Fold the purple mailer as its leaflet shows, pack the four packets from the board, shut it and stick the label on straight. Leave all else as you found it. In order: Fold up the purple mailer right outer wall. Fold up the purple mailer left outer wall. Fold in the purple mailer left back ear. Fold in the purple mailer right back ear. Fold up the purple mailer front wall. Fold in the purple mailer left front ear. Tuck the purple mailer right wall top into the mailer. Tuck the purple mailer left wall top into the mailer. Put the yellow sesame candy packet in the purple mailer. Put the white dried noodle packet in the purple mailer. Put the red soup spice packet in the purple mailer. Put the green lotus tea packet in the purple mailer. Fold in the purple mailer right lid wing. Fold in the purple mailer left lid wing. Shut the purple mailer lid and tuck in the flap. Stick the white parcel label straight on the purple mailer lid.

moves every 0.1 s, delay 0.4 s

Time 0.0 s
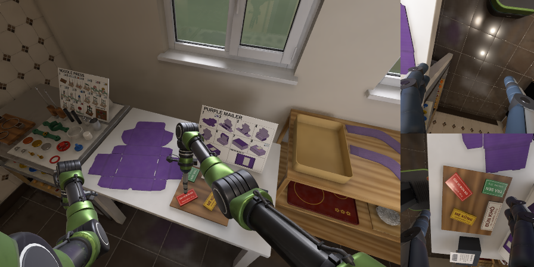C549 R483700362500600500508500600126t500425646i512574647m488574647e521622304 L368722330500600500492500400126t500575645i512426647m488426647e419649279

R501499498 L501499499
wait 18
B500502500
B500506499
B500511497
B500517495
B500523494
B501529493
B501534492
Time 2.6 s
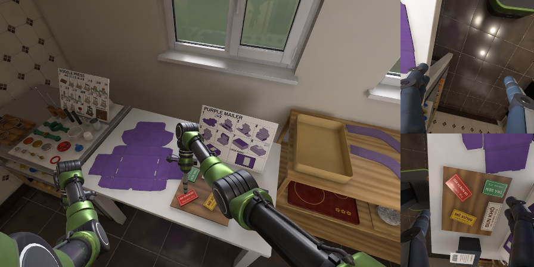C549 R482700362500600500508500600126t500425646i512574647m488574647e520622304 L367722330500600500492500400126t500575645i512426647m488426647e418649279

B501539491
B500544490
B501548489
B501551488
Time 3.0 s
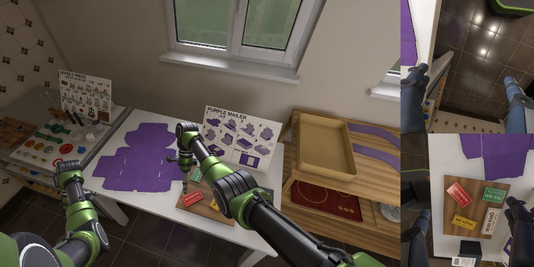C548 R482700362500600500508500600126t500425646i512574647m488574647e522622304 L367722330500600500493500400126t500575645i512426647m488426647e420649279

B501554487
B501558486
B502561485
B502562485
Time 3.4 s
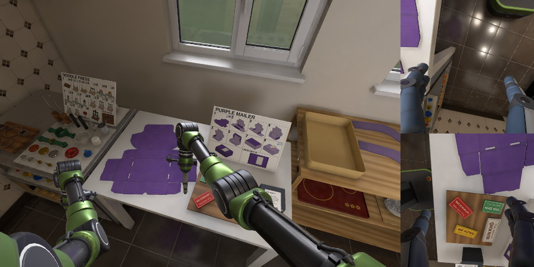C548 R482700362500600500508500600126t500425646i512574647m488574647e521622304 L367722330500600500492500400126t500575645i512426647m488426647e419649279

B501563485
B501564485
B501565485
B502565485
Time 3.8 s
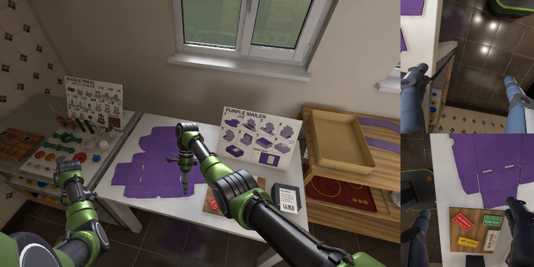C548 R482700362500600500508500600126t500425646i512574647m488574647e523622304 L367722330500600500492500400126t500575645i512426647m488426647e422649278

B502564484
B501562485
B501560485
B501558486
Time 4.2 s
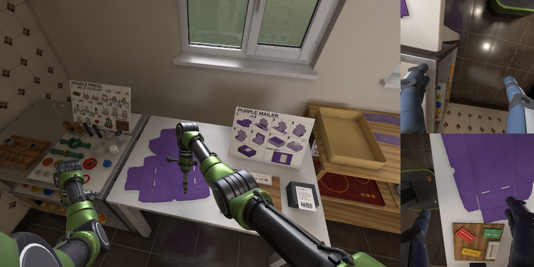C548 R483700362500600500508500600126t500425646i512574647m488574647e521622304 L368722330500600500492500400126t500575645i512426647m488426647e419649279

B501556487
B501552488
B501548488
B501544489
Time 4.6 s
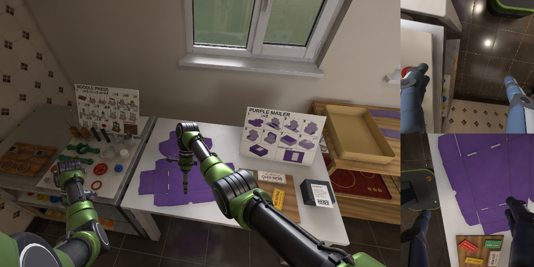C549 R483700362500600500508500600126t500425646i512574647m488574647e524622304 L368722330500600500492500400126t500575645i512426647m488426647e423649278

B501540491
B501535492
B500530493
B500524494
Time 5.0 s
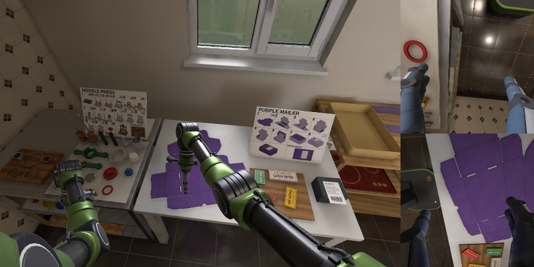C549 R483700362500600500508500600126t500425646i512574647m488574647e522622304 L368722330500600500492500400126t500575645i512426647m488426647e420649279

B500518495
B500512497
B500507499
hold
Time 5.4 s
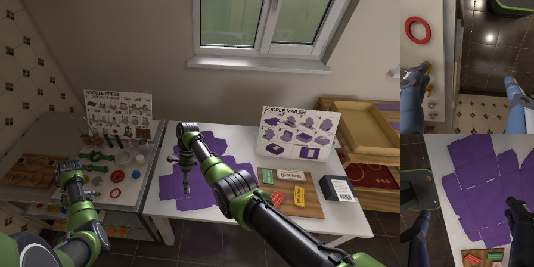C549 R483700361500600500508500600126t500425646i512574647m488574647e523622304 L368722330500600500492500400126t500575645i512426647m488426647e421650278

hold
hold
hold
hold
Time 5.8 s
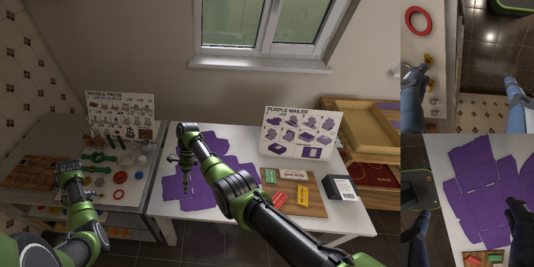C549 R483700362500600500508500600126t500425646i512574647m488574647e522622304 L368722330500600500492500400126t500575645i512426647m488426647e420650279

R505501504501504503500t500501500 L507501516507497502500t500498500i500501500m500501500
R510502511502507506500t500505502i500497501m500497501 L515502534514495505500t500495502i500504502m500504502
R515504516503510508500t500503500i500497500m500497500 L522503547519493507500t500497500i500503500m500503500
R517504517503511508500t500504501i500496501m500496501 L525502551520492507500t500495501i500504501m500504501
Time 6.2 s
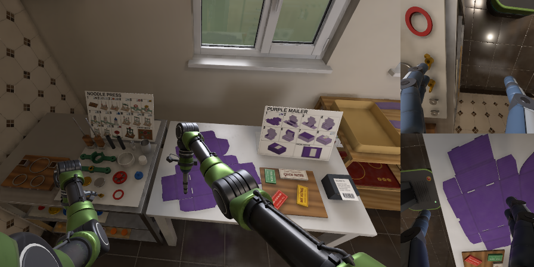C549 R482700362500600500508500600126t500425646i512574647m488574647e521622304 L368722330500600500492500400126t500575645i512426647m488426647e419649279

R517504517503511509500t500511503i500491503m500491503 L527500550521490505500t500489503i500509502m500509502
R517503517504512508500t500503499i500497499m500497499 L528498548521489503500t500497499i500503499m500503499
R516502518504511508500 L530496546521488501500t500499499
R516502518504512508500t500498498i500501498m500501498 L531494545520488500500t500502497i500500498m500500498
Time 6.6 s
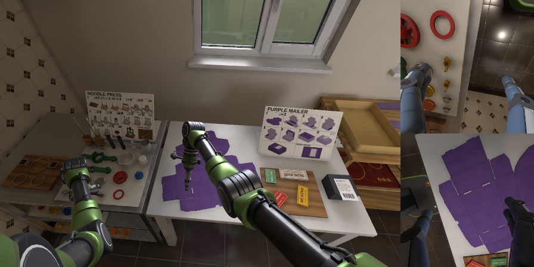C549 R486702366493600503517499599124t500429646i512570647m488570647e526623305 L373723344493598517499517401124t500571646i512430647m488430647e423650279

R518501518504511508500 L533492543520488499500t500500499i500499500m500499500
R519501517504512508500t500507501i500495501m500495501 L535491541519487497500t500493501i500506501m500506501
R520500517504512508500t500502500i500497500m500497500 L536490537519486496500t500497500i500503500m500503500
R520500517504512508500t500503501i500497501m500497501 L537488536518486494500t500496501i500503501m500503501
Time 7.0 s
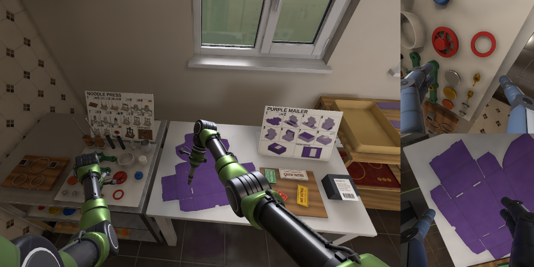C549 R490703372485599507529497596116t500433646i512566647m488566647e530625305 L381723359487593535509537407115t500566646i512434647m488434647e426651279

R520500518504512508500t500510501i500492501m500492501 L537488532517485493500t500489501i500508501m500508501
R521499517504512507500t500502499i500497499m500497499 L538487530516485491500t500497499i500503499m500503499
R522499517504512507500i500498499m500498499 L539487527515485490500i500501499m500501499
R523498517504512507500t500500499i500499499m500499499 L540486525514486489500t500501499i500501499m500501499
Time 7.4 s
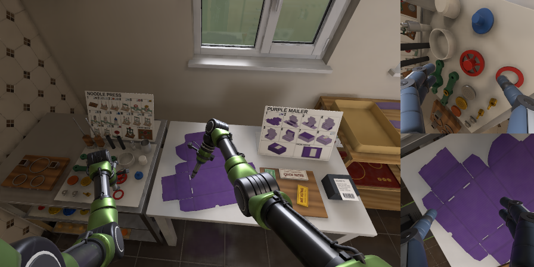C549 R496703380477596515544497590110t500436646i512563647m488563647e537627305 L394720375482582554526557422108t500562646i512438647m488438647e431652278

R524498517504512507500t500504500i500497500m500497500 L539486522513485488500t500498500i500501500m500501500
R524497516504512507500t500511501i500492501m500492501 L539486519512485486500t500491501i500506501m500506501
R525497516505512506500t500500499i500499500m500499500 L540487517511485485500t500499500i500499500m500499500
R525497515505512506500t500506500i500495500m500495500 L540486516510486485500t500494500i500505500m500505500
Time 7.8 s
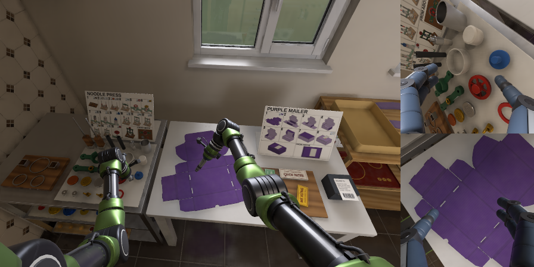C549 R502703385472594521555497584103t500439646i512559647m488559647e541628306 L404716384479575563543565437100t500558646i512441647m488441647e433653278

R526497515505512506500t500499499i500499499m500499499 L540487513509486484500t500501499i500501499m500501499
R527496515504513507500t500504500i500498500m500498500 L541487510508486483500t500498499i500503499m500503499
R528496515504513507500t500500499i500499500m500499500 L541487508507486482500i500503500m500503500
R529495515504513506500t500504500i500497500m500497500 L540487507506487482500t500496500i500502500m500502500
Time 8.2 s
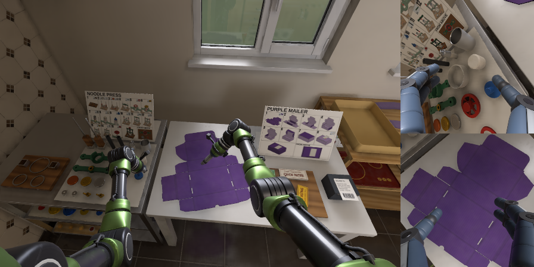C549 R511703393468590531567498574093t500445646i512555647m488555647e548630305 L419711392478569570565563458093t500554646i512444647m488444647e437654276

R529496514504512506500t500501500 L540488505505488482500t500498500i500503500m500503500
R529495513504512506500t500505500i500497500m500497500 L540489503503488481500t500495500
R531495512505513506500t500511500i500493500m500493500 L540489501502488480500t500489500i500508500m500508500
R531495512505513505500t500501500i500499500m500499500 L540489501502488480500t500498500i500505500m500505500
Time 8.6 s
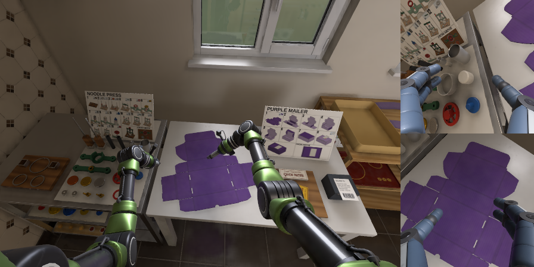C549 R519702398467586538576501565088t500448645i512553647m488553647e552631304 L431707396480567572580553473088t500552645i512447647m488447647e439654275

R532495512505513505500t500505500i500495500m500495500 L540488499501489480500t500498500i500502500m500502500
R532494511504512505500t500498500i500498500m500498500 L540489498500490479500t500502500i500502500m500502500
R533494510504513506500t500503500 L540489496499490479500i500502500m500502500
R534494509504513506500t500501498i500497499m500497499 L540489495499490479500t500499499i500504499m500504499
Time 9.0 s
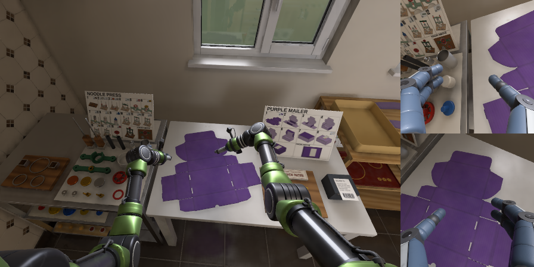C549 R530700403468581548586504551074t500456646i512547647m488547647e558633302 L446703397485569571594532490073t500543645i512453647m488453647e442655273

R535494509504513505500t500503500i500498500m500498500 L540489494498491479500t500496499i500502500m500502500
R533494508504512505500t500506499i500495500m500495500 L537490494498492480500t500499499i500502499m500502499
R523495505503509503500t500499500i500499499m500499499 L527492496499494485500
R512497502t500498499
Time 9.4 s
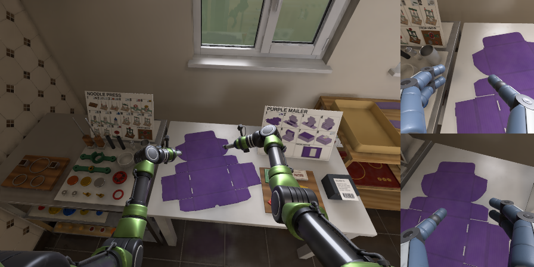C549 R540699407470578555591507540073t500456646i512545647m488545647e561634301 L458700397492571570599511500073t500545645i512454647m488454647e444656271

L504498498500499497500
hold
hold
hold
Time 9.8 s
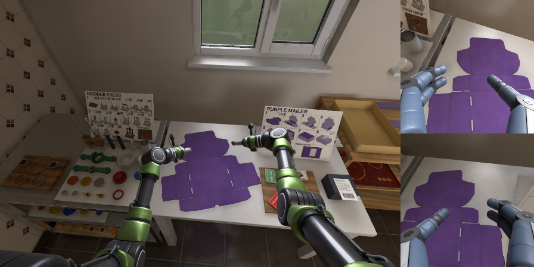C549 R550697411474574562595511528067t500458645i512542646m488542646e565635298 L470697396501574568599490510069t500544644i512457646m488457646e445656269

hold
hold
R500498497
hold
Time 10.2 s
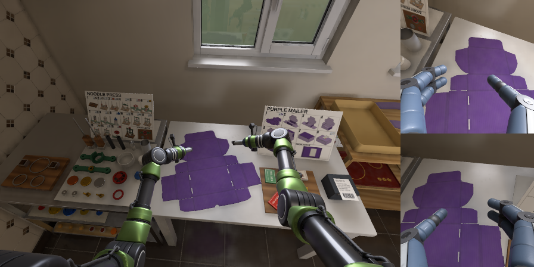C549 R550697411474574562596510528069t500456644i512543645m488543645e566635298 L470697395501574568599489510069t500544644i512457646m488457646e445656269

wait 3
R499501499 L500500498
R499505499e500503503 L500505498e500506502
R499512499e500511503 L500512499e500513502
R500520499e501519503 L500521499e500521502
R500527499e501522504 L500527499e500525503
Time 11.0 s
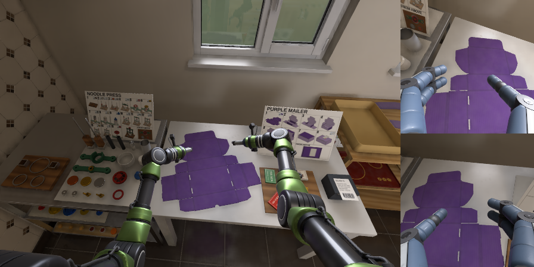C549 R550697410474574562596510528069t500456644i512543645m488543645e566636298 L470697395501574568599489510069t500544644i512457646m488457646e445656269

R500530499e501523504 L500531499e500526502
R500530499e501523504 L500531499e500526502
R499528498e501523504 L499528499e500526502
R499525498e501524503 L499525499e500525502
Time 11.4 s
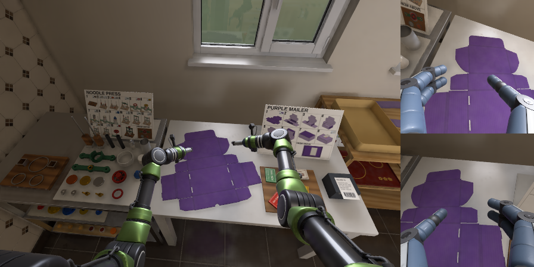C549 R550697410474574562596510528069t500456644i512543645m488543645e566636298 L470698395501574568599490510069t500544644i512457646m488457646e445657269

R499524498e501523503 L499524499e500525502
R500524499e501523503 L500524499e500525502
R500524499e501523503 L500524499e500526502
R500523499e501524502 L500524499e500526502
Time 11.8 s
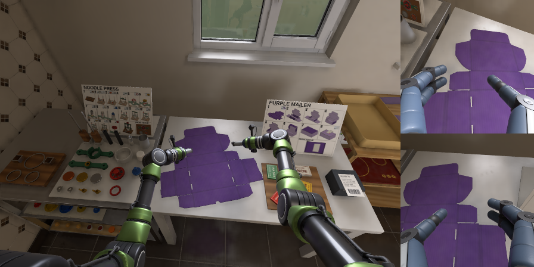C549 R550699410474574562596510528069t500456644i512543645m488543645e566635298 L470699395501574568599489510069t500544644i512457646m488457646e445656269

R500524499e501524502 L500524499e500526502
R500524498e501524502 L500525499e500526502
R500524498e501524502 L500525499e500526502
R500522499e500525502 L500523499e500525502
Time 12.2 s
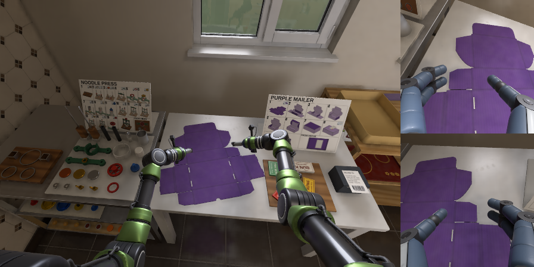C549 R550699410474574562596510528069t500456644i512543645m488543645e566635299 L470699395501574568599489510069t500544644i512457646m488457646e445656269

R500518499e500525500 L500517499e500525502
L500510499
hold
hold
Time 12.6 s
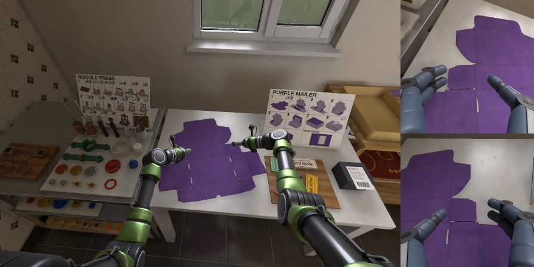C549 R550698410474574562596510528069t500456644i512543645m488543645e566636298 L470699395501574568599489510069t500544644i512457646m488457646e445657269

R499500498
hold
hold
hold
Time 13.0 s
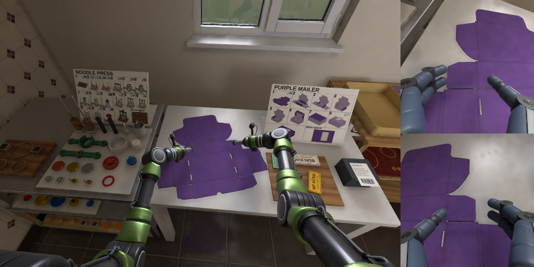C549 R550697410474574562596510528069t500456644i512543645m488543645e566635298 L470697395501574568599490510069t500544644i512457646m488457646e445656269

R493507496 L494506497
R488513494 L489512494
R488513494 L489513494
hold
R497501498
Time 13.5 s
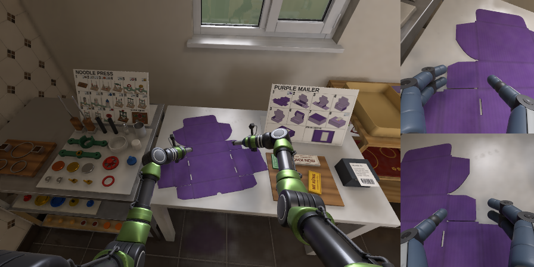C549 R550697410474574562596510528069t500456644i512543645m488543645e565636298 L470697395501574568599489510069t500544644i512457646m488457646e445656269

hold
hold
hold
R500500499 L500500499
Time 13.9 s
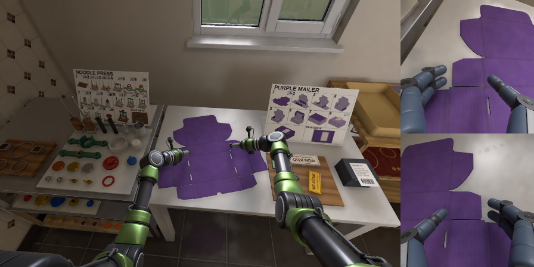C549 R547701409474574562596510528069t500456644i512543645m488543645e564636297 L467701394501574568599489510069t500544644i512457646m488457646e445657268

R500502499 L500501499
R500503499 L500503499
R500503499 L500504499
R499503499 L500504500
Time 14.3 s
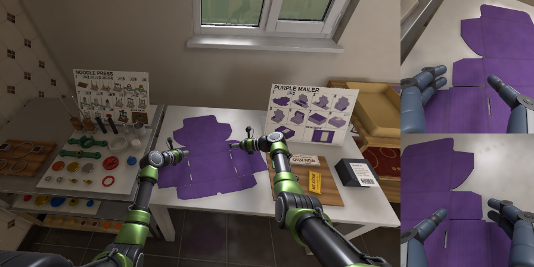C549 R547701409474574562596510528069t500456644i512543645m488543645e564636297 L467701394501574568599489510069t500544644i512457646m488457646e445657268

R499504499 L500504500
R499504498500499500500 L500504499
R500504498 L500504499
R500504499 L500505499
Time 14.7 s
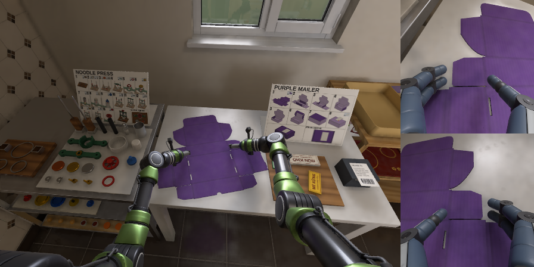C549 R547702409474574562596510528069t500456644i512543645m488543645e564636298 L467702394501574568599490510069t500544644i512457646m488457646e445657268

R500504499 L500505499
R500499499 L500499499
hold
hold
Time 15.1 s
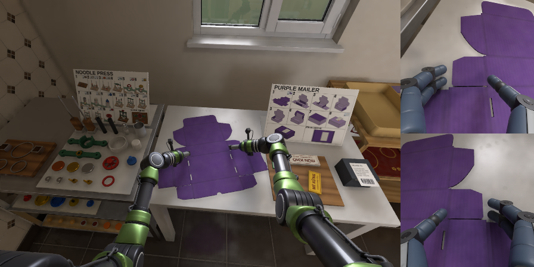C549 R547704409473574562595510528069t500456644i512543645m488543645e564635299 L467704394501574568599490510069t500544644i512457646m488457646e445656268

Rm500501500
hold
hold
R500501498500501501500 L500501499
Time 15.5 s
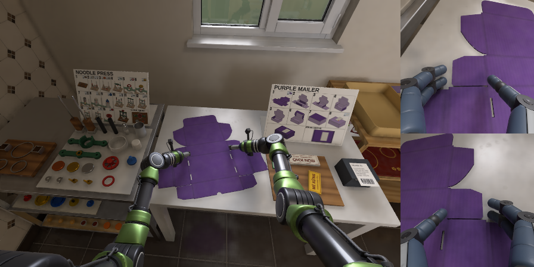C549 R547704409474574562595510528069t500456644i512543645m488542645e564635299 L467704394501574568599490510069t500544644i512457646m488457645e445656268

R499502496m500501500 L500503498501501501500
R498503493 L502504496
R497503488500501500500 L504503492
R497503475500503500500 L503503484499502500500
R497503462500505500500 L501502475499504499500
R497503451499506501500 L498502469499506499500
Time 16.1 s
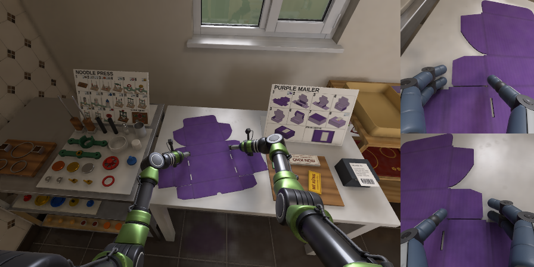C549 R547704409474573563595511528069t500456644i512543645m488543645e564635299 L467704394501573568599490509069t500544644i512457646m488457645e445657268

R496503447499507501500 L496502467499507499500
R497503447499507502500m500500501 L496503467500507499500
R497503448500507501500 L496503468500507499500m500499500
R497503448500507502500m500499501 L497503468499507499500
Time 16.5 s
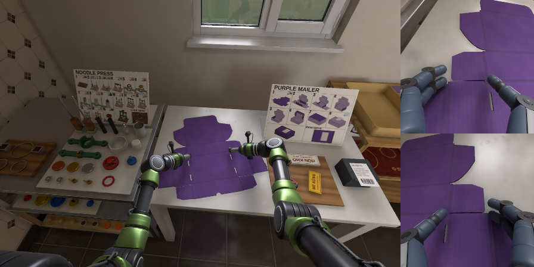C549 R546704401477573564597509525070t500456644i512543645m488544645e562646284 L468704389503573568599491506069t500544644i512457646m488458645e444658262

R496503447499507502500 L497503468499507499500
R496503447499508502500 L497502467499507499500
R496503448499508501500 L497503467499507499500
R496503448499507501500m500498501 L497503467499507499500
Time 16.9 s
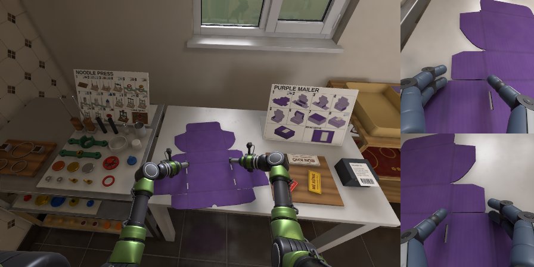C548 R546704387481573566598509518070t500456644i512543645m488544645e559654269 L467704380508573568600491499069t500544644i512457646m488458645e444659256

R496503450499507501500 L498503468499506499500
R497504457499506502500m500499500 L499503473499505499500
R497504466m500499500 L499503479499504499500
R498504479 L500503486
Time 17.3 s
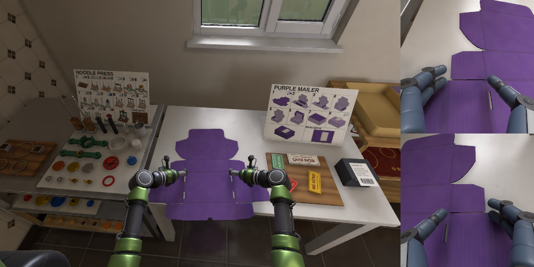C548 R545704370487573567599509510070t500456644i512543645m488544645e556659250 L466704370513573567599491491069t500544644i512457646m488457645e443659248

R499500490 L499500493
R503485500499501501500 L498484501m500500501
R506469505 L496468507
R506468507 L496467508
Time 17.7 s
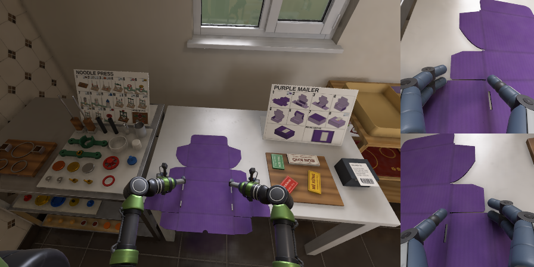C548 R544704356491573568599510503069t500456644i512543645m488543645e553659233 L466704361518573566598491484070t500544644i512457646m488456645e444659241

R504479503 L497480504500500500500m500501500
Rm500501500
hold
hold
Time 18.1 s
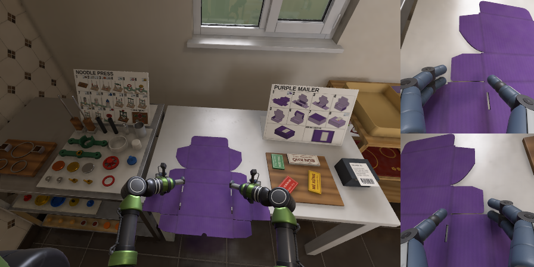C548 R545700355491574567599510502069t500456644i512543645m488542646e553659232 L465700361519573565598490483070t500544644i512457646m488456646e444659241

hold
L500499499
hold
R500500500
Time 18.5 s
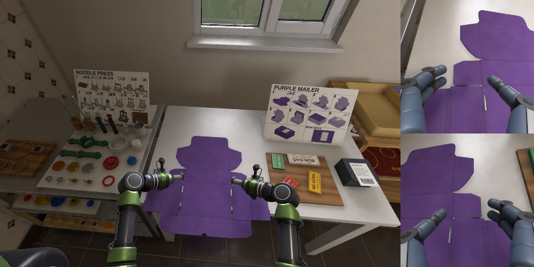C548 R546695356491574567599511502069t500456644i512543645m488543646e553659233 L464696362519574565598490483070t500544644i512457646m488457646e444659242

hold
hold
R499500500
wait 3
B496500500
B483502500
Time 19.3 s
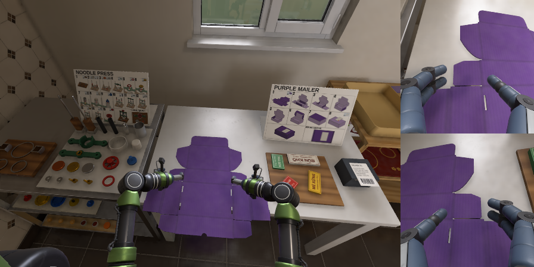C548 R546696356491574567599511502069t500456644i512543645m488543646e553659234 L464695362519573565598490483070t500544644i512457646m488457646e444659242

B468503500
B459504500
B460504500
B470503499
B486501500
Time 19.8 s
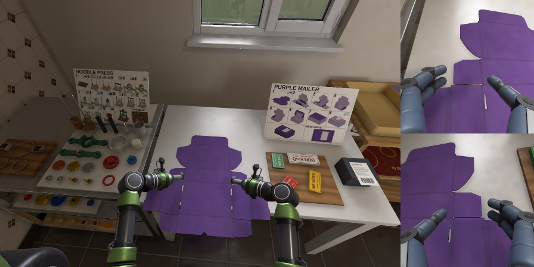C549 R545696355491574567599511502069t500456644i512543645m488543646e553659232 L464696361519574565598490483070t500544644i512457646m488457646e443659240

hold
hold
hold
R500498496
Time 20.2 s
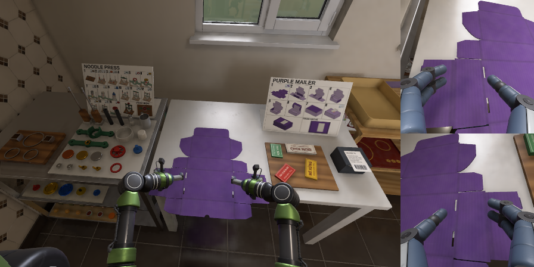C548 R546695358491573568599510502069t500456644i512543645m488543646e554660237 L465695364519573566598490483070t500544644i512457646m488457646e444660246

hold
hold
hold
hold
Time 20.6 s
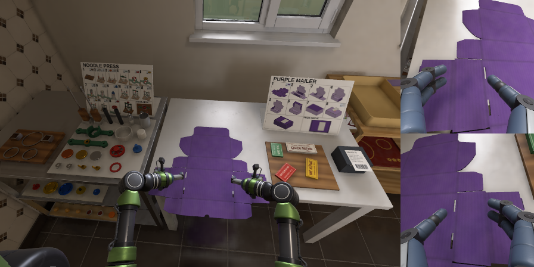C549 R545696355491574567599511502069t500456644i512543645m488543646e553659232 L464696361519574565598490483070t500544644i512457646m488457646e443659241

hold
hold
hold
R491483499 L510496500501506502500
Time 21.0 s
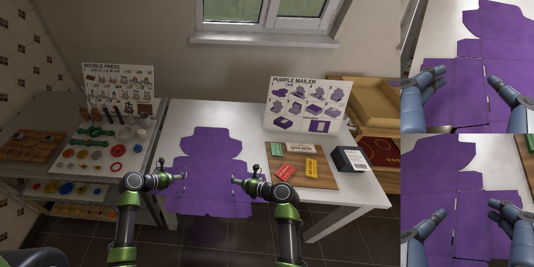C548 R546696356491574567599511502069t500456644i512543645m488543646e553659234 L464695362519573565598490483070t500544644i512457646m488457646e444660243

R486470498499501500500t500497501i500503501m500503501 L521494501502512503500
R496469490494502499500 L531496503502518505500
R515480479489504498500t500496501i500504501m500504501 L535502502502520505500
R532492471485505497500t500496501i500504501m500504501 L537505501502522505500
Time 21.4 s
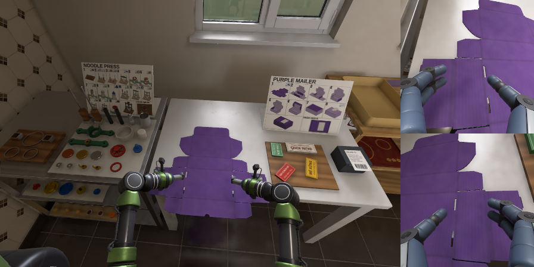C548 R546695356491574567599511502069t500456644i512543645m488543646e553659234 L465695362519573565598490483070t500544644i512457646m488457646e444659243

R540500468484505497500i500503500m500502500 L538507499502522505500t500501501i500499501m500499501
R543503468483505497500t500496500i500504500m500504500 L539506498503522504500
R543505468483506497500t500496500i500504500m500504500 L539506497503522504500t500501501
R544505468483506496500t500495500i500505500m500506500 L539505495503523503500
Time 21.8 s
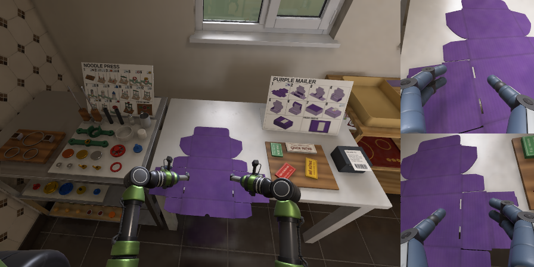C548 R546687352494579561600509498076t500453645i512546646m488546647e553659233 L475695363527573562593496464070t500544644i512457646m488457646e444659249

R544505467483506496500m500504500 L538504493502523503500
R544505467483506496500t500495500i500506500m500506500 L538504491502523502500
R543507468483506497500t500496500 L538503490502522502500i500499500
R538515471486505497500t500495500i500505500m500505500 L538502489502522501500
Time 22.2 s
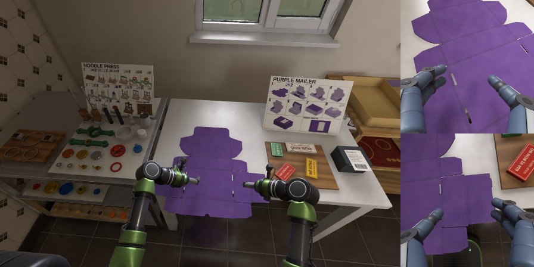C548 R558688342499588548600505492084t500449645i512550647m488550647e553659234 L486697362537573557583502444072t500545645i512456646m488456646e444659254

R532525476491504497500t500497500 L538501487502522501500
R520538484498503498500 L537500486502523501500
R510547491505502498500 L537500484502523500500t500501500m500499500
R502551497510501498500 L536499483502523500500
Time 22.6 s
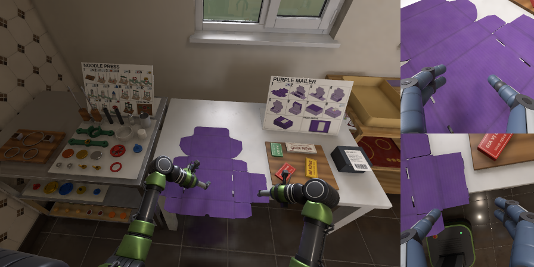C548 R575691330506596528599499484096t500443646i512556647m488556647e553660236 L501699359550573546563506422072t500545645i512456647m488456646e447658263

R500549500514500498500 L536498481502523499500
R500541504516500498500 L535497480501523499500
R500532508518500498500 L535497479501522499500t500501500i500499500
R500522511519500498500 L538499483501521498500
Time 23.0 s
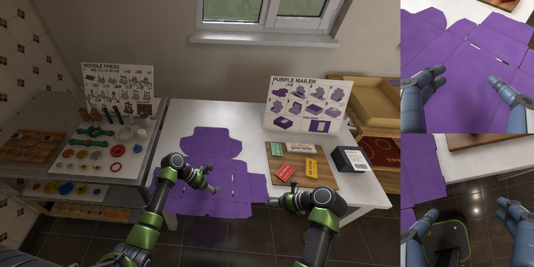C548 R582704325509596526598496481101t500441646i512558647m488559647e551659232 L514699355560572534540509409073t500545645i512455646m488455646e451656269

R501514513520500498500 L541503490501520498500
R501508515520500498500 L544509507500514499500
R501504516519500499500 L543516521
R501502511513500499500 L531523521
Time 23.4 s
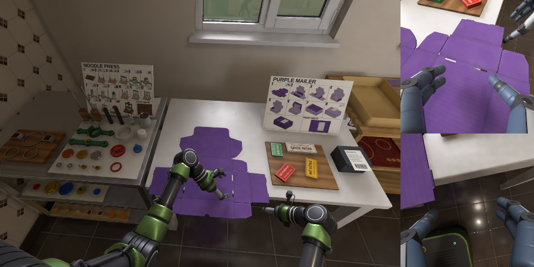C548 R582716327510591541598498480101t500441646i512558647m488559647e548659228 L525699349567571520518510402074t500546645i512455646m488455646e454654274

R501498505t500502500i500498500m500497500 L516527512
R503486501502499500500t500504500i500497500m500498500 L504521503501500500500
R504472500499497502500t500503500 L498515499
R501465503497494504500t500510500i500490500m500491500
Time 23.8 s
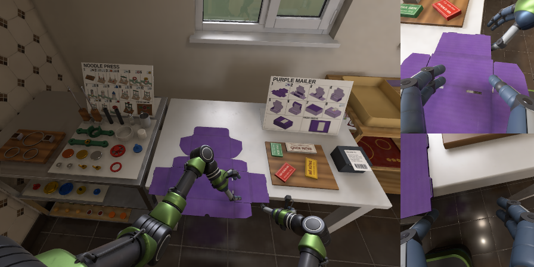C548 R582720333512579560598501480101t500441646i512558647m488559647e546658226 L540702349571570508500510401074t500546645i512455646m488455646e463648286

R496464507496491506500t500503500i500498500m500498500 Lt500499501
R492471514496487510500t500511500i500492500m500492500
R490478519496485513500t500515499i500489500m500489500 Lt500499502m500500501
R486483523496483515500t500521498i500483499m500483499
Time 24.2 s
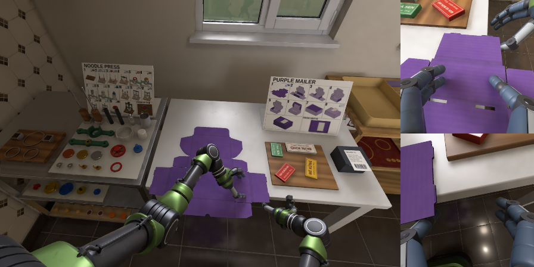C548 R584715335510576564598502482095t500444646i512556647m488557647e547659228 L545706354572569506500510400075t500547645i512455646m488454646e468643294

R481485525496483516500t500520497i500482499m500482499
R475486525496484517500t500517496i500484498m500484498
R471489525496485518500t500512495i500488497m500488498
R468492523496487518500m500492498 Lm500499501
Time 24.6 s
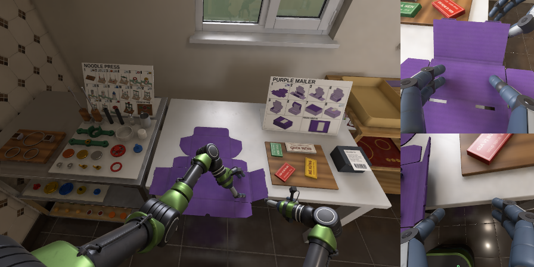C548 R580706339492579561599513497070t500458645i512545647m488546647e553660236 L544706354572569506500509400075t500547645i512455646m488454646e467643294

R467495522497488518500t500502497i500496497 Lt500498501
R465499520497490516500t500500498m500498498
R466503518497492514500t500486497i500505492m500505492
R475503512t500485492i500509491m500507490
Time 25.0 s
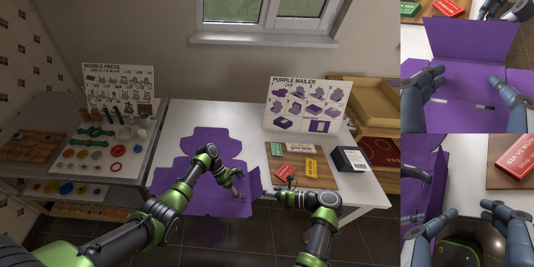C548 R571701346466577554594532514031t500479640i512527644m488528645e560659248 L544705354572569506500509400075t500548646i512455646m488455647e467643294

Rt500479495i500512496m500512495 Lt500497501m500498500
R495501502t500482497
R499501501500500501500t500484500i500506502
Rt500490501
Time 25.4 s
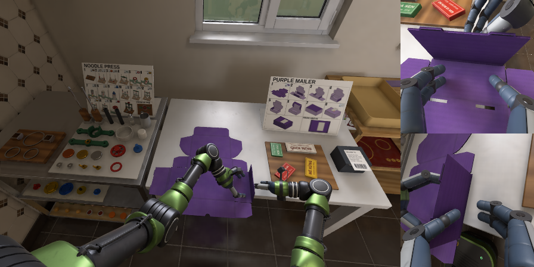C548 R559701352446571546584549523033t500476637i512526639m488526640e564657257 L544705354572569506500509400075t500548646i512455646m488455647e467643294

Rt500494502
Rt500496502 Lt500497501m500498501
Rt500498502
R499500500t500500502
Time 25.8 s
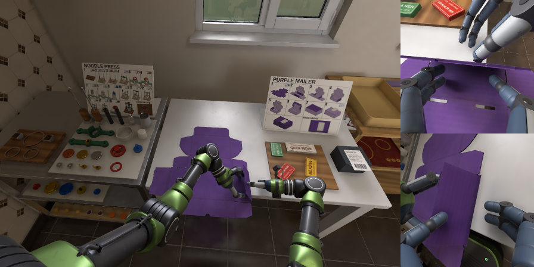C548 R557701353444570545583551524061t500458632i512536637m488536637e564657257 L544705354572569506500508400075t500547646i512455646m488455646e467643294

R502500499500500499500t500502502
R513498494501503494500t500503502
R526497487502506489500t500504501 Lt500497501
R534499482503509485500t500504501
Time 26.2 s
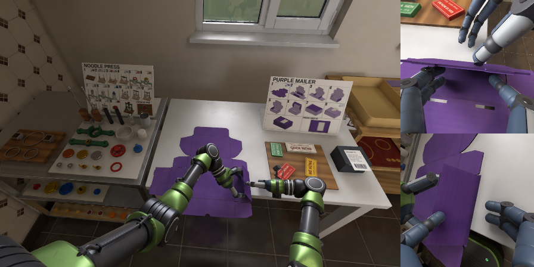C548 R557701353444570545583551524065t500455634i512537637m488537637e564657257 L544705354572569506500509400075t500547646i512455646m488455647e467643294

R535502480503510483500t500502503i500502502m500501502 Lm500497500
R532505480503512483500t500501503
R529508480503513483500t500498506i500504506m500504506
R526510480503514484500t500497506 Lt500497501
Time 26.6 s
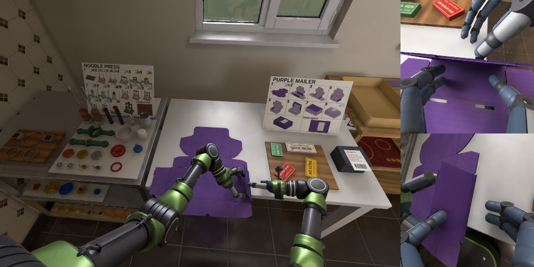C548 R561701351449572547586546522062t500458636i512537637m488537637e563658254 L544705354572569506500509400075t500547646i512455646m488455647e467643294

R524512480502514485500t500496506i500503505m500504505
R521511478499514487500t500497504i500503504m500503504
R517509476495513488500t500497502m500503504
R511503475489509492500i500502502
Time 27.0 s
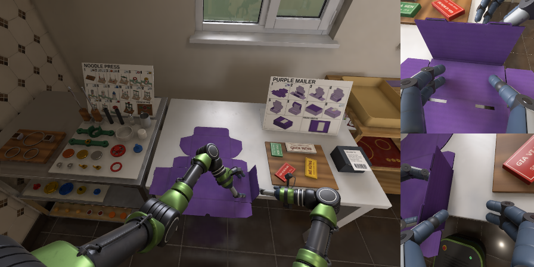C548 R573702345470578555595528511062t500460640i512539640m488539639e558659245 L544705354572569505499508400075t500547646i512455646m488454647e467643294

R505498474484506495500t500498500i500501501m500501501
R502494474480503498500
R501494475480502499500
R501495483485501499500 Lt500497500
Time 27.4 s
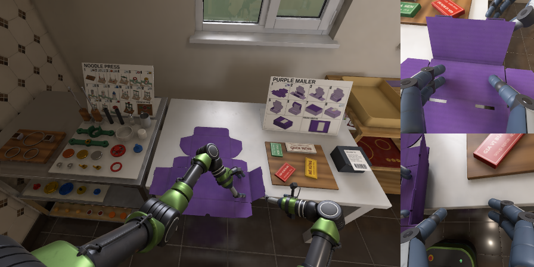C548 R581706338492581558599513496072t500455646i512544646m488544646e552660235 L544705354572569505499508400075t500547646i512455646m488454647e467643294

hold
hold
Lm500498501
Lm500499501
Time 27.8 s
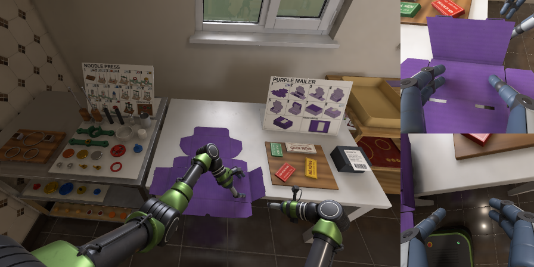C548 R582704327499592539599506488075t500453646i512545646m488545647e551659234 L544705354572569505499508400075t500547646i512455646m488454646e467643294

hold
Lt500497501
R500501501
R500502502
hold
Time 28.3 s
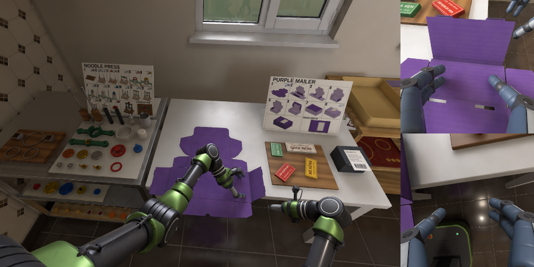C548 R582704326500594535599505488075t500453646i512545646m488545647e551659234 L544706354572569506500509400075t500546645i512455646m488454647e467643294

R500502502
Lt500497502
hold
Lm500499500
hold
R496498498500498500500 L502506498502498502500
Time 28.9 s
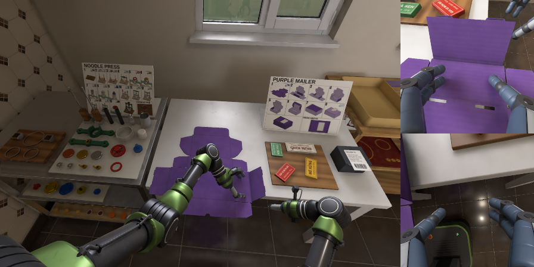C548 R582704326500594535599505488075t500453646i512545646m488545647e551659234 L544705354572569506500509400075t500547645i512455646m488454647e467643294

R489492493501494500500 L509489497502497503500t500498501
R481488488503490500500 L505477495501493503500t500499501i500498500m500498500
R476489483504486500500 L488474493499487504500t500501500
R472493480504484499500 L464480489497482505500t500504499i500498500
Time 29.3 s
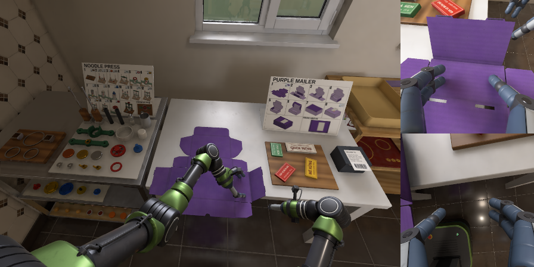C548 R582704326499594535599505488075t500453646i512545646m488545647e551659234 L544705354572569505499508400075t500546646i512455646m488454647e467643294

R469496479504483499500 L448489488495479505500
R468498482505483499500 L443493489494478505500t500504499i500498500m500499500
R468500486505483500500 L443496491493478505500
R467501491504483500500 L444496492493478505500t500502500i500498500m500498500
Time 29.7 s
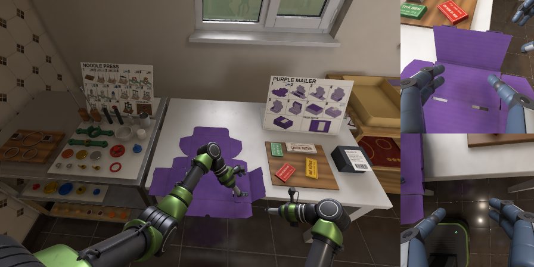C549 R576701321495593537600505500075t500453646i512545646m488545647e548659229 L543700351568573511508507401075t500546647i512453647m488453647e465646287

R466501496504483500500 L444497492493478505500t500501500
R466501499504483500500 L444496491494478505500t500502500i500498500m500498500
R465501501505483501500 L445496491494478506500i500498500m500498500
R465501504505483501500 L445496491494478506500t500502500i500497500m500498500
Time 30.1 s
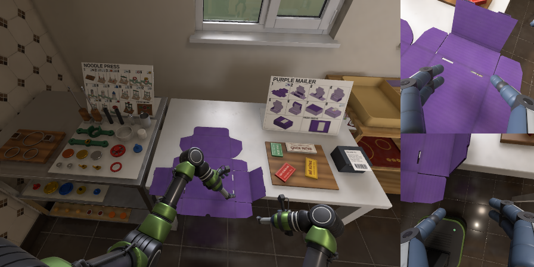C548 R566701316489590541598503520075t500453646i512545646m488545647e545658223 L525697349559578522533502406081t500550646i512452647m488452647e456654274

R464501508505483501500 L445496491493478506500m500498500
R464500514505483501500 L445496491493478506500t500502500i500498500m500498500
R463499522505484501500 L445496492493479506500m500498500
R463499528505484502500 L445496492493479506500t500503500i500498500m500497500
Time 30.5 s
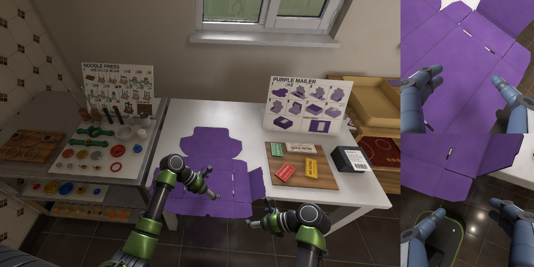C548 R552701316479588542591502541075t500453646i512545646m488545647e547658220 L504696346546584530559497419085t500552646i512450647m488450647e447658260

R462499531505484502500 L445496492494478506500t500502500m500498500
R462499532504483502500 L445496492494478506500t500502500i500497500m500498500
R462498532504483502500 L446496492494478506500
R463497532505484502500 L446496492493478506500t500502500i500497500m500498500
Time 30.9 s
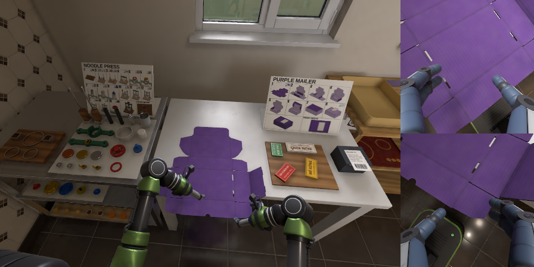C548 R541701321472586543583500556075t500453646i512545646m488545647e550658223 L487695343534588533575496434088t500553646i512448647m488448647e445659253

R463497532505484503500 L445496492493478506500
R462497532505485503500 L445496492493478506500t500502500m500498500
R462497532504485503500 L445496492493478506500m500498500
R462496532504485503500 L445496492494478506500t500502500i500498500m500498500
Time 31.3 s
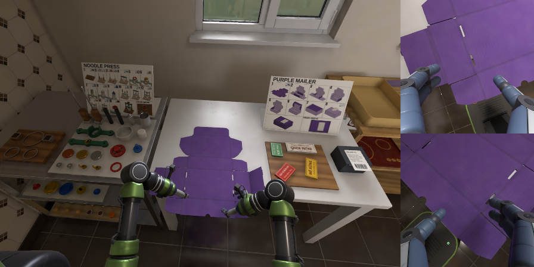C548 R528701332462583540570498571075t500453646i512545646m488545647e553659235 L468694341520592533589497455092t500555646i512445647m488446647e444660246

R462496531504484503500 L445496492493478506500m500498500
R461496526504484503500 L448501492495479506500t500502500i500498500m500498500
R459497517504484503500 L453513493497481505500
R457498507504484503500 L464530494502486503500
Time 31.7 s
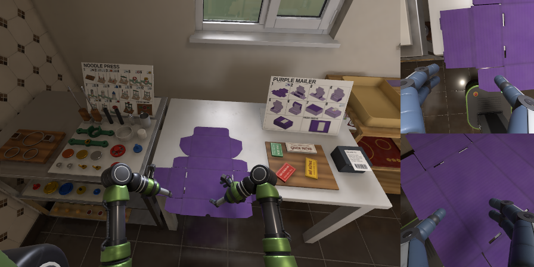C548 R513700344451579536555496584075t500453646i512545646m488545647e553658253 L447692338504596528599500483096t500557646i512444647m488444647e444659243

R456498498504484504500 L479547495506492502500
R455499493504484504500 L491556497512496501500
R455499490504483505500 L499556502517499500500
R455501495504485504500 L501548507521500499500
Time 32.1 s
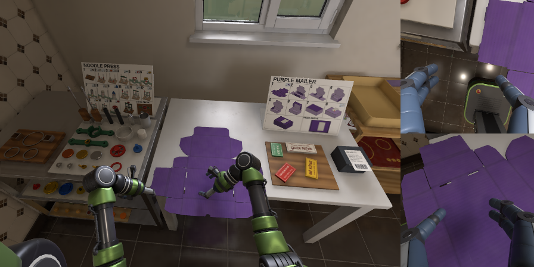C548 R500699351442576529538494592075t500453646i512545646m488545647e550655265 L430696335494597523600505505100t500559646i512442647m488442647e445659242

R457505504503488503500 L502535512523500499500
R460510516502492502500 L502523515524500499500
R464513526 L502513518524500499500
R472518526 L502507517521500499500
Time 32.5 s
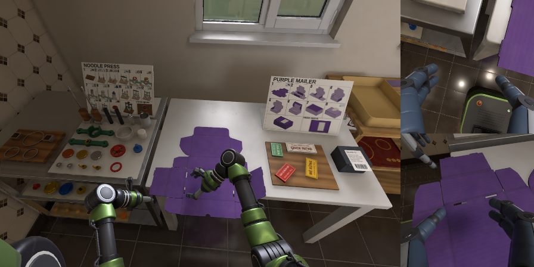C548 R486699349435573522522491597075t500453646i512545646m488545647e547653269 L428712336493593535600504509100t500559646i512442647m488442647e448659236

R483524518 L501502511514500499500
R494525507 L500494505i500501500
R499517501 L497481501501501499500t500495500i500505500m500504500
R501517498t500502500m500501500 L495477500t500499500i500501500m500501500
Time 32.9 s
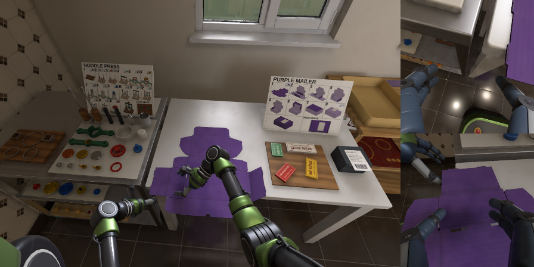C548 R472702355431570517514490599075t500453646i512545646m488545647e540648279 L429720342495581559600500510100t500559646i512442647m488442647e451658231

L495482502t500493501i500505501m500506501
Rt500502501m500501501 L497492502t500501500i500499500m500500499
hold
Lt500503499
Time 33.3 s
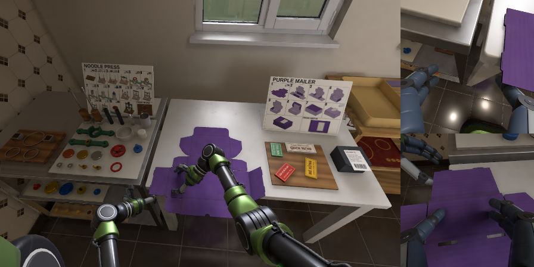C548 R469706359430569516513491599076t500452645i512545646m488545646e536643289 L428717345495576565600498509096t500557646i512444647m488444647e451658232

Rt500503501 Lt500502499m500499500
L500499501499500499500t500499499i500503499m500505500
Rt500504502 L503489501498499498500t500490500i500509500m500506501
L507478502496499496500t500492500i500507500m500509500
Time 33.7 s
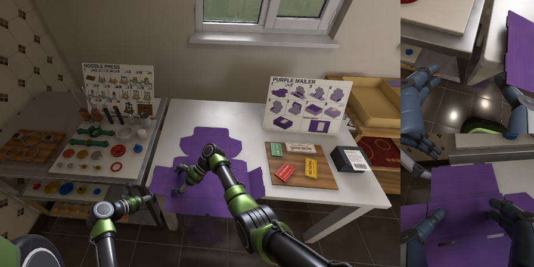C548 R469706360430569516513491599076t500452645i512545646m488545646e536642290 L427714345496576565600498508095t500557646i512444647m488445646e451658232

Rm500502501 L512472504495501493500t500488497i500513495m500513495
L516474508494505489500t500488491i500512491m500512492
Rt500504501 L519479513494509488500t500493497i500504500m500504500
L520483515495514487500t500490498i500506500m500506500
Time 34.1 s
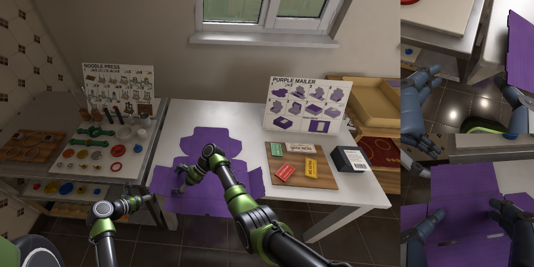C548 R469705359430569516513491599076t500452645i512545646m488545646e537642290 L428712345497577564600497509086t500552645i512449646m488449647e451658232

Rm500501501 L523487517496516488500t500486497i500511499m500511498
L525489519496517487500t500482494i500516495m500516495
L527493519496517487500
Rt500504501 L527496518496517487500t500496497i500505497m500505497
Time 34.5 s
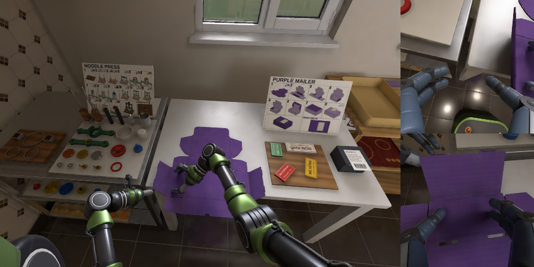C548 R469705360429569515513492599075t500453646i512545646m488546646e536642290 L433704347509580559599487502063t500540640i512459642m488459643e449659236

L527499518496517486500t500511497i500498492m500498492
L527501518497516485500t500518499i500489498m500489498
L528504518497514485500t500521501i500488501m500488501
Rm500500501 L529506517496512485500t500516501i500491503
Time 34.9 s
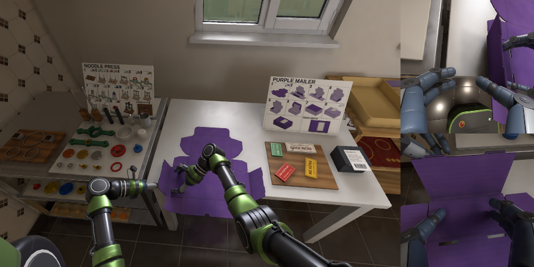C548 R469705359429569516514492599075t500453646i512545646m488546647e537642290 L443700353535579551594470482029t500521635i512474638m488475638e442660250

L522505512497508489500t500511501
Lt500507501
hold
Rt500505501 L501501501t500501502
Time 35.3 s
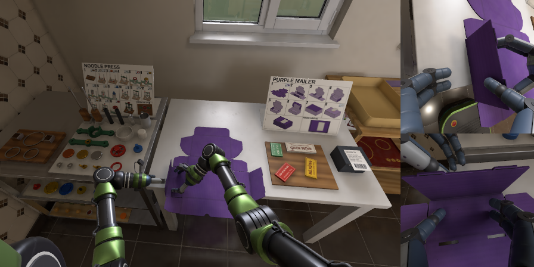C548 R469705359429569516514492599076t500453646i512545647m488546647e537642290 L452700358554573542584456469056t500538634i512465637m488465637e439659259

Lt500499502
Lt500497502
Lt500496501
Lt500496500
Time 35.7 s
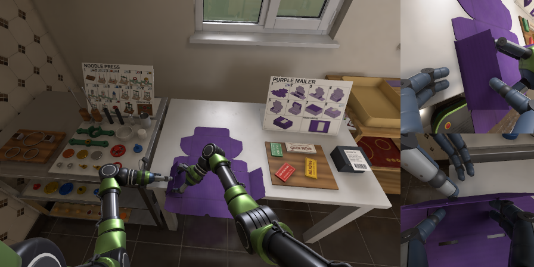C548 R469705359429569516514492599076t500453646i512545646m488546647e537642290 L456701360561570537579449465065t500545635i512463637m488463637e437657265

Lt500496500
Rt500505500 L499501501t500496500
Rt500506500 L490498495501496505500t500497500
L479495489502492511500
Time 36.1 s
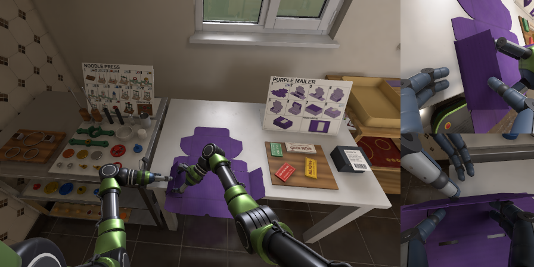C548 R469705359429569516514492599076t500453646i512545646m488546647e537642290 L456701360561570537579449465062t500542637i512463637m488463638e437657265

L472494481503487516500
Rt500506501 L469495477503484517500
L469499476503483516500t500500499
L469502478503482515500t500502501i500499502m500499501
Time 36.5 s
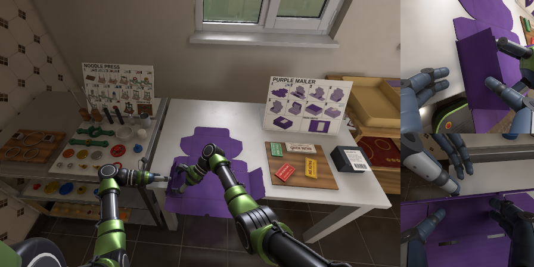C548 R469705359430569516514491599076t500453645i512545646m488546647e537643289 L453700358557572540582453468057t500537637i512463637m488463638e438658262

L470507481503481515500
Rt500506501 L470511483503481514500t500505505i500497504m500497504
L471514484503481514500t500504506i500496505m500496505
L473516484501482513500t500503504i500497504m500497504
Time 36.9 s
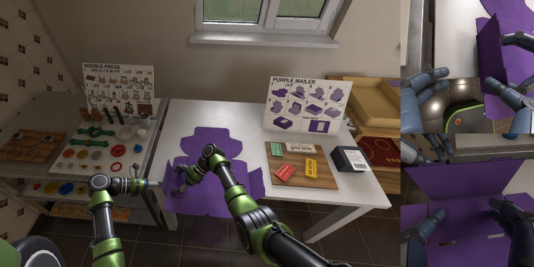C548 R469705359430569516514491599075t500453645i512545646m488546647e537643290 L442699351533579551594471483057t500537636i512463637m488463638e443660247

L479510481494487511500t500503504i500497504m500498504
L486502479486493508500t500503503i500497504m500497504
Rm500499500 L491495478480498506500i500498503
L494493479478500505500m500499502
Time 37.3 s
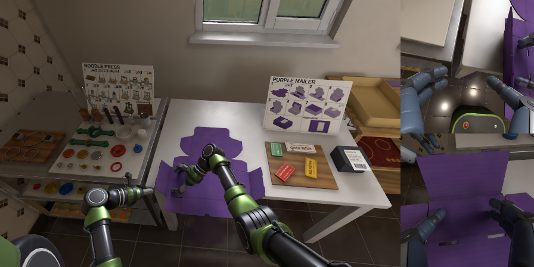C548 R469705359430569516514491599075t500453645i512545646m488546647e537642290 L433703345512581558599485501066t500542641i512459642m488459642e448659238

Rt500506502 L496495484483500503500t500500501
hold
hold
Rm500498501 L499500501498500500500
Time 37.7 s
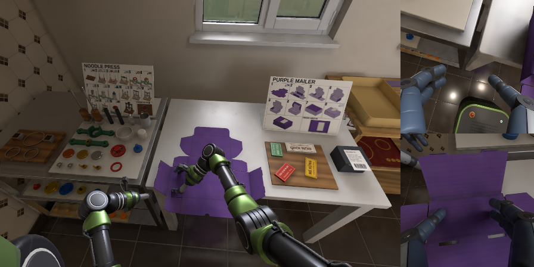C548 R469705359430569516514491599075t500453645i512545647m488546647e537642290 L428703338499589546599496511073t500545645i512455646m488455646e450659234

hold
hold
L500501501
Rt500506500
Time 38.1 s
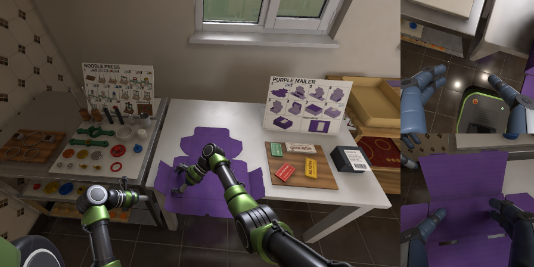C548 R469705359429569515513492599075t500454646i512545646m488546646e536642290 L427703334497594535599499511072t500545646i512456646m488456647e449659236

hold
L500502502
Rm500497501 L500503503
hold
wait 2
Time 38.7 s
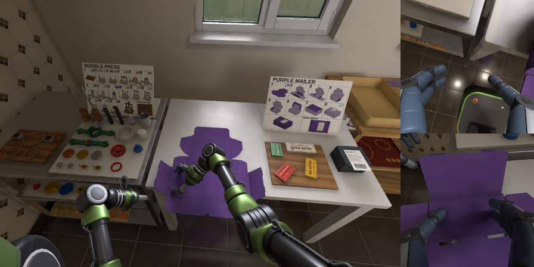C548 R469705359429569515513492599075t500453646i512545646m488546647e536642290 L427702334497594534599499511072t500545646i512456646m488456647e448659236

R502514498t500505501i500501500 L500498501
R511498497501503497500 L498486501
R520482495500506496500t500504501i500502500m500499500 L496472503t500499500i500501500m500501500
R526474493498512496500t500502501 L497463508499501499500t500499499m500501499
R525472491497517496500t500496500i500503500m500502500 L503461513498502497500i500501499
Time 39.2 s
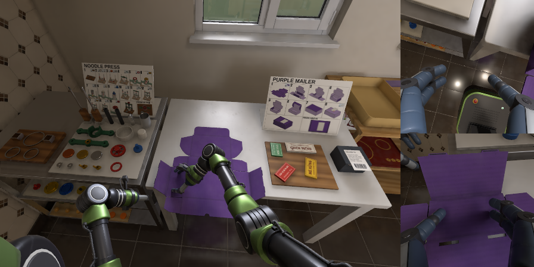C548 R469705359429569516513491599075t500453645i512545646m488546647e537642290 L427703334497594534599499511072t500545646i512456646m488456647e448659237

R523481488494521496500t500494499m500504500 L511468520496503495500t500496500i500503500m500503500
R521488488493522495500t500494499i500502500 L517478528495504493500t500498496i500503496m500502496
R519492490493523496500t500495499i500502500m500504499 L522486534494505492500t500496500i500503500m500503500
R518494491493523496500t500496500i500503500m500504500 L524490537493505492500t500500497i500501496m500502496
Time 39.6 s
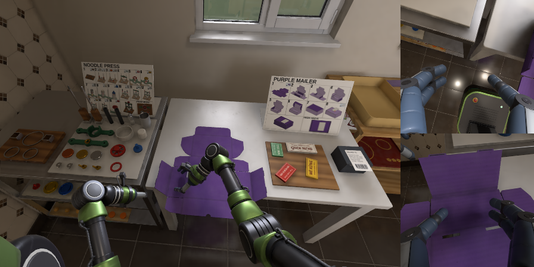C549 R474701357433572519519492598072t500457646i512546647m488545647e540647282 L427696334498594534599499511071t500545645i512456646m488456646e448659237

R518495491493523496500t500497500m500503500 L525491538493505491500t500498500i500501500m500501500
R518494491493522496500t500497500i500503500m500503500 L525490537494505491500t500493498i500505499m500505499
R517494490493522496500 L524490536494505491500t500499499i500499500m500499500
R517494490493522496500t500497500i500503500m500503500 L525491536494505492500t500496499i500504499m500504499
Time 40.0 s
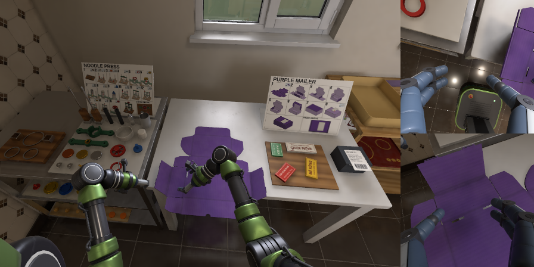C548 R482696354445578530546498589082t500450646i512549647m488549647e545654269 L432687345507596528599491506064t500541643i512460645m488459644e441659253

R517495491493523495500 L525491537494505492500t500503496i500500495m500500495
R517495492493523495500t500497500i500503500m500503500 L525491537494505491500t500500499i500500499m500500499
R517495491493523496500 L525490537494505491500t500493498i500504499m500504499
R517495491493522496500t500497500i500503500m500503500 L525490536494505491500t500497493i500502493m500502493
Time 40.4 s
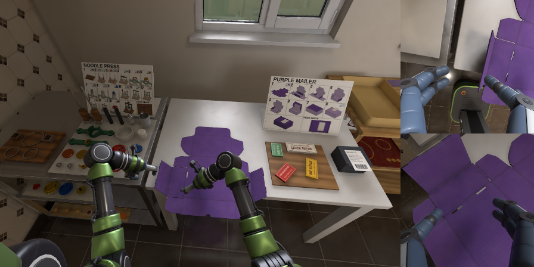C548 R488695352456582536565502576088t500447646i512552647m488552647e547656262 L439684356517597520598483502058t500537642i512462644m488462643e438657264

R517494491493522496500 L525490536494505492500t500499493i500502493m500502493
R517495492493522495500t500497500i500504500m500503500 L524492536494505492500t500501493i500500493m500500493
R517495492492523495500i500503500 L525495536494505492500t500501500i500499500m500499500
R517495492493523495500t500497500i500503500m500503500 L525501533494504492500t500495498i500504499m500504499
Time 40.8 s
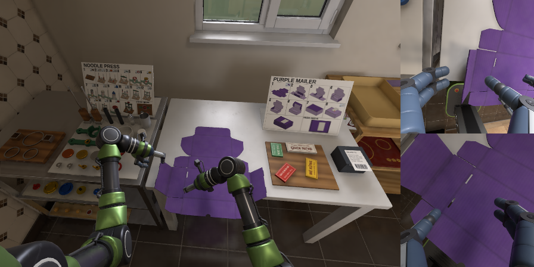C548 R493693349471588538583503556093t500444646i512554647m488555647e548657255 L448681368527596512596473498057t500537640i512463641m488463641e435652280

R518496490493523496500 L524514525496503494500t500498499i500501499m500501499
R519498488493522496500t500497500i500503500m500503500 L520527515498502496500t500495497i500504498m500504498
R522502482493522496500i500502500 L515537506t500494497i500504498m500504498
R524509475493520496500 L510541501t500503500i500498500m500498500
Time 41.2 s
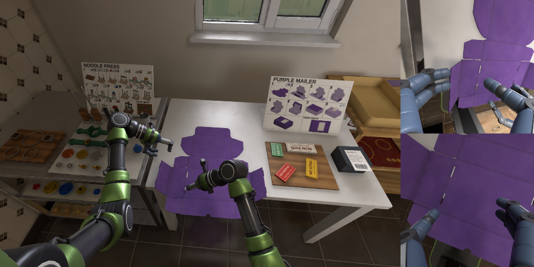C548 R500691346487593535596502529100t500441646i512558647m488558647e550658250 L457679382538593501592462495052t500535633i512466635m488466634e435642299

R526521465495514497500 L505543500t500504500i500498499m500498499
R525530459498508498500 L501542499
R519533468 L500535499
R510531481 L501525498
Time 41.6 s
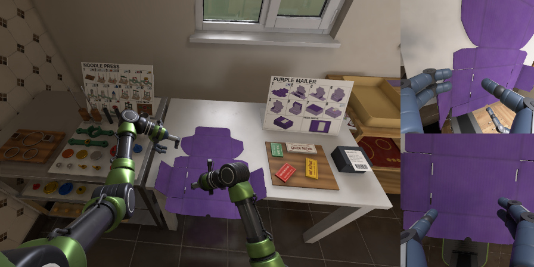C549 R506691343499595530600499506105t500438646i512560647m488560647e550659247 L463686387542591497590458494043t500530631i512469633m488469633e436638304

R503528494500500500500 L502518499
R500526498 L503515499
R500518499 L502510499
hold
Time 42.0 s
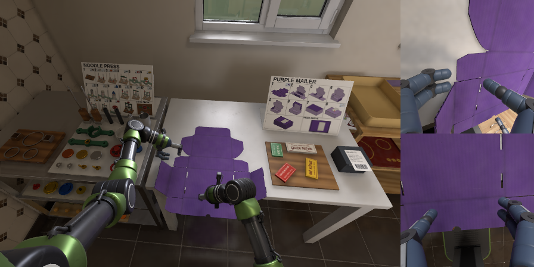C548 R515701331505596526600496493106t500438646i512561647m488561647e555659233 L464701388542591497590458494049t500534631i512467632m488468632e435635308

hold
hold
L501499499
hold
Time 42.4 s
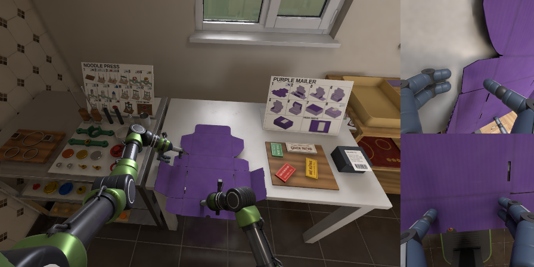C549 R515708330505596526600497493106t500438646i512561647m488561647e555659232 L465706388542591497590458494049t500534631i512467632m488467632e436634309

hold
hold
hold
L500497498
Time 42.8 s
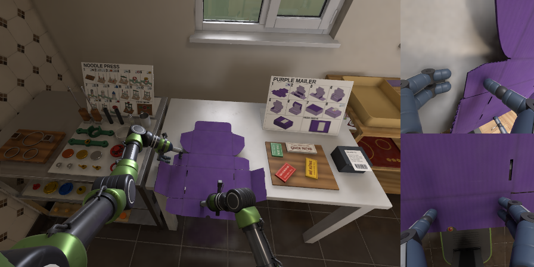C548 R515709330505596526600497493106t500438646i512561647m488561647e555659232 L465707388542591497590458494049t500534631i512467632m488467632e436634309

hold
hold
hold
L511498498
Rt500500499 L521499497
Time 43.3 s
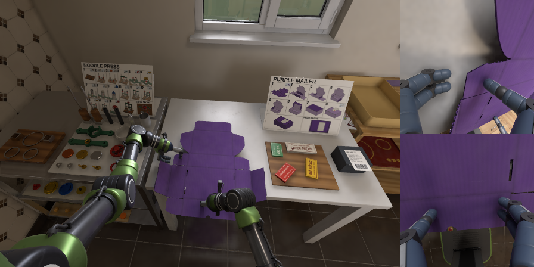C548 R515709330505596526600497493106t500438646i512561647m488561647e555659231 L465706388542591498590458494049t500534631i512467632m488467632e436634309

L529499497
R501498501 L528500497
R502487511 L520499497
R502476523
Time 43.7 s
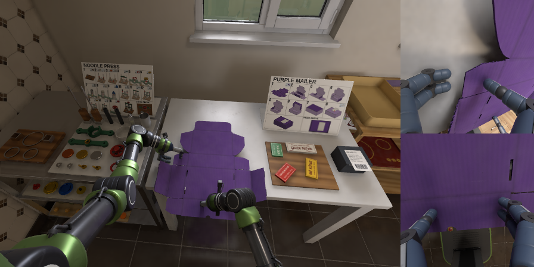C548 R515709330505596526600497493106t500438646i512561647m488561647e556659231 L468706387542591497590458494049t500534631i512467632m488467632e437635308

R504476537t500501501 L504499499
R505485547500500499500
R507494552t500500501
R507498554500500499500
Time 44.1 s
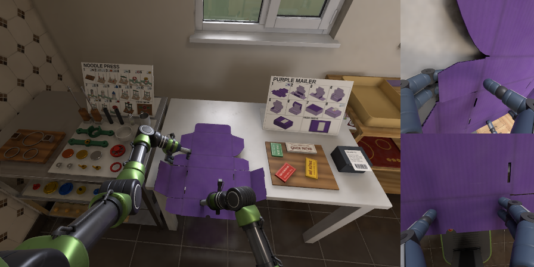C548 R515706333505596526600497494106t500437645i512561647m488561647e554659235 L475706387542591497591458494049t500534631i512467632m488467632e440636307

R507498555
R506498552
R505498537
R503500518
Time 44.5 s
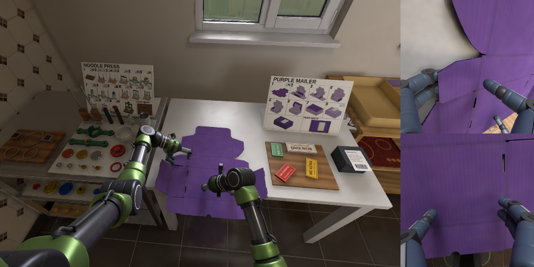C549 R517702349506597526600496494106t500438646i512561647m488561647e551658250 L476706387542591497590458494049t500534631i512467632m488467632e440636307

R502506504
R501512498
R500517497
R500518497 L501497498
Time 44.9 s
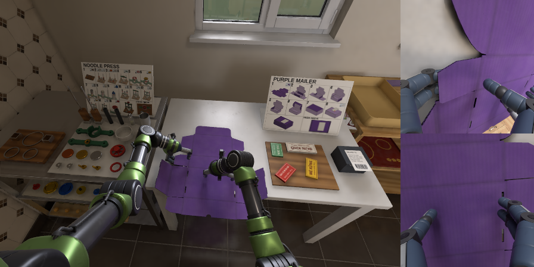C549 R519702363506597525600495494106t500438646i512561647m488561647e549656262 L475706386542591497590458494049t500534631i512467632m488467632e440636306

R500514497500500499500 L506487499
L513476498
L522472498
L529475498
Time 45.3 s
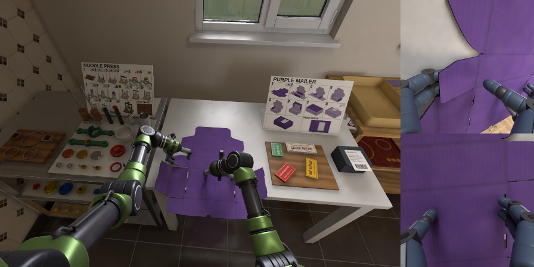C548 R519705364506596526600496493106t500437646i512561647m488561647e549656263 L475706386542591497590458494049t500534631i512467632m488467632e440636307

L535482498
L539491497
L539501497
L538511497
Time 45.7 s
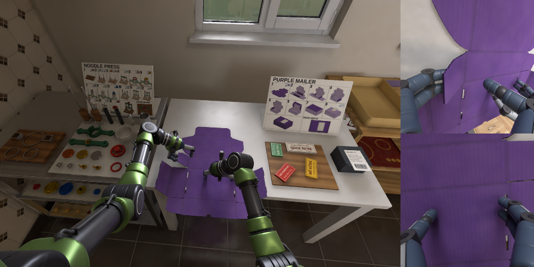C548 R519706364505596527600497494106t500438645i512561647m488561647e549656263 L480699387542591498591458494050t500534631i512467632m488467632e442638305

Rm500499500 L532521497
L526527498
L516522498i500501499
L508512499
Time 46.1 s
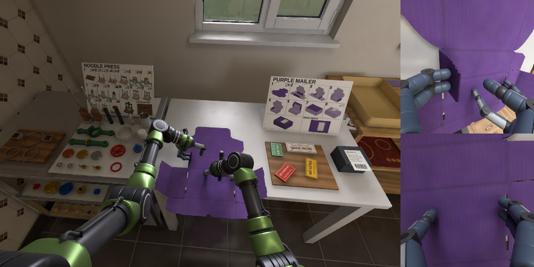C548 R519706364505596527600497494106t500438645i512561647m488561647e549656264 L494697386542591497591458494050t500534631i512467632m488467632e448639304

hold
L499499500
L491487500i500500501
L480475501
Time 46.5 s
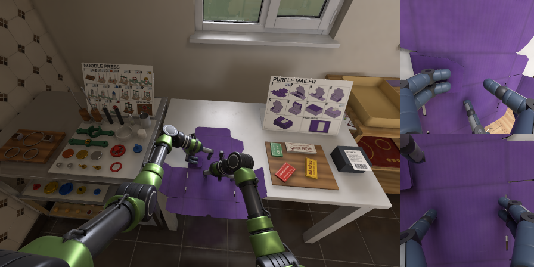C548 R518706364504596527600497494106t500438645i512561647m488561646e549656263 L501704385542591497590458494049t500534631i512467631m488467632e451638306

Rm500499501 L468472502
L460474503
L461473503
Rt500501501 L467469503
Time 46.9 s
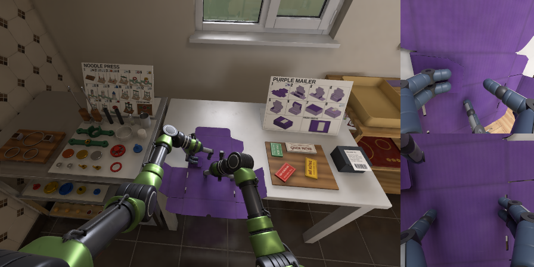C548 R519706364504596527600497494106t500438645i512561647m488561646e549656263 L500703385542591498591458494049t500534631i512468631m488468632e451638305

L479475502
L489486500
hold
hold
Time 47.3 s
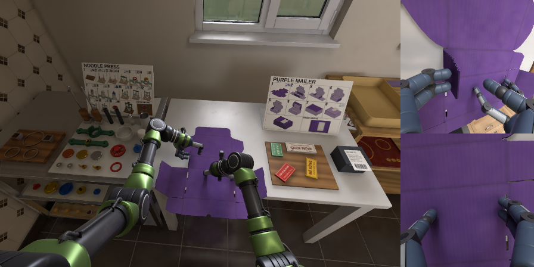C548 R519706364505596527600497494106t500438645i512561647m488561646e549656264 L486692386542591498590458494049t500534631i512468632m488467632e445640303

hold
hold
Rm500498501
L501500501
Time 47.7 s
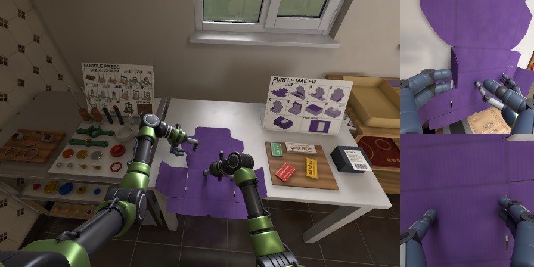C548 R519706364504596527600497494106t500438646i512561647m488561646e549656264 L483688386542591498590458494049t500534631i512468632m488467632e444640303

hold
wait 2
R505490496 L502492486503499505500t500505506i500495506m500495506
R511470496499501498500t500504500i500497500m500495501 L505484472506499510500
R520453501498501502500t500509501i500494501m500494501 L507482461509498515500t500509513i500489513m500489513
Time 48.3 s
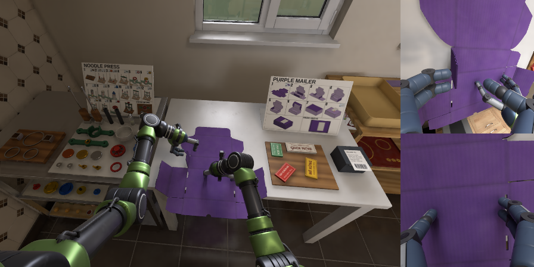C548 R519706364504596527600497494106t500438646i512561647m488561647e549656264 L483688387542591498590458494049t500534631i512468632m488467632e444640303

R528447506497500507500t500515501i500489501m500490501 L507484458512498517500t500504506i500497505m500497505
R536459514494499512500t500501499i500498499m500500499 L506489458512498519500t500507507i500491507m500491507
R541473521492498516500t500505499i500494499m500495499 L505492460513498519500t500504504i500498504m500498504
R543484526491498519500i500491499m500492499 L506496458512498519500t500512503i500489503m500490503
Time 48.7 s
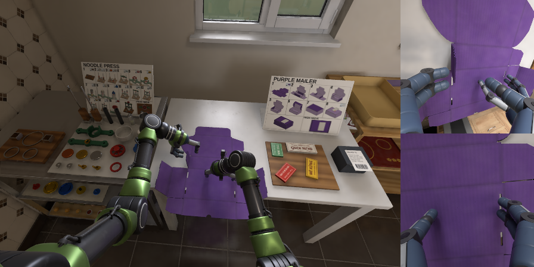C549 R522699363505597525600497493100t500441646i512558647m488557647e550656262 L485685379534594503594467493062t500540638i512461639m488461639e446646292

R544488527491498520500t500509498i500488497m500490499 L508500454512498518500t500502501i500499501m500499501
R544489526491498520500t500512493i500488492m500489494 L512510449509498514500t500509500i500492500m500492500
R544492525492498520500t500513489i500487485m500488488 L515520445506499509500t500512500i500488500m500488500
R541505522493498518500t500511491i500495496m500491492 L517529444t500512500
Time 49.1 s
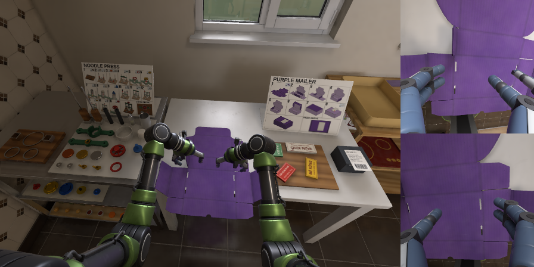C548 R532688368491598519599510494088t500448646i512552647m488553647e553653270 L486682368515598516599487492075t500546645i512454646m488454646e448653280

R536521519494498515500t500508498i500496500m500495499 L518534445
R527539511496499509500t500501496i500498496m500499496 L518536446m500497500
R517550504t500502499i500497498m500498499 L517537449
R508545499t500508497i500493497m500493497 L512533463
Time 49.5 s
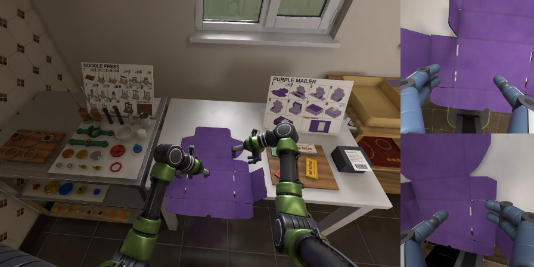C548 R546685377468594508594533494057t500462638i512535636m488537639e562646285 L489686351499597526600503493097t500558646i512444647m488444646e448658262

R501532498t500501496i500500497m500499496 L506529480
R498520499t500501499i500499499m500499499 L502526493500500500500
R497515500t500505498i500497498m500497499 L500524499
R497510500t500499500i500502500m500501500 L500517499
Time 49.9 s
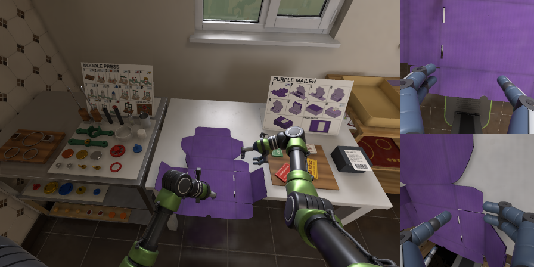C549 R554698381457590503590543494050t500466634i512532635m488534636e570636296 L496698334498596526600504493106t500562645i512439647m488439646e443659245

R498505499500500500500t500502498i500499499m500498499
Rt500495498i500503498m500502497
Rt500496499i500502499m500502498
hold
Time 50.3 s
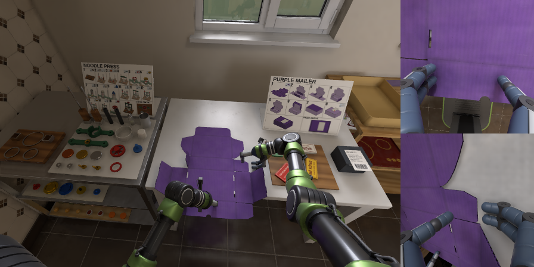C549 R554706381458591503590542494041t500472632i512529633m488530634e572632300 L497707331498596526600504493106t500562645i512439647m488439646e441659241

hold
Ri500501500
hold
R500498498
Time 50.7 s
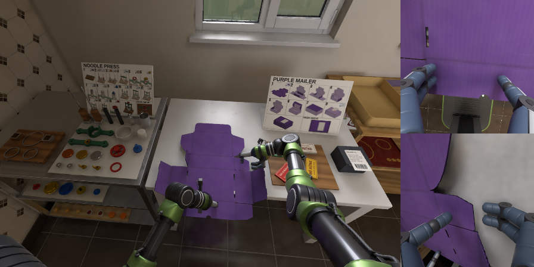C548 R554707381458591503590542494047t500467630i512532632m488532632e572632301 L497708331498596526600504493106t500562645i512439647m488439646e441659240

R499497497 L499500499
hold
R499498497
hold
Lt500499501
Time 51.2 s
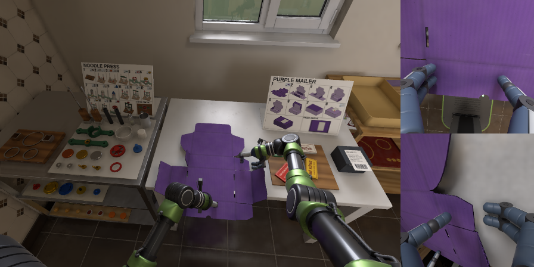C548 R554706381458591503590542494049t500467630i512532632m488532632e571633300 L497708331498596526600504493106t500562645i512439647m488439646e441659240

hold
hold
R490499500
R480499501
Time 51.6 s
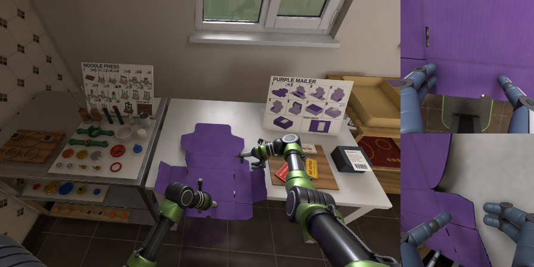C548 R554706381458591503590542494049t500467630i512532632m488532632e571633299 L497708331498596526600504493107t500563645i512439647m488439646e441659240

R471499501
R471499501 L500498501t500499500
R479499501 L500487511
L501476523
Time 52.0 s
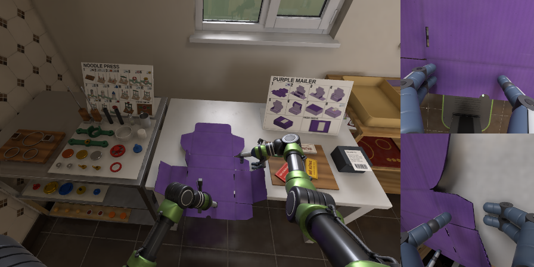C548 R554706381458591503590542494049t500467630i512532632m488532632e571633299 L497708331498596526600504493107t500563646i512439647m488439646e441659240

L502476537
L502485547
L502495552500500501500t500501499
L501499554
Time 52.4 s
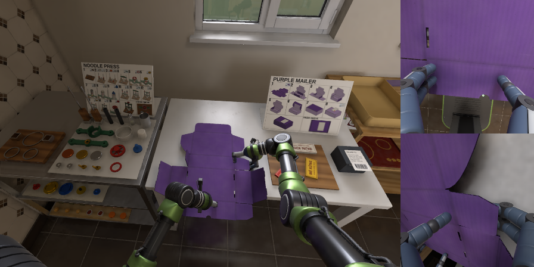C548 R544706381458591503590542494049t500467630i512532632m488533632e567635298 L497706333498596526600504493106t500562646i512439647m488439646e443659243

L501499554
L500499551
L500499536
L500500519
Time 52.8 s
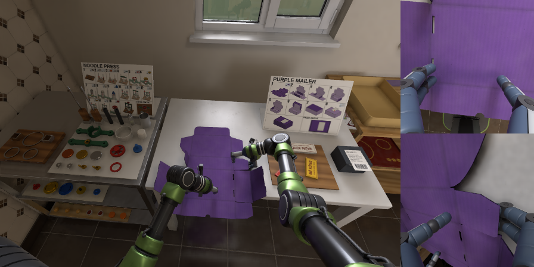C549 R544706381458591503590542494049t500467630i512533632m488533632e566636298 L497702348498597526600504493106t500562646i512439647m488439646e449658258

L500506505
L500512499
L500517497
R498497499 L500518496
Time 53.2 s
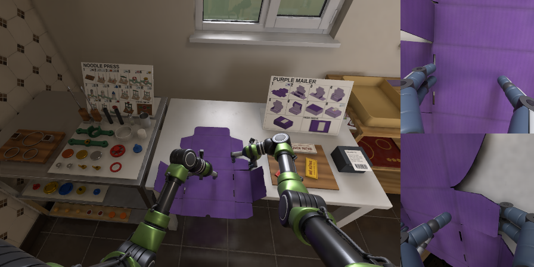C549 R544706381458591503590542494049t500467630i512533632m488533632e566636297 L497702364497597526600505493106t500562645i512439647m488439646e452656269

R493487499i500500499 L499513497
R487476500m500500499 L498510497500500501500t500500501
R478471501 Lt500500501
R471474502
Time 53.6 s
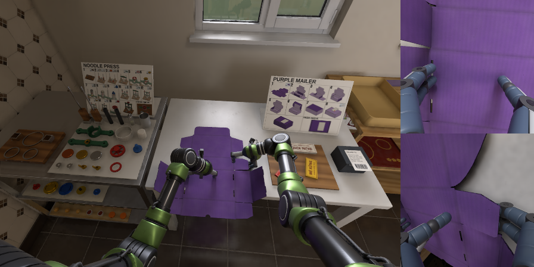C549 R544706381458591503590542494049t500467630i512533632m488533632e566636298 L498705364497597526600505493107t500563645i512439647m488439646e452656270

R465482502
R461490503i500499500 Lm500500501
R461501503m500498500
R462511503i500498500
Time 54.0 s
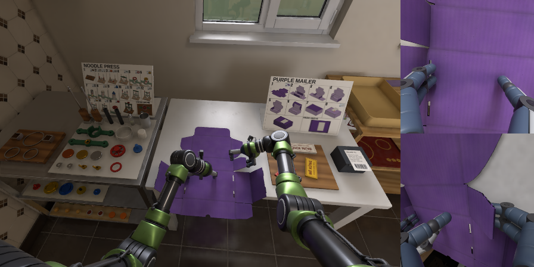C548 R540700382458591503590542494050t500467630i512533631m488533632e564638296 L498706365499596527600503493106t500562645i512439647m488439646e452656270

R467522502
R473527502
R484521501 Lt500499501
R492511500
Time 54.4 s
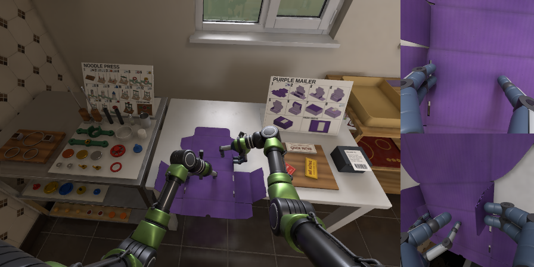C548 R528696383458591503591542494050t500467630i512533631m488533631e559639295 L498706365499596527600503493106t500562645i512439647m488439646e452656270

hold
R501499499i500501501
R510487499i500501500
R520476498
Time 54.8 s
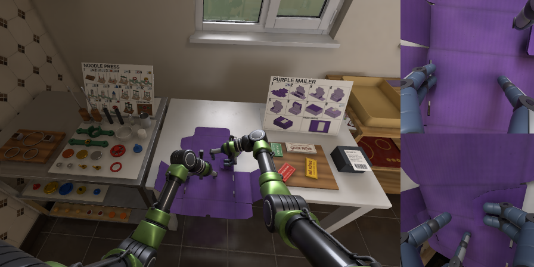C548 R519704384458591503590542494048t500467630i512532631m488532631e555637298 L498706365499596527600503493106t500562645i512439647m488439647e452656270

R532472497m500501500
R539474496
R539472497
R533469497
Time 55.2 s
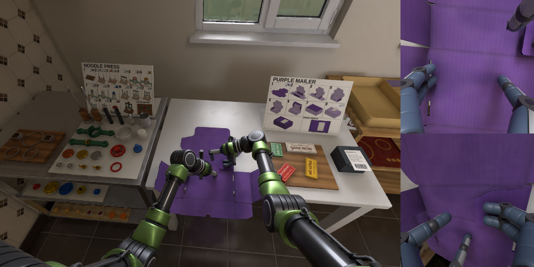C548 R519704383458591503590542494048t500467630i512532631m488532631e556638297 L498706365499596527600503493106t500562646i512439647m488439647e452656270

R521475498 Lm500501501
hold
hold
hold
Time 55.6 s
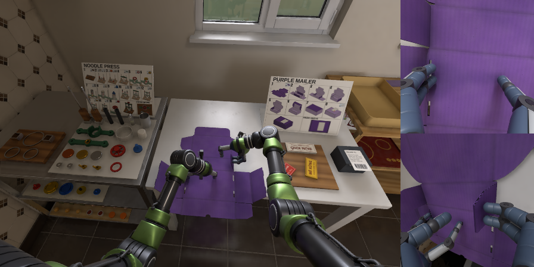C548 R531695383458591504590542494049t500467630i512533631m488532631e560640294 L498706365499596527600503493106t500562646i512439647m488439647e452656270

Lm500501500
R500499500
R504498489 Lt500499500
R512496469
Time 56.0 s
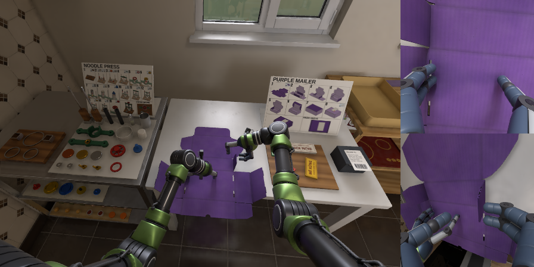C548 R536688382458591503590542494049t500467630i512533631m488532631e562640294 L498706365499596527600503493106t500562646i512439647m488439647e452656270

R515496449500503500500
R511499437500509500500
R501502436499515499500
R491506439499519499500
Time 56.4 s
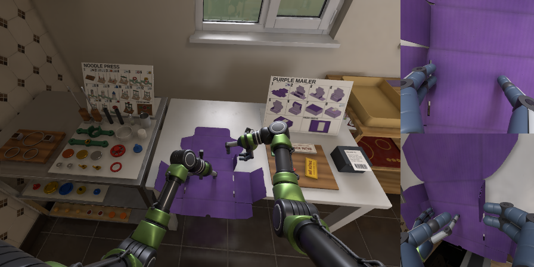C548 R537688380458591503590542494049t500467630i512533631m488532631e563642291 L498706365499596527600503493106t500562645i512439647m488439646e452656270

R485509443499522499500 Lt500499501m500501501
R481510446499523499500
R481511447499524499500
R481510447499524499500 Lm500501501
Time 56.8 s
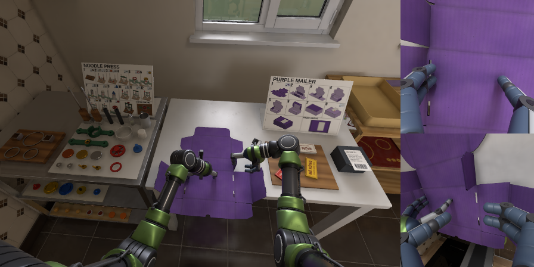C548 R540688361459591508589542484049t500467630i512533631m488532631e560655266 L498706365499596527600503493106t500562645i512439647m488439646e452656270

R481510447499524499500
R481510447499524499500
R481514449499523499500
R481522452500522499500
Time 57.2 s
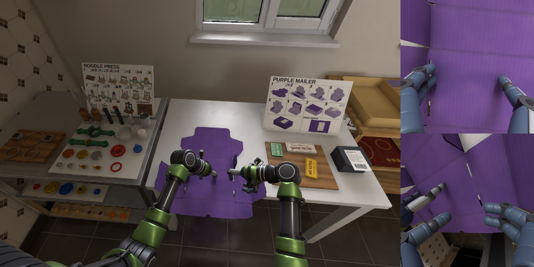C548 R534691343464592518582540460049t500467630i512533631m488532631e554660239 L498706365499596527600503493106t500562645i512439647m488439647e452656270

R482534462500518499500
R484549478 Lt500498501
R489548496500505500500
R495533511500502500500
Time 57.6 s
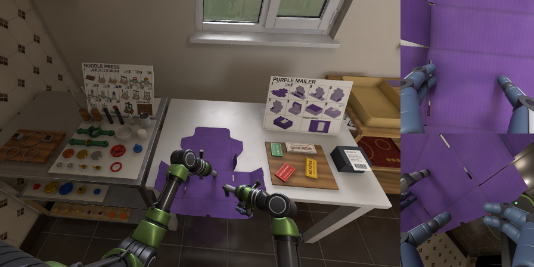C548 R528695326472593525569538438049t500467630i512533631m488532631e553656212 L498706365499596527600503493106t500562645i512439647m488439647e452656271

R499513521
R501502525
R502492522
R501478513
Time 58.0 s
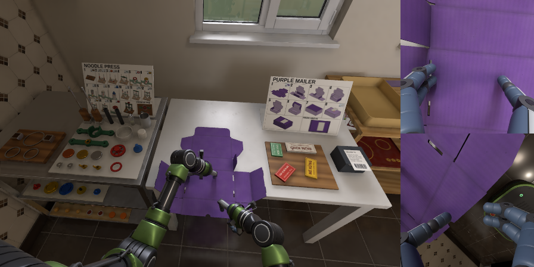C548 R524708319476593528561537430049t500467630i512533631m488533631e557654206 L498706366499596527600503493106t500562646i512439647m488439647e452656271

R501467509
R501460512
R501461520i500496499 Lt500498500m500502500
R502466528
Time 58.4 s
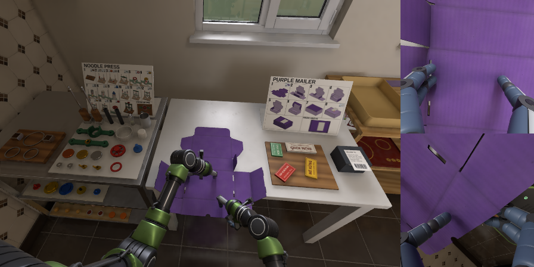C548 R524711326476593529560538429049t500467630i512533631m488533631e556656212 L498706365499596527600503493106t500562646i512439647m488439647e452656271

R503475535i500493498
R503485540i500492497
R503497541i500491497 Lt500498501
R503508541i500490497
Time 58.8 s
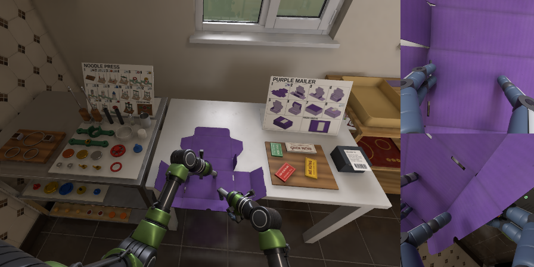C548 R524699331475593529560538429051t500467630i512538633m488533631e555657218 L498706366499596527600503493106t500562645i512439647m488439646e452656271

R502512533i500489497
R502509521i500489497
Lt500497501
Lm500502501
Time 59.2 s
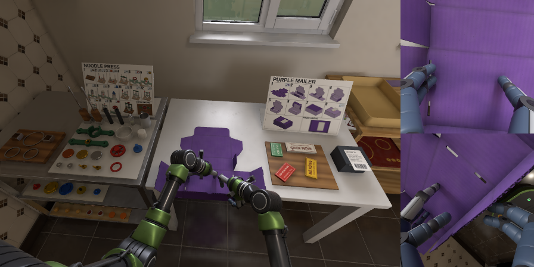C548 R524695341475593529559538429051t500467630i512537633m488533631e554659227 L498706366499596527600503494107t500563645i512439647m488439646e452656271

R499497494i500497501
R498491481i500499501
R497490467i500500502 Lt500497502
R496497458i500502502
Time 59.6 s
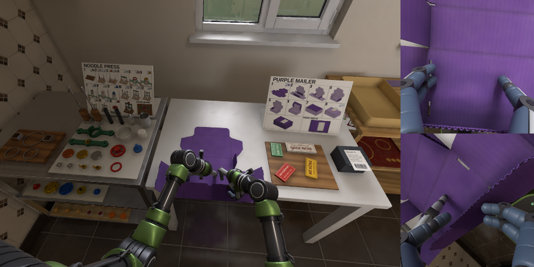C548 R525698349476593528560537429047t500467630i512529629m488533631e554660235 L498706365499596527600503494107t500563645i512439647m488439646e452656270

R496501455i500503502
R497499457i500503501 Lm500502501
R498495467i500503501 Lt500496501
R499496480i500503500
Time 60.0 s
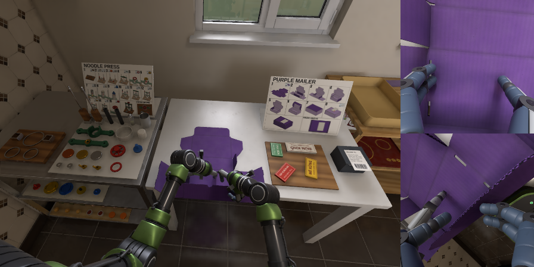C548 R525695343476593529560538429046t500467630i512527630m488533631e554659227 L498706365499596527600503494107t500563645i512439647m488439646e452656270

R499498492
hold
Lt500496500
hold
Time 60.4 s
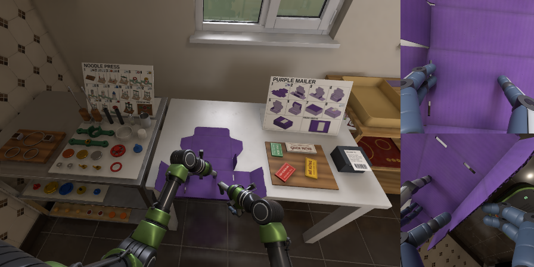C548 R524695330476593529560538429048t500467630i512531632m488533631e556657215 L498706366499596527600503494107t500563646i512439647m488439646e452656271

hold
Lm500502502
R500501500
hold
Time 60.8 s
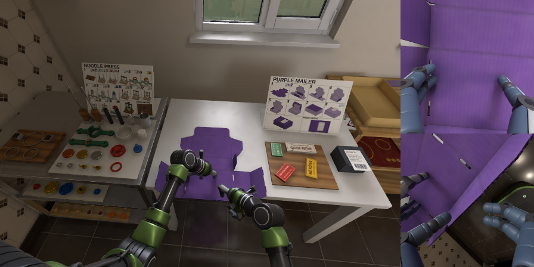C548 R524694328476593529560538429049t500467630i512532631m488533631e556657215 L498706365499596527600503494106t500562646i512439647m488439646e452656270

hold
Lm500503501
Lm500503500
Lt500497502
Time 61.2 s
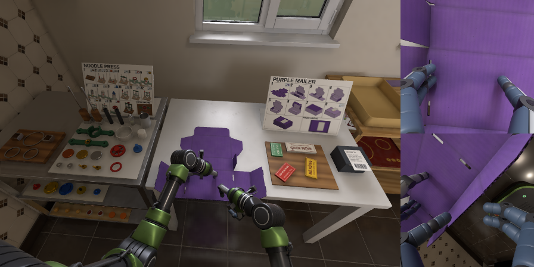C548 R524695329476593529560538429049t500467630i512532631m488533631e556657215 L498706365498596527600503494106t500562645i512439647m488438647e452656271

hold
R502498500t500495506i500504506m500504506 Lt500496502
R514488498501500501500t500495508i500504507m500504507
R528475495502500502500t500496505i500504505m500504505
R539467493503500502500t500494509i500508510m500508510
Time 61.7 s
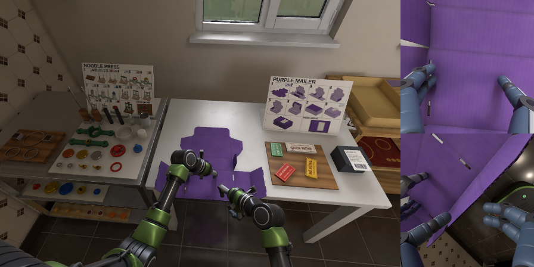C548 R524695329476593529560538429049t500467630i512532631m488533631e556657215 L498706366499596527600503494107t500563646i512439647m488439647e452656271

R542469493503500502500t500496505i500505506m500504506
R533494498t500492507i500509507m500509507
R521522505501500501500t500493504 Lt500496501
R511540517
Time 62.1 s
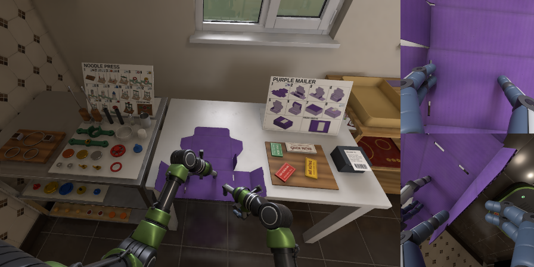C548 R529690328474592530559539430059t500461637i512537638m488537638e554656214 L498706365499596527600503494106t500563646i512439647m488439647e452656270

R506540527501499500500
R505524531501496500500
R505506530500491500500
R503495527500486499500
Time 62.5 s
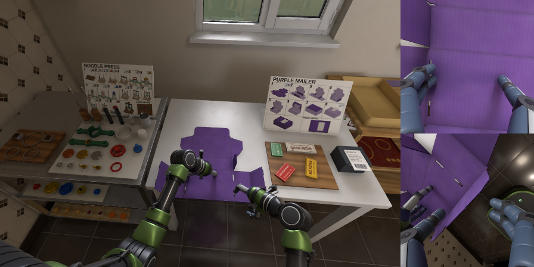C548 R540691329472591532558542431079t500452645i512548646m488548646e549657214 L498706366499596527600503494106t500562646i512439647m488439647e452656271

R500491525500481499500
R494492522500479500500 Lt500495500
R490492520500478500500
R486493518500478500500
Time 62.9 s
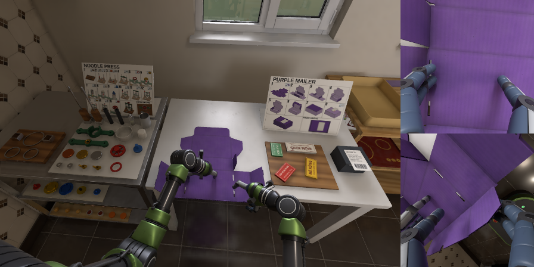C548 R541697337470590531563543435080t500451646i512548646m488548646e550658223 L498706365499596527600503494106t500562646i512439647m488439647e452656270

R483493516500478500500
R480493512500478500500 L498509497m500504501
R477494508500478500500
R475494503500478500500 Lt500496502
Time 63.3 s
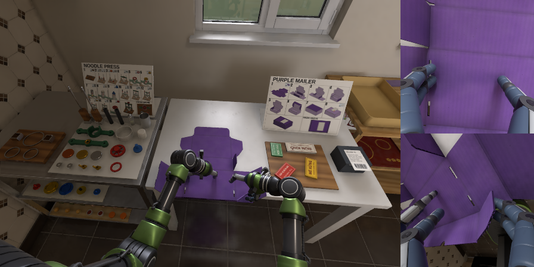C548 R539694345464591522578542454080t500451646i512549646m488548646e554659241 L498706365499596527600503494106t500562645i512439647m488438646e452656270

R474494500500478500500
R475495496500478500500
R474496492500478500500
R472498487500479500500 Lm500505501
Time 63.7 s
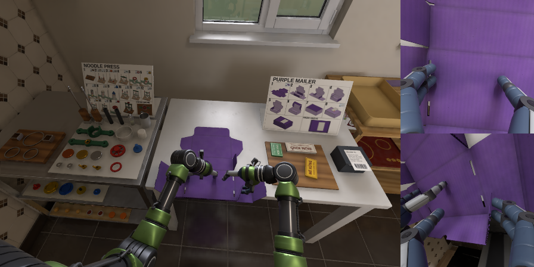C548 R531692348460591512587542475081t500451646i512549646m488548646e556658252 L498706365499596527600503494106t500562645i512439647m488438646e452656270

R469500482500480500500
R469505476499482500500m500497501
R471508473499485500500
R480507479499490501500m500496501
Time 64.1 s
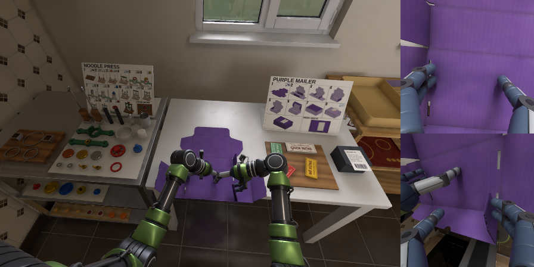C548 R524691346458591503591542496081t500451646i512548646m488550646e556657258 L498706365499596527600503494106t500562645i512439647m488438646e452656270

R490504488m500496500
R497502496500498501500
R502500501500501500500
R513496512500507500500
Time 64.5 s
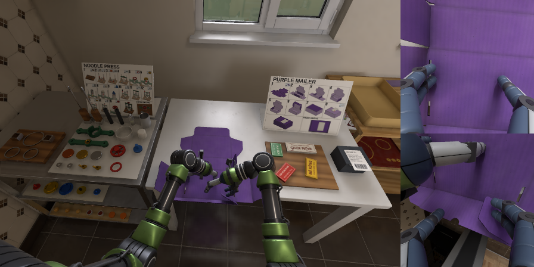C548 R513692337459591493590542515080t500451646i512548646m488549647e553657258 L498706365499596527600503494106t500562645i512439647m488439646e452656270

R525491523500514500500 Lm500505502
R533491526500519500500
R536494522500522500500m500501500
R534497514500523500500m500502500
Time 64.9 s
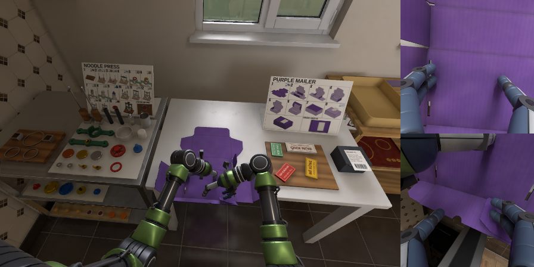C548 R513693337459591493589542516079t500451646i512548646m488546647e553657258 L498706365499596527600503494106t500562645i512439647m488439646e452656270

R531499509500522500500
R521500505500516500500
hold
Lm500506501
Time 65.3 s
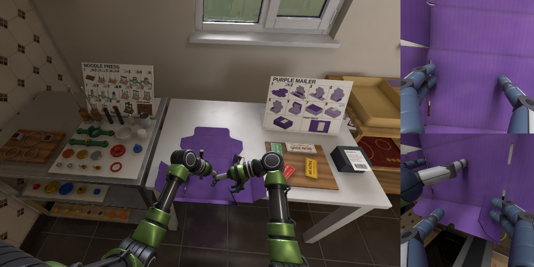C548 R524690345458591502591542496079t500451646i512548646m488546647e555657259 L498706365499596527600503494106t500562646i512439647m488438647e452656270

hold
hold
hold
R501496499
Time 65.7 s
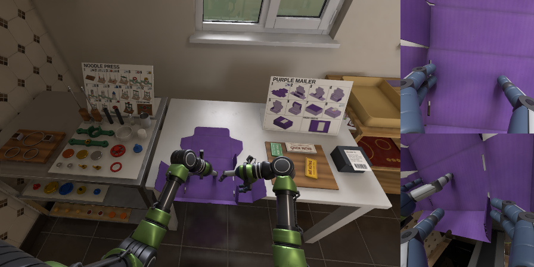C548 R530690347458590509588543481080t500451646i512548646m488548647e556658254 L498706365499596527600503494106t500562646i512439647m488438647e452656270

R507479499
R516462497 Lm500506501
R532460491
R546471484
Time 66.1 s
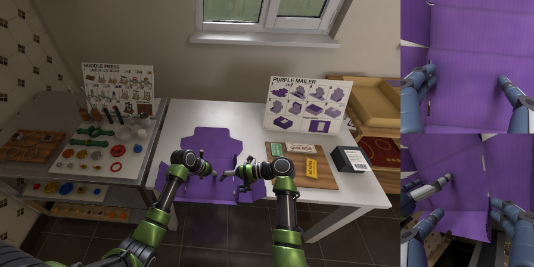C548 R530690347459591509588542481080t500451646i512548646m488548647e556658254 L498706365499596527600503494106t500562646i512439647m488439647e452656270

R557485478500500499500
R559493476500500498500t500497500i500503500m500503500
R551499475501500492500
R540504477502500485500t500496500i500504500m500504500
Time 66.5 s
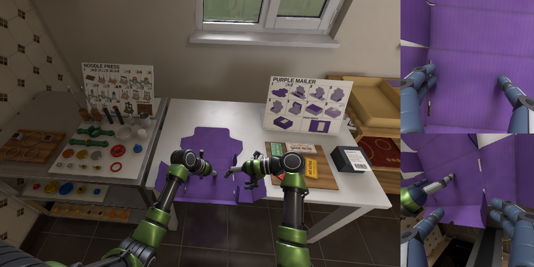C548 R537680345459591509588542481080t500451646i512548646m488548647e557658255 L498706365499596527600503494106t500562645i512439647m488439646e452656270

R528507479503500479500t500496500i500504500m500504500
R520509482503500477500t500496500i500504500m500505500
R516509483503500476500t500496500i500504500m500505500
R514510484504501477500t500496500i500504500m500504500 Lm500507501
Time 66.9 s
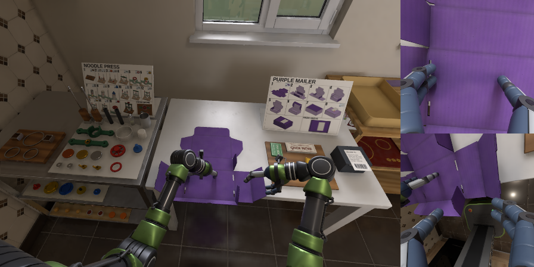C548 R556677338463592511590539481084t500449646i512550647m488550647e560658253 L498706365499596527600503494106t500562646i512439647m488439646e452656270

R513517484505501478500t500496500i500505500m500504500
R510527485506501480500
R504543489506500486500i500502500
R499555493507500492500 Lm500507502
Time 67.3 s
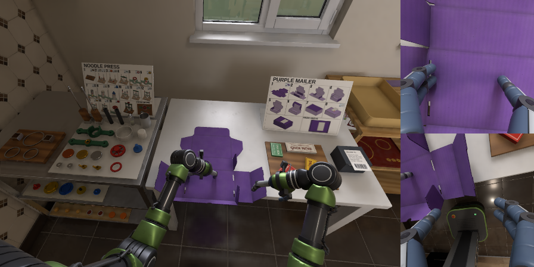C548 R564680332488598515597515482094t500444646i512555647m488555647e558659247 L498706365499596527600503494106t500562646i512439647m488439646e452656270

R495564495508500497500
R494566497510500498500
R494562500514500499500
R496554505518500499500
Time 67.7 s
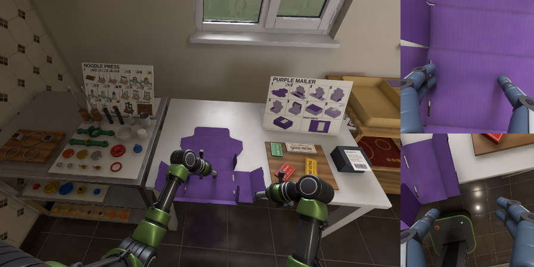C548 R567693328509597522598496481100t500441646i512558647m488558647e552659233 L498706365499596527600503493106t500562645i512439647m488439646e452656271

R498541510521500499500
R500528514523500499500
R501516518524500498500
R502507519523500499500t500502500i500498500m500498500 Lt500495501
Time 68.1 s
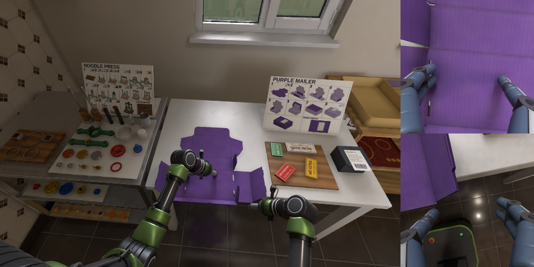C548 R565712328510594533598496481100t500441646i512558647m488558647e550659226 L498706365499596527600503494106t500562646i512439647m488439647e452656271

R504491514516498500500t500503500i500497500
R505476507508496501500t500502500
R501465504502491503500t500504500i500495500m500496500
R494464504499488505500t500508500i500491500m500492500
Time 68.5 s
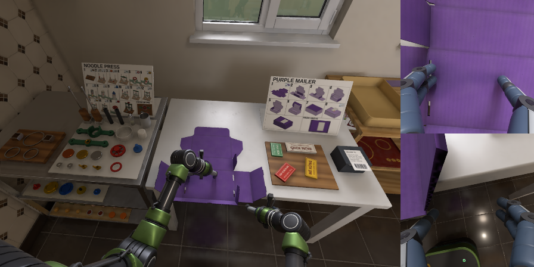C548 R566721334511580559598500481100t500441646i512558647m488558647e547658219 L498706366499596527600503494106t500562645i512439647m488439647e452656271

R488469508498486509500t500511500i500488499m500489500
R485475511497485512500t500511497i500488496m500489498
R483481513496484516500t500509494i500493497m500491495 Lt500495502
R481484513496484518500t500506500i500495500m500495500
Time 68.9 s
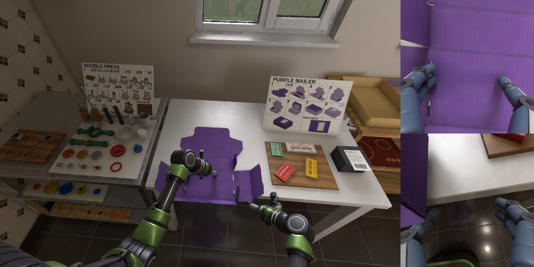C548 R566712336504576564599504489090t500446646i512553647m488553647e546658221 L498706366499596527600503494106t500562645i512439647m488439647e452656271

R478486512496484519500t500512499i500490498m500490500
R474487511497485519500t500519497i500484495m500485499 Lm500508501
R471489510497485520500t500520494i500483494m500483497 Lt500495501
R470491509498486519500i500490496m500489497
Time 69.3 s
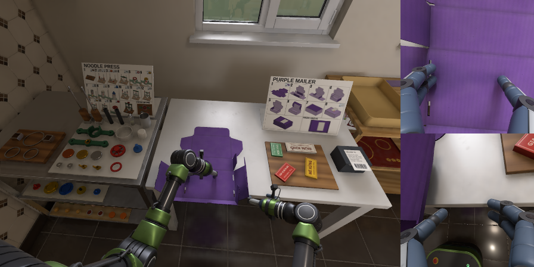C548 R560705340481577560598519507065t500459642i512541644m488541644e550659230 L498706366499596527600503494106t500562646i512439647m488439647e452656271

R479493506499490514500t500504497i500496497m500495497
R490497503500496506500t500500495i500498495m500497493 Lm500508502
R505502498500503496500t500489492i500506492m500506489
R517506495500509488500t500488492i500504494m500506493
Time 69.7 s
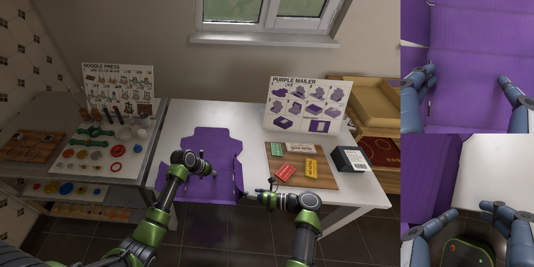C548 R551701342457573554590538521031t500478639i512526639m488527643e554660238 L498706365499596527600503494106t500562646i512439647m488439646e452656270

R525509492501512484500t500481495i500512500m500512498
R527511491501514482500t500492496i500499499m500498498
R526512490502515481500t500489498i500505501m500504499
R523513488502515481500t500488504i500507505m500506504
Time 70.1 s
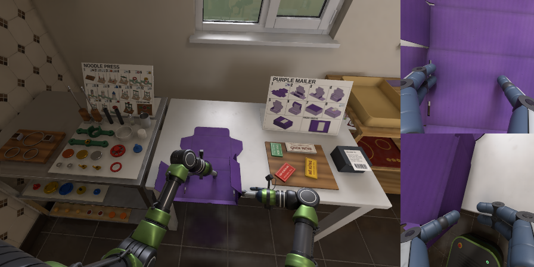C548 R550701343454572552588541523035t500474631i512526632m488527633e555659240 L498706365499596527600503494106t500562646i512439647m488439647e452656270

R520512486501515482500t500477514i500516514m500516514
R518510483499514484500t500483512i500505504m500505504
R513504480492510488500t500485511i500506508m500506508
R507498476485506494500t500497508 Lt500495501
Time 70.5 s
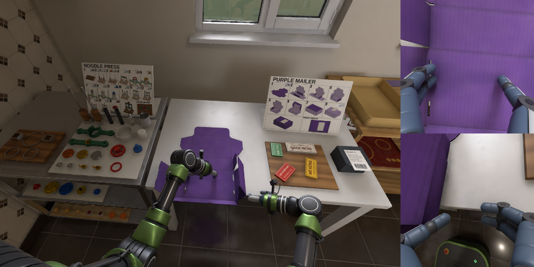C548 R559705340478578559597522508051t500464628i512532633m488532633e551659232 L498706365499596527600503494106t500562646i512439647m488439647e452656271

R503494475479503498500t500503505i500506505m500508505
R502493475478502500500t500508502i500505502m500505502
R501495483484501500500
hold
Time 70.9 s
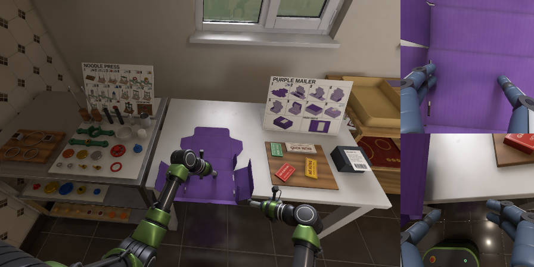C548 R564707335496582557600508496080t500444642i512541643m488541643e548658225 L498706366499596527600503494106t500562646i512439647m488439647e452656271

R500499497t500502500
R500499499499500500500
hold
hold
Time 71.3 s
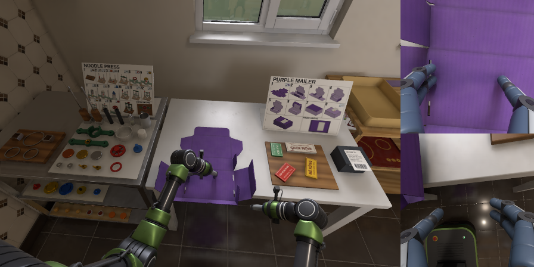C548 R565706327498592539599506492080t500450646i512547646m488547646e548659226 L498706365499596527600503494106t500562645i512439647m488439647e452656271

R500479500499500499500 L493492492
R499457499498500498500 L488474487
R499440498497500497500 L485456484
R498435497496500497500t500499500i500501500m500501500 L484446483500499501500t500500499i500501500m500498499
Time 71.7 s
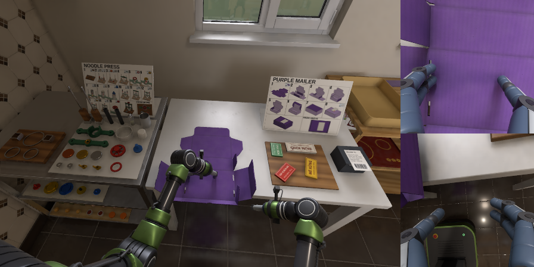C548 R565706327498593537599506492079t500451646i512547646m488547646e548659226 L498706365499596527600503494106t500562645i512439647m488439647e452656271

R495436500496500497500 L482449480500496498500t500503499m500495499
R490440506496499498500t500497500i500504500m500504500 L481457477499492495500t500502499i500503500m500496499
R477457518497499498500t500497500 L481470476498489492500m500498499
R465475530497500498500t500496500i500504500m500504500 L482481477497486490500t500498500i500504500m500501499
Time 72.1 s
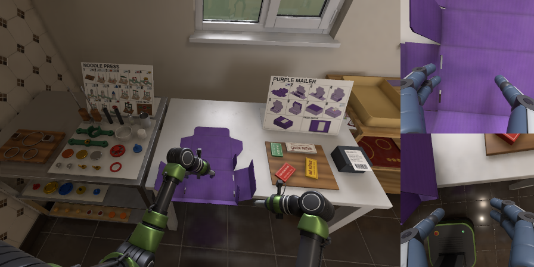C548 R565689326500594534600503492079t500451646i512547646m488547646e550659228 L494695360498596527600504493098t500558646i512439647m488446648e451657266

R455490539497500498500t500496500i500504500m500504500 L483490477497485488500t500496501m500502500
R451495542t500496500i500504500m500504500 L484494478498484488500t500497500i500503500m500502500
R450497543498499499500t500495500i500505500m500505500 L484495477498484488500t500496500i500503500m500503500
R451498543498500499500i500504500 L484496477498484488500t500492501i500507501m500507501
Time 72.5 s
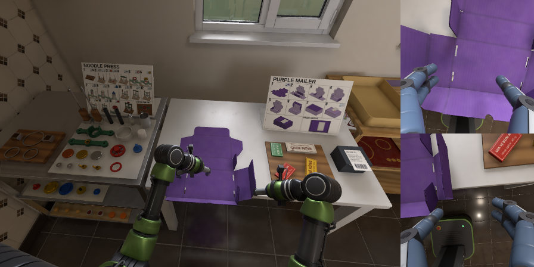C548 R560674329503595531600500492085t500449646i512550646m488550646e553659235 L489684354501597526600498502101t500560646i512441647m488442647e448658262

R451499543498500498500t500495500i500506500m500506500 L485496477498484488500t500499500i500502500m500501500
R452503542t500496500 L485496478498484488500t500494500i500506500m500505500
R457517536t500496500i500504500m500504500 L485496478498484488500t500501499i500501499m500501499
R464533528500499500500 L484496478498484488500t500497500i500503500m500502500
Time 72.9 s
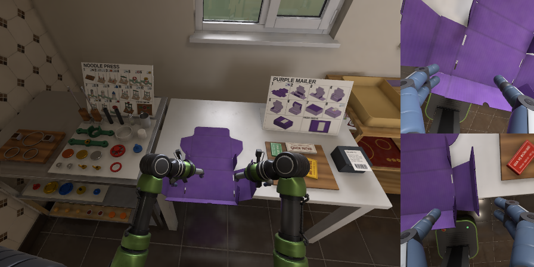C548 R545672343505596528600497492095t500443646i512555647m488555646e555659248 L484681346510597524597484521093t500555646i512445647m488445647e445659251

R472548519 L485496477498484488500t500500499i500501500m500501500
R478557512 L485496477498484488500t500496500i500504500m500503500
R482562509 L485496477498484488500t500499500i500501500
R485561507 L486496479499484488500t500496500i500504500m500503500
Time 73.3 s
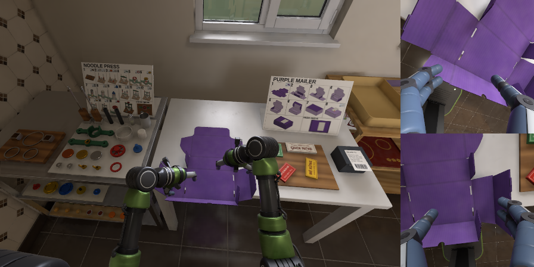C548 R528677358507596525600495492105t500438646i512560647m488560647e551656263 L478680338521595524586470541085t500551646i512450646m488449647e443659236

R490550505 L490497485499489492500t500501500i500499500m500501500
R495536502 Lt500501500i500499500
R499526500 L498499497500498499500i500499500
R501521499 L500503499
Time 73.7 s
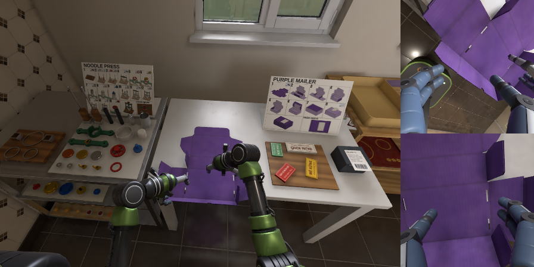C548 R520696362507597525600495493105t500438646i512561647m488561647e549656263 L473678331529592527572460557080t500549646i512452646m488452647e443657223

R501514498 L500516500
L501532503
L500544506
L500547510
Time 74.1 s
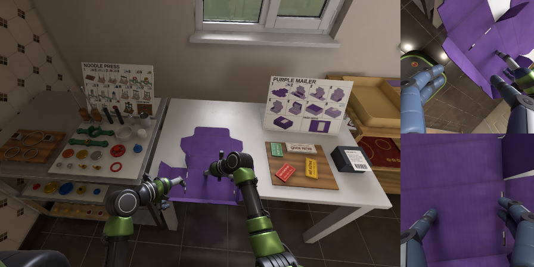C548 R519705363506596526600495493106t500438646i512561647m488561647e549656263 L472678329531591528567458561080t500549646i512452647m488452647e444656219

L501543518
L502534526
Rm500500501 L501515530500503500500
L499498530500507500500
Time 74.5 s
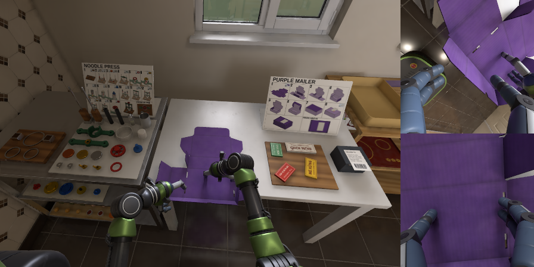C548 R519706364505596527600497493106t500438645i512561647m488561646e549656263 L472690331531591528567458560080t500549646i512452647m488452647e444656219

L500488528500513500500
L503488525500517500500
L508490522500521500500
Rt500499500 L512492520500522500500
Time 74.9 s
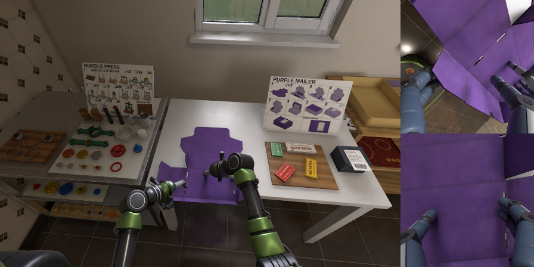C548 R519706364505596527600497493106t500438645i512561647m488561646e549656263 L473698339532591528568458559080t500549646i512452647m488452647e444657226

L516492518500523500500
L518493515500523500500
L521493510500522500500
L523494505500522500500i500502500
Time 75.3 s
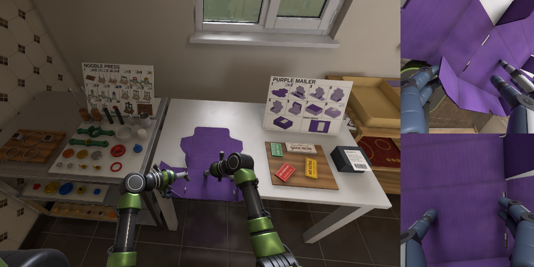C548 R519706364505596527600497493106t500438645i512561647m488561647e549656263 L475694348538591520580458542081t500549646i512451646m488452647e444660244

L525495500500522500500
Rm500499501 L525495497500523500500
L525495493500523500500
L525496490500522500500
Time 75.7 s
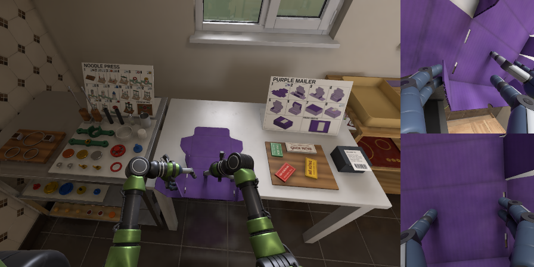C548 R519706364505596527600497493106t500438645i512561647m488561647e549656263 L481692351541591510588458520081t500549646i512451646m488452647e444659257

L527498484500521500500i500500501
Rt500498500m500499500 L529500477499520500500i500499500
L528504471499519500500m500503500
L525507469499516500500
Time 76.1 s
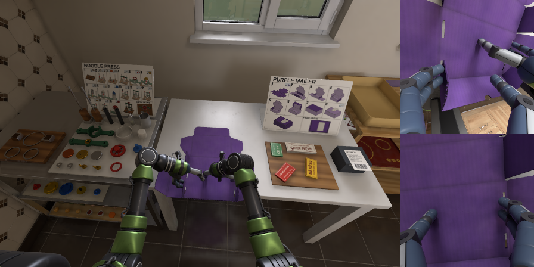C548 R519706364505596527600497493106t500438645i512561647m488561647e549656263 L490691349542591499591458496081t500549646i512452646m488450647e445658265

L516507476500511500500m500504500
hold
hold
L499500501499499499500
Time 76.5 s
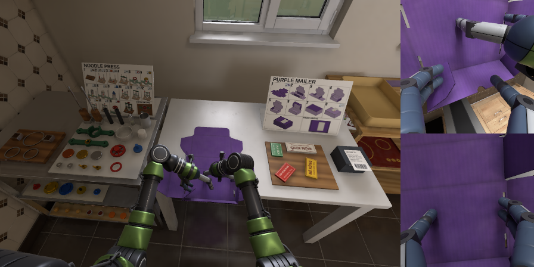C548 R519706364505596527600497493106t500438645i512561647m488561646e549656263 L499692341540591489588458476081t500549646i512452647m488450646e447657266

Rt500499501 L490496514499493499500
L479492527500486500500
L470491532500481500500
L467494527500478500500
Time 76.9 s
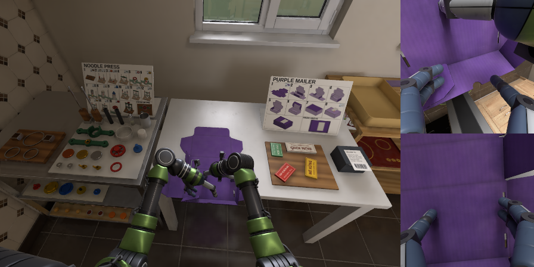C548 R519706364505596527600497493106t500438645i512561647m488561646e549656263 L501693337540591487586458472080t500549646i512452647m488453646e447657265

Rt500499500 L468497519500477500500m500499500
L471499513500478500500m500498500
Rm500499501 L480500508501484500500
hold
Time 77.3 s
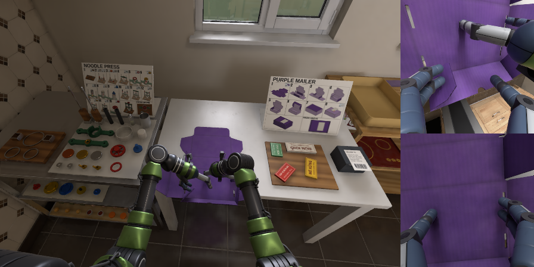C548 R519706364504596527600497493106t500438646i512561647m488561646e549656263 L494690345542591493590458486080t500549646i512452646m488454646e446657267

hold
L499500500
hold
hold
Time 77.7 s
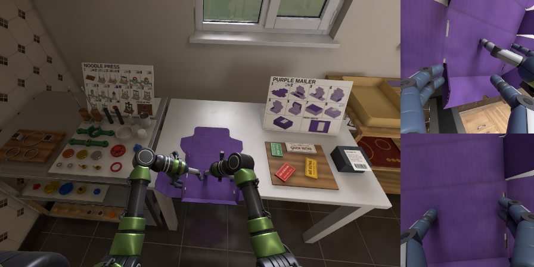C548 R519706364504596527600497493106t500438646i512561647m488561646e549656263 L485690350542591504590457507080t500549646i512451646m488452647e444658262

Rt500499499
R501507497 L499499501
R498489494 L495491506
R495467490499501498500t500498500i500501500m500500501 L489481512499500501500i500501500m500501500
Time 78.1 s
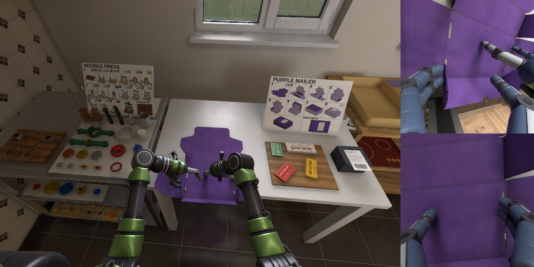C548 R519706364505596527600497493106t500438646i512561647m488561647e549656263 L485690350542591504590458507080t500549646i512451646m488452647e444658262

R492449486499503498500m500501500 L487476519499501503500t500496500i500504500m500504500
R493444482498507498500t500498501i500503500m500503500 L488477524498502505500t500498500i500502500m500502500
R496459478496513498500 L493486527498503508500t500496500i500503500m500503500
R500476477494518498500t500498501i500504500m500504500 L497494529497504510500t500499500m500501500
R502490476493521498500t500498500m500503499 L501500530496505512500t500497500i500503500m500503500
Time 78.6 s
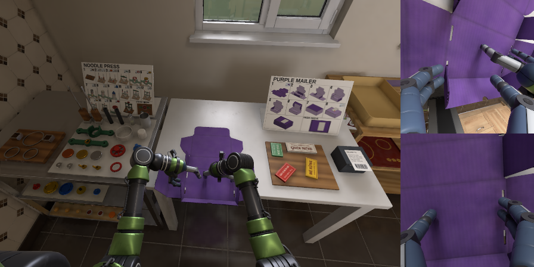C549 R518703362506596526600496493107t500437645i512561647m488561647e549656261 L483688351542591504590458507080t500549646i512452646m488452647e444658262

R504496476492522498500t500497500i500504500m500504500 L502502530496505512500t500498499m500502499
R504498476492522498500 L503502529496505512500t500497500i500503500m500503500
R504499476492522498500t500496500i500503500m500504500 L503503528497505512500t500499498i500502498m500501498
R504499476493522498500i500502500 L503502528497505512500t500497500i500503500m500502500
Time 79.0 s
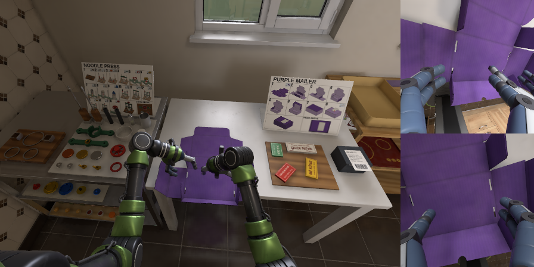C548 R517687354512597520597493478113t500434646i512565647m488564647e548657259 L480682361534594499594467505074t500546646i512455646m488455646e444653278

R504499476493522498500t500496500i500503500m500503500 L502503528497505513500t500499496i500502496m500502496
R504499476493522498500t500498500 L502503528497505513500t500497500i500502500m500502500
R505500476492522498500t500497500i500504500m500504500 L502506527497504512500t500499497i500501496m500502496
R505502476492522497500 L502514523497504510500t500498500i500501500m500501500
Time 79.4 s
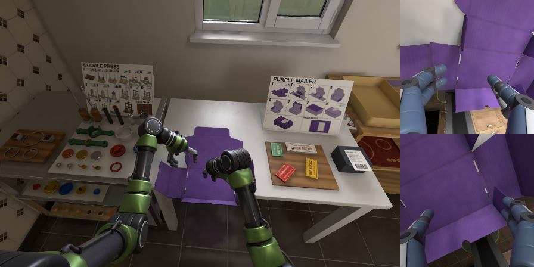C549 R518687347517598508590488457120t500431646i512568647m488568647e548657256 L480684370522597493598479501069t500543645i512458646m488458646e446649288

R504507478493521497500t500498500 L502523518498503508500t500492498i500506499m500506499
R503524484494517498500 L501531510t500497493i500503493m500503493
R503540491496512499500 L500534504i500502493m500502493
R502542497 L500528500t500501493i500500493m500500493
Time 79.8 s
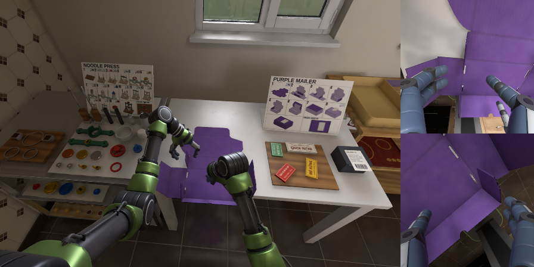C549 R520687339520598495575482437126t500427646i512572647m488572647e548658253 L480685380507599488600493496064t500541643i512460644m488460644e450640301

R501533502 L500519499t500498493i500502493m500502493
R501524505 L500511499t500497499i500502499m500502499
R501519506 L500508499t500491498i500506499m500506499
R501513504 L500505499t500498500i500501500m500501500
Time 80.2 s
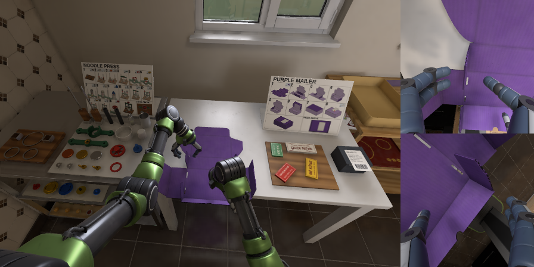C549 R521693333520597484560475424126t500425646i512574646m488574647e549658250 L481694384499599486600500493054t500536637i512465638m488465638e452635308

Lt500496497i500504498m500504498
Rt500496499 Lt500495497i500505498m500505498
Rt500496498 Lt500501497i500500497m500500497
R502510500t500495498 L500501501t500494499i500507498m500507498
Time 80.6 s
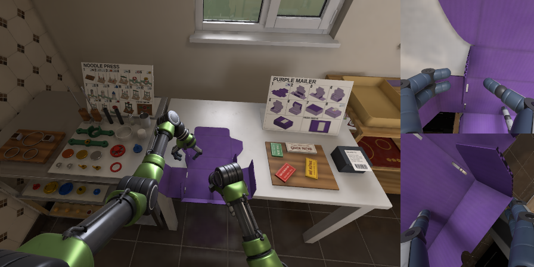C548 R521702335518597484559476423126t500427647i512574647m488574647e549659250 L481700385499599486600500494046t500531633i512468634m488468634e452634309

Rt500495498 Lt500494500i500507499m500506499
Rt500495498 Lt500495500i500506500m500505500
Rt500495498 Lt500496500i500505500m500505500
Lt500496498i500503499m500503499
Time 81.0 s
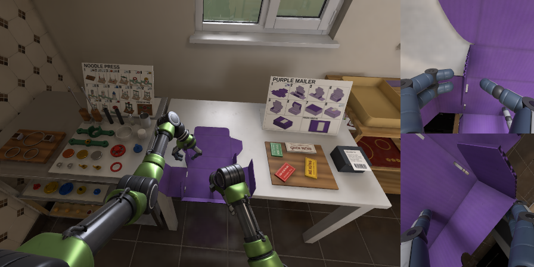C548 R521703336516598487560479423126t500427647i512574646m488574647e550659250 L481701385499599486600500493041t500529630i512471631m488471631e452634310

Lt500498500i500502500m500503500
Lt500497498i500503499m500502499
Rt500495498 Lt500497500i500504500m500504500
Lt500496500i500505500m500505500
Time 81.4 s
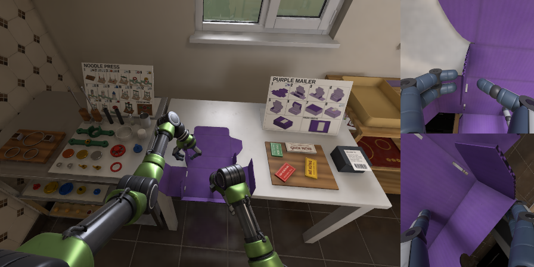C548 R521703336516598487560480423126t500426646i512574646m488574647e550659249 L481701385499599486600500494028t500523630i512478631m488478631e452634310

Rt500496498 Lt500496501i500505500
Rt500499499 Lt500496501i500505500m500504500
Lt500496500i500505500m500505500
Rt500500499 Lt500495500i500505500
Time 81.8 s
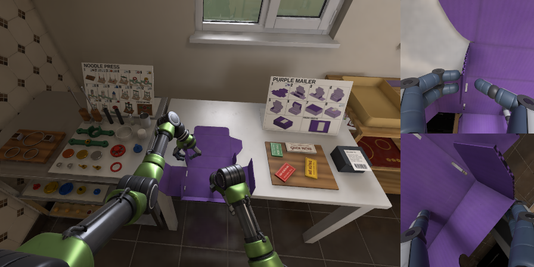C548 R521703336516598487560480422126t500423645i512574646m488574647e550659249 L481701385499599486600500494021t500519628i512482630m488481630e452634310

Lt500495500i500505500m500505500
Rt500501500 Lt500495500i500505500m500505500
Rt500501501 Lt500495500i500505500m500505500
Rt500502502 Lt500495500i500505500m500505500
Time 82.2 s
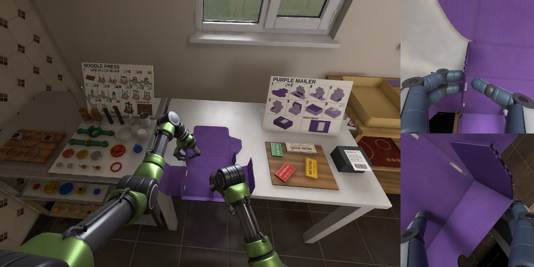C548 R521703336517598487559479422126t500422644i512574646m488574647e550659249 L481701385499599486600500494009t500514629i512488631m488487630e452634309

Lt500501500i500500499m500505500
Rt500503502 Lt500496496i500504497m500503498
R501508498t500507501i500495500m500496500 Lt500490492i500508494m500506495
R499509500m500495500 Lt500485490i500511494m500508494
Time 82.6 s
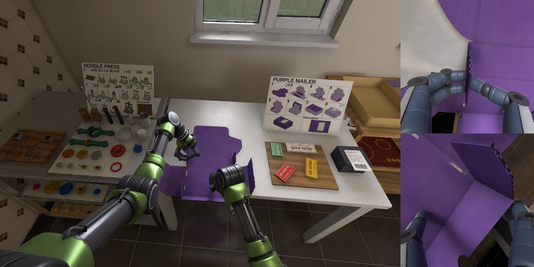C548 R521703336517598487559479422126t500423644i512574646m488574647e550659249 L481701385499599486600500494000t500509630i512492631m488492631e452634309

R498509502t500511501i500492500m500492500 Lt500487491i500510495
R497510503t500508502m500496500 Lm500509495
R497510503t500511501i500501500m500493499 Lm500509494
R497511503t500509502i500497501m500499500
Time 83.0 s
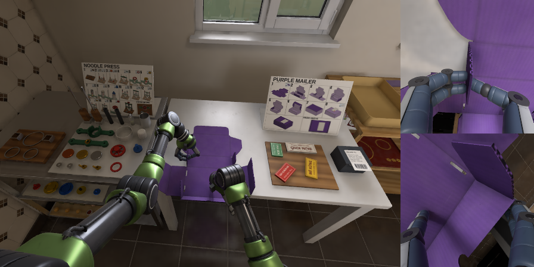C548 R521703336516598487559480422126t500424644i512571647m488572647e550659249 L480701385499599486600500494000t500508628i512493630m488493630e452634309

R497512503t500514504i500489503m500492502
R497513503t500522504i500480503m500486503
R497514503t500523503i500479503m500483503
R498515502t500521502i500482501m500485501
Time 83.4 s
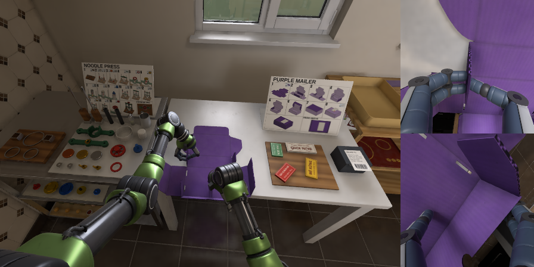C548 R519703338516598487559480422116t500433645i512569646m488564647e549658251 L480701385499599486600500494000t500507628i512492630m488493630e452634309

R499516501t500522499i500485499m500487499
Rt500521498i500487498m500488498
Rt500522496i500487497m500487497
Rt500522495i500484496m500486496
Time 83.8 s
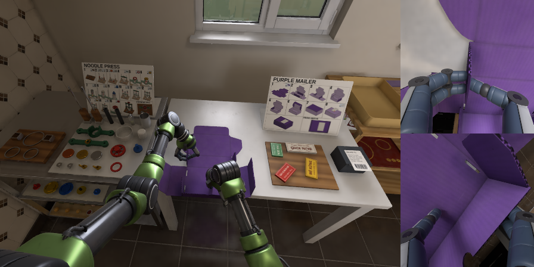C548 R517703341516598488559481422087t500447647i512551649m488550650e548658254 L481701385499599486600500494000t500507628i512493630m488493630e452634309

Rt500511498i500490497m500494498
Rt500499500i500496498m500502499
R502507497t500491501i500500498m500507499
Rt500489501i500502498m500507499
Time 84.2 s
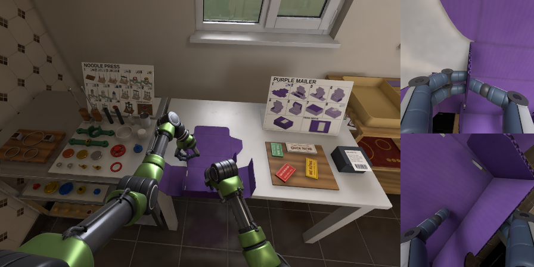C548 R516705342517598487559479422050t500468643i512538647m488533647e547657256 L481701385499599486600500494000t500507628i512493630m488493630e452635309

Rt500488501i500503498m500506499
Rt500487502m500504499 Lt500494496i500505497m500505497
Rt500487502m500503499 Lt500500499i500501500m500501500
Ri500501499m500502499 Lt500502500i500499500m500499500
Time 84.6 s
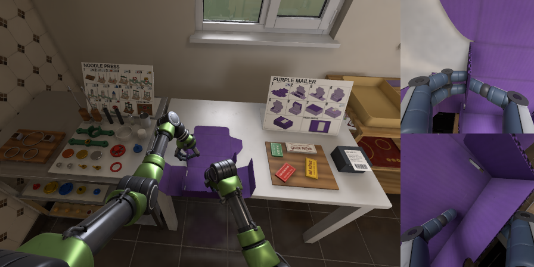C548 R517706342518597485559477422045t500473640i512536644m488535645e547657256 L481701385499599486600500494000t500507628i512493630m488493630e452635309

Rt500488502m500501499 Lt500503500i500497500m500497500
Ri500501499m500501499 Lt500503500i500496500m500496500
Rt500488502 Lt500508500i500491500m500492500
Ri500500499 Lm500493500
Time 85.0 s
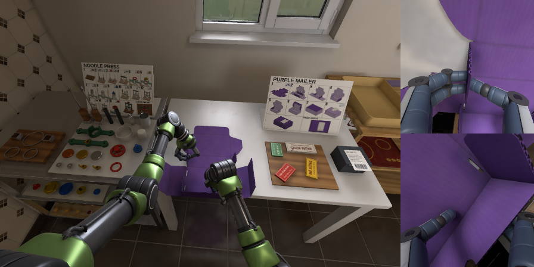C548 R517706341519597484559476423050t500472639i512539643m488539644e547657256 L481701385499599486600500494000t500509628i512492630m488492630e452634309

Rt500488502i500500499 Lm500494500
hold
Lt500501501
Rt500488502 L500500502
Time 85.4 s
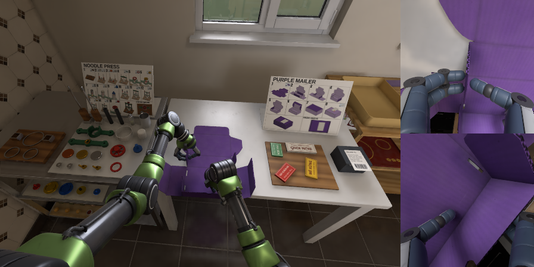C548 R517706341519597484559476423051t500471639i512540642m488540643e547657256 L481701385499599486600500494014t500516629i512485630m488486630e452634309

L499500506
L499499507
L499499505
hold
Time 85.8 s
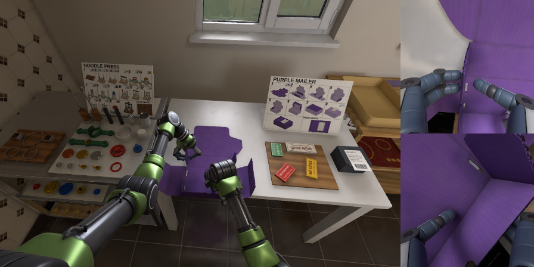C548 R517706341519597484559476423052t500471638i512540641m488540643e547657256 L481701385499599486600500493019t500518629i512482631m488483630e452634309

hold
hold
Lt500495500i500505500m500504500
hold
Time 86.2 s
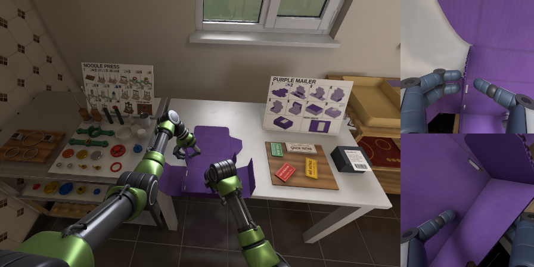C548 R517706341519597484559476423052t500471638i512540641m488540643e547657256 L480701387499599486600500493019t500518630i512482631m488482630e452632311

Lt500495500i500505500m500504500
Lt500495500i500505500m500505500
Lt500495500i500505500
Lt500495500i500505500m500504500
Lt500495500i500505500m500505500
Lt500496500i500502500
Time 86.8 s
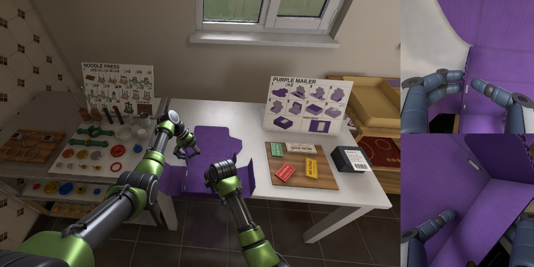C548 R517706341519597484559476423052t500471638i512540641m488540643e547657256 L480701387499599486600500494010t500513630i512487631m488486630e452632311

Lt500500499i500500499m500505501
Lt500495496i500504497m500503498
Lt500490492i500509495m500506495
Lt500485489i500511494m500509493
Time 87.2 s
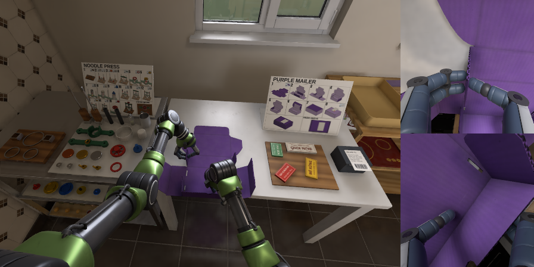C548 R517706341519597484559476423052t500471638i512540641m488540643e547657256 L480701387499599486600500494001t500509630i512491631m488490630e452632311

hold
Lt500487492
Lt500488492
hold
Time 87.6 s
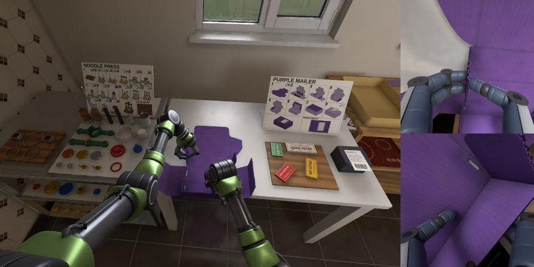C548 R517706341519597484559476423052t500471638i512540641m488540643e547657256 L480701387499599486600500493000t500507629i512492630m488492630e452632311

hold
L499499496508500500500
R500506499 L498498492515500499500
L498497487521500499500
L498496485522500498500
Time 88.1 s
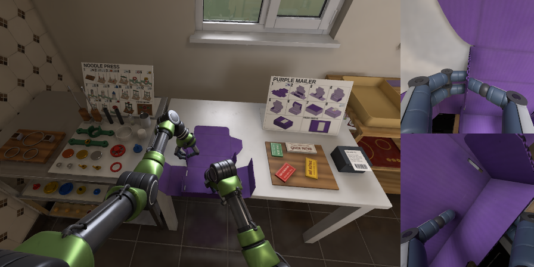C548 R517706341519597484559476423052t500471638i512540641m488540643e547657256 L480701387499599486600500494000t500507629i512492630m488492630e452632311

L499498485523500498500
L499500486523500498500
L499501486523500499500
L499502486523500499500
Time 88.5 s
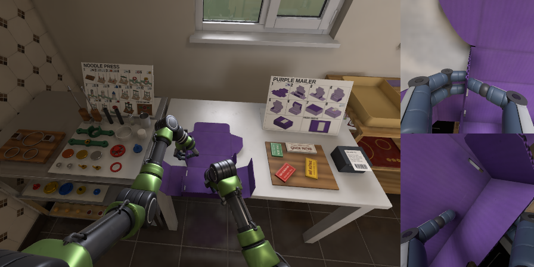C548 R517706341519597484559476423052t500471638i512540641m488540643e547657256 L480700385500600503600500494000t500507628i512492630m488492630e451641301

L499502486523500499500
L500503486523500498500
L500504485524500498500
L499506485523500498500
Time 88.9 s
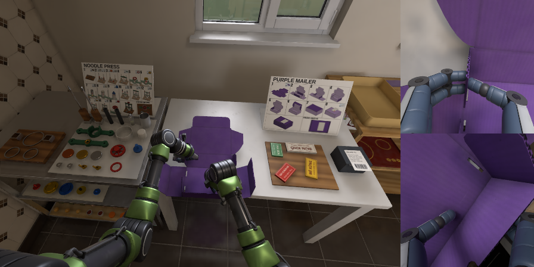C548 R517706341519597484559476423051t500472637i512540641m488540643e547657256 L479699382502594533600500494000t500507629i512492630m488492629e449653280

L499508484522500498500
L499510483519500499500
L499514480513500499500
L499517478
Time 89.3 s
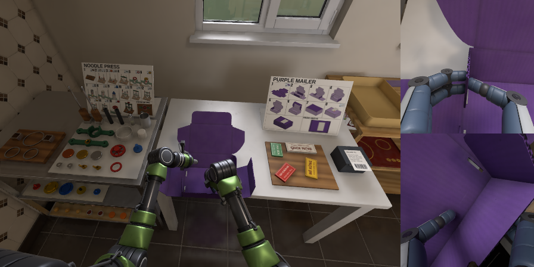C548 R517706342519597484559476423051t500472637i512540641m488540643e547657257 L479699379503584554600500494000t500507629i512492630m488492629e447657267

L499516483
hold
L500508495
hold
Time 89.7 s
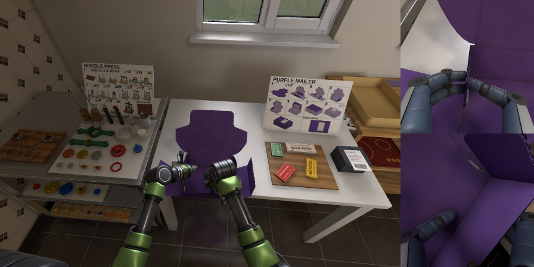C548 R517706342519597484559476423051t500472637i512540641m488540643e547657257 L479700375504571571600500494000t500506628i512492630m488492630e445659253

Lt500489493m500510493
hold
L500508497
L500512495498501500500
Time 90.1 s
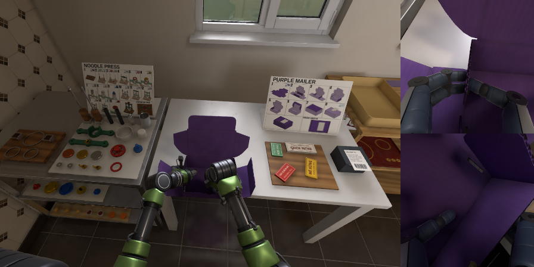C548 R517706342519597484559476423051t500472637i512540641m488540643e546657257 L479702372504570572600500494000t500506628i512492629m488492631e444660249

L500517494
L500520494m500511492
L499519496
Rt500487504i500501502m500502501
Rt500484507i500503504m500503502 L500514498t500489492m500510494
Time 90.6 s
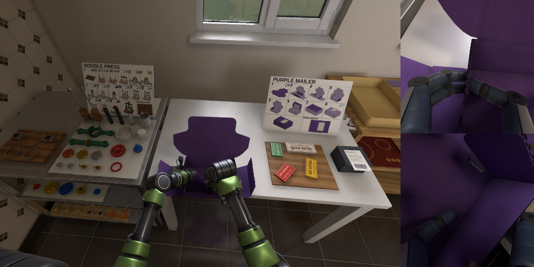C548 R517706342519597484559476423051t500472637i512540641m488540643e546657257 L479703372504570572600500494000t500506628i512492629m488492630e444660248

Rt500478509i500505505m500505504
R500501501500500500500t500475508 L500501501
Rt500472506i500502502
Rt500468503
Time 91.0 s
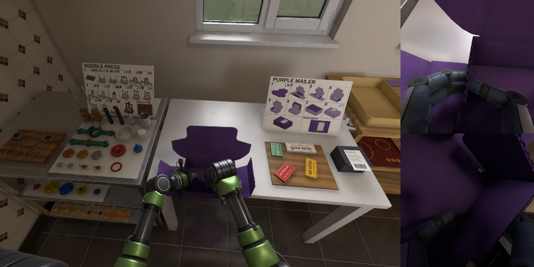C548 R517706342519597484559476423052t500471638i512540642m488541643e546657258 L478706371505570571600500493000t500506627i512492629m488491631e444660248

Rt500468501
Rt500468500
Rt500467498
R500512500497500498500t500467497 L500505500
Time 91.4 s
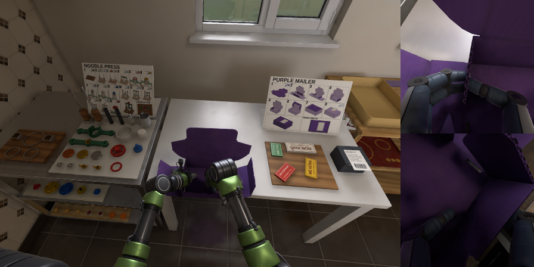C548 R517704342518597485559477422060t500469644i512545646m488546647e547657257 L478705371505571571600500493000t500505627i512492630m488491631e444660248

R500519500495500497500t500467496 L500511499
R501523500494500496500t500468496 L500516499499500499500
R501524500494500495500t500467496 L500516499
R501524499t500465496
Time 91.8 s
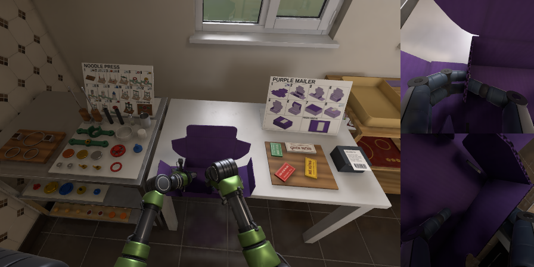C548 R517704343517598486559478422066t500462646i512546647m488546647e547657257 L478705371505570571600500493000t500505627i512492630m488491631e444660248

Rt500464496
Rt500463495
Rt500462495
Rt500461494
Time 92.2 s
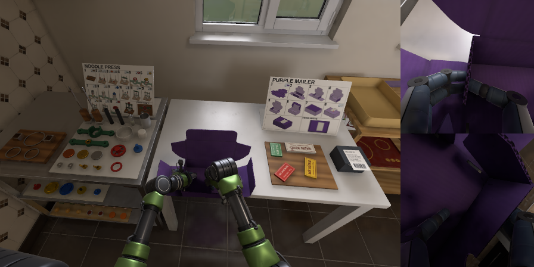C548 R516704344517597486559478422068t500461645i512546647m488546647e546657259 L478706372505570572600500494000t500505627i512492630m488491631e444660250

R501522499492500496500t500460494 L499511501
R501520500490500496500 L499507501
R501519501489500496500 L499504501498500500500
R501518501488500496500 L499501502
R501517501488500496500 L500498503
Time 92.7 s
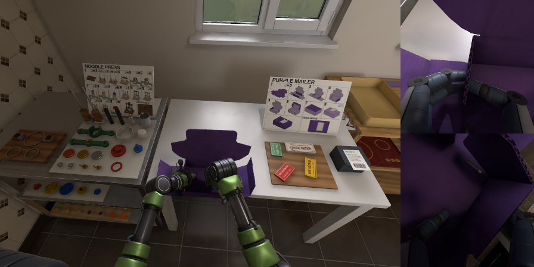C548 R516704344517598486559478422068t500461644i512546647m488546647e546657259 L478706372505570572600500494000t500505626i512492630m488491631e444660250

R501516501488500496500 L500496504498500500500
L500497503
R500517500492500496500
Ri500499500 L500501501
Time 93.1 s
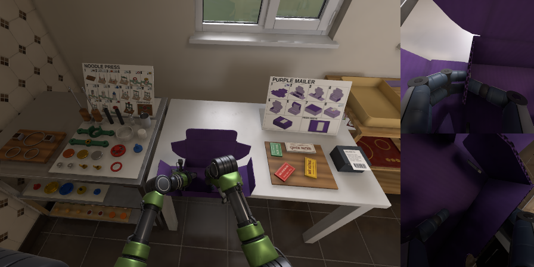C548 R517704344517597481559474424068t500460644i512546647m488546647e546657261 L478706371504570571600500494000t500505627i512492630m488491631e444660249

hold
Ri500499500
Ri500499499
hold
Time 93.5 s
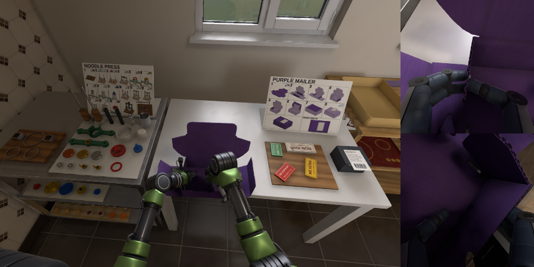C548 R517703344517595476559470425069t500460644i512546647m488546647e545656264 L478704372504571570600500494000t500506627i512492631m488491631e444660249

Li500511492m500510494
L500503500500499500500
R501517499 L502504500500495500500
L503505499500491501500
R501516499i500500501 L504505499500489501500
L505505500500488501500
R501515499 L505504500499487501500
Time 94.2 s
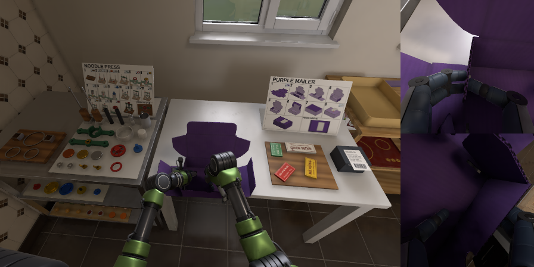C548 R517704344518595476559470425068t500460644i512545646m488546647e545656264 L478704372504571570600500494000t500506627i512492631m488491631e444660250

L505504500499488501500
hold
R500515500495500497500 L501504500500498500500
Ri500501500 L497504500500506499500
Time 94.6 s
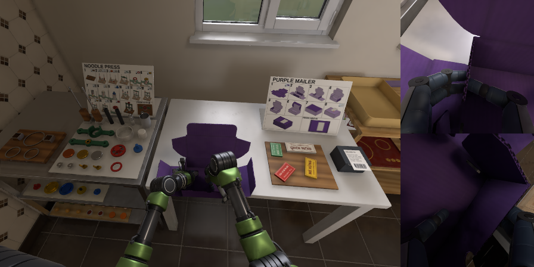C548 R517703344518595475559469425069t500459644i512545647m488546647e545656264 L479705372494571570600501507000t500506627i512492630m488491631e444660248

L494504500499512498500
Rt500463495 L493504501499517498500
L493503501499517498500
hold
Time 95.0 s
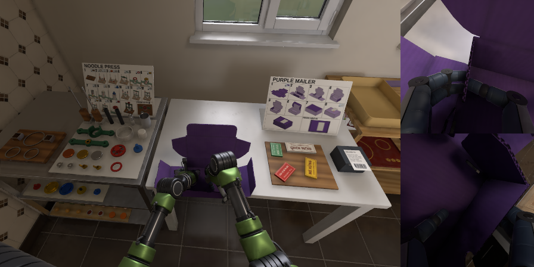C548 R517703344518595475559469425070t500459644i512545647m488546647e545656264 L480705371488571570599502515000t500506627i512492630m488491631e444660248

Ri500499500
hold
Rt500464496
Li500511493m500509495
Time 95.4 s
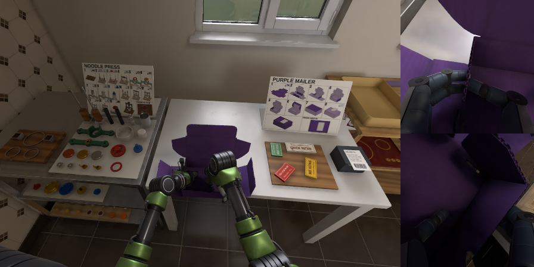C548 R517703344518595475559469425070t500459644i512546647m488546647e545656265 L478705371500571570600501499000t500506627i512492630m488491631e444660249

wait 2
L500506500500502498500
L499509499500503497500
L499513498500503497500
L499515498
Rt500465496 L500514499
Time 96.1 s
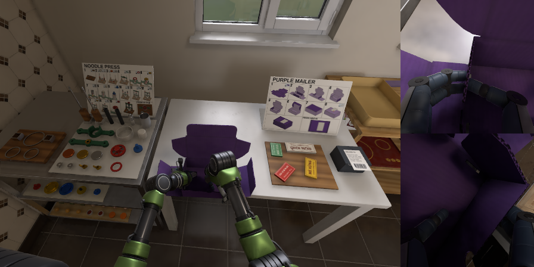C548 R517703344518595475559469426070t500459644i512546647m488546647e545656264 L478705371504571570600500495000t500506627i512492630m488491631e444660249

hold
L500513500t500489493i500511494m500511493
hold
hold
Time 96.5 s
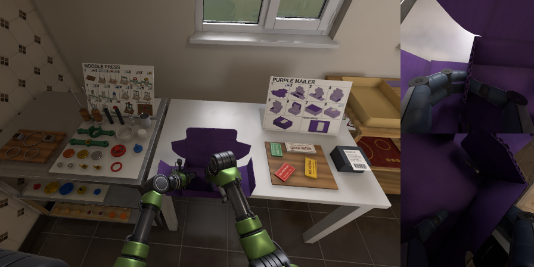C548 R517703344519595475559469425071t500458644i512546647m488546647e545656265 L478706371507570571600497492000t500506627i512492630m488490631e444660249

R500514499498500498500t500463495i500503500m500503500
R501512499501499497500
R501510499504499497500t500456492i500510500m500510500
R501509499504499497500t500458491
R501509499
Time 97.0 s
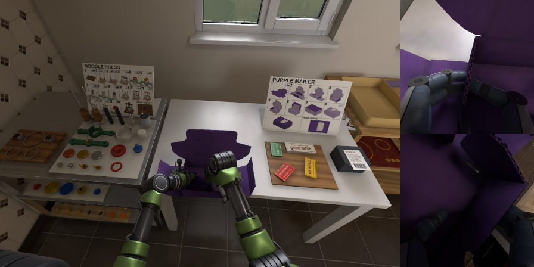C548 R517703344519595475559469425071t500458644i512546647m488546647e545656265 L478706372507571570600498492000t500506627i512492630m488490631e444660250

R501506498
R502486495t500492497
R504463490497499497500t500508505m500500499
R507444487499498499500t500524509
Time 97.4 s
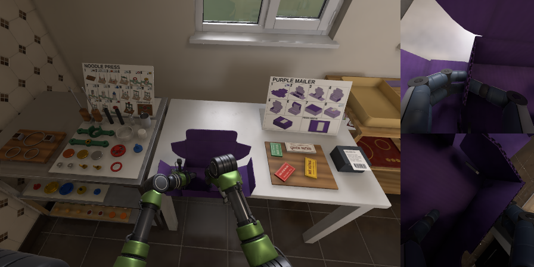C548 R517703343519597482559474424100t500436643i512553647m488553647e546657261 L478706371507571570600498492000t500506627i512492629m488490631e444660250

R511441486502495500500t500519508i500498500m500499500
R517456487505490503500t500521506i500491500m500492501
R522475489508485504500t500509501i500495500m500495500
R526491490509481506500t500512500
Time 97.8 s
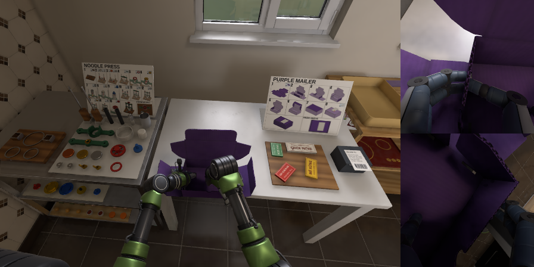C548 R518696340520596482559473424118t500420639i512555647m488555647e546657258 L478706370508571570600497492000t500505626i512492629m488491631e444660248

R527499491511480506500t500502500i500497500m500498500
R527502492511480507500t500510501i500489500m500490500
R526503492511480507500t500504500i500496500m500496500
R526503493511480507500t500507499
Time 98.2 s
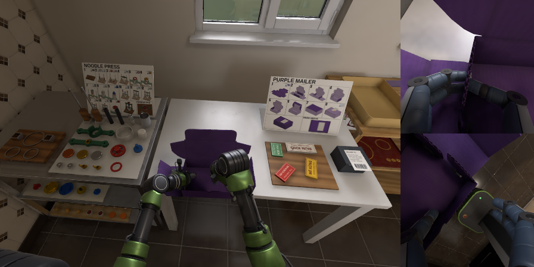C548 R523683337519598489567479429092t500441646i512550647m488551647e548658255 L478706370508571570600497492000t500505626i512492629m488490631e444660248

R526504492512480507500t500502499i500500498m500499498
R526504493512480507500t500503499
R526504493512480507500t500505498i500496496m500496496
R527503493511480506500t500505497
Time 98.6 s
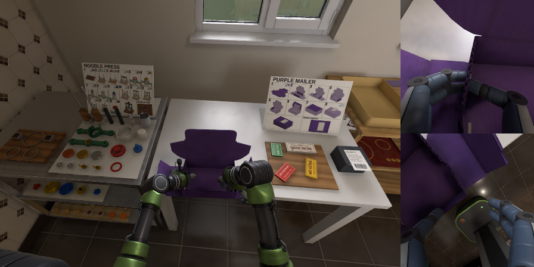C548 R532683334512599505583493445077t500450647i512543647m488544647e553659243 L478706370508571570600497492000t500505626i512492629m488490631e444660248

R527503493511480506500t500506493i500496494m500496494
R527504493511480507500t500504499i500499500m500498500
R529506495512480507500t500508499i500495499m500494499
R534510500512482509500t500502498i500499500m500499500
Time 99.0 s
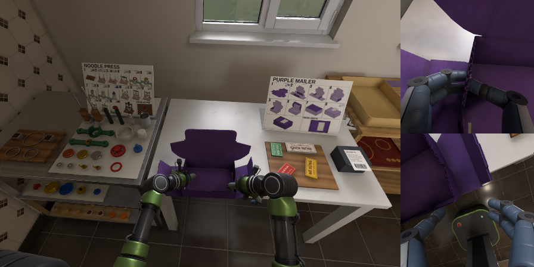C548 R540684332500598521594507466072t500454645i512542645m488542645e553660234 L478706370508571570600497492000t500505626i512492629m488490631e444660248

R540514508512484512500t500506498i500495498m500495498
R544518520511486515500t500510497i500492498m500493498
R542521532511489517500t500499496i500500496m500501496
R529518547511490517500t500499499i500501500m500501500
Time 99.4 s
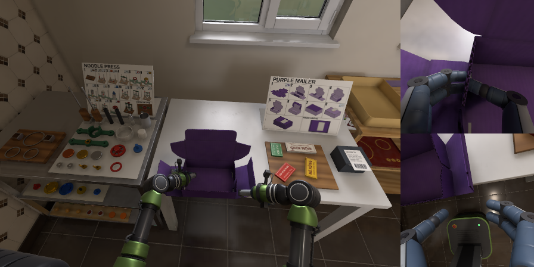C548 R551685330484593533598519493058t500462642i512538642m488537642e551659231 L478706370508571570600497492000t500505626i512492629m488490631e444660248

R513513557510490518500t500493498i500505498m500505498
R501508562509490518500
R496506558507490518500
R496504540504493513500
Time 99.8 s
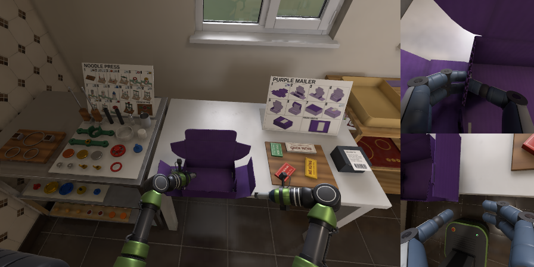C548 R564691337462583541592536513049t500467638i512533638m488533638e558659245 L478706370507571570600497492000t500505626i512492629m488490631e444660248

R498502521
hold
hold
hold
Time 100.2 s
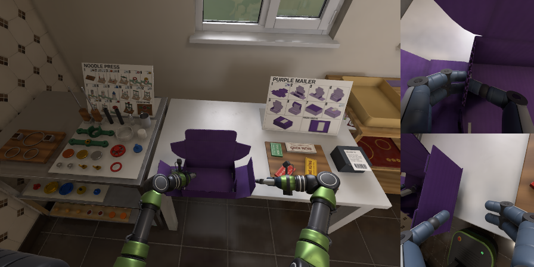C548 R564694357441568543580553528058t500462636i512537637m488537637e570654266 L478706370507571570600498492000t500505626i512492629m488490631e444660248

hold
R497500500501500500500 L500510499503500499500
R495498500 L500509500504500499500
R493496500501500501500 L500509501506500499500
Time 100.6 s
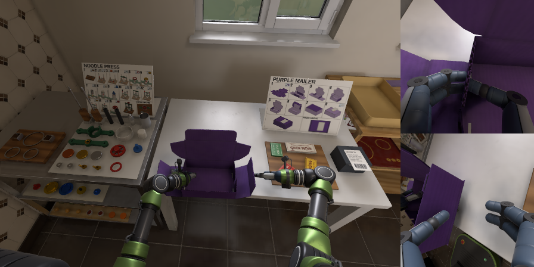C548 R564694360437565542578555530058t500462636i512537637m488537637e571653268 L478706370507571570600498492000t500505626i512492629m488490630e444660248

R493496500501500501500 L500508501506500499500
R495497500
hold
L501509500
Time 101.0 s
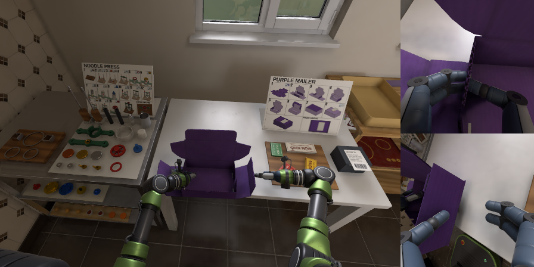C548 R563693360437565543578555530058t500462636i512537637m488537637e570653267 L478706370508570571600497492000t500505626i512492629m488490630e444660247

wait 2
R487495502500499502500
R474492503500498505500 L501509500504500500500
R463493506499496510500
R459497507498494514500
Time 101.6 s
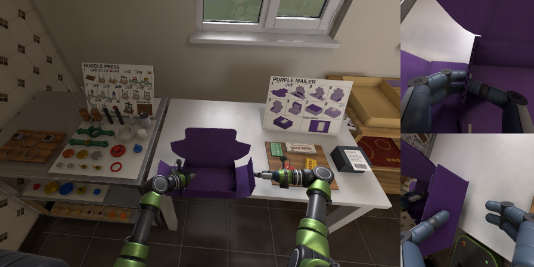C548 R562692360437564543577556530058t500462636i512537637m488537637e569654266 L478706370508569572600497492000t500505626i512492629m488490630e444660247

R458499509498492514500
R458499509499492511500
R458500509498497502500
R460502508496502494500
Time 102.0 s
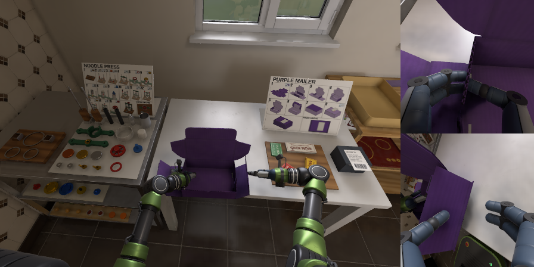C548 R554690361431560541572561532058t500462636i512537637m488537637e568654268 L478706371508569572600498492000t500505626i512492630m488490630e444660247

R471502506496504492500
hold
Ri500499500
hold
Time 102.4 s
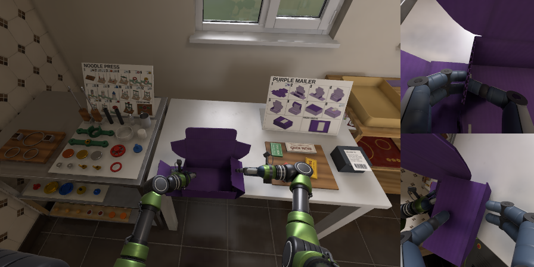C548 R541690363422553535563569536058t500462636i512537637m488537637e566652272 L478706370507569572600498492000t500505626i512492629m488490630e443660247

Ri500498500
hold
hold
R496502501500503493500t500501500
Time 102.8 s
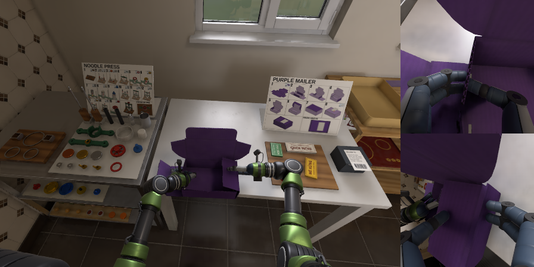C548 R534691365428559535569565531059t500462636i512538637m488537637e563654269 L478706371508569572600498492000t500505626i512492630m488490630e444660247

R494504502501507486500
R492506502501510481500
R492506502501511480500
R493507503502512480500
R494507503502512480500
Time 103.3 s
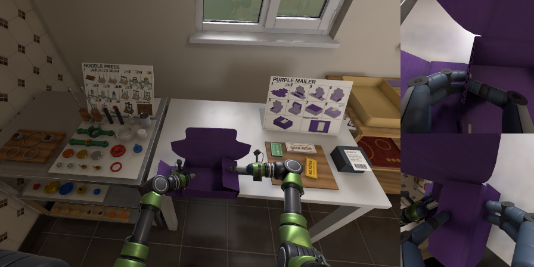C548 R534691365429560536570565531059t500462636i512537637m488537637e562654269 L478706371508569572600498492000t500505626i512492629m488490630e444660247

R496509503503512480500
R497510503503512480500
R498512502504512481500
R499513502505512481500i500501500
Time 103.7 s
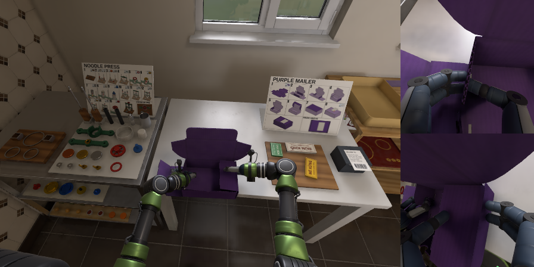C548 R532694366452575545587544520058t500462636i512536637m488537637e557657259 L478706371507569572600498492000t500505626i512492629m488490630e444660247

R501515502506512481500
R502517502506512482500i500496495m500496495
R504513502505509486500i500495493m500495493
R505510502503507490500i500492494m500491494
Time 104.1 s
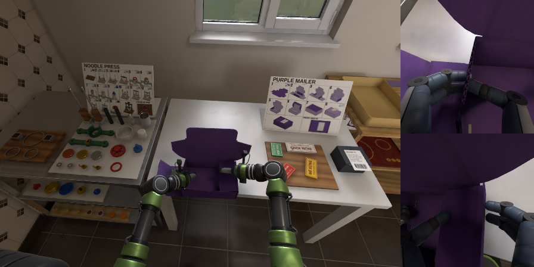C548 R531697367474581552596525510058t500462636i512536637m488537637e555658254 L478706371507569572600498492000t500505626i512492630m488490630e444660247

R507507503502504493500i500494499m500493499
R507506503501504495500t500505499i500500502m500500502
R508506503501503496500m500502502
R507506503501503496500t500508494i500499498m500499498
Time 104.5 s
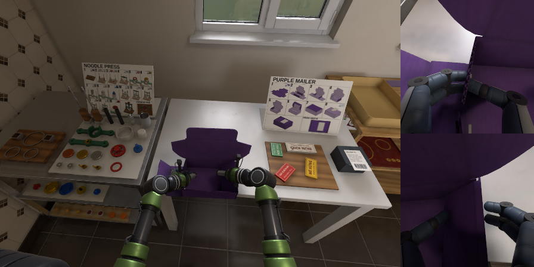C548 R533701368497580559600505498054t500462636i512533633m488534633e554659248 L478706371508569572600498492000t500505626i512492630m488490630e444660247

R508506503500503496500t500507494
R507505503500503496500
R506502503500503497500t500504497i500498499m500498499
R503501501t500504497
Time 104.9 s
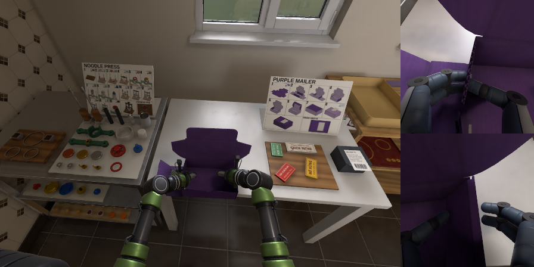C548 R535703368506579561600498493050t500463636i512530633m488530633e553659247 L478706371508569572600498492000t500505626i512492630m488490630e444660247

Rt500504497i500498499m500498499
Rt500506497i500496499m500496499
Rt500506498
Ri500496500m500496500
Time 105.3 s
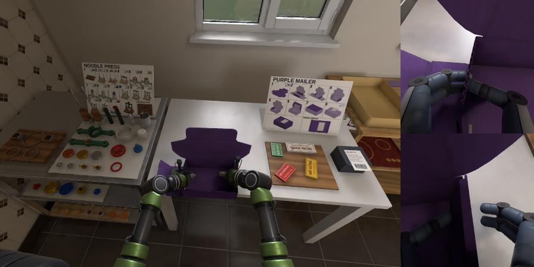C548 R537705369511579561599493490042t500468630i512528630m488528630e553659248 L478706371508569572600498492000t500505626i512492629m488490630e444660247

Rt500506499i500497500m500497500
Rt500507498i500497499m500497499
Rt500508498i500496499m500496499
Rt500509497i500496499m500496499
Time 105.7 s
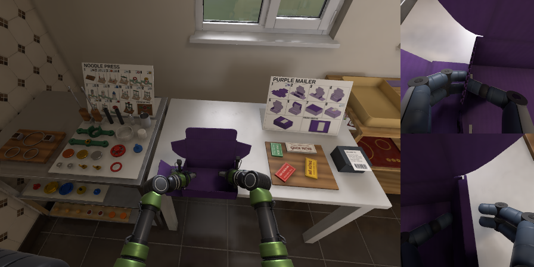C548 R537705369512579561599493489037t500471628i512524629m488524629e553659247 L478706371508569572600498492000t500505626i512492629m488490630e444660247

Rt500509497i500496499m500496499
Rt500509497i500496499m500496499
Rt500509497i500496499m500496499
Rt500510497i500496500m500496500
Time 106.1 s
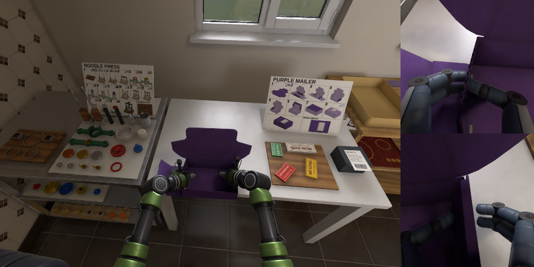C548 R537705369512579561599493489031t500473628i512521629m488521629e553659247 L478706371508569572600498492000t500505626i512493629m488490630e444660247

Rt500510496i500496499m500496499
Rt500511496i500495499m500496499
Rt500512495m500495498
R503501500497500499500t500511496
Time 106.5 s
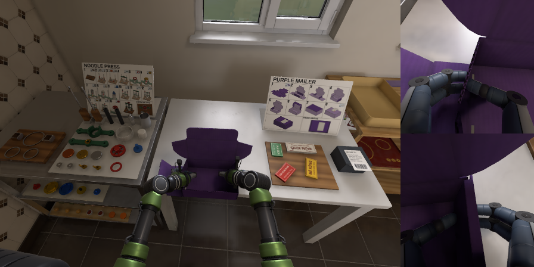C548 R537705369512579561599493489023t500477627i512517628m488517628e553659247 L478706371508569572600498491000t500505626i512493629m488490631e444660247

R503504499492502498500t500509497i500497499m500497499
R504506498486503497500t500507498m500498500
R504507497483504497500t500506498i500498500m500499500
R504507497485503497500
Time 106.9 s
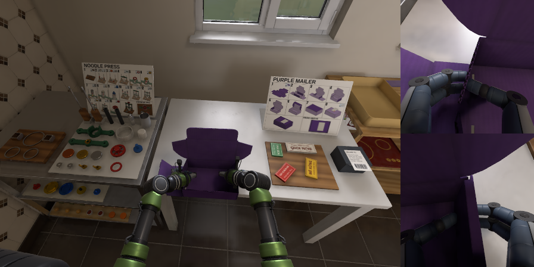C548 R537705369512579560599493489021t500478628i512516628m488515628e553659247 L478706371508569572600498491000t500505626i512493629m488490631e444660247

R504506497490502498500t500505498i500499500m500499499
Rt500505499
Rm500499499
R504506497498500499500
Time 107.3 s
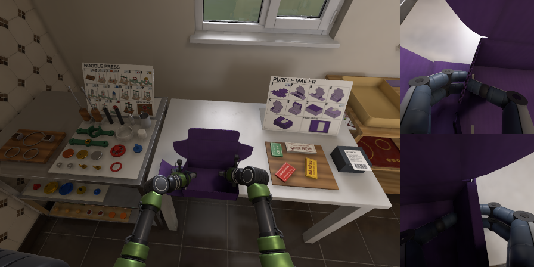C548 R538707368517586549598488487022t500477628i512516629m488516629e553658254 L478706371508569572600498491000t500505626i512493630m488489631e444660247

Rt500505500i500499500
Rm500500499
Rt500506498m500499499
Rt500511496i500495498m500496498
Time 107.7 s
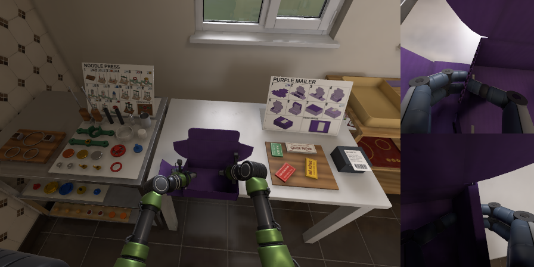C548 R538707368518588544598487487022t500477628i512516629m488516629e552658256 L478706371508569572600498491000t500505626i512493630m488489631e444660247

Rt500515493i500492496m500492497
hold
Rm500493497
hold
Rt500511495
hold
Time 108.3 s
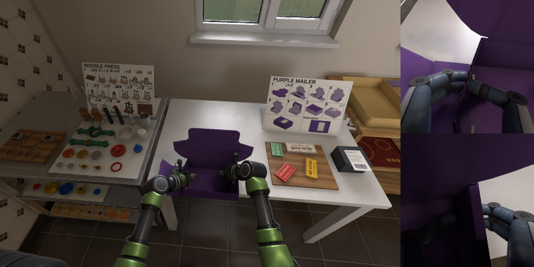C548 R538707368518588543598486487021t500478627i512516629m488515629e552658256 L478706371508569572600498491000t500505626i512493630m488489631e444660247

R503504497499499501500
R504504497
R505504497
Rt500510496
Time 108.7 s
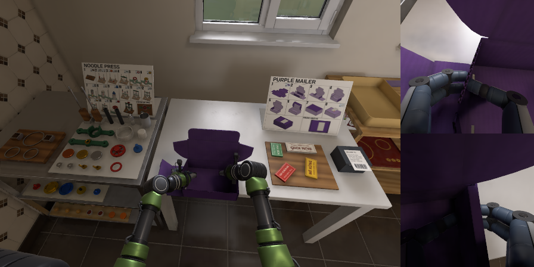C548 R538707368519588543598486487016t500481626i512514628m488514628e552658256 L478706371508569572600498491000t500505626i512493630m488489631e444660247

hold
hold
hold
hold
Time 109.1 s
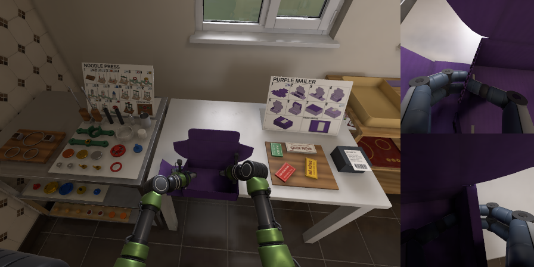C548 R538707368517589543598487487015t500481626i512513627m488513627e553658256 L478706371508569572600498491000t500505626i512493630m488489631e444660247

R503503498500499503500
R503502498501498505500
R503502498501497506500
R502501499501496506500
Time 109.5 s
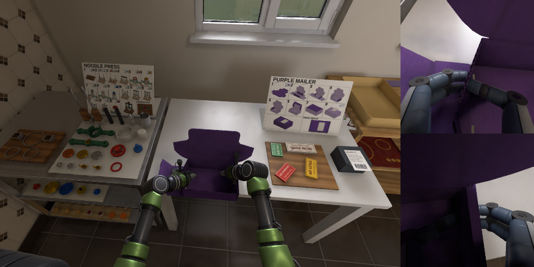C548 R539707368517589543598487487015t500481626i512513627m488512627e553658256 L478706371508569572600498491000t500505626i512493630m488489631e444660247

R502500499501496506500m500497499
R501500499501496506500t500512495i500494498m500495499
hold
R501500500m500495499
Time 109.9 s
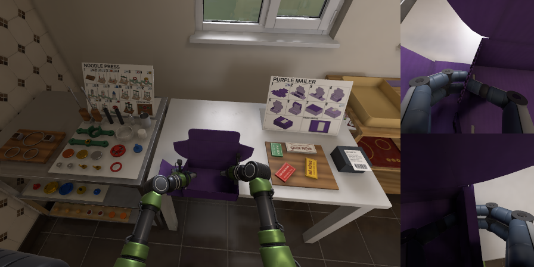C548 R538707367512589544599492489014t500481627i512512627m488512627e553658255 L478706371508569572600498491000t500505626i512493629m488489631e444660247

Rt500512494i500493498m500494498
hold
Ri500493498
Rt500510495i500493498m500494499
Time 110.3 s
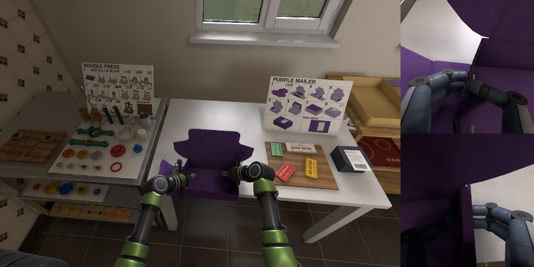C548 R538707367506589545600497492012t500483627i512512627m488511627e553658255 L478706371508569572600498491000t500505626i512493629m488489631e444660247

Rt500508497i500494499
Rt500508496i500494498
Rt500508495i500493497m500494498
Rt500510495i500492497m500493498
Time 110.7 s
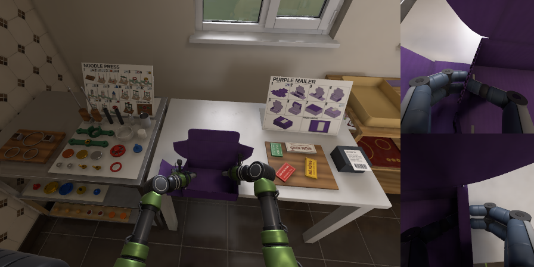C548 R539707367505589545600498493006t500486627i512510627m488509627e553658255 L478706371508569572600498491000t500505626i512493629m488489631e444660247

R499500500502500499500t500508496i500493498m500494498 L501509499t500491496i500508496m500511495
R500500502506501497500t500506497i500494498m500495499 L505509499t500493497i500507497m500510495
R500500503507502497500t500505497i500495498m500496499 L507509499i500506497m500509495
Rt500505498i500495498 Lt500494498m500508496
R499501503507501499500t500504498i500496498m500497499 L504509499t500495498i500506497
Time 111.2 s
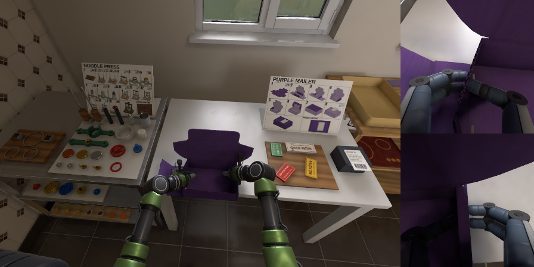C548 R539707367505589545600498493005t500487627i512509628m488509628e553658255 L478706371508569572600498491000t500505626i512493629m488489631e444660247

R499501503512500499500t500503499i500496499m500498500 Lm500507497
R500501503516500498500t500502499i500498499m500499500 Li500506498
R500501504518500498500i500497499 Lt500495499
R500504504515500499500t500503499i500496498m500498500 Li500506498
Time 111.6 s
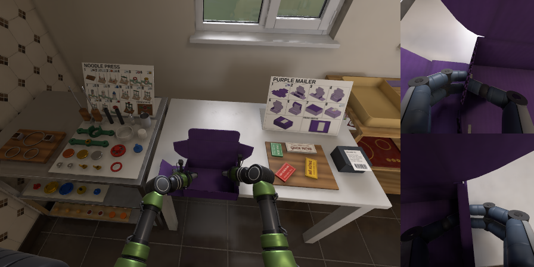C548 R539707369509585552599495491005t500487628i512509629m488509628e553658252 L480706371508569572600498492000t500505626i512492630m488490631e444660248

R500509502t500504498m500497499
R501513501
R501513500504500499500t500505497i500496499m500496499
hold
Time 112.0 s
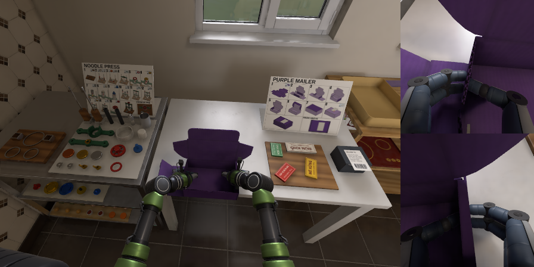C548 R539706370510575565599496490006t500487628i512510629m488510629e553659246 L480706371508569572600497492000t500505627i512492630m488490631e444660248

hold
hold
R502507498502501497500t500504498i500497499m500498499 Lt500494497i500507497
R504502495499503495500t500501500i500499500m500499500 Lt500490494i500510495m500511494
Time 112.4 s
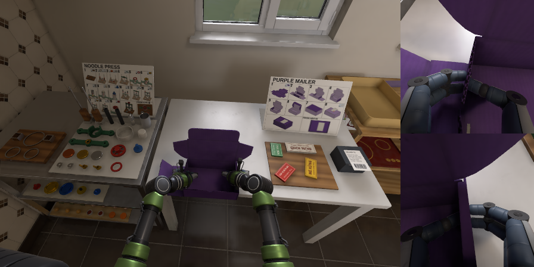C548 R539706371510575566599496489005t500487628i512509629m488509629e554659247 L480706371508569572600497492000t500505627i512492630m488489631e444660248

R506497493496505493500t500499500i500501500m500501500 Lt500490493i500511494m500512494
R507493491495506493500t500498500i500503500m500502500 Lt500490493
R506492494497505494500t500498499i500504500m500504500
R504491496498503498500t500502499i500501500m500501500
R499476493496498504500t500498499i500506500m500506500
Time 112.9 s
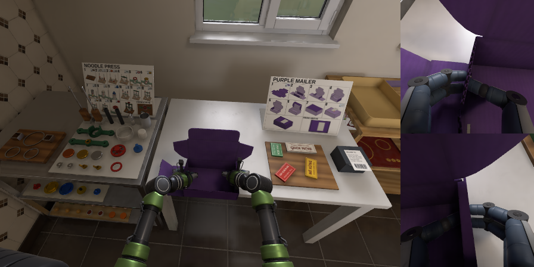C548 R540706369515577563599491487007t500485629i512509629m488509629e553659246 L480706371508569572600497492000t500505626i512492630m488489631e444660247

R492457489491495510500t500497499i500507501m500507501
R481445487487493511500t500486499i500515501m500515501
R469445489485494509500t500494500i500506501m500506501
R454456495484496504500t500490501i500511501m500511501
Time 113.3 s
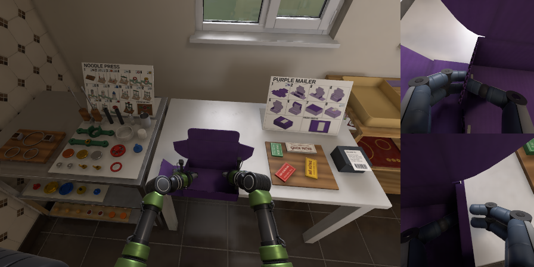C548 R541704367520578559598487484013t500482629i512512629m488512629e553659245 L480706371508569572600498492000t500505626i512492630m488489631e444660247

R445470501484499500500t500496501i500506500m500506501
R450497504486500498500t500488509i500513506m500514507
R463524505489500497500t500483516i500515515m500515515 L500508499t500492496i500508496m500509495
R481548505t500484514i500519515m500519515 L501506499t500497499i500503499m500503499
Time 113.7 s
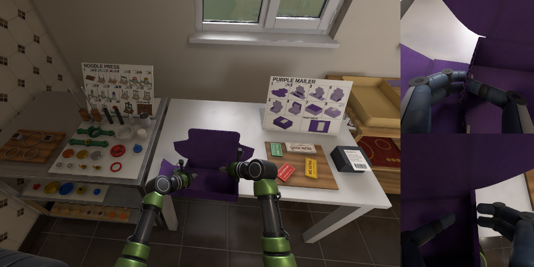C548 R533687363507587549600496492033t500473628i512523630m488523630e553659250 L480706371508569572600498492000t500505626i512493630m488489631e444660247

R494558504t500491508m500513509 L501504499t500501500i500499500m500499500
R502551502t500495503i500507503 L501503499t500502500i500498500m500498500
R505538500 L501501499503500499500t500503500i500497500m500498500
R505527499 Lt500504500i500496500m500497500
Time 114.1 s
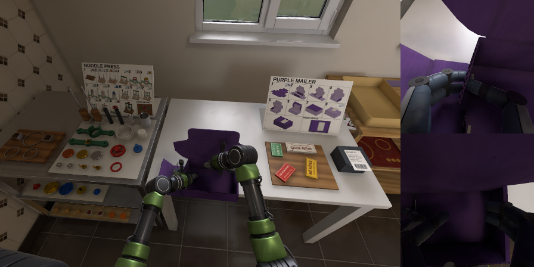C548 R518688364510593535599492493063t500458641i512539641m488539641e549656261 L480706370508569572600498492000t500505626i512493630m488489631e444660247

R504522499 Lt500514502i500487500m500488499
R503515498 Lt500518502i500481500m500484499
R503515498 L500499498t500519502
L499481496t500513501
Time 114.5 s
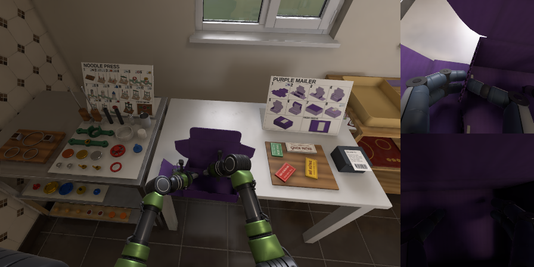C548 R518704364510594533599492493080t500450646i512548647m488548646e548656260 L480706370508568572600497492002t500507626i512490630m488486631e444659246

L498459492t500507501
Rm500501501 L495442486
L491439481500500500500t500505502i500496502m500496502
L482452475494498501500t500506505i500494505m500495505
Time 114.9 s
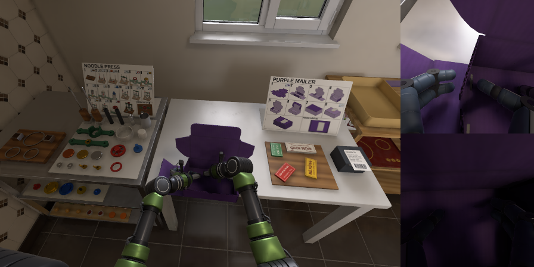C548 R519706366507593535600495494081t500450645i512548647m488548646e549657261 L480705371508568573600497491037t500526629i512473630m488472631e444660247

L473467472487497502500t500504503i500496503m500496503
Rt500499502 L465484470481495503500t500507510i500492510m500492510
L461494470478495503500t500504505i500496505m500496505
L459500470476495504500t500511511i500493510m500493510
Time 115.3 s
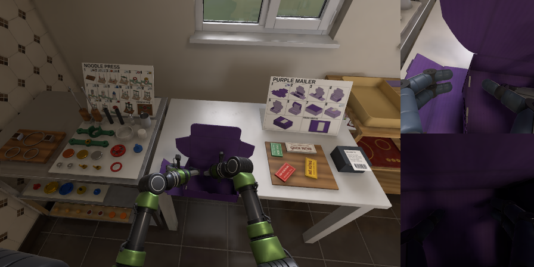C548 R519706365507593535600495494081t500450645i512548647m488548646e549657261 L478687365508567574600497491046t500532630i512469631m488469631e443660242

L459502471476495504500t500504505i500497505m500497505
L459503471476495504500t500510506i500493505m500490506
L459504472476494504500t500502503i500496503m500497503
Rm500502501 L461510472477494503500t500510502i500489502m500490502
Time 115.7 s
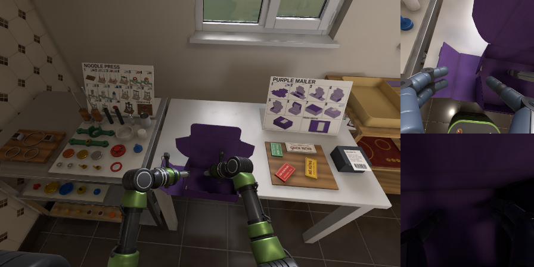C548 R519705365506593535600496494081t500450646i512548647m488548647e549657261 L465681353503583556600499497064t500541640i512460641m488460641e443659240

L466519474480495503500t500511500i500487501m500489500
L478537481489497502500
L492554488498498501500
Rt500499500 L502565493505499500500
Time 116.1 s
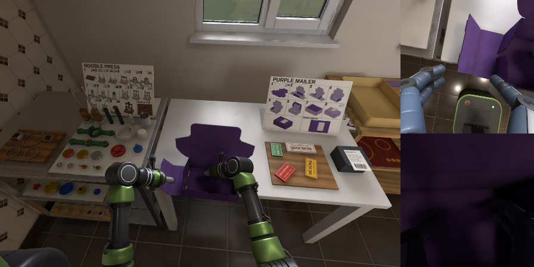C548 R519705365506593535600496494081t500450646i512548647m488548647e549657261 L453682344497593536600502502078t500548646i512454646m488453647e444660243

Rm500502500 L506568496508500500500t500501500
L506564500513500500500
Rt500499501 L505556505517500499500
L503543510521500499500
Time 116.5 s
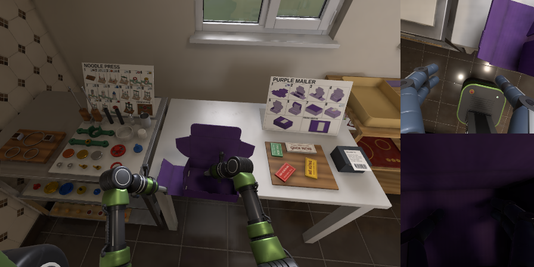C548 R519705365506593535600496494081t500451646i512548647m488548647e549657261 L447698337495597526600504506099t500559645i512442647m488442646e445659238

L502530515523500499500
Rt500498501 L501518519524500499500
L501510521523499499500
L501505516517499499500
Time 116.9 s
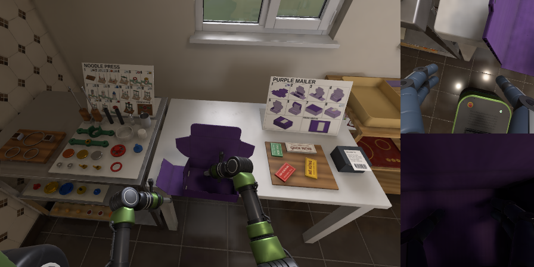C548 R519705365507593535600495493081t500451645i512548647m488548647e549657261 L448717338496591541600502506100t500559645i512442647m488442646e446658230

Rm500503500
hold
hold
hold
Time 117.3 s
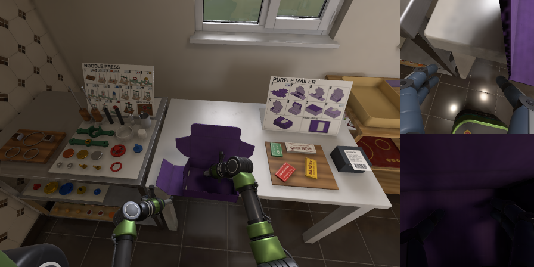C548 R519705366506593535600496494081t500450645i512548647m488548647e549657261 L449721344497579561600499506100t500560645i512442647m488442646e447657227

hold
hold
L500501501
L500501502
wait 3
L501498494493501501500
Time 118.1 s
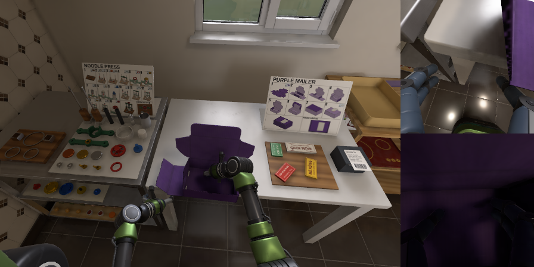C548 R519705365506593535600496494081t500450645i512548647m488548646e549657261 L449721345497576565600499507100t500560645i512442647m488442646e447657226

Rm500504500 L501494487485502502500
L500488482479502502500
Rt500497501 L500483482477501502500t500499500i500501500m500501500
L502473485479503500500t500495501i500503501m500504501
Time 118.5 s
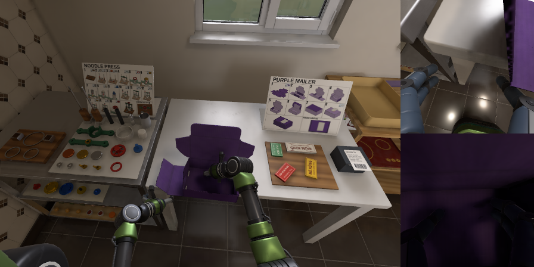C548 R519705365506593535600496494081t500450645i512548647m488548646e549657261 L449721346497576565600499507100t500560645i512442647m488442646e447657226

L507464488482505497500t500496500i500503500m500504500
L513457493489509492500t500495500i500505500m500505500
L518455496495512487500t500492500i500508500m500508500
L521455499500514483500t500489499i500511499m500510499
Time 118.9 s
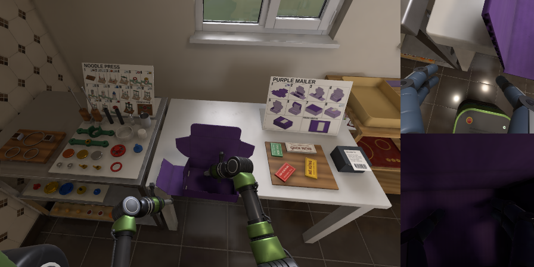C548 R519705366506593535600496494081t500450646i512548647m488549646e549657261 L449716339497590544600502504098t500558645i512443647m488443646e446658229

L523456501502514482500t500494500i500504500m500505500
L524458503503514481500i500502500m500502500
L525462507503514481500t500493494i500506497m500507494
L529472518502513481500t500495496i500509493m500506497
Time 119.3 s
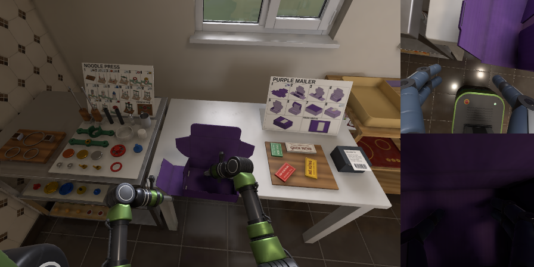C548 R519705365506593535600496494081t500450646i512548647m488549646e549657261 L455701336513592536599489492081t500550645i512451647m488451646e446659234

L533483531500512480500t500494493i500506495m500507493
L537494542499510480500t500496495i500504494m500504495
Rm500503501 L538505547498509481500t500495499i500502501m500504499
L535520546498506486500t500498498i500502497m500501498
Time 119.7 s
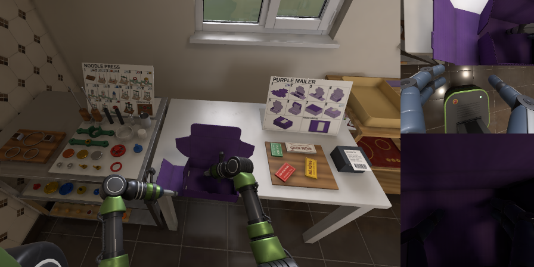C548 R519705366506593535600496494081t500450646i512548647m488549646e549657261 L464688338538586536592469476066t500542642i512459644m488459643e445659240

Rt500497500 L530532540499504492500t500496499i500503499m500503499
L527529525t500493497i500506498m500506498
L525518512t500500499i500499500m500499500
L524507502t500503499i500498498m500498499
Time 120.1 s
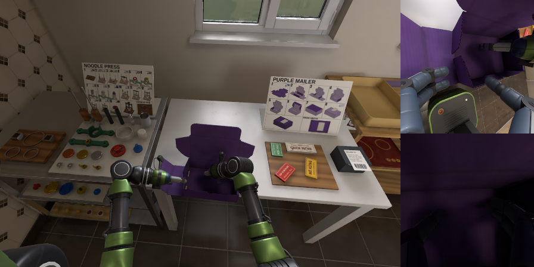C548 R519705365506593535600496494081t500450646i512548647m488549647e549657260 L475687351557577530581452468058t500538638i512462640m488463639e443659253

Rt500497501 L523503498t500505500i500497499
L516502498m500498499
L506500499
L485493498
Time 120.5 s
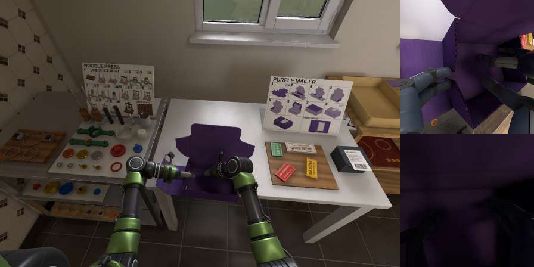C548 R519705365507593535600495493081t500450645i512548647m488549647e549657260 L485695359561574528578448466053t500535636i512464638m488465638e443658264

L467485493
L460475482500499502500
L462472470500498504500
Rm500503500 L463478461501495510500
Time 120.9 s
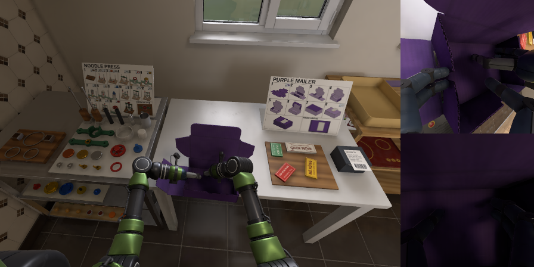C548 R519705365507593535600495493081t500450645i512548647m488549647e549657261 L489695358561574528579448466058t500538636i512463638m488463637e443658263

L462489457501493514500t500502502i500498502m500498502
L462501459501491518500
L464510464500490519500t500504505i500496505m500496505
Rm500503500 L469522476499489520500t500506508i500498506m500498507
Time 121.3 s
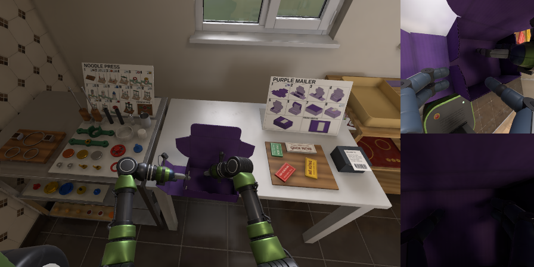C548 R519705365507593535600495493081t500450645i512548647m488549647e550657260 L476688351559576529580450467058t500538636i512463638m488463637e442659258

L473531487498488519500t500503505i500497505m500497505
L477538496497487518500t500509504i500492504m500492504
L479541500496487518500t500503502i500496503m500496503
L480543501496486518500t500511502i500489502m500489502
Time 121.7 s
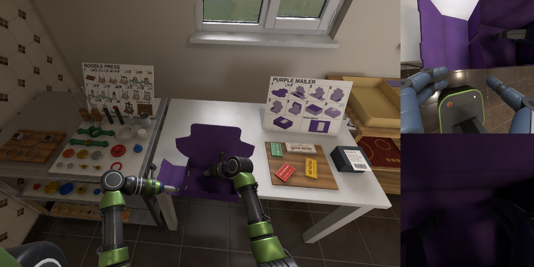C548 R519705366507593535600495493081t500450645i512548647m488549647e549657261 L463688338539585535591468476065t500541640i512459641m488459641e445660242

Rm500503500 L481544502498487517500t500500501i500499501m500499501
L485544505504488513500t500508500i500492500m500492500
L490543509511491509500t500507500i500492500m500492500
L495535512517495504500
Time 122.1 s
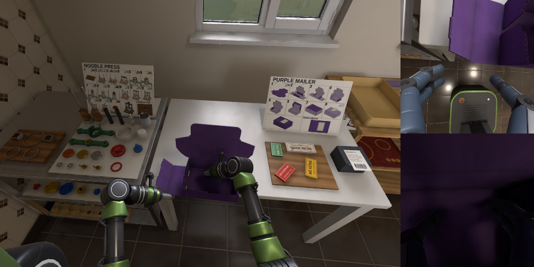C548 R519705365506593535600496493081t500450645i512548647m488549647e549657261 L455701336515592536599487491079t500549645i512453646m488453646e446659235

L499525515520498500500
L501515518522499498500
Rt500498501 L502509519522499498500
L501505514516499499500
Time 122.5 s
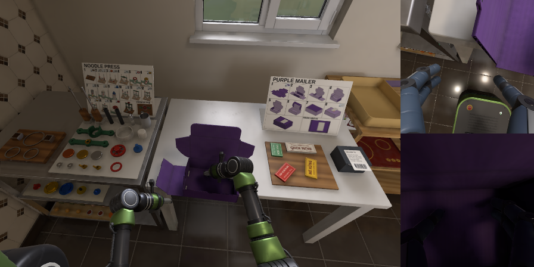C548 R519705365506593535600496494081t500450645i512548647m488549646e549657261 L449715338497591542600501504096t500557646i512444647m488444647e446658231

hold
hold
hold
hold
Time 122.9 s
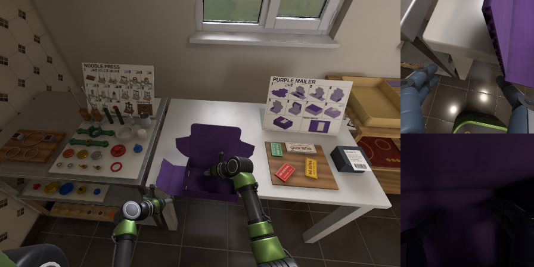C548 R519705365506593535600496494081t500450645i512548647m488549646e549657261 L449720345498578562600499505100t500559646i512442647m488442647e447657227

L498487502499504499500
L497474502498507498500t500494500i500504500m500505500
L502465504497512497500i500506499m500506499
L509465504497515495500t500490500i500510500m500511500
L515471507496516492500t500490499i500511500m500511499
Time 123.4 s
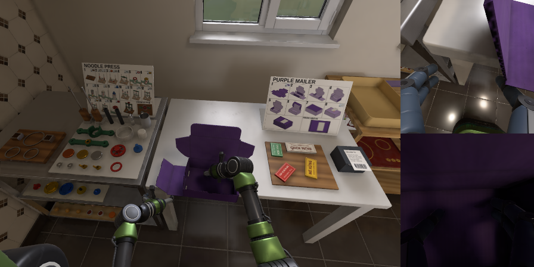C548 R519705365506593535600496494081t500450645i512548647m488549646e549657261 L449720346497575566600499505100t500559646i512442647m488442647e447657226

L518478509495516488500t500490496i500512496m500512495
Rm500502500 L519484510494516485500t500493496i500506498m500505498
Rm500502501 L520487510493516483500t500492499i500507500m500507499
Rt500497501 L522489509493516482500t500486497i500511499m500511498
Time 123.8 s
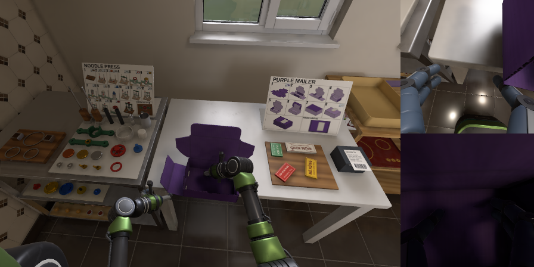C548 R519705366506593535600496493081t500450645i512548647m488549646e549657261 L451710346509577563600495491084t500551646i512449647m488450647e448658230

L524490508493515482500t500480495i500517497m500517496
L528490506494515481500t500482495i500515497m500515496
L530491505495514482500t500490496i500509497m500509497
L523494503496510487500t500498497i500504497m500504497
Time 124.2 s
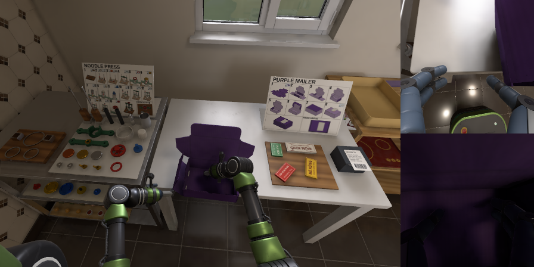C548 R519705366506593535600496493081t500450646i512548647m488549646e549657261 L457705348530577556595481476066t500541643i512458645m488458644e446659239

L511498502498504494500t500511495i500499488m500496493
Rm500502500 L495503500500497503500t500515494i500490493m500489495
L483507499502492511500t500512491i500496492m500496494
L475510498504488516500t500517498i500489503m500491502
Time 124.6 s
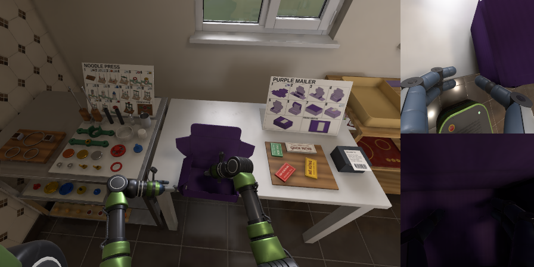C548 R519705365506593535600496493081t500450646i512548647m488549647e550657261 L466701350555571544583460462028t500520638i512474642m488475640e443660250

L473511497505486518500t500517504i500491506m500492505
L474511495505485518500t500519512i500488512m500489511
L477511493506485518500t500508506i500496503m500496503
L479510491504485517500t500513510i500497506m500497506
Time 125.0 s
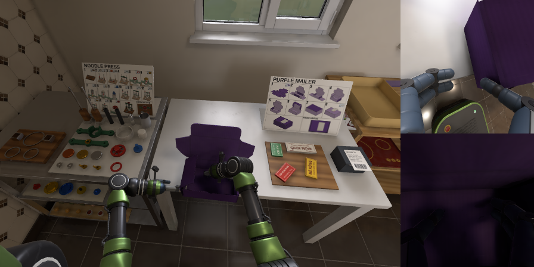C548 R519705365506593535600496493081t500450646i512548647m488549647e549657260 L466701350556571543583458462043t500531631i512470633m488470634e443660250

L481508488502486516500t500504508i500497504m500497504
Rm500501500 L485503484494490513500t500505508i500494505m500494505
L489498479486494509500t500498505
L492494477480497506500t500495501i500496501m500496501
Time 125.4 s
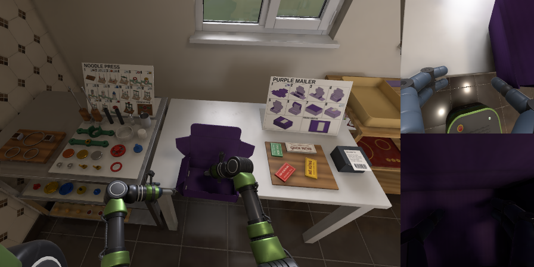C548 R519705365506593535600496493081t500450646i512548647m488549647e549657261 L457705349532578554594478475073t500549638i512459642m488460642e445659240

L494494477478498504500t500494499
Rt500498500 L496495484484499503500t500495498
hold
L499499498
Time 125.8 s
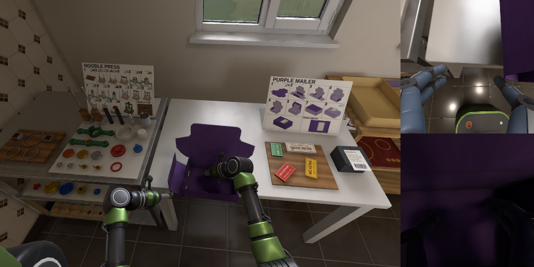C548 R519705366506593535600496493081t500450646i512548647m488549646e549657261 L451706342512585551599493488083t500555647i512454646m488455646e447659233

hold
hold
L498490506500503493500t500496500i500504500m500503500
L497480511501506486500t500497500i500503500
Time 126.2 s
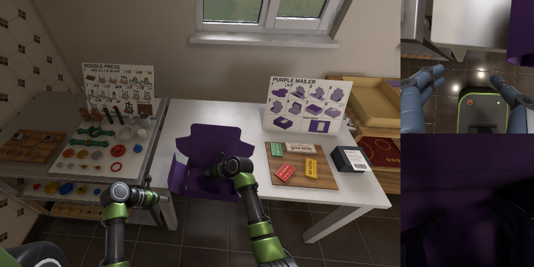C548 R519705365506593535600496493082t500450645i512548647m488549646e549657261 L449705336509593537599494490079t500549646i512453647m488453646e447659234

L495472515503508481500t500497500i500503500m500504499
Rt500499501 L495470517504510479500t500495495i500505495m500505495
L496473521504511479500t500495494i500505494m500506493
L500477529505511480500t500495493i500505493m500505493
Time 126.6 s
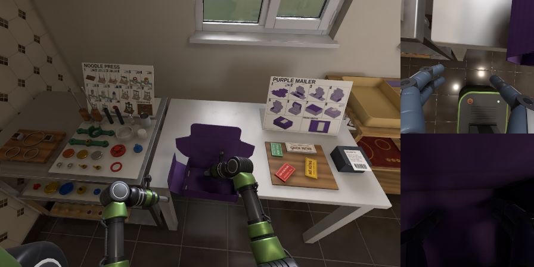C548 R519706366507593535600496493082t500450645i512548647m488549646e549657261 L449703337513592536599491489076t500547646i512454647m488454646e446659237

L506487541506512480500i500501498m500501499
Rm500501501 L512495552506512481500t500496500i500502500m500502500
L515502558505511480500t500498497i500502497m500501498
L516503556504509480500t500498500i500502499m500502499
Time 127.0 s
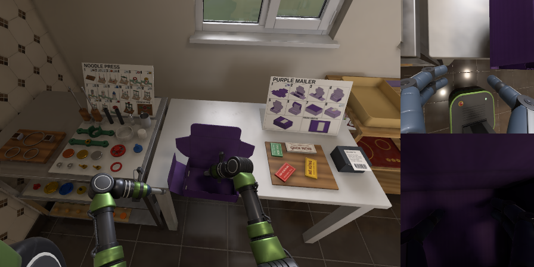C548 R519706365506593535600496493082t500450645i512548647m488549646e549657261 L448694342535586537593471479065t500542642i512460643m488460642e444660246

Rt500499502 L521499539502507485500t500496499i500503499m500503499
L528495519501506491500t500501500i500499500m500499500
L533495505499506493500t500501498i500500498m500499498
Rt500498501 L535498501497506491500
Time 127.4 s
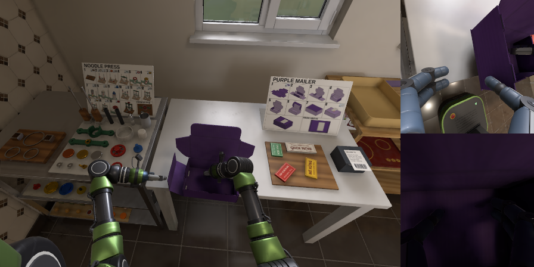C548 R519705365507593535600495493081t500450645i512548647m488549647e549657260 L452691360561571536578451462057t500538638i512463639m488464639e435656269

L535501501496506488500t500502499m500499499
L535502502496507487500
Rt500501500i500498500m500499500 L536501501497507490500
Rt500504500i500496500m500496500 L536500502498505494500t500501500
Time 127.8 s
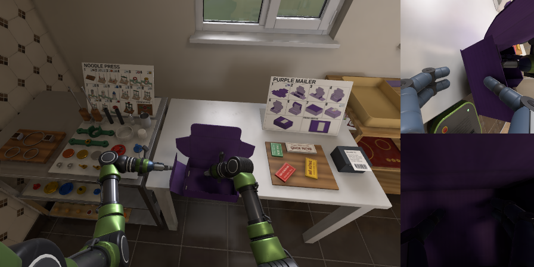C548 R519705365506593535600496493081t500451646i512548647m488549647e550657260 L460690367571562532569442457056t500537637i512464638m488464638e434654276

L537501501498501502500
Rt500504500i500498500 L535503501498496509500
Rt500503500i500501500m500496500 L528504500499493515500
Rt500502500m500497500 L518505501502490518500t500499500
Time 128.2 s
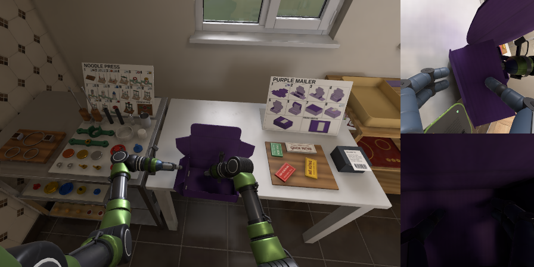C548 R519705365506593535600496493081t500451646i512548646m488549647e550657260 L472690367582553523557432454058t500538636i512464637m488463637e436653281

Ri500502500 L511506501504489519500
Rt500501501m500498501 L508506501505488519500i500500501
L508507502505488519500
Ri500501500 L507508502505488519500
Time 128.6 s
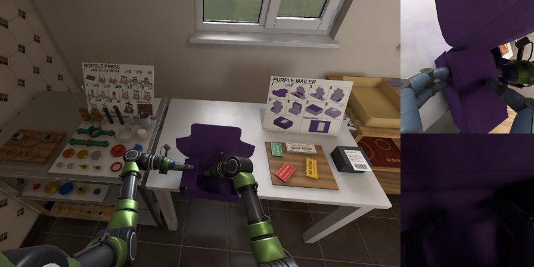C548 R519706365507593535600495493080t500451645i512545646m488550646e549657260 L484691367575561524565437458059t500539636i512463637m488463637e441655276

L505509502506488519500
Rt500501501i500501500 L504510502507488519500i500501500
L502512502508488519500
L501513502508488518500
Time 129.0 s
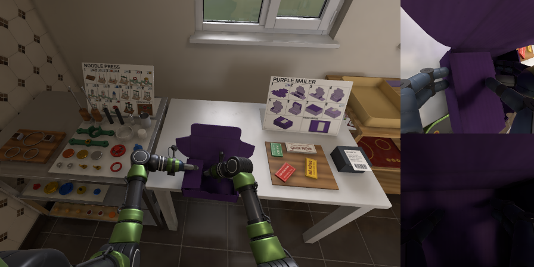C548 R519706365507593535600495493081t500450644i512547647m488549646e549657261 L487693368556575536582455465058t500538636i512463638m488463637e444657267

L500515502509488518500
L499516502509488517500i500504494m500504494
L497514502507490513500i500505493m500505493
Ri500501500 L496510503504493509500i500508494m500508494
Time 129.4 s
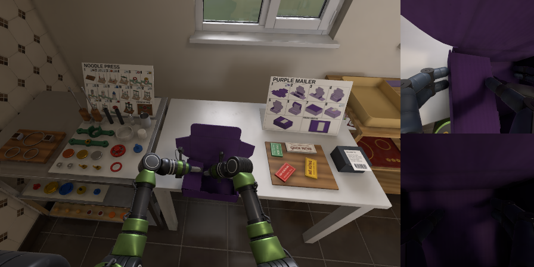C548 R519706365507593535600495493081t500450644i512547647m488549646e549657261 L487696369535581547593475473058t500538636i512463638m488463637e445658262

L495511503501496507500t500499500i500502500m500503500
L496511504500497506500t500496499i500499502m500500502
L496510505500496506500t500495499i500499502m500499502
L495510505500496507500
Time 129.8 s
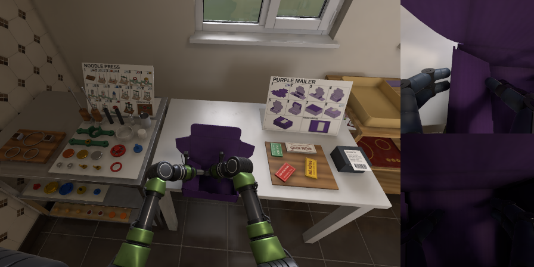C548 R519706366507593535600495493081t500449645i512547647m488548646e549657261 L486700370513580558599495485054t500537636i512467633m488467633e446659256

L495510505500496507500t500496498i500501499m500501499
L495510505500496507500t500496499
hold
Lt500498499
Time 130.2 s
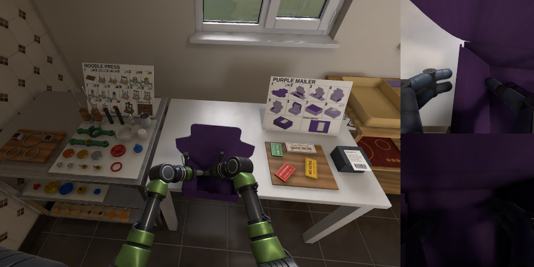C548 R519706366507593535600495493082t500449645i512548647m488548646e550657261 L484702371507580559599499489051t500536635i512468633m488469633e446659256

Lt500499499
L501502501499499502500i500500499
L501503500497499503500t500499499i500501499m500501499
L501505500494498504500t500498499
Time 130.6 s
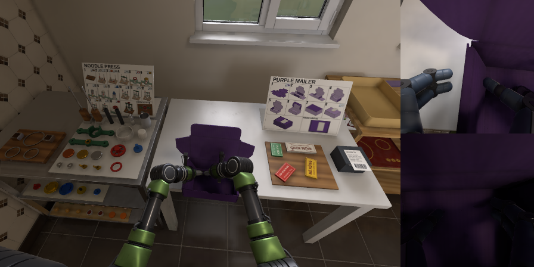C548 R519706366507593535600495493082t500449645i512548647m488548646e549657261 L482705372501580560600505492046t500533634i512470632m488470632e446659256

L502507500491498505500t500496496i500504498m500504498
L502507500490497506500t500496496i500504498m500504498
L502507500490498506500t500497496
L502507499490498505500t500494497i500506499m500506499
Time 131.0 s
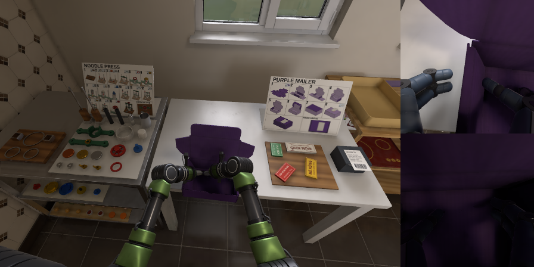C548 R519706366507593535600495493082t500449645i512548647m488548646e549657261 L482705372499581558600507493044t500532633i512470631m488470631e446659257

L501506499493498504500
hold
hold
hold
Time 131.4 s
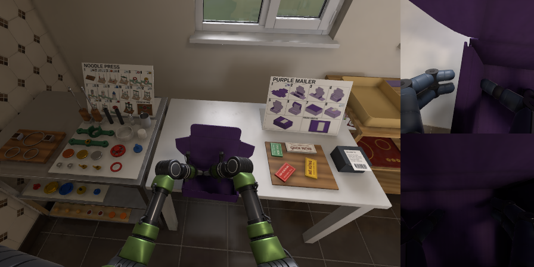C548 R519706365507593535600495493082t500449645i512548647m488548646e549657260 L482707372493586550599512494037t500528629i512474630m488474629e448658262

hold
hold
hold
hold
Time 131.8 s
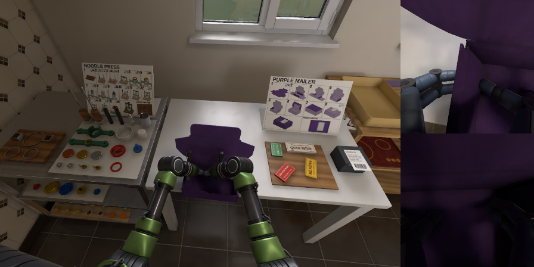C548 R519706365507593535600495493082t500449645i512548647m488548646e549657261 L482707372491588546599513496030t500525628i512478629m488479629e448658264

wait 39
L498504499499501501500
L498503499t500496499i500501500m500501500
L497503499499501500500
hold
L496502498t500497498
hold
hold
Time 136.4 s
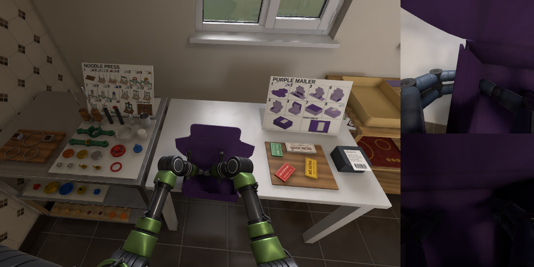C548 R519706365507593535600495493082t500449645i512548647m488548646e549657260 L482707372491589545599513495029t500525628i512479629m488479629e448658264

hold
L498502499500502498500
L498502499500503496500
L497501499500503494500
L497500499500504493500
L498500499500504493500
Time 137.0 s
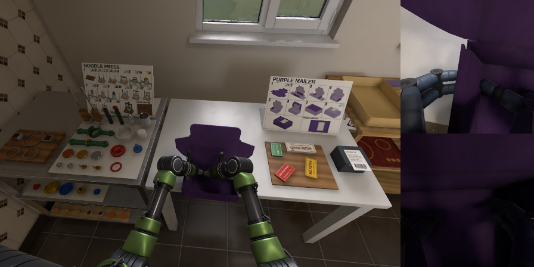C548 R519706365507593535600495493082t500449645i512548647m488548646e549657260 L481707372491589545599513495030t500526628i512479629m488479629e448658264

L498500499500504494500t500492498i500503500m500503500
L498499499i500503499m500503499
Lt500491497i500503499m500503499
Lt500490496i500504499m500504499
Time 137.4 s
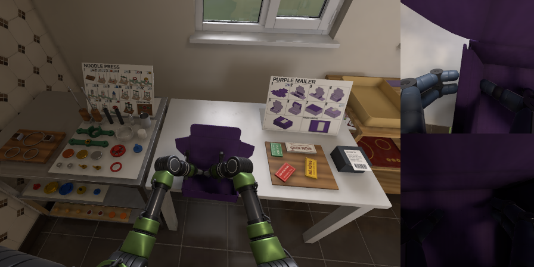C548 R519706365507593535600495493082t500449644i512548647m488548646e549657260 L482707372497589546599507492030t500527628i512479629m488479629e447658264

Lt500489495
L497500500500500499500t500489495i500504499m500504499
Lt500488495i500503499m500503499
Lt500487494i500503499m500503499
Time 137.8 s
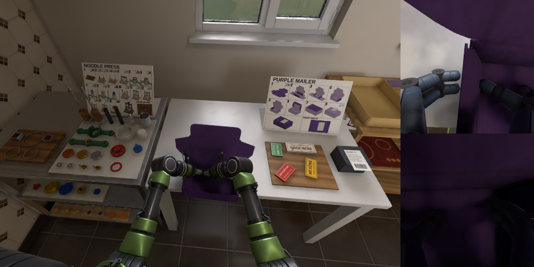C548 R519706365507593535600495493082t500449644i512548647m488548646e549657260 L482707371503589546599503489027t500526629i512482629m488482628e447658263

Li500503499m500503499
Lt500487494i500504499m500504499
Lt500487494i500505499m500505499
Lt500486493i500505498
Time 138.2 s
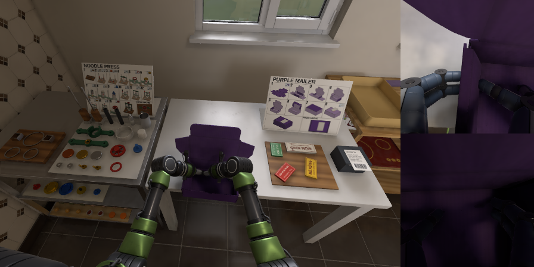C548 R518706365507593535600495493082t500449644i512548647m488548646e549657260 L482707371503589546599502490021t500524629i512485628m488485628e447658263

Lt500486493i500506498m500506498
Lt500486493i500507498m500507498
Lt500486493
Li500507497m500507497
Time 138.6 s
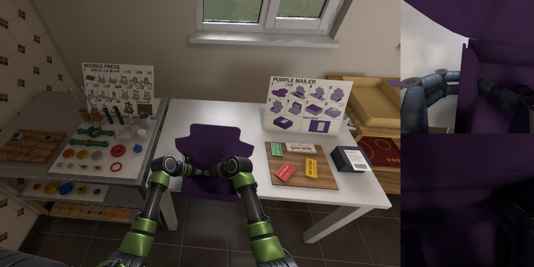C548 R519706365507593535600495493082t500449644i512548647m488548646e549657260 L482707371503589546599502490019t500522628i512486628m488486628e447658263

Lt500487493i500507497m500508497
Li500508497
L500499499t500489494m500508498
Lt500490495i500508498
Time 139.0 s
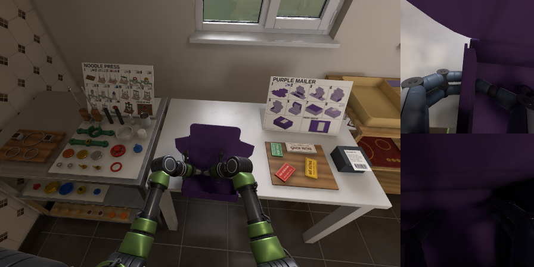C548 R519706365507593535600495493082t500449644i512548647m488548646e549657260 L482707371503589546599502490013t500518628i512488628m488488628e447658263

Li500508497m500508497
Lt500491496i500508497m500509497
Lm500509496
L501500501503500500500t500493497i500507497m500507497
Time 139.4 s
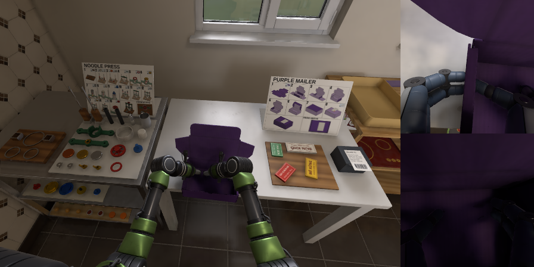C548 R519706365507593535600495493082t500449644i512548647m488548646e549657260 L481707372503589546599502490006t500513627i512490627m488490627e447658263

L501500502507499502500t500495497i500506497
L501499502507499502500t500495498m500506497
L501499502505499502500t500496499i500505498
L501500503508500500500m500505498
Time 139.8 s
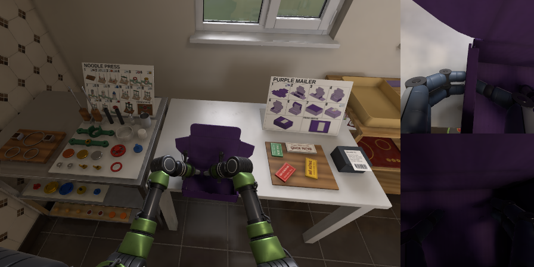C548 R519706365507593535600495493082t500449644i512548647m488548646e549657260 L481707371503589546599502490004t500512628i512491629m488491629e447658263

L502500505513500498500t500496498
L502501506517500497500t500497498m500504498
L502502506518500497500m500504499
L501505505514500498500t500497499
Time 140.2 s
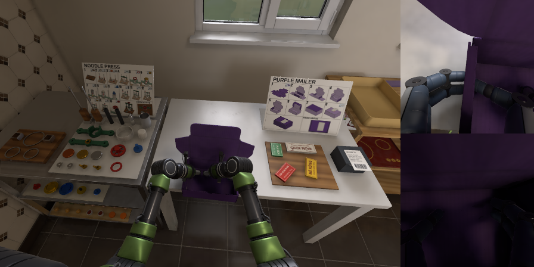C548 R519706366507593535600495493082t500449644i512548647m488548646e549657261 L481707372500586551599505491005t500513628i512491629m488491628e447658261

L501510504
L501512502
L501512502t500495497i500502499m500503500
hold
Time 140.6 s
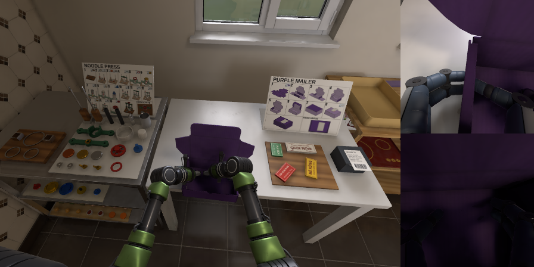C548 R519706366507593535600495493082t500449644i512548647m488548646e549657261 L482707373502577564600504492005t500513628i512491629m488491628e446659255

hold
R500494497 L501510502503501500500
R498474497 L500508501502501500500t500492496i500505498m500506498
R496454498m500501500 L500506501501501499500t500489493i500508496m500508496
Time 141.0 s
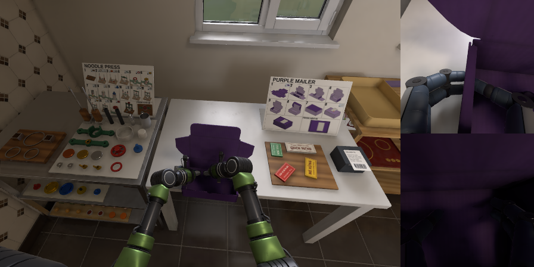C548 R519706366507593535600495493082t500449644i512548647m488548646e549657261 L481706374502574567600504492005t500513628i512491629m488491628e445659255

R496440499 L500504500501500499500
R497439496 L500502500500500499500t500489493i500509496m500509496
R502443497t500497500i500502500m500502500 L500500501499500500500
R520462503498502499500m500502500 L501500511
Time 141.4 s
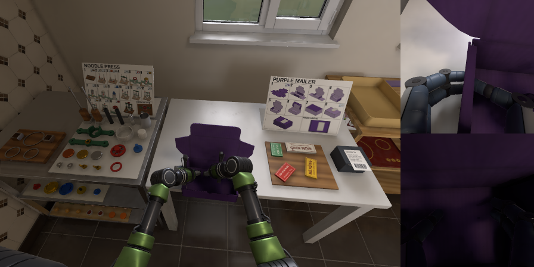C548 R519704364508594534600494493081t500450645i512548647m488548647e549657260 L481706374502575566600504492005t500512628i512490629m488490629e445659254

R541483509497504498500t500496500i500504500m500503500 L502500522500499500500
R557501512496505497500t500497500m500503500 L502500530
R563507513496505497500t500497500i500504500m500504500 L502500533501498499500
R565508511496505498500t500496500i500504500m500504500 L502500534501498499500
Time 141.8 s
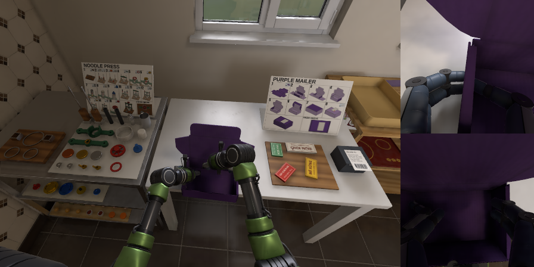C548 R518684363509594534600492493081t500451645i512548647m488549647e548656263 L481706373502577564600504492004t500512627i512491629m488491629e445659254

R565508508496505498500i500504500m500504500 L502500533501498500500
R566508505496505498500t500496500i500504500m500504500 L502500525500498500500
R566508503497505498500t500496500i500504500m500504500 L501500516t500492495i500506497m500507496
R566507499497505499500t500496500i500504500m500504500 Lt500497498i500502499m500503499
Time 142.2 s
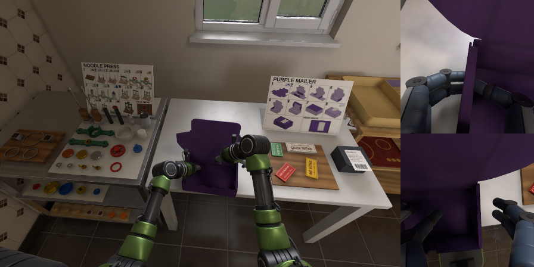C548 R534681367513594530599490489088t500447645i512552647m488552647e551655267 L482706381502577564600504493004t500512627i512491629m488491629e447658262

R565506496497505500500t500496500i500504500m500504500 Lt500501500i500499500m500499500
R565506493496505500500t500496500i500504500m500505500 L500500500t500502500i500498500m500498500
R565506490496505500500t500496500i500504500 Lt500503500i500497500m500497500
R565506488496504500500t500496500i500504500m500504500 Lt500504500i500496500m500496500
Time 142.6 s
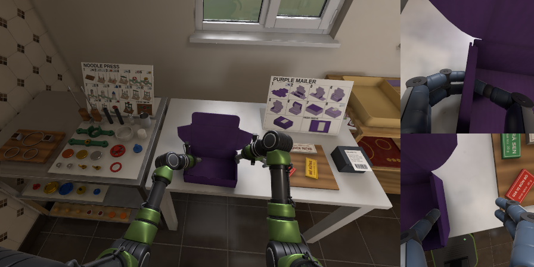C549 R556684369516596525598487484097t500442645i512557647m488556647e557653270 L482706390500577564600504495004t500512627i512491629m488491629e448656270

R564506485497504501500t500496500i500504500m500504500 L500497498t500505500i500494500m500494500
R563505482497504501500t500496500i500504500m500504500 L499480492497501499500t500513501i500486501m500486501
R563505479497505501500t500496500i500504500m500504500 L499460484493502498500t500505501i500494501m500494501
R562504476497505501500t500496500i500504500m500504500 L497445477490502498500t500511501i500488501m500489501
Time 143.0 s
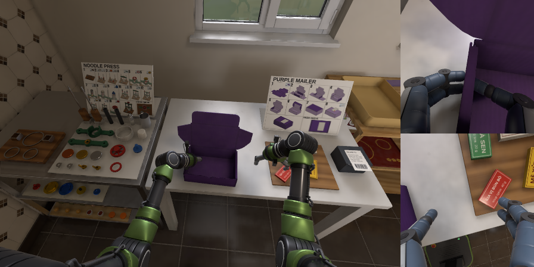C548 R578686368517597520597487479107t500438645i512561647m488562647e563652272 L482706391500577564600504495008t500514628i512489629m488488629e448656271

R561504473498505502500t500496500i500504500m500504500 L494444470489502498500t500505501i500495501m500495500
R559504470498505503500t500496500i500504500m500504500 L488456460489501499500t500513506i500487505m500487504
R558503468498505503500t500496500i500504500m500504500 L482471450490501500500t500507506i500496501m500496500
R557503466498504503500t500496500i500504500m500503500 L477484442491500501500t500510509i500489508m500489508
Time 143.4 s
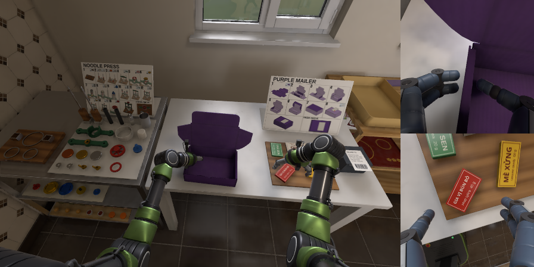C549 R602688361516598515596488474118t500432645i512567647m488567647e573650273 L482699388502580561600502494028t500524629i512479630m488478630e448656270

R553502466498504503500m500502500 L474491439492500501500t500506506m500493506
R537501475 L473494438492500501500t500510510i500490512m500490512
L473495439492500501500t500505505i500495505m500495505
R505500495 L473495439492500501500t500510505i500491506m500491506
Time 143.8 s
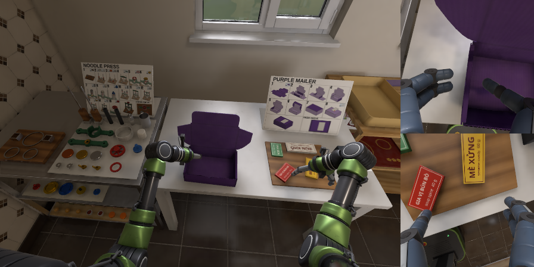C549 R620690353514598512595491470126t500427645i512572647m488572647e579649272 L479686377504585552600500492048t500534633i512469633m488469633e446657266

L473496439492500500500t500504502i500496503m500496503
L473496438493500500500t500511502i500488503m500489503
L475495441493500501500t500516501i500485502m500485502
L483496457495500501500t500522500i500481501m500477501
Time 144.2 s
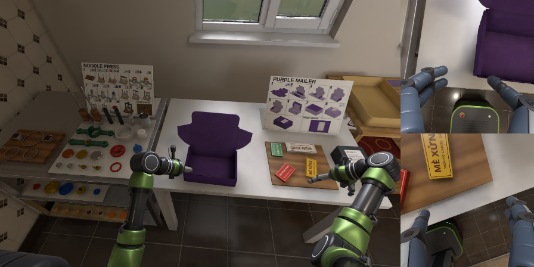C548 R634691345511599510594493467126t500424645i512574647m488574647e585647271 L471683357503590544600500492068t500544643i512459643m488459643e444659251

L491498477t500517501i500479500m500480501
L496500492t500510500i500485499m500487500
Lt500506499m500494499
Lt500503499
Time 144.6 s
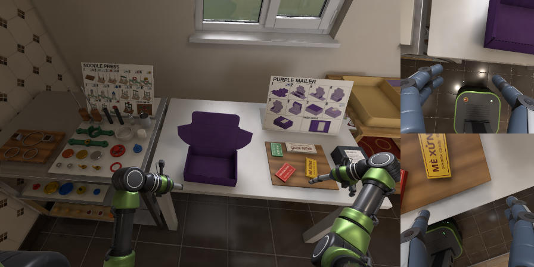C548 R635690344511599510594493466126t500424645i512574647m488574647e586647271 L462681334503593536600500492098t500559646i512444647m488444647e444659233

hold
Lm500499500
hold
R499498498 L498499498
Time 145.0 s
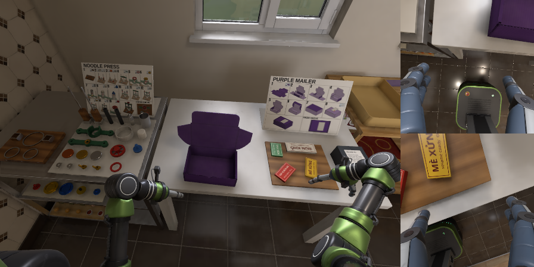C548 R635691344511599510594492467126t500424645i512574647m488574647e586647271 L460681330503594534600500492126t500574646i512426647m488427647e444659232

L498499497
hold
hold
L499500499
hold
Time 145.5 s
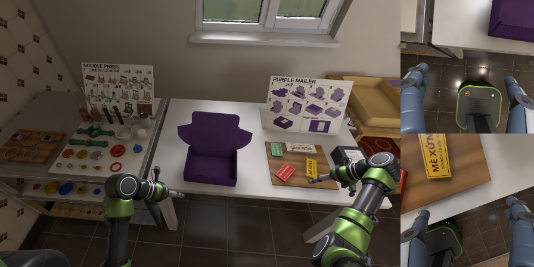C548 R635690344511599510594492466126t500424645i512574647m488574647e586647271 L460681330503594534600500492126t500575645i512426647m488426646e444659232

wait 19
R499497499 L499498499
R499492499e500494500 L499493499e500494501
R499484499e500485500 L499485499e500485501
R499475500e500477500 L499476499e500477502
R499469499e500473501 L499470499e500474503
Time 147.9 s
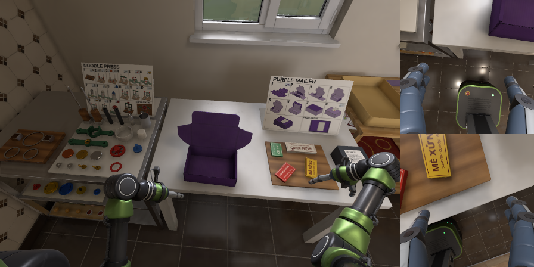C548 R634690344511599510594492466126t500424645i512574647m488574647e586647271 L460681330503594534600500492126t500575645i512426647m488426647e444658231

R499468499e500473501 L499468499e500474503
R499470499e500474500 L499471500e500474503
R499476500e500474500 L500476500e500474500
R500484500e499479499 L500485499e500478499
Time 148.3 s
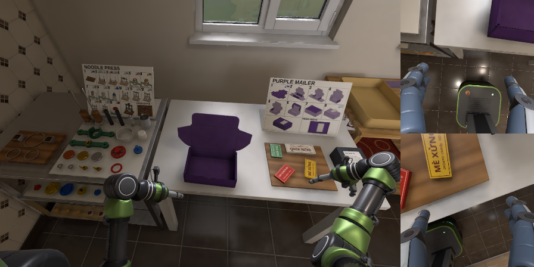C548 R634690344511599510594492466126t500424645i512574647m488574647e586646271 L460680330503594534600500492126t500575645i512426647m488426647e444657231

hold
hold
L499499499
R499498499
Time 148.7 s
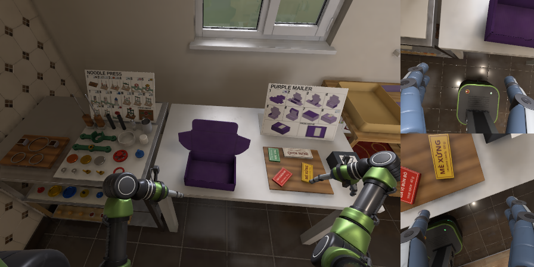C548 R634689344512599510594492466126t500424645i512574647m488574647e586646271 L460680330503594534600500492126t500575645i512426647m488426647e444658232

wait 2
B502500500
R499499499 B510502500
B522505500
B536507500
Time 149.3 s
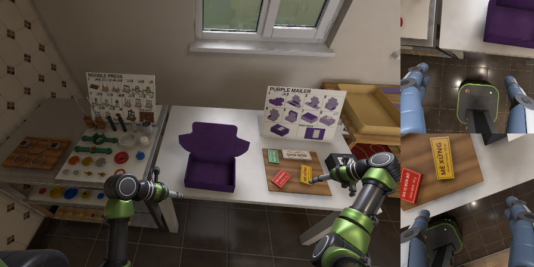C548 R634690344511599510594492466126t500424645i512574647m488574647e586647271 L460681330503594534600500492126t500575645i512426647m488426647e444658231

B545509500
B549510500
B548509500
B541508500
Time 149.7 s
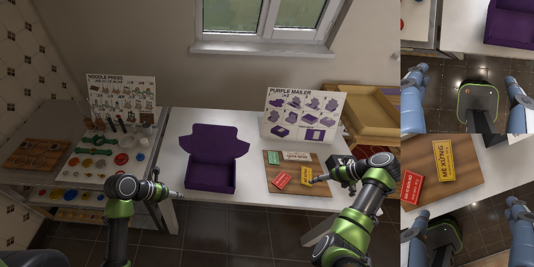C548 R634690345511599510594493466126t500424645i512574647m488574647e585647273 L460681331503594535600500492126t500575645i512426647m488426647e443659234

B530506500
B516503500
hold
hold
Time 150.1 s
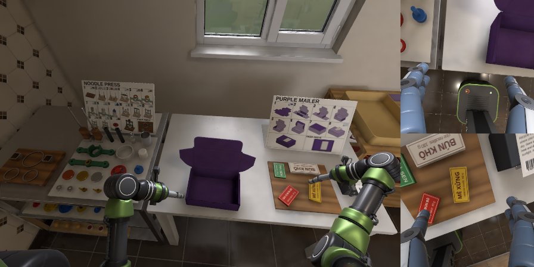C549 R634691344512599510594492467126t500424645i512574647m488574647e586647270 L460681329503594534600500492126t500575645i512426647m488426647e444658230

hold
hold
hold
hold
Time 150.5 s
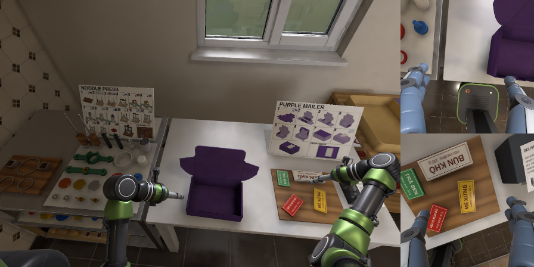C549 R635690343512599510594492466126t500424645i512574647m488574647e586647269 L460681328503594534600500492126t500575645i512426647m488426647e444658229

hold
hold
hold
hold
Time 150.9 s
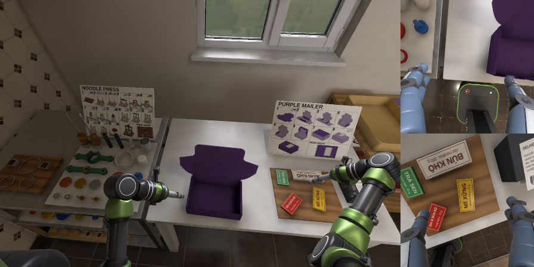C548 R634690344511599510594493467126t500424645i512574647m488574647e586647271 L460681330503594534600500492126t500575645i512426647m488426647e444658232

L499500500
hold
Rt500501500i500499500m500499500
R500509499499500501500t500510500i500490500m500491500
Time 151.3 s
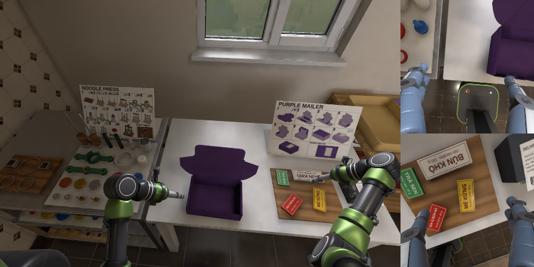C548 R634690344511599510594493466126t500424645i512574647m488574647e586647271 L460681330503594534600500492126t500575645i512426647m488426647e444658231

R501525499496500503500t500504502i500498501m500498501
R502540499494501504500t500506502i500496501m500496501
R502547500493501504500t500505499i500496499m500495499
R502550499494501504500t500509499i500490499m500490499
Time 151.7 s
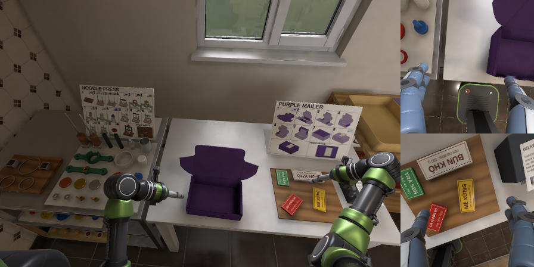C548 R634690344511599510594492467126t500425645i512573647m488573647e586647271 L460681330503594534600500492126t500575645i512426647m488426647e444658231

R502549499495500504500t500508499i500491499m500491499
R501543498496500503500t500510499i500490499m500490499
R500534499t500510500i500489500m500489500
R499523499t500511500i500488500m500489500
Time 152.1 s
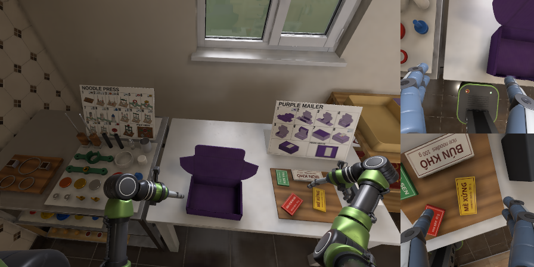C548 R635701344507600504594494466118t500432647i512568648m488567648e588645273 L460681330503594534600500492126t500575645i512426647m488426647e444658231

R499514499t500502500i500498500m500498500
R499507499t500506500i500495500m500495500
Rt500500499i500499500m500499500
Rt500504500i500496500m500496500
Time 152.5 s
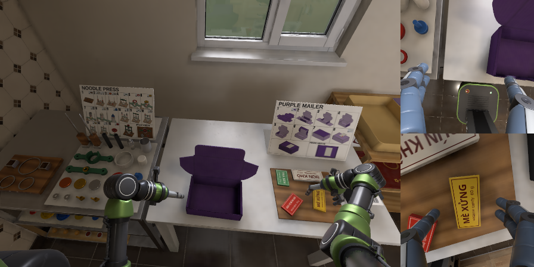C548 R636717344503600498594496466093t500444646i512555646m488554647e592641278 L460681330503594534600500492126t500575645i512426647m488426647e444658231

Rt500509500i500493500m500493500
Rt500512500i500491500m500491500
Rt500511500m500493500
Rt500513500i500492500m500493500
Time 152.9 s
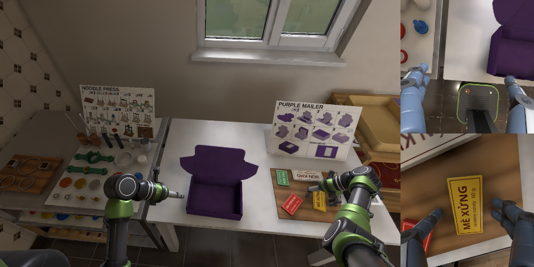C548 R636720344503600499594497466082t500449645i512549647m488548647e594640279 L460681330503594534600500492126t500575645i512426647m488426647e444658231

Rt500512499i500492499m500492499
Rt500512499i500492499m500492499
Rt500511499i500492499m500492499
Rt500510499i500492499m500492499
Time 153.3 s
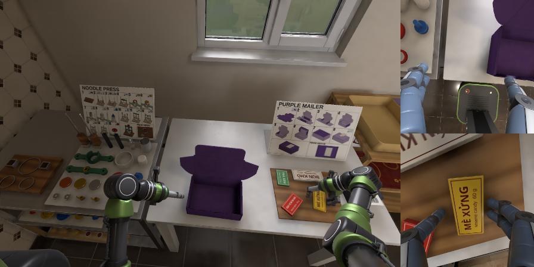C548 R636720344503600499594497466067t500456645i512540647m488540647e594640279 L460681330503594534600500492126t500575645i512426647m488426647e444658231

Rt500509500i500493500
Rt500510499m500494499
Ri500494499m500494499
Rt500510499i500493499
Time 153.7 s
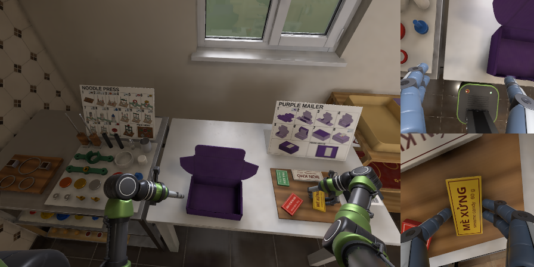C548 R636720344503600499594497466050t500465644i512533646m488533646e594640279 L460681330503594534600500492126t500575645i512426647m488426647e444658231

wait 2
R500496498
R500487498
R500483498
hold
R498492499
hold
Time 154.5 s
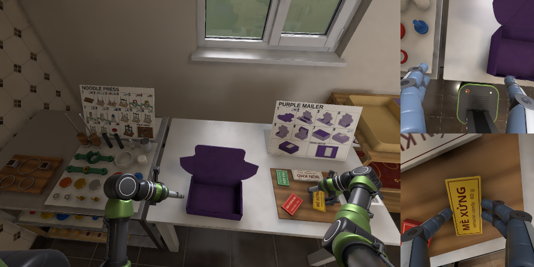C548 R636720344503600499594497466048t500467645i512531646m488531646e593640279 L460681330503594534600500492126t500575645i512426647m488426647e444658231

hold
hold
hold
R498495499
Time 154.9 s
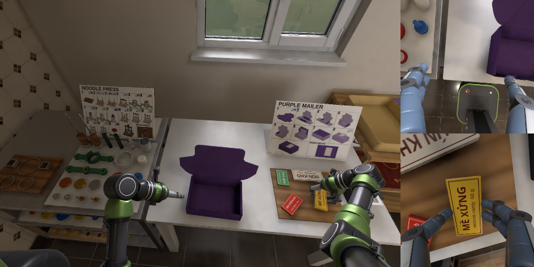C548 R636716344504600499594496466047t500467645i512531646m488531646e592641277 L460681330503594534600500492126t500575645i512426647m488426647e444658231

R491479499
R481462499
R465459497
R451466494500501500500
R440477491500502500500
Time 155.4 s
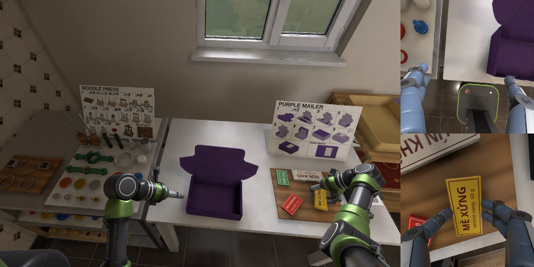C548 R635714344504600498594496466047t500467645i512531646m488531646e591642277 L460681330503594534600500492126t500575645i512426647m488426647e444658231

R436483490
R434486489500502500500
R434487489
R434487489
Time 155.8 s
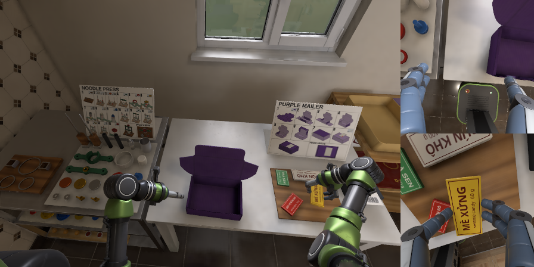C548 R624703343504600499594496466047t500467645i512531646m488531646e584647272 L460681330503594534600500492126t500575645i512426647m488426647e444658231

R435487490500502501500
R435488491
R435490492500502501500
R434493495
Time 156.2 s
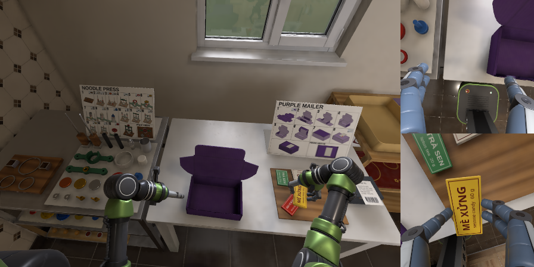C548 R599698339505600499593495464047t500467645i512531646m488531646e568655261 L460681330503594534600500492126t500575645i512426647m488426647e444658231

R434496498500501500500
R433499501500501500500
R433501502500501501500
R433502503500501501500
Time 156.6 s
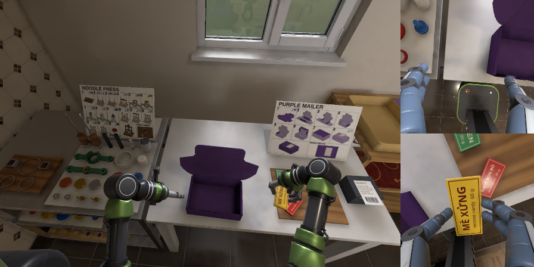C548 R580695337504600499592495462047t500467645i512531646m488531646e562657255 L460681330503594534600500492126t500575645i512426647m488426647e444658231

R434502503500501501500
R434502504500502501500
R434502504
R434503504
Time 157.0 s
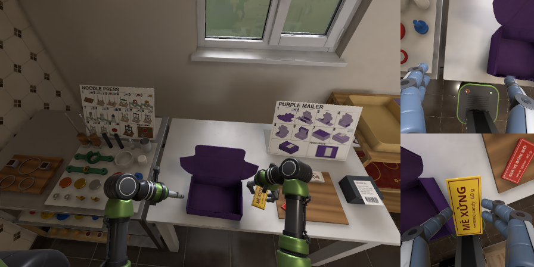C548 R558695337505600498592495461047t500467645i512531646m488531646e556659249 L460681330503594534600500492126t500575645i512426647m488426647e444658231

R436506504501501501500
R444519506
R455534507
R471549509
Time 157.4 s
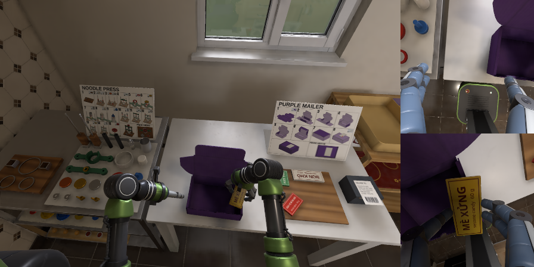C548 R533696339505600498591495459047t500467645i512531647m488531646e553659249 L460681330503594534600500492126t500575645i512426647m488426647e444658231

R484556509
R494550506
R499538503
R501523501
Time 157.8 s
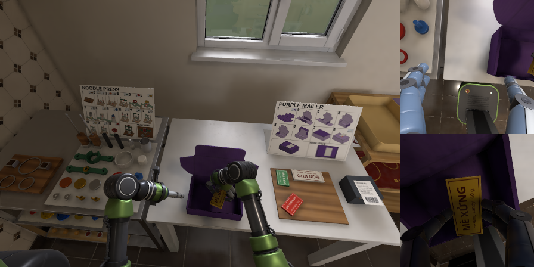C548 R517703341504600498591495459047t500467645i512531647m488531646e551658251 L460681330503594534600500492126t500575645i512426647m488426647e444658231

R501514500
hold
Rt500507499i500494499m500495500
R501500499t500502500i500498500m500498500
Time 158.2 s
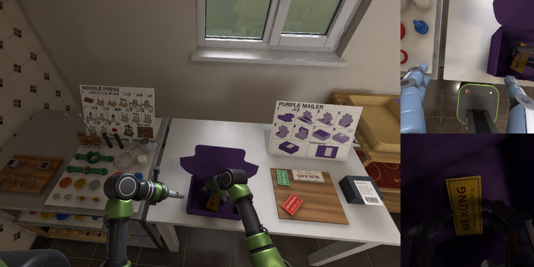C548 R514720343504600498591496459047t500467645i512531647m488531646e550658253 L460681330503594534600500492126t500575645i512426647m488426647e444658231

Rt500499500i500501500m500501500
Rt500498500i500502500m500502500
Rt500496500i500503500m500503500
Rt500495500i500504500m500504500
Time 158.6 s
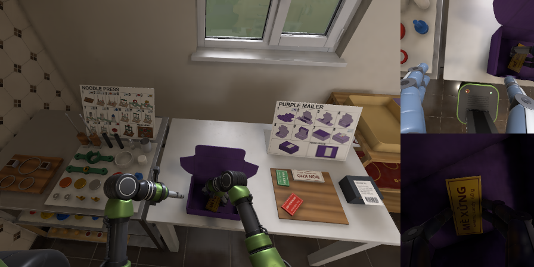C548 R514721343504600498591496459048t500467645i512531647m488532646e550658253 L460681330503594534600500492126t500575645i512426647m488426647e444658231

Rt500490500i500508500m500507500
Rt500489501m500507500
Rt500490501
Rt500493501
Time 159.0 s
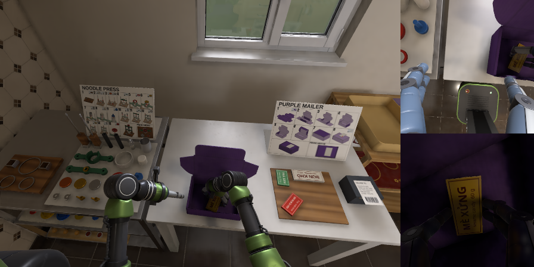C548 R514721343503600498591496459052t500465645i512534647m488534646e550658253 L460681330503594534600500492126t500575645i512426647m488426647e444658231

Rt500495500
Rt500497500
R500497499
R499478496t500499500
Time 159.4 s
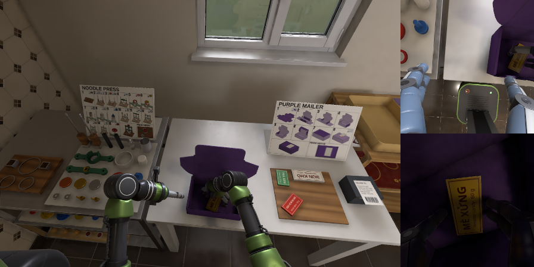C548 R514721343503600498591496459070t500454646i512541647m488541646e550658253 L460681330503594534600500492126t500575645i512426647m488426647e444658231

R499455493t500502500
R502438491500501500500t500504500
R509435489500504500500t500504500
R527448490500509500500t500503500
R546465491500515500500
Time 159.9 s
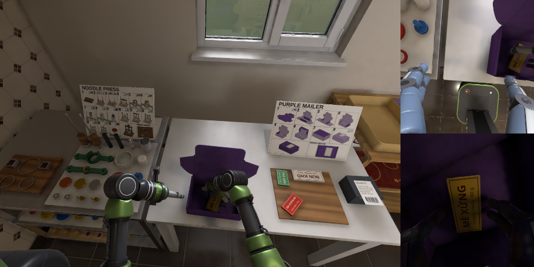C548 R514718342503600498591496459072t500452646i512541647m488542646e550658253 L460681330503594534600500492126t500575645i512426647m488426647e444658231

R561482492499519500500
R568493492499522500500
R570498493500523500500
R571500493500523500500
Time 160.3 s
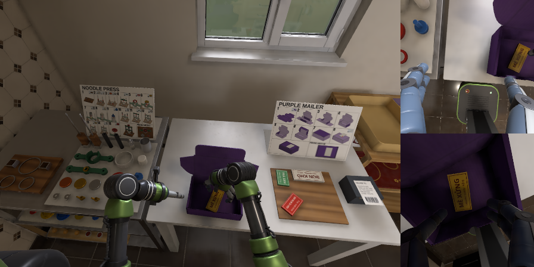C548 R519698340503600499588497453068t500456646i512541647m488542646e551659250 L460681330503594534600500492126t500575645i512426647m488426647e444658231

R571500493501523500500
R571500494500523499500
R571500495500522499500
R571501497500522499500t500499500i500502500m500502500
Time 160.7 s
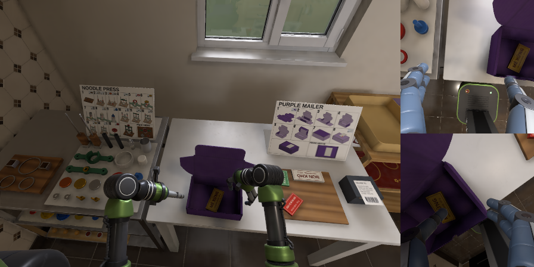C548 R541695338502600498574497433068t500457646i512541647m488542646e553659244 L460681330503594534600500492126t500575645i512426647m488426647e444658231

R569503506500521499500
R567506516500520499500t500498500i500503500m500503500
R563509527500518499500t500498500
R560512534500516499500t500497500i500503500m500503500
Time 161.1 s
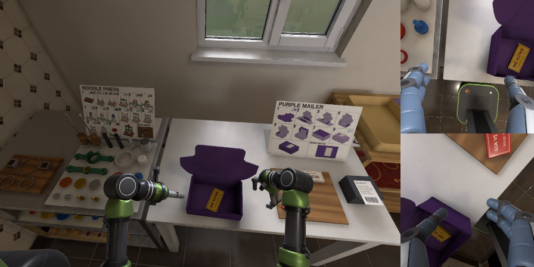C548 R565695336500600498554498416068t500457646i512541647m488542646e554659241 L460681330503594534600500492126t500575645i512426647m488426647e444658231

R558512537500515499500
R558512539500515499500t500497500i500504500m500503500
R558512539500515499500i500503500
R558512539500515499500t500497500i500504500m500503500
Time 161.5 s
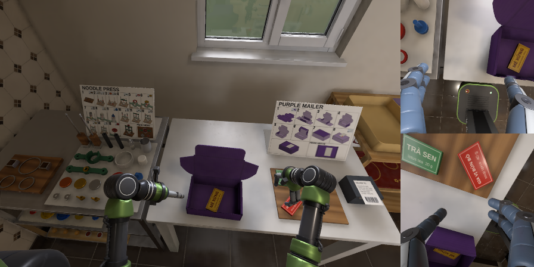C548 R587698342500600497533498406072t500455646i512544647m488544646e558659248 L460681330503594534600500492126t500575645i512426647m488426647e444658232

R557512539500514498500t500497500i500502500m500503500
R557512539500514498500t500496500i500503500m500504500
R557512540500515499500
R554511538500514499500
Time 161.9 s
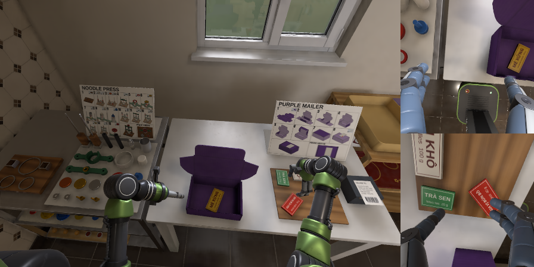C548 R609703356499600496514496401079t500452646i512548647m488547646e570653266 L460681330503594534600500492126t500575645i512426647m488426647e444658231

R538507527500510499500
hold
R506500504
hold
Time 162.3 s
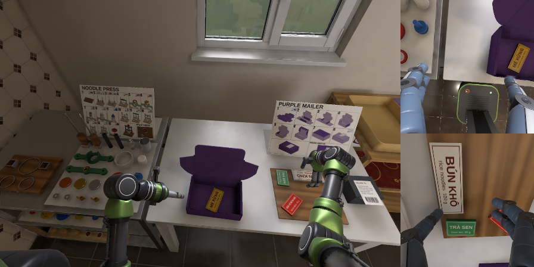C548 R626707368499600495499495400085t500448646i512550647m488550646e579646278 L460681330503594534600500492126t500575645i512426647m488426647e444658231

R499498500501500499500
hold
R499507501
R499521503
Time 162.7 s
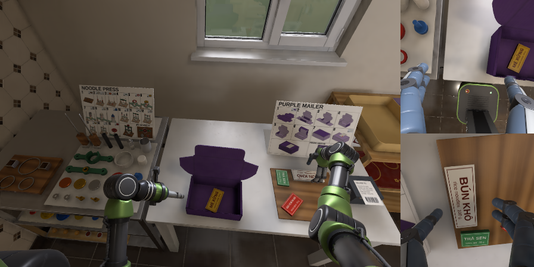C548 R633709373499600495493495400086t500448646i512550647m488551646e586638286 L460681330503594534600500492126t500575645i512426647m488426647e444658231

R499529504
R499530502
R499522500
R499515499
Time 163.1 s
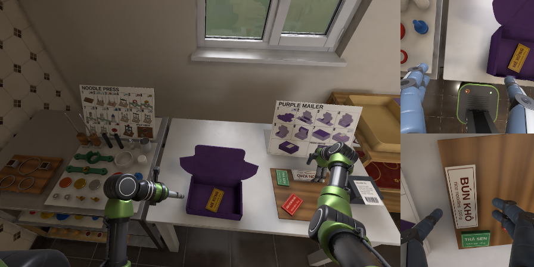C548 R633711374500600496493496400086t500448646i512550647m488551646e586638287 L460681330503594534600500492126t500575645i512426647m488426647e444658231

R499508499
hold
hold
hold
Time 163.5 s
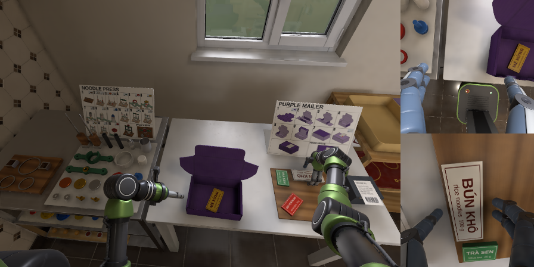C548 R633720375499600495493495400086t500448646i512550647m488551646e588634291 L460681330503594534600500492126t500575645i512426647m488426647e444658231

Rt500504500i500496500m500495500
Rt500511500i500488500m500488500
Rt500511500m500488500
Rt500511500i500488500m500488500
Rt500499500i500489500m500495500
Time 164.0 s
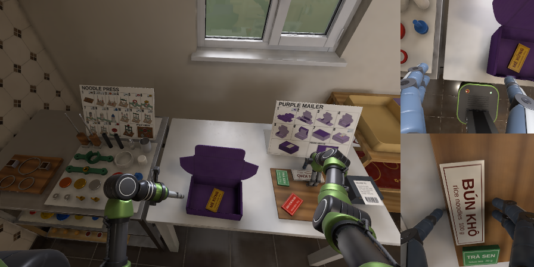C548 R633721375500600496493496400085t500448646i512550647m488550646e588634291 L460681330503594534600500492126t500575645i512426647m488426647e444658231

Ri500495500m500495500
Ri500495500m500496500
Rt500503500i500499500m500499500
Rt500508500i500496500m500497500
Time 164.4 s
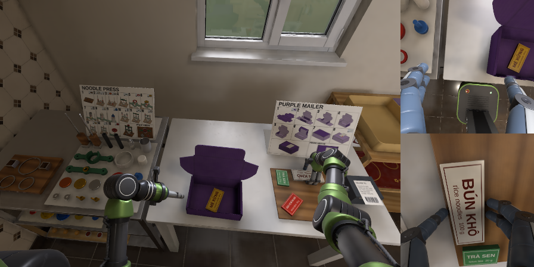C548 R633721375500600496493496400064t500458646i512540647m488538646e588634291 L460681330503594534600500492126t500575645i512426647m488426647e444658231

hold
R499499499t500507499m500496500
R499491498t500507499i500495500m500495500
R499483498t500508499i500494499m500494499
R500482498t500509499i500493499m500493499
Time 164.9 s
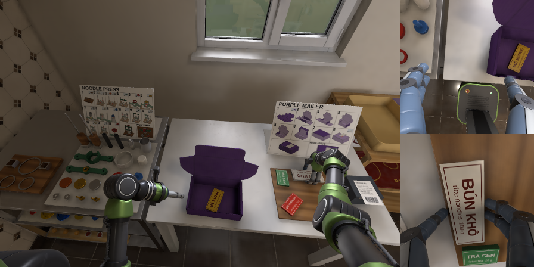C548 R633721375500600496493496400060t500459646i512536647m488536646e588634291 L460681330503594534600500492126t500575645i512426647m488426647e444658231

Rt500509499i500492499m500492499
R499494499t500510499i500491499m500491499
hold
Ri500492499
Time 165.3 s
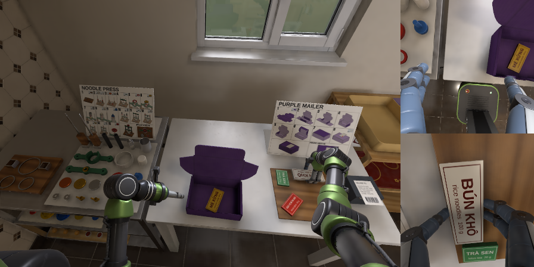C548 R633718374500600496493496400054t500462645i512534647m488534647e587635290 L460681330503594534600500492126t500575645i512426647m488426647e444658231

Ri500493499m500493499
Rt500509499
R498495499t500508499i500494499
R491479497
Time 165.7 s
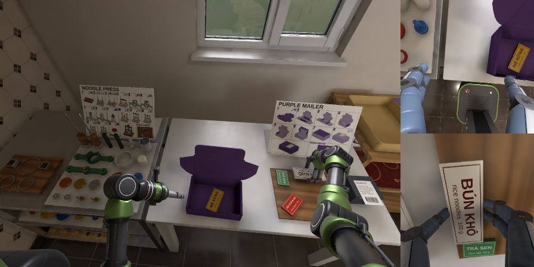C548 R633716375500600496493496400053t500462645i512533647m488533647e587636289 L460681330503594534600500492126t500575645i512426647m488426647e444658231

R481462493500498500500m500494499
R467458482500496500500
R456467471500493500500
R447478463500491500500
R444484460500490500500
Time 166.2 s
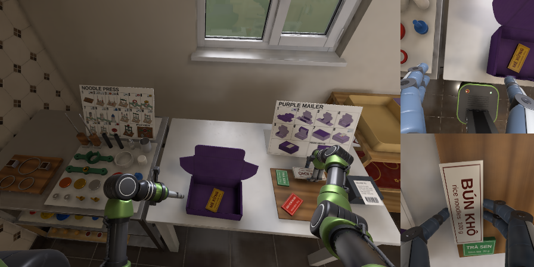C548 R632713374500600496493496400054t500462645i512533647m488533647e584639286 L460681330503594534600500492126t500575645i512426647m488426647e444658231

R443487459499490500500
R443489458499490501500
R444489458499490501500
R444489458499490501500
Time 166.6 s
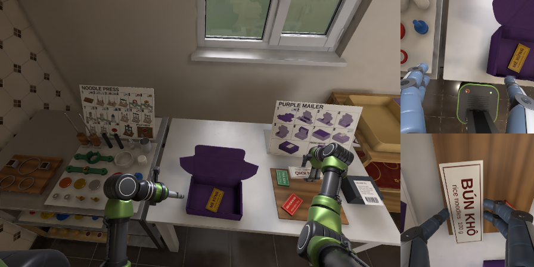C548 R618702365501600497501497400054t500462645i512533647m488533647e573650273 L460681330503594534600500492126t500575645i512426647m488426647e444658231

R443489459499490501500
R442489460499490501500
R439491466500490500500
R436494474500490500500
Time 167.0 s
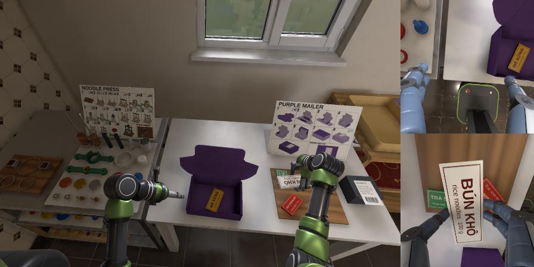C548 R602699353501600496511496401054t500462645i512533647m488533647e565656261 L460681330503594534600500492126t500575645i512426647m488426647e444658231

R434497486500491501500
R432500496499491501500
R431501502499491501500
R431503504500491501500
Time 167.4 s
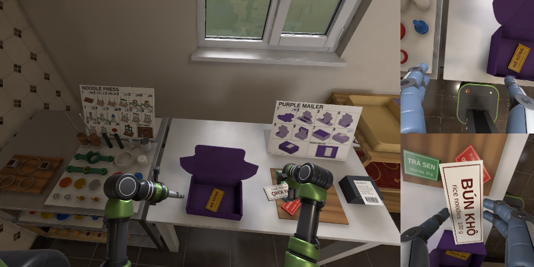C548 R580695339502600496523496403054t500462645i512533647m488533647e556659243 L460681330503594534600500492126t500575645i512426647m488426647e444658231

R431502504500491501500
R430502504500491501500
R430502505500492501500
R431504505500492501500
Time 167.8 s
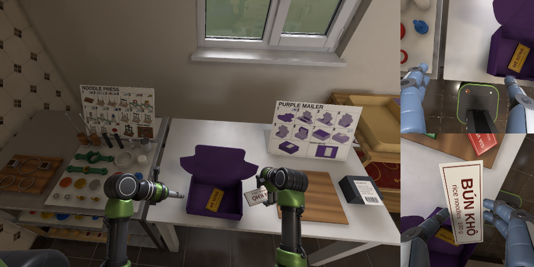C548 R560695338502600496532496405054t500462645i512533647m488533647e554659240 L460681330503594534600500492126t500575645i512426647m488426647e444659232

R436513507500492501500
R444524508500493501500
R460541510
R476552510501498501500
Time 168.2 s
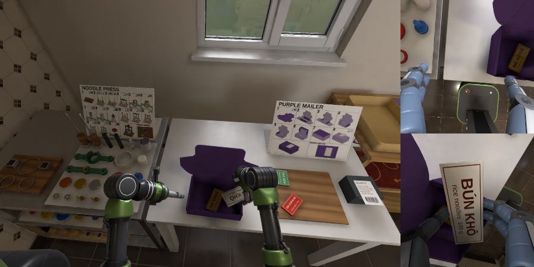C548 R534696339502600496543495410054t500462645i512533647m488533647e552659244 L460681330503594534600500492126t500575645i512426647m488426647e444658231

R490549508
R497538504
R500524501
R501514499
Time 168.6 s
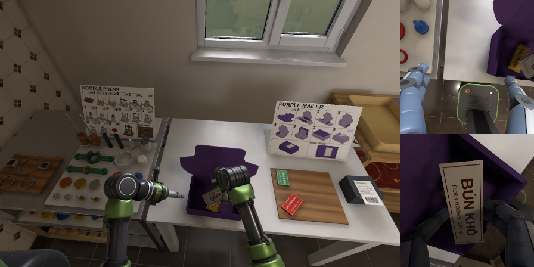C548 R517703342503600496549495413054t500462645i512533647m488533647e551659247 L460681330503594534600500492126t500575645i512426647m488426647e444658231

hold
R501502499t500506499i500495499m500495499
Rt500502500i500498500m500498500
Rt500499500i500501500m500501500
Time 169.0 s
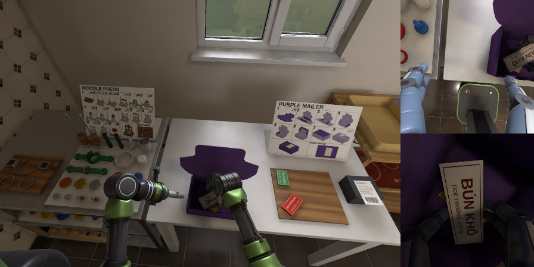C548 R514717344502600496549496413054t500462645i512533647m488533647e550659249 L460681330503594534600500492126t500575645i512426647m488426647e444658231

Rt500498500i500502500m500502500
Rt500497500i500504500m500504500
Rt500496500i500505500m500505500
R500500499t500491500i500511500m500511500
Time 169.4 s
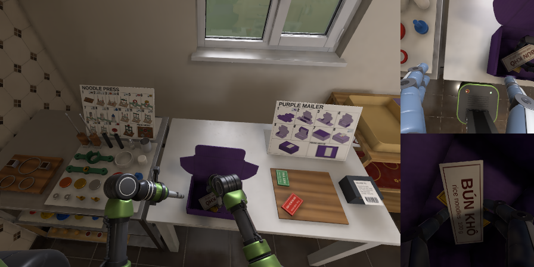C548 R515719344502600497549496413054t500462645i512533647m488533647e550659249 L460681330503594534600500492126t500575645i512426647m488426647e444658231

Rt500494500
hold
hold
hold
hold
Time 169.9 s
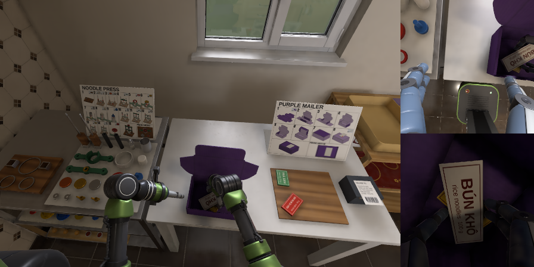C548 R515719344502600497549496413066t500457646i512539647m488539647e550659249 L460681330503594534600500492126t500575645i512426647m488426647e444658231

R500496499
R500477496
R500457493
R504442490500499500500
R512440489500498500500
R529454489500495500500
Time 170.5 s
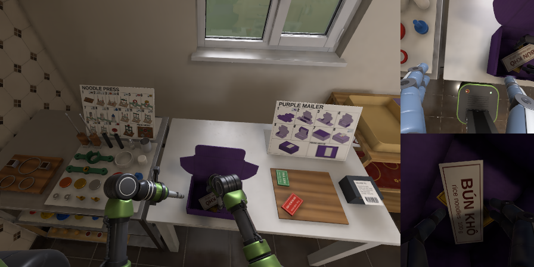C548 R515718344502600497549496413076t500453645i512546647m488546647e550659249 L460681330503594534600500492126t500575645i512426647m488426647e444658231

R547471490500493500500
R560487491499491500500
R565494492500491500500
R567498493500490500500
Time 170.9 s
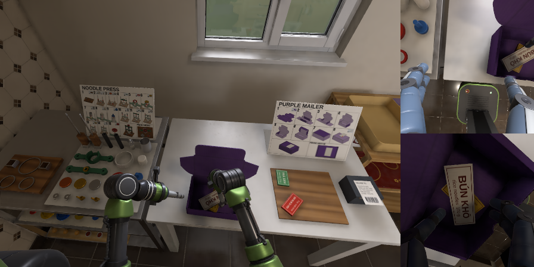C548 R516703342502600497550497414076t500453645i512546647m488546647e551659247 L460681330503594534600500492126t500575645i512426647m488426647e444658231

R567499492500490500500
R567500493500490500500
R566500493501490500500
R567500493501491500500
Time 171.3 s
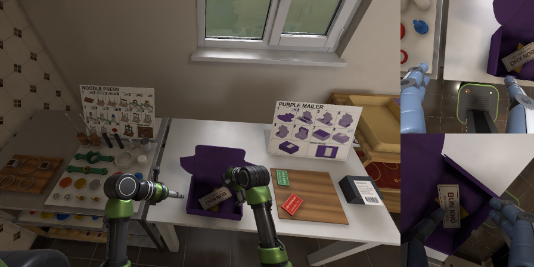C548 R536695339502600497559497419076t500453645i512546647m488546647e553659242 L460681330503594534600500492126t500575645i512426647m488426647e444658231

R567501493500491499500t500499500
R566505495500494499500
R565511498t500498500i500502500m500502500
R563518502499500499500
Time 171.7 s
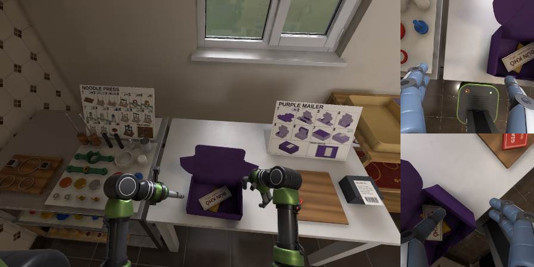C548 R556696337501600498567498426076t500453645i512546647m488546647e554659242 L460681330503594534600500492126t500575645i512426647m488426647e444658231

R561524505499503499500t500498500i500503500m500503500
R560527507499505498500i500502500
R556526507499505498500
R540518504t500499500
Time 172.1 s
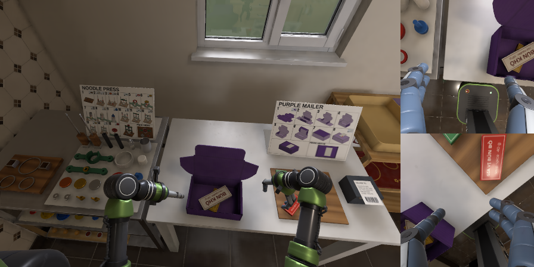C548 R581698336501600499573498431078t500452645i512547647m488547647e559659248 L460681330503594534600500492126t500575645i512426647m488426647e444658231

R521509501
R506503500500501499500
hold
R499499499
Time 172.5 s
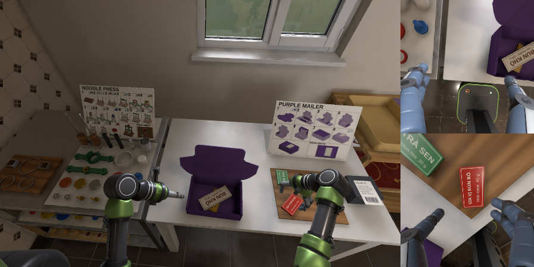C548 R601707338502600497569496428081t500451646i512549647m488549647e566657255 L460681330503594534600500492126t500575645i512426647m488426647e444658231

hold
R498507499
R497521499
R496530499
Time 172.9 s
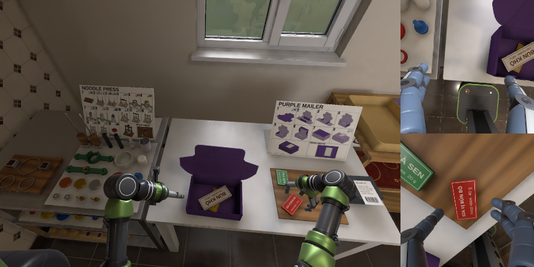C548 R604708339503600497569496427081t500450646i512549647m488549647e566657256 L460681330503594534600500492126t500575645i512426647m488426647e444658231

R497530499
R498523499
R499515499
R499508499
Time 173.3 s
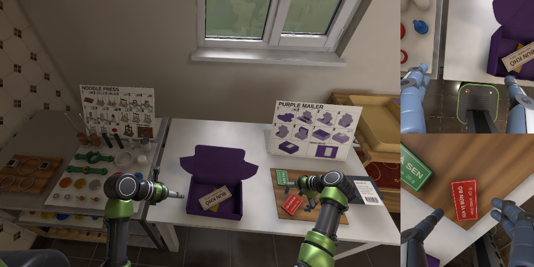C548 R603712338503600497568496427082t500450646i512549647m488549647e566657256 L460681330503594534600500492126t500575645i512426647m488426647e444658231

R499504499
hold
hold
Rt500504500i500496500m500496500
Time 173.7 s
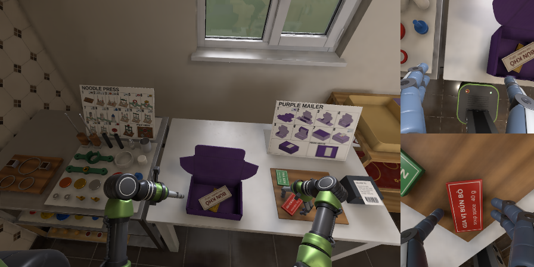C548 R603720339503600497568496427081t500450645i512549647m488549647e566657256 L460681330503594534600500492126t500575645i512426647m488426647e444658231

Rt500512500i500488500m500488500
Rt500513500
Rt500513501i500488500m500488500
Rt500512501i500495500m500495500
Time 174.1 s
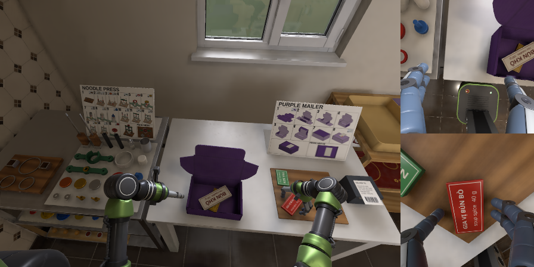C548 R603720339502600498568497427080t500451645i512548647m488548647e566657256 L460681330503594534600500492126t500575645i512426647m488426647e444659232

Rt500505500i500495500m500495500
Rt500505500i500496500m500496500
Rt500505500
hold
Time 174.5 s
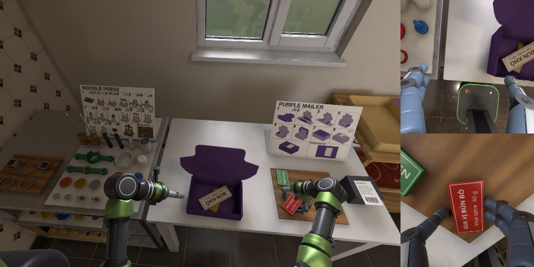C548 R603720339502600498568497427059t500460646i512536647m488536647e566657256 L460681330503594534600500492126t500575645i512426647m488426647e444658231

hold
Rt500501500
Rt500504499i500496499m500496499
Rt500508499i500494499m500494499
Rt500512498i500492498m500492498
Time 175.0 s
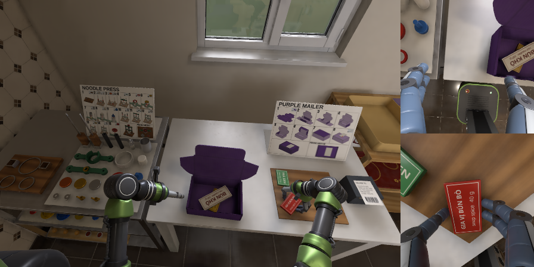C548 R603720339502600498568497427054t500460645i512531647m488531647e566657256 L460681330503594534600500492126t500575645i512426647m488426647e444658232

R500501498
R500493498t500512499
R500485498
R500483498i500493499m500493499
Ri500492499m500492499
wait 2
R500499500
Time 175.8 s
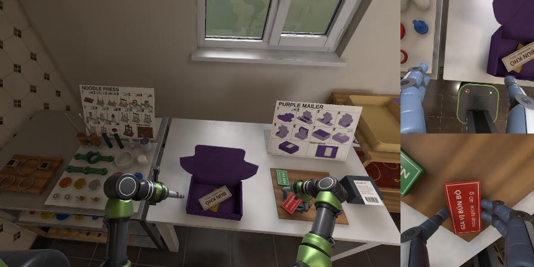C548 R603719339502600497568496427051t500462645i512531646m488531646e566657255 L460681330503594534600500492126t500575645i512426647m488426647e444658231

hold
R496489500
R489470500500499500500
R477456498500496500500
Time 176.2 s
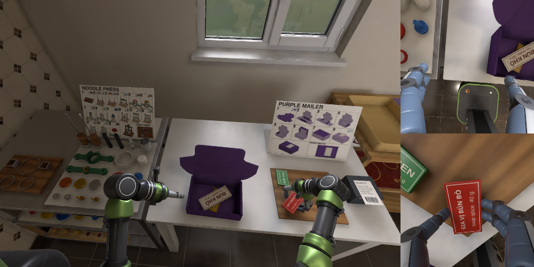C548 R603716338503600497568496427051t500463645i512531647m488531647e566657255 L460681330503594534600500492126t500575645i512426647m488426647e444658231

R464455496500492500500
R452462494500488500500
R445468494500486500500
R441475495500487500500
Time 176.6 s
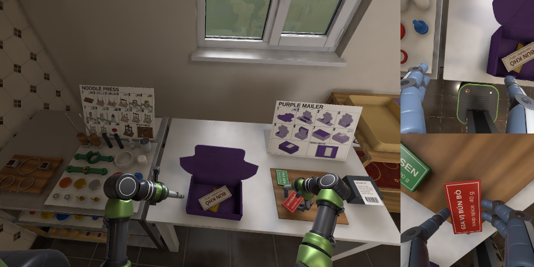C548 R602713338503600497569496427051t500463645i512531647m488531647e565657255 L460681330503594534600500492126t500575645i512426647m488426647e444658231

R438482497500488501500
R436490499500490501500
R436496501500492501500
R436500502500494501500
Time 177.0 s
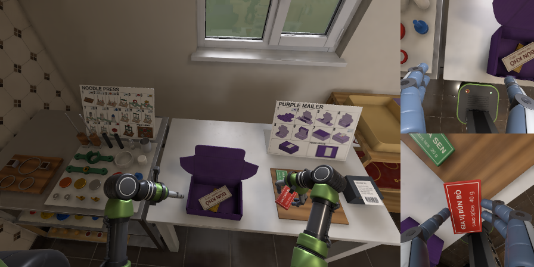C548 R588699337504600497576495436051t500463645i512531647m488531647e561658252 L460681330503594534600500492126t500575645i512426647m488426647e444658231

R436502502500495501500
R436502503500495501500
R435502503500495501500
R435502503500495500500
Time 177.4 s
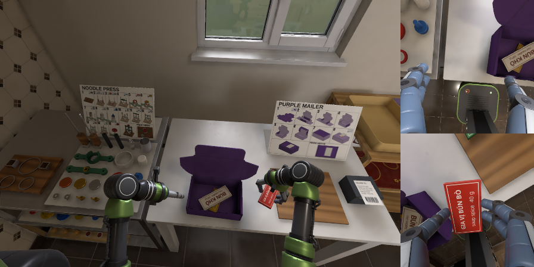C548 R567694337504600498584495446051t500463645i512531647m488531647e557659248 L460681330503594534600500492126t500575645i512426647m488426647e444658231

R435502503500495500500
R437505504501495501500
R440512505501495501500
R450524507501496501500
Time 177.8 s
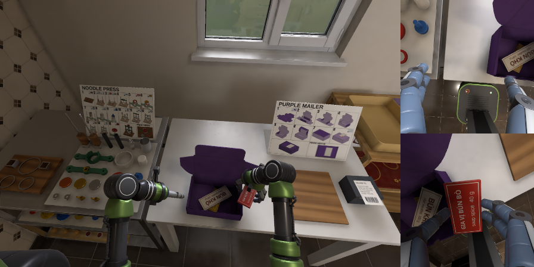C548 R545695338504600498587495451051t500463645i512531647m488531647e554659247 L460681330503594534600500492126t500575645i512426647m488426647e444658231

R465540509
R480545510500499501500
R492541506
R498529502
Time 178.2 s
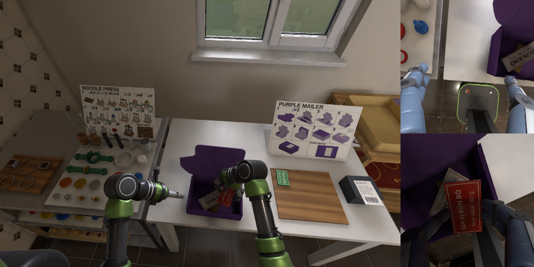C548 R522698340505600498590495457051t500463645i512531647m488531647e551658250 L460681330503594534600500492126t500575645i512426647m488426647e444658231

R501518500
R501510499
hold
Rt500505499i500496499m500496499
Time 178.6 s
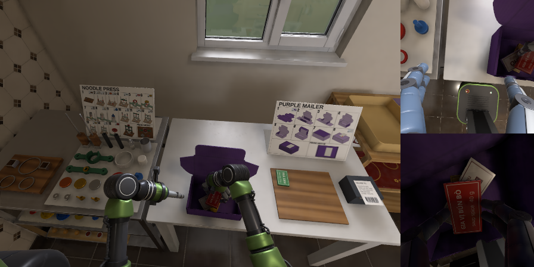C548 R514712342504600498591495458051t500463645i512531647m488531647e550658253 L460681330503594534600500492126t500575645i512426647m488426647e444658231

Rt500499500i500499500m500499500
Rt500498500i500502500m500502500
Rt500497500i500503500m500503500
Rt500496500i500504500m500504500
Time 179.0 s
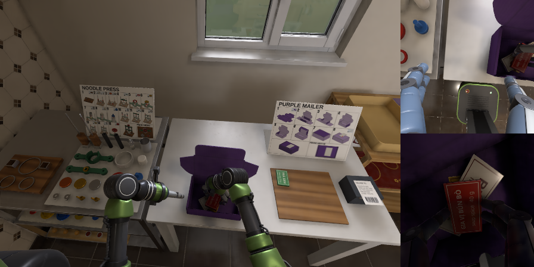C548 R514715343504600498591496458051t500463645i512531647m488531647e550658253 L460681330503594534600500492126t500575645i512426647m488426647e444658231

Rt500492500i500510500m500510500
Rt500490501i500510500m500510500
Rt500490501
Rt500492501
Rt500497500
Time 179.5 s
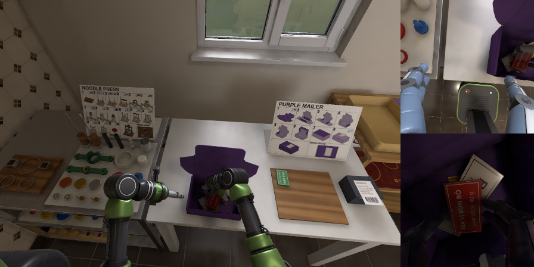C548 R514716343504600498591496458060t500459645i512536647m488536647e550658253 L460681330503594534600500492126t500575645i512426647m488426647e444658231

hold
Rt500503500
R500488498t500504500
R499467494
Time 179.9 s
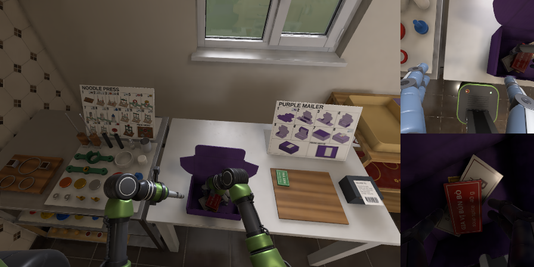C548 R514716342504600498591496458077t500449646i512543647m488543647e550658252 L460681330503594534600500492126t500575645i512426647m488426647e444658231

R505450491t500503500
R515444488t500503500
R531454488500499500500
R547471490
R559487493500498500500
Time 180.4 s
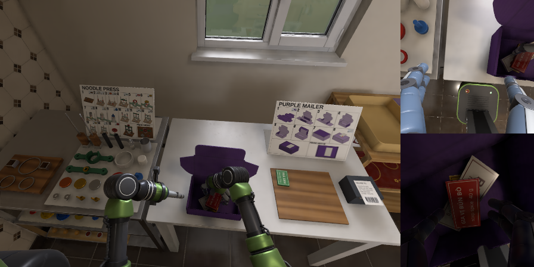C548 R515707341504600498591496458074t500452646i512543647m488543647e550658251 L460681330503594534600500492126t500575645i512426647m488426647e444658231

R565496494
R567499494500498500500
R567500494
R567500494500498500500
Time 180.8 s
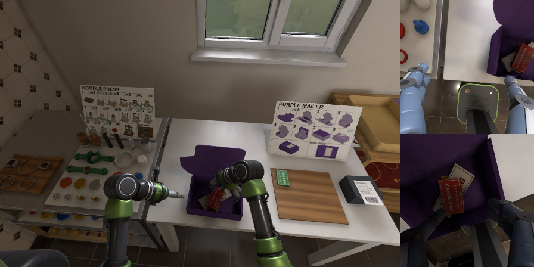C548 R525696339504600499591496459072t500454646i512543647m488544647e552659249 L460681330503594534600500492126t500575645i512426647m488426647e444658231

R566500494
R566500496500498500500
R566501498500498500500
R563504508500496500500t500499500i500502500m500502500
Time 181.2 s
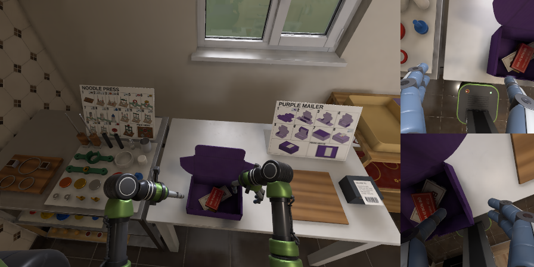C548 R548695337503600499592497461072t500454646i512543647m488544647e554659247 L460681330503594534600500492126t500575645i512426647m488426647e444658231

R556509522500494499500
R548513537500491499500t500498500i500503500m500503500
R541515546500490498500i500502500m500502500
R537517551500489499500t500498500i500502500m500502500
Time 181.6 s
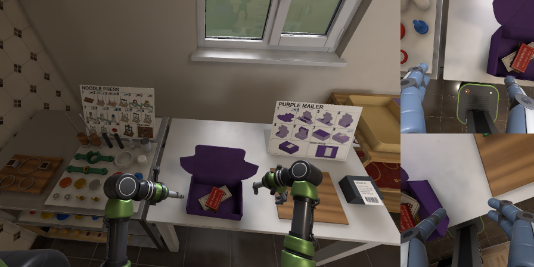C548 R570696336502600500593498463072t500454646i512544647m488544647e557659249 L460681330503594534600500492126t500575645i512426647m488426647e444658231

R534517552500489499500i500502500
R534517553500489499500t500497500i500503500m500503500
R534517553500489498500
R528514543500491498500m500502500
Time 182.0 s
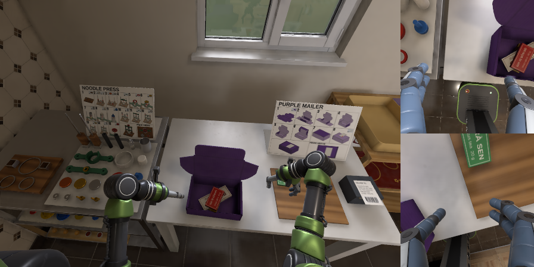C548 R586701348503600499596497472076t500453646i512546647m488546647e565655263 L460681330503594534600500492126t500575645i512426647m488426647e444658231

R516508526
hold
hold
hold
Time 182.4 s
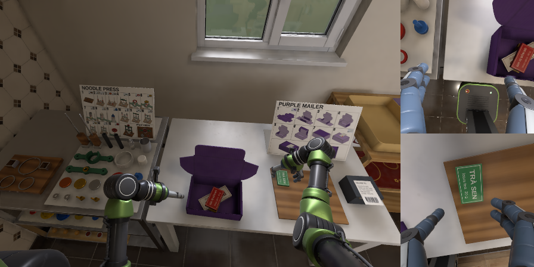C548 R598707367503600499599496485081t500450646i512549647m488548647e575644284 L460681330503594534600500492126t500575645i512426647m488426647e444658231

hold
R500514500
R501527500
R501532500
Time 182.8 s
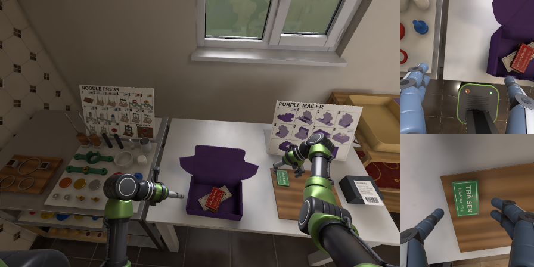C548 R600708371504600499599496488082t500450646i512549647m488549647e579637292 L460681330503594534600500492126t500575645i512426647m488426647e444658231

R500527499
R500518499
R499512498
hold
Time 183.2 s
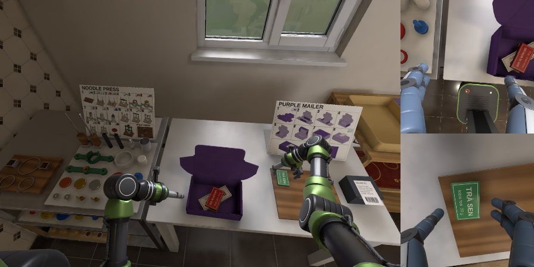C548 R601715371504600499599496488082t500450646i512549647m488549647e581634294 L460681330503594534600500492126t500575645i512426647m488426647e444658231

R499502499
hold
hold
hold
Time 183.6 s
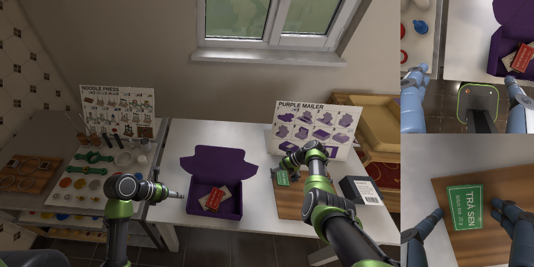C548 R601720372504600499599496488082t500450646i512549647m488549647e582632297 L460681330503594534600500492126t500575645i512426647m488426647e444658231

Rt500504500i500496500m500496500
Rt500512500i500488500m500488500
Ri500488500
Rt500512500i500488500m500488500
R501501498500500499500t500501500i500501500m500501500
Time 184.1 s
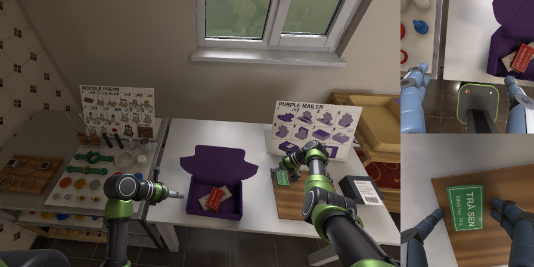C548 R601720372504600499599496488082t500450646i512549647m488549647e582632297 L460681330503594534600500492126t500575645i512426647m488426647e444658231

Rt500504500i500500499m500500499
Rt500508499i500499499m500499499
Rt500511499i500495499m500495499
hold
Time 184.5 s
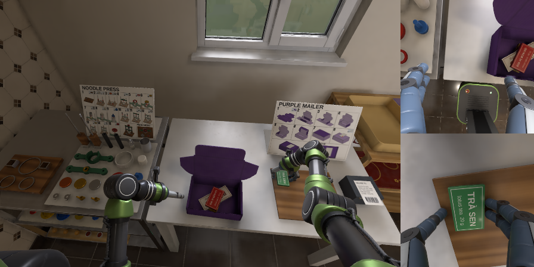C548 R601720372504600499599496488063t500456646i512536647m488536647e582632297 L460681330503594534600500492126t500575645i512426647m488426647e444658231

Ri500497500
hold
R501501498
hold
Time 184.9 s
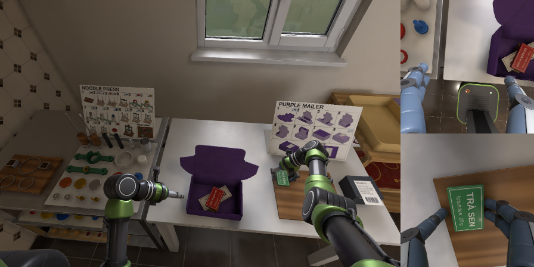C548 R601720372504600500599496488061t500458645i512536646m488536646e582632297 L460681330503594534600500492126t500575645i512426647m488426647e444658231

hold
hold
hold
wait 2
R501499498
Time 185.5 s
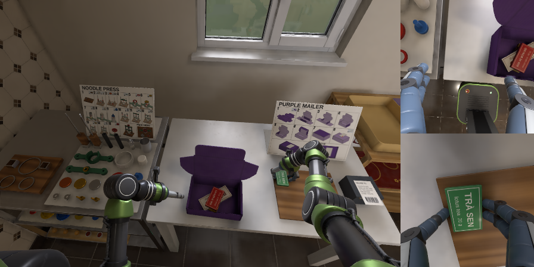C548 R601721372504600500599496488056t500461645i512533646m488534646e582632297 L460681330503594534600500492126t500575645i512426647m488426647e444658231

R501491498
R501483498
R500483498
Rt500510499i500491499m500491499
Rt500509499
hold
Rt500509499
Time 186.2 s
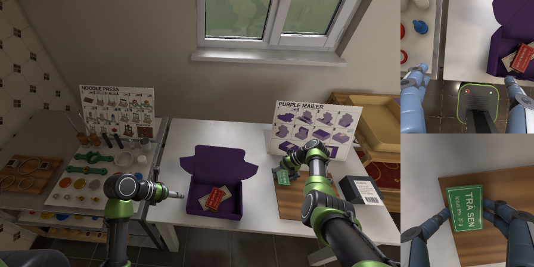C548 R601717371504600500599496488053t500464645i512534646m488534646e581634295 L460681330503594534600500492126t500575645i512426647m488426647e444658231

hold
R500498499
R499495499
R493479497
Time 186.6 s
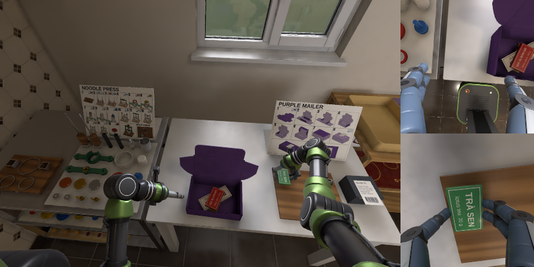C548 R601716371504600499599496488051t500464645i512533646m488533646e581635294 L460681330503594534600500492126t500575645i512426647m488426647e444658231

R487462492500501500500
R478457478500503500500
R472463462500505500500
R468473450500507500500
R467479445500507500500
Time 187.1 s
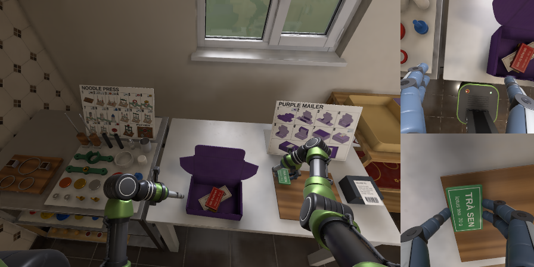C548 R600713371504600500599496488051t500464645i512533646m488533646e579638291 L460681330503594534600500492126t500575645i512426647m488426647e444658231

R467482444499508501500
R465484444499508501500
R460486450499508501500
R453489457499507500500
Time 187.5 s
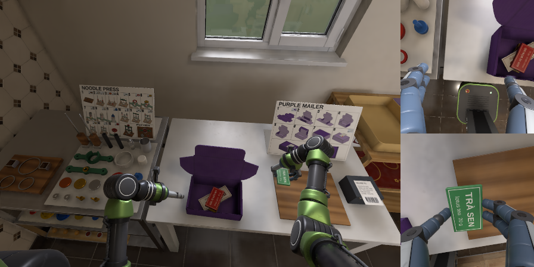C548 R591701359505600500598495482051t500464645i512533646m488533646e570650275 L460681330503594534600500492126t500575645i512426647m488426647e444658231

R445493473500506500500
R439497486500505500500
R436500497500505501500
R435502501499505501500
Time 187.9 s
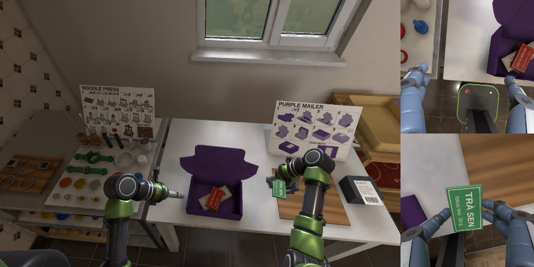C548 R581696344504600499597496474051t500464645i512533646m488533646e563656261 L460681330503594534600500492126t500575645i512426647m488426647e444658231

R435502503500505501500
R434502503500504501500
R434502502501504501500
R434503502500504501500
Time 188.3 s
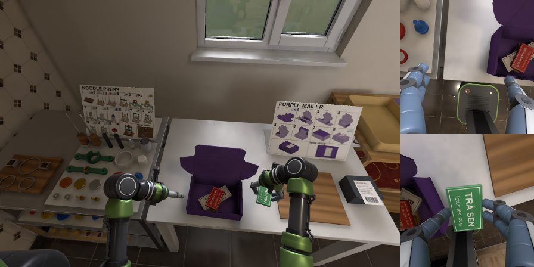C548 R559695337505600499594495467051t500464645i512533646m488533646e556659250 L460681330503594534600500492126t500575645i512426647m488426647e444659232

R435505503500504501500
R438510506500504500500
R450524509
R465537512501502501500
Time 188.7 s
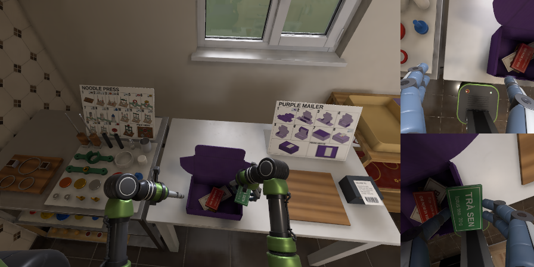C548 R537696338504600498593495463051t500464645i512533646m488533646e553659249 L460681330503594534600500492126t500575645i512426647m488426647e444658231

R482540509
R493534505
R499523501
R500514499
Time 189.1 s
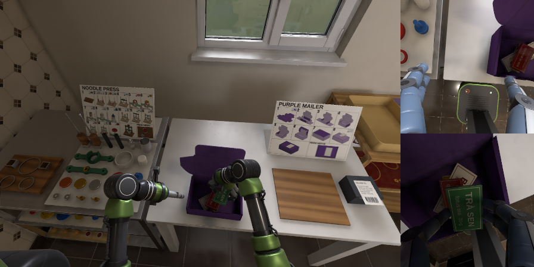C548 R518701341505600497591494459051t500464645i512533646m488533646e550658252 L460681330503594534600500492126t500575645i512426647m488426647e444658231

R501507499
Rt500507499i500494499m500494499
Rt500502500i500498500m500498500
Rt500499500i500501500m500501500
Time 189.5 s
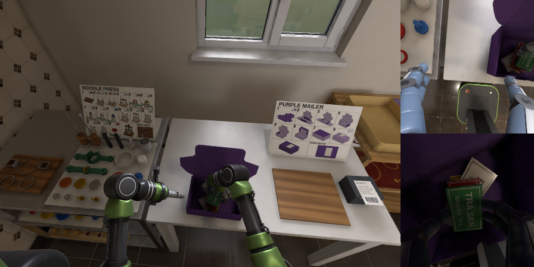C548 R514712343504600498591496458051t500464645i512533646m488533646e550658253 L460681330503594534600500492126t500575645i512426647m488426647e444658231

Rt500498500i500502500m500502500
Rt500497500i500504500m500503500
Rt500496500i500504500m500504500
Rt500492500i500509500m500509500
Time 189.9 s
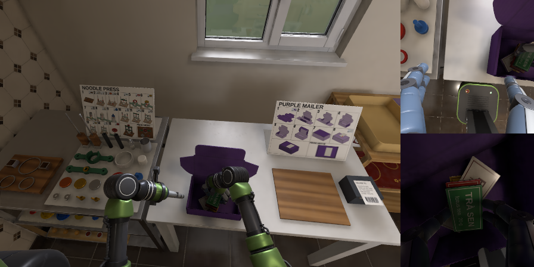C548 R514713343504600498591496458052t500464645i512533646m488533646e550658253 L460681330503594534600500492126t500575645i512426647m488426647e444658231

Rt500494500
hold
hold
hold
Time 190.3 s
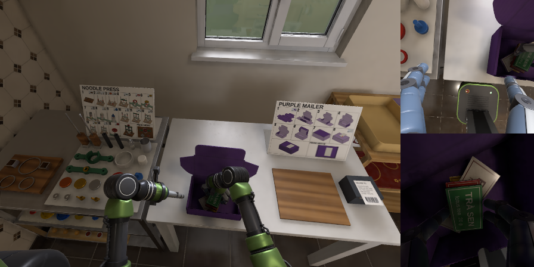C548 R514713343504600498591496458062t500459645i512538646m488538646e550658253 L460681330503594534600500492126t500575645i512426647m488426647e444658231

hold
R500496498
R500479495
R501460491501500500500i500501500m500501500
R509450488505497502500
R520452486509494503500t500499500i500502500m500502500
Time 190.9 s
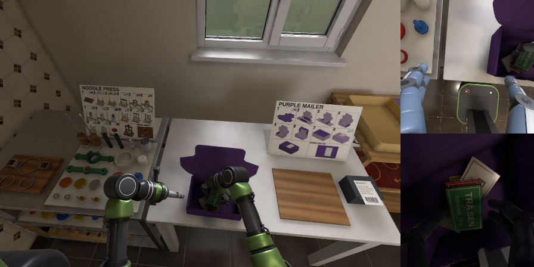C548 R514713343504600498591496458071t500455645i512543646m488543646e550658253 L460681330503594534600500492126t500575645i512426647m488426647e444658231

R531464487513492505500
R537476489515490506500
R541485491517490507500t500499500
R542489492517489507500t500499500
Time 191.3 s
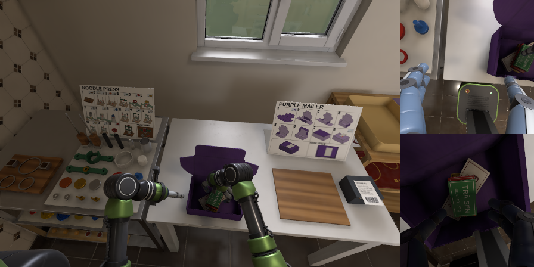C548 R516701340503600501591498460072t500455645i512544646m488544646e550658250 L460681330503594534600500492126t500575645i512426647m488426647e444658231

R542491492518489507500
R541491492518489507500t500498500i500501500m500502500
R541491492518490507500t500499500
R541491492518490507500t500498500i500502500
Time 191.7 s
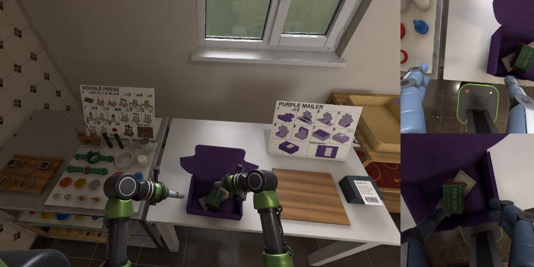C548 R528692337494598519595512471074t500454645i512545646m488545646e553659239 L460681330503594534600500492126t500575645i512426647m488426647e444658231

R541492492517490507500t500499500
R541492492517489507500
R542491493518489507500t500499500
R542491493518489507500i500501500m500502500
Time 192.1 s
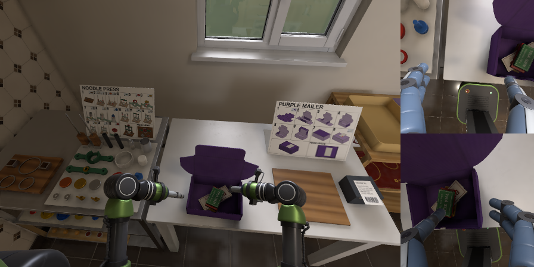C548 R543689335480590540596526489076t500453645i512546646m488546646e552659229 L460681330503594534600500492126t500575645i512426647m488426647e444659232

R542492493518490506500
R539493493516490506500
R528494495512493504500
hold
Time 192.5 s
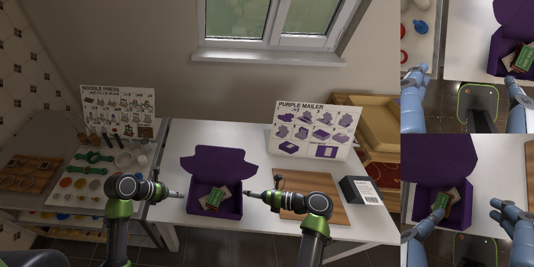C548 R557686333467578554593535508078t500452645i512547646m488547646e550659230 L460681330503594534600500492126t500575645i512426647m488426647e444658232

hold
hold
hold
hold
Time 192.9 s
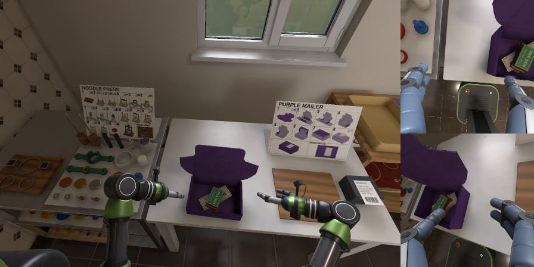C548 R567684332458567561590538521079t500451645i512547646m488548646e552659235 L460681330503594534600500492126t500575645i512426647m488426647e444658232

R500500500
R500501500
R500501500
hold
hold
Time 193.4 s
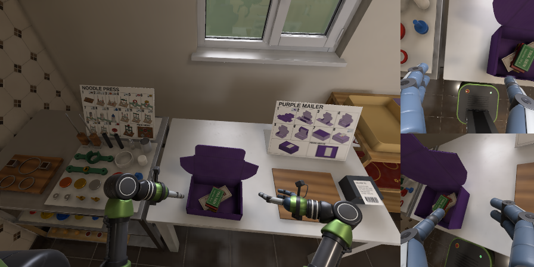C548 R567684332457566562590538522079t500451645i512547646m488548646e552660235 L460681330503594534600500492126t500575645i512426647m488426647e444659232

hold
R501500503494503504500m500499500 L507502501t500497501i500501501m500501501
R502501506489507508500t500502500i500498500m500498500 L515504503t500493503i500505502m500505502
R502501509485510511500t500501500i500499500 L521506505500501500500t500496500i500504500m500504500
R502501510484510512500 L522506505t500492499i500511499m500511499
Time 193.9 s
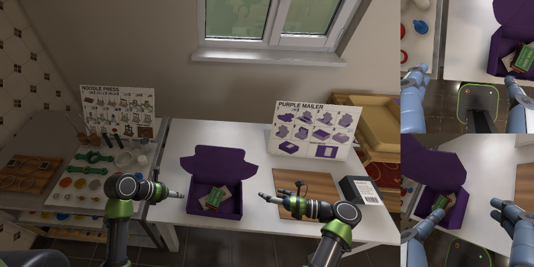C548 R568684332457566561590538522079t500451645i512547646m488548646e552659236 L460681330503594534600500492126t500575645i512426647m488426647e444658232

R501500510484510512500t500501500i500499500m500498500 L522506505t500492499i500509499
R500499510484510512500 L522506505t500490499i500510499m500509499
R500498509484510512500t500505500i500496500m500496500 L523506505t500489500i500510500m500510500
R499498509484510513500t500502500i500498500m500498500 L523506505t500496501i500503501m500504501
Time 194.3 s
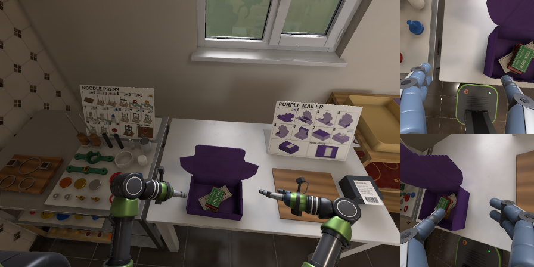C548 R568685335456571555587549507077t500452645i512546646m488547646e554660238 L466683332503594534600500491120t500569646i512432647m488432648e443659233

R498497509484509514500t500504500i500497500m500496500 L522506505500501500500t500498500i500502500m500502500
R498496509484509514500t500501500i500499500m500499500 L522506505t500492500i500508500m500508500
R497494509484508514500 L522506506t500491499i500510499m500510499
R496493510485508514500t500501500i500499500m500499500 L522506505500501499500t500490499i500511499m500511499
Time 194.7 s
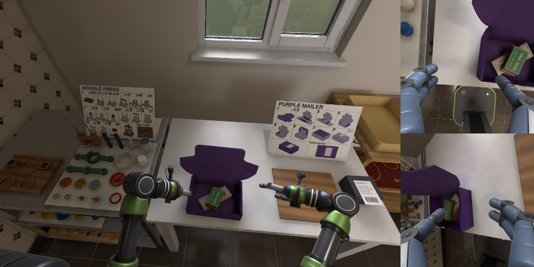C548 R568685338451574546578561487072t500455645i512544646m488544646e557659242 L474685334503594534600500491096t500557646i512444647m488443647e442659235

R495492510485508515500 L522507505t500489500i500511500m500511500
R495491509485508515500 L522506505t500488500i500512500m500512500
R495489509485508515500t500505500i500496500m500496500 L523506505t500488500i500512500m500512500
R495489510485507515500t500501500i500499500m500500501 L522506505500501500500t500496500i500504500m500504500
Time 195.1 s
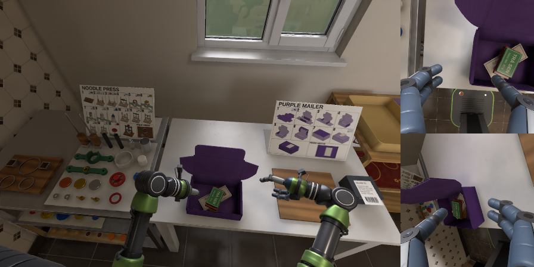C548 R567683341443573538566568467070t500456645i512543646m488543646e559659245 L481687336503594534600501490080t500549646i512452646m488452646e442659238

R495488510485507516500t500504500i500497500m500497500 L522507505t500498500i500502500m500502500
R495487511486506517500t500501500i500499500m500499500 L522506506t500491500i500509500m500509500
R494486511486506517500t500500501i500498500 L522506505t500488500i500512500m500512500
R494485511486506517500t500501500i500500501 L522506505501501499500t500488500i500512500m500512500
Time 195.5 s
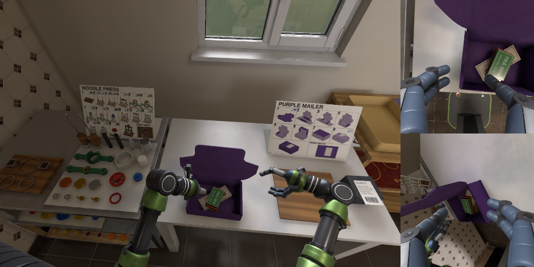C548 R565680345434568530549571449064t500459645i512541646m488540646e561658248 L489690338503594534599500490055t500537646i512464646m488464646e442659242

R495483511486506517500t500501500i500498500m500499500 L522507505t500489500i500511500m500512500
R495482511486505517500t500500499i500500501m500500501 L521508505t500494498i500504499m500504499
R495482512486505517500t500504500i500497500m500497500 L521510505500501500500t500497500i500503500m500502500
R496480513486504517500t500501500 L520511505t500495500i500505500m500505500
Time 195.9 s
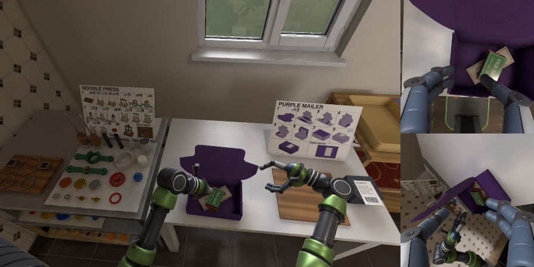C548 R563676348424560525534569436063t500460646i512540646m488540646e563658251 L495692340503594533599500489039t500529646i512472647m488472647e443660245

R496480513486504518500t500503500 L519513504t500497501i500504501m500504501
R497479513487504518500t500501500i500498500m500498500 L517515503t500496500i500505500m500504500
R497478514487504518500t500504500i500498500m500498500 L517516503t500496499i500503499m500503499
R498478514487504518500t500500501i500499500m500500501 L516517503t500493497i500506498m500505498
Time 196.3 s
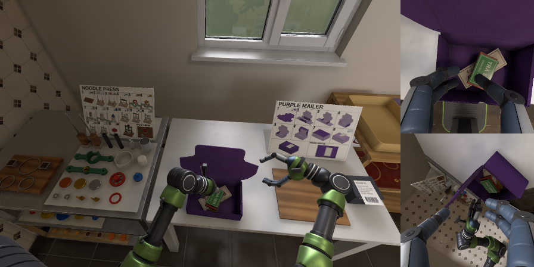C548 R562670352415548521516562423060t500462645i512539647m488538647e565657254 L503695342504594534599500488025t500521645i512479646m488478646e445659249

R498478514487504518500t500504500i500497500m500497500 L516516503t500500501i500501500m500501500
R496479514488504518500t500499500i500499500m500499500 L515516503t500502501m500500501
R484487512492503513500 L510515501i500498501
R469496510 L505514500
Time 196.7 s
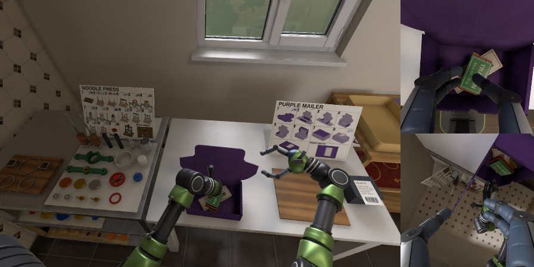C548 R561663357407532518501551414055t500465645i512537647m488536646e567656258 L509700343504594534599500488015t500516645i512484646m488483646e447659252

R458503508 L501513499
R454506507500500500500 L499512499
R454507507 L499512499
R456507507 L499511499
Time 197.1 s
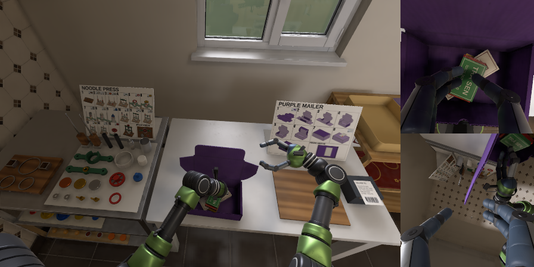C548 R558657362403517518489538408054t500464645i512535647m488535647e567655260 L513706344504594534599501488015t500516645i512485646m488484647e449659254

R469505505 L499510499
hold
hold
Rt500504500i500496500m500496500
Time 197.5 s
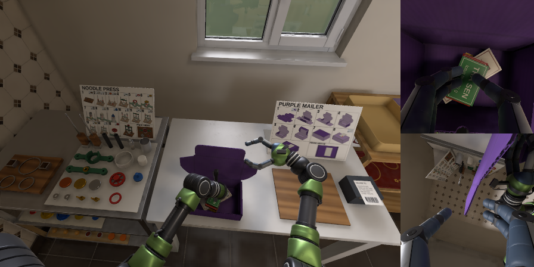C548 R543659365403516518489538408054t500464645i512535647m488535647e563657259 L514709345504594534599500488015t500517646i512485646m488484646e449659254

Rt500512500i500488500m500488500 Lm500498503
Rt500512500i500488500 Lm500498504
Rt500502500i500498500m500498500
Rt500509497i500492498m500493498 Lm500497504
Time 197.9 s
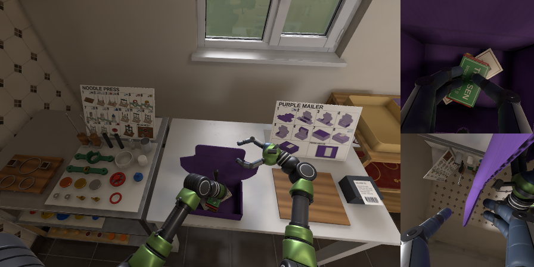C548 R537660366403516518489538408053t500464645i512535647m488535647e561657258 L514710345503594534599501488015t500517646i512485646m488485644e449659255

Rt500503499i500498499m500498499 Lm500497504
Rt500511497i500491498m500492498 Lm500496505
Rt500514495i500489497m500489497
Rt500499501i500500501m500501501
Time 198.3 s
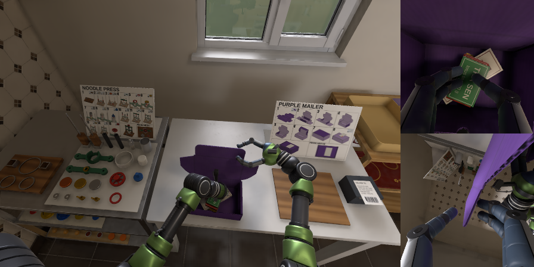C548 R537660366403516518489538408036t500473646i512526647m488526647e561657258 L514710346503594534599501488015t500517646i512485646m488486645e449659255

Rt500502500i500497500m500498500 Lm500495504
Rt500496504i500501502m500501502 Lm500495504
Ri500498501
Rt500500502i500498501m500498501 Lm500494504
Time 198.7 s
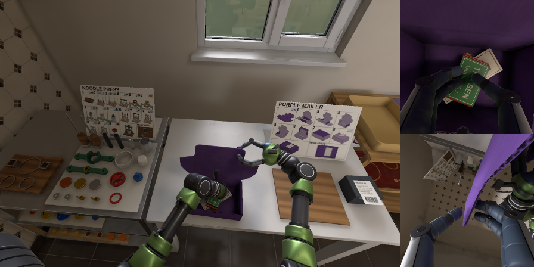C548 R537660366403516518489538408013t500486641i512516644m488517644e561657259 L514709346503594534599501488015t500517646i512485646m488486646e449659255

Rt500503501i500496501m500497501
Rt500504500i500495500m500496500
R499500500t500505500i500495500m500496500 Lm500493504
Rt500505500i500494500m500495500
Rt500505500i500499500
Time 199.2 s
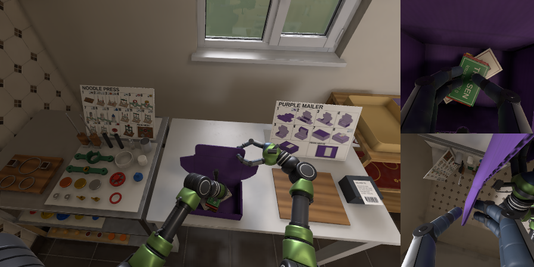C548 R537660366403516518489538408017t500483645i512517647m488517646e561657259 L514709346503594534599501488015t500517646i512485646m488486646e449659255

Rt500499500m500496501 Lm500493504
Rm500495500 Lm500493504
Rm500495500 Lm500492504
Rm500494499
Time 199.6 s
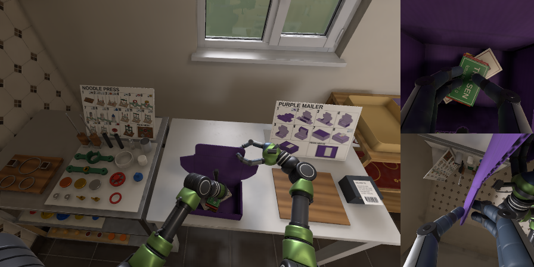C548 R537660366403516518489538408008t500488646i512513648m488512646e561657259 L514709346503594534599501488015t500517646i512485646m488485646e449659255

Rt500506498i500495498m500497498
Rt500512495i500490496m500494496
Rt500511496i500491497m500496498
Rt500509496i500490496m500496498
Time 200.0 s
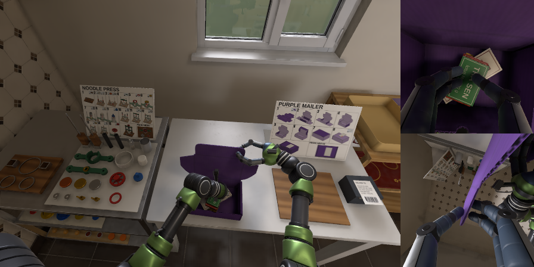C548 R537660366403516518489538408007t500486646i512513647m488507647e561657259 L514709346503594534599501488015t500517646i512485646m488485646e449659255

Rt500510495i500488495m500496498 Lm500491504
Rt500512494i500486494m500494497
Rt500514494i500485494m500493497
Rt500515493i500483493m500492496
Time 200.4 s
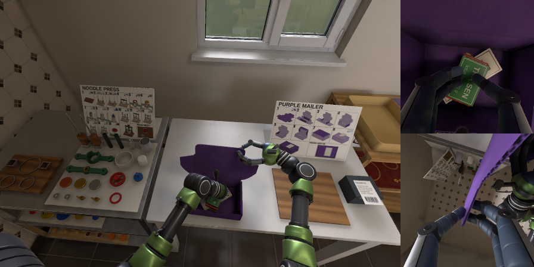C548 R537660366403516518489538408001t500490644i512513647m488503644e561657259 L514709346503594534599501488015t500517646i512485646m488485646e449659255

Rt500517491i500482492m500491495
R500500497504501498500
R500501493511502496500i500482492m500490495 Lm500490505
R499502489517503493500t500516492
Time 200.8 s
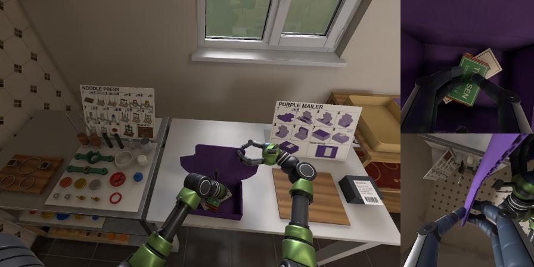C548 R537660366403516518489537408000t500491644i512512646m488502644e561657259 L514709346503594534599501488015t500517646i512485646m488485646e449659255

R499504487520503492500
R499506488522503492500
R499508490522503493500
R500510492522503494500m500492496
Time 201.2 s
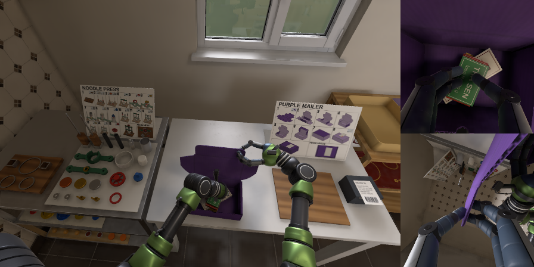C548 R537660365404518521489544411000t500491644i512512646m488502643e561657257 L514709345503594534599501488015t500517646i512485646m488485646e450659255

R500512493522503494500 Lm500489504
R500514494522504493500t500518491m500494497
R500516496522504493500
R500516499522505494500i500486493 L499510499
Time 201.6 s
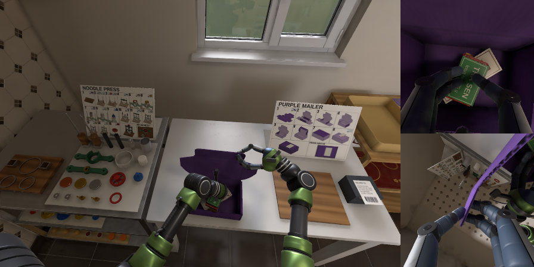C548 R537661361406519529491567427000t500489644i512512646m488500643e559659251 L514709346504594534599501488015t500517646i512485646m488485647e450659256

R501517502522505495500 Lm500489504
R501516503522505495500t500519490i500490495m500492496
R501516504522505495500 Lm500489504
R500516504522505495500
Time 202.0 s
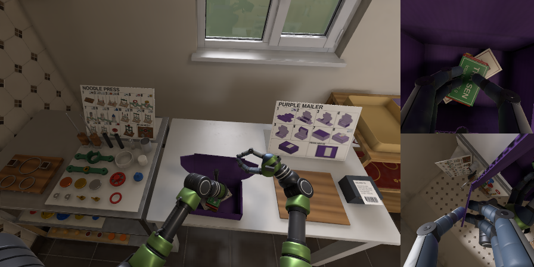C548 R536663360409517537493583444000t500489644i512508645m488501643e558659249 L514709346504594534599501488015t500517646i512485646m488485646e450659256

R500517505521505495500i500492496m500490495
R501518508521505495500
R501519512521506496500
R501521515522506497500i500494497
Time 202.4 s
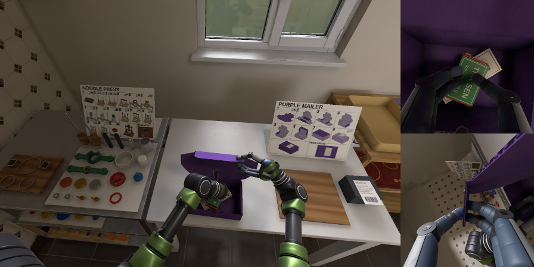C548 R537668361412510547496596471000t500489644i512506644m488502643e558659251 L514709346504594534599501488015t500517646i512485646m488484646e450659256

R502521517522506497500
R502522517522506497500
R501521517521506497500
R501517513516505498500i500495498m500488494
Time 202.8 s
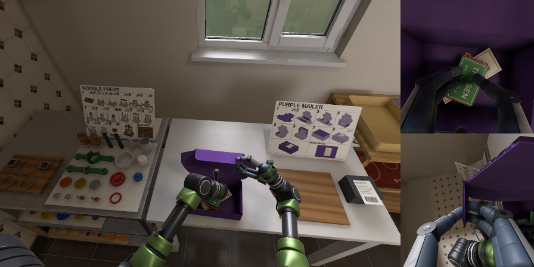C548 R537673364416501553499600496000t500489644i512505644m488503643e560657258 L514709346504594534599501488015t500517646i512485646m488484646e450659256

R500510508510503499500 Lm500489505
R500505503
hold
hold
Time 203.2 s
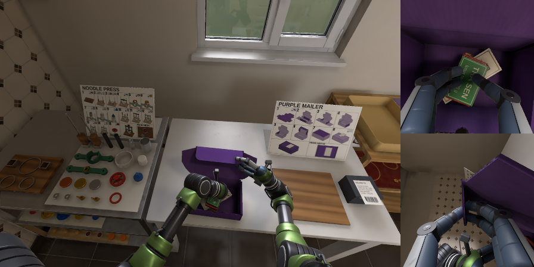C548 R537678369419491557502598519000t500489644i512505644m488503644e563653270 L514709346504594534599501488015t500517646i512485646m488484646e449659256

Rt500520490i500496498
hold
hold
R499499497495499500500
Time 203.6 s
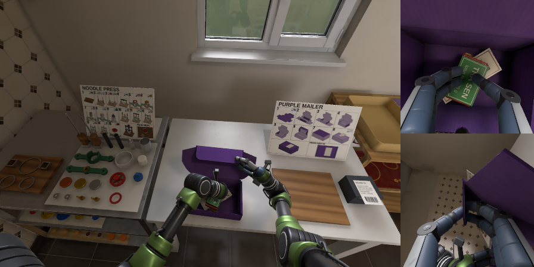C548 R538680371420488558503597525000t500489644i512505644m488503643e565650278 L514709346504594534599501488015t500517646i512485646m488484647e449659256

R498494492489497501500
R498489487484496502500
R498485484481495503500
R498484483480495503500i500497499m500486493
R498483484479495503500
R498484485479496503500
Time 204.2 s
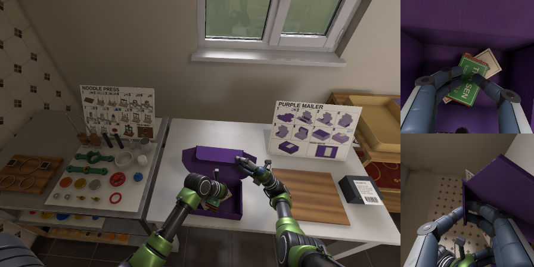C548 R538679370419490558503598520000t500489644i512505644m488503643e564652274 L514709345503594534599501488015t500517646i512485646m488484647e449659255

R498486487479496503500
R498487489479497504500
R499488491479497504500
R499489493479498504500
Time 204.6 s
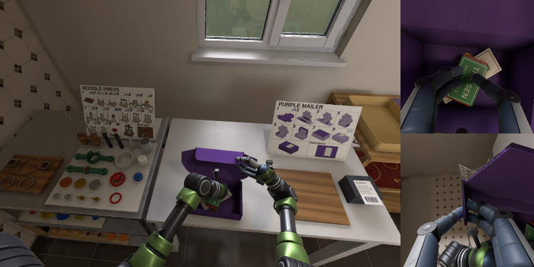C548 R537674365416501554500600498000t500490644i512505644m488503644e560657259 L514709346504594534599501488015t500517646i512485646m488484647e449659256

R499490494479498504500t500518491i500497499
R499492495484499503500t500509496i500498499m500493496
R500495497490499502500t500499500i500501500m500499500
Rt500498500i500501500m500501500
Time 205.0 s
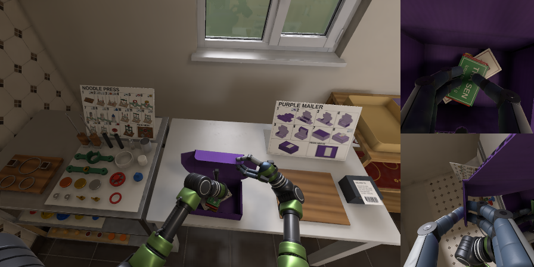C548 R536669361413512548497596472000t500490644i512505644m488504644e557659249 L514709346503594534599501488015t500517646i512485646m488484647e449659256

Rt500497500i500503500m500502500
Rt500497500i500504500m500504500
Rt500491500i500511501m500512501
Rt500490501i500512502m500514502 Lm500489504
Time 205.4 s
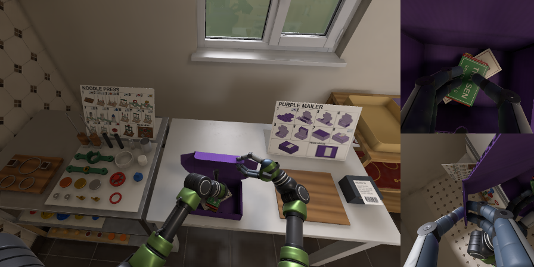C548 R536667359412517545495590456000t500489644i512506644m488505644e557659246 L514709346504594534599501488015t500517646i512485646m488484647e449659256

Rt500493501i500510502
Ri500506501m500507501
hold
Rt500492500i500510501m500510501
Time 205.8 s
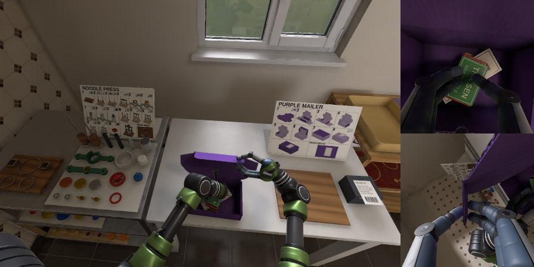C548 R536666359412517544495589455013t500482645i512513645m488511645e557659246 L514709346503594534599501488015t500517646i512485646m488484647e449659256

Rt500486499i500515500m500515500
Rt500488500
hold
hold
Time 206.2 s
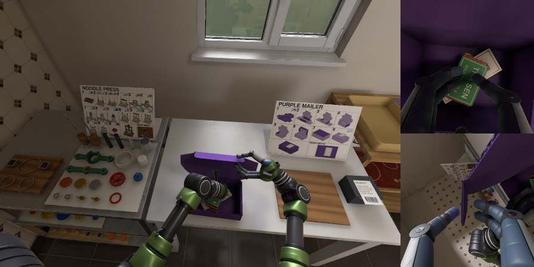C548 R536666359412517544495589455026t500477646i512521646m488521646e557659246 L514709346503594534599501488015t500517646i512485646m488484646e449659256

Rt500499500
hold
Rt500499500
R509498495t500496500i500504500m500504500
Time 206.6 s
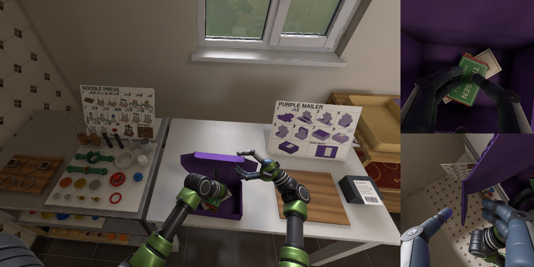C548 R536666359412517544495589455052t500465646i512534646m488534646e557659246 L514709346504594534599501488015t500517646i512485646m488484646e449659256

R524495487t500499500i500501500m500501500
R539493480t500493500i500507500m500507500
R546491476
R538493480
R522496488
R508498495 Lm500490505
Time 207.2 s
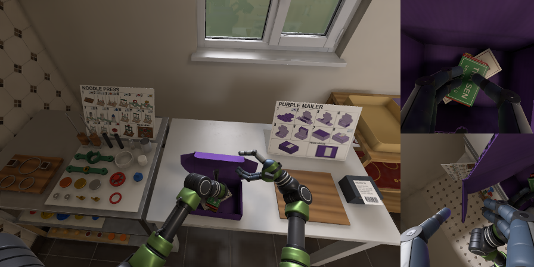C548 R539666357412517544495589455058t500462646i512537646m488537646e557659245 L514709346504594534599501488015t500517646i512485646m488484646e450659255

hold
hold
hold
hold
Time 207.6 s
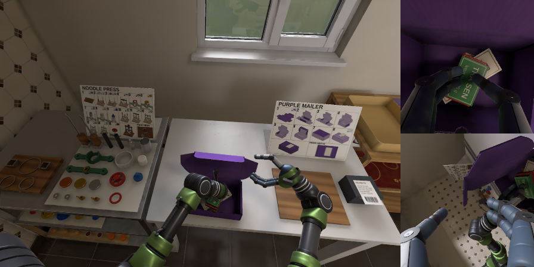C548 R552664351412517544495589455068t500457646i512542646m488542646e557659244 L514709346503594534599501488016t500517646i512485646m488484646e449659256

R500500501
hold
R500500501
R500500501
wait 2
R501501501499500500500t500499500i500501500m500501500 L498509499499500499500
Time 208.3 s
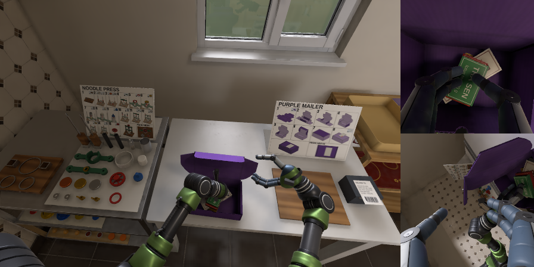C548 R553663351412517544495589455069t500457646i512542646m488542646e558659244 L514709346503594534599501488015t500517646i512485646m488484647e449659256

R505508508493498498500 L499502503494500500500
R510517515487495496500t500498500i500502500m500502500 L500496509489500501500m500489504
R513523521482493495500 L500495515484500502500
R514525522480493494500t500498500i500503500m500503500 L501497518482500502500
R512523521479494494500i500502500 L500506513486500501500m500497500
R511522519479495493500t500498500i500502500 L500513506m500506497
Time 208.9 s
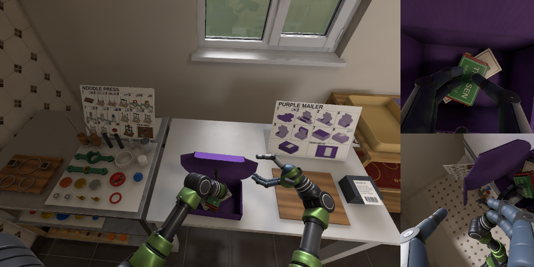C548 R553664351412518543495588453070t500456646i512543646m488543646e558659246 L514709346503594533599501488015t500517646i512485646m488484647e450659256

R510520518478495493500m500502500 L499513500m500509496
R510520518478496493500t500498500i500502500 L498509498m500510496
R510519519478497493500 Lm500512497
R510519520479497493500t500498500i500502500m500502500 Lt500499500i500502500m500508498
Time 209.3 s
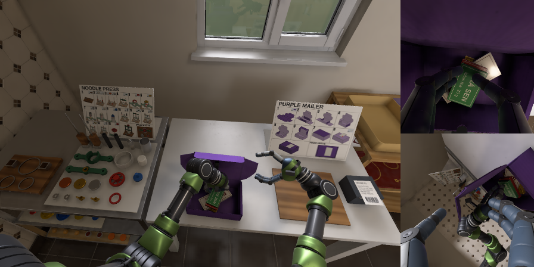C549 R557672357410531531505576435074t500454646i512545646m488545646e564657255 L514709350501599515599500488020t500517646i512485646m488474651e455656267

R510516519479498493500t500498500i500502500 Lt500495499i500504499m500509498
R509514518479499493500t500498500i500502500m500502500 Lt500492498i500506498m500511497
R508512517478500492500
R507511517478500492500t500498500i500502500m500502500
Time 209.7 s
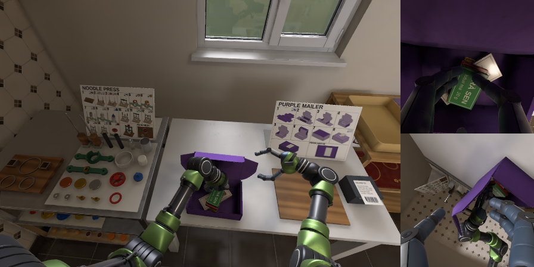C548 R562681365412545514514554417077t500452646i512547646m488547646e572652270 L515710351502599513599499488019t500517645i512485646m488477648e456656270

R506509517479501491500 Lt500499500i500501500m500509498
R506507516479501491500t500498500i500502500m500502500 Lt500502501i500499501m500507499
R505506516480502491500m500502500 Lt500503501i500497501m500506499
R503504516480503490500t500498500i500502500m500503500 Lt500504502m500505500
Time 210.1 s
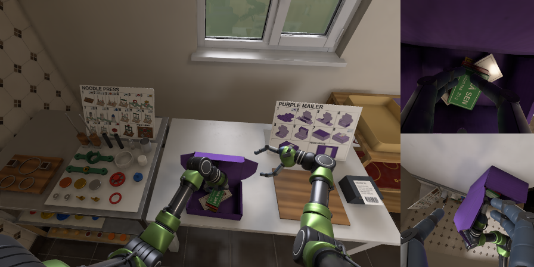C548 R565686371416554500519530407081t500450646i512548646m488548646e576646280 L514711351502599512599500488009t500511643i512490645m488479647e456656270

R497504516480504490500i500502500m500502500 Lt500505502i500497501
R489505516481504490500
R472510516486503493500 Li500499500
R459513512i500499500m500499500
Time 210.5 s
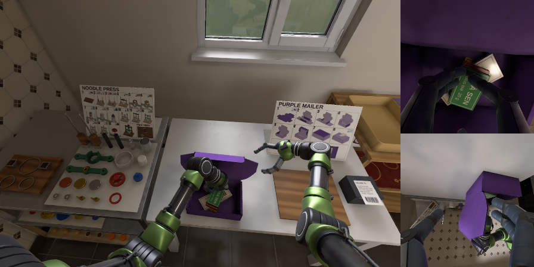C548 R567689376421560487519505402084t500449646i512550646m488550646e578639290 L514711351501599512599500488009t500510643i512489646m488479646e456656269

R463508495500500500500i500499500
R475500476504498503500t500503500i500497500m500497500
R485494463504496509500t500504500i500496500m500496500 Lt500503501m500504499
R485493459501493513500t500502500
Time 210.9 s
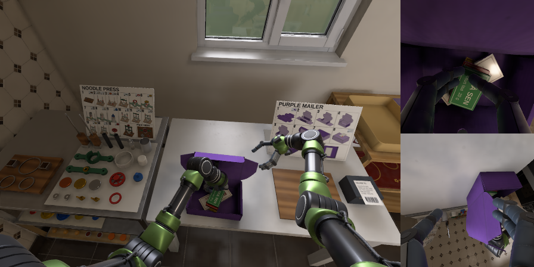C548 R562691381426564478515483403087t500447646i512552646m488552646e575634298 L514711351501599512599500488010t500511643i512487646m488480647e456656269

R478495463498491515500t500504500i500495500m500495500 Li500501500m500505499
R470497469497490514500t500508500i500491500m500494500 Lt500501501
R463497478494490513500t500511500i500488500m500495501 Lt500500501i500502499m500507499
R460498486492490511500t500511500i500488500m500492501 Li500502499
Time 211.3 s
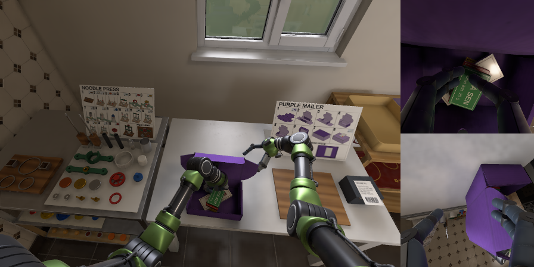C548 R553692374424561477518486403081t500450646i512549646m488547646e571642288 L515711351502599513599500488011t500511643i512487646m488480646e456656269

R465499495493493508500t500512500i500488500m500488501
R473500502t500512500i500488500m500501500
R483500504t500512500i500488500m500504500
R491501504t500506500i500495500
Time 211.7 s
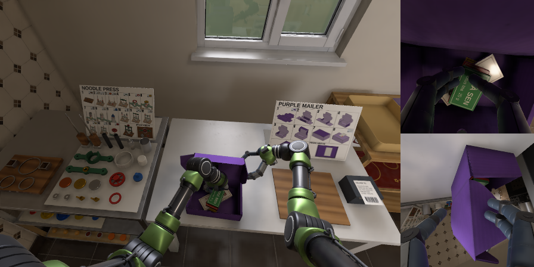C548 R545691365419549468530487405065t500457646i512541646m488537646e569644286 L514711350502599513599500488010t500511643i512488646m488480646e456656269

R496500503t500506500i500501500 Lt500501501m500506499
R498500503t500506500i500502500
Lt500502501i500500501
Rt500506500
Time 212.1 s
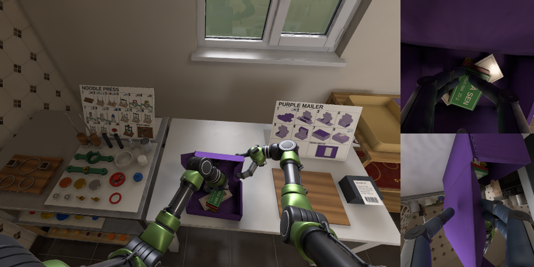C548 R536690364418541460537483409044t500471646i512529647m488535647e567642289 L515711351502599512599500488009t500511643i512489645m488480646e456656269

Rt500506500i500499500
Rt500506500i500499500
Rt500506500 Li500499500m500505499
Rt500506500i500499500 Lt500502501
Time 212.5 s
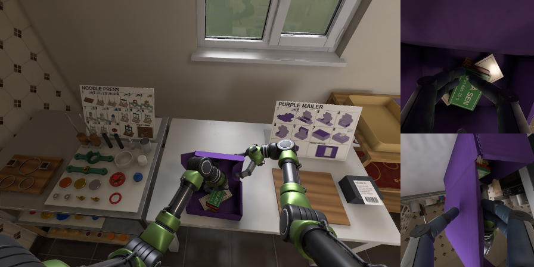C548 R535690365418541460537483408039t500478646i512531647m488537647e567642291 L515711351502599512599500488009t500511643i512489645m488480646e456656269

Rt500506498i500494499m500495500
Rt500512494i500486497m500489498
Rt500519489i500479494m500482496
Rt500518490 Lt500501501m500506499
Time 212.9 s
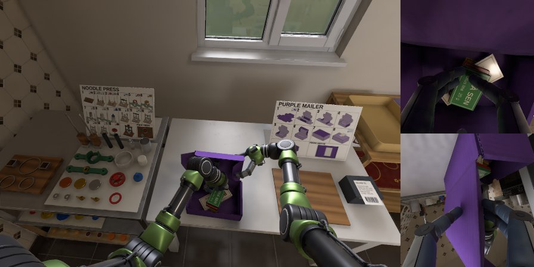C548 R535690365418541460536483408033t500484646i512532647m488537647e567642291 L515711351502599512599500488010t500511643i512489646m488480646e456656269

Rt500517492i500482495m500487497 Li500501500
Rt500513495
Ri500488497m500494499
Rt500513495i500487497
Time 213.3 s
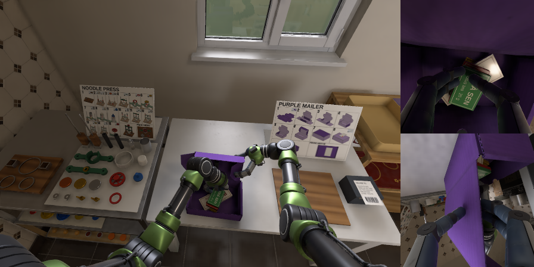C548 R535691365418541460536483408019t500491643i512527646m488528645e567642290 L515711351502599512599500488010t500511643i512488645m488480646e456656269

Rt500509497i500490498m500498500
R501499497t500505499i500494499m500501501
R501499496t500502499i500497499 Li500499500m500505499
Rt500500499i500500499m500499499
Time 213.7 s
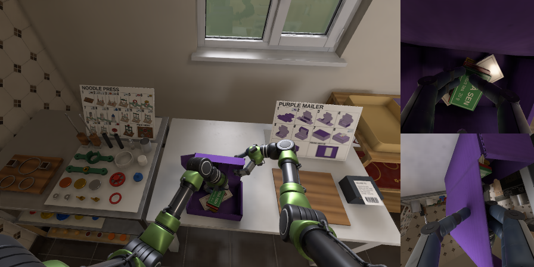C548 R535691365418541460536483408004t500497642i512520645m488518643e567642290 L515711350502599513599500488009t500511643i512489645m488481646e456656269

R504499494m500500499 Lt500502501
R509499492t500500498i500502499m500501499 Lt500501501
R519499492502501498500t500502499i500500499
R531499494505504496500t500503498i500501500m500501500 Lt500500501i500501500
R540499494506505495500t500490499i500509501m500509501 Lm500506499
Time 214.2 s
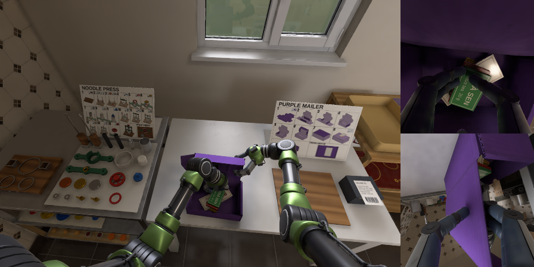C548 R535690365418541460536483408007t500495643i512520646m488519644e567642290 L515711350502599513599500488010t500511643i512489645m488481646e456656268

R544497491t500480500i500519501m500522502
R537496491t500460500i500525501m500529502
R522497494501500499500t500473502i500518501m500519502
Rt500485501i500508500m500507500 Lt500502501i500499500m500505499
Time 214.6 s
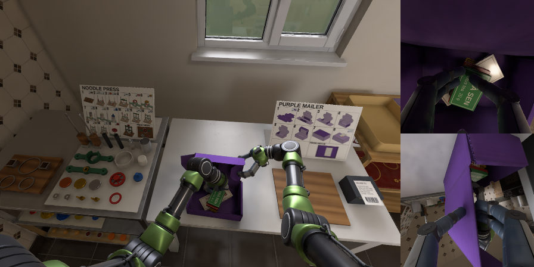C548 R540690363418544463534485407015t500490644i512521645m488521644e568644287 L515711350502599513599500488010t500511643i512488645m488481646e456656269

Ri500499500m500498500
R500500499m500496500
Li500499500
hold
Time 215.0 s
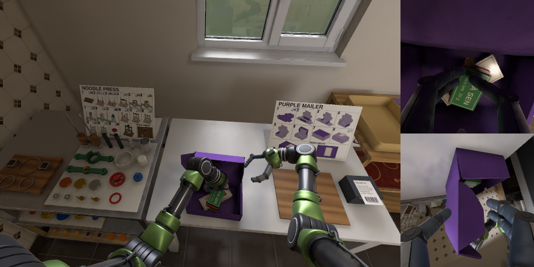C548 R552689361418547467531487406069t500459645i512543647m488546646e572645284 L514711351502599513599500488009t500511643i512489645m488480646e456656269

Lt500501501
Rm500499500 Li500501500m500505499
R499499499 Lt500500501m500506499
hold
hold
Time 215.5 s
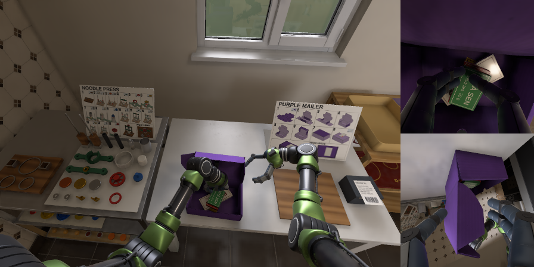C548 R553689361419548467531488406070t500456645i512543647m488543647e572645284 L515711351502599512599500488009t500511643i512489645m488481646e456656269

hold
R493503509497502499500t500498500i500502500m500502500 Lt500501501i500499500m500505499
R486505516495503499500t500501500i500499500m500499500 Lt500502501
R477504512497501500500t500504500i500497500m500497500
R471501501500498502500t500503500
R467499494500496504500t500505500i500495500m500495500
R466498495497495505500t500509500i500491500m500491500 Lt500501501i500501500
R471499500497496504500t500512500i500488500m500488500 Lt500500501m500506499
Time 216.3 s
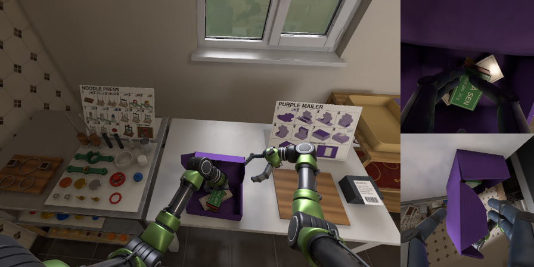C548 R550690364418547467529484406070t500456645i512543647m488543647e571643287 L515711351502599512599500488010t500511643i512488645m488480646e456656269

R476500504t500512500i500488500m500501500
R485500505t500512500i500488500m500505500
R492500504t500505500i500495500 Lt500501501m500505499
R497500503t500505500i500501500
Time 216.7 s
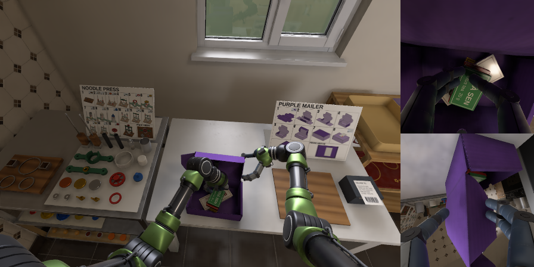C548 R540690363418543462534484407056t500463645i512536647m488537647e568644288 L515711351502599513599500488010t500511643i512488645m488481646e456656269

R498501502t500505500 Li500499500
Lt500502501
Rt500505500
Rt500505500
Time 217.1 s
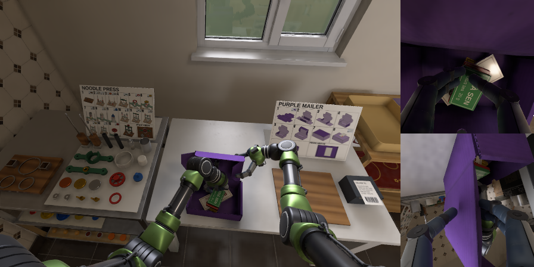C548 R535690364418542461536483408040t500475645i512527647m488538647e567643289 L515711351502599512599500488009t500511643i512489645m488480646e456656269

Rt500505500 Lt500501501
Rt500505500 Li500501500
Rt500505500 Lt500500501m500506499
Rt500503500
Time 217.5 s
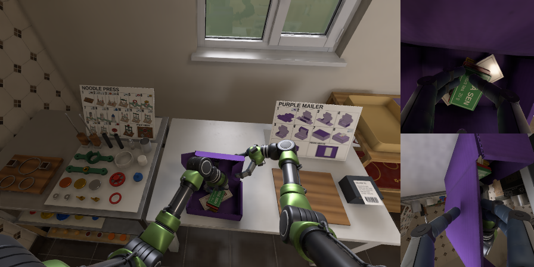C548 R535691365418542461535483408038t500480645i512531647m488539647e567642290 L515711351502599512599500488010t500511643i512488645m488481646e456656269

Rt500507497i500492498m500493499
Rt500514492i500485496m500486498 Lm500505499
Rt500520489i500480494m500482497 Lt500501501i500499500
R500499500t500517491i500483495
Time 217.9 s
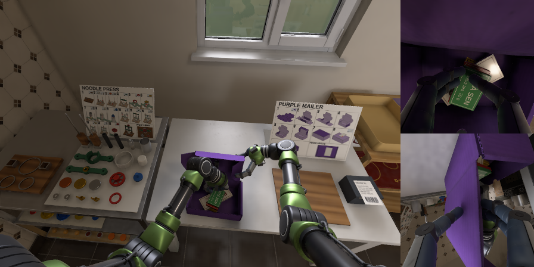C548 R535691365418542461535483408033t500485646i512531647m488540647e567642290 L515711351502599512599500488009t500511643i512489645m488481646e456656269

Rt500514495i500484496m500489498 Lt500502501
Rt500512496m500493499
Rt500512496i500487497m500495499
Rt500513494i500484495m500495499 Lt500501501
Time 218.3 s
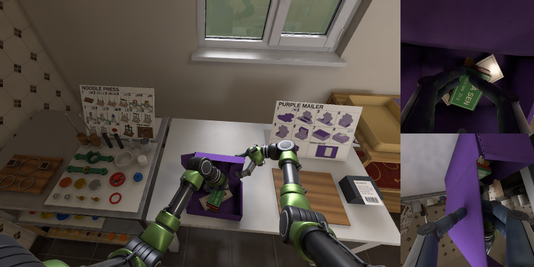C548 R535691365418542461535483408011t500495641i512521645m488526644e567642289 L515711351502599512599500488009t500511643i512489645m488481646e456656269

Rt500514494i500483495 Lt500500501i500501500
Ri500483494m500495499 Lm500505499
Rt500515493i500482494m500495499
Rm500494498
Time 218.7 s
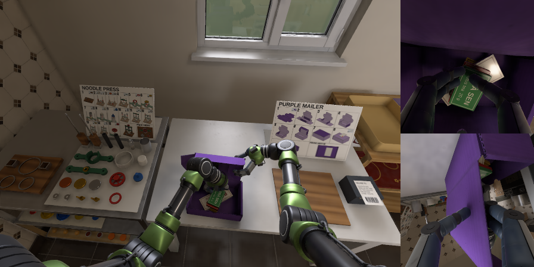C548 R535691365418542461535483408004t500498642i512520645m488518643e567642289 L515711350502599513599500488010t500512643i512488645m488481646e456656269

hold
Lt500501501
Li500499500
Rt500507497i500491497m500497499 Lm500504500
R500499497t500500499i500499500m500499500 Lt500502501
R500499496t500499500i500501500m500502500
R500499495t500498500i500503500m500503500
R503499494t500501500i500501500m500501500
R508499492t500500499i500501500m500501500 Lt500500501m500505499
R517499492501501499500t500488500i500508500m500509501 Li500501500
R528499493504503497500t500479499i500517499m500522501
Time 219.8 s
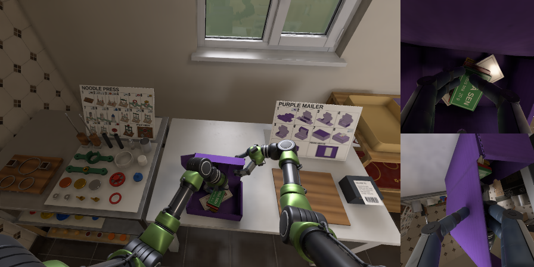C548 R535690365418542461535484408008t500495643i512521647m488519644e567642289 L515711350502599513599500488010t500512643i512488645m488481646e456656269

R537498493506504496500t500482499i500507499m500514501
R541496491t500480500i500510500m500515501
R534497490t500482501i500514500m500515501 Lt500501501i500499500m500504499
R521498493i500512500m500511500 Lt500502501
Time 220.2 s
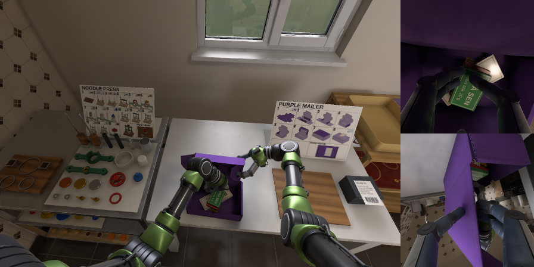C548 R540690363418544463534484407029t500483644i512529647m488529646e568644286 L515711350502599513599500488010t500512643i512489645m488481646e456656269

R509499496500500499500i500506500m500504500
R502499499i500499500m500497500
Rm500494500
Ri500498500m500494500 Lt500500501i500501500m500505499
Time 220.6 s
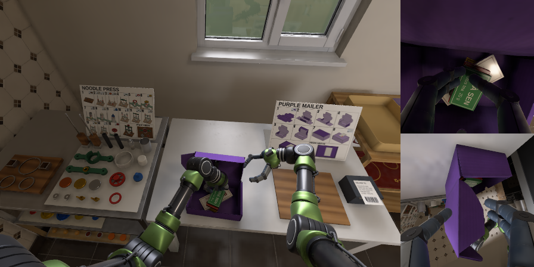C548 R552689361418547467531488406069t500460645i512543647m488548647e572645283 L515711351502599513599500488009t500511643i512488645m488481646e456656269

R500500499501499500500t500501500i500497500m500497500 L499505497
R502505492505497497500t500503500i500498500 L498496490506500500500
R504509485509494494500t500507500i500495500m500497500 L496486481512500499500
R505513478512492491500t500502500i500499500m500498500 L491477472517500498500
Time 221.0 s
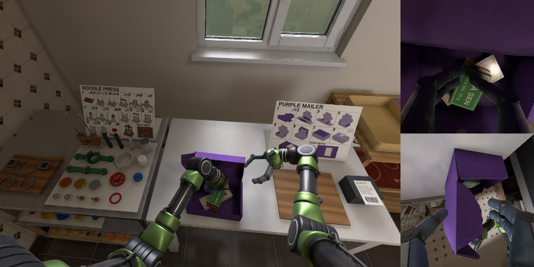C548 R553689360418548467531487406069t500457645i512543647m488545647e572645283 L515711351502599512599500488010t500512643i512488645m488481646e456656269

R505513475513491490500t500507500i500494500m500494500 L484469467518500497500i500499500
R505513476514491490500t500500501i500497500m500497500 L471468468512499498500t500501500i500498500m500501500
R505513477514491490500t500503500 L458471473504497498500t500506501i500494501m500497501
R504513479513490490500t500507499i500494499m500494499 L448483487495492498500t500509502i500493501m500495502
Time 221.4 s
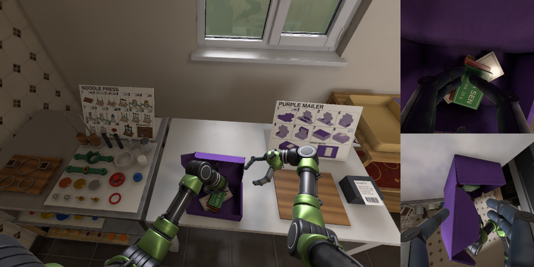C549 R553692357422553467534492406062t500461645i512540647m488542647e571646280 L514709347502598520599500488008t500512644i512489645m488485645e454657264

R504513480513490490500t500502500i500497500m500496500 L443496499489488497500i500493501m500495501
R504512480513490490500t500502500m500498500 L444505509485485497500t500507501i500493501m500494501
R504510480513490490500t500499500i500499500m500497500 L448507514484484496500
R504509480513490490500 L453507517484483496500t500506500i500494500m500494500
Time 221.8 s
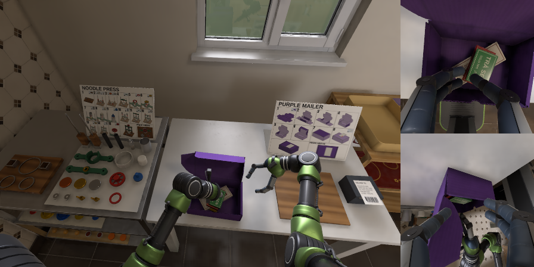C548 R556696350432567469543503410057t500464646i512537647m488538647e569651273 L504699338505595532599499490012t500515644i512486646m488485646e445659248

R503508480513490490500t500501500i500497500m500496500 L457507518484483496500t500504500i500496500m500496500
R503507481513490491500t500503500i500498500m500499500 L460506521485483496500t500506500i500494500m500494500
R503505481513490491500t500507499i500495500m500496500 L462505522485484496500t500503500i500496500m500496500
R503504482513489490500t500501500i500499500m500499500 L465503523485484496500t500505500i500494500m500494500
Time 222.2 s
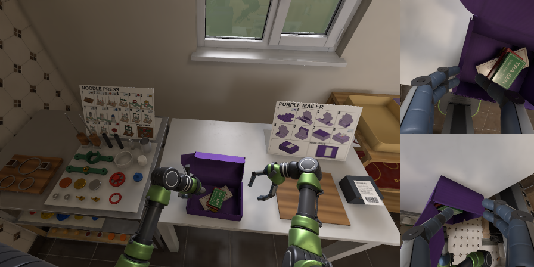C548 R558701343444578473554510417050t500467645i512534647m488534646e565654265 L486700340505599516600494507027t500523646i512479647m488479647e444659246

R502503482513489490500t500506499i500494499m500494499 L468501523485484495500i500497500m500497500
R501502483513489490500t500500501i500498500m500497500 L473500523485484495500t500506500i500495500m500495500
R501500483513490490500t500503500i500497500 L477499524485483495500t500504500
R501499484512489490500t500509498i500493499m500494499 L481497525485483495500t500506500i500494500m500494500
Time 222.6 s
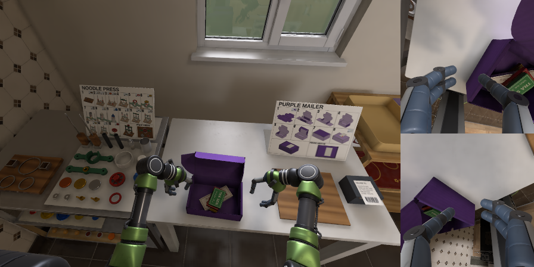C548 R559703338456588480565516426043t500471645i512530646m488531646e562657257 L473702347509600499596491527038t500528646i512473647m488473647e444659255

R501498484512489490500t500501500i500499500m500500501 L483496526485483495500t500503500i500496500m500496500
R500497484512489491500t500504499i500496499m500496499 L486494527485484494500t500506500i500494500m500494500
R499495484512489491500t500499502i500499501m500499501 L489493527486484494500t500503500i500496500m500496500
R499494484512489490500t500501500i500499500m500499500 L492492528486484494500t500506500i500494500m500494500
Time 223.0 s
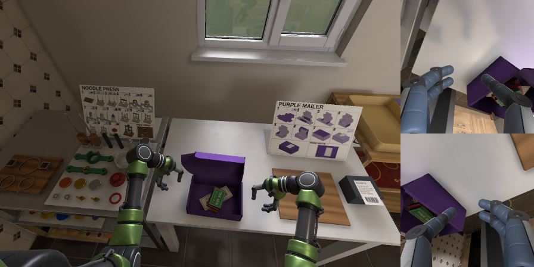C548 R561704332469594490576518437037t500473645i512527646m488528646e558659248 L464702354517597484588492547048t500533646i512468647m488468647e443657267

R498492485512489490500t500506498i500495499m500495499 L494491528486483494500t500503500i500496500m500496500
R498491485512489490500t500499500i500500501m500499500 L498490529486483494500t500506500i500494500m500494500
R497490486512489490500t500504499i500497499m500496499 L503489529486483493500t500504500i500496500m500496500
R496489486512489490500t500499502i500499501m500499501 L507488529486484493500t500506500i500494500m500494500
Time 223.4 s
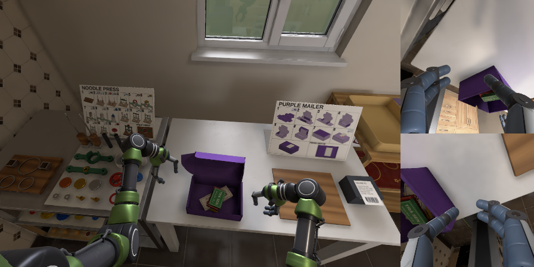C548 R561703327480598500585517450030t500477645i512523646m488524646e555659240 L460700363528592471577496564059t500539646i512463647m488463647e440652281

R496488486512488490500t500501500i500498500m500499500 L510487530486484493500i500496500m500496500
R495487487511488490500t500507498i500493499m500494499 L515486532487484493500t500506500i500494500m500494500
R493485487511488490500t500503501i500496501m500496501 L520486533487483493500t500504500
R492484488511488490500i500496501m500497501 L525486535487483493500t500505500i500494500m500494500
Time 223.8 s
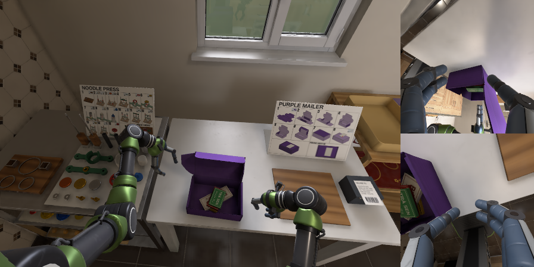C548 R561700323491599513592513464025t500480644i512521646m488522646e551659231 L460697373542583463563503578070t500544646i512457647m488457647e437646293

R489485490511489491500t500497502i500501501m500500501 L526487534487484493500t500504500
R474492501508492493500t500504499i500496499m500496499 L523491524491489495500
R458500514t500501500i500499500m500498500 L518497512
R445506524 L514502502
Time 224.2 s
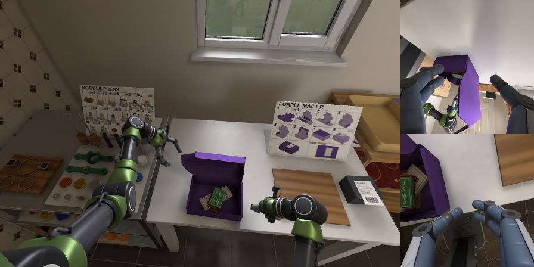C548 R559696319500597525597505478017t500484644i512517646m488518646e548658222 L465693384556572459548512587081t500550646i512451647m488451647e436637305

R440508528 L513503499
R438508529 L512504498
R439509530 L512503498
R443515532 L512503498
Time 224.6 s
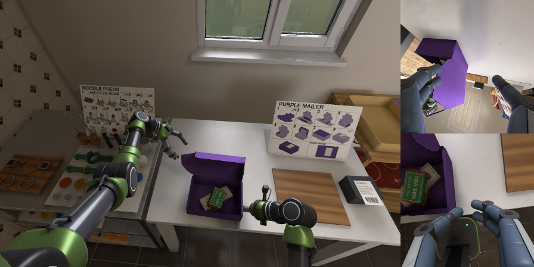C548 R547694322506594534599499487014t500484645i512515647m488516647e551657216 L473690392564565459538519590088t500553646i512448647m488448647e438627316

R450519533 L512502498
R466516525 L509501498
hold
R494503504
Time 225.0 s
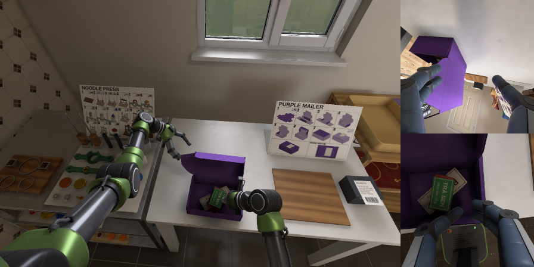C548 R527697332506594534599499487015t500484645i512516647m488516647e555659227 L477692392564565460538519591088t500553646i512448647m488448647e439627316

hold
L500499498
hold
hold
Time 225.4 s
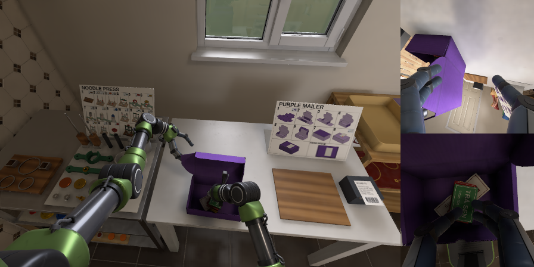C549 R518702338505594534599499487015t500484646i512516647m488516647e555659233 L480693392564565460538519591088t500553646i512448647m488448647e441628315

hold
hold
R502499499 L501498499
hold
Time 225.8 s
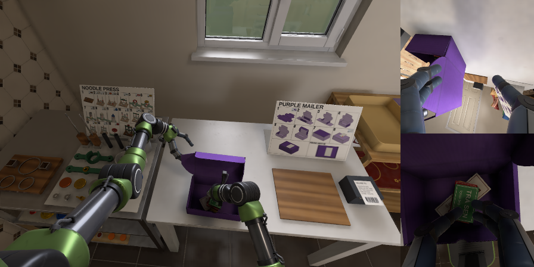C549 R518702338505594534599499487015t500484646i512516647m488516647e554659234 L480693392564565460538519591088t500553646i512448647m488448647e441628315

hold
L501498498
hold
hold
hold
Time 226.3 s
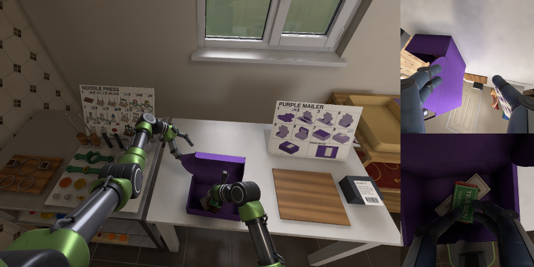C549 R518702338505594534599500487015t500484646i512516647m488516647e554659234 L480692392564565460538519591088t500553646i512448647m488448647e441627316

R493508513495500501500 L504500499
R487516527490500502500 L508502498
R488519535484500503500 L512503498
R494517532481500503500 L512503499
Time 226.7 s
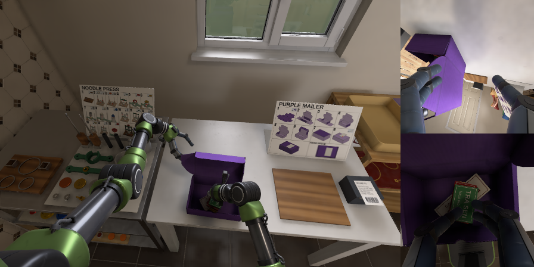C549 R518702338505594534599500487015t500484645i512516647m488516647e554659234 L480692392564565460538519591088t500553646i512448647m488448647e441628315

R500516521485500502500 L509502499
R501518509 L505499496500500499500
R501514501 L500495483502501497500t500496500i500502500m500502500
R500510498 L497491469503502494500t500497500
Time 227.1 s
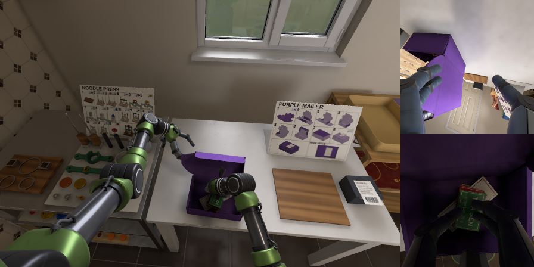C548 R515706345503597525599500487015t500484646i512516647m488516647e552659245 L482693392564565460538519591088t500553646i512448647m488448647e442628316

L498492460501504490500t500496500i500503500m500503500
Rm500503503 L502493458497507487500t500489500i500509500m500509500
Rm500503504 L511496459494509486500t500481498i500515499m500513499
L520497462493510487500t500479498i500518499m500513499
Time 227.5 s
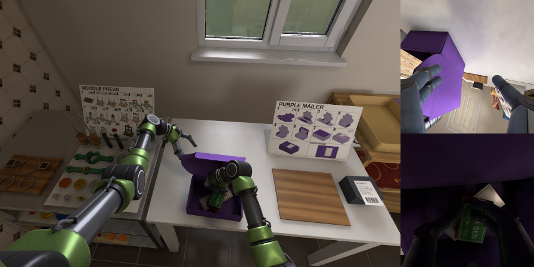C548 R515711351502599512599500487014t500484645i512516647m488514644e549657257 L484693390565564460539517591086t500552646i512449647m488449647e442633310

Rm500504505 L530497468491510489500t500477495i500520497m500515498
L535498477490510491500t500481496i500518497m500514498
Rm500504505 L534499487492507494500t500483496i500517497m500514498
L528500496t500492499i500510499m500510499
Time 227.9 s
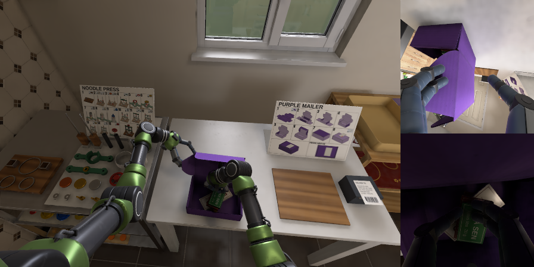C548 R515711351502599512599499487014t500484646i512516647m488514644e550657258 L485691376570554453548513587059t500538645i512459646m488464646e442641302

Rm500505505 L518500500498501499500i500507500m500509499
L510500501t500497501i500506500m500508500
Rm500506505 L505500501t500495500i500509499m500507500
L504500502t500493499i500509498m500506499
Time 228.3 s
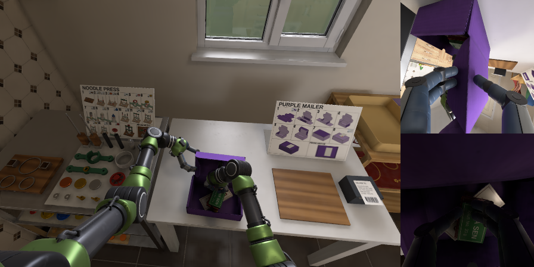C548 R515710351502599511599499487014t500484646i512516647m488514645e549657258 L495690369569542442558516580019t500515641i512480643m488478644e445638305

Rm500507505 Lt500492498i500511498m500507499
Lt500492498i500511497m500507499
Lt500492498i500511497m500508498
Rm500508505 Lt500491497i500513496m500509497
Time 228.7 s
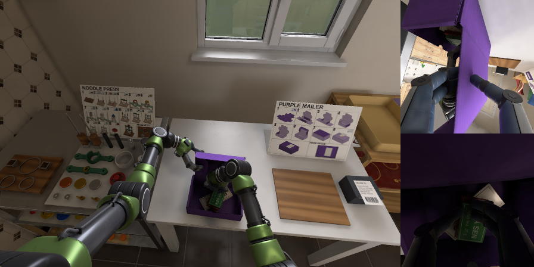C548 R515710351502599511599499487014t500484645i512516647m488514646e549657258 L499690370569541441558517580011t500512641i512483644m488485644e446637307

Lt500490496i500515495m500510496
Lt500489495m500510496
Rm500509505 Lt500488495i500516494m500511496
hold
hold
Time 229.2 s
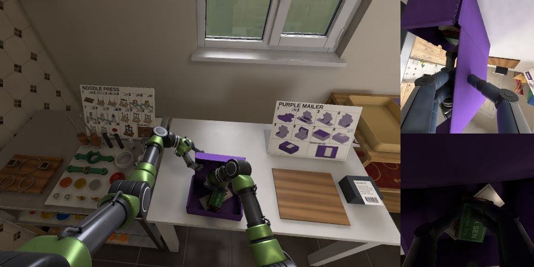C548 R515710351502599511599499487014t500484646i512516647m488515646e549657258 L499690370569541441558517580003t500508641i512486645m488490644e447637307

hold
Rm500510505
hold
hold
Li500517493
Rm500511505
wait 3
Rm500512505
hold
hold
L502500499t500494498i500509497m500506498
L501500498t500499500i500501500m500501500
Rm500512504 L501500497t500501500i500499500m500499500
L499500496
L494500496t500501500i500499500m500499500
Rm500512505 L487499496t500499500
L477500499504498502500t500509501i500491500m500490500
Rm500513505 L467500502507496503500i500494500m500492500
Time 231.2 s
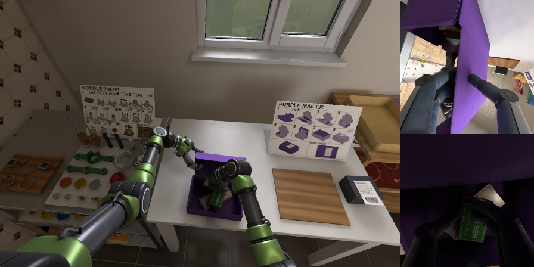C548 R515710351502599512599499487015t500484646i512516647m488515646e549657258 L499690370569541441558517580006t500510642i512485646m488489645e447637307

L459498503507495503500t500516501i500487501m500482500
L459496501t500522501i500482500m500479500
L470497500t500521502i500481501m500480501
Li500486500
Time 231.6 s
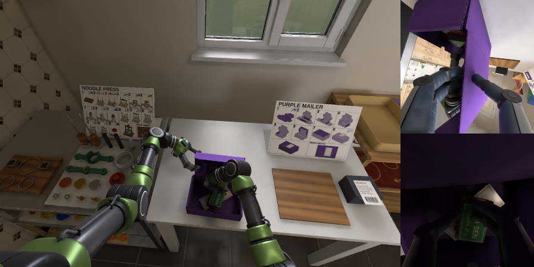C548 R515710351502599512599499487015t500484645i512516647m488515646e549657258 L494690369570543443557515581018t500517644i512481646m488483646e445639305

Rm500513506
L500499500m500498500
hold
hold
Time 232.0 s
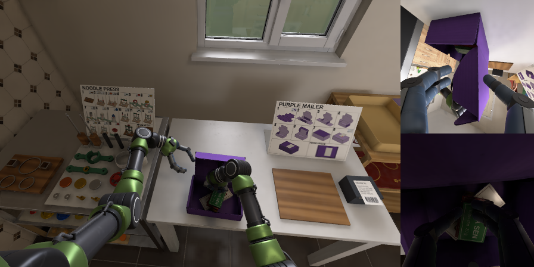C548 R515710351502599511599499487015t500484646i512516647m488516646e550657258 L482689370571547448553512584063t500541646i512461647m488460646e440642300

hold
hold
Rm500514506 L501501501
hold
hold
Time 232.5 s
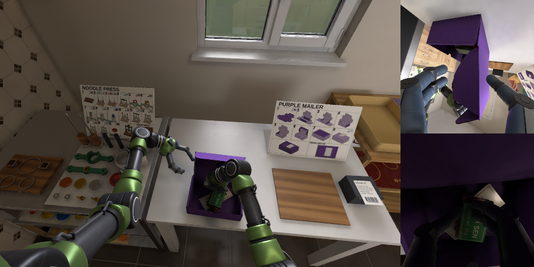C548 R515710351502599511599499487015t500484646i512516647m488515646e549657259 L481689370571547448554512584067t500542646i512458647m488458647e439642300

Rm500515505
hold
hold
R500502490506500500500 L495501497506505502500t500498500i500502500m500502500
R499493481512500499500 L489503494512509504500t500494499i500505500m500505500
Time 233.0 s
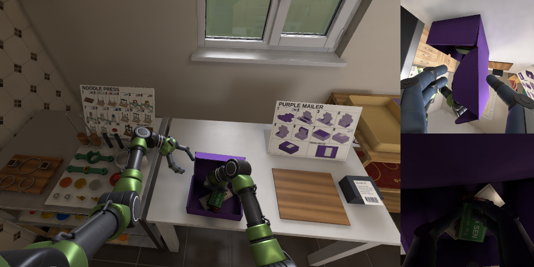C548 R515710351502599511599499487015t500484646i512516647m488516647e549657259 L481689370571547448554512584067t500542646i512458647m488458647e439642301

R499485471517500498500 L485503492516512505500t500499500i500501500m500501500
R500479464519500498500 L485503490518513505500t500492499i500507500m500507500
R502472459515500499500m500498499 L486502489518513505500t500497500i500503500m500503500
R504467456509500500500t500501500i500499500m500488496 L487503490519514505500t500495500i500504500m500504500
R510463458504499501500m500486496 L488503492518514505500t500488498i500509499m500509499
R514460461500499503500m500489497 L489504493518514505500t500496500i500505500m500505500
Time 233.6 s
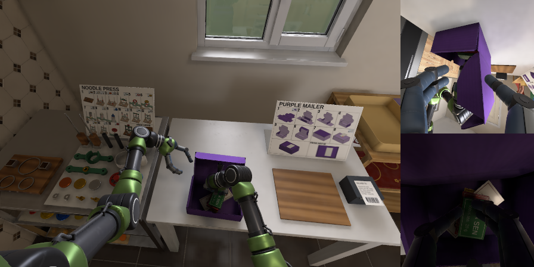C549 R515707345504597523599499487021t500484646i512516647m488528651e552659243 L478690368564557448561504579061t500539645i512461647m488461647e439643297

R519457465499498503500t500504499i500497499m500492497 L490503494518513506500t500499500i500501500m500501500
R519454471499498504500t500501500i500499500m500497499 L491502493518513505500t500497500i500503500m500503500
R515453489502498503500i500499500 L492500493518514505500t500499500i500503500m500503500
R510452510504499502500 L492500493518514505500t500496500
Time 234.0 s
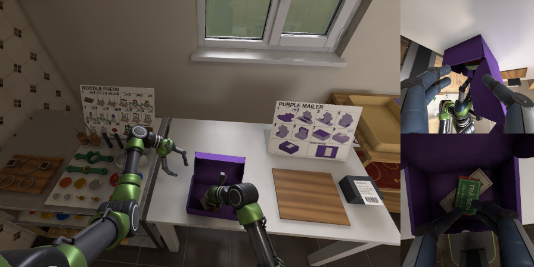C548 R516696332504594534599501487015t500484645i512515647m488518648e556659228 L473692366552571453573492568045t500530645i512468646m488468646e439646294

R505454527506499501500 L493500494517514505500t500498501i500502500m500502500
R503454535507500501500 L494499495517514505500t500498500i500502500m500502500
R502455537508500501500 L495498495517515505500t500491498i500508499m500508499
R502455537508499501500 L496497494518515505500t500495500i500504500m500504500
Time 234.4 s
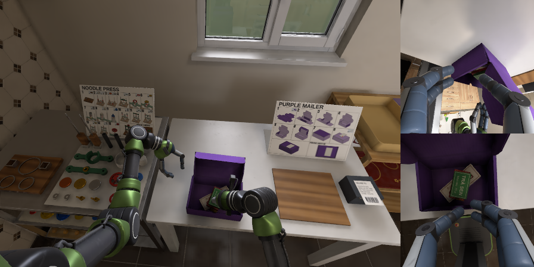C548 R521683324499594534599505489010t500486645i512514647m488513646e557658223 L469693364542582461582485555041t500528645i512470646m488470646e440648290

R502457538508499501500 L497496494517515505500i500504500m500504500
R502460540508499501500 L498495494517515505500t500498502i500504501m500504501
R503471546506500500500 L500494494517515505500t500498501
R505483551504500500500 L501494494517515505500t500496500i500504500m500504500
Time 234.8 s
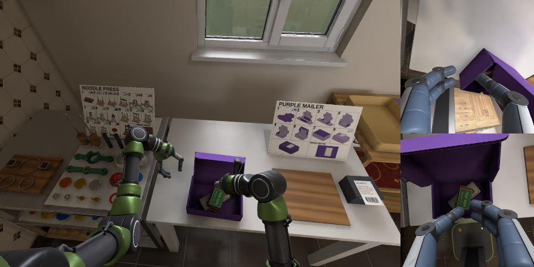C549 R523667334498591541599507490011t500486645i512514647m488514647e554659235 L467693362531591473591481537034t500525645i512474646m488473646e441650285

R507495555 L503493494517515505500i500505500m500505500
R508503555 L505492494517515505500t500495498i500503499m500504499
R507518548 L507492492517515505500t500497500i500503500m500503500
R506531536 L508492492516514505500t500497499i500503499m500503499
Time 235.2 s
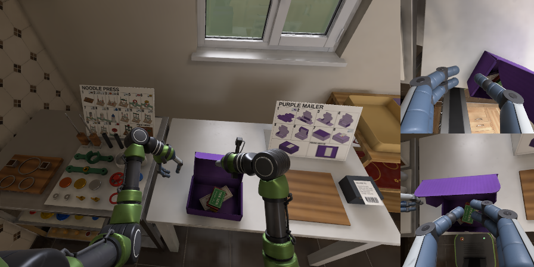C548 R523653351496587549599509492011t500486645i512514647m488514647e551658256 L466691361520597489597481514024t500520646i512479647m488479647e442653278

R503534512502500500500 L506494494511510503500t500490496i500509497m500508497
R499527490504500500500 Lt500499500i500501500m500501500
R496515472507500499500 L501498498t500494498i500504499m500505499
R495506464508500499500 Lt500504503i500499502m500499502
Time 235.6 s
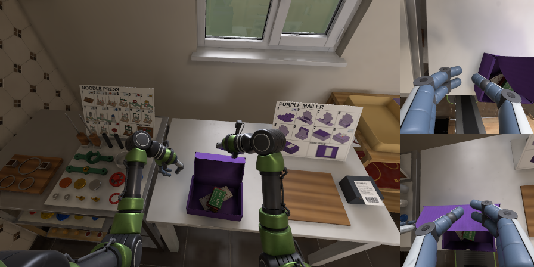C549 R526656369496587549599509492011t500486645i512514647m488514647e551654267 L468689359514599506599486493015t500515645i512483646m488483646e444656272

R495503460509500499500 Lt500499500i500502500m500502500
R495505459510500499500 Lt500504502i500499501m500499501
R495508459510500499500
R494511460510500498500
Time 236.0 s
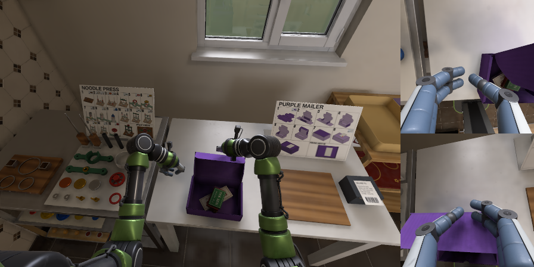C549 R526664368496585552599509492011t500486645i512514647m488513647e552656260 L468688359512598513598489486007t500511644i512487645m488487645e444656270

R495515461510500498500m500501501
R495517461510500499500m500502501
R495521462509500499500
R495523464508500499500
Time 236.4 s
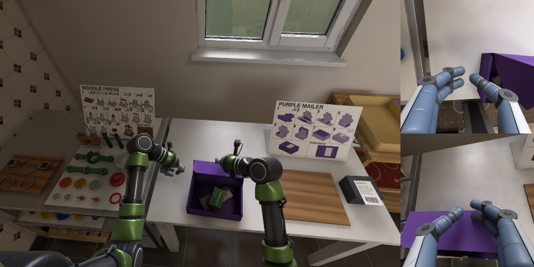C548 R524665354498578563599508494010t500486645i512514647m488512646e554660238 L468688359513598512598489486009t500513645i512487646m488487646e444656271

R496525466508500499500
R496527468507500499500m500503501
R496530470507500499500
R497530473506500499500m500503502
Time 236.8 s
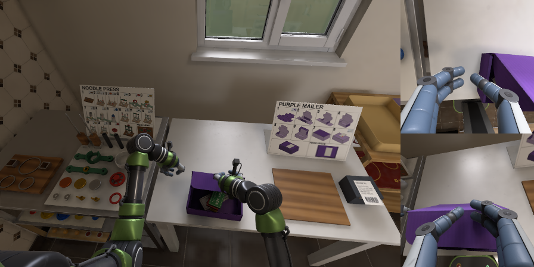C548 R522670342499570571600507494010t500486645i512514647m488512646e558658218 L469688359513598512598489486010t500514645i512487646m488487646e444656271

R499522481505500500500
Rm500503502
hold
hold
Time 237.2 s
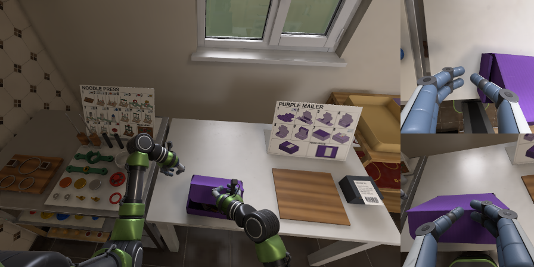C548 R521677333500565576600506495010t500486645i512514647m488513646e562654207 L469688359513598512598489486010t500514645i512487646m488487646e444656271

hold
hold
Rm500504501
hold
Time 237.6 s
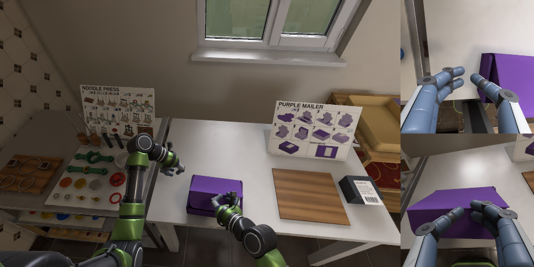C548 R521682329500561579600507495010t500486645i512514647m488513647e565652202 L468688359513598512598489486010t500514645i512487646m488487646e444656271

hold
L500499498
hold
hold
Rm500504501 L500500499
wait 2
L520501502498507497500t500509500i500491500m500491500
L540503505496513494500t500505500i500495500m500495500
L557505508495518491500t500512500i500488500m500488500
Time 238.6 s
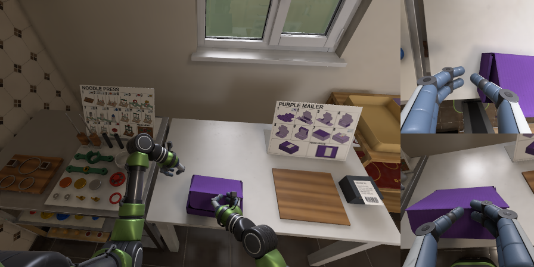C548 R521683328500561579600507495011t500486645i512514647m488513646e566652202 L469688359513598512598489486010t500514645i512487646m488487646e444656271

L562507508494519490500t500503500i500496500m500496500
L562509508494520489500t500510500i500489500m500489500
L562511508494520489500t500504500i500496500m500496500
L562513508494520489500t500511500i500489500m500489500
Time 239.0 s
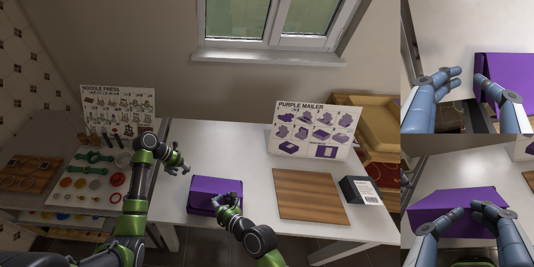C548 R521683329500561579600507495011t500486645i512514647m488514646e566652202 L476689360517598508596485478021t500520645i512482646m488482646e445655274

L560517507494519489500t500503500i500497500m500496500
L552526505495516490500t500510500i500490500m500489500
L540534503497512492500t500516500i500484500m500484500
Rm500503502 L523531498498507495500t500524500i500476500m500477500
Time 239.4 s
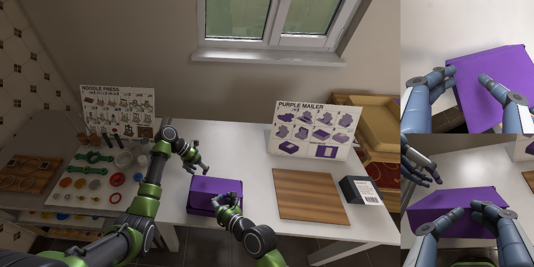C548 R521683328500561579600507495011t500486645i512514647m488514646e566652201 L497692363530595496586472458038t500528646i512473646m488473646e450650286

L510521494t500527500i500473500m500473500
R499500499 L501509491t500523500i500480500m500480500
R497501498 L498500490501500500500t500513499i500485499m500485499
R488504492501500499500 L498499490t500510499
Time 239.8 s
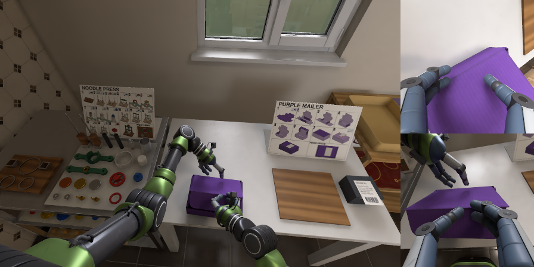C548 R521683328500561579600507495011t500486645i512514647m488514646e565652201 L515702365538591484573460445072t500546646i512456647m488456647e459639302

R477509484502500499500 Lt500506499
R469513477503500500500 Li500498500m500498500
R468515476m500499500 L499500498
R477516485m500498499
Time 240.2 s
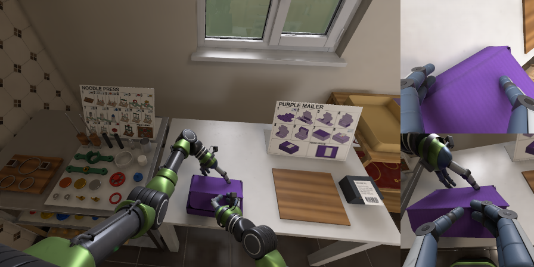C548 R520683327500561579600506495012t500486645i512514647m488516648e567652201 L516704362539591483572459444116t500567646i512434647m488434647e459640300

R488517495501500500500m500497499 Lt500499500
R496518504m500498499
R500518508m500498499 Lt500498500
R501517511 Lt500498501
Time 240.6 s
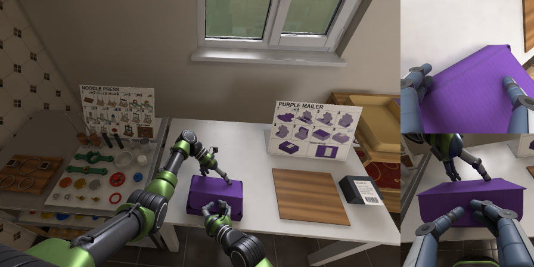C548 R511687321501560580600506495012t500486645i512514647m488516648e575651203 L516704362539591483572459444123t500572645i512432646m488432646e459641300

R501516512 Lt500497501
R501514508 L500501499
R500512503501500500500 L500502499
R499508500i500503501 L500502499
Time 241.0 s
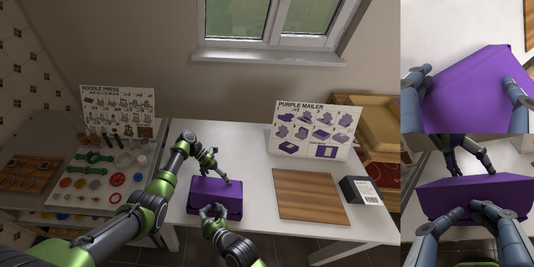C548 R510693322501559581600506495010t500486645i512513647m488513647e575651206 L516704361539591483572459444122t500571645i512432646m488432647e459641300

Ri500504502 Lt500499500
Lm500501500
Ri500505502
L499500499500500500500t500499500
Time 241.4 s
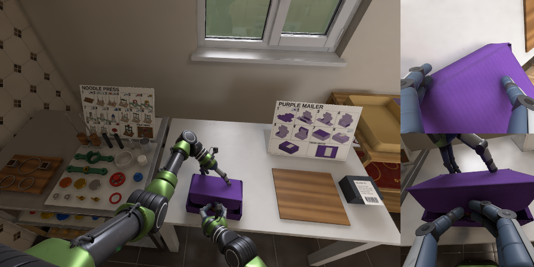C548 R510698325501558581600506495009t500486645i512511645m488513647e573652207 L516705362538591484572459444120t500569646i512432646m488432646e459641300

Ri500506502
R499501499 L499502499m500501501
R498504497i500506503 L499504498t500498501
R498508495i500506503 L499507498
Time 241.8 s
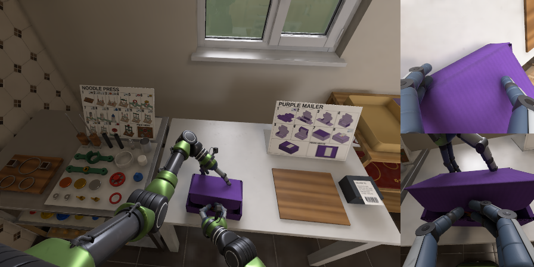C548 R510698325501558581600506494009t500486645i512511646m488513647e573652207 L516705362538591483572459444120t500569645i512432646m488432646e459641300

R498510495i500506503 L500509498
R499508496i500505502 L500508498m500502500
L500506499
R500502499 Lt500495501
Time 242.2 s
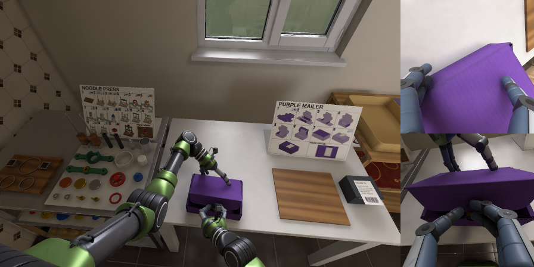C548 R510699324501558581600506495010t500486645i512513646m488513647e573652207 L516706361539591483572459444121t500570645i512432646m488432647e459640300

Ri500503501 Lt500495502
Lt500494502
Ri500503500 L500503499501500501500t500493502
Lt500493502m500501501
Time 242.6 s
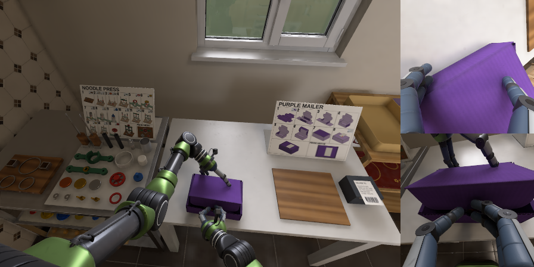C548 R509702323501558581600506495011t500486645i512515648m488513647e574652207 L516707362539590483571458444122t500571645i512432646m488433646e459640301

Ri500502500 Lt500492502
hold
R499498499 Lt500492503
R498496492 Lt500492503
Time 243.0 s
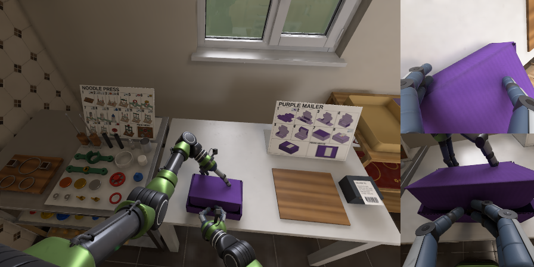C548 R509702323501558581600506495011t500486645i512515647m488513647e574652207 L516707362539590483571458443121t500571645i512432646m488433646e459639302

R497494485 L500504499t500491503
R496494479i500501501 L500505499
R497494478499501500500i500499500 Lt500491503
R499492486492501501500i500498499 Lm500501500
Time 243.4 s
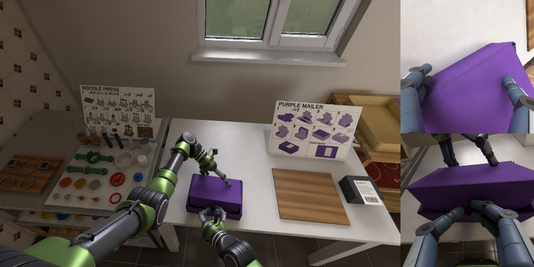C548 R509702323501558581600506494011t500486645i512515647m488513647e575652207 L516707362539590483571458443121t500571645i512432646m488432647e459639302

R502490496485501502500
R503487504479500503500 L499503499t500492502
R503486507477500504500i500499500 Lm500501500
R503486507476499504500
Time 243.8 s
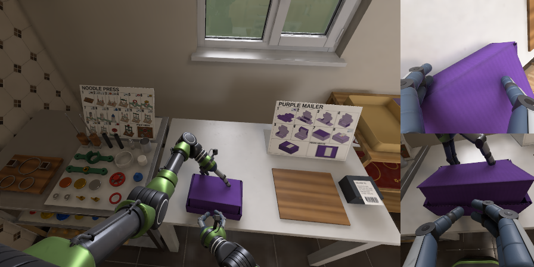C548 R508700316501560580600506494011t500486645i512515647m488513647e580650206 L515708362539590483571458443119t500569646i512432646m488433647e459639302

R504486507476499504500
R504487508476500504500
R505488508476500504500
R505488509476500503500
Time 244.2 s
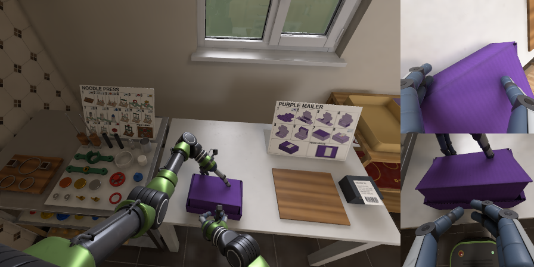C548 R509697317499576565599508492011t500486645i512514646m488513647e574652206 L516708362539590483571458443119t500569646i512432646m488433647e459639302

R505488510477500503500 Lm500499500
R506489518479500502500
R507491527481500502500
R507502533487500501500
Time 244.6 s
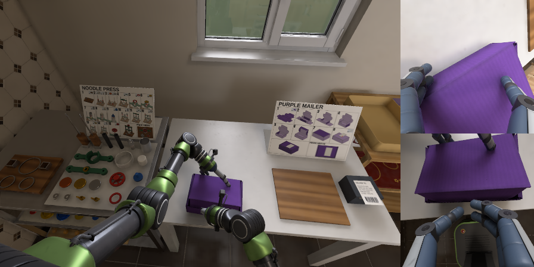C548 R511693320495591542599510490011t500486645i512514647m488513647e563656213 L516708361539590483571458443119t500568646i512432646m488433647e459639302

R506513533 L499501499
R504519522 L498496500
R502517509 L497489501m500501500
R500515499m500501500 L496483503t500496501
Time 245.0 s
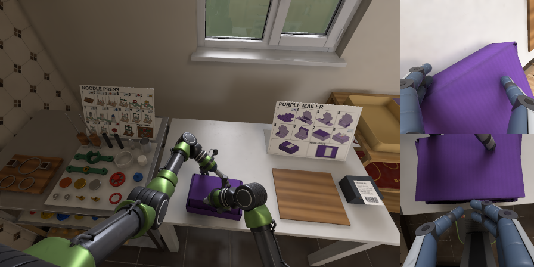C548 R513690326492598519599510488011t500486645i512514647m488513647e556659229 L516708361539590483571458443119t500568646i512432646m488432647e459639302

R499514495m500502501 L496479503t500503499
R499515495 L496479504t500506498
R499514496 L496480504t500506498m500499500
R500513497m500502501 L497486503t500504499
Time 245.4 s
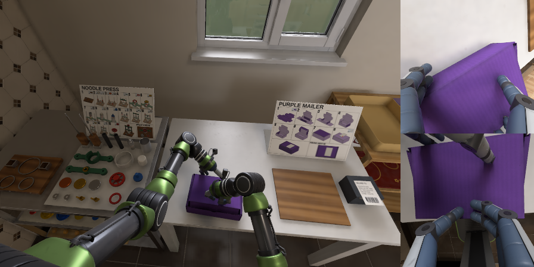C549 R514696332492599515599510487010t500486645i512514647m488512646e553659238 L515707361539591483572459444112t500562647i512432646m488433647e459640300

R500510497m500502501
R500508498
R500507498m500502501
R500507499
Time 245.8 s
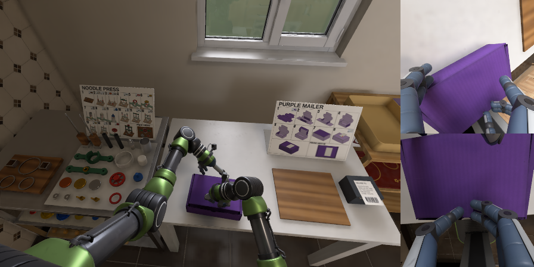C548 R514701331492599515599510487010t500486645i512514647m488513646e554659237 L514700363538591483572459443117t500567646i512432646m488433647e458640300

R500507499
Rm500502501
Rm500503501
hold
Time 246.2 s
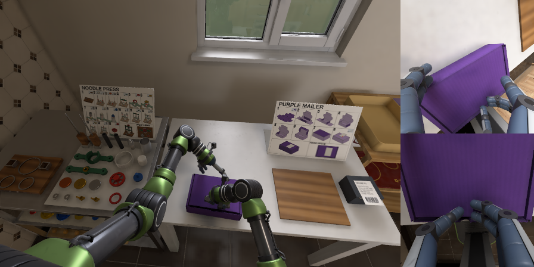C548 R514704331492599515599510487011t500486645i512514647m488513647e554659236 L513699363538591483572459443119t500568646i512432646m488432647e458640300

Rm500504502
hold
Rm500504503
hold
Rm500505503
Rm500505503
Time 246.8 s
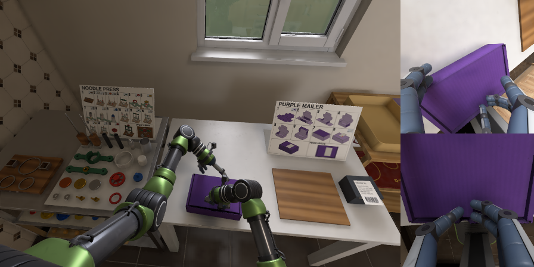C548 R514704331492599515599510487010t500486645i512514647m488512645e554660236 L513699364538591483572459443119t500568646i512432646m488432647e458640300

Rm500505504
hold
hold
Rm500506503
Rm500506503
hold
Rm500507503
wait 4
Rm500507504
Rm500508504
hold
hold
R508485494501500500500 L499493499
R519468491503499499500t500499500i500501500m500509503 L499487499500499500500t500496500i500504500m500504500
R535464494509497496500 L496483498500498501500t500497501i500503501m500503501
R547472500514495492500t500498500i500502500m500498498 L494483497501496502500t500490502i500508502m500507502
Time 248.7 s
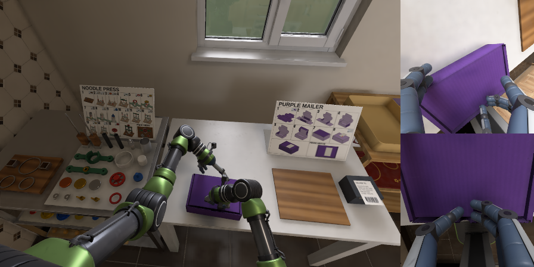C548 R514704331492599515599510487010t500486645i512514647m488513647e554660236 L513699364538591483572459443119t500568646i512432646m488432647e458640301

R556485505517494490500m500495497 L492486496502495503500t500496500i500505500m500504500
R559491508518493488500t500498500i500502500m500496497 L491489497502494503500i500503499m500507499
R560494509518492487500 L490491497502494503500t500499499i500502499m500501499
R561495509517491486500t500498500i500502500m500501500 L490492498502494503500t500498499i500503499m500503499
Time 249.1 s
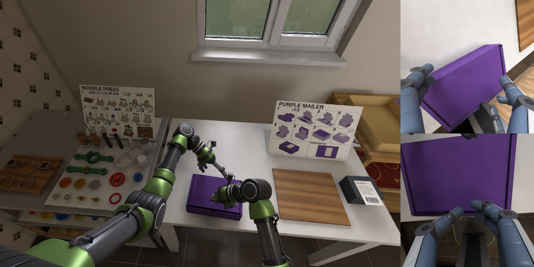C549 R521695329494598520599508490016t500485645i512514647m488521650e554659233 L513695363538591484573460444113t500565646i512435647m488435647e457641299

R562494508517491485500 L490492497502495503500t500497500i500505500m500504500
R563494507516491484500t500498500i500502500m500502500 L490492497501495503500t500493500i500508500m500508500
R564494505515491483500t500498500i500502500m500502500 L490493497501495503500t500496500i500505500m500505500
R565493504514491483500t500498500i500502500m500502500 L490493497502494503500t500493500i500505500m500508500
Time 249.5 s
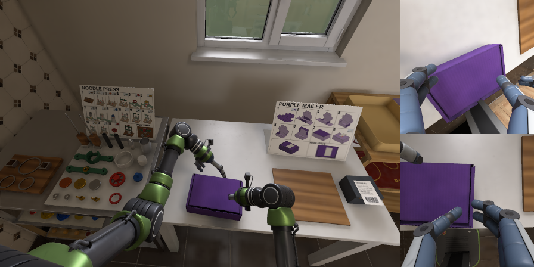C548 R544692333505590543600495500016t500483645i512516647m488516646e553659225 L509691363535593489578464449102t500560646i512441647m488441647e455645294

R565493503514491483500i500502500m500502500 L490493497502494503500t500496500i500505500m500505500
R566493502513490482500t500498500i500502500m500502500 L491493497502494503500t500492500i500509500m500508500
R566493500512490482500m500502500 L491493497502494503500t500491500i500505500m500505500
R567493499511490481500t500498500i500502500m500502500 L491493497502494503500i500508500m500505500
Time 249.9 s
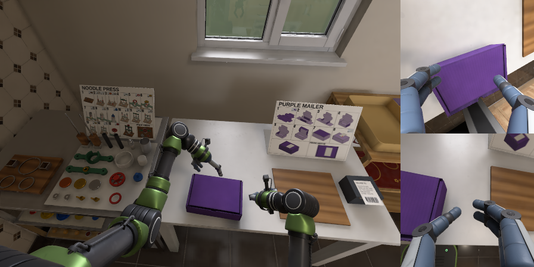C548 R566690336514579559597476508021t500480645i512518647m488518647e549659224 L506689362532594493583468454090t500554646i512447647m488448647e454647290

R567493497510490481500t500498500m500502500 L490493497502494503500m500505500
R568493496509489481500t500497500i500503500m500503500 L490493497502495503500t500496500i500509500m500509500
R568492495507489481500t500498500i500502500m500502500 L490493497502495503500t500495500i500505500m500505500
R568493493506488481500t500498500i500503500m500502500 L490493497502494503500t500492500i500505500m500508500
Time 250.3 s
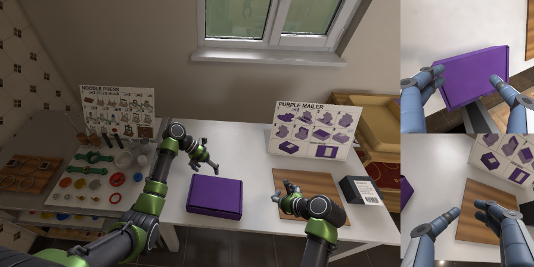C548 R588687337521566572589456514025t500478646i512520647m488520647e548659227 L503687362529596497587472459073t500545646i512455647m488455647e453649286

R568492492505488481500 L490493498502494504500t500495500i500505500m500505500
R567492490505488481500t500498500i500502500m500502500 L490493498502494503500t500492500i500509500m500509500
R567492489504488481500t500498500i500502500m500502500 L490493497501494503500t500495500i500505500m500505500
R566493487503488481500t500497500i500502500m500503500 L490493497501494503500t500491500i500508500m500505500
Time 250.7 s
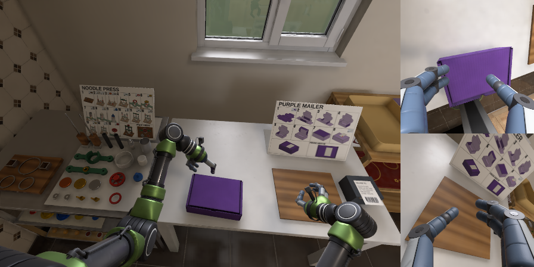C548 R611684336523553581575437520030t500476646i512523647m488523647e551659235 L499684361526597501590476464061t500540646i512462647m488462647e451651283

R566492485502487481500t500498500 L491493497502495503500t500494500i500505500m500505500
R566492484501487481500t500498500i500502500m500503500 L491493497502495503500t500494500i500509500m500509500
R566492482500486481500i500502500 L490493497502494503500t500494500i500505500m500505500
R565493481499486482500t500498500i500503500m500502500 L490493497502494503500t500494500i500505500m500506500
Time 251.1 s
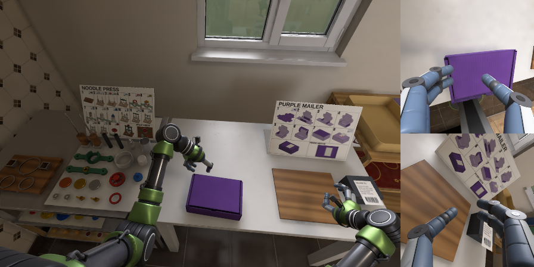C548 R631682334521545587558423525034t500474646i512525647m488525647e558659240 L496683360523597504593480470047t500533646i512468647m488469647e451652281

R565493479498485483500 L490493497502494504500t500494500i500505500m500506500
R564493477497485483500t500497500i500503500m500502500 L490493497502495503500t500494500i500509500m500509500
R564492476496485483500 L490493497502494503500t500494500i500505500m500506500
R560493476496486484500i500501500 L490494498502495503500t500494500i500505500m500506500
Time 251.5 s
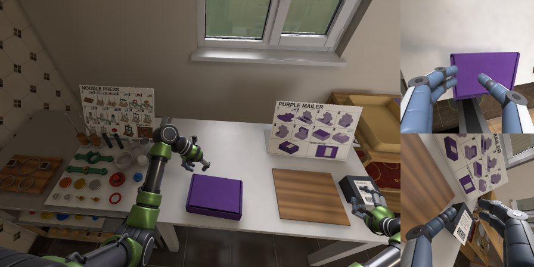C548 R654680329516539591535412532038t500472646i512527647m488528647e572657246 L493680360519598508596484475032t500525646i512476647m488476647e450653279

R542494482497490489500 L492495498501496502500t500497499m500502499
Lt500492497i500507498m500507498
Lt500497499i500502499m500502499
Lt500493498i500504499m500505499
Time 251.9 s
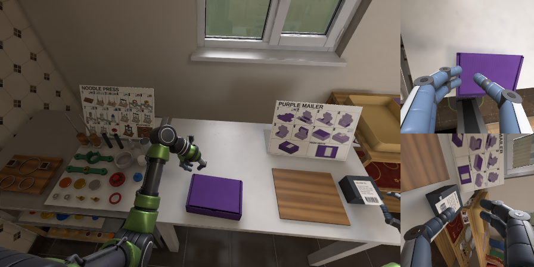C548 R678678321506539592508408539044t500469646i512530647m488529647e594649250 L490678359514598512598488482017t500517646i512483647m488484647e449654276

Lt500503501i500498501m500498501
R499499499 Lt500499500i500502500m500501500
L500499499t500503502i500499501m500498501
Lt500502501
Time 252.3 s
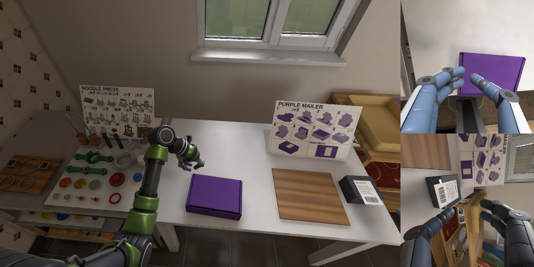C548 R683677319503541591502409541044t500469646i512530647m488530647e599646250 L488677359513598512598489484008t500512644i512487646m488488646e449654276

hold
R498498499
hold
hold
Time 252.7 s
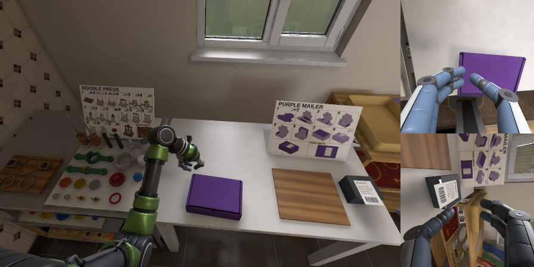C548 R683677319504541591502409541044t500469646i512530647m488530647e599646250 L489677359513598512598489484008t500513645i512487646m488488646e449654276

hold
R499499499 L499500499
R499504499e500505500 L499504499e500505501
R499512499e500513500 L499513499e500513501
R499522499e500521500 L499522499e500521500
R499528499e500525500 L499529499e500525499
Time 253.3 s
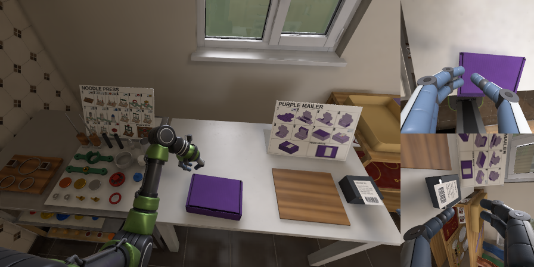C548 R683677319504541591502409541044t500469646i512530647m488530647e599646250 L489677359513598512598489484010t500514645i512487647m488487646e449654276

R499530499e500526500 L499531499e500526499
R499527499e500526500 L499528499e500526500
R499520499e500526500 L499520499e501525502
Re501518501 Le501517503
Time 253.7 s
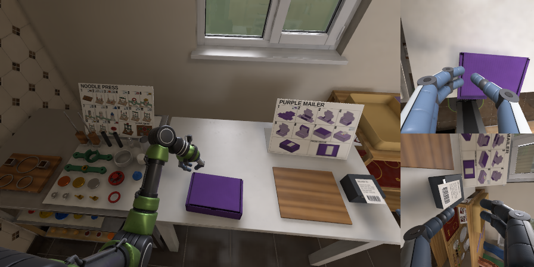C548 R683678319504541591502409541044t500469646i512530647m488530647e599645250 L489678359513598512598489484010t500514645i512487647m488487646e449653276

L499503500
hold
hold
R500510501508500499500
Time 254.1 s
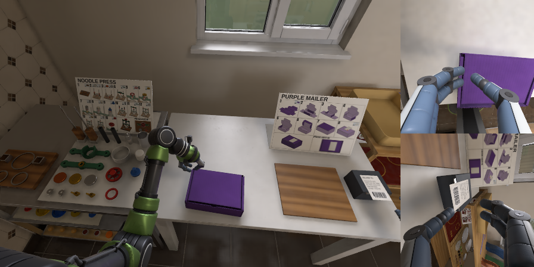C548 R683678319504541591502409541044t500469646i512530647m488530647e599647250 L489678359513598512598489484010t500514645i512487647m488487646e449654276

R500520503516500499500 L499500499
R501529504522500499500
R501530505523500498500
R502531507524500498500
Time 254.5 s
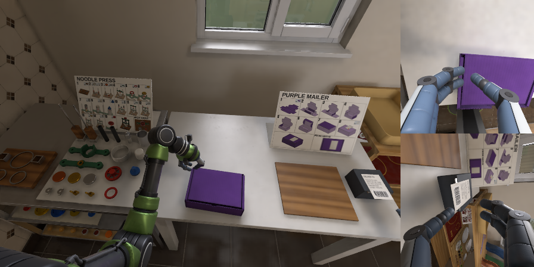C548 R683677319504540591502409540044t500469646i512530647m488530647e599646250 L489677359513598512598489484010t500514645i512487647m488487646e449654276

R502530511522501498500
R502522523516501499500
R501513532
R501505532503501500500
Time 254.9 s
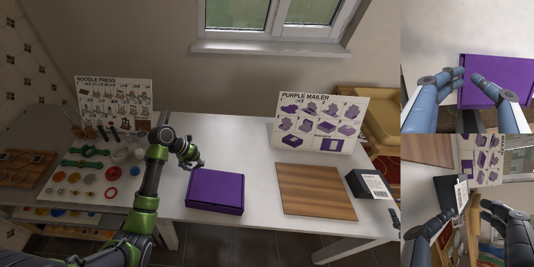C548 R684686321503518598501402518044t500469646i512530647m488530647e599647248 L489677359513598512598489484010t500514645i512487647m488487646e449654276

R500501522
R500499511
R499499504
hold
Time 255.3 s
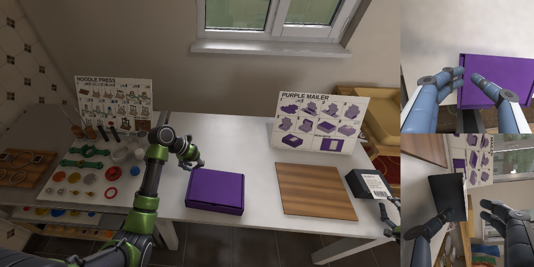C548 R685693329504500600500400500044t500469646i512530647m488530647e605643251 L489677359513598512598489484010t500514645i512487647m488487646e449654276

hold
hold
Rt500509500i500491500m500494500
Rt500511500i500489500
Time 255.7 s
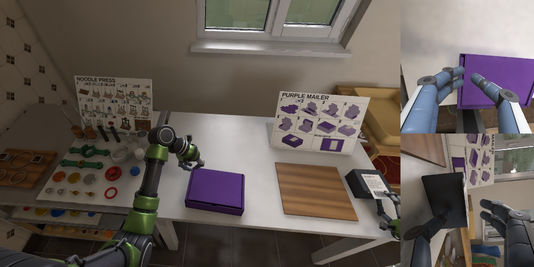C548 R685693333504500600500400500044t500469646i512530647m488530647e607641253 L489677359513598512598489484010t500514645i512487647m488487646e449654276

Rt500505500i500494500m500494500
Rt500505500i500495500m500494500
Rt500502499i500498499m500498499
Rt500507498i500495498m500496498
Rt500502499i500498499m500498499
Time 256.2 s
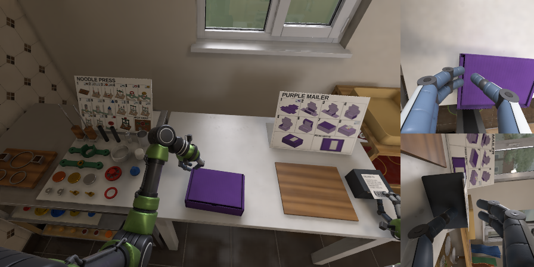C548 R685693333504500600500400500029t500477646i512522647m488524647e607641254 L489677359513598512598489484010t500514645i512487647m488487646e449654276

Rt500505499i500496499m500495499
Rt500502501i500497501m500497501
Rt500502501
Rt500502501i500497501m500497501
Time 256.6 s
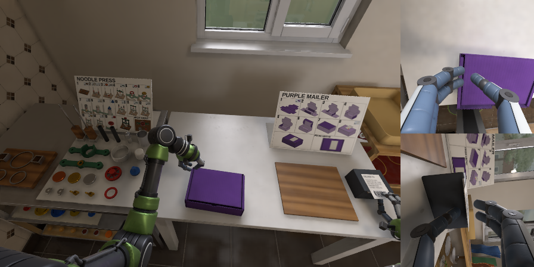C548 R685693333504500600500400500021t500482644i512518646m488520646e607641254 L489677359513598512598489484010t500514645i512487647m488487646e449654276

Rt500504500i500496500m500496500
Rt500504500i500495500m500495500
Rt500505500i500495500m500495500
Rt500504500i500495500m500495500
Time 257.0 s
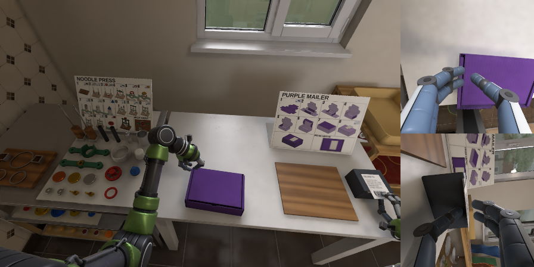C548 R685693333504500600500400500015t500484645i512515647m488517647e607641254 L489677359513598512598489484010t500514645i512487647m488487646e449654276

Rt500504500i500495500m500495500
Rt500505500i500495500m500495500
Ri500495500m500495500
Rt500504500i500499500m500495500
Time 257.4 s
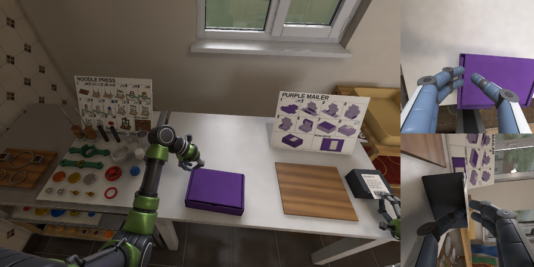C548 R685693333504500600500400500006t500488645i512511647m488512647e607641254 L489677359513598512598489484010t500514645i512487647m488487646e449654276

Rt500507497i500494497m500495498
Rt500515491i500487493m500490494
Rt500520487i500482490m500485491
Rt500519488i500483491
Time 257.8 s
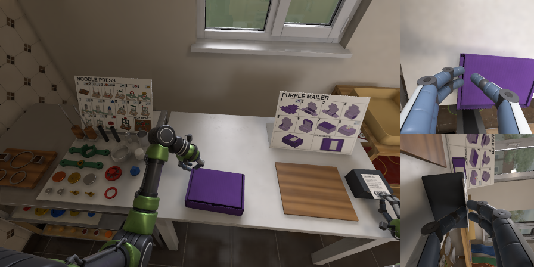C548 R685693333504500600500400500000t500492646i512507647m488507647e607641254 L489677359513598512598489484010t500514645i512487647m488487646e449654276

Rt500519489i500482491m500485492
Rm500485493
hold
R499493494
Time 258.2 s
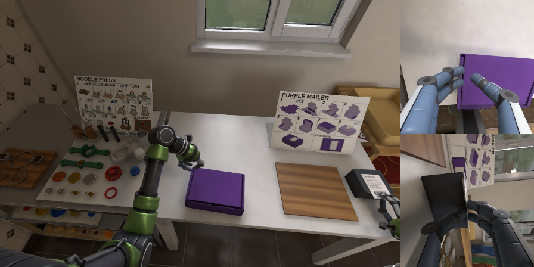C548 R685693333504500600500400500000t500494644i512506646m488506646e607641253 L489677359513598512598489484010t500514645i512487647m488487646e449654276

R498483488
R498473483
R498466482
R498463485
R498463486
R498463488
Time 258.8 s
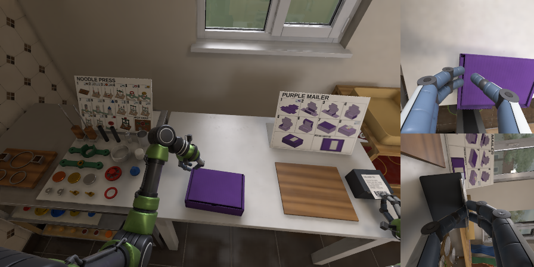C549 R685691332504500600500400500000t500495644i512505646m488506646e605642252 L489677359513598512598489484010t500514645i512487647m488487646e449654275

R498463487t500516492i500486493m500486493
R498468489t500514493i500488494m500487494
Rt500512494i500489495m500489495
R499491497
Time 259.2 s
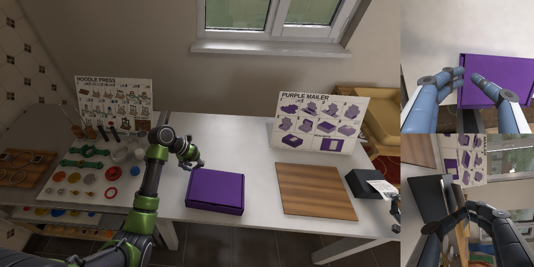C548 R685679327505500600500400500000t500495644i512505646m488506646e599647249 L489677359513598512598489484010t500514645i512487647m488487646e449654276

R499497499
hold
hold
hold
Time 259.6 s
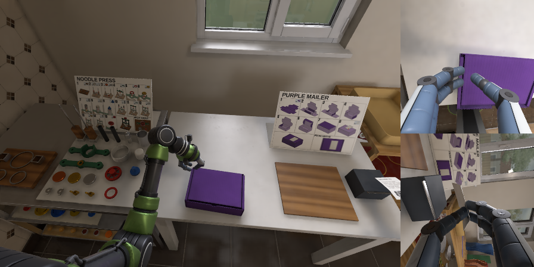C548 R684670324505500600500400500000t500494644i512505646m488506646e598648248 L489677359513598512598489484010t500514645i512487647m488487646e449654276

hold
hold
R498498499
hold
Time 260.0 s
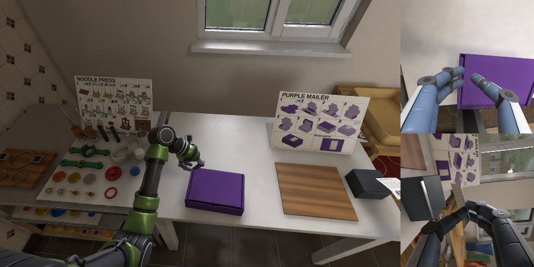C548 R684669323504500600500400500000t500494644i512505646m488506646e598647247 L489677359513598512598489484010t500514645i512487647m488487646e449654276

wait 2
R479499509
R460499519500501499500
R444500528
R439498529
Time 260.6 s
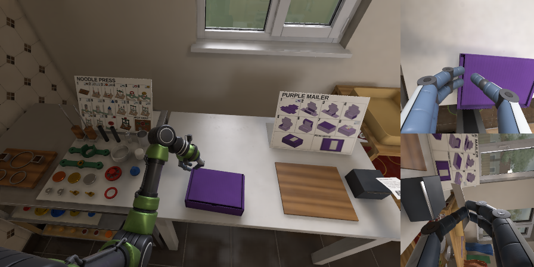C548 R684669323504500600500400500000t500494644i512505646m488506646e598648247 L489677359513598512598489484010t500514645i512487647m488487646e449654276

R439498529501501500500
R439499529501501500500
R440499529501501500500
R439499529501501500500m500488494
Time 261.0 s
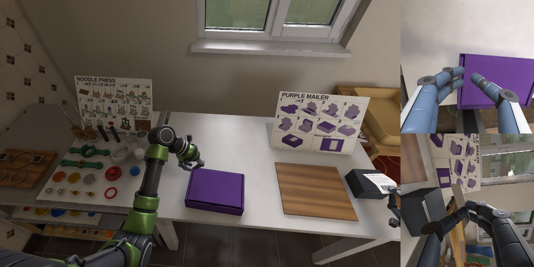C548 R672669330505500600499400500000t500494644i512505646m488506646e588652248 L489677359513598512598489484010t500514645i512487647m488487646e449654276

R438499527
R437499524500501500500
R435499520500501500500
R435499516
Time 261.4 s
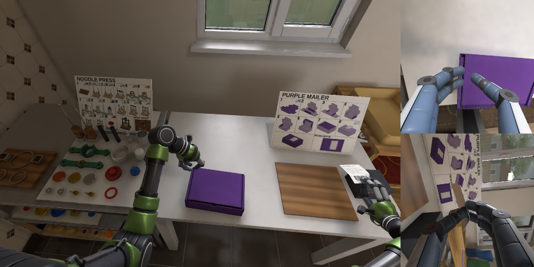C548 R649669341507500600500400500000t500494644i512505646m488506646e569658245 L489677359513598512598489484010t500514645i512487647m488487646e449654276

R434499514501501500500
R434499513501501500500
R434499512
R433500510500501500500t500512495
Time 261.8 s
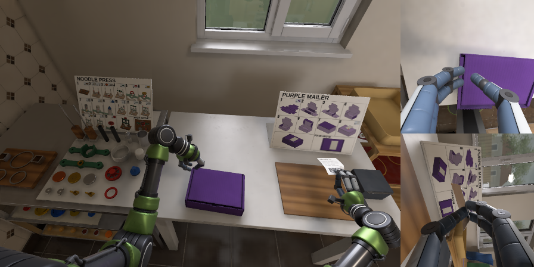C548 R628669349509500600500400500000t500494644i512505646m488506646e556659239 L489677359513598512598489484010t500514645i512487647m488487646e449654276

R433500506t500514493i500487494m500486493
R433500502t500513494i500488495m500487494
R433499496501501500500t500514493i500487494m500486493
R433499492t500512494i500489495m500488494
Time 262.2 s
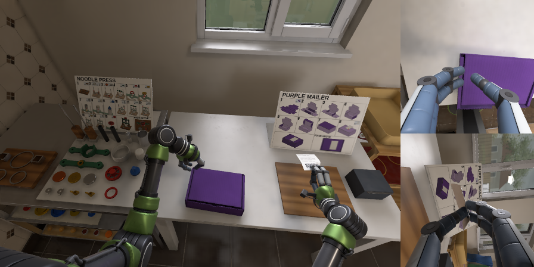C548 R606669353510500599500400500000t500494644i512505646m488506646e548659229 L489677359513598512598489484010t500514645i512487647m488487646e449654276

R433499490
R434499489500500500500t500514493i500488494m500486493
R434500489t500512495i500489495m500488494
R434500488500501500500
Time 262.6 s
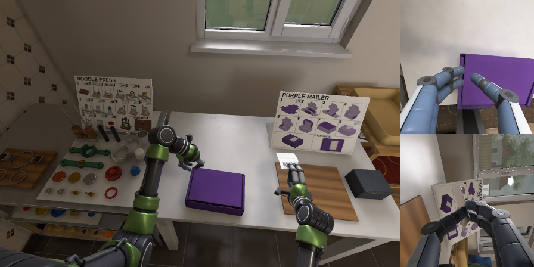C548 R586670353512500599500400500000t500494644i512505646m488506646e546658220 L489677359513598512598489484010t500514645i512487647m488487646e449654276

R434500486501501500500
R435499484t500512494
R435499481501501500500
R436499479t500513493i500488494m500487493
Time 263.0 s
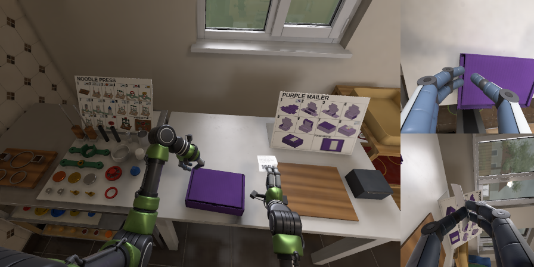C548 R564670350513500599500400500000t500494644i512505646m488506646e551655209 L489677359513598512598489484010t500514645i512487647m488487646e449654276

R436499478
R438502479t500515492i500486493m500485492
R446514482500501500500t500517491i500485492m500484492
R457526485499501500500t500518490i500484491m500483491 L501500499
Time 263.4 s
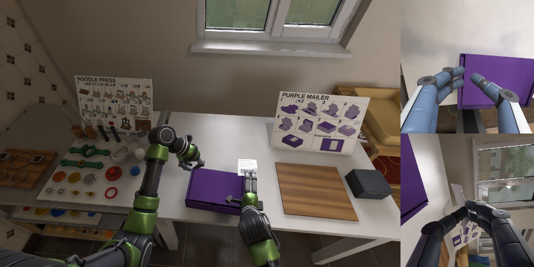C548 R539670344515500599499400500000t500494644i512505646m488506646e566655210 L489677359513598512598489484010t500514645i512487647m488487646e449654276

R473530489494500501500 L506501498501500502500
R486526493489500502500t500516492i500486493m500485492 L511503496501500503500
R496518495483500503500t500513493i500488494m500486493 L516504495501500504500
R499512495480500503500t500511495i500489495m500488494 L517504495501500504500
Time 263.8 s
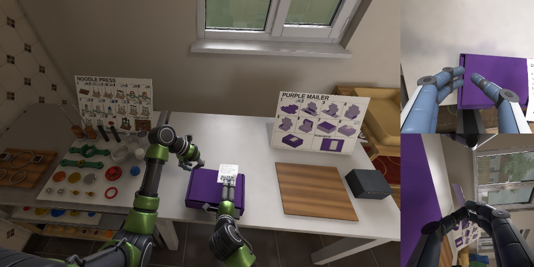C548 R520674337516500599499400500000t500494644i512504646m488506646e570656219 L489677359513598512598489484010t500514645i512487647m488487646e449654276

R500509496479500504500 L518504495501500504500
R499508496478500504500 L517504496501499504500
R499507497478500504500 L518505496501499505500
R499507497478500504500 L518505495501500505500
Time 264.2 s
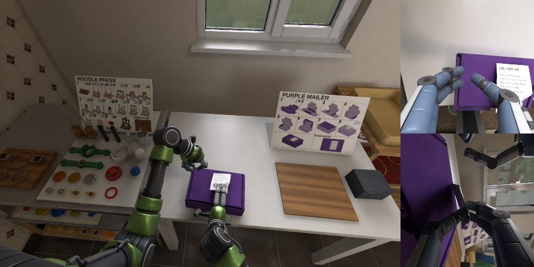C548 R517681335516516597502401516000t500494644i512504646m488506646e568657222 L493679358509599513598493484010t500514645i512487647m488487646e451654275

R499507497479500504500t500514493i500488494m500486493 L518505495501500505500
R499507497480500503500t500513494i500489494m500487494 L517504495501500504500
R499504497486500502500t500512495i500489495 L512503497
hold
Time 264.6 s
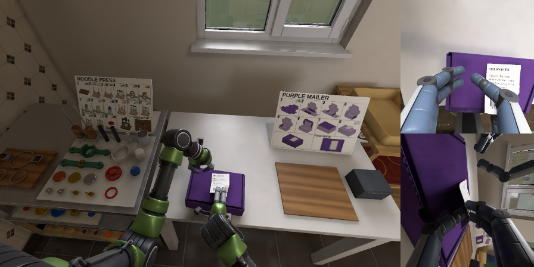C548 R517685334515540590506409540000t500494644i512504646m488506646e564658225 L499680357503599514599499484010t500514645i512487647m488487646e454654275

hold
R500500499499500500500
hold
hold
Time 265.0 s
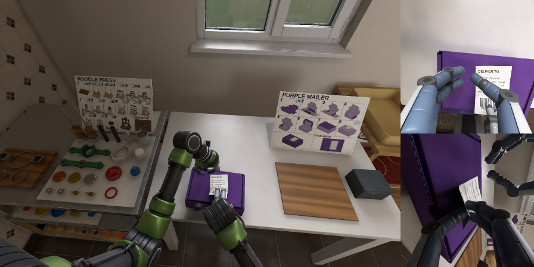C548 R517687333513556582508417555000t500494644i512504646m488506646e560659228 L503682356500599514599503484010t500514645i512487647m488487646e456654275

L500499499
hold
R500498500504500500500
R500496501511500498500
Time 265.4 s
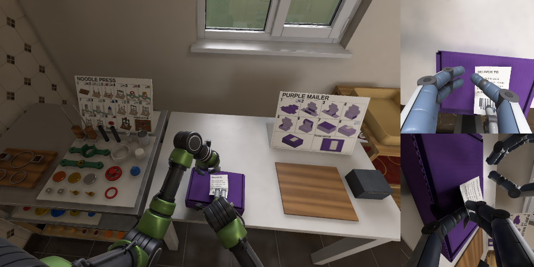C548 R517687333513557581508418556000t500494645i512504646m488506646e559659229 L504682356500599514599503484010t500514645i512487647m488487646e456654275

R501494501517500497500
R501493501521500497500
R500492501522499497500
R500491501522499496500
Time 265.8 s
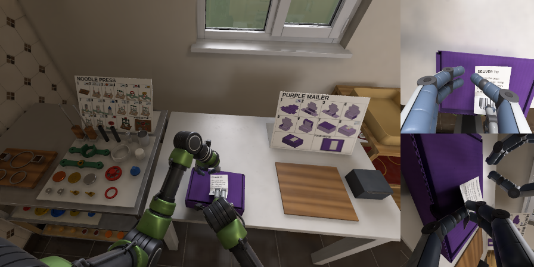C548 R517687333513555582508417555000t500494645i512504646m488506646e559659229 L504682356500599514599503484010t500514645i512487647m488487646e456654275

R500490502522500496500t500512494m500488494
R500490502522500496500
R500489502521499497500
R500484502519499497500
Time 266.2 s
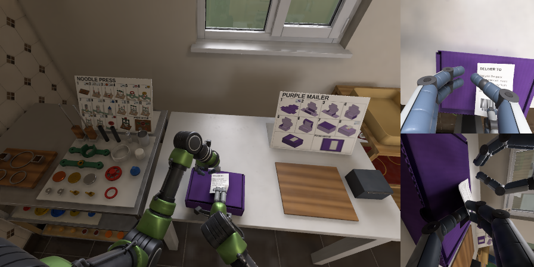C548 R517684335515531594504405531000t500494645i512504646m488506646e566658223 L504682356500599514599503484010t500514645i512487647m488487646e456654275

R499484501515499498500
hold
hold
hold
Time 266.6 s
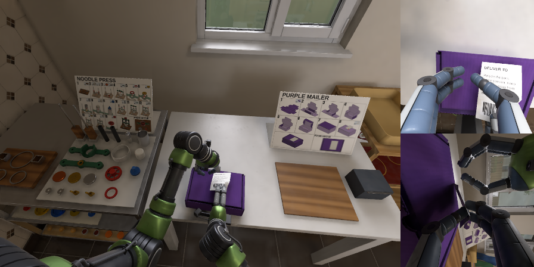C548 R517679336516507599500400507000t500494645i512504646m488506646e569657221 L504682356500599514599503484010t500514645i512487647m488487646e456654275

hold
hold
hold
R501500499
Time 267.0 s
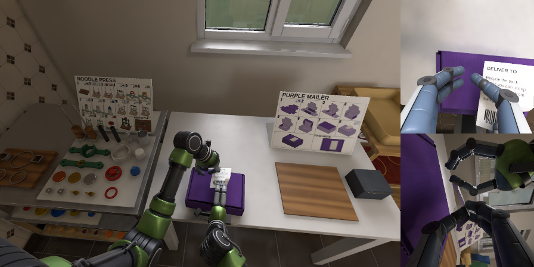C548 R517677336515500599500400500000t500494645i512504646m488506646e570657221 L504682356500599514599503484010t500514645i512487647m488487646e456654275

hold
R501500500
hold
hold
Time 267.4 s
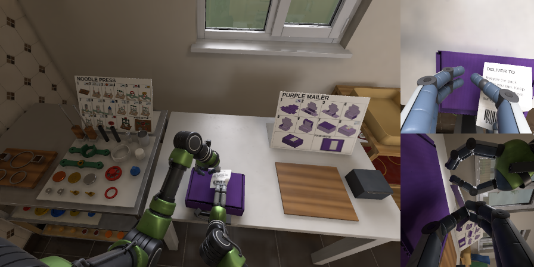C548 R517677336515500599500400500000t500494645i512504646m488506646e570657221 L504682356500599514599503484010t500514645i512487647m488487646e456654275

R500500499
hold
R500500499500500501500
R501503498501500507500
R502506498501501514500
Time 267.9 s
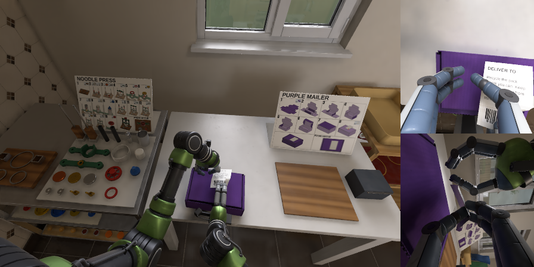C548 R517677336515500599500400500000t500494645i512504646m488506646e570657221 L504682356500599514599503484010t500514645i512487647m488487646e456654275

R503509497498501519500
R503509496494501520500
R502508496488501515500
R501507496483501510500
R499507497480500506500
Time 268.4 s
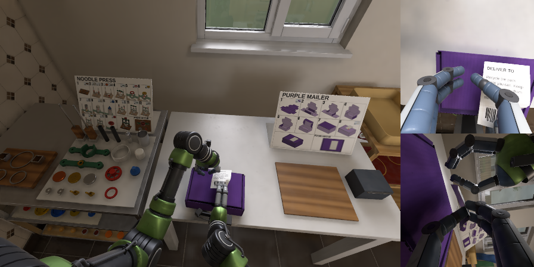C548 R518678336516501599509400499000t500494645i512504646m488506646e571656220 L504682356500599514599503484010t500514645i512487647m488487646e456654275

R499507497478500504500
R498506497478500504500
R499506497478500504500t500513493i500489494m500487493
R499506497478500504500t500512494i500490495m500488494
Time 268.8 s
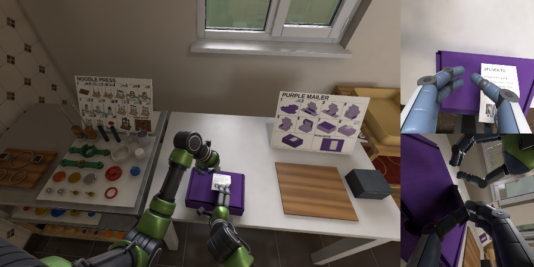C548 R519682335516521597527405516000t500494645i512504646m488506646e570656218 L504682356500599514599503484010t500514645i512487647m488487646e456654275

R499505497479500503500
R499503498484500502500t500513493i500488494m500486493
Rt500515492i500488494m500483492
Rt500516491i500487493m500482491
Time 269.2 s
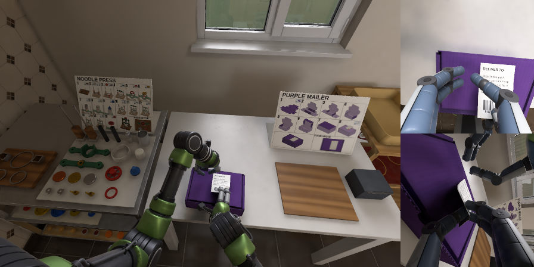C548 R518685334514545588531413539000t500495644i512504646m488506646e564658221 L504682356500599514599503484010t500514645i512487647m488487646e456654275

R500501499
Ri500487493
Rt500512494i500488494m500488494
Rt500514493i500487493m500486493
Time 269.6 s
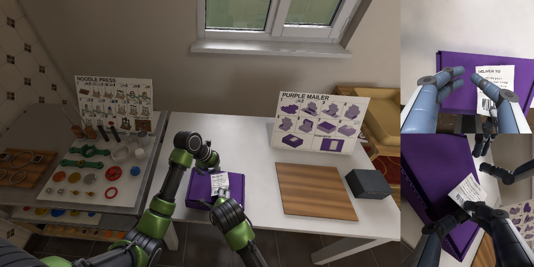C548 R518686333513557581532420551000t500496643i512502645m488505645e561659225 L504682356500599514599503484010t500514645i512487647m488487646e456654275

Rt500514492
R500499500504500499500
R500497500510499497500i500486493
R500495500516498494500
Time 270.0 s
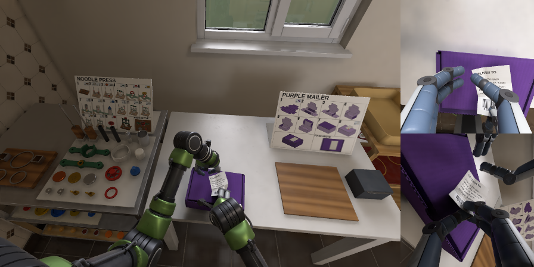C548 R518686333513557581532420551000t500497643i512502645m488503645e561659225 L504682356500599514599503484010t500514645i512487647m488487646e456654275

R500494500519497493500t500509496i500490496m500491496
R500493501520498491500i500491496m500492496
R500493502518500489500
R499492503516502487500
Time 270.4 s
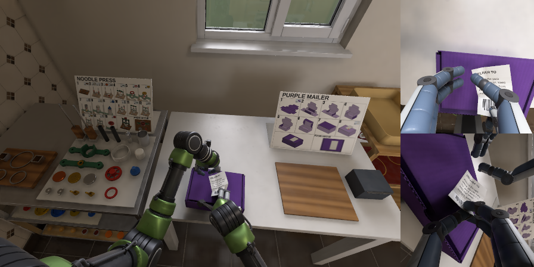C548 R518686334514552584530417546000t500497643i512502645m488502644e562658224 L504682356500599514599503484010t500514645i512487647m488487646e456654275

R499491503514503485500
R499490503514504485500
R499488503515504486500
R499488502514503490500
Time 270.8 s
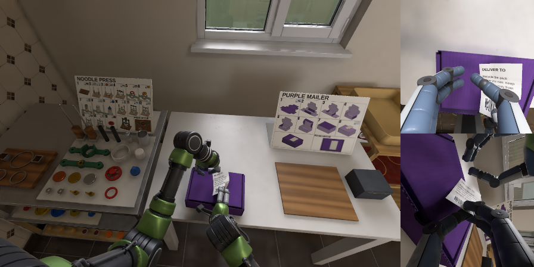C548 R518683335517531594520406527000t500497644i512502645m488502645e566657221 L504682356500599514599503484010t500514645i512487647m488487646e456654275

R499492501509502494500
hold
R500498499
hold
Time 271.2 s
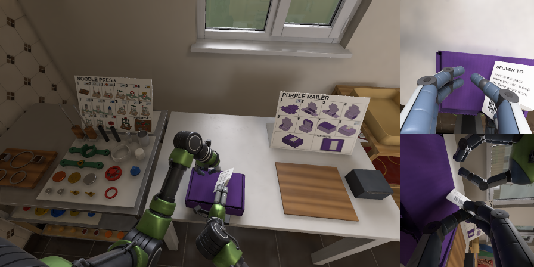C548 R519680336525511596504401511000t500497644i512502645m488502645e567658223 L504682356500599514599503484010t500514645i512487647m488487646e456654275

hold
hold
R500500498502499507500 L504493500500501500500
R500501498504499513500 L509488501500503501500t500501500i500499500m500499500
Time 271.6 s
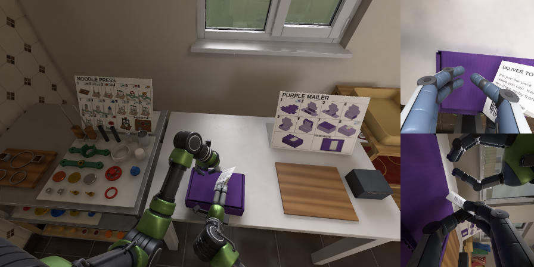C548 R518678336526505596501400505000t500497644i512502645m488502645e567658225 L504682356500599514599503484010t500514645i512487647m488487646e456654275

R500501497506498518500 L513488501500505501500
R500501497506498520500 L513492500500507502500t500502500i500498500m500498500
R500501497506498521500 L513496500500508502500
R499501497505498521500 L512498499500509502500t500502500i500498500m500498500
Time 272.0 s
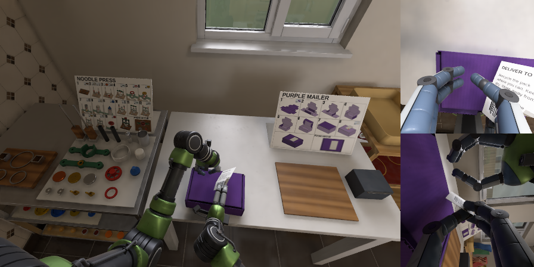C548 R519678336526505597507400503000t500497644i512502645m488502645e568657223 L505680357500599514599503483011t500515645i512487647m488487646e457653276

R499502497505498521500 L512499500500509501500
R499502497505498521500 L512500500500509501500i500498500m500498500
R499503497504499521500 L512500500500509502500t500501500
R500502497504499521500 L513499500500509502500t500501500i500498500m500498500
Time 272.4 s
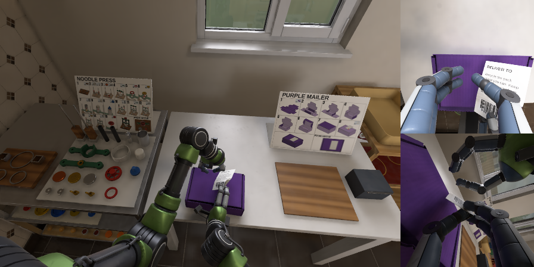C548 R518679336523504597530405497000t500497644i512502645m488502645e571656219 L509678357498599514597505475014t500516645i512485647m488485647e459652280

R500503496503499521500 L513499500500509502500t500501500i500499500
R500503496503500521500 L512500499500508502500t500502500i500498500m500498500
R500504496502500521500i500490495 L512500499500508502500i500499500
R499504496501500520500 L512500499500508501500
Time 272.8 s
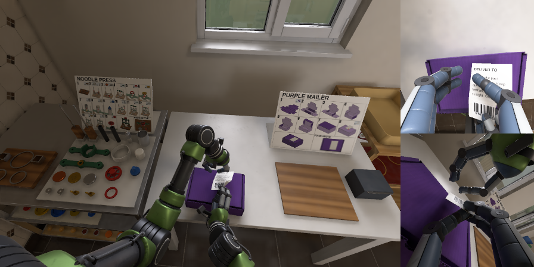C548 R518679335521505598550414494000t500497644i512502645m488502645e573655216 L513678357498599515594507466017t500518645i512483647m488484647e461650281

R499505497500500514500 L510504499500506501500
R499505498499500508500 L508507499
R499506498498500502500 L507510499
R499506498498500501500 L507510499
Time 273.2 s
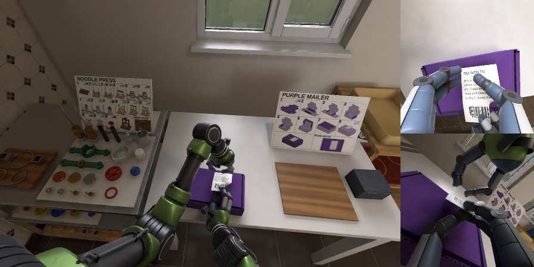C548 R518681334519508598572431492000t500497644i512502645m488502645e574654211 L518679357497599515589509456021t500519646i512482647m488482647e465648285

R499505498498500500500 L505507499
hold
hold
hold
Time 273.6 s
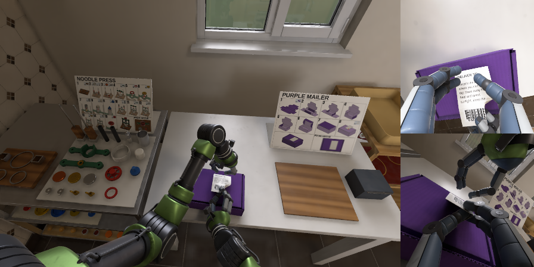C548 R518683334518510598576436493000t500497644i512502645m488502645e574653211 L520681357497599515588510453021t500520646i512482647m488481647e466648285

hold
hold
hold
R499499500
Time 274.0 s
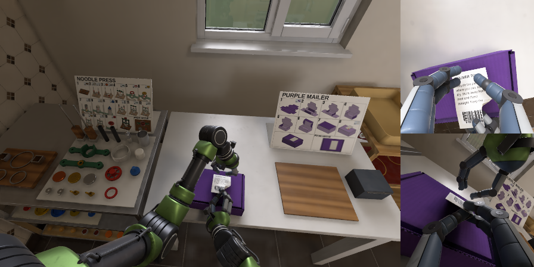C548 R518684333518512598577436494000t500497644i512502645m488502645e574653211 L521683357497599515588510453021t500520646i512482647m488481647e466648285

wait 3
L499509498
L499518497
L499519497
Rm500493497 L500513498
L500508499
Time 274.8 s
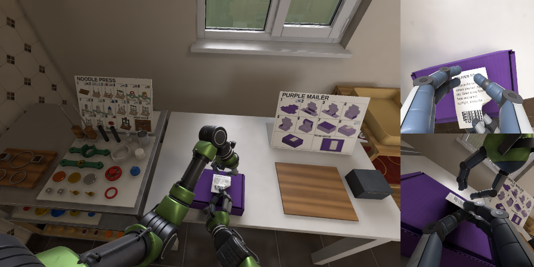C548 R518684334518512598577436494000t500497644i512502645m488502645e574653211 L521683357497599515588509453021t500520646i512482647m488481647e466648285

L499507499
L499508499
Rt500512494i500488494m500492496 L498509499
Rt500515492i500486492m500490495 L498510499
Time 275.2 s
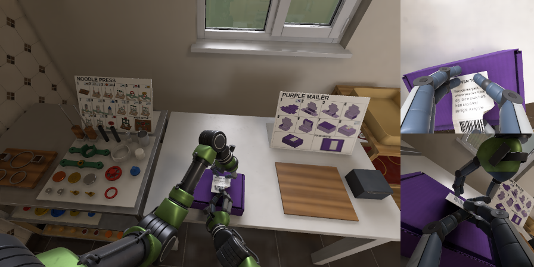C548 R518684334518512598577436494000t500497644i512502645m488502645e574653211 L521688357497599515588509453020t500519645i512482647m488481647e465649283

R499498499t500517490i500485491m500489494 L498511499t500504502
Rt500517491 L497511499
Rt500516491 Lt500506503
L497511500m500501500
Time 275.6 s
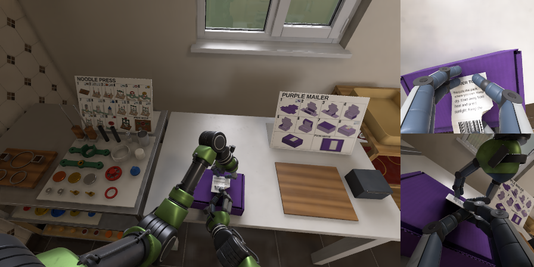C548 R518684334518512598576436494000t500496644i512502645m488502645e574654212 L522689357498599515588509453018t500516644i512482647m488481647e465649284

Lt500507504
Lt500508504
hold
Lt500509504
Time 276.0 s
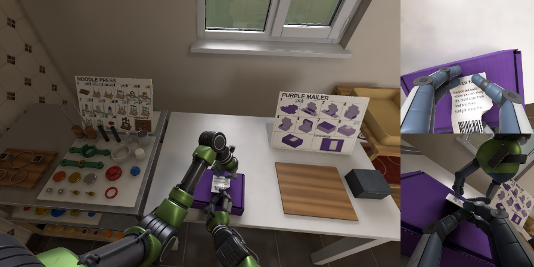C548 R518684334518512597576436494000t500497644i512502645m488502645e574654212 L522689357498599515588508453018t500516644i512482647m488481646e465649284

Lt500510505
Lt500511505
hold
R499498499 L497512499500500500500t500512504
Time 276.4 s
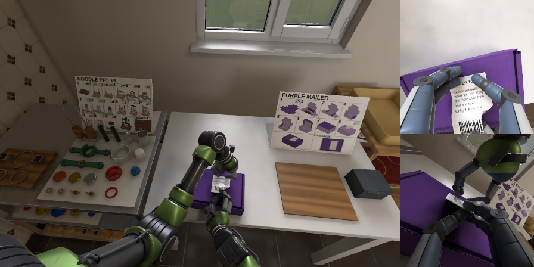C548 R518684334519512597576436494000t500497644i512502645m488502644e574654212 L522689357499599514588508453018t500516644i512482647m488481646e465649284

R499500500 L497512499499500496500t500512504
R500499500t500509496i500492496m500495498 L497511499499500495500t500513504
R503496499t500499500i500499500m500499500 L497511499
R505494499t500498500i500502500m500501500 Lt500513504m500499501
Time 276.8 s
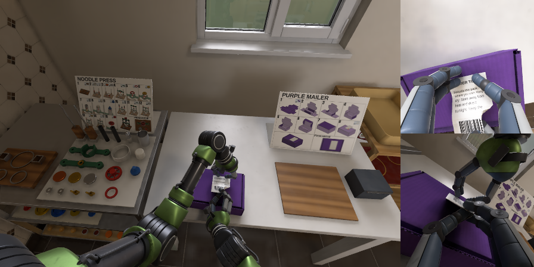C548 R518684334519513597576436494000t500497644i512502645m488502644e574654212 L522689357499599514588508453018t500517645i512482647m488482646e465649284

R507492498t500497500i500503500m500503500 L499511499500499500500t500513504
R507494498t500498499i500504500m500505500 Lt500513504m500498501
Rt500494499i500510500m500510500
R502498498t500487499i500515500m500516501 L500511498m500496502
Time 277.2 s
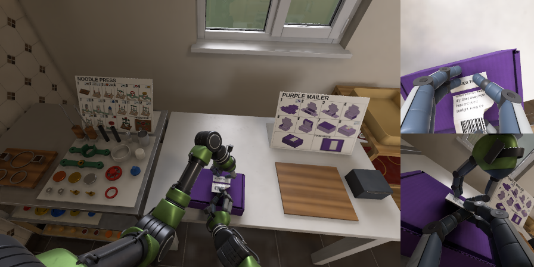C548 R519684334518512598576436494000t500494645i512502646m488502645e574653211 L522689357505599513588502452019t500518645i512482647m488483646e464649284

R501499497t500485499i500517500 Lt500513503
R499499495t500485501i500511501m500509502
R498500494t500493501i500504501m500504501 Lm500496502
R498500493 Lm500495502
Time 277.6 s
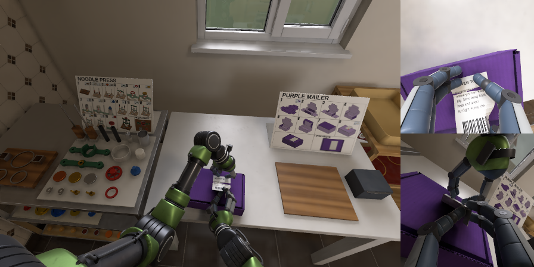C548 R521683334518512598576436494004t500488645i512509646m488509645e575653210 L522689358505599513588502453019t500519646i512482647m488484646e464649284

R499500494t500506499i500496499m500497499
R500500492t500502500i500499500m500501500 Lm500494502
R499500491t500502500i500498500m500498500 Lt500514503
R499500488t500506499i500495499m500496499
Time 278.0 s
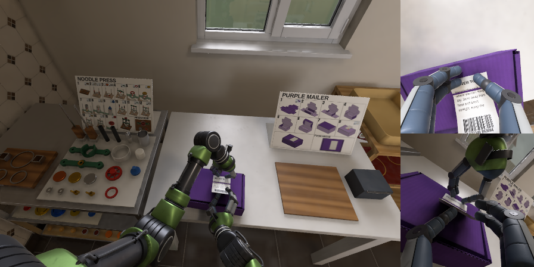C548 R520682332518512598576436493030t500474645i512521646m488520646e576652209 L521689358505599513588502453019t500519646i512482647m488484646e464649284

R498500488t500500501i500501500m500501500 Lm500493502
R498500490t500500501m500503501
R499500494i500504501m500504501
Lm500492503
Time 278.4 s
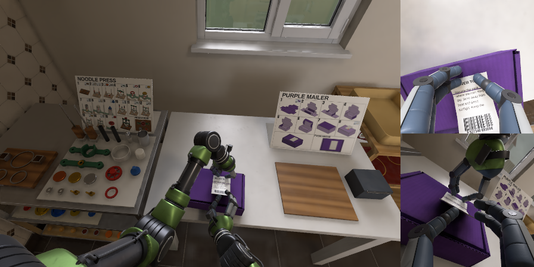C548 R520682329518512598576436493023t500478645i512518646m488518646e579651209 L521689358505599514588502453019t500519646i512482647m488483646e464649284

Lt500514503
hold
Lm500491503
hold
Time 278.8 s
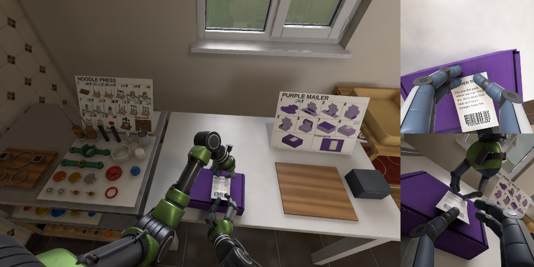C548 R519682326518512598576436493025t500478646i512520646m488520647e581651209 L521689358505599514588502453019t500519646i512482647m488483646e464649284

Lt500514502
R501501501 Lm500490503
R501502501
Lm500490503
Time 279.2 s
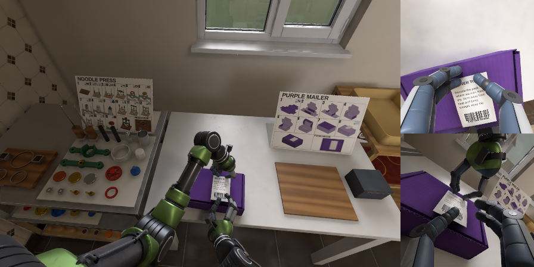C548 R519682326518512598576436493026t500478646i512521647m488521647e581651209 L521689358505599514588502453020t500519646i512482647m488483646e464649284

Lt500501500i500502499m500498501
Lt500494499i500504499m500503500
Lt500490497i500507498m500506499
Lt500488497i500507498m500508499
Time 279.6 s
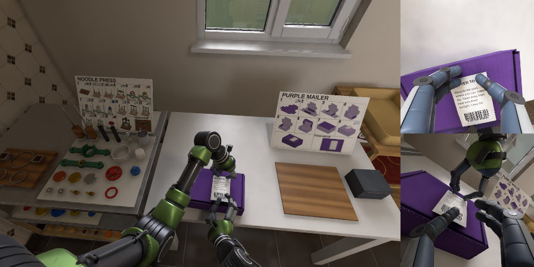C548 R520683326518512598576436493026t500478646i512521647m488521647e581651209 L522689358505599514588502453024t500523645i512482647m488483646e464649284

R501499498t500498500i500503500m500503500 L499508499t500491497m500508498
R508494485500500499500 L500498498t500497499i500501499m500505500
R517488472499500496500t500496500i500504500m500504500 L500489494t500507503i500493502m500496503
R500500500500500500500t500489500i500511500m500511500 L500499499500500500500
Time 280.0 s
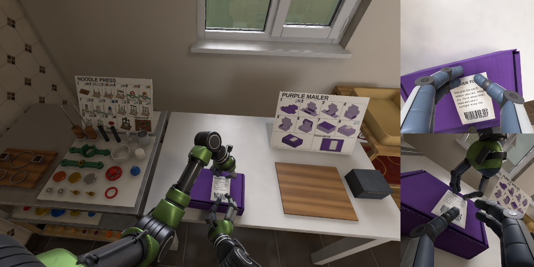C548 R520683326518512598576436493026t500478646i512521647m488521647e581651208 L521689358504599514588503453016t500517644i512486645m488483645e464649284

Rt500489500i500511500m500511500
Rt500491500 Lt500503501i500497501m500498501
hold
hold
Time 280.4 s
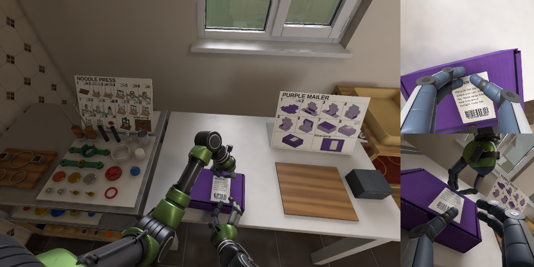C548 R522681321518512598575434494036t500473646i512526647m488526647e585648205 L521688356504599513588503453015t500517644i512485646m488483646e463649283

R511493490499500496500t500499500i500501500m500501500 L498499492498500500500
R521485481499500492500 L497496484496500501500m500497501
R530480474498500489500 L496493477495500501500
R533478473498500488500t500496500i500504500m500504500 L497492476495500500500
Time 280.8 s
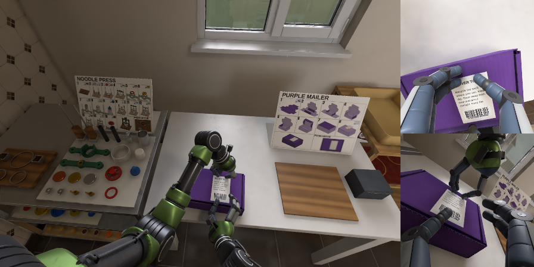C548 R520682325518512598576436493052t500465646i512534647m488534647e582650207 L521689357504599513588503453020t500519645i512482647m488483646e464649283

R537478476498500485500t500489500i500512500m500511500 L497498483496500500500m500500499
R541478481497500482500t500497500i500504500m500504500 L498507491m500501500
R543479485497500480500t500491500i500509500m500509500 L499512497
R544479486497500479500t500496500i500504500m500504500 L499514499
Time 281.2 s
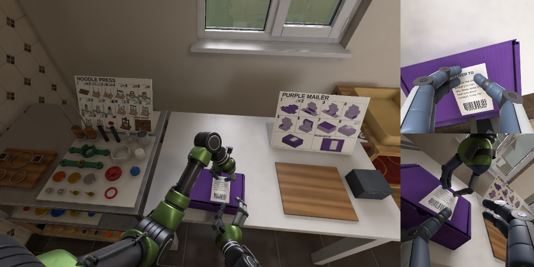C548 R528677318519512597569428495054t500464646i512535647m488535647e588645200 L520687351503600508588501453021t500520645i512482647m488481647e463650281

R545479486497500479500t500488500i500512500m500512500 L499511499
R543480487497501480500t500482500i500518500m500518500
R531486491498501486500t500479500i500518500m500523500 L499511499m500500501
Ri500516499m500516499 L499509499m500500501
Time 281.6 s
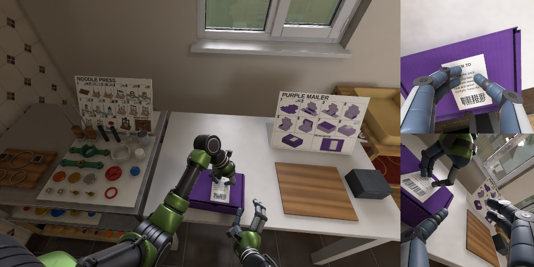C548 R543670312521511597552415498073t500455646i512544647m488544647e587637186 L520689349503600506588500453021t500520645i512482647m488482646e462651280

Rt500491499i500510499m500509499 L499500499
L499491496
L497489484t500500501
L495490472
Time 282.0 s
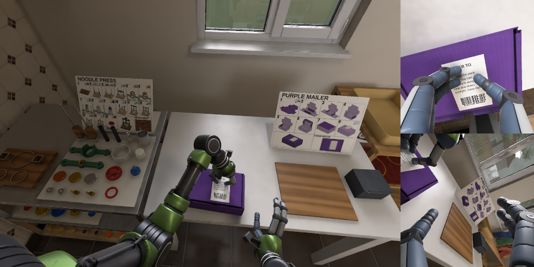C548 R554664310524509597536407500109t500436646i512561647m488564647e576633176 L520690350503600507588501453021t500519645i512482647m488482646e463651281

L495499472
L496508482
L498513494
L499515499
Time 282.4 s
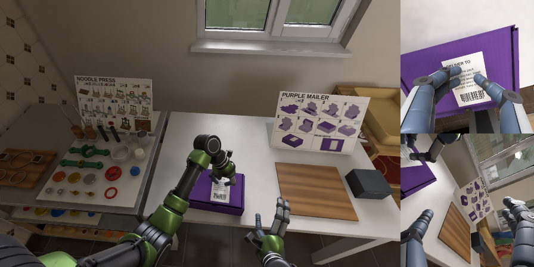C548 R555664309524509597536407500121t500431645i512569647m488569647e574632173 L519687346503600506588500453021t500520646i512482647m488482647e462651279

L500511500
L499510500
hold
L499508501t500501500
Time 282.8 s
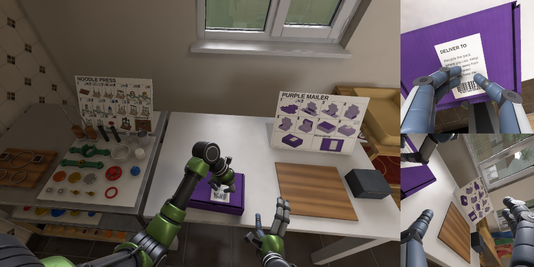C548 R555664309524509597536407500121t500430645i512569647m488569647e575632174 L519690341503600506588500453021t500519646i512482647m488482647e460654274

L499499500
L499490498
L497488485
L495490472
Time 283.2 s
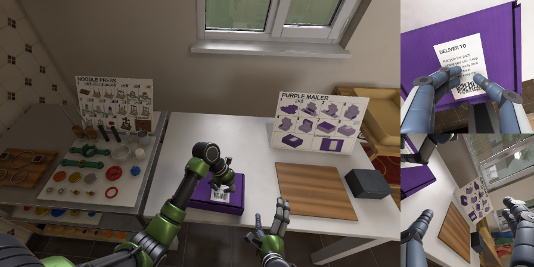C548 R555664309524509597536407500121t500430645i512569647m488569647e575632175 L519690342503600506588500453021t500519645i512482647m488481646e460654274

L494500472
L496508483
L498513494
L500514499
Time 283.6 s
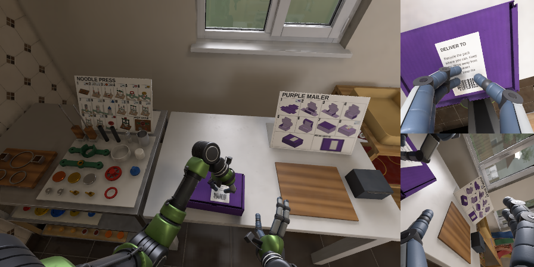C548 R555664309524509597536407500121t500430645i512569647m488569647e574632173 L518687339503600506588500453021t500520645i512482647m488481647e459654273

L500511500
L500509500
hold
hold
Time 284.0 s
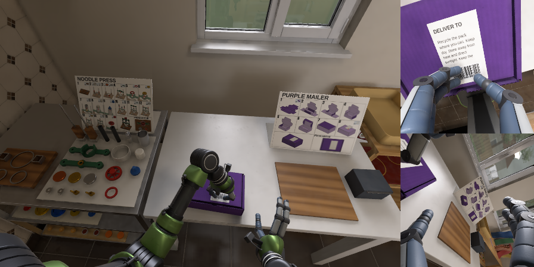C548 R555664309524509597536407500121t500430645i512569647m488569647e575632174 L517690334503600506588501453021t500520645i512482647m488482647e457656268

Lt500500501
hold
hold
hold
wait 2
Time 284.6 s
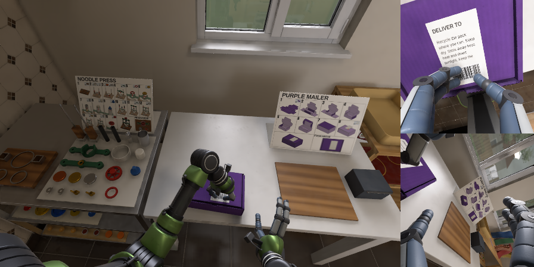C548 R555664309524509597536407500121t500430645i512569647m488569647e575632175 L518690334503600506588500453021t500519645i512482647m488481646e457656268

R500499501 Lm500501502
hold
Lm500502502
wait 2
L500500500
L498489501t500503500i500497500m500498501
L490472503501499499500t500504500m500497501
R499500500 L479457507503498499500t500503500
L463458510507495498500t500510500i500490500m500489499
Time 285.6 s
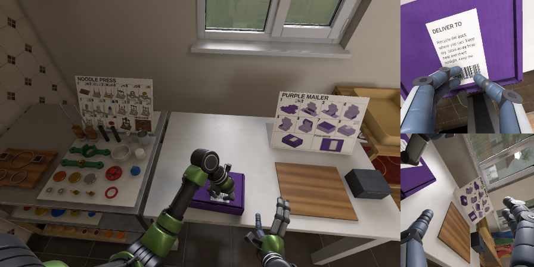C548 R555664309524509597536407500121t500430645i512569647m488569647e575632175 L517690334502600506588501453021t500520646i512482647m488482647e457656268

L450467513511492497500t500502500i500497500m500496499
L441478514514490496500t500509500i500490500m500490499
L438483515516489496500t500502500i500497500m500497500
L437486516516489496500t500510500i500490500m500489500
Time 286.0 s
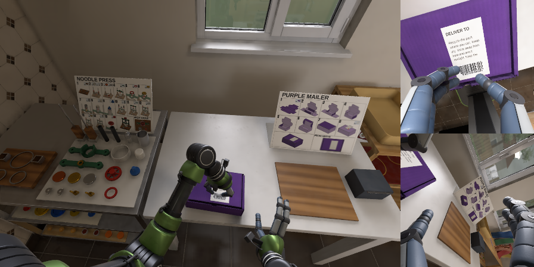C548 R555664309524509597536407500121t500430645i512569647m488569647e574632174 L512679335503600509589501455029t500524646i512478647m488478648e456656268

L441487515516490496500t500516500i500484500m500484500
L458491510511492498500t500523500i500477500m500476500
L478495505t500527499i500473499m500473499
Lt500526499i500474499m500474499
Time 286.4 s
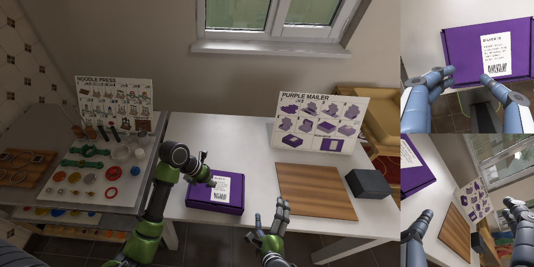C548 R555664309524509597536407500121t500430645i512569647m488569647e575632174 L494673340506597524594503465042t500530646i512471647m488471647e450658262

L498500500501500500500i500481499m500482499
hold
hold
Li500499500
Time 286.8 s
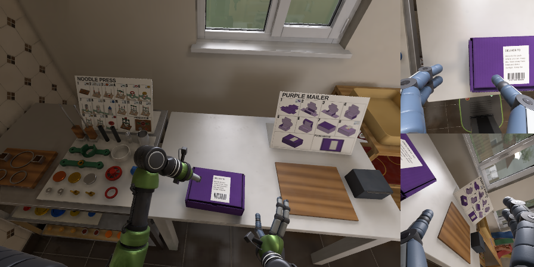C548 R555664309524509597536407500121t500430645i512569647m488569647e575632174 L482670344507593536596504473094t500556646i512445647m488445647e446659255

hold
hold
hold
hold
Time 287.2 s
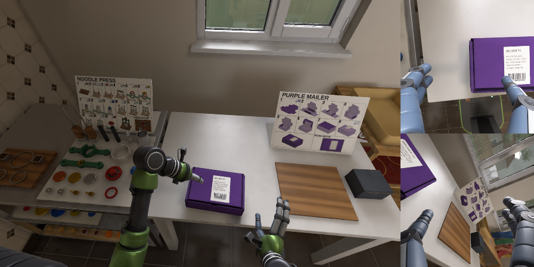C548 R555664309524509597536407500121t500430645i512569647m488569647e575632174 L481670344507593537596504473121t500570645i512431646m488432647e445659255

hold
hold
hold
hold
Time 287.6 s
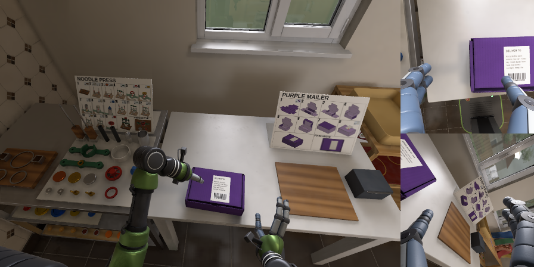C548 R555664309524509597536407500121t500430645i512569647m488569647e575632174 L481670344507593537596504473122t500570645i512431646m488431646e445659255

hold
hold
hold
hold
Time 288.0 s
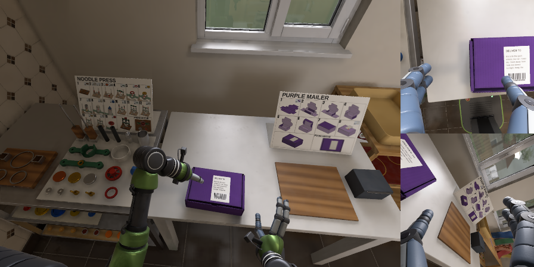C548 R555664309524509597536407500121t500430645i512569647m488569647e575632174 L481670344507593537596504473122t500570645i512431646m488431646e445659255

done
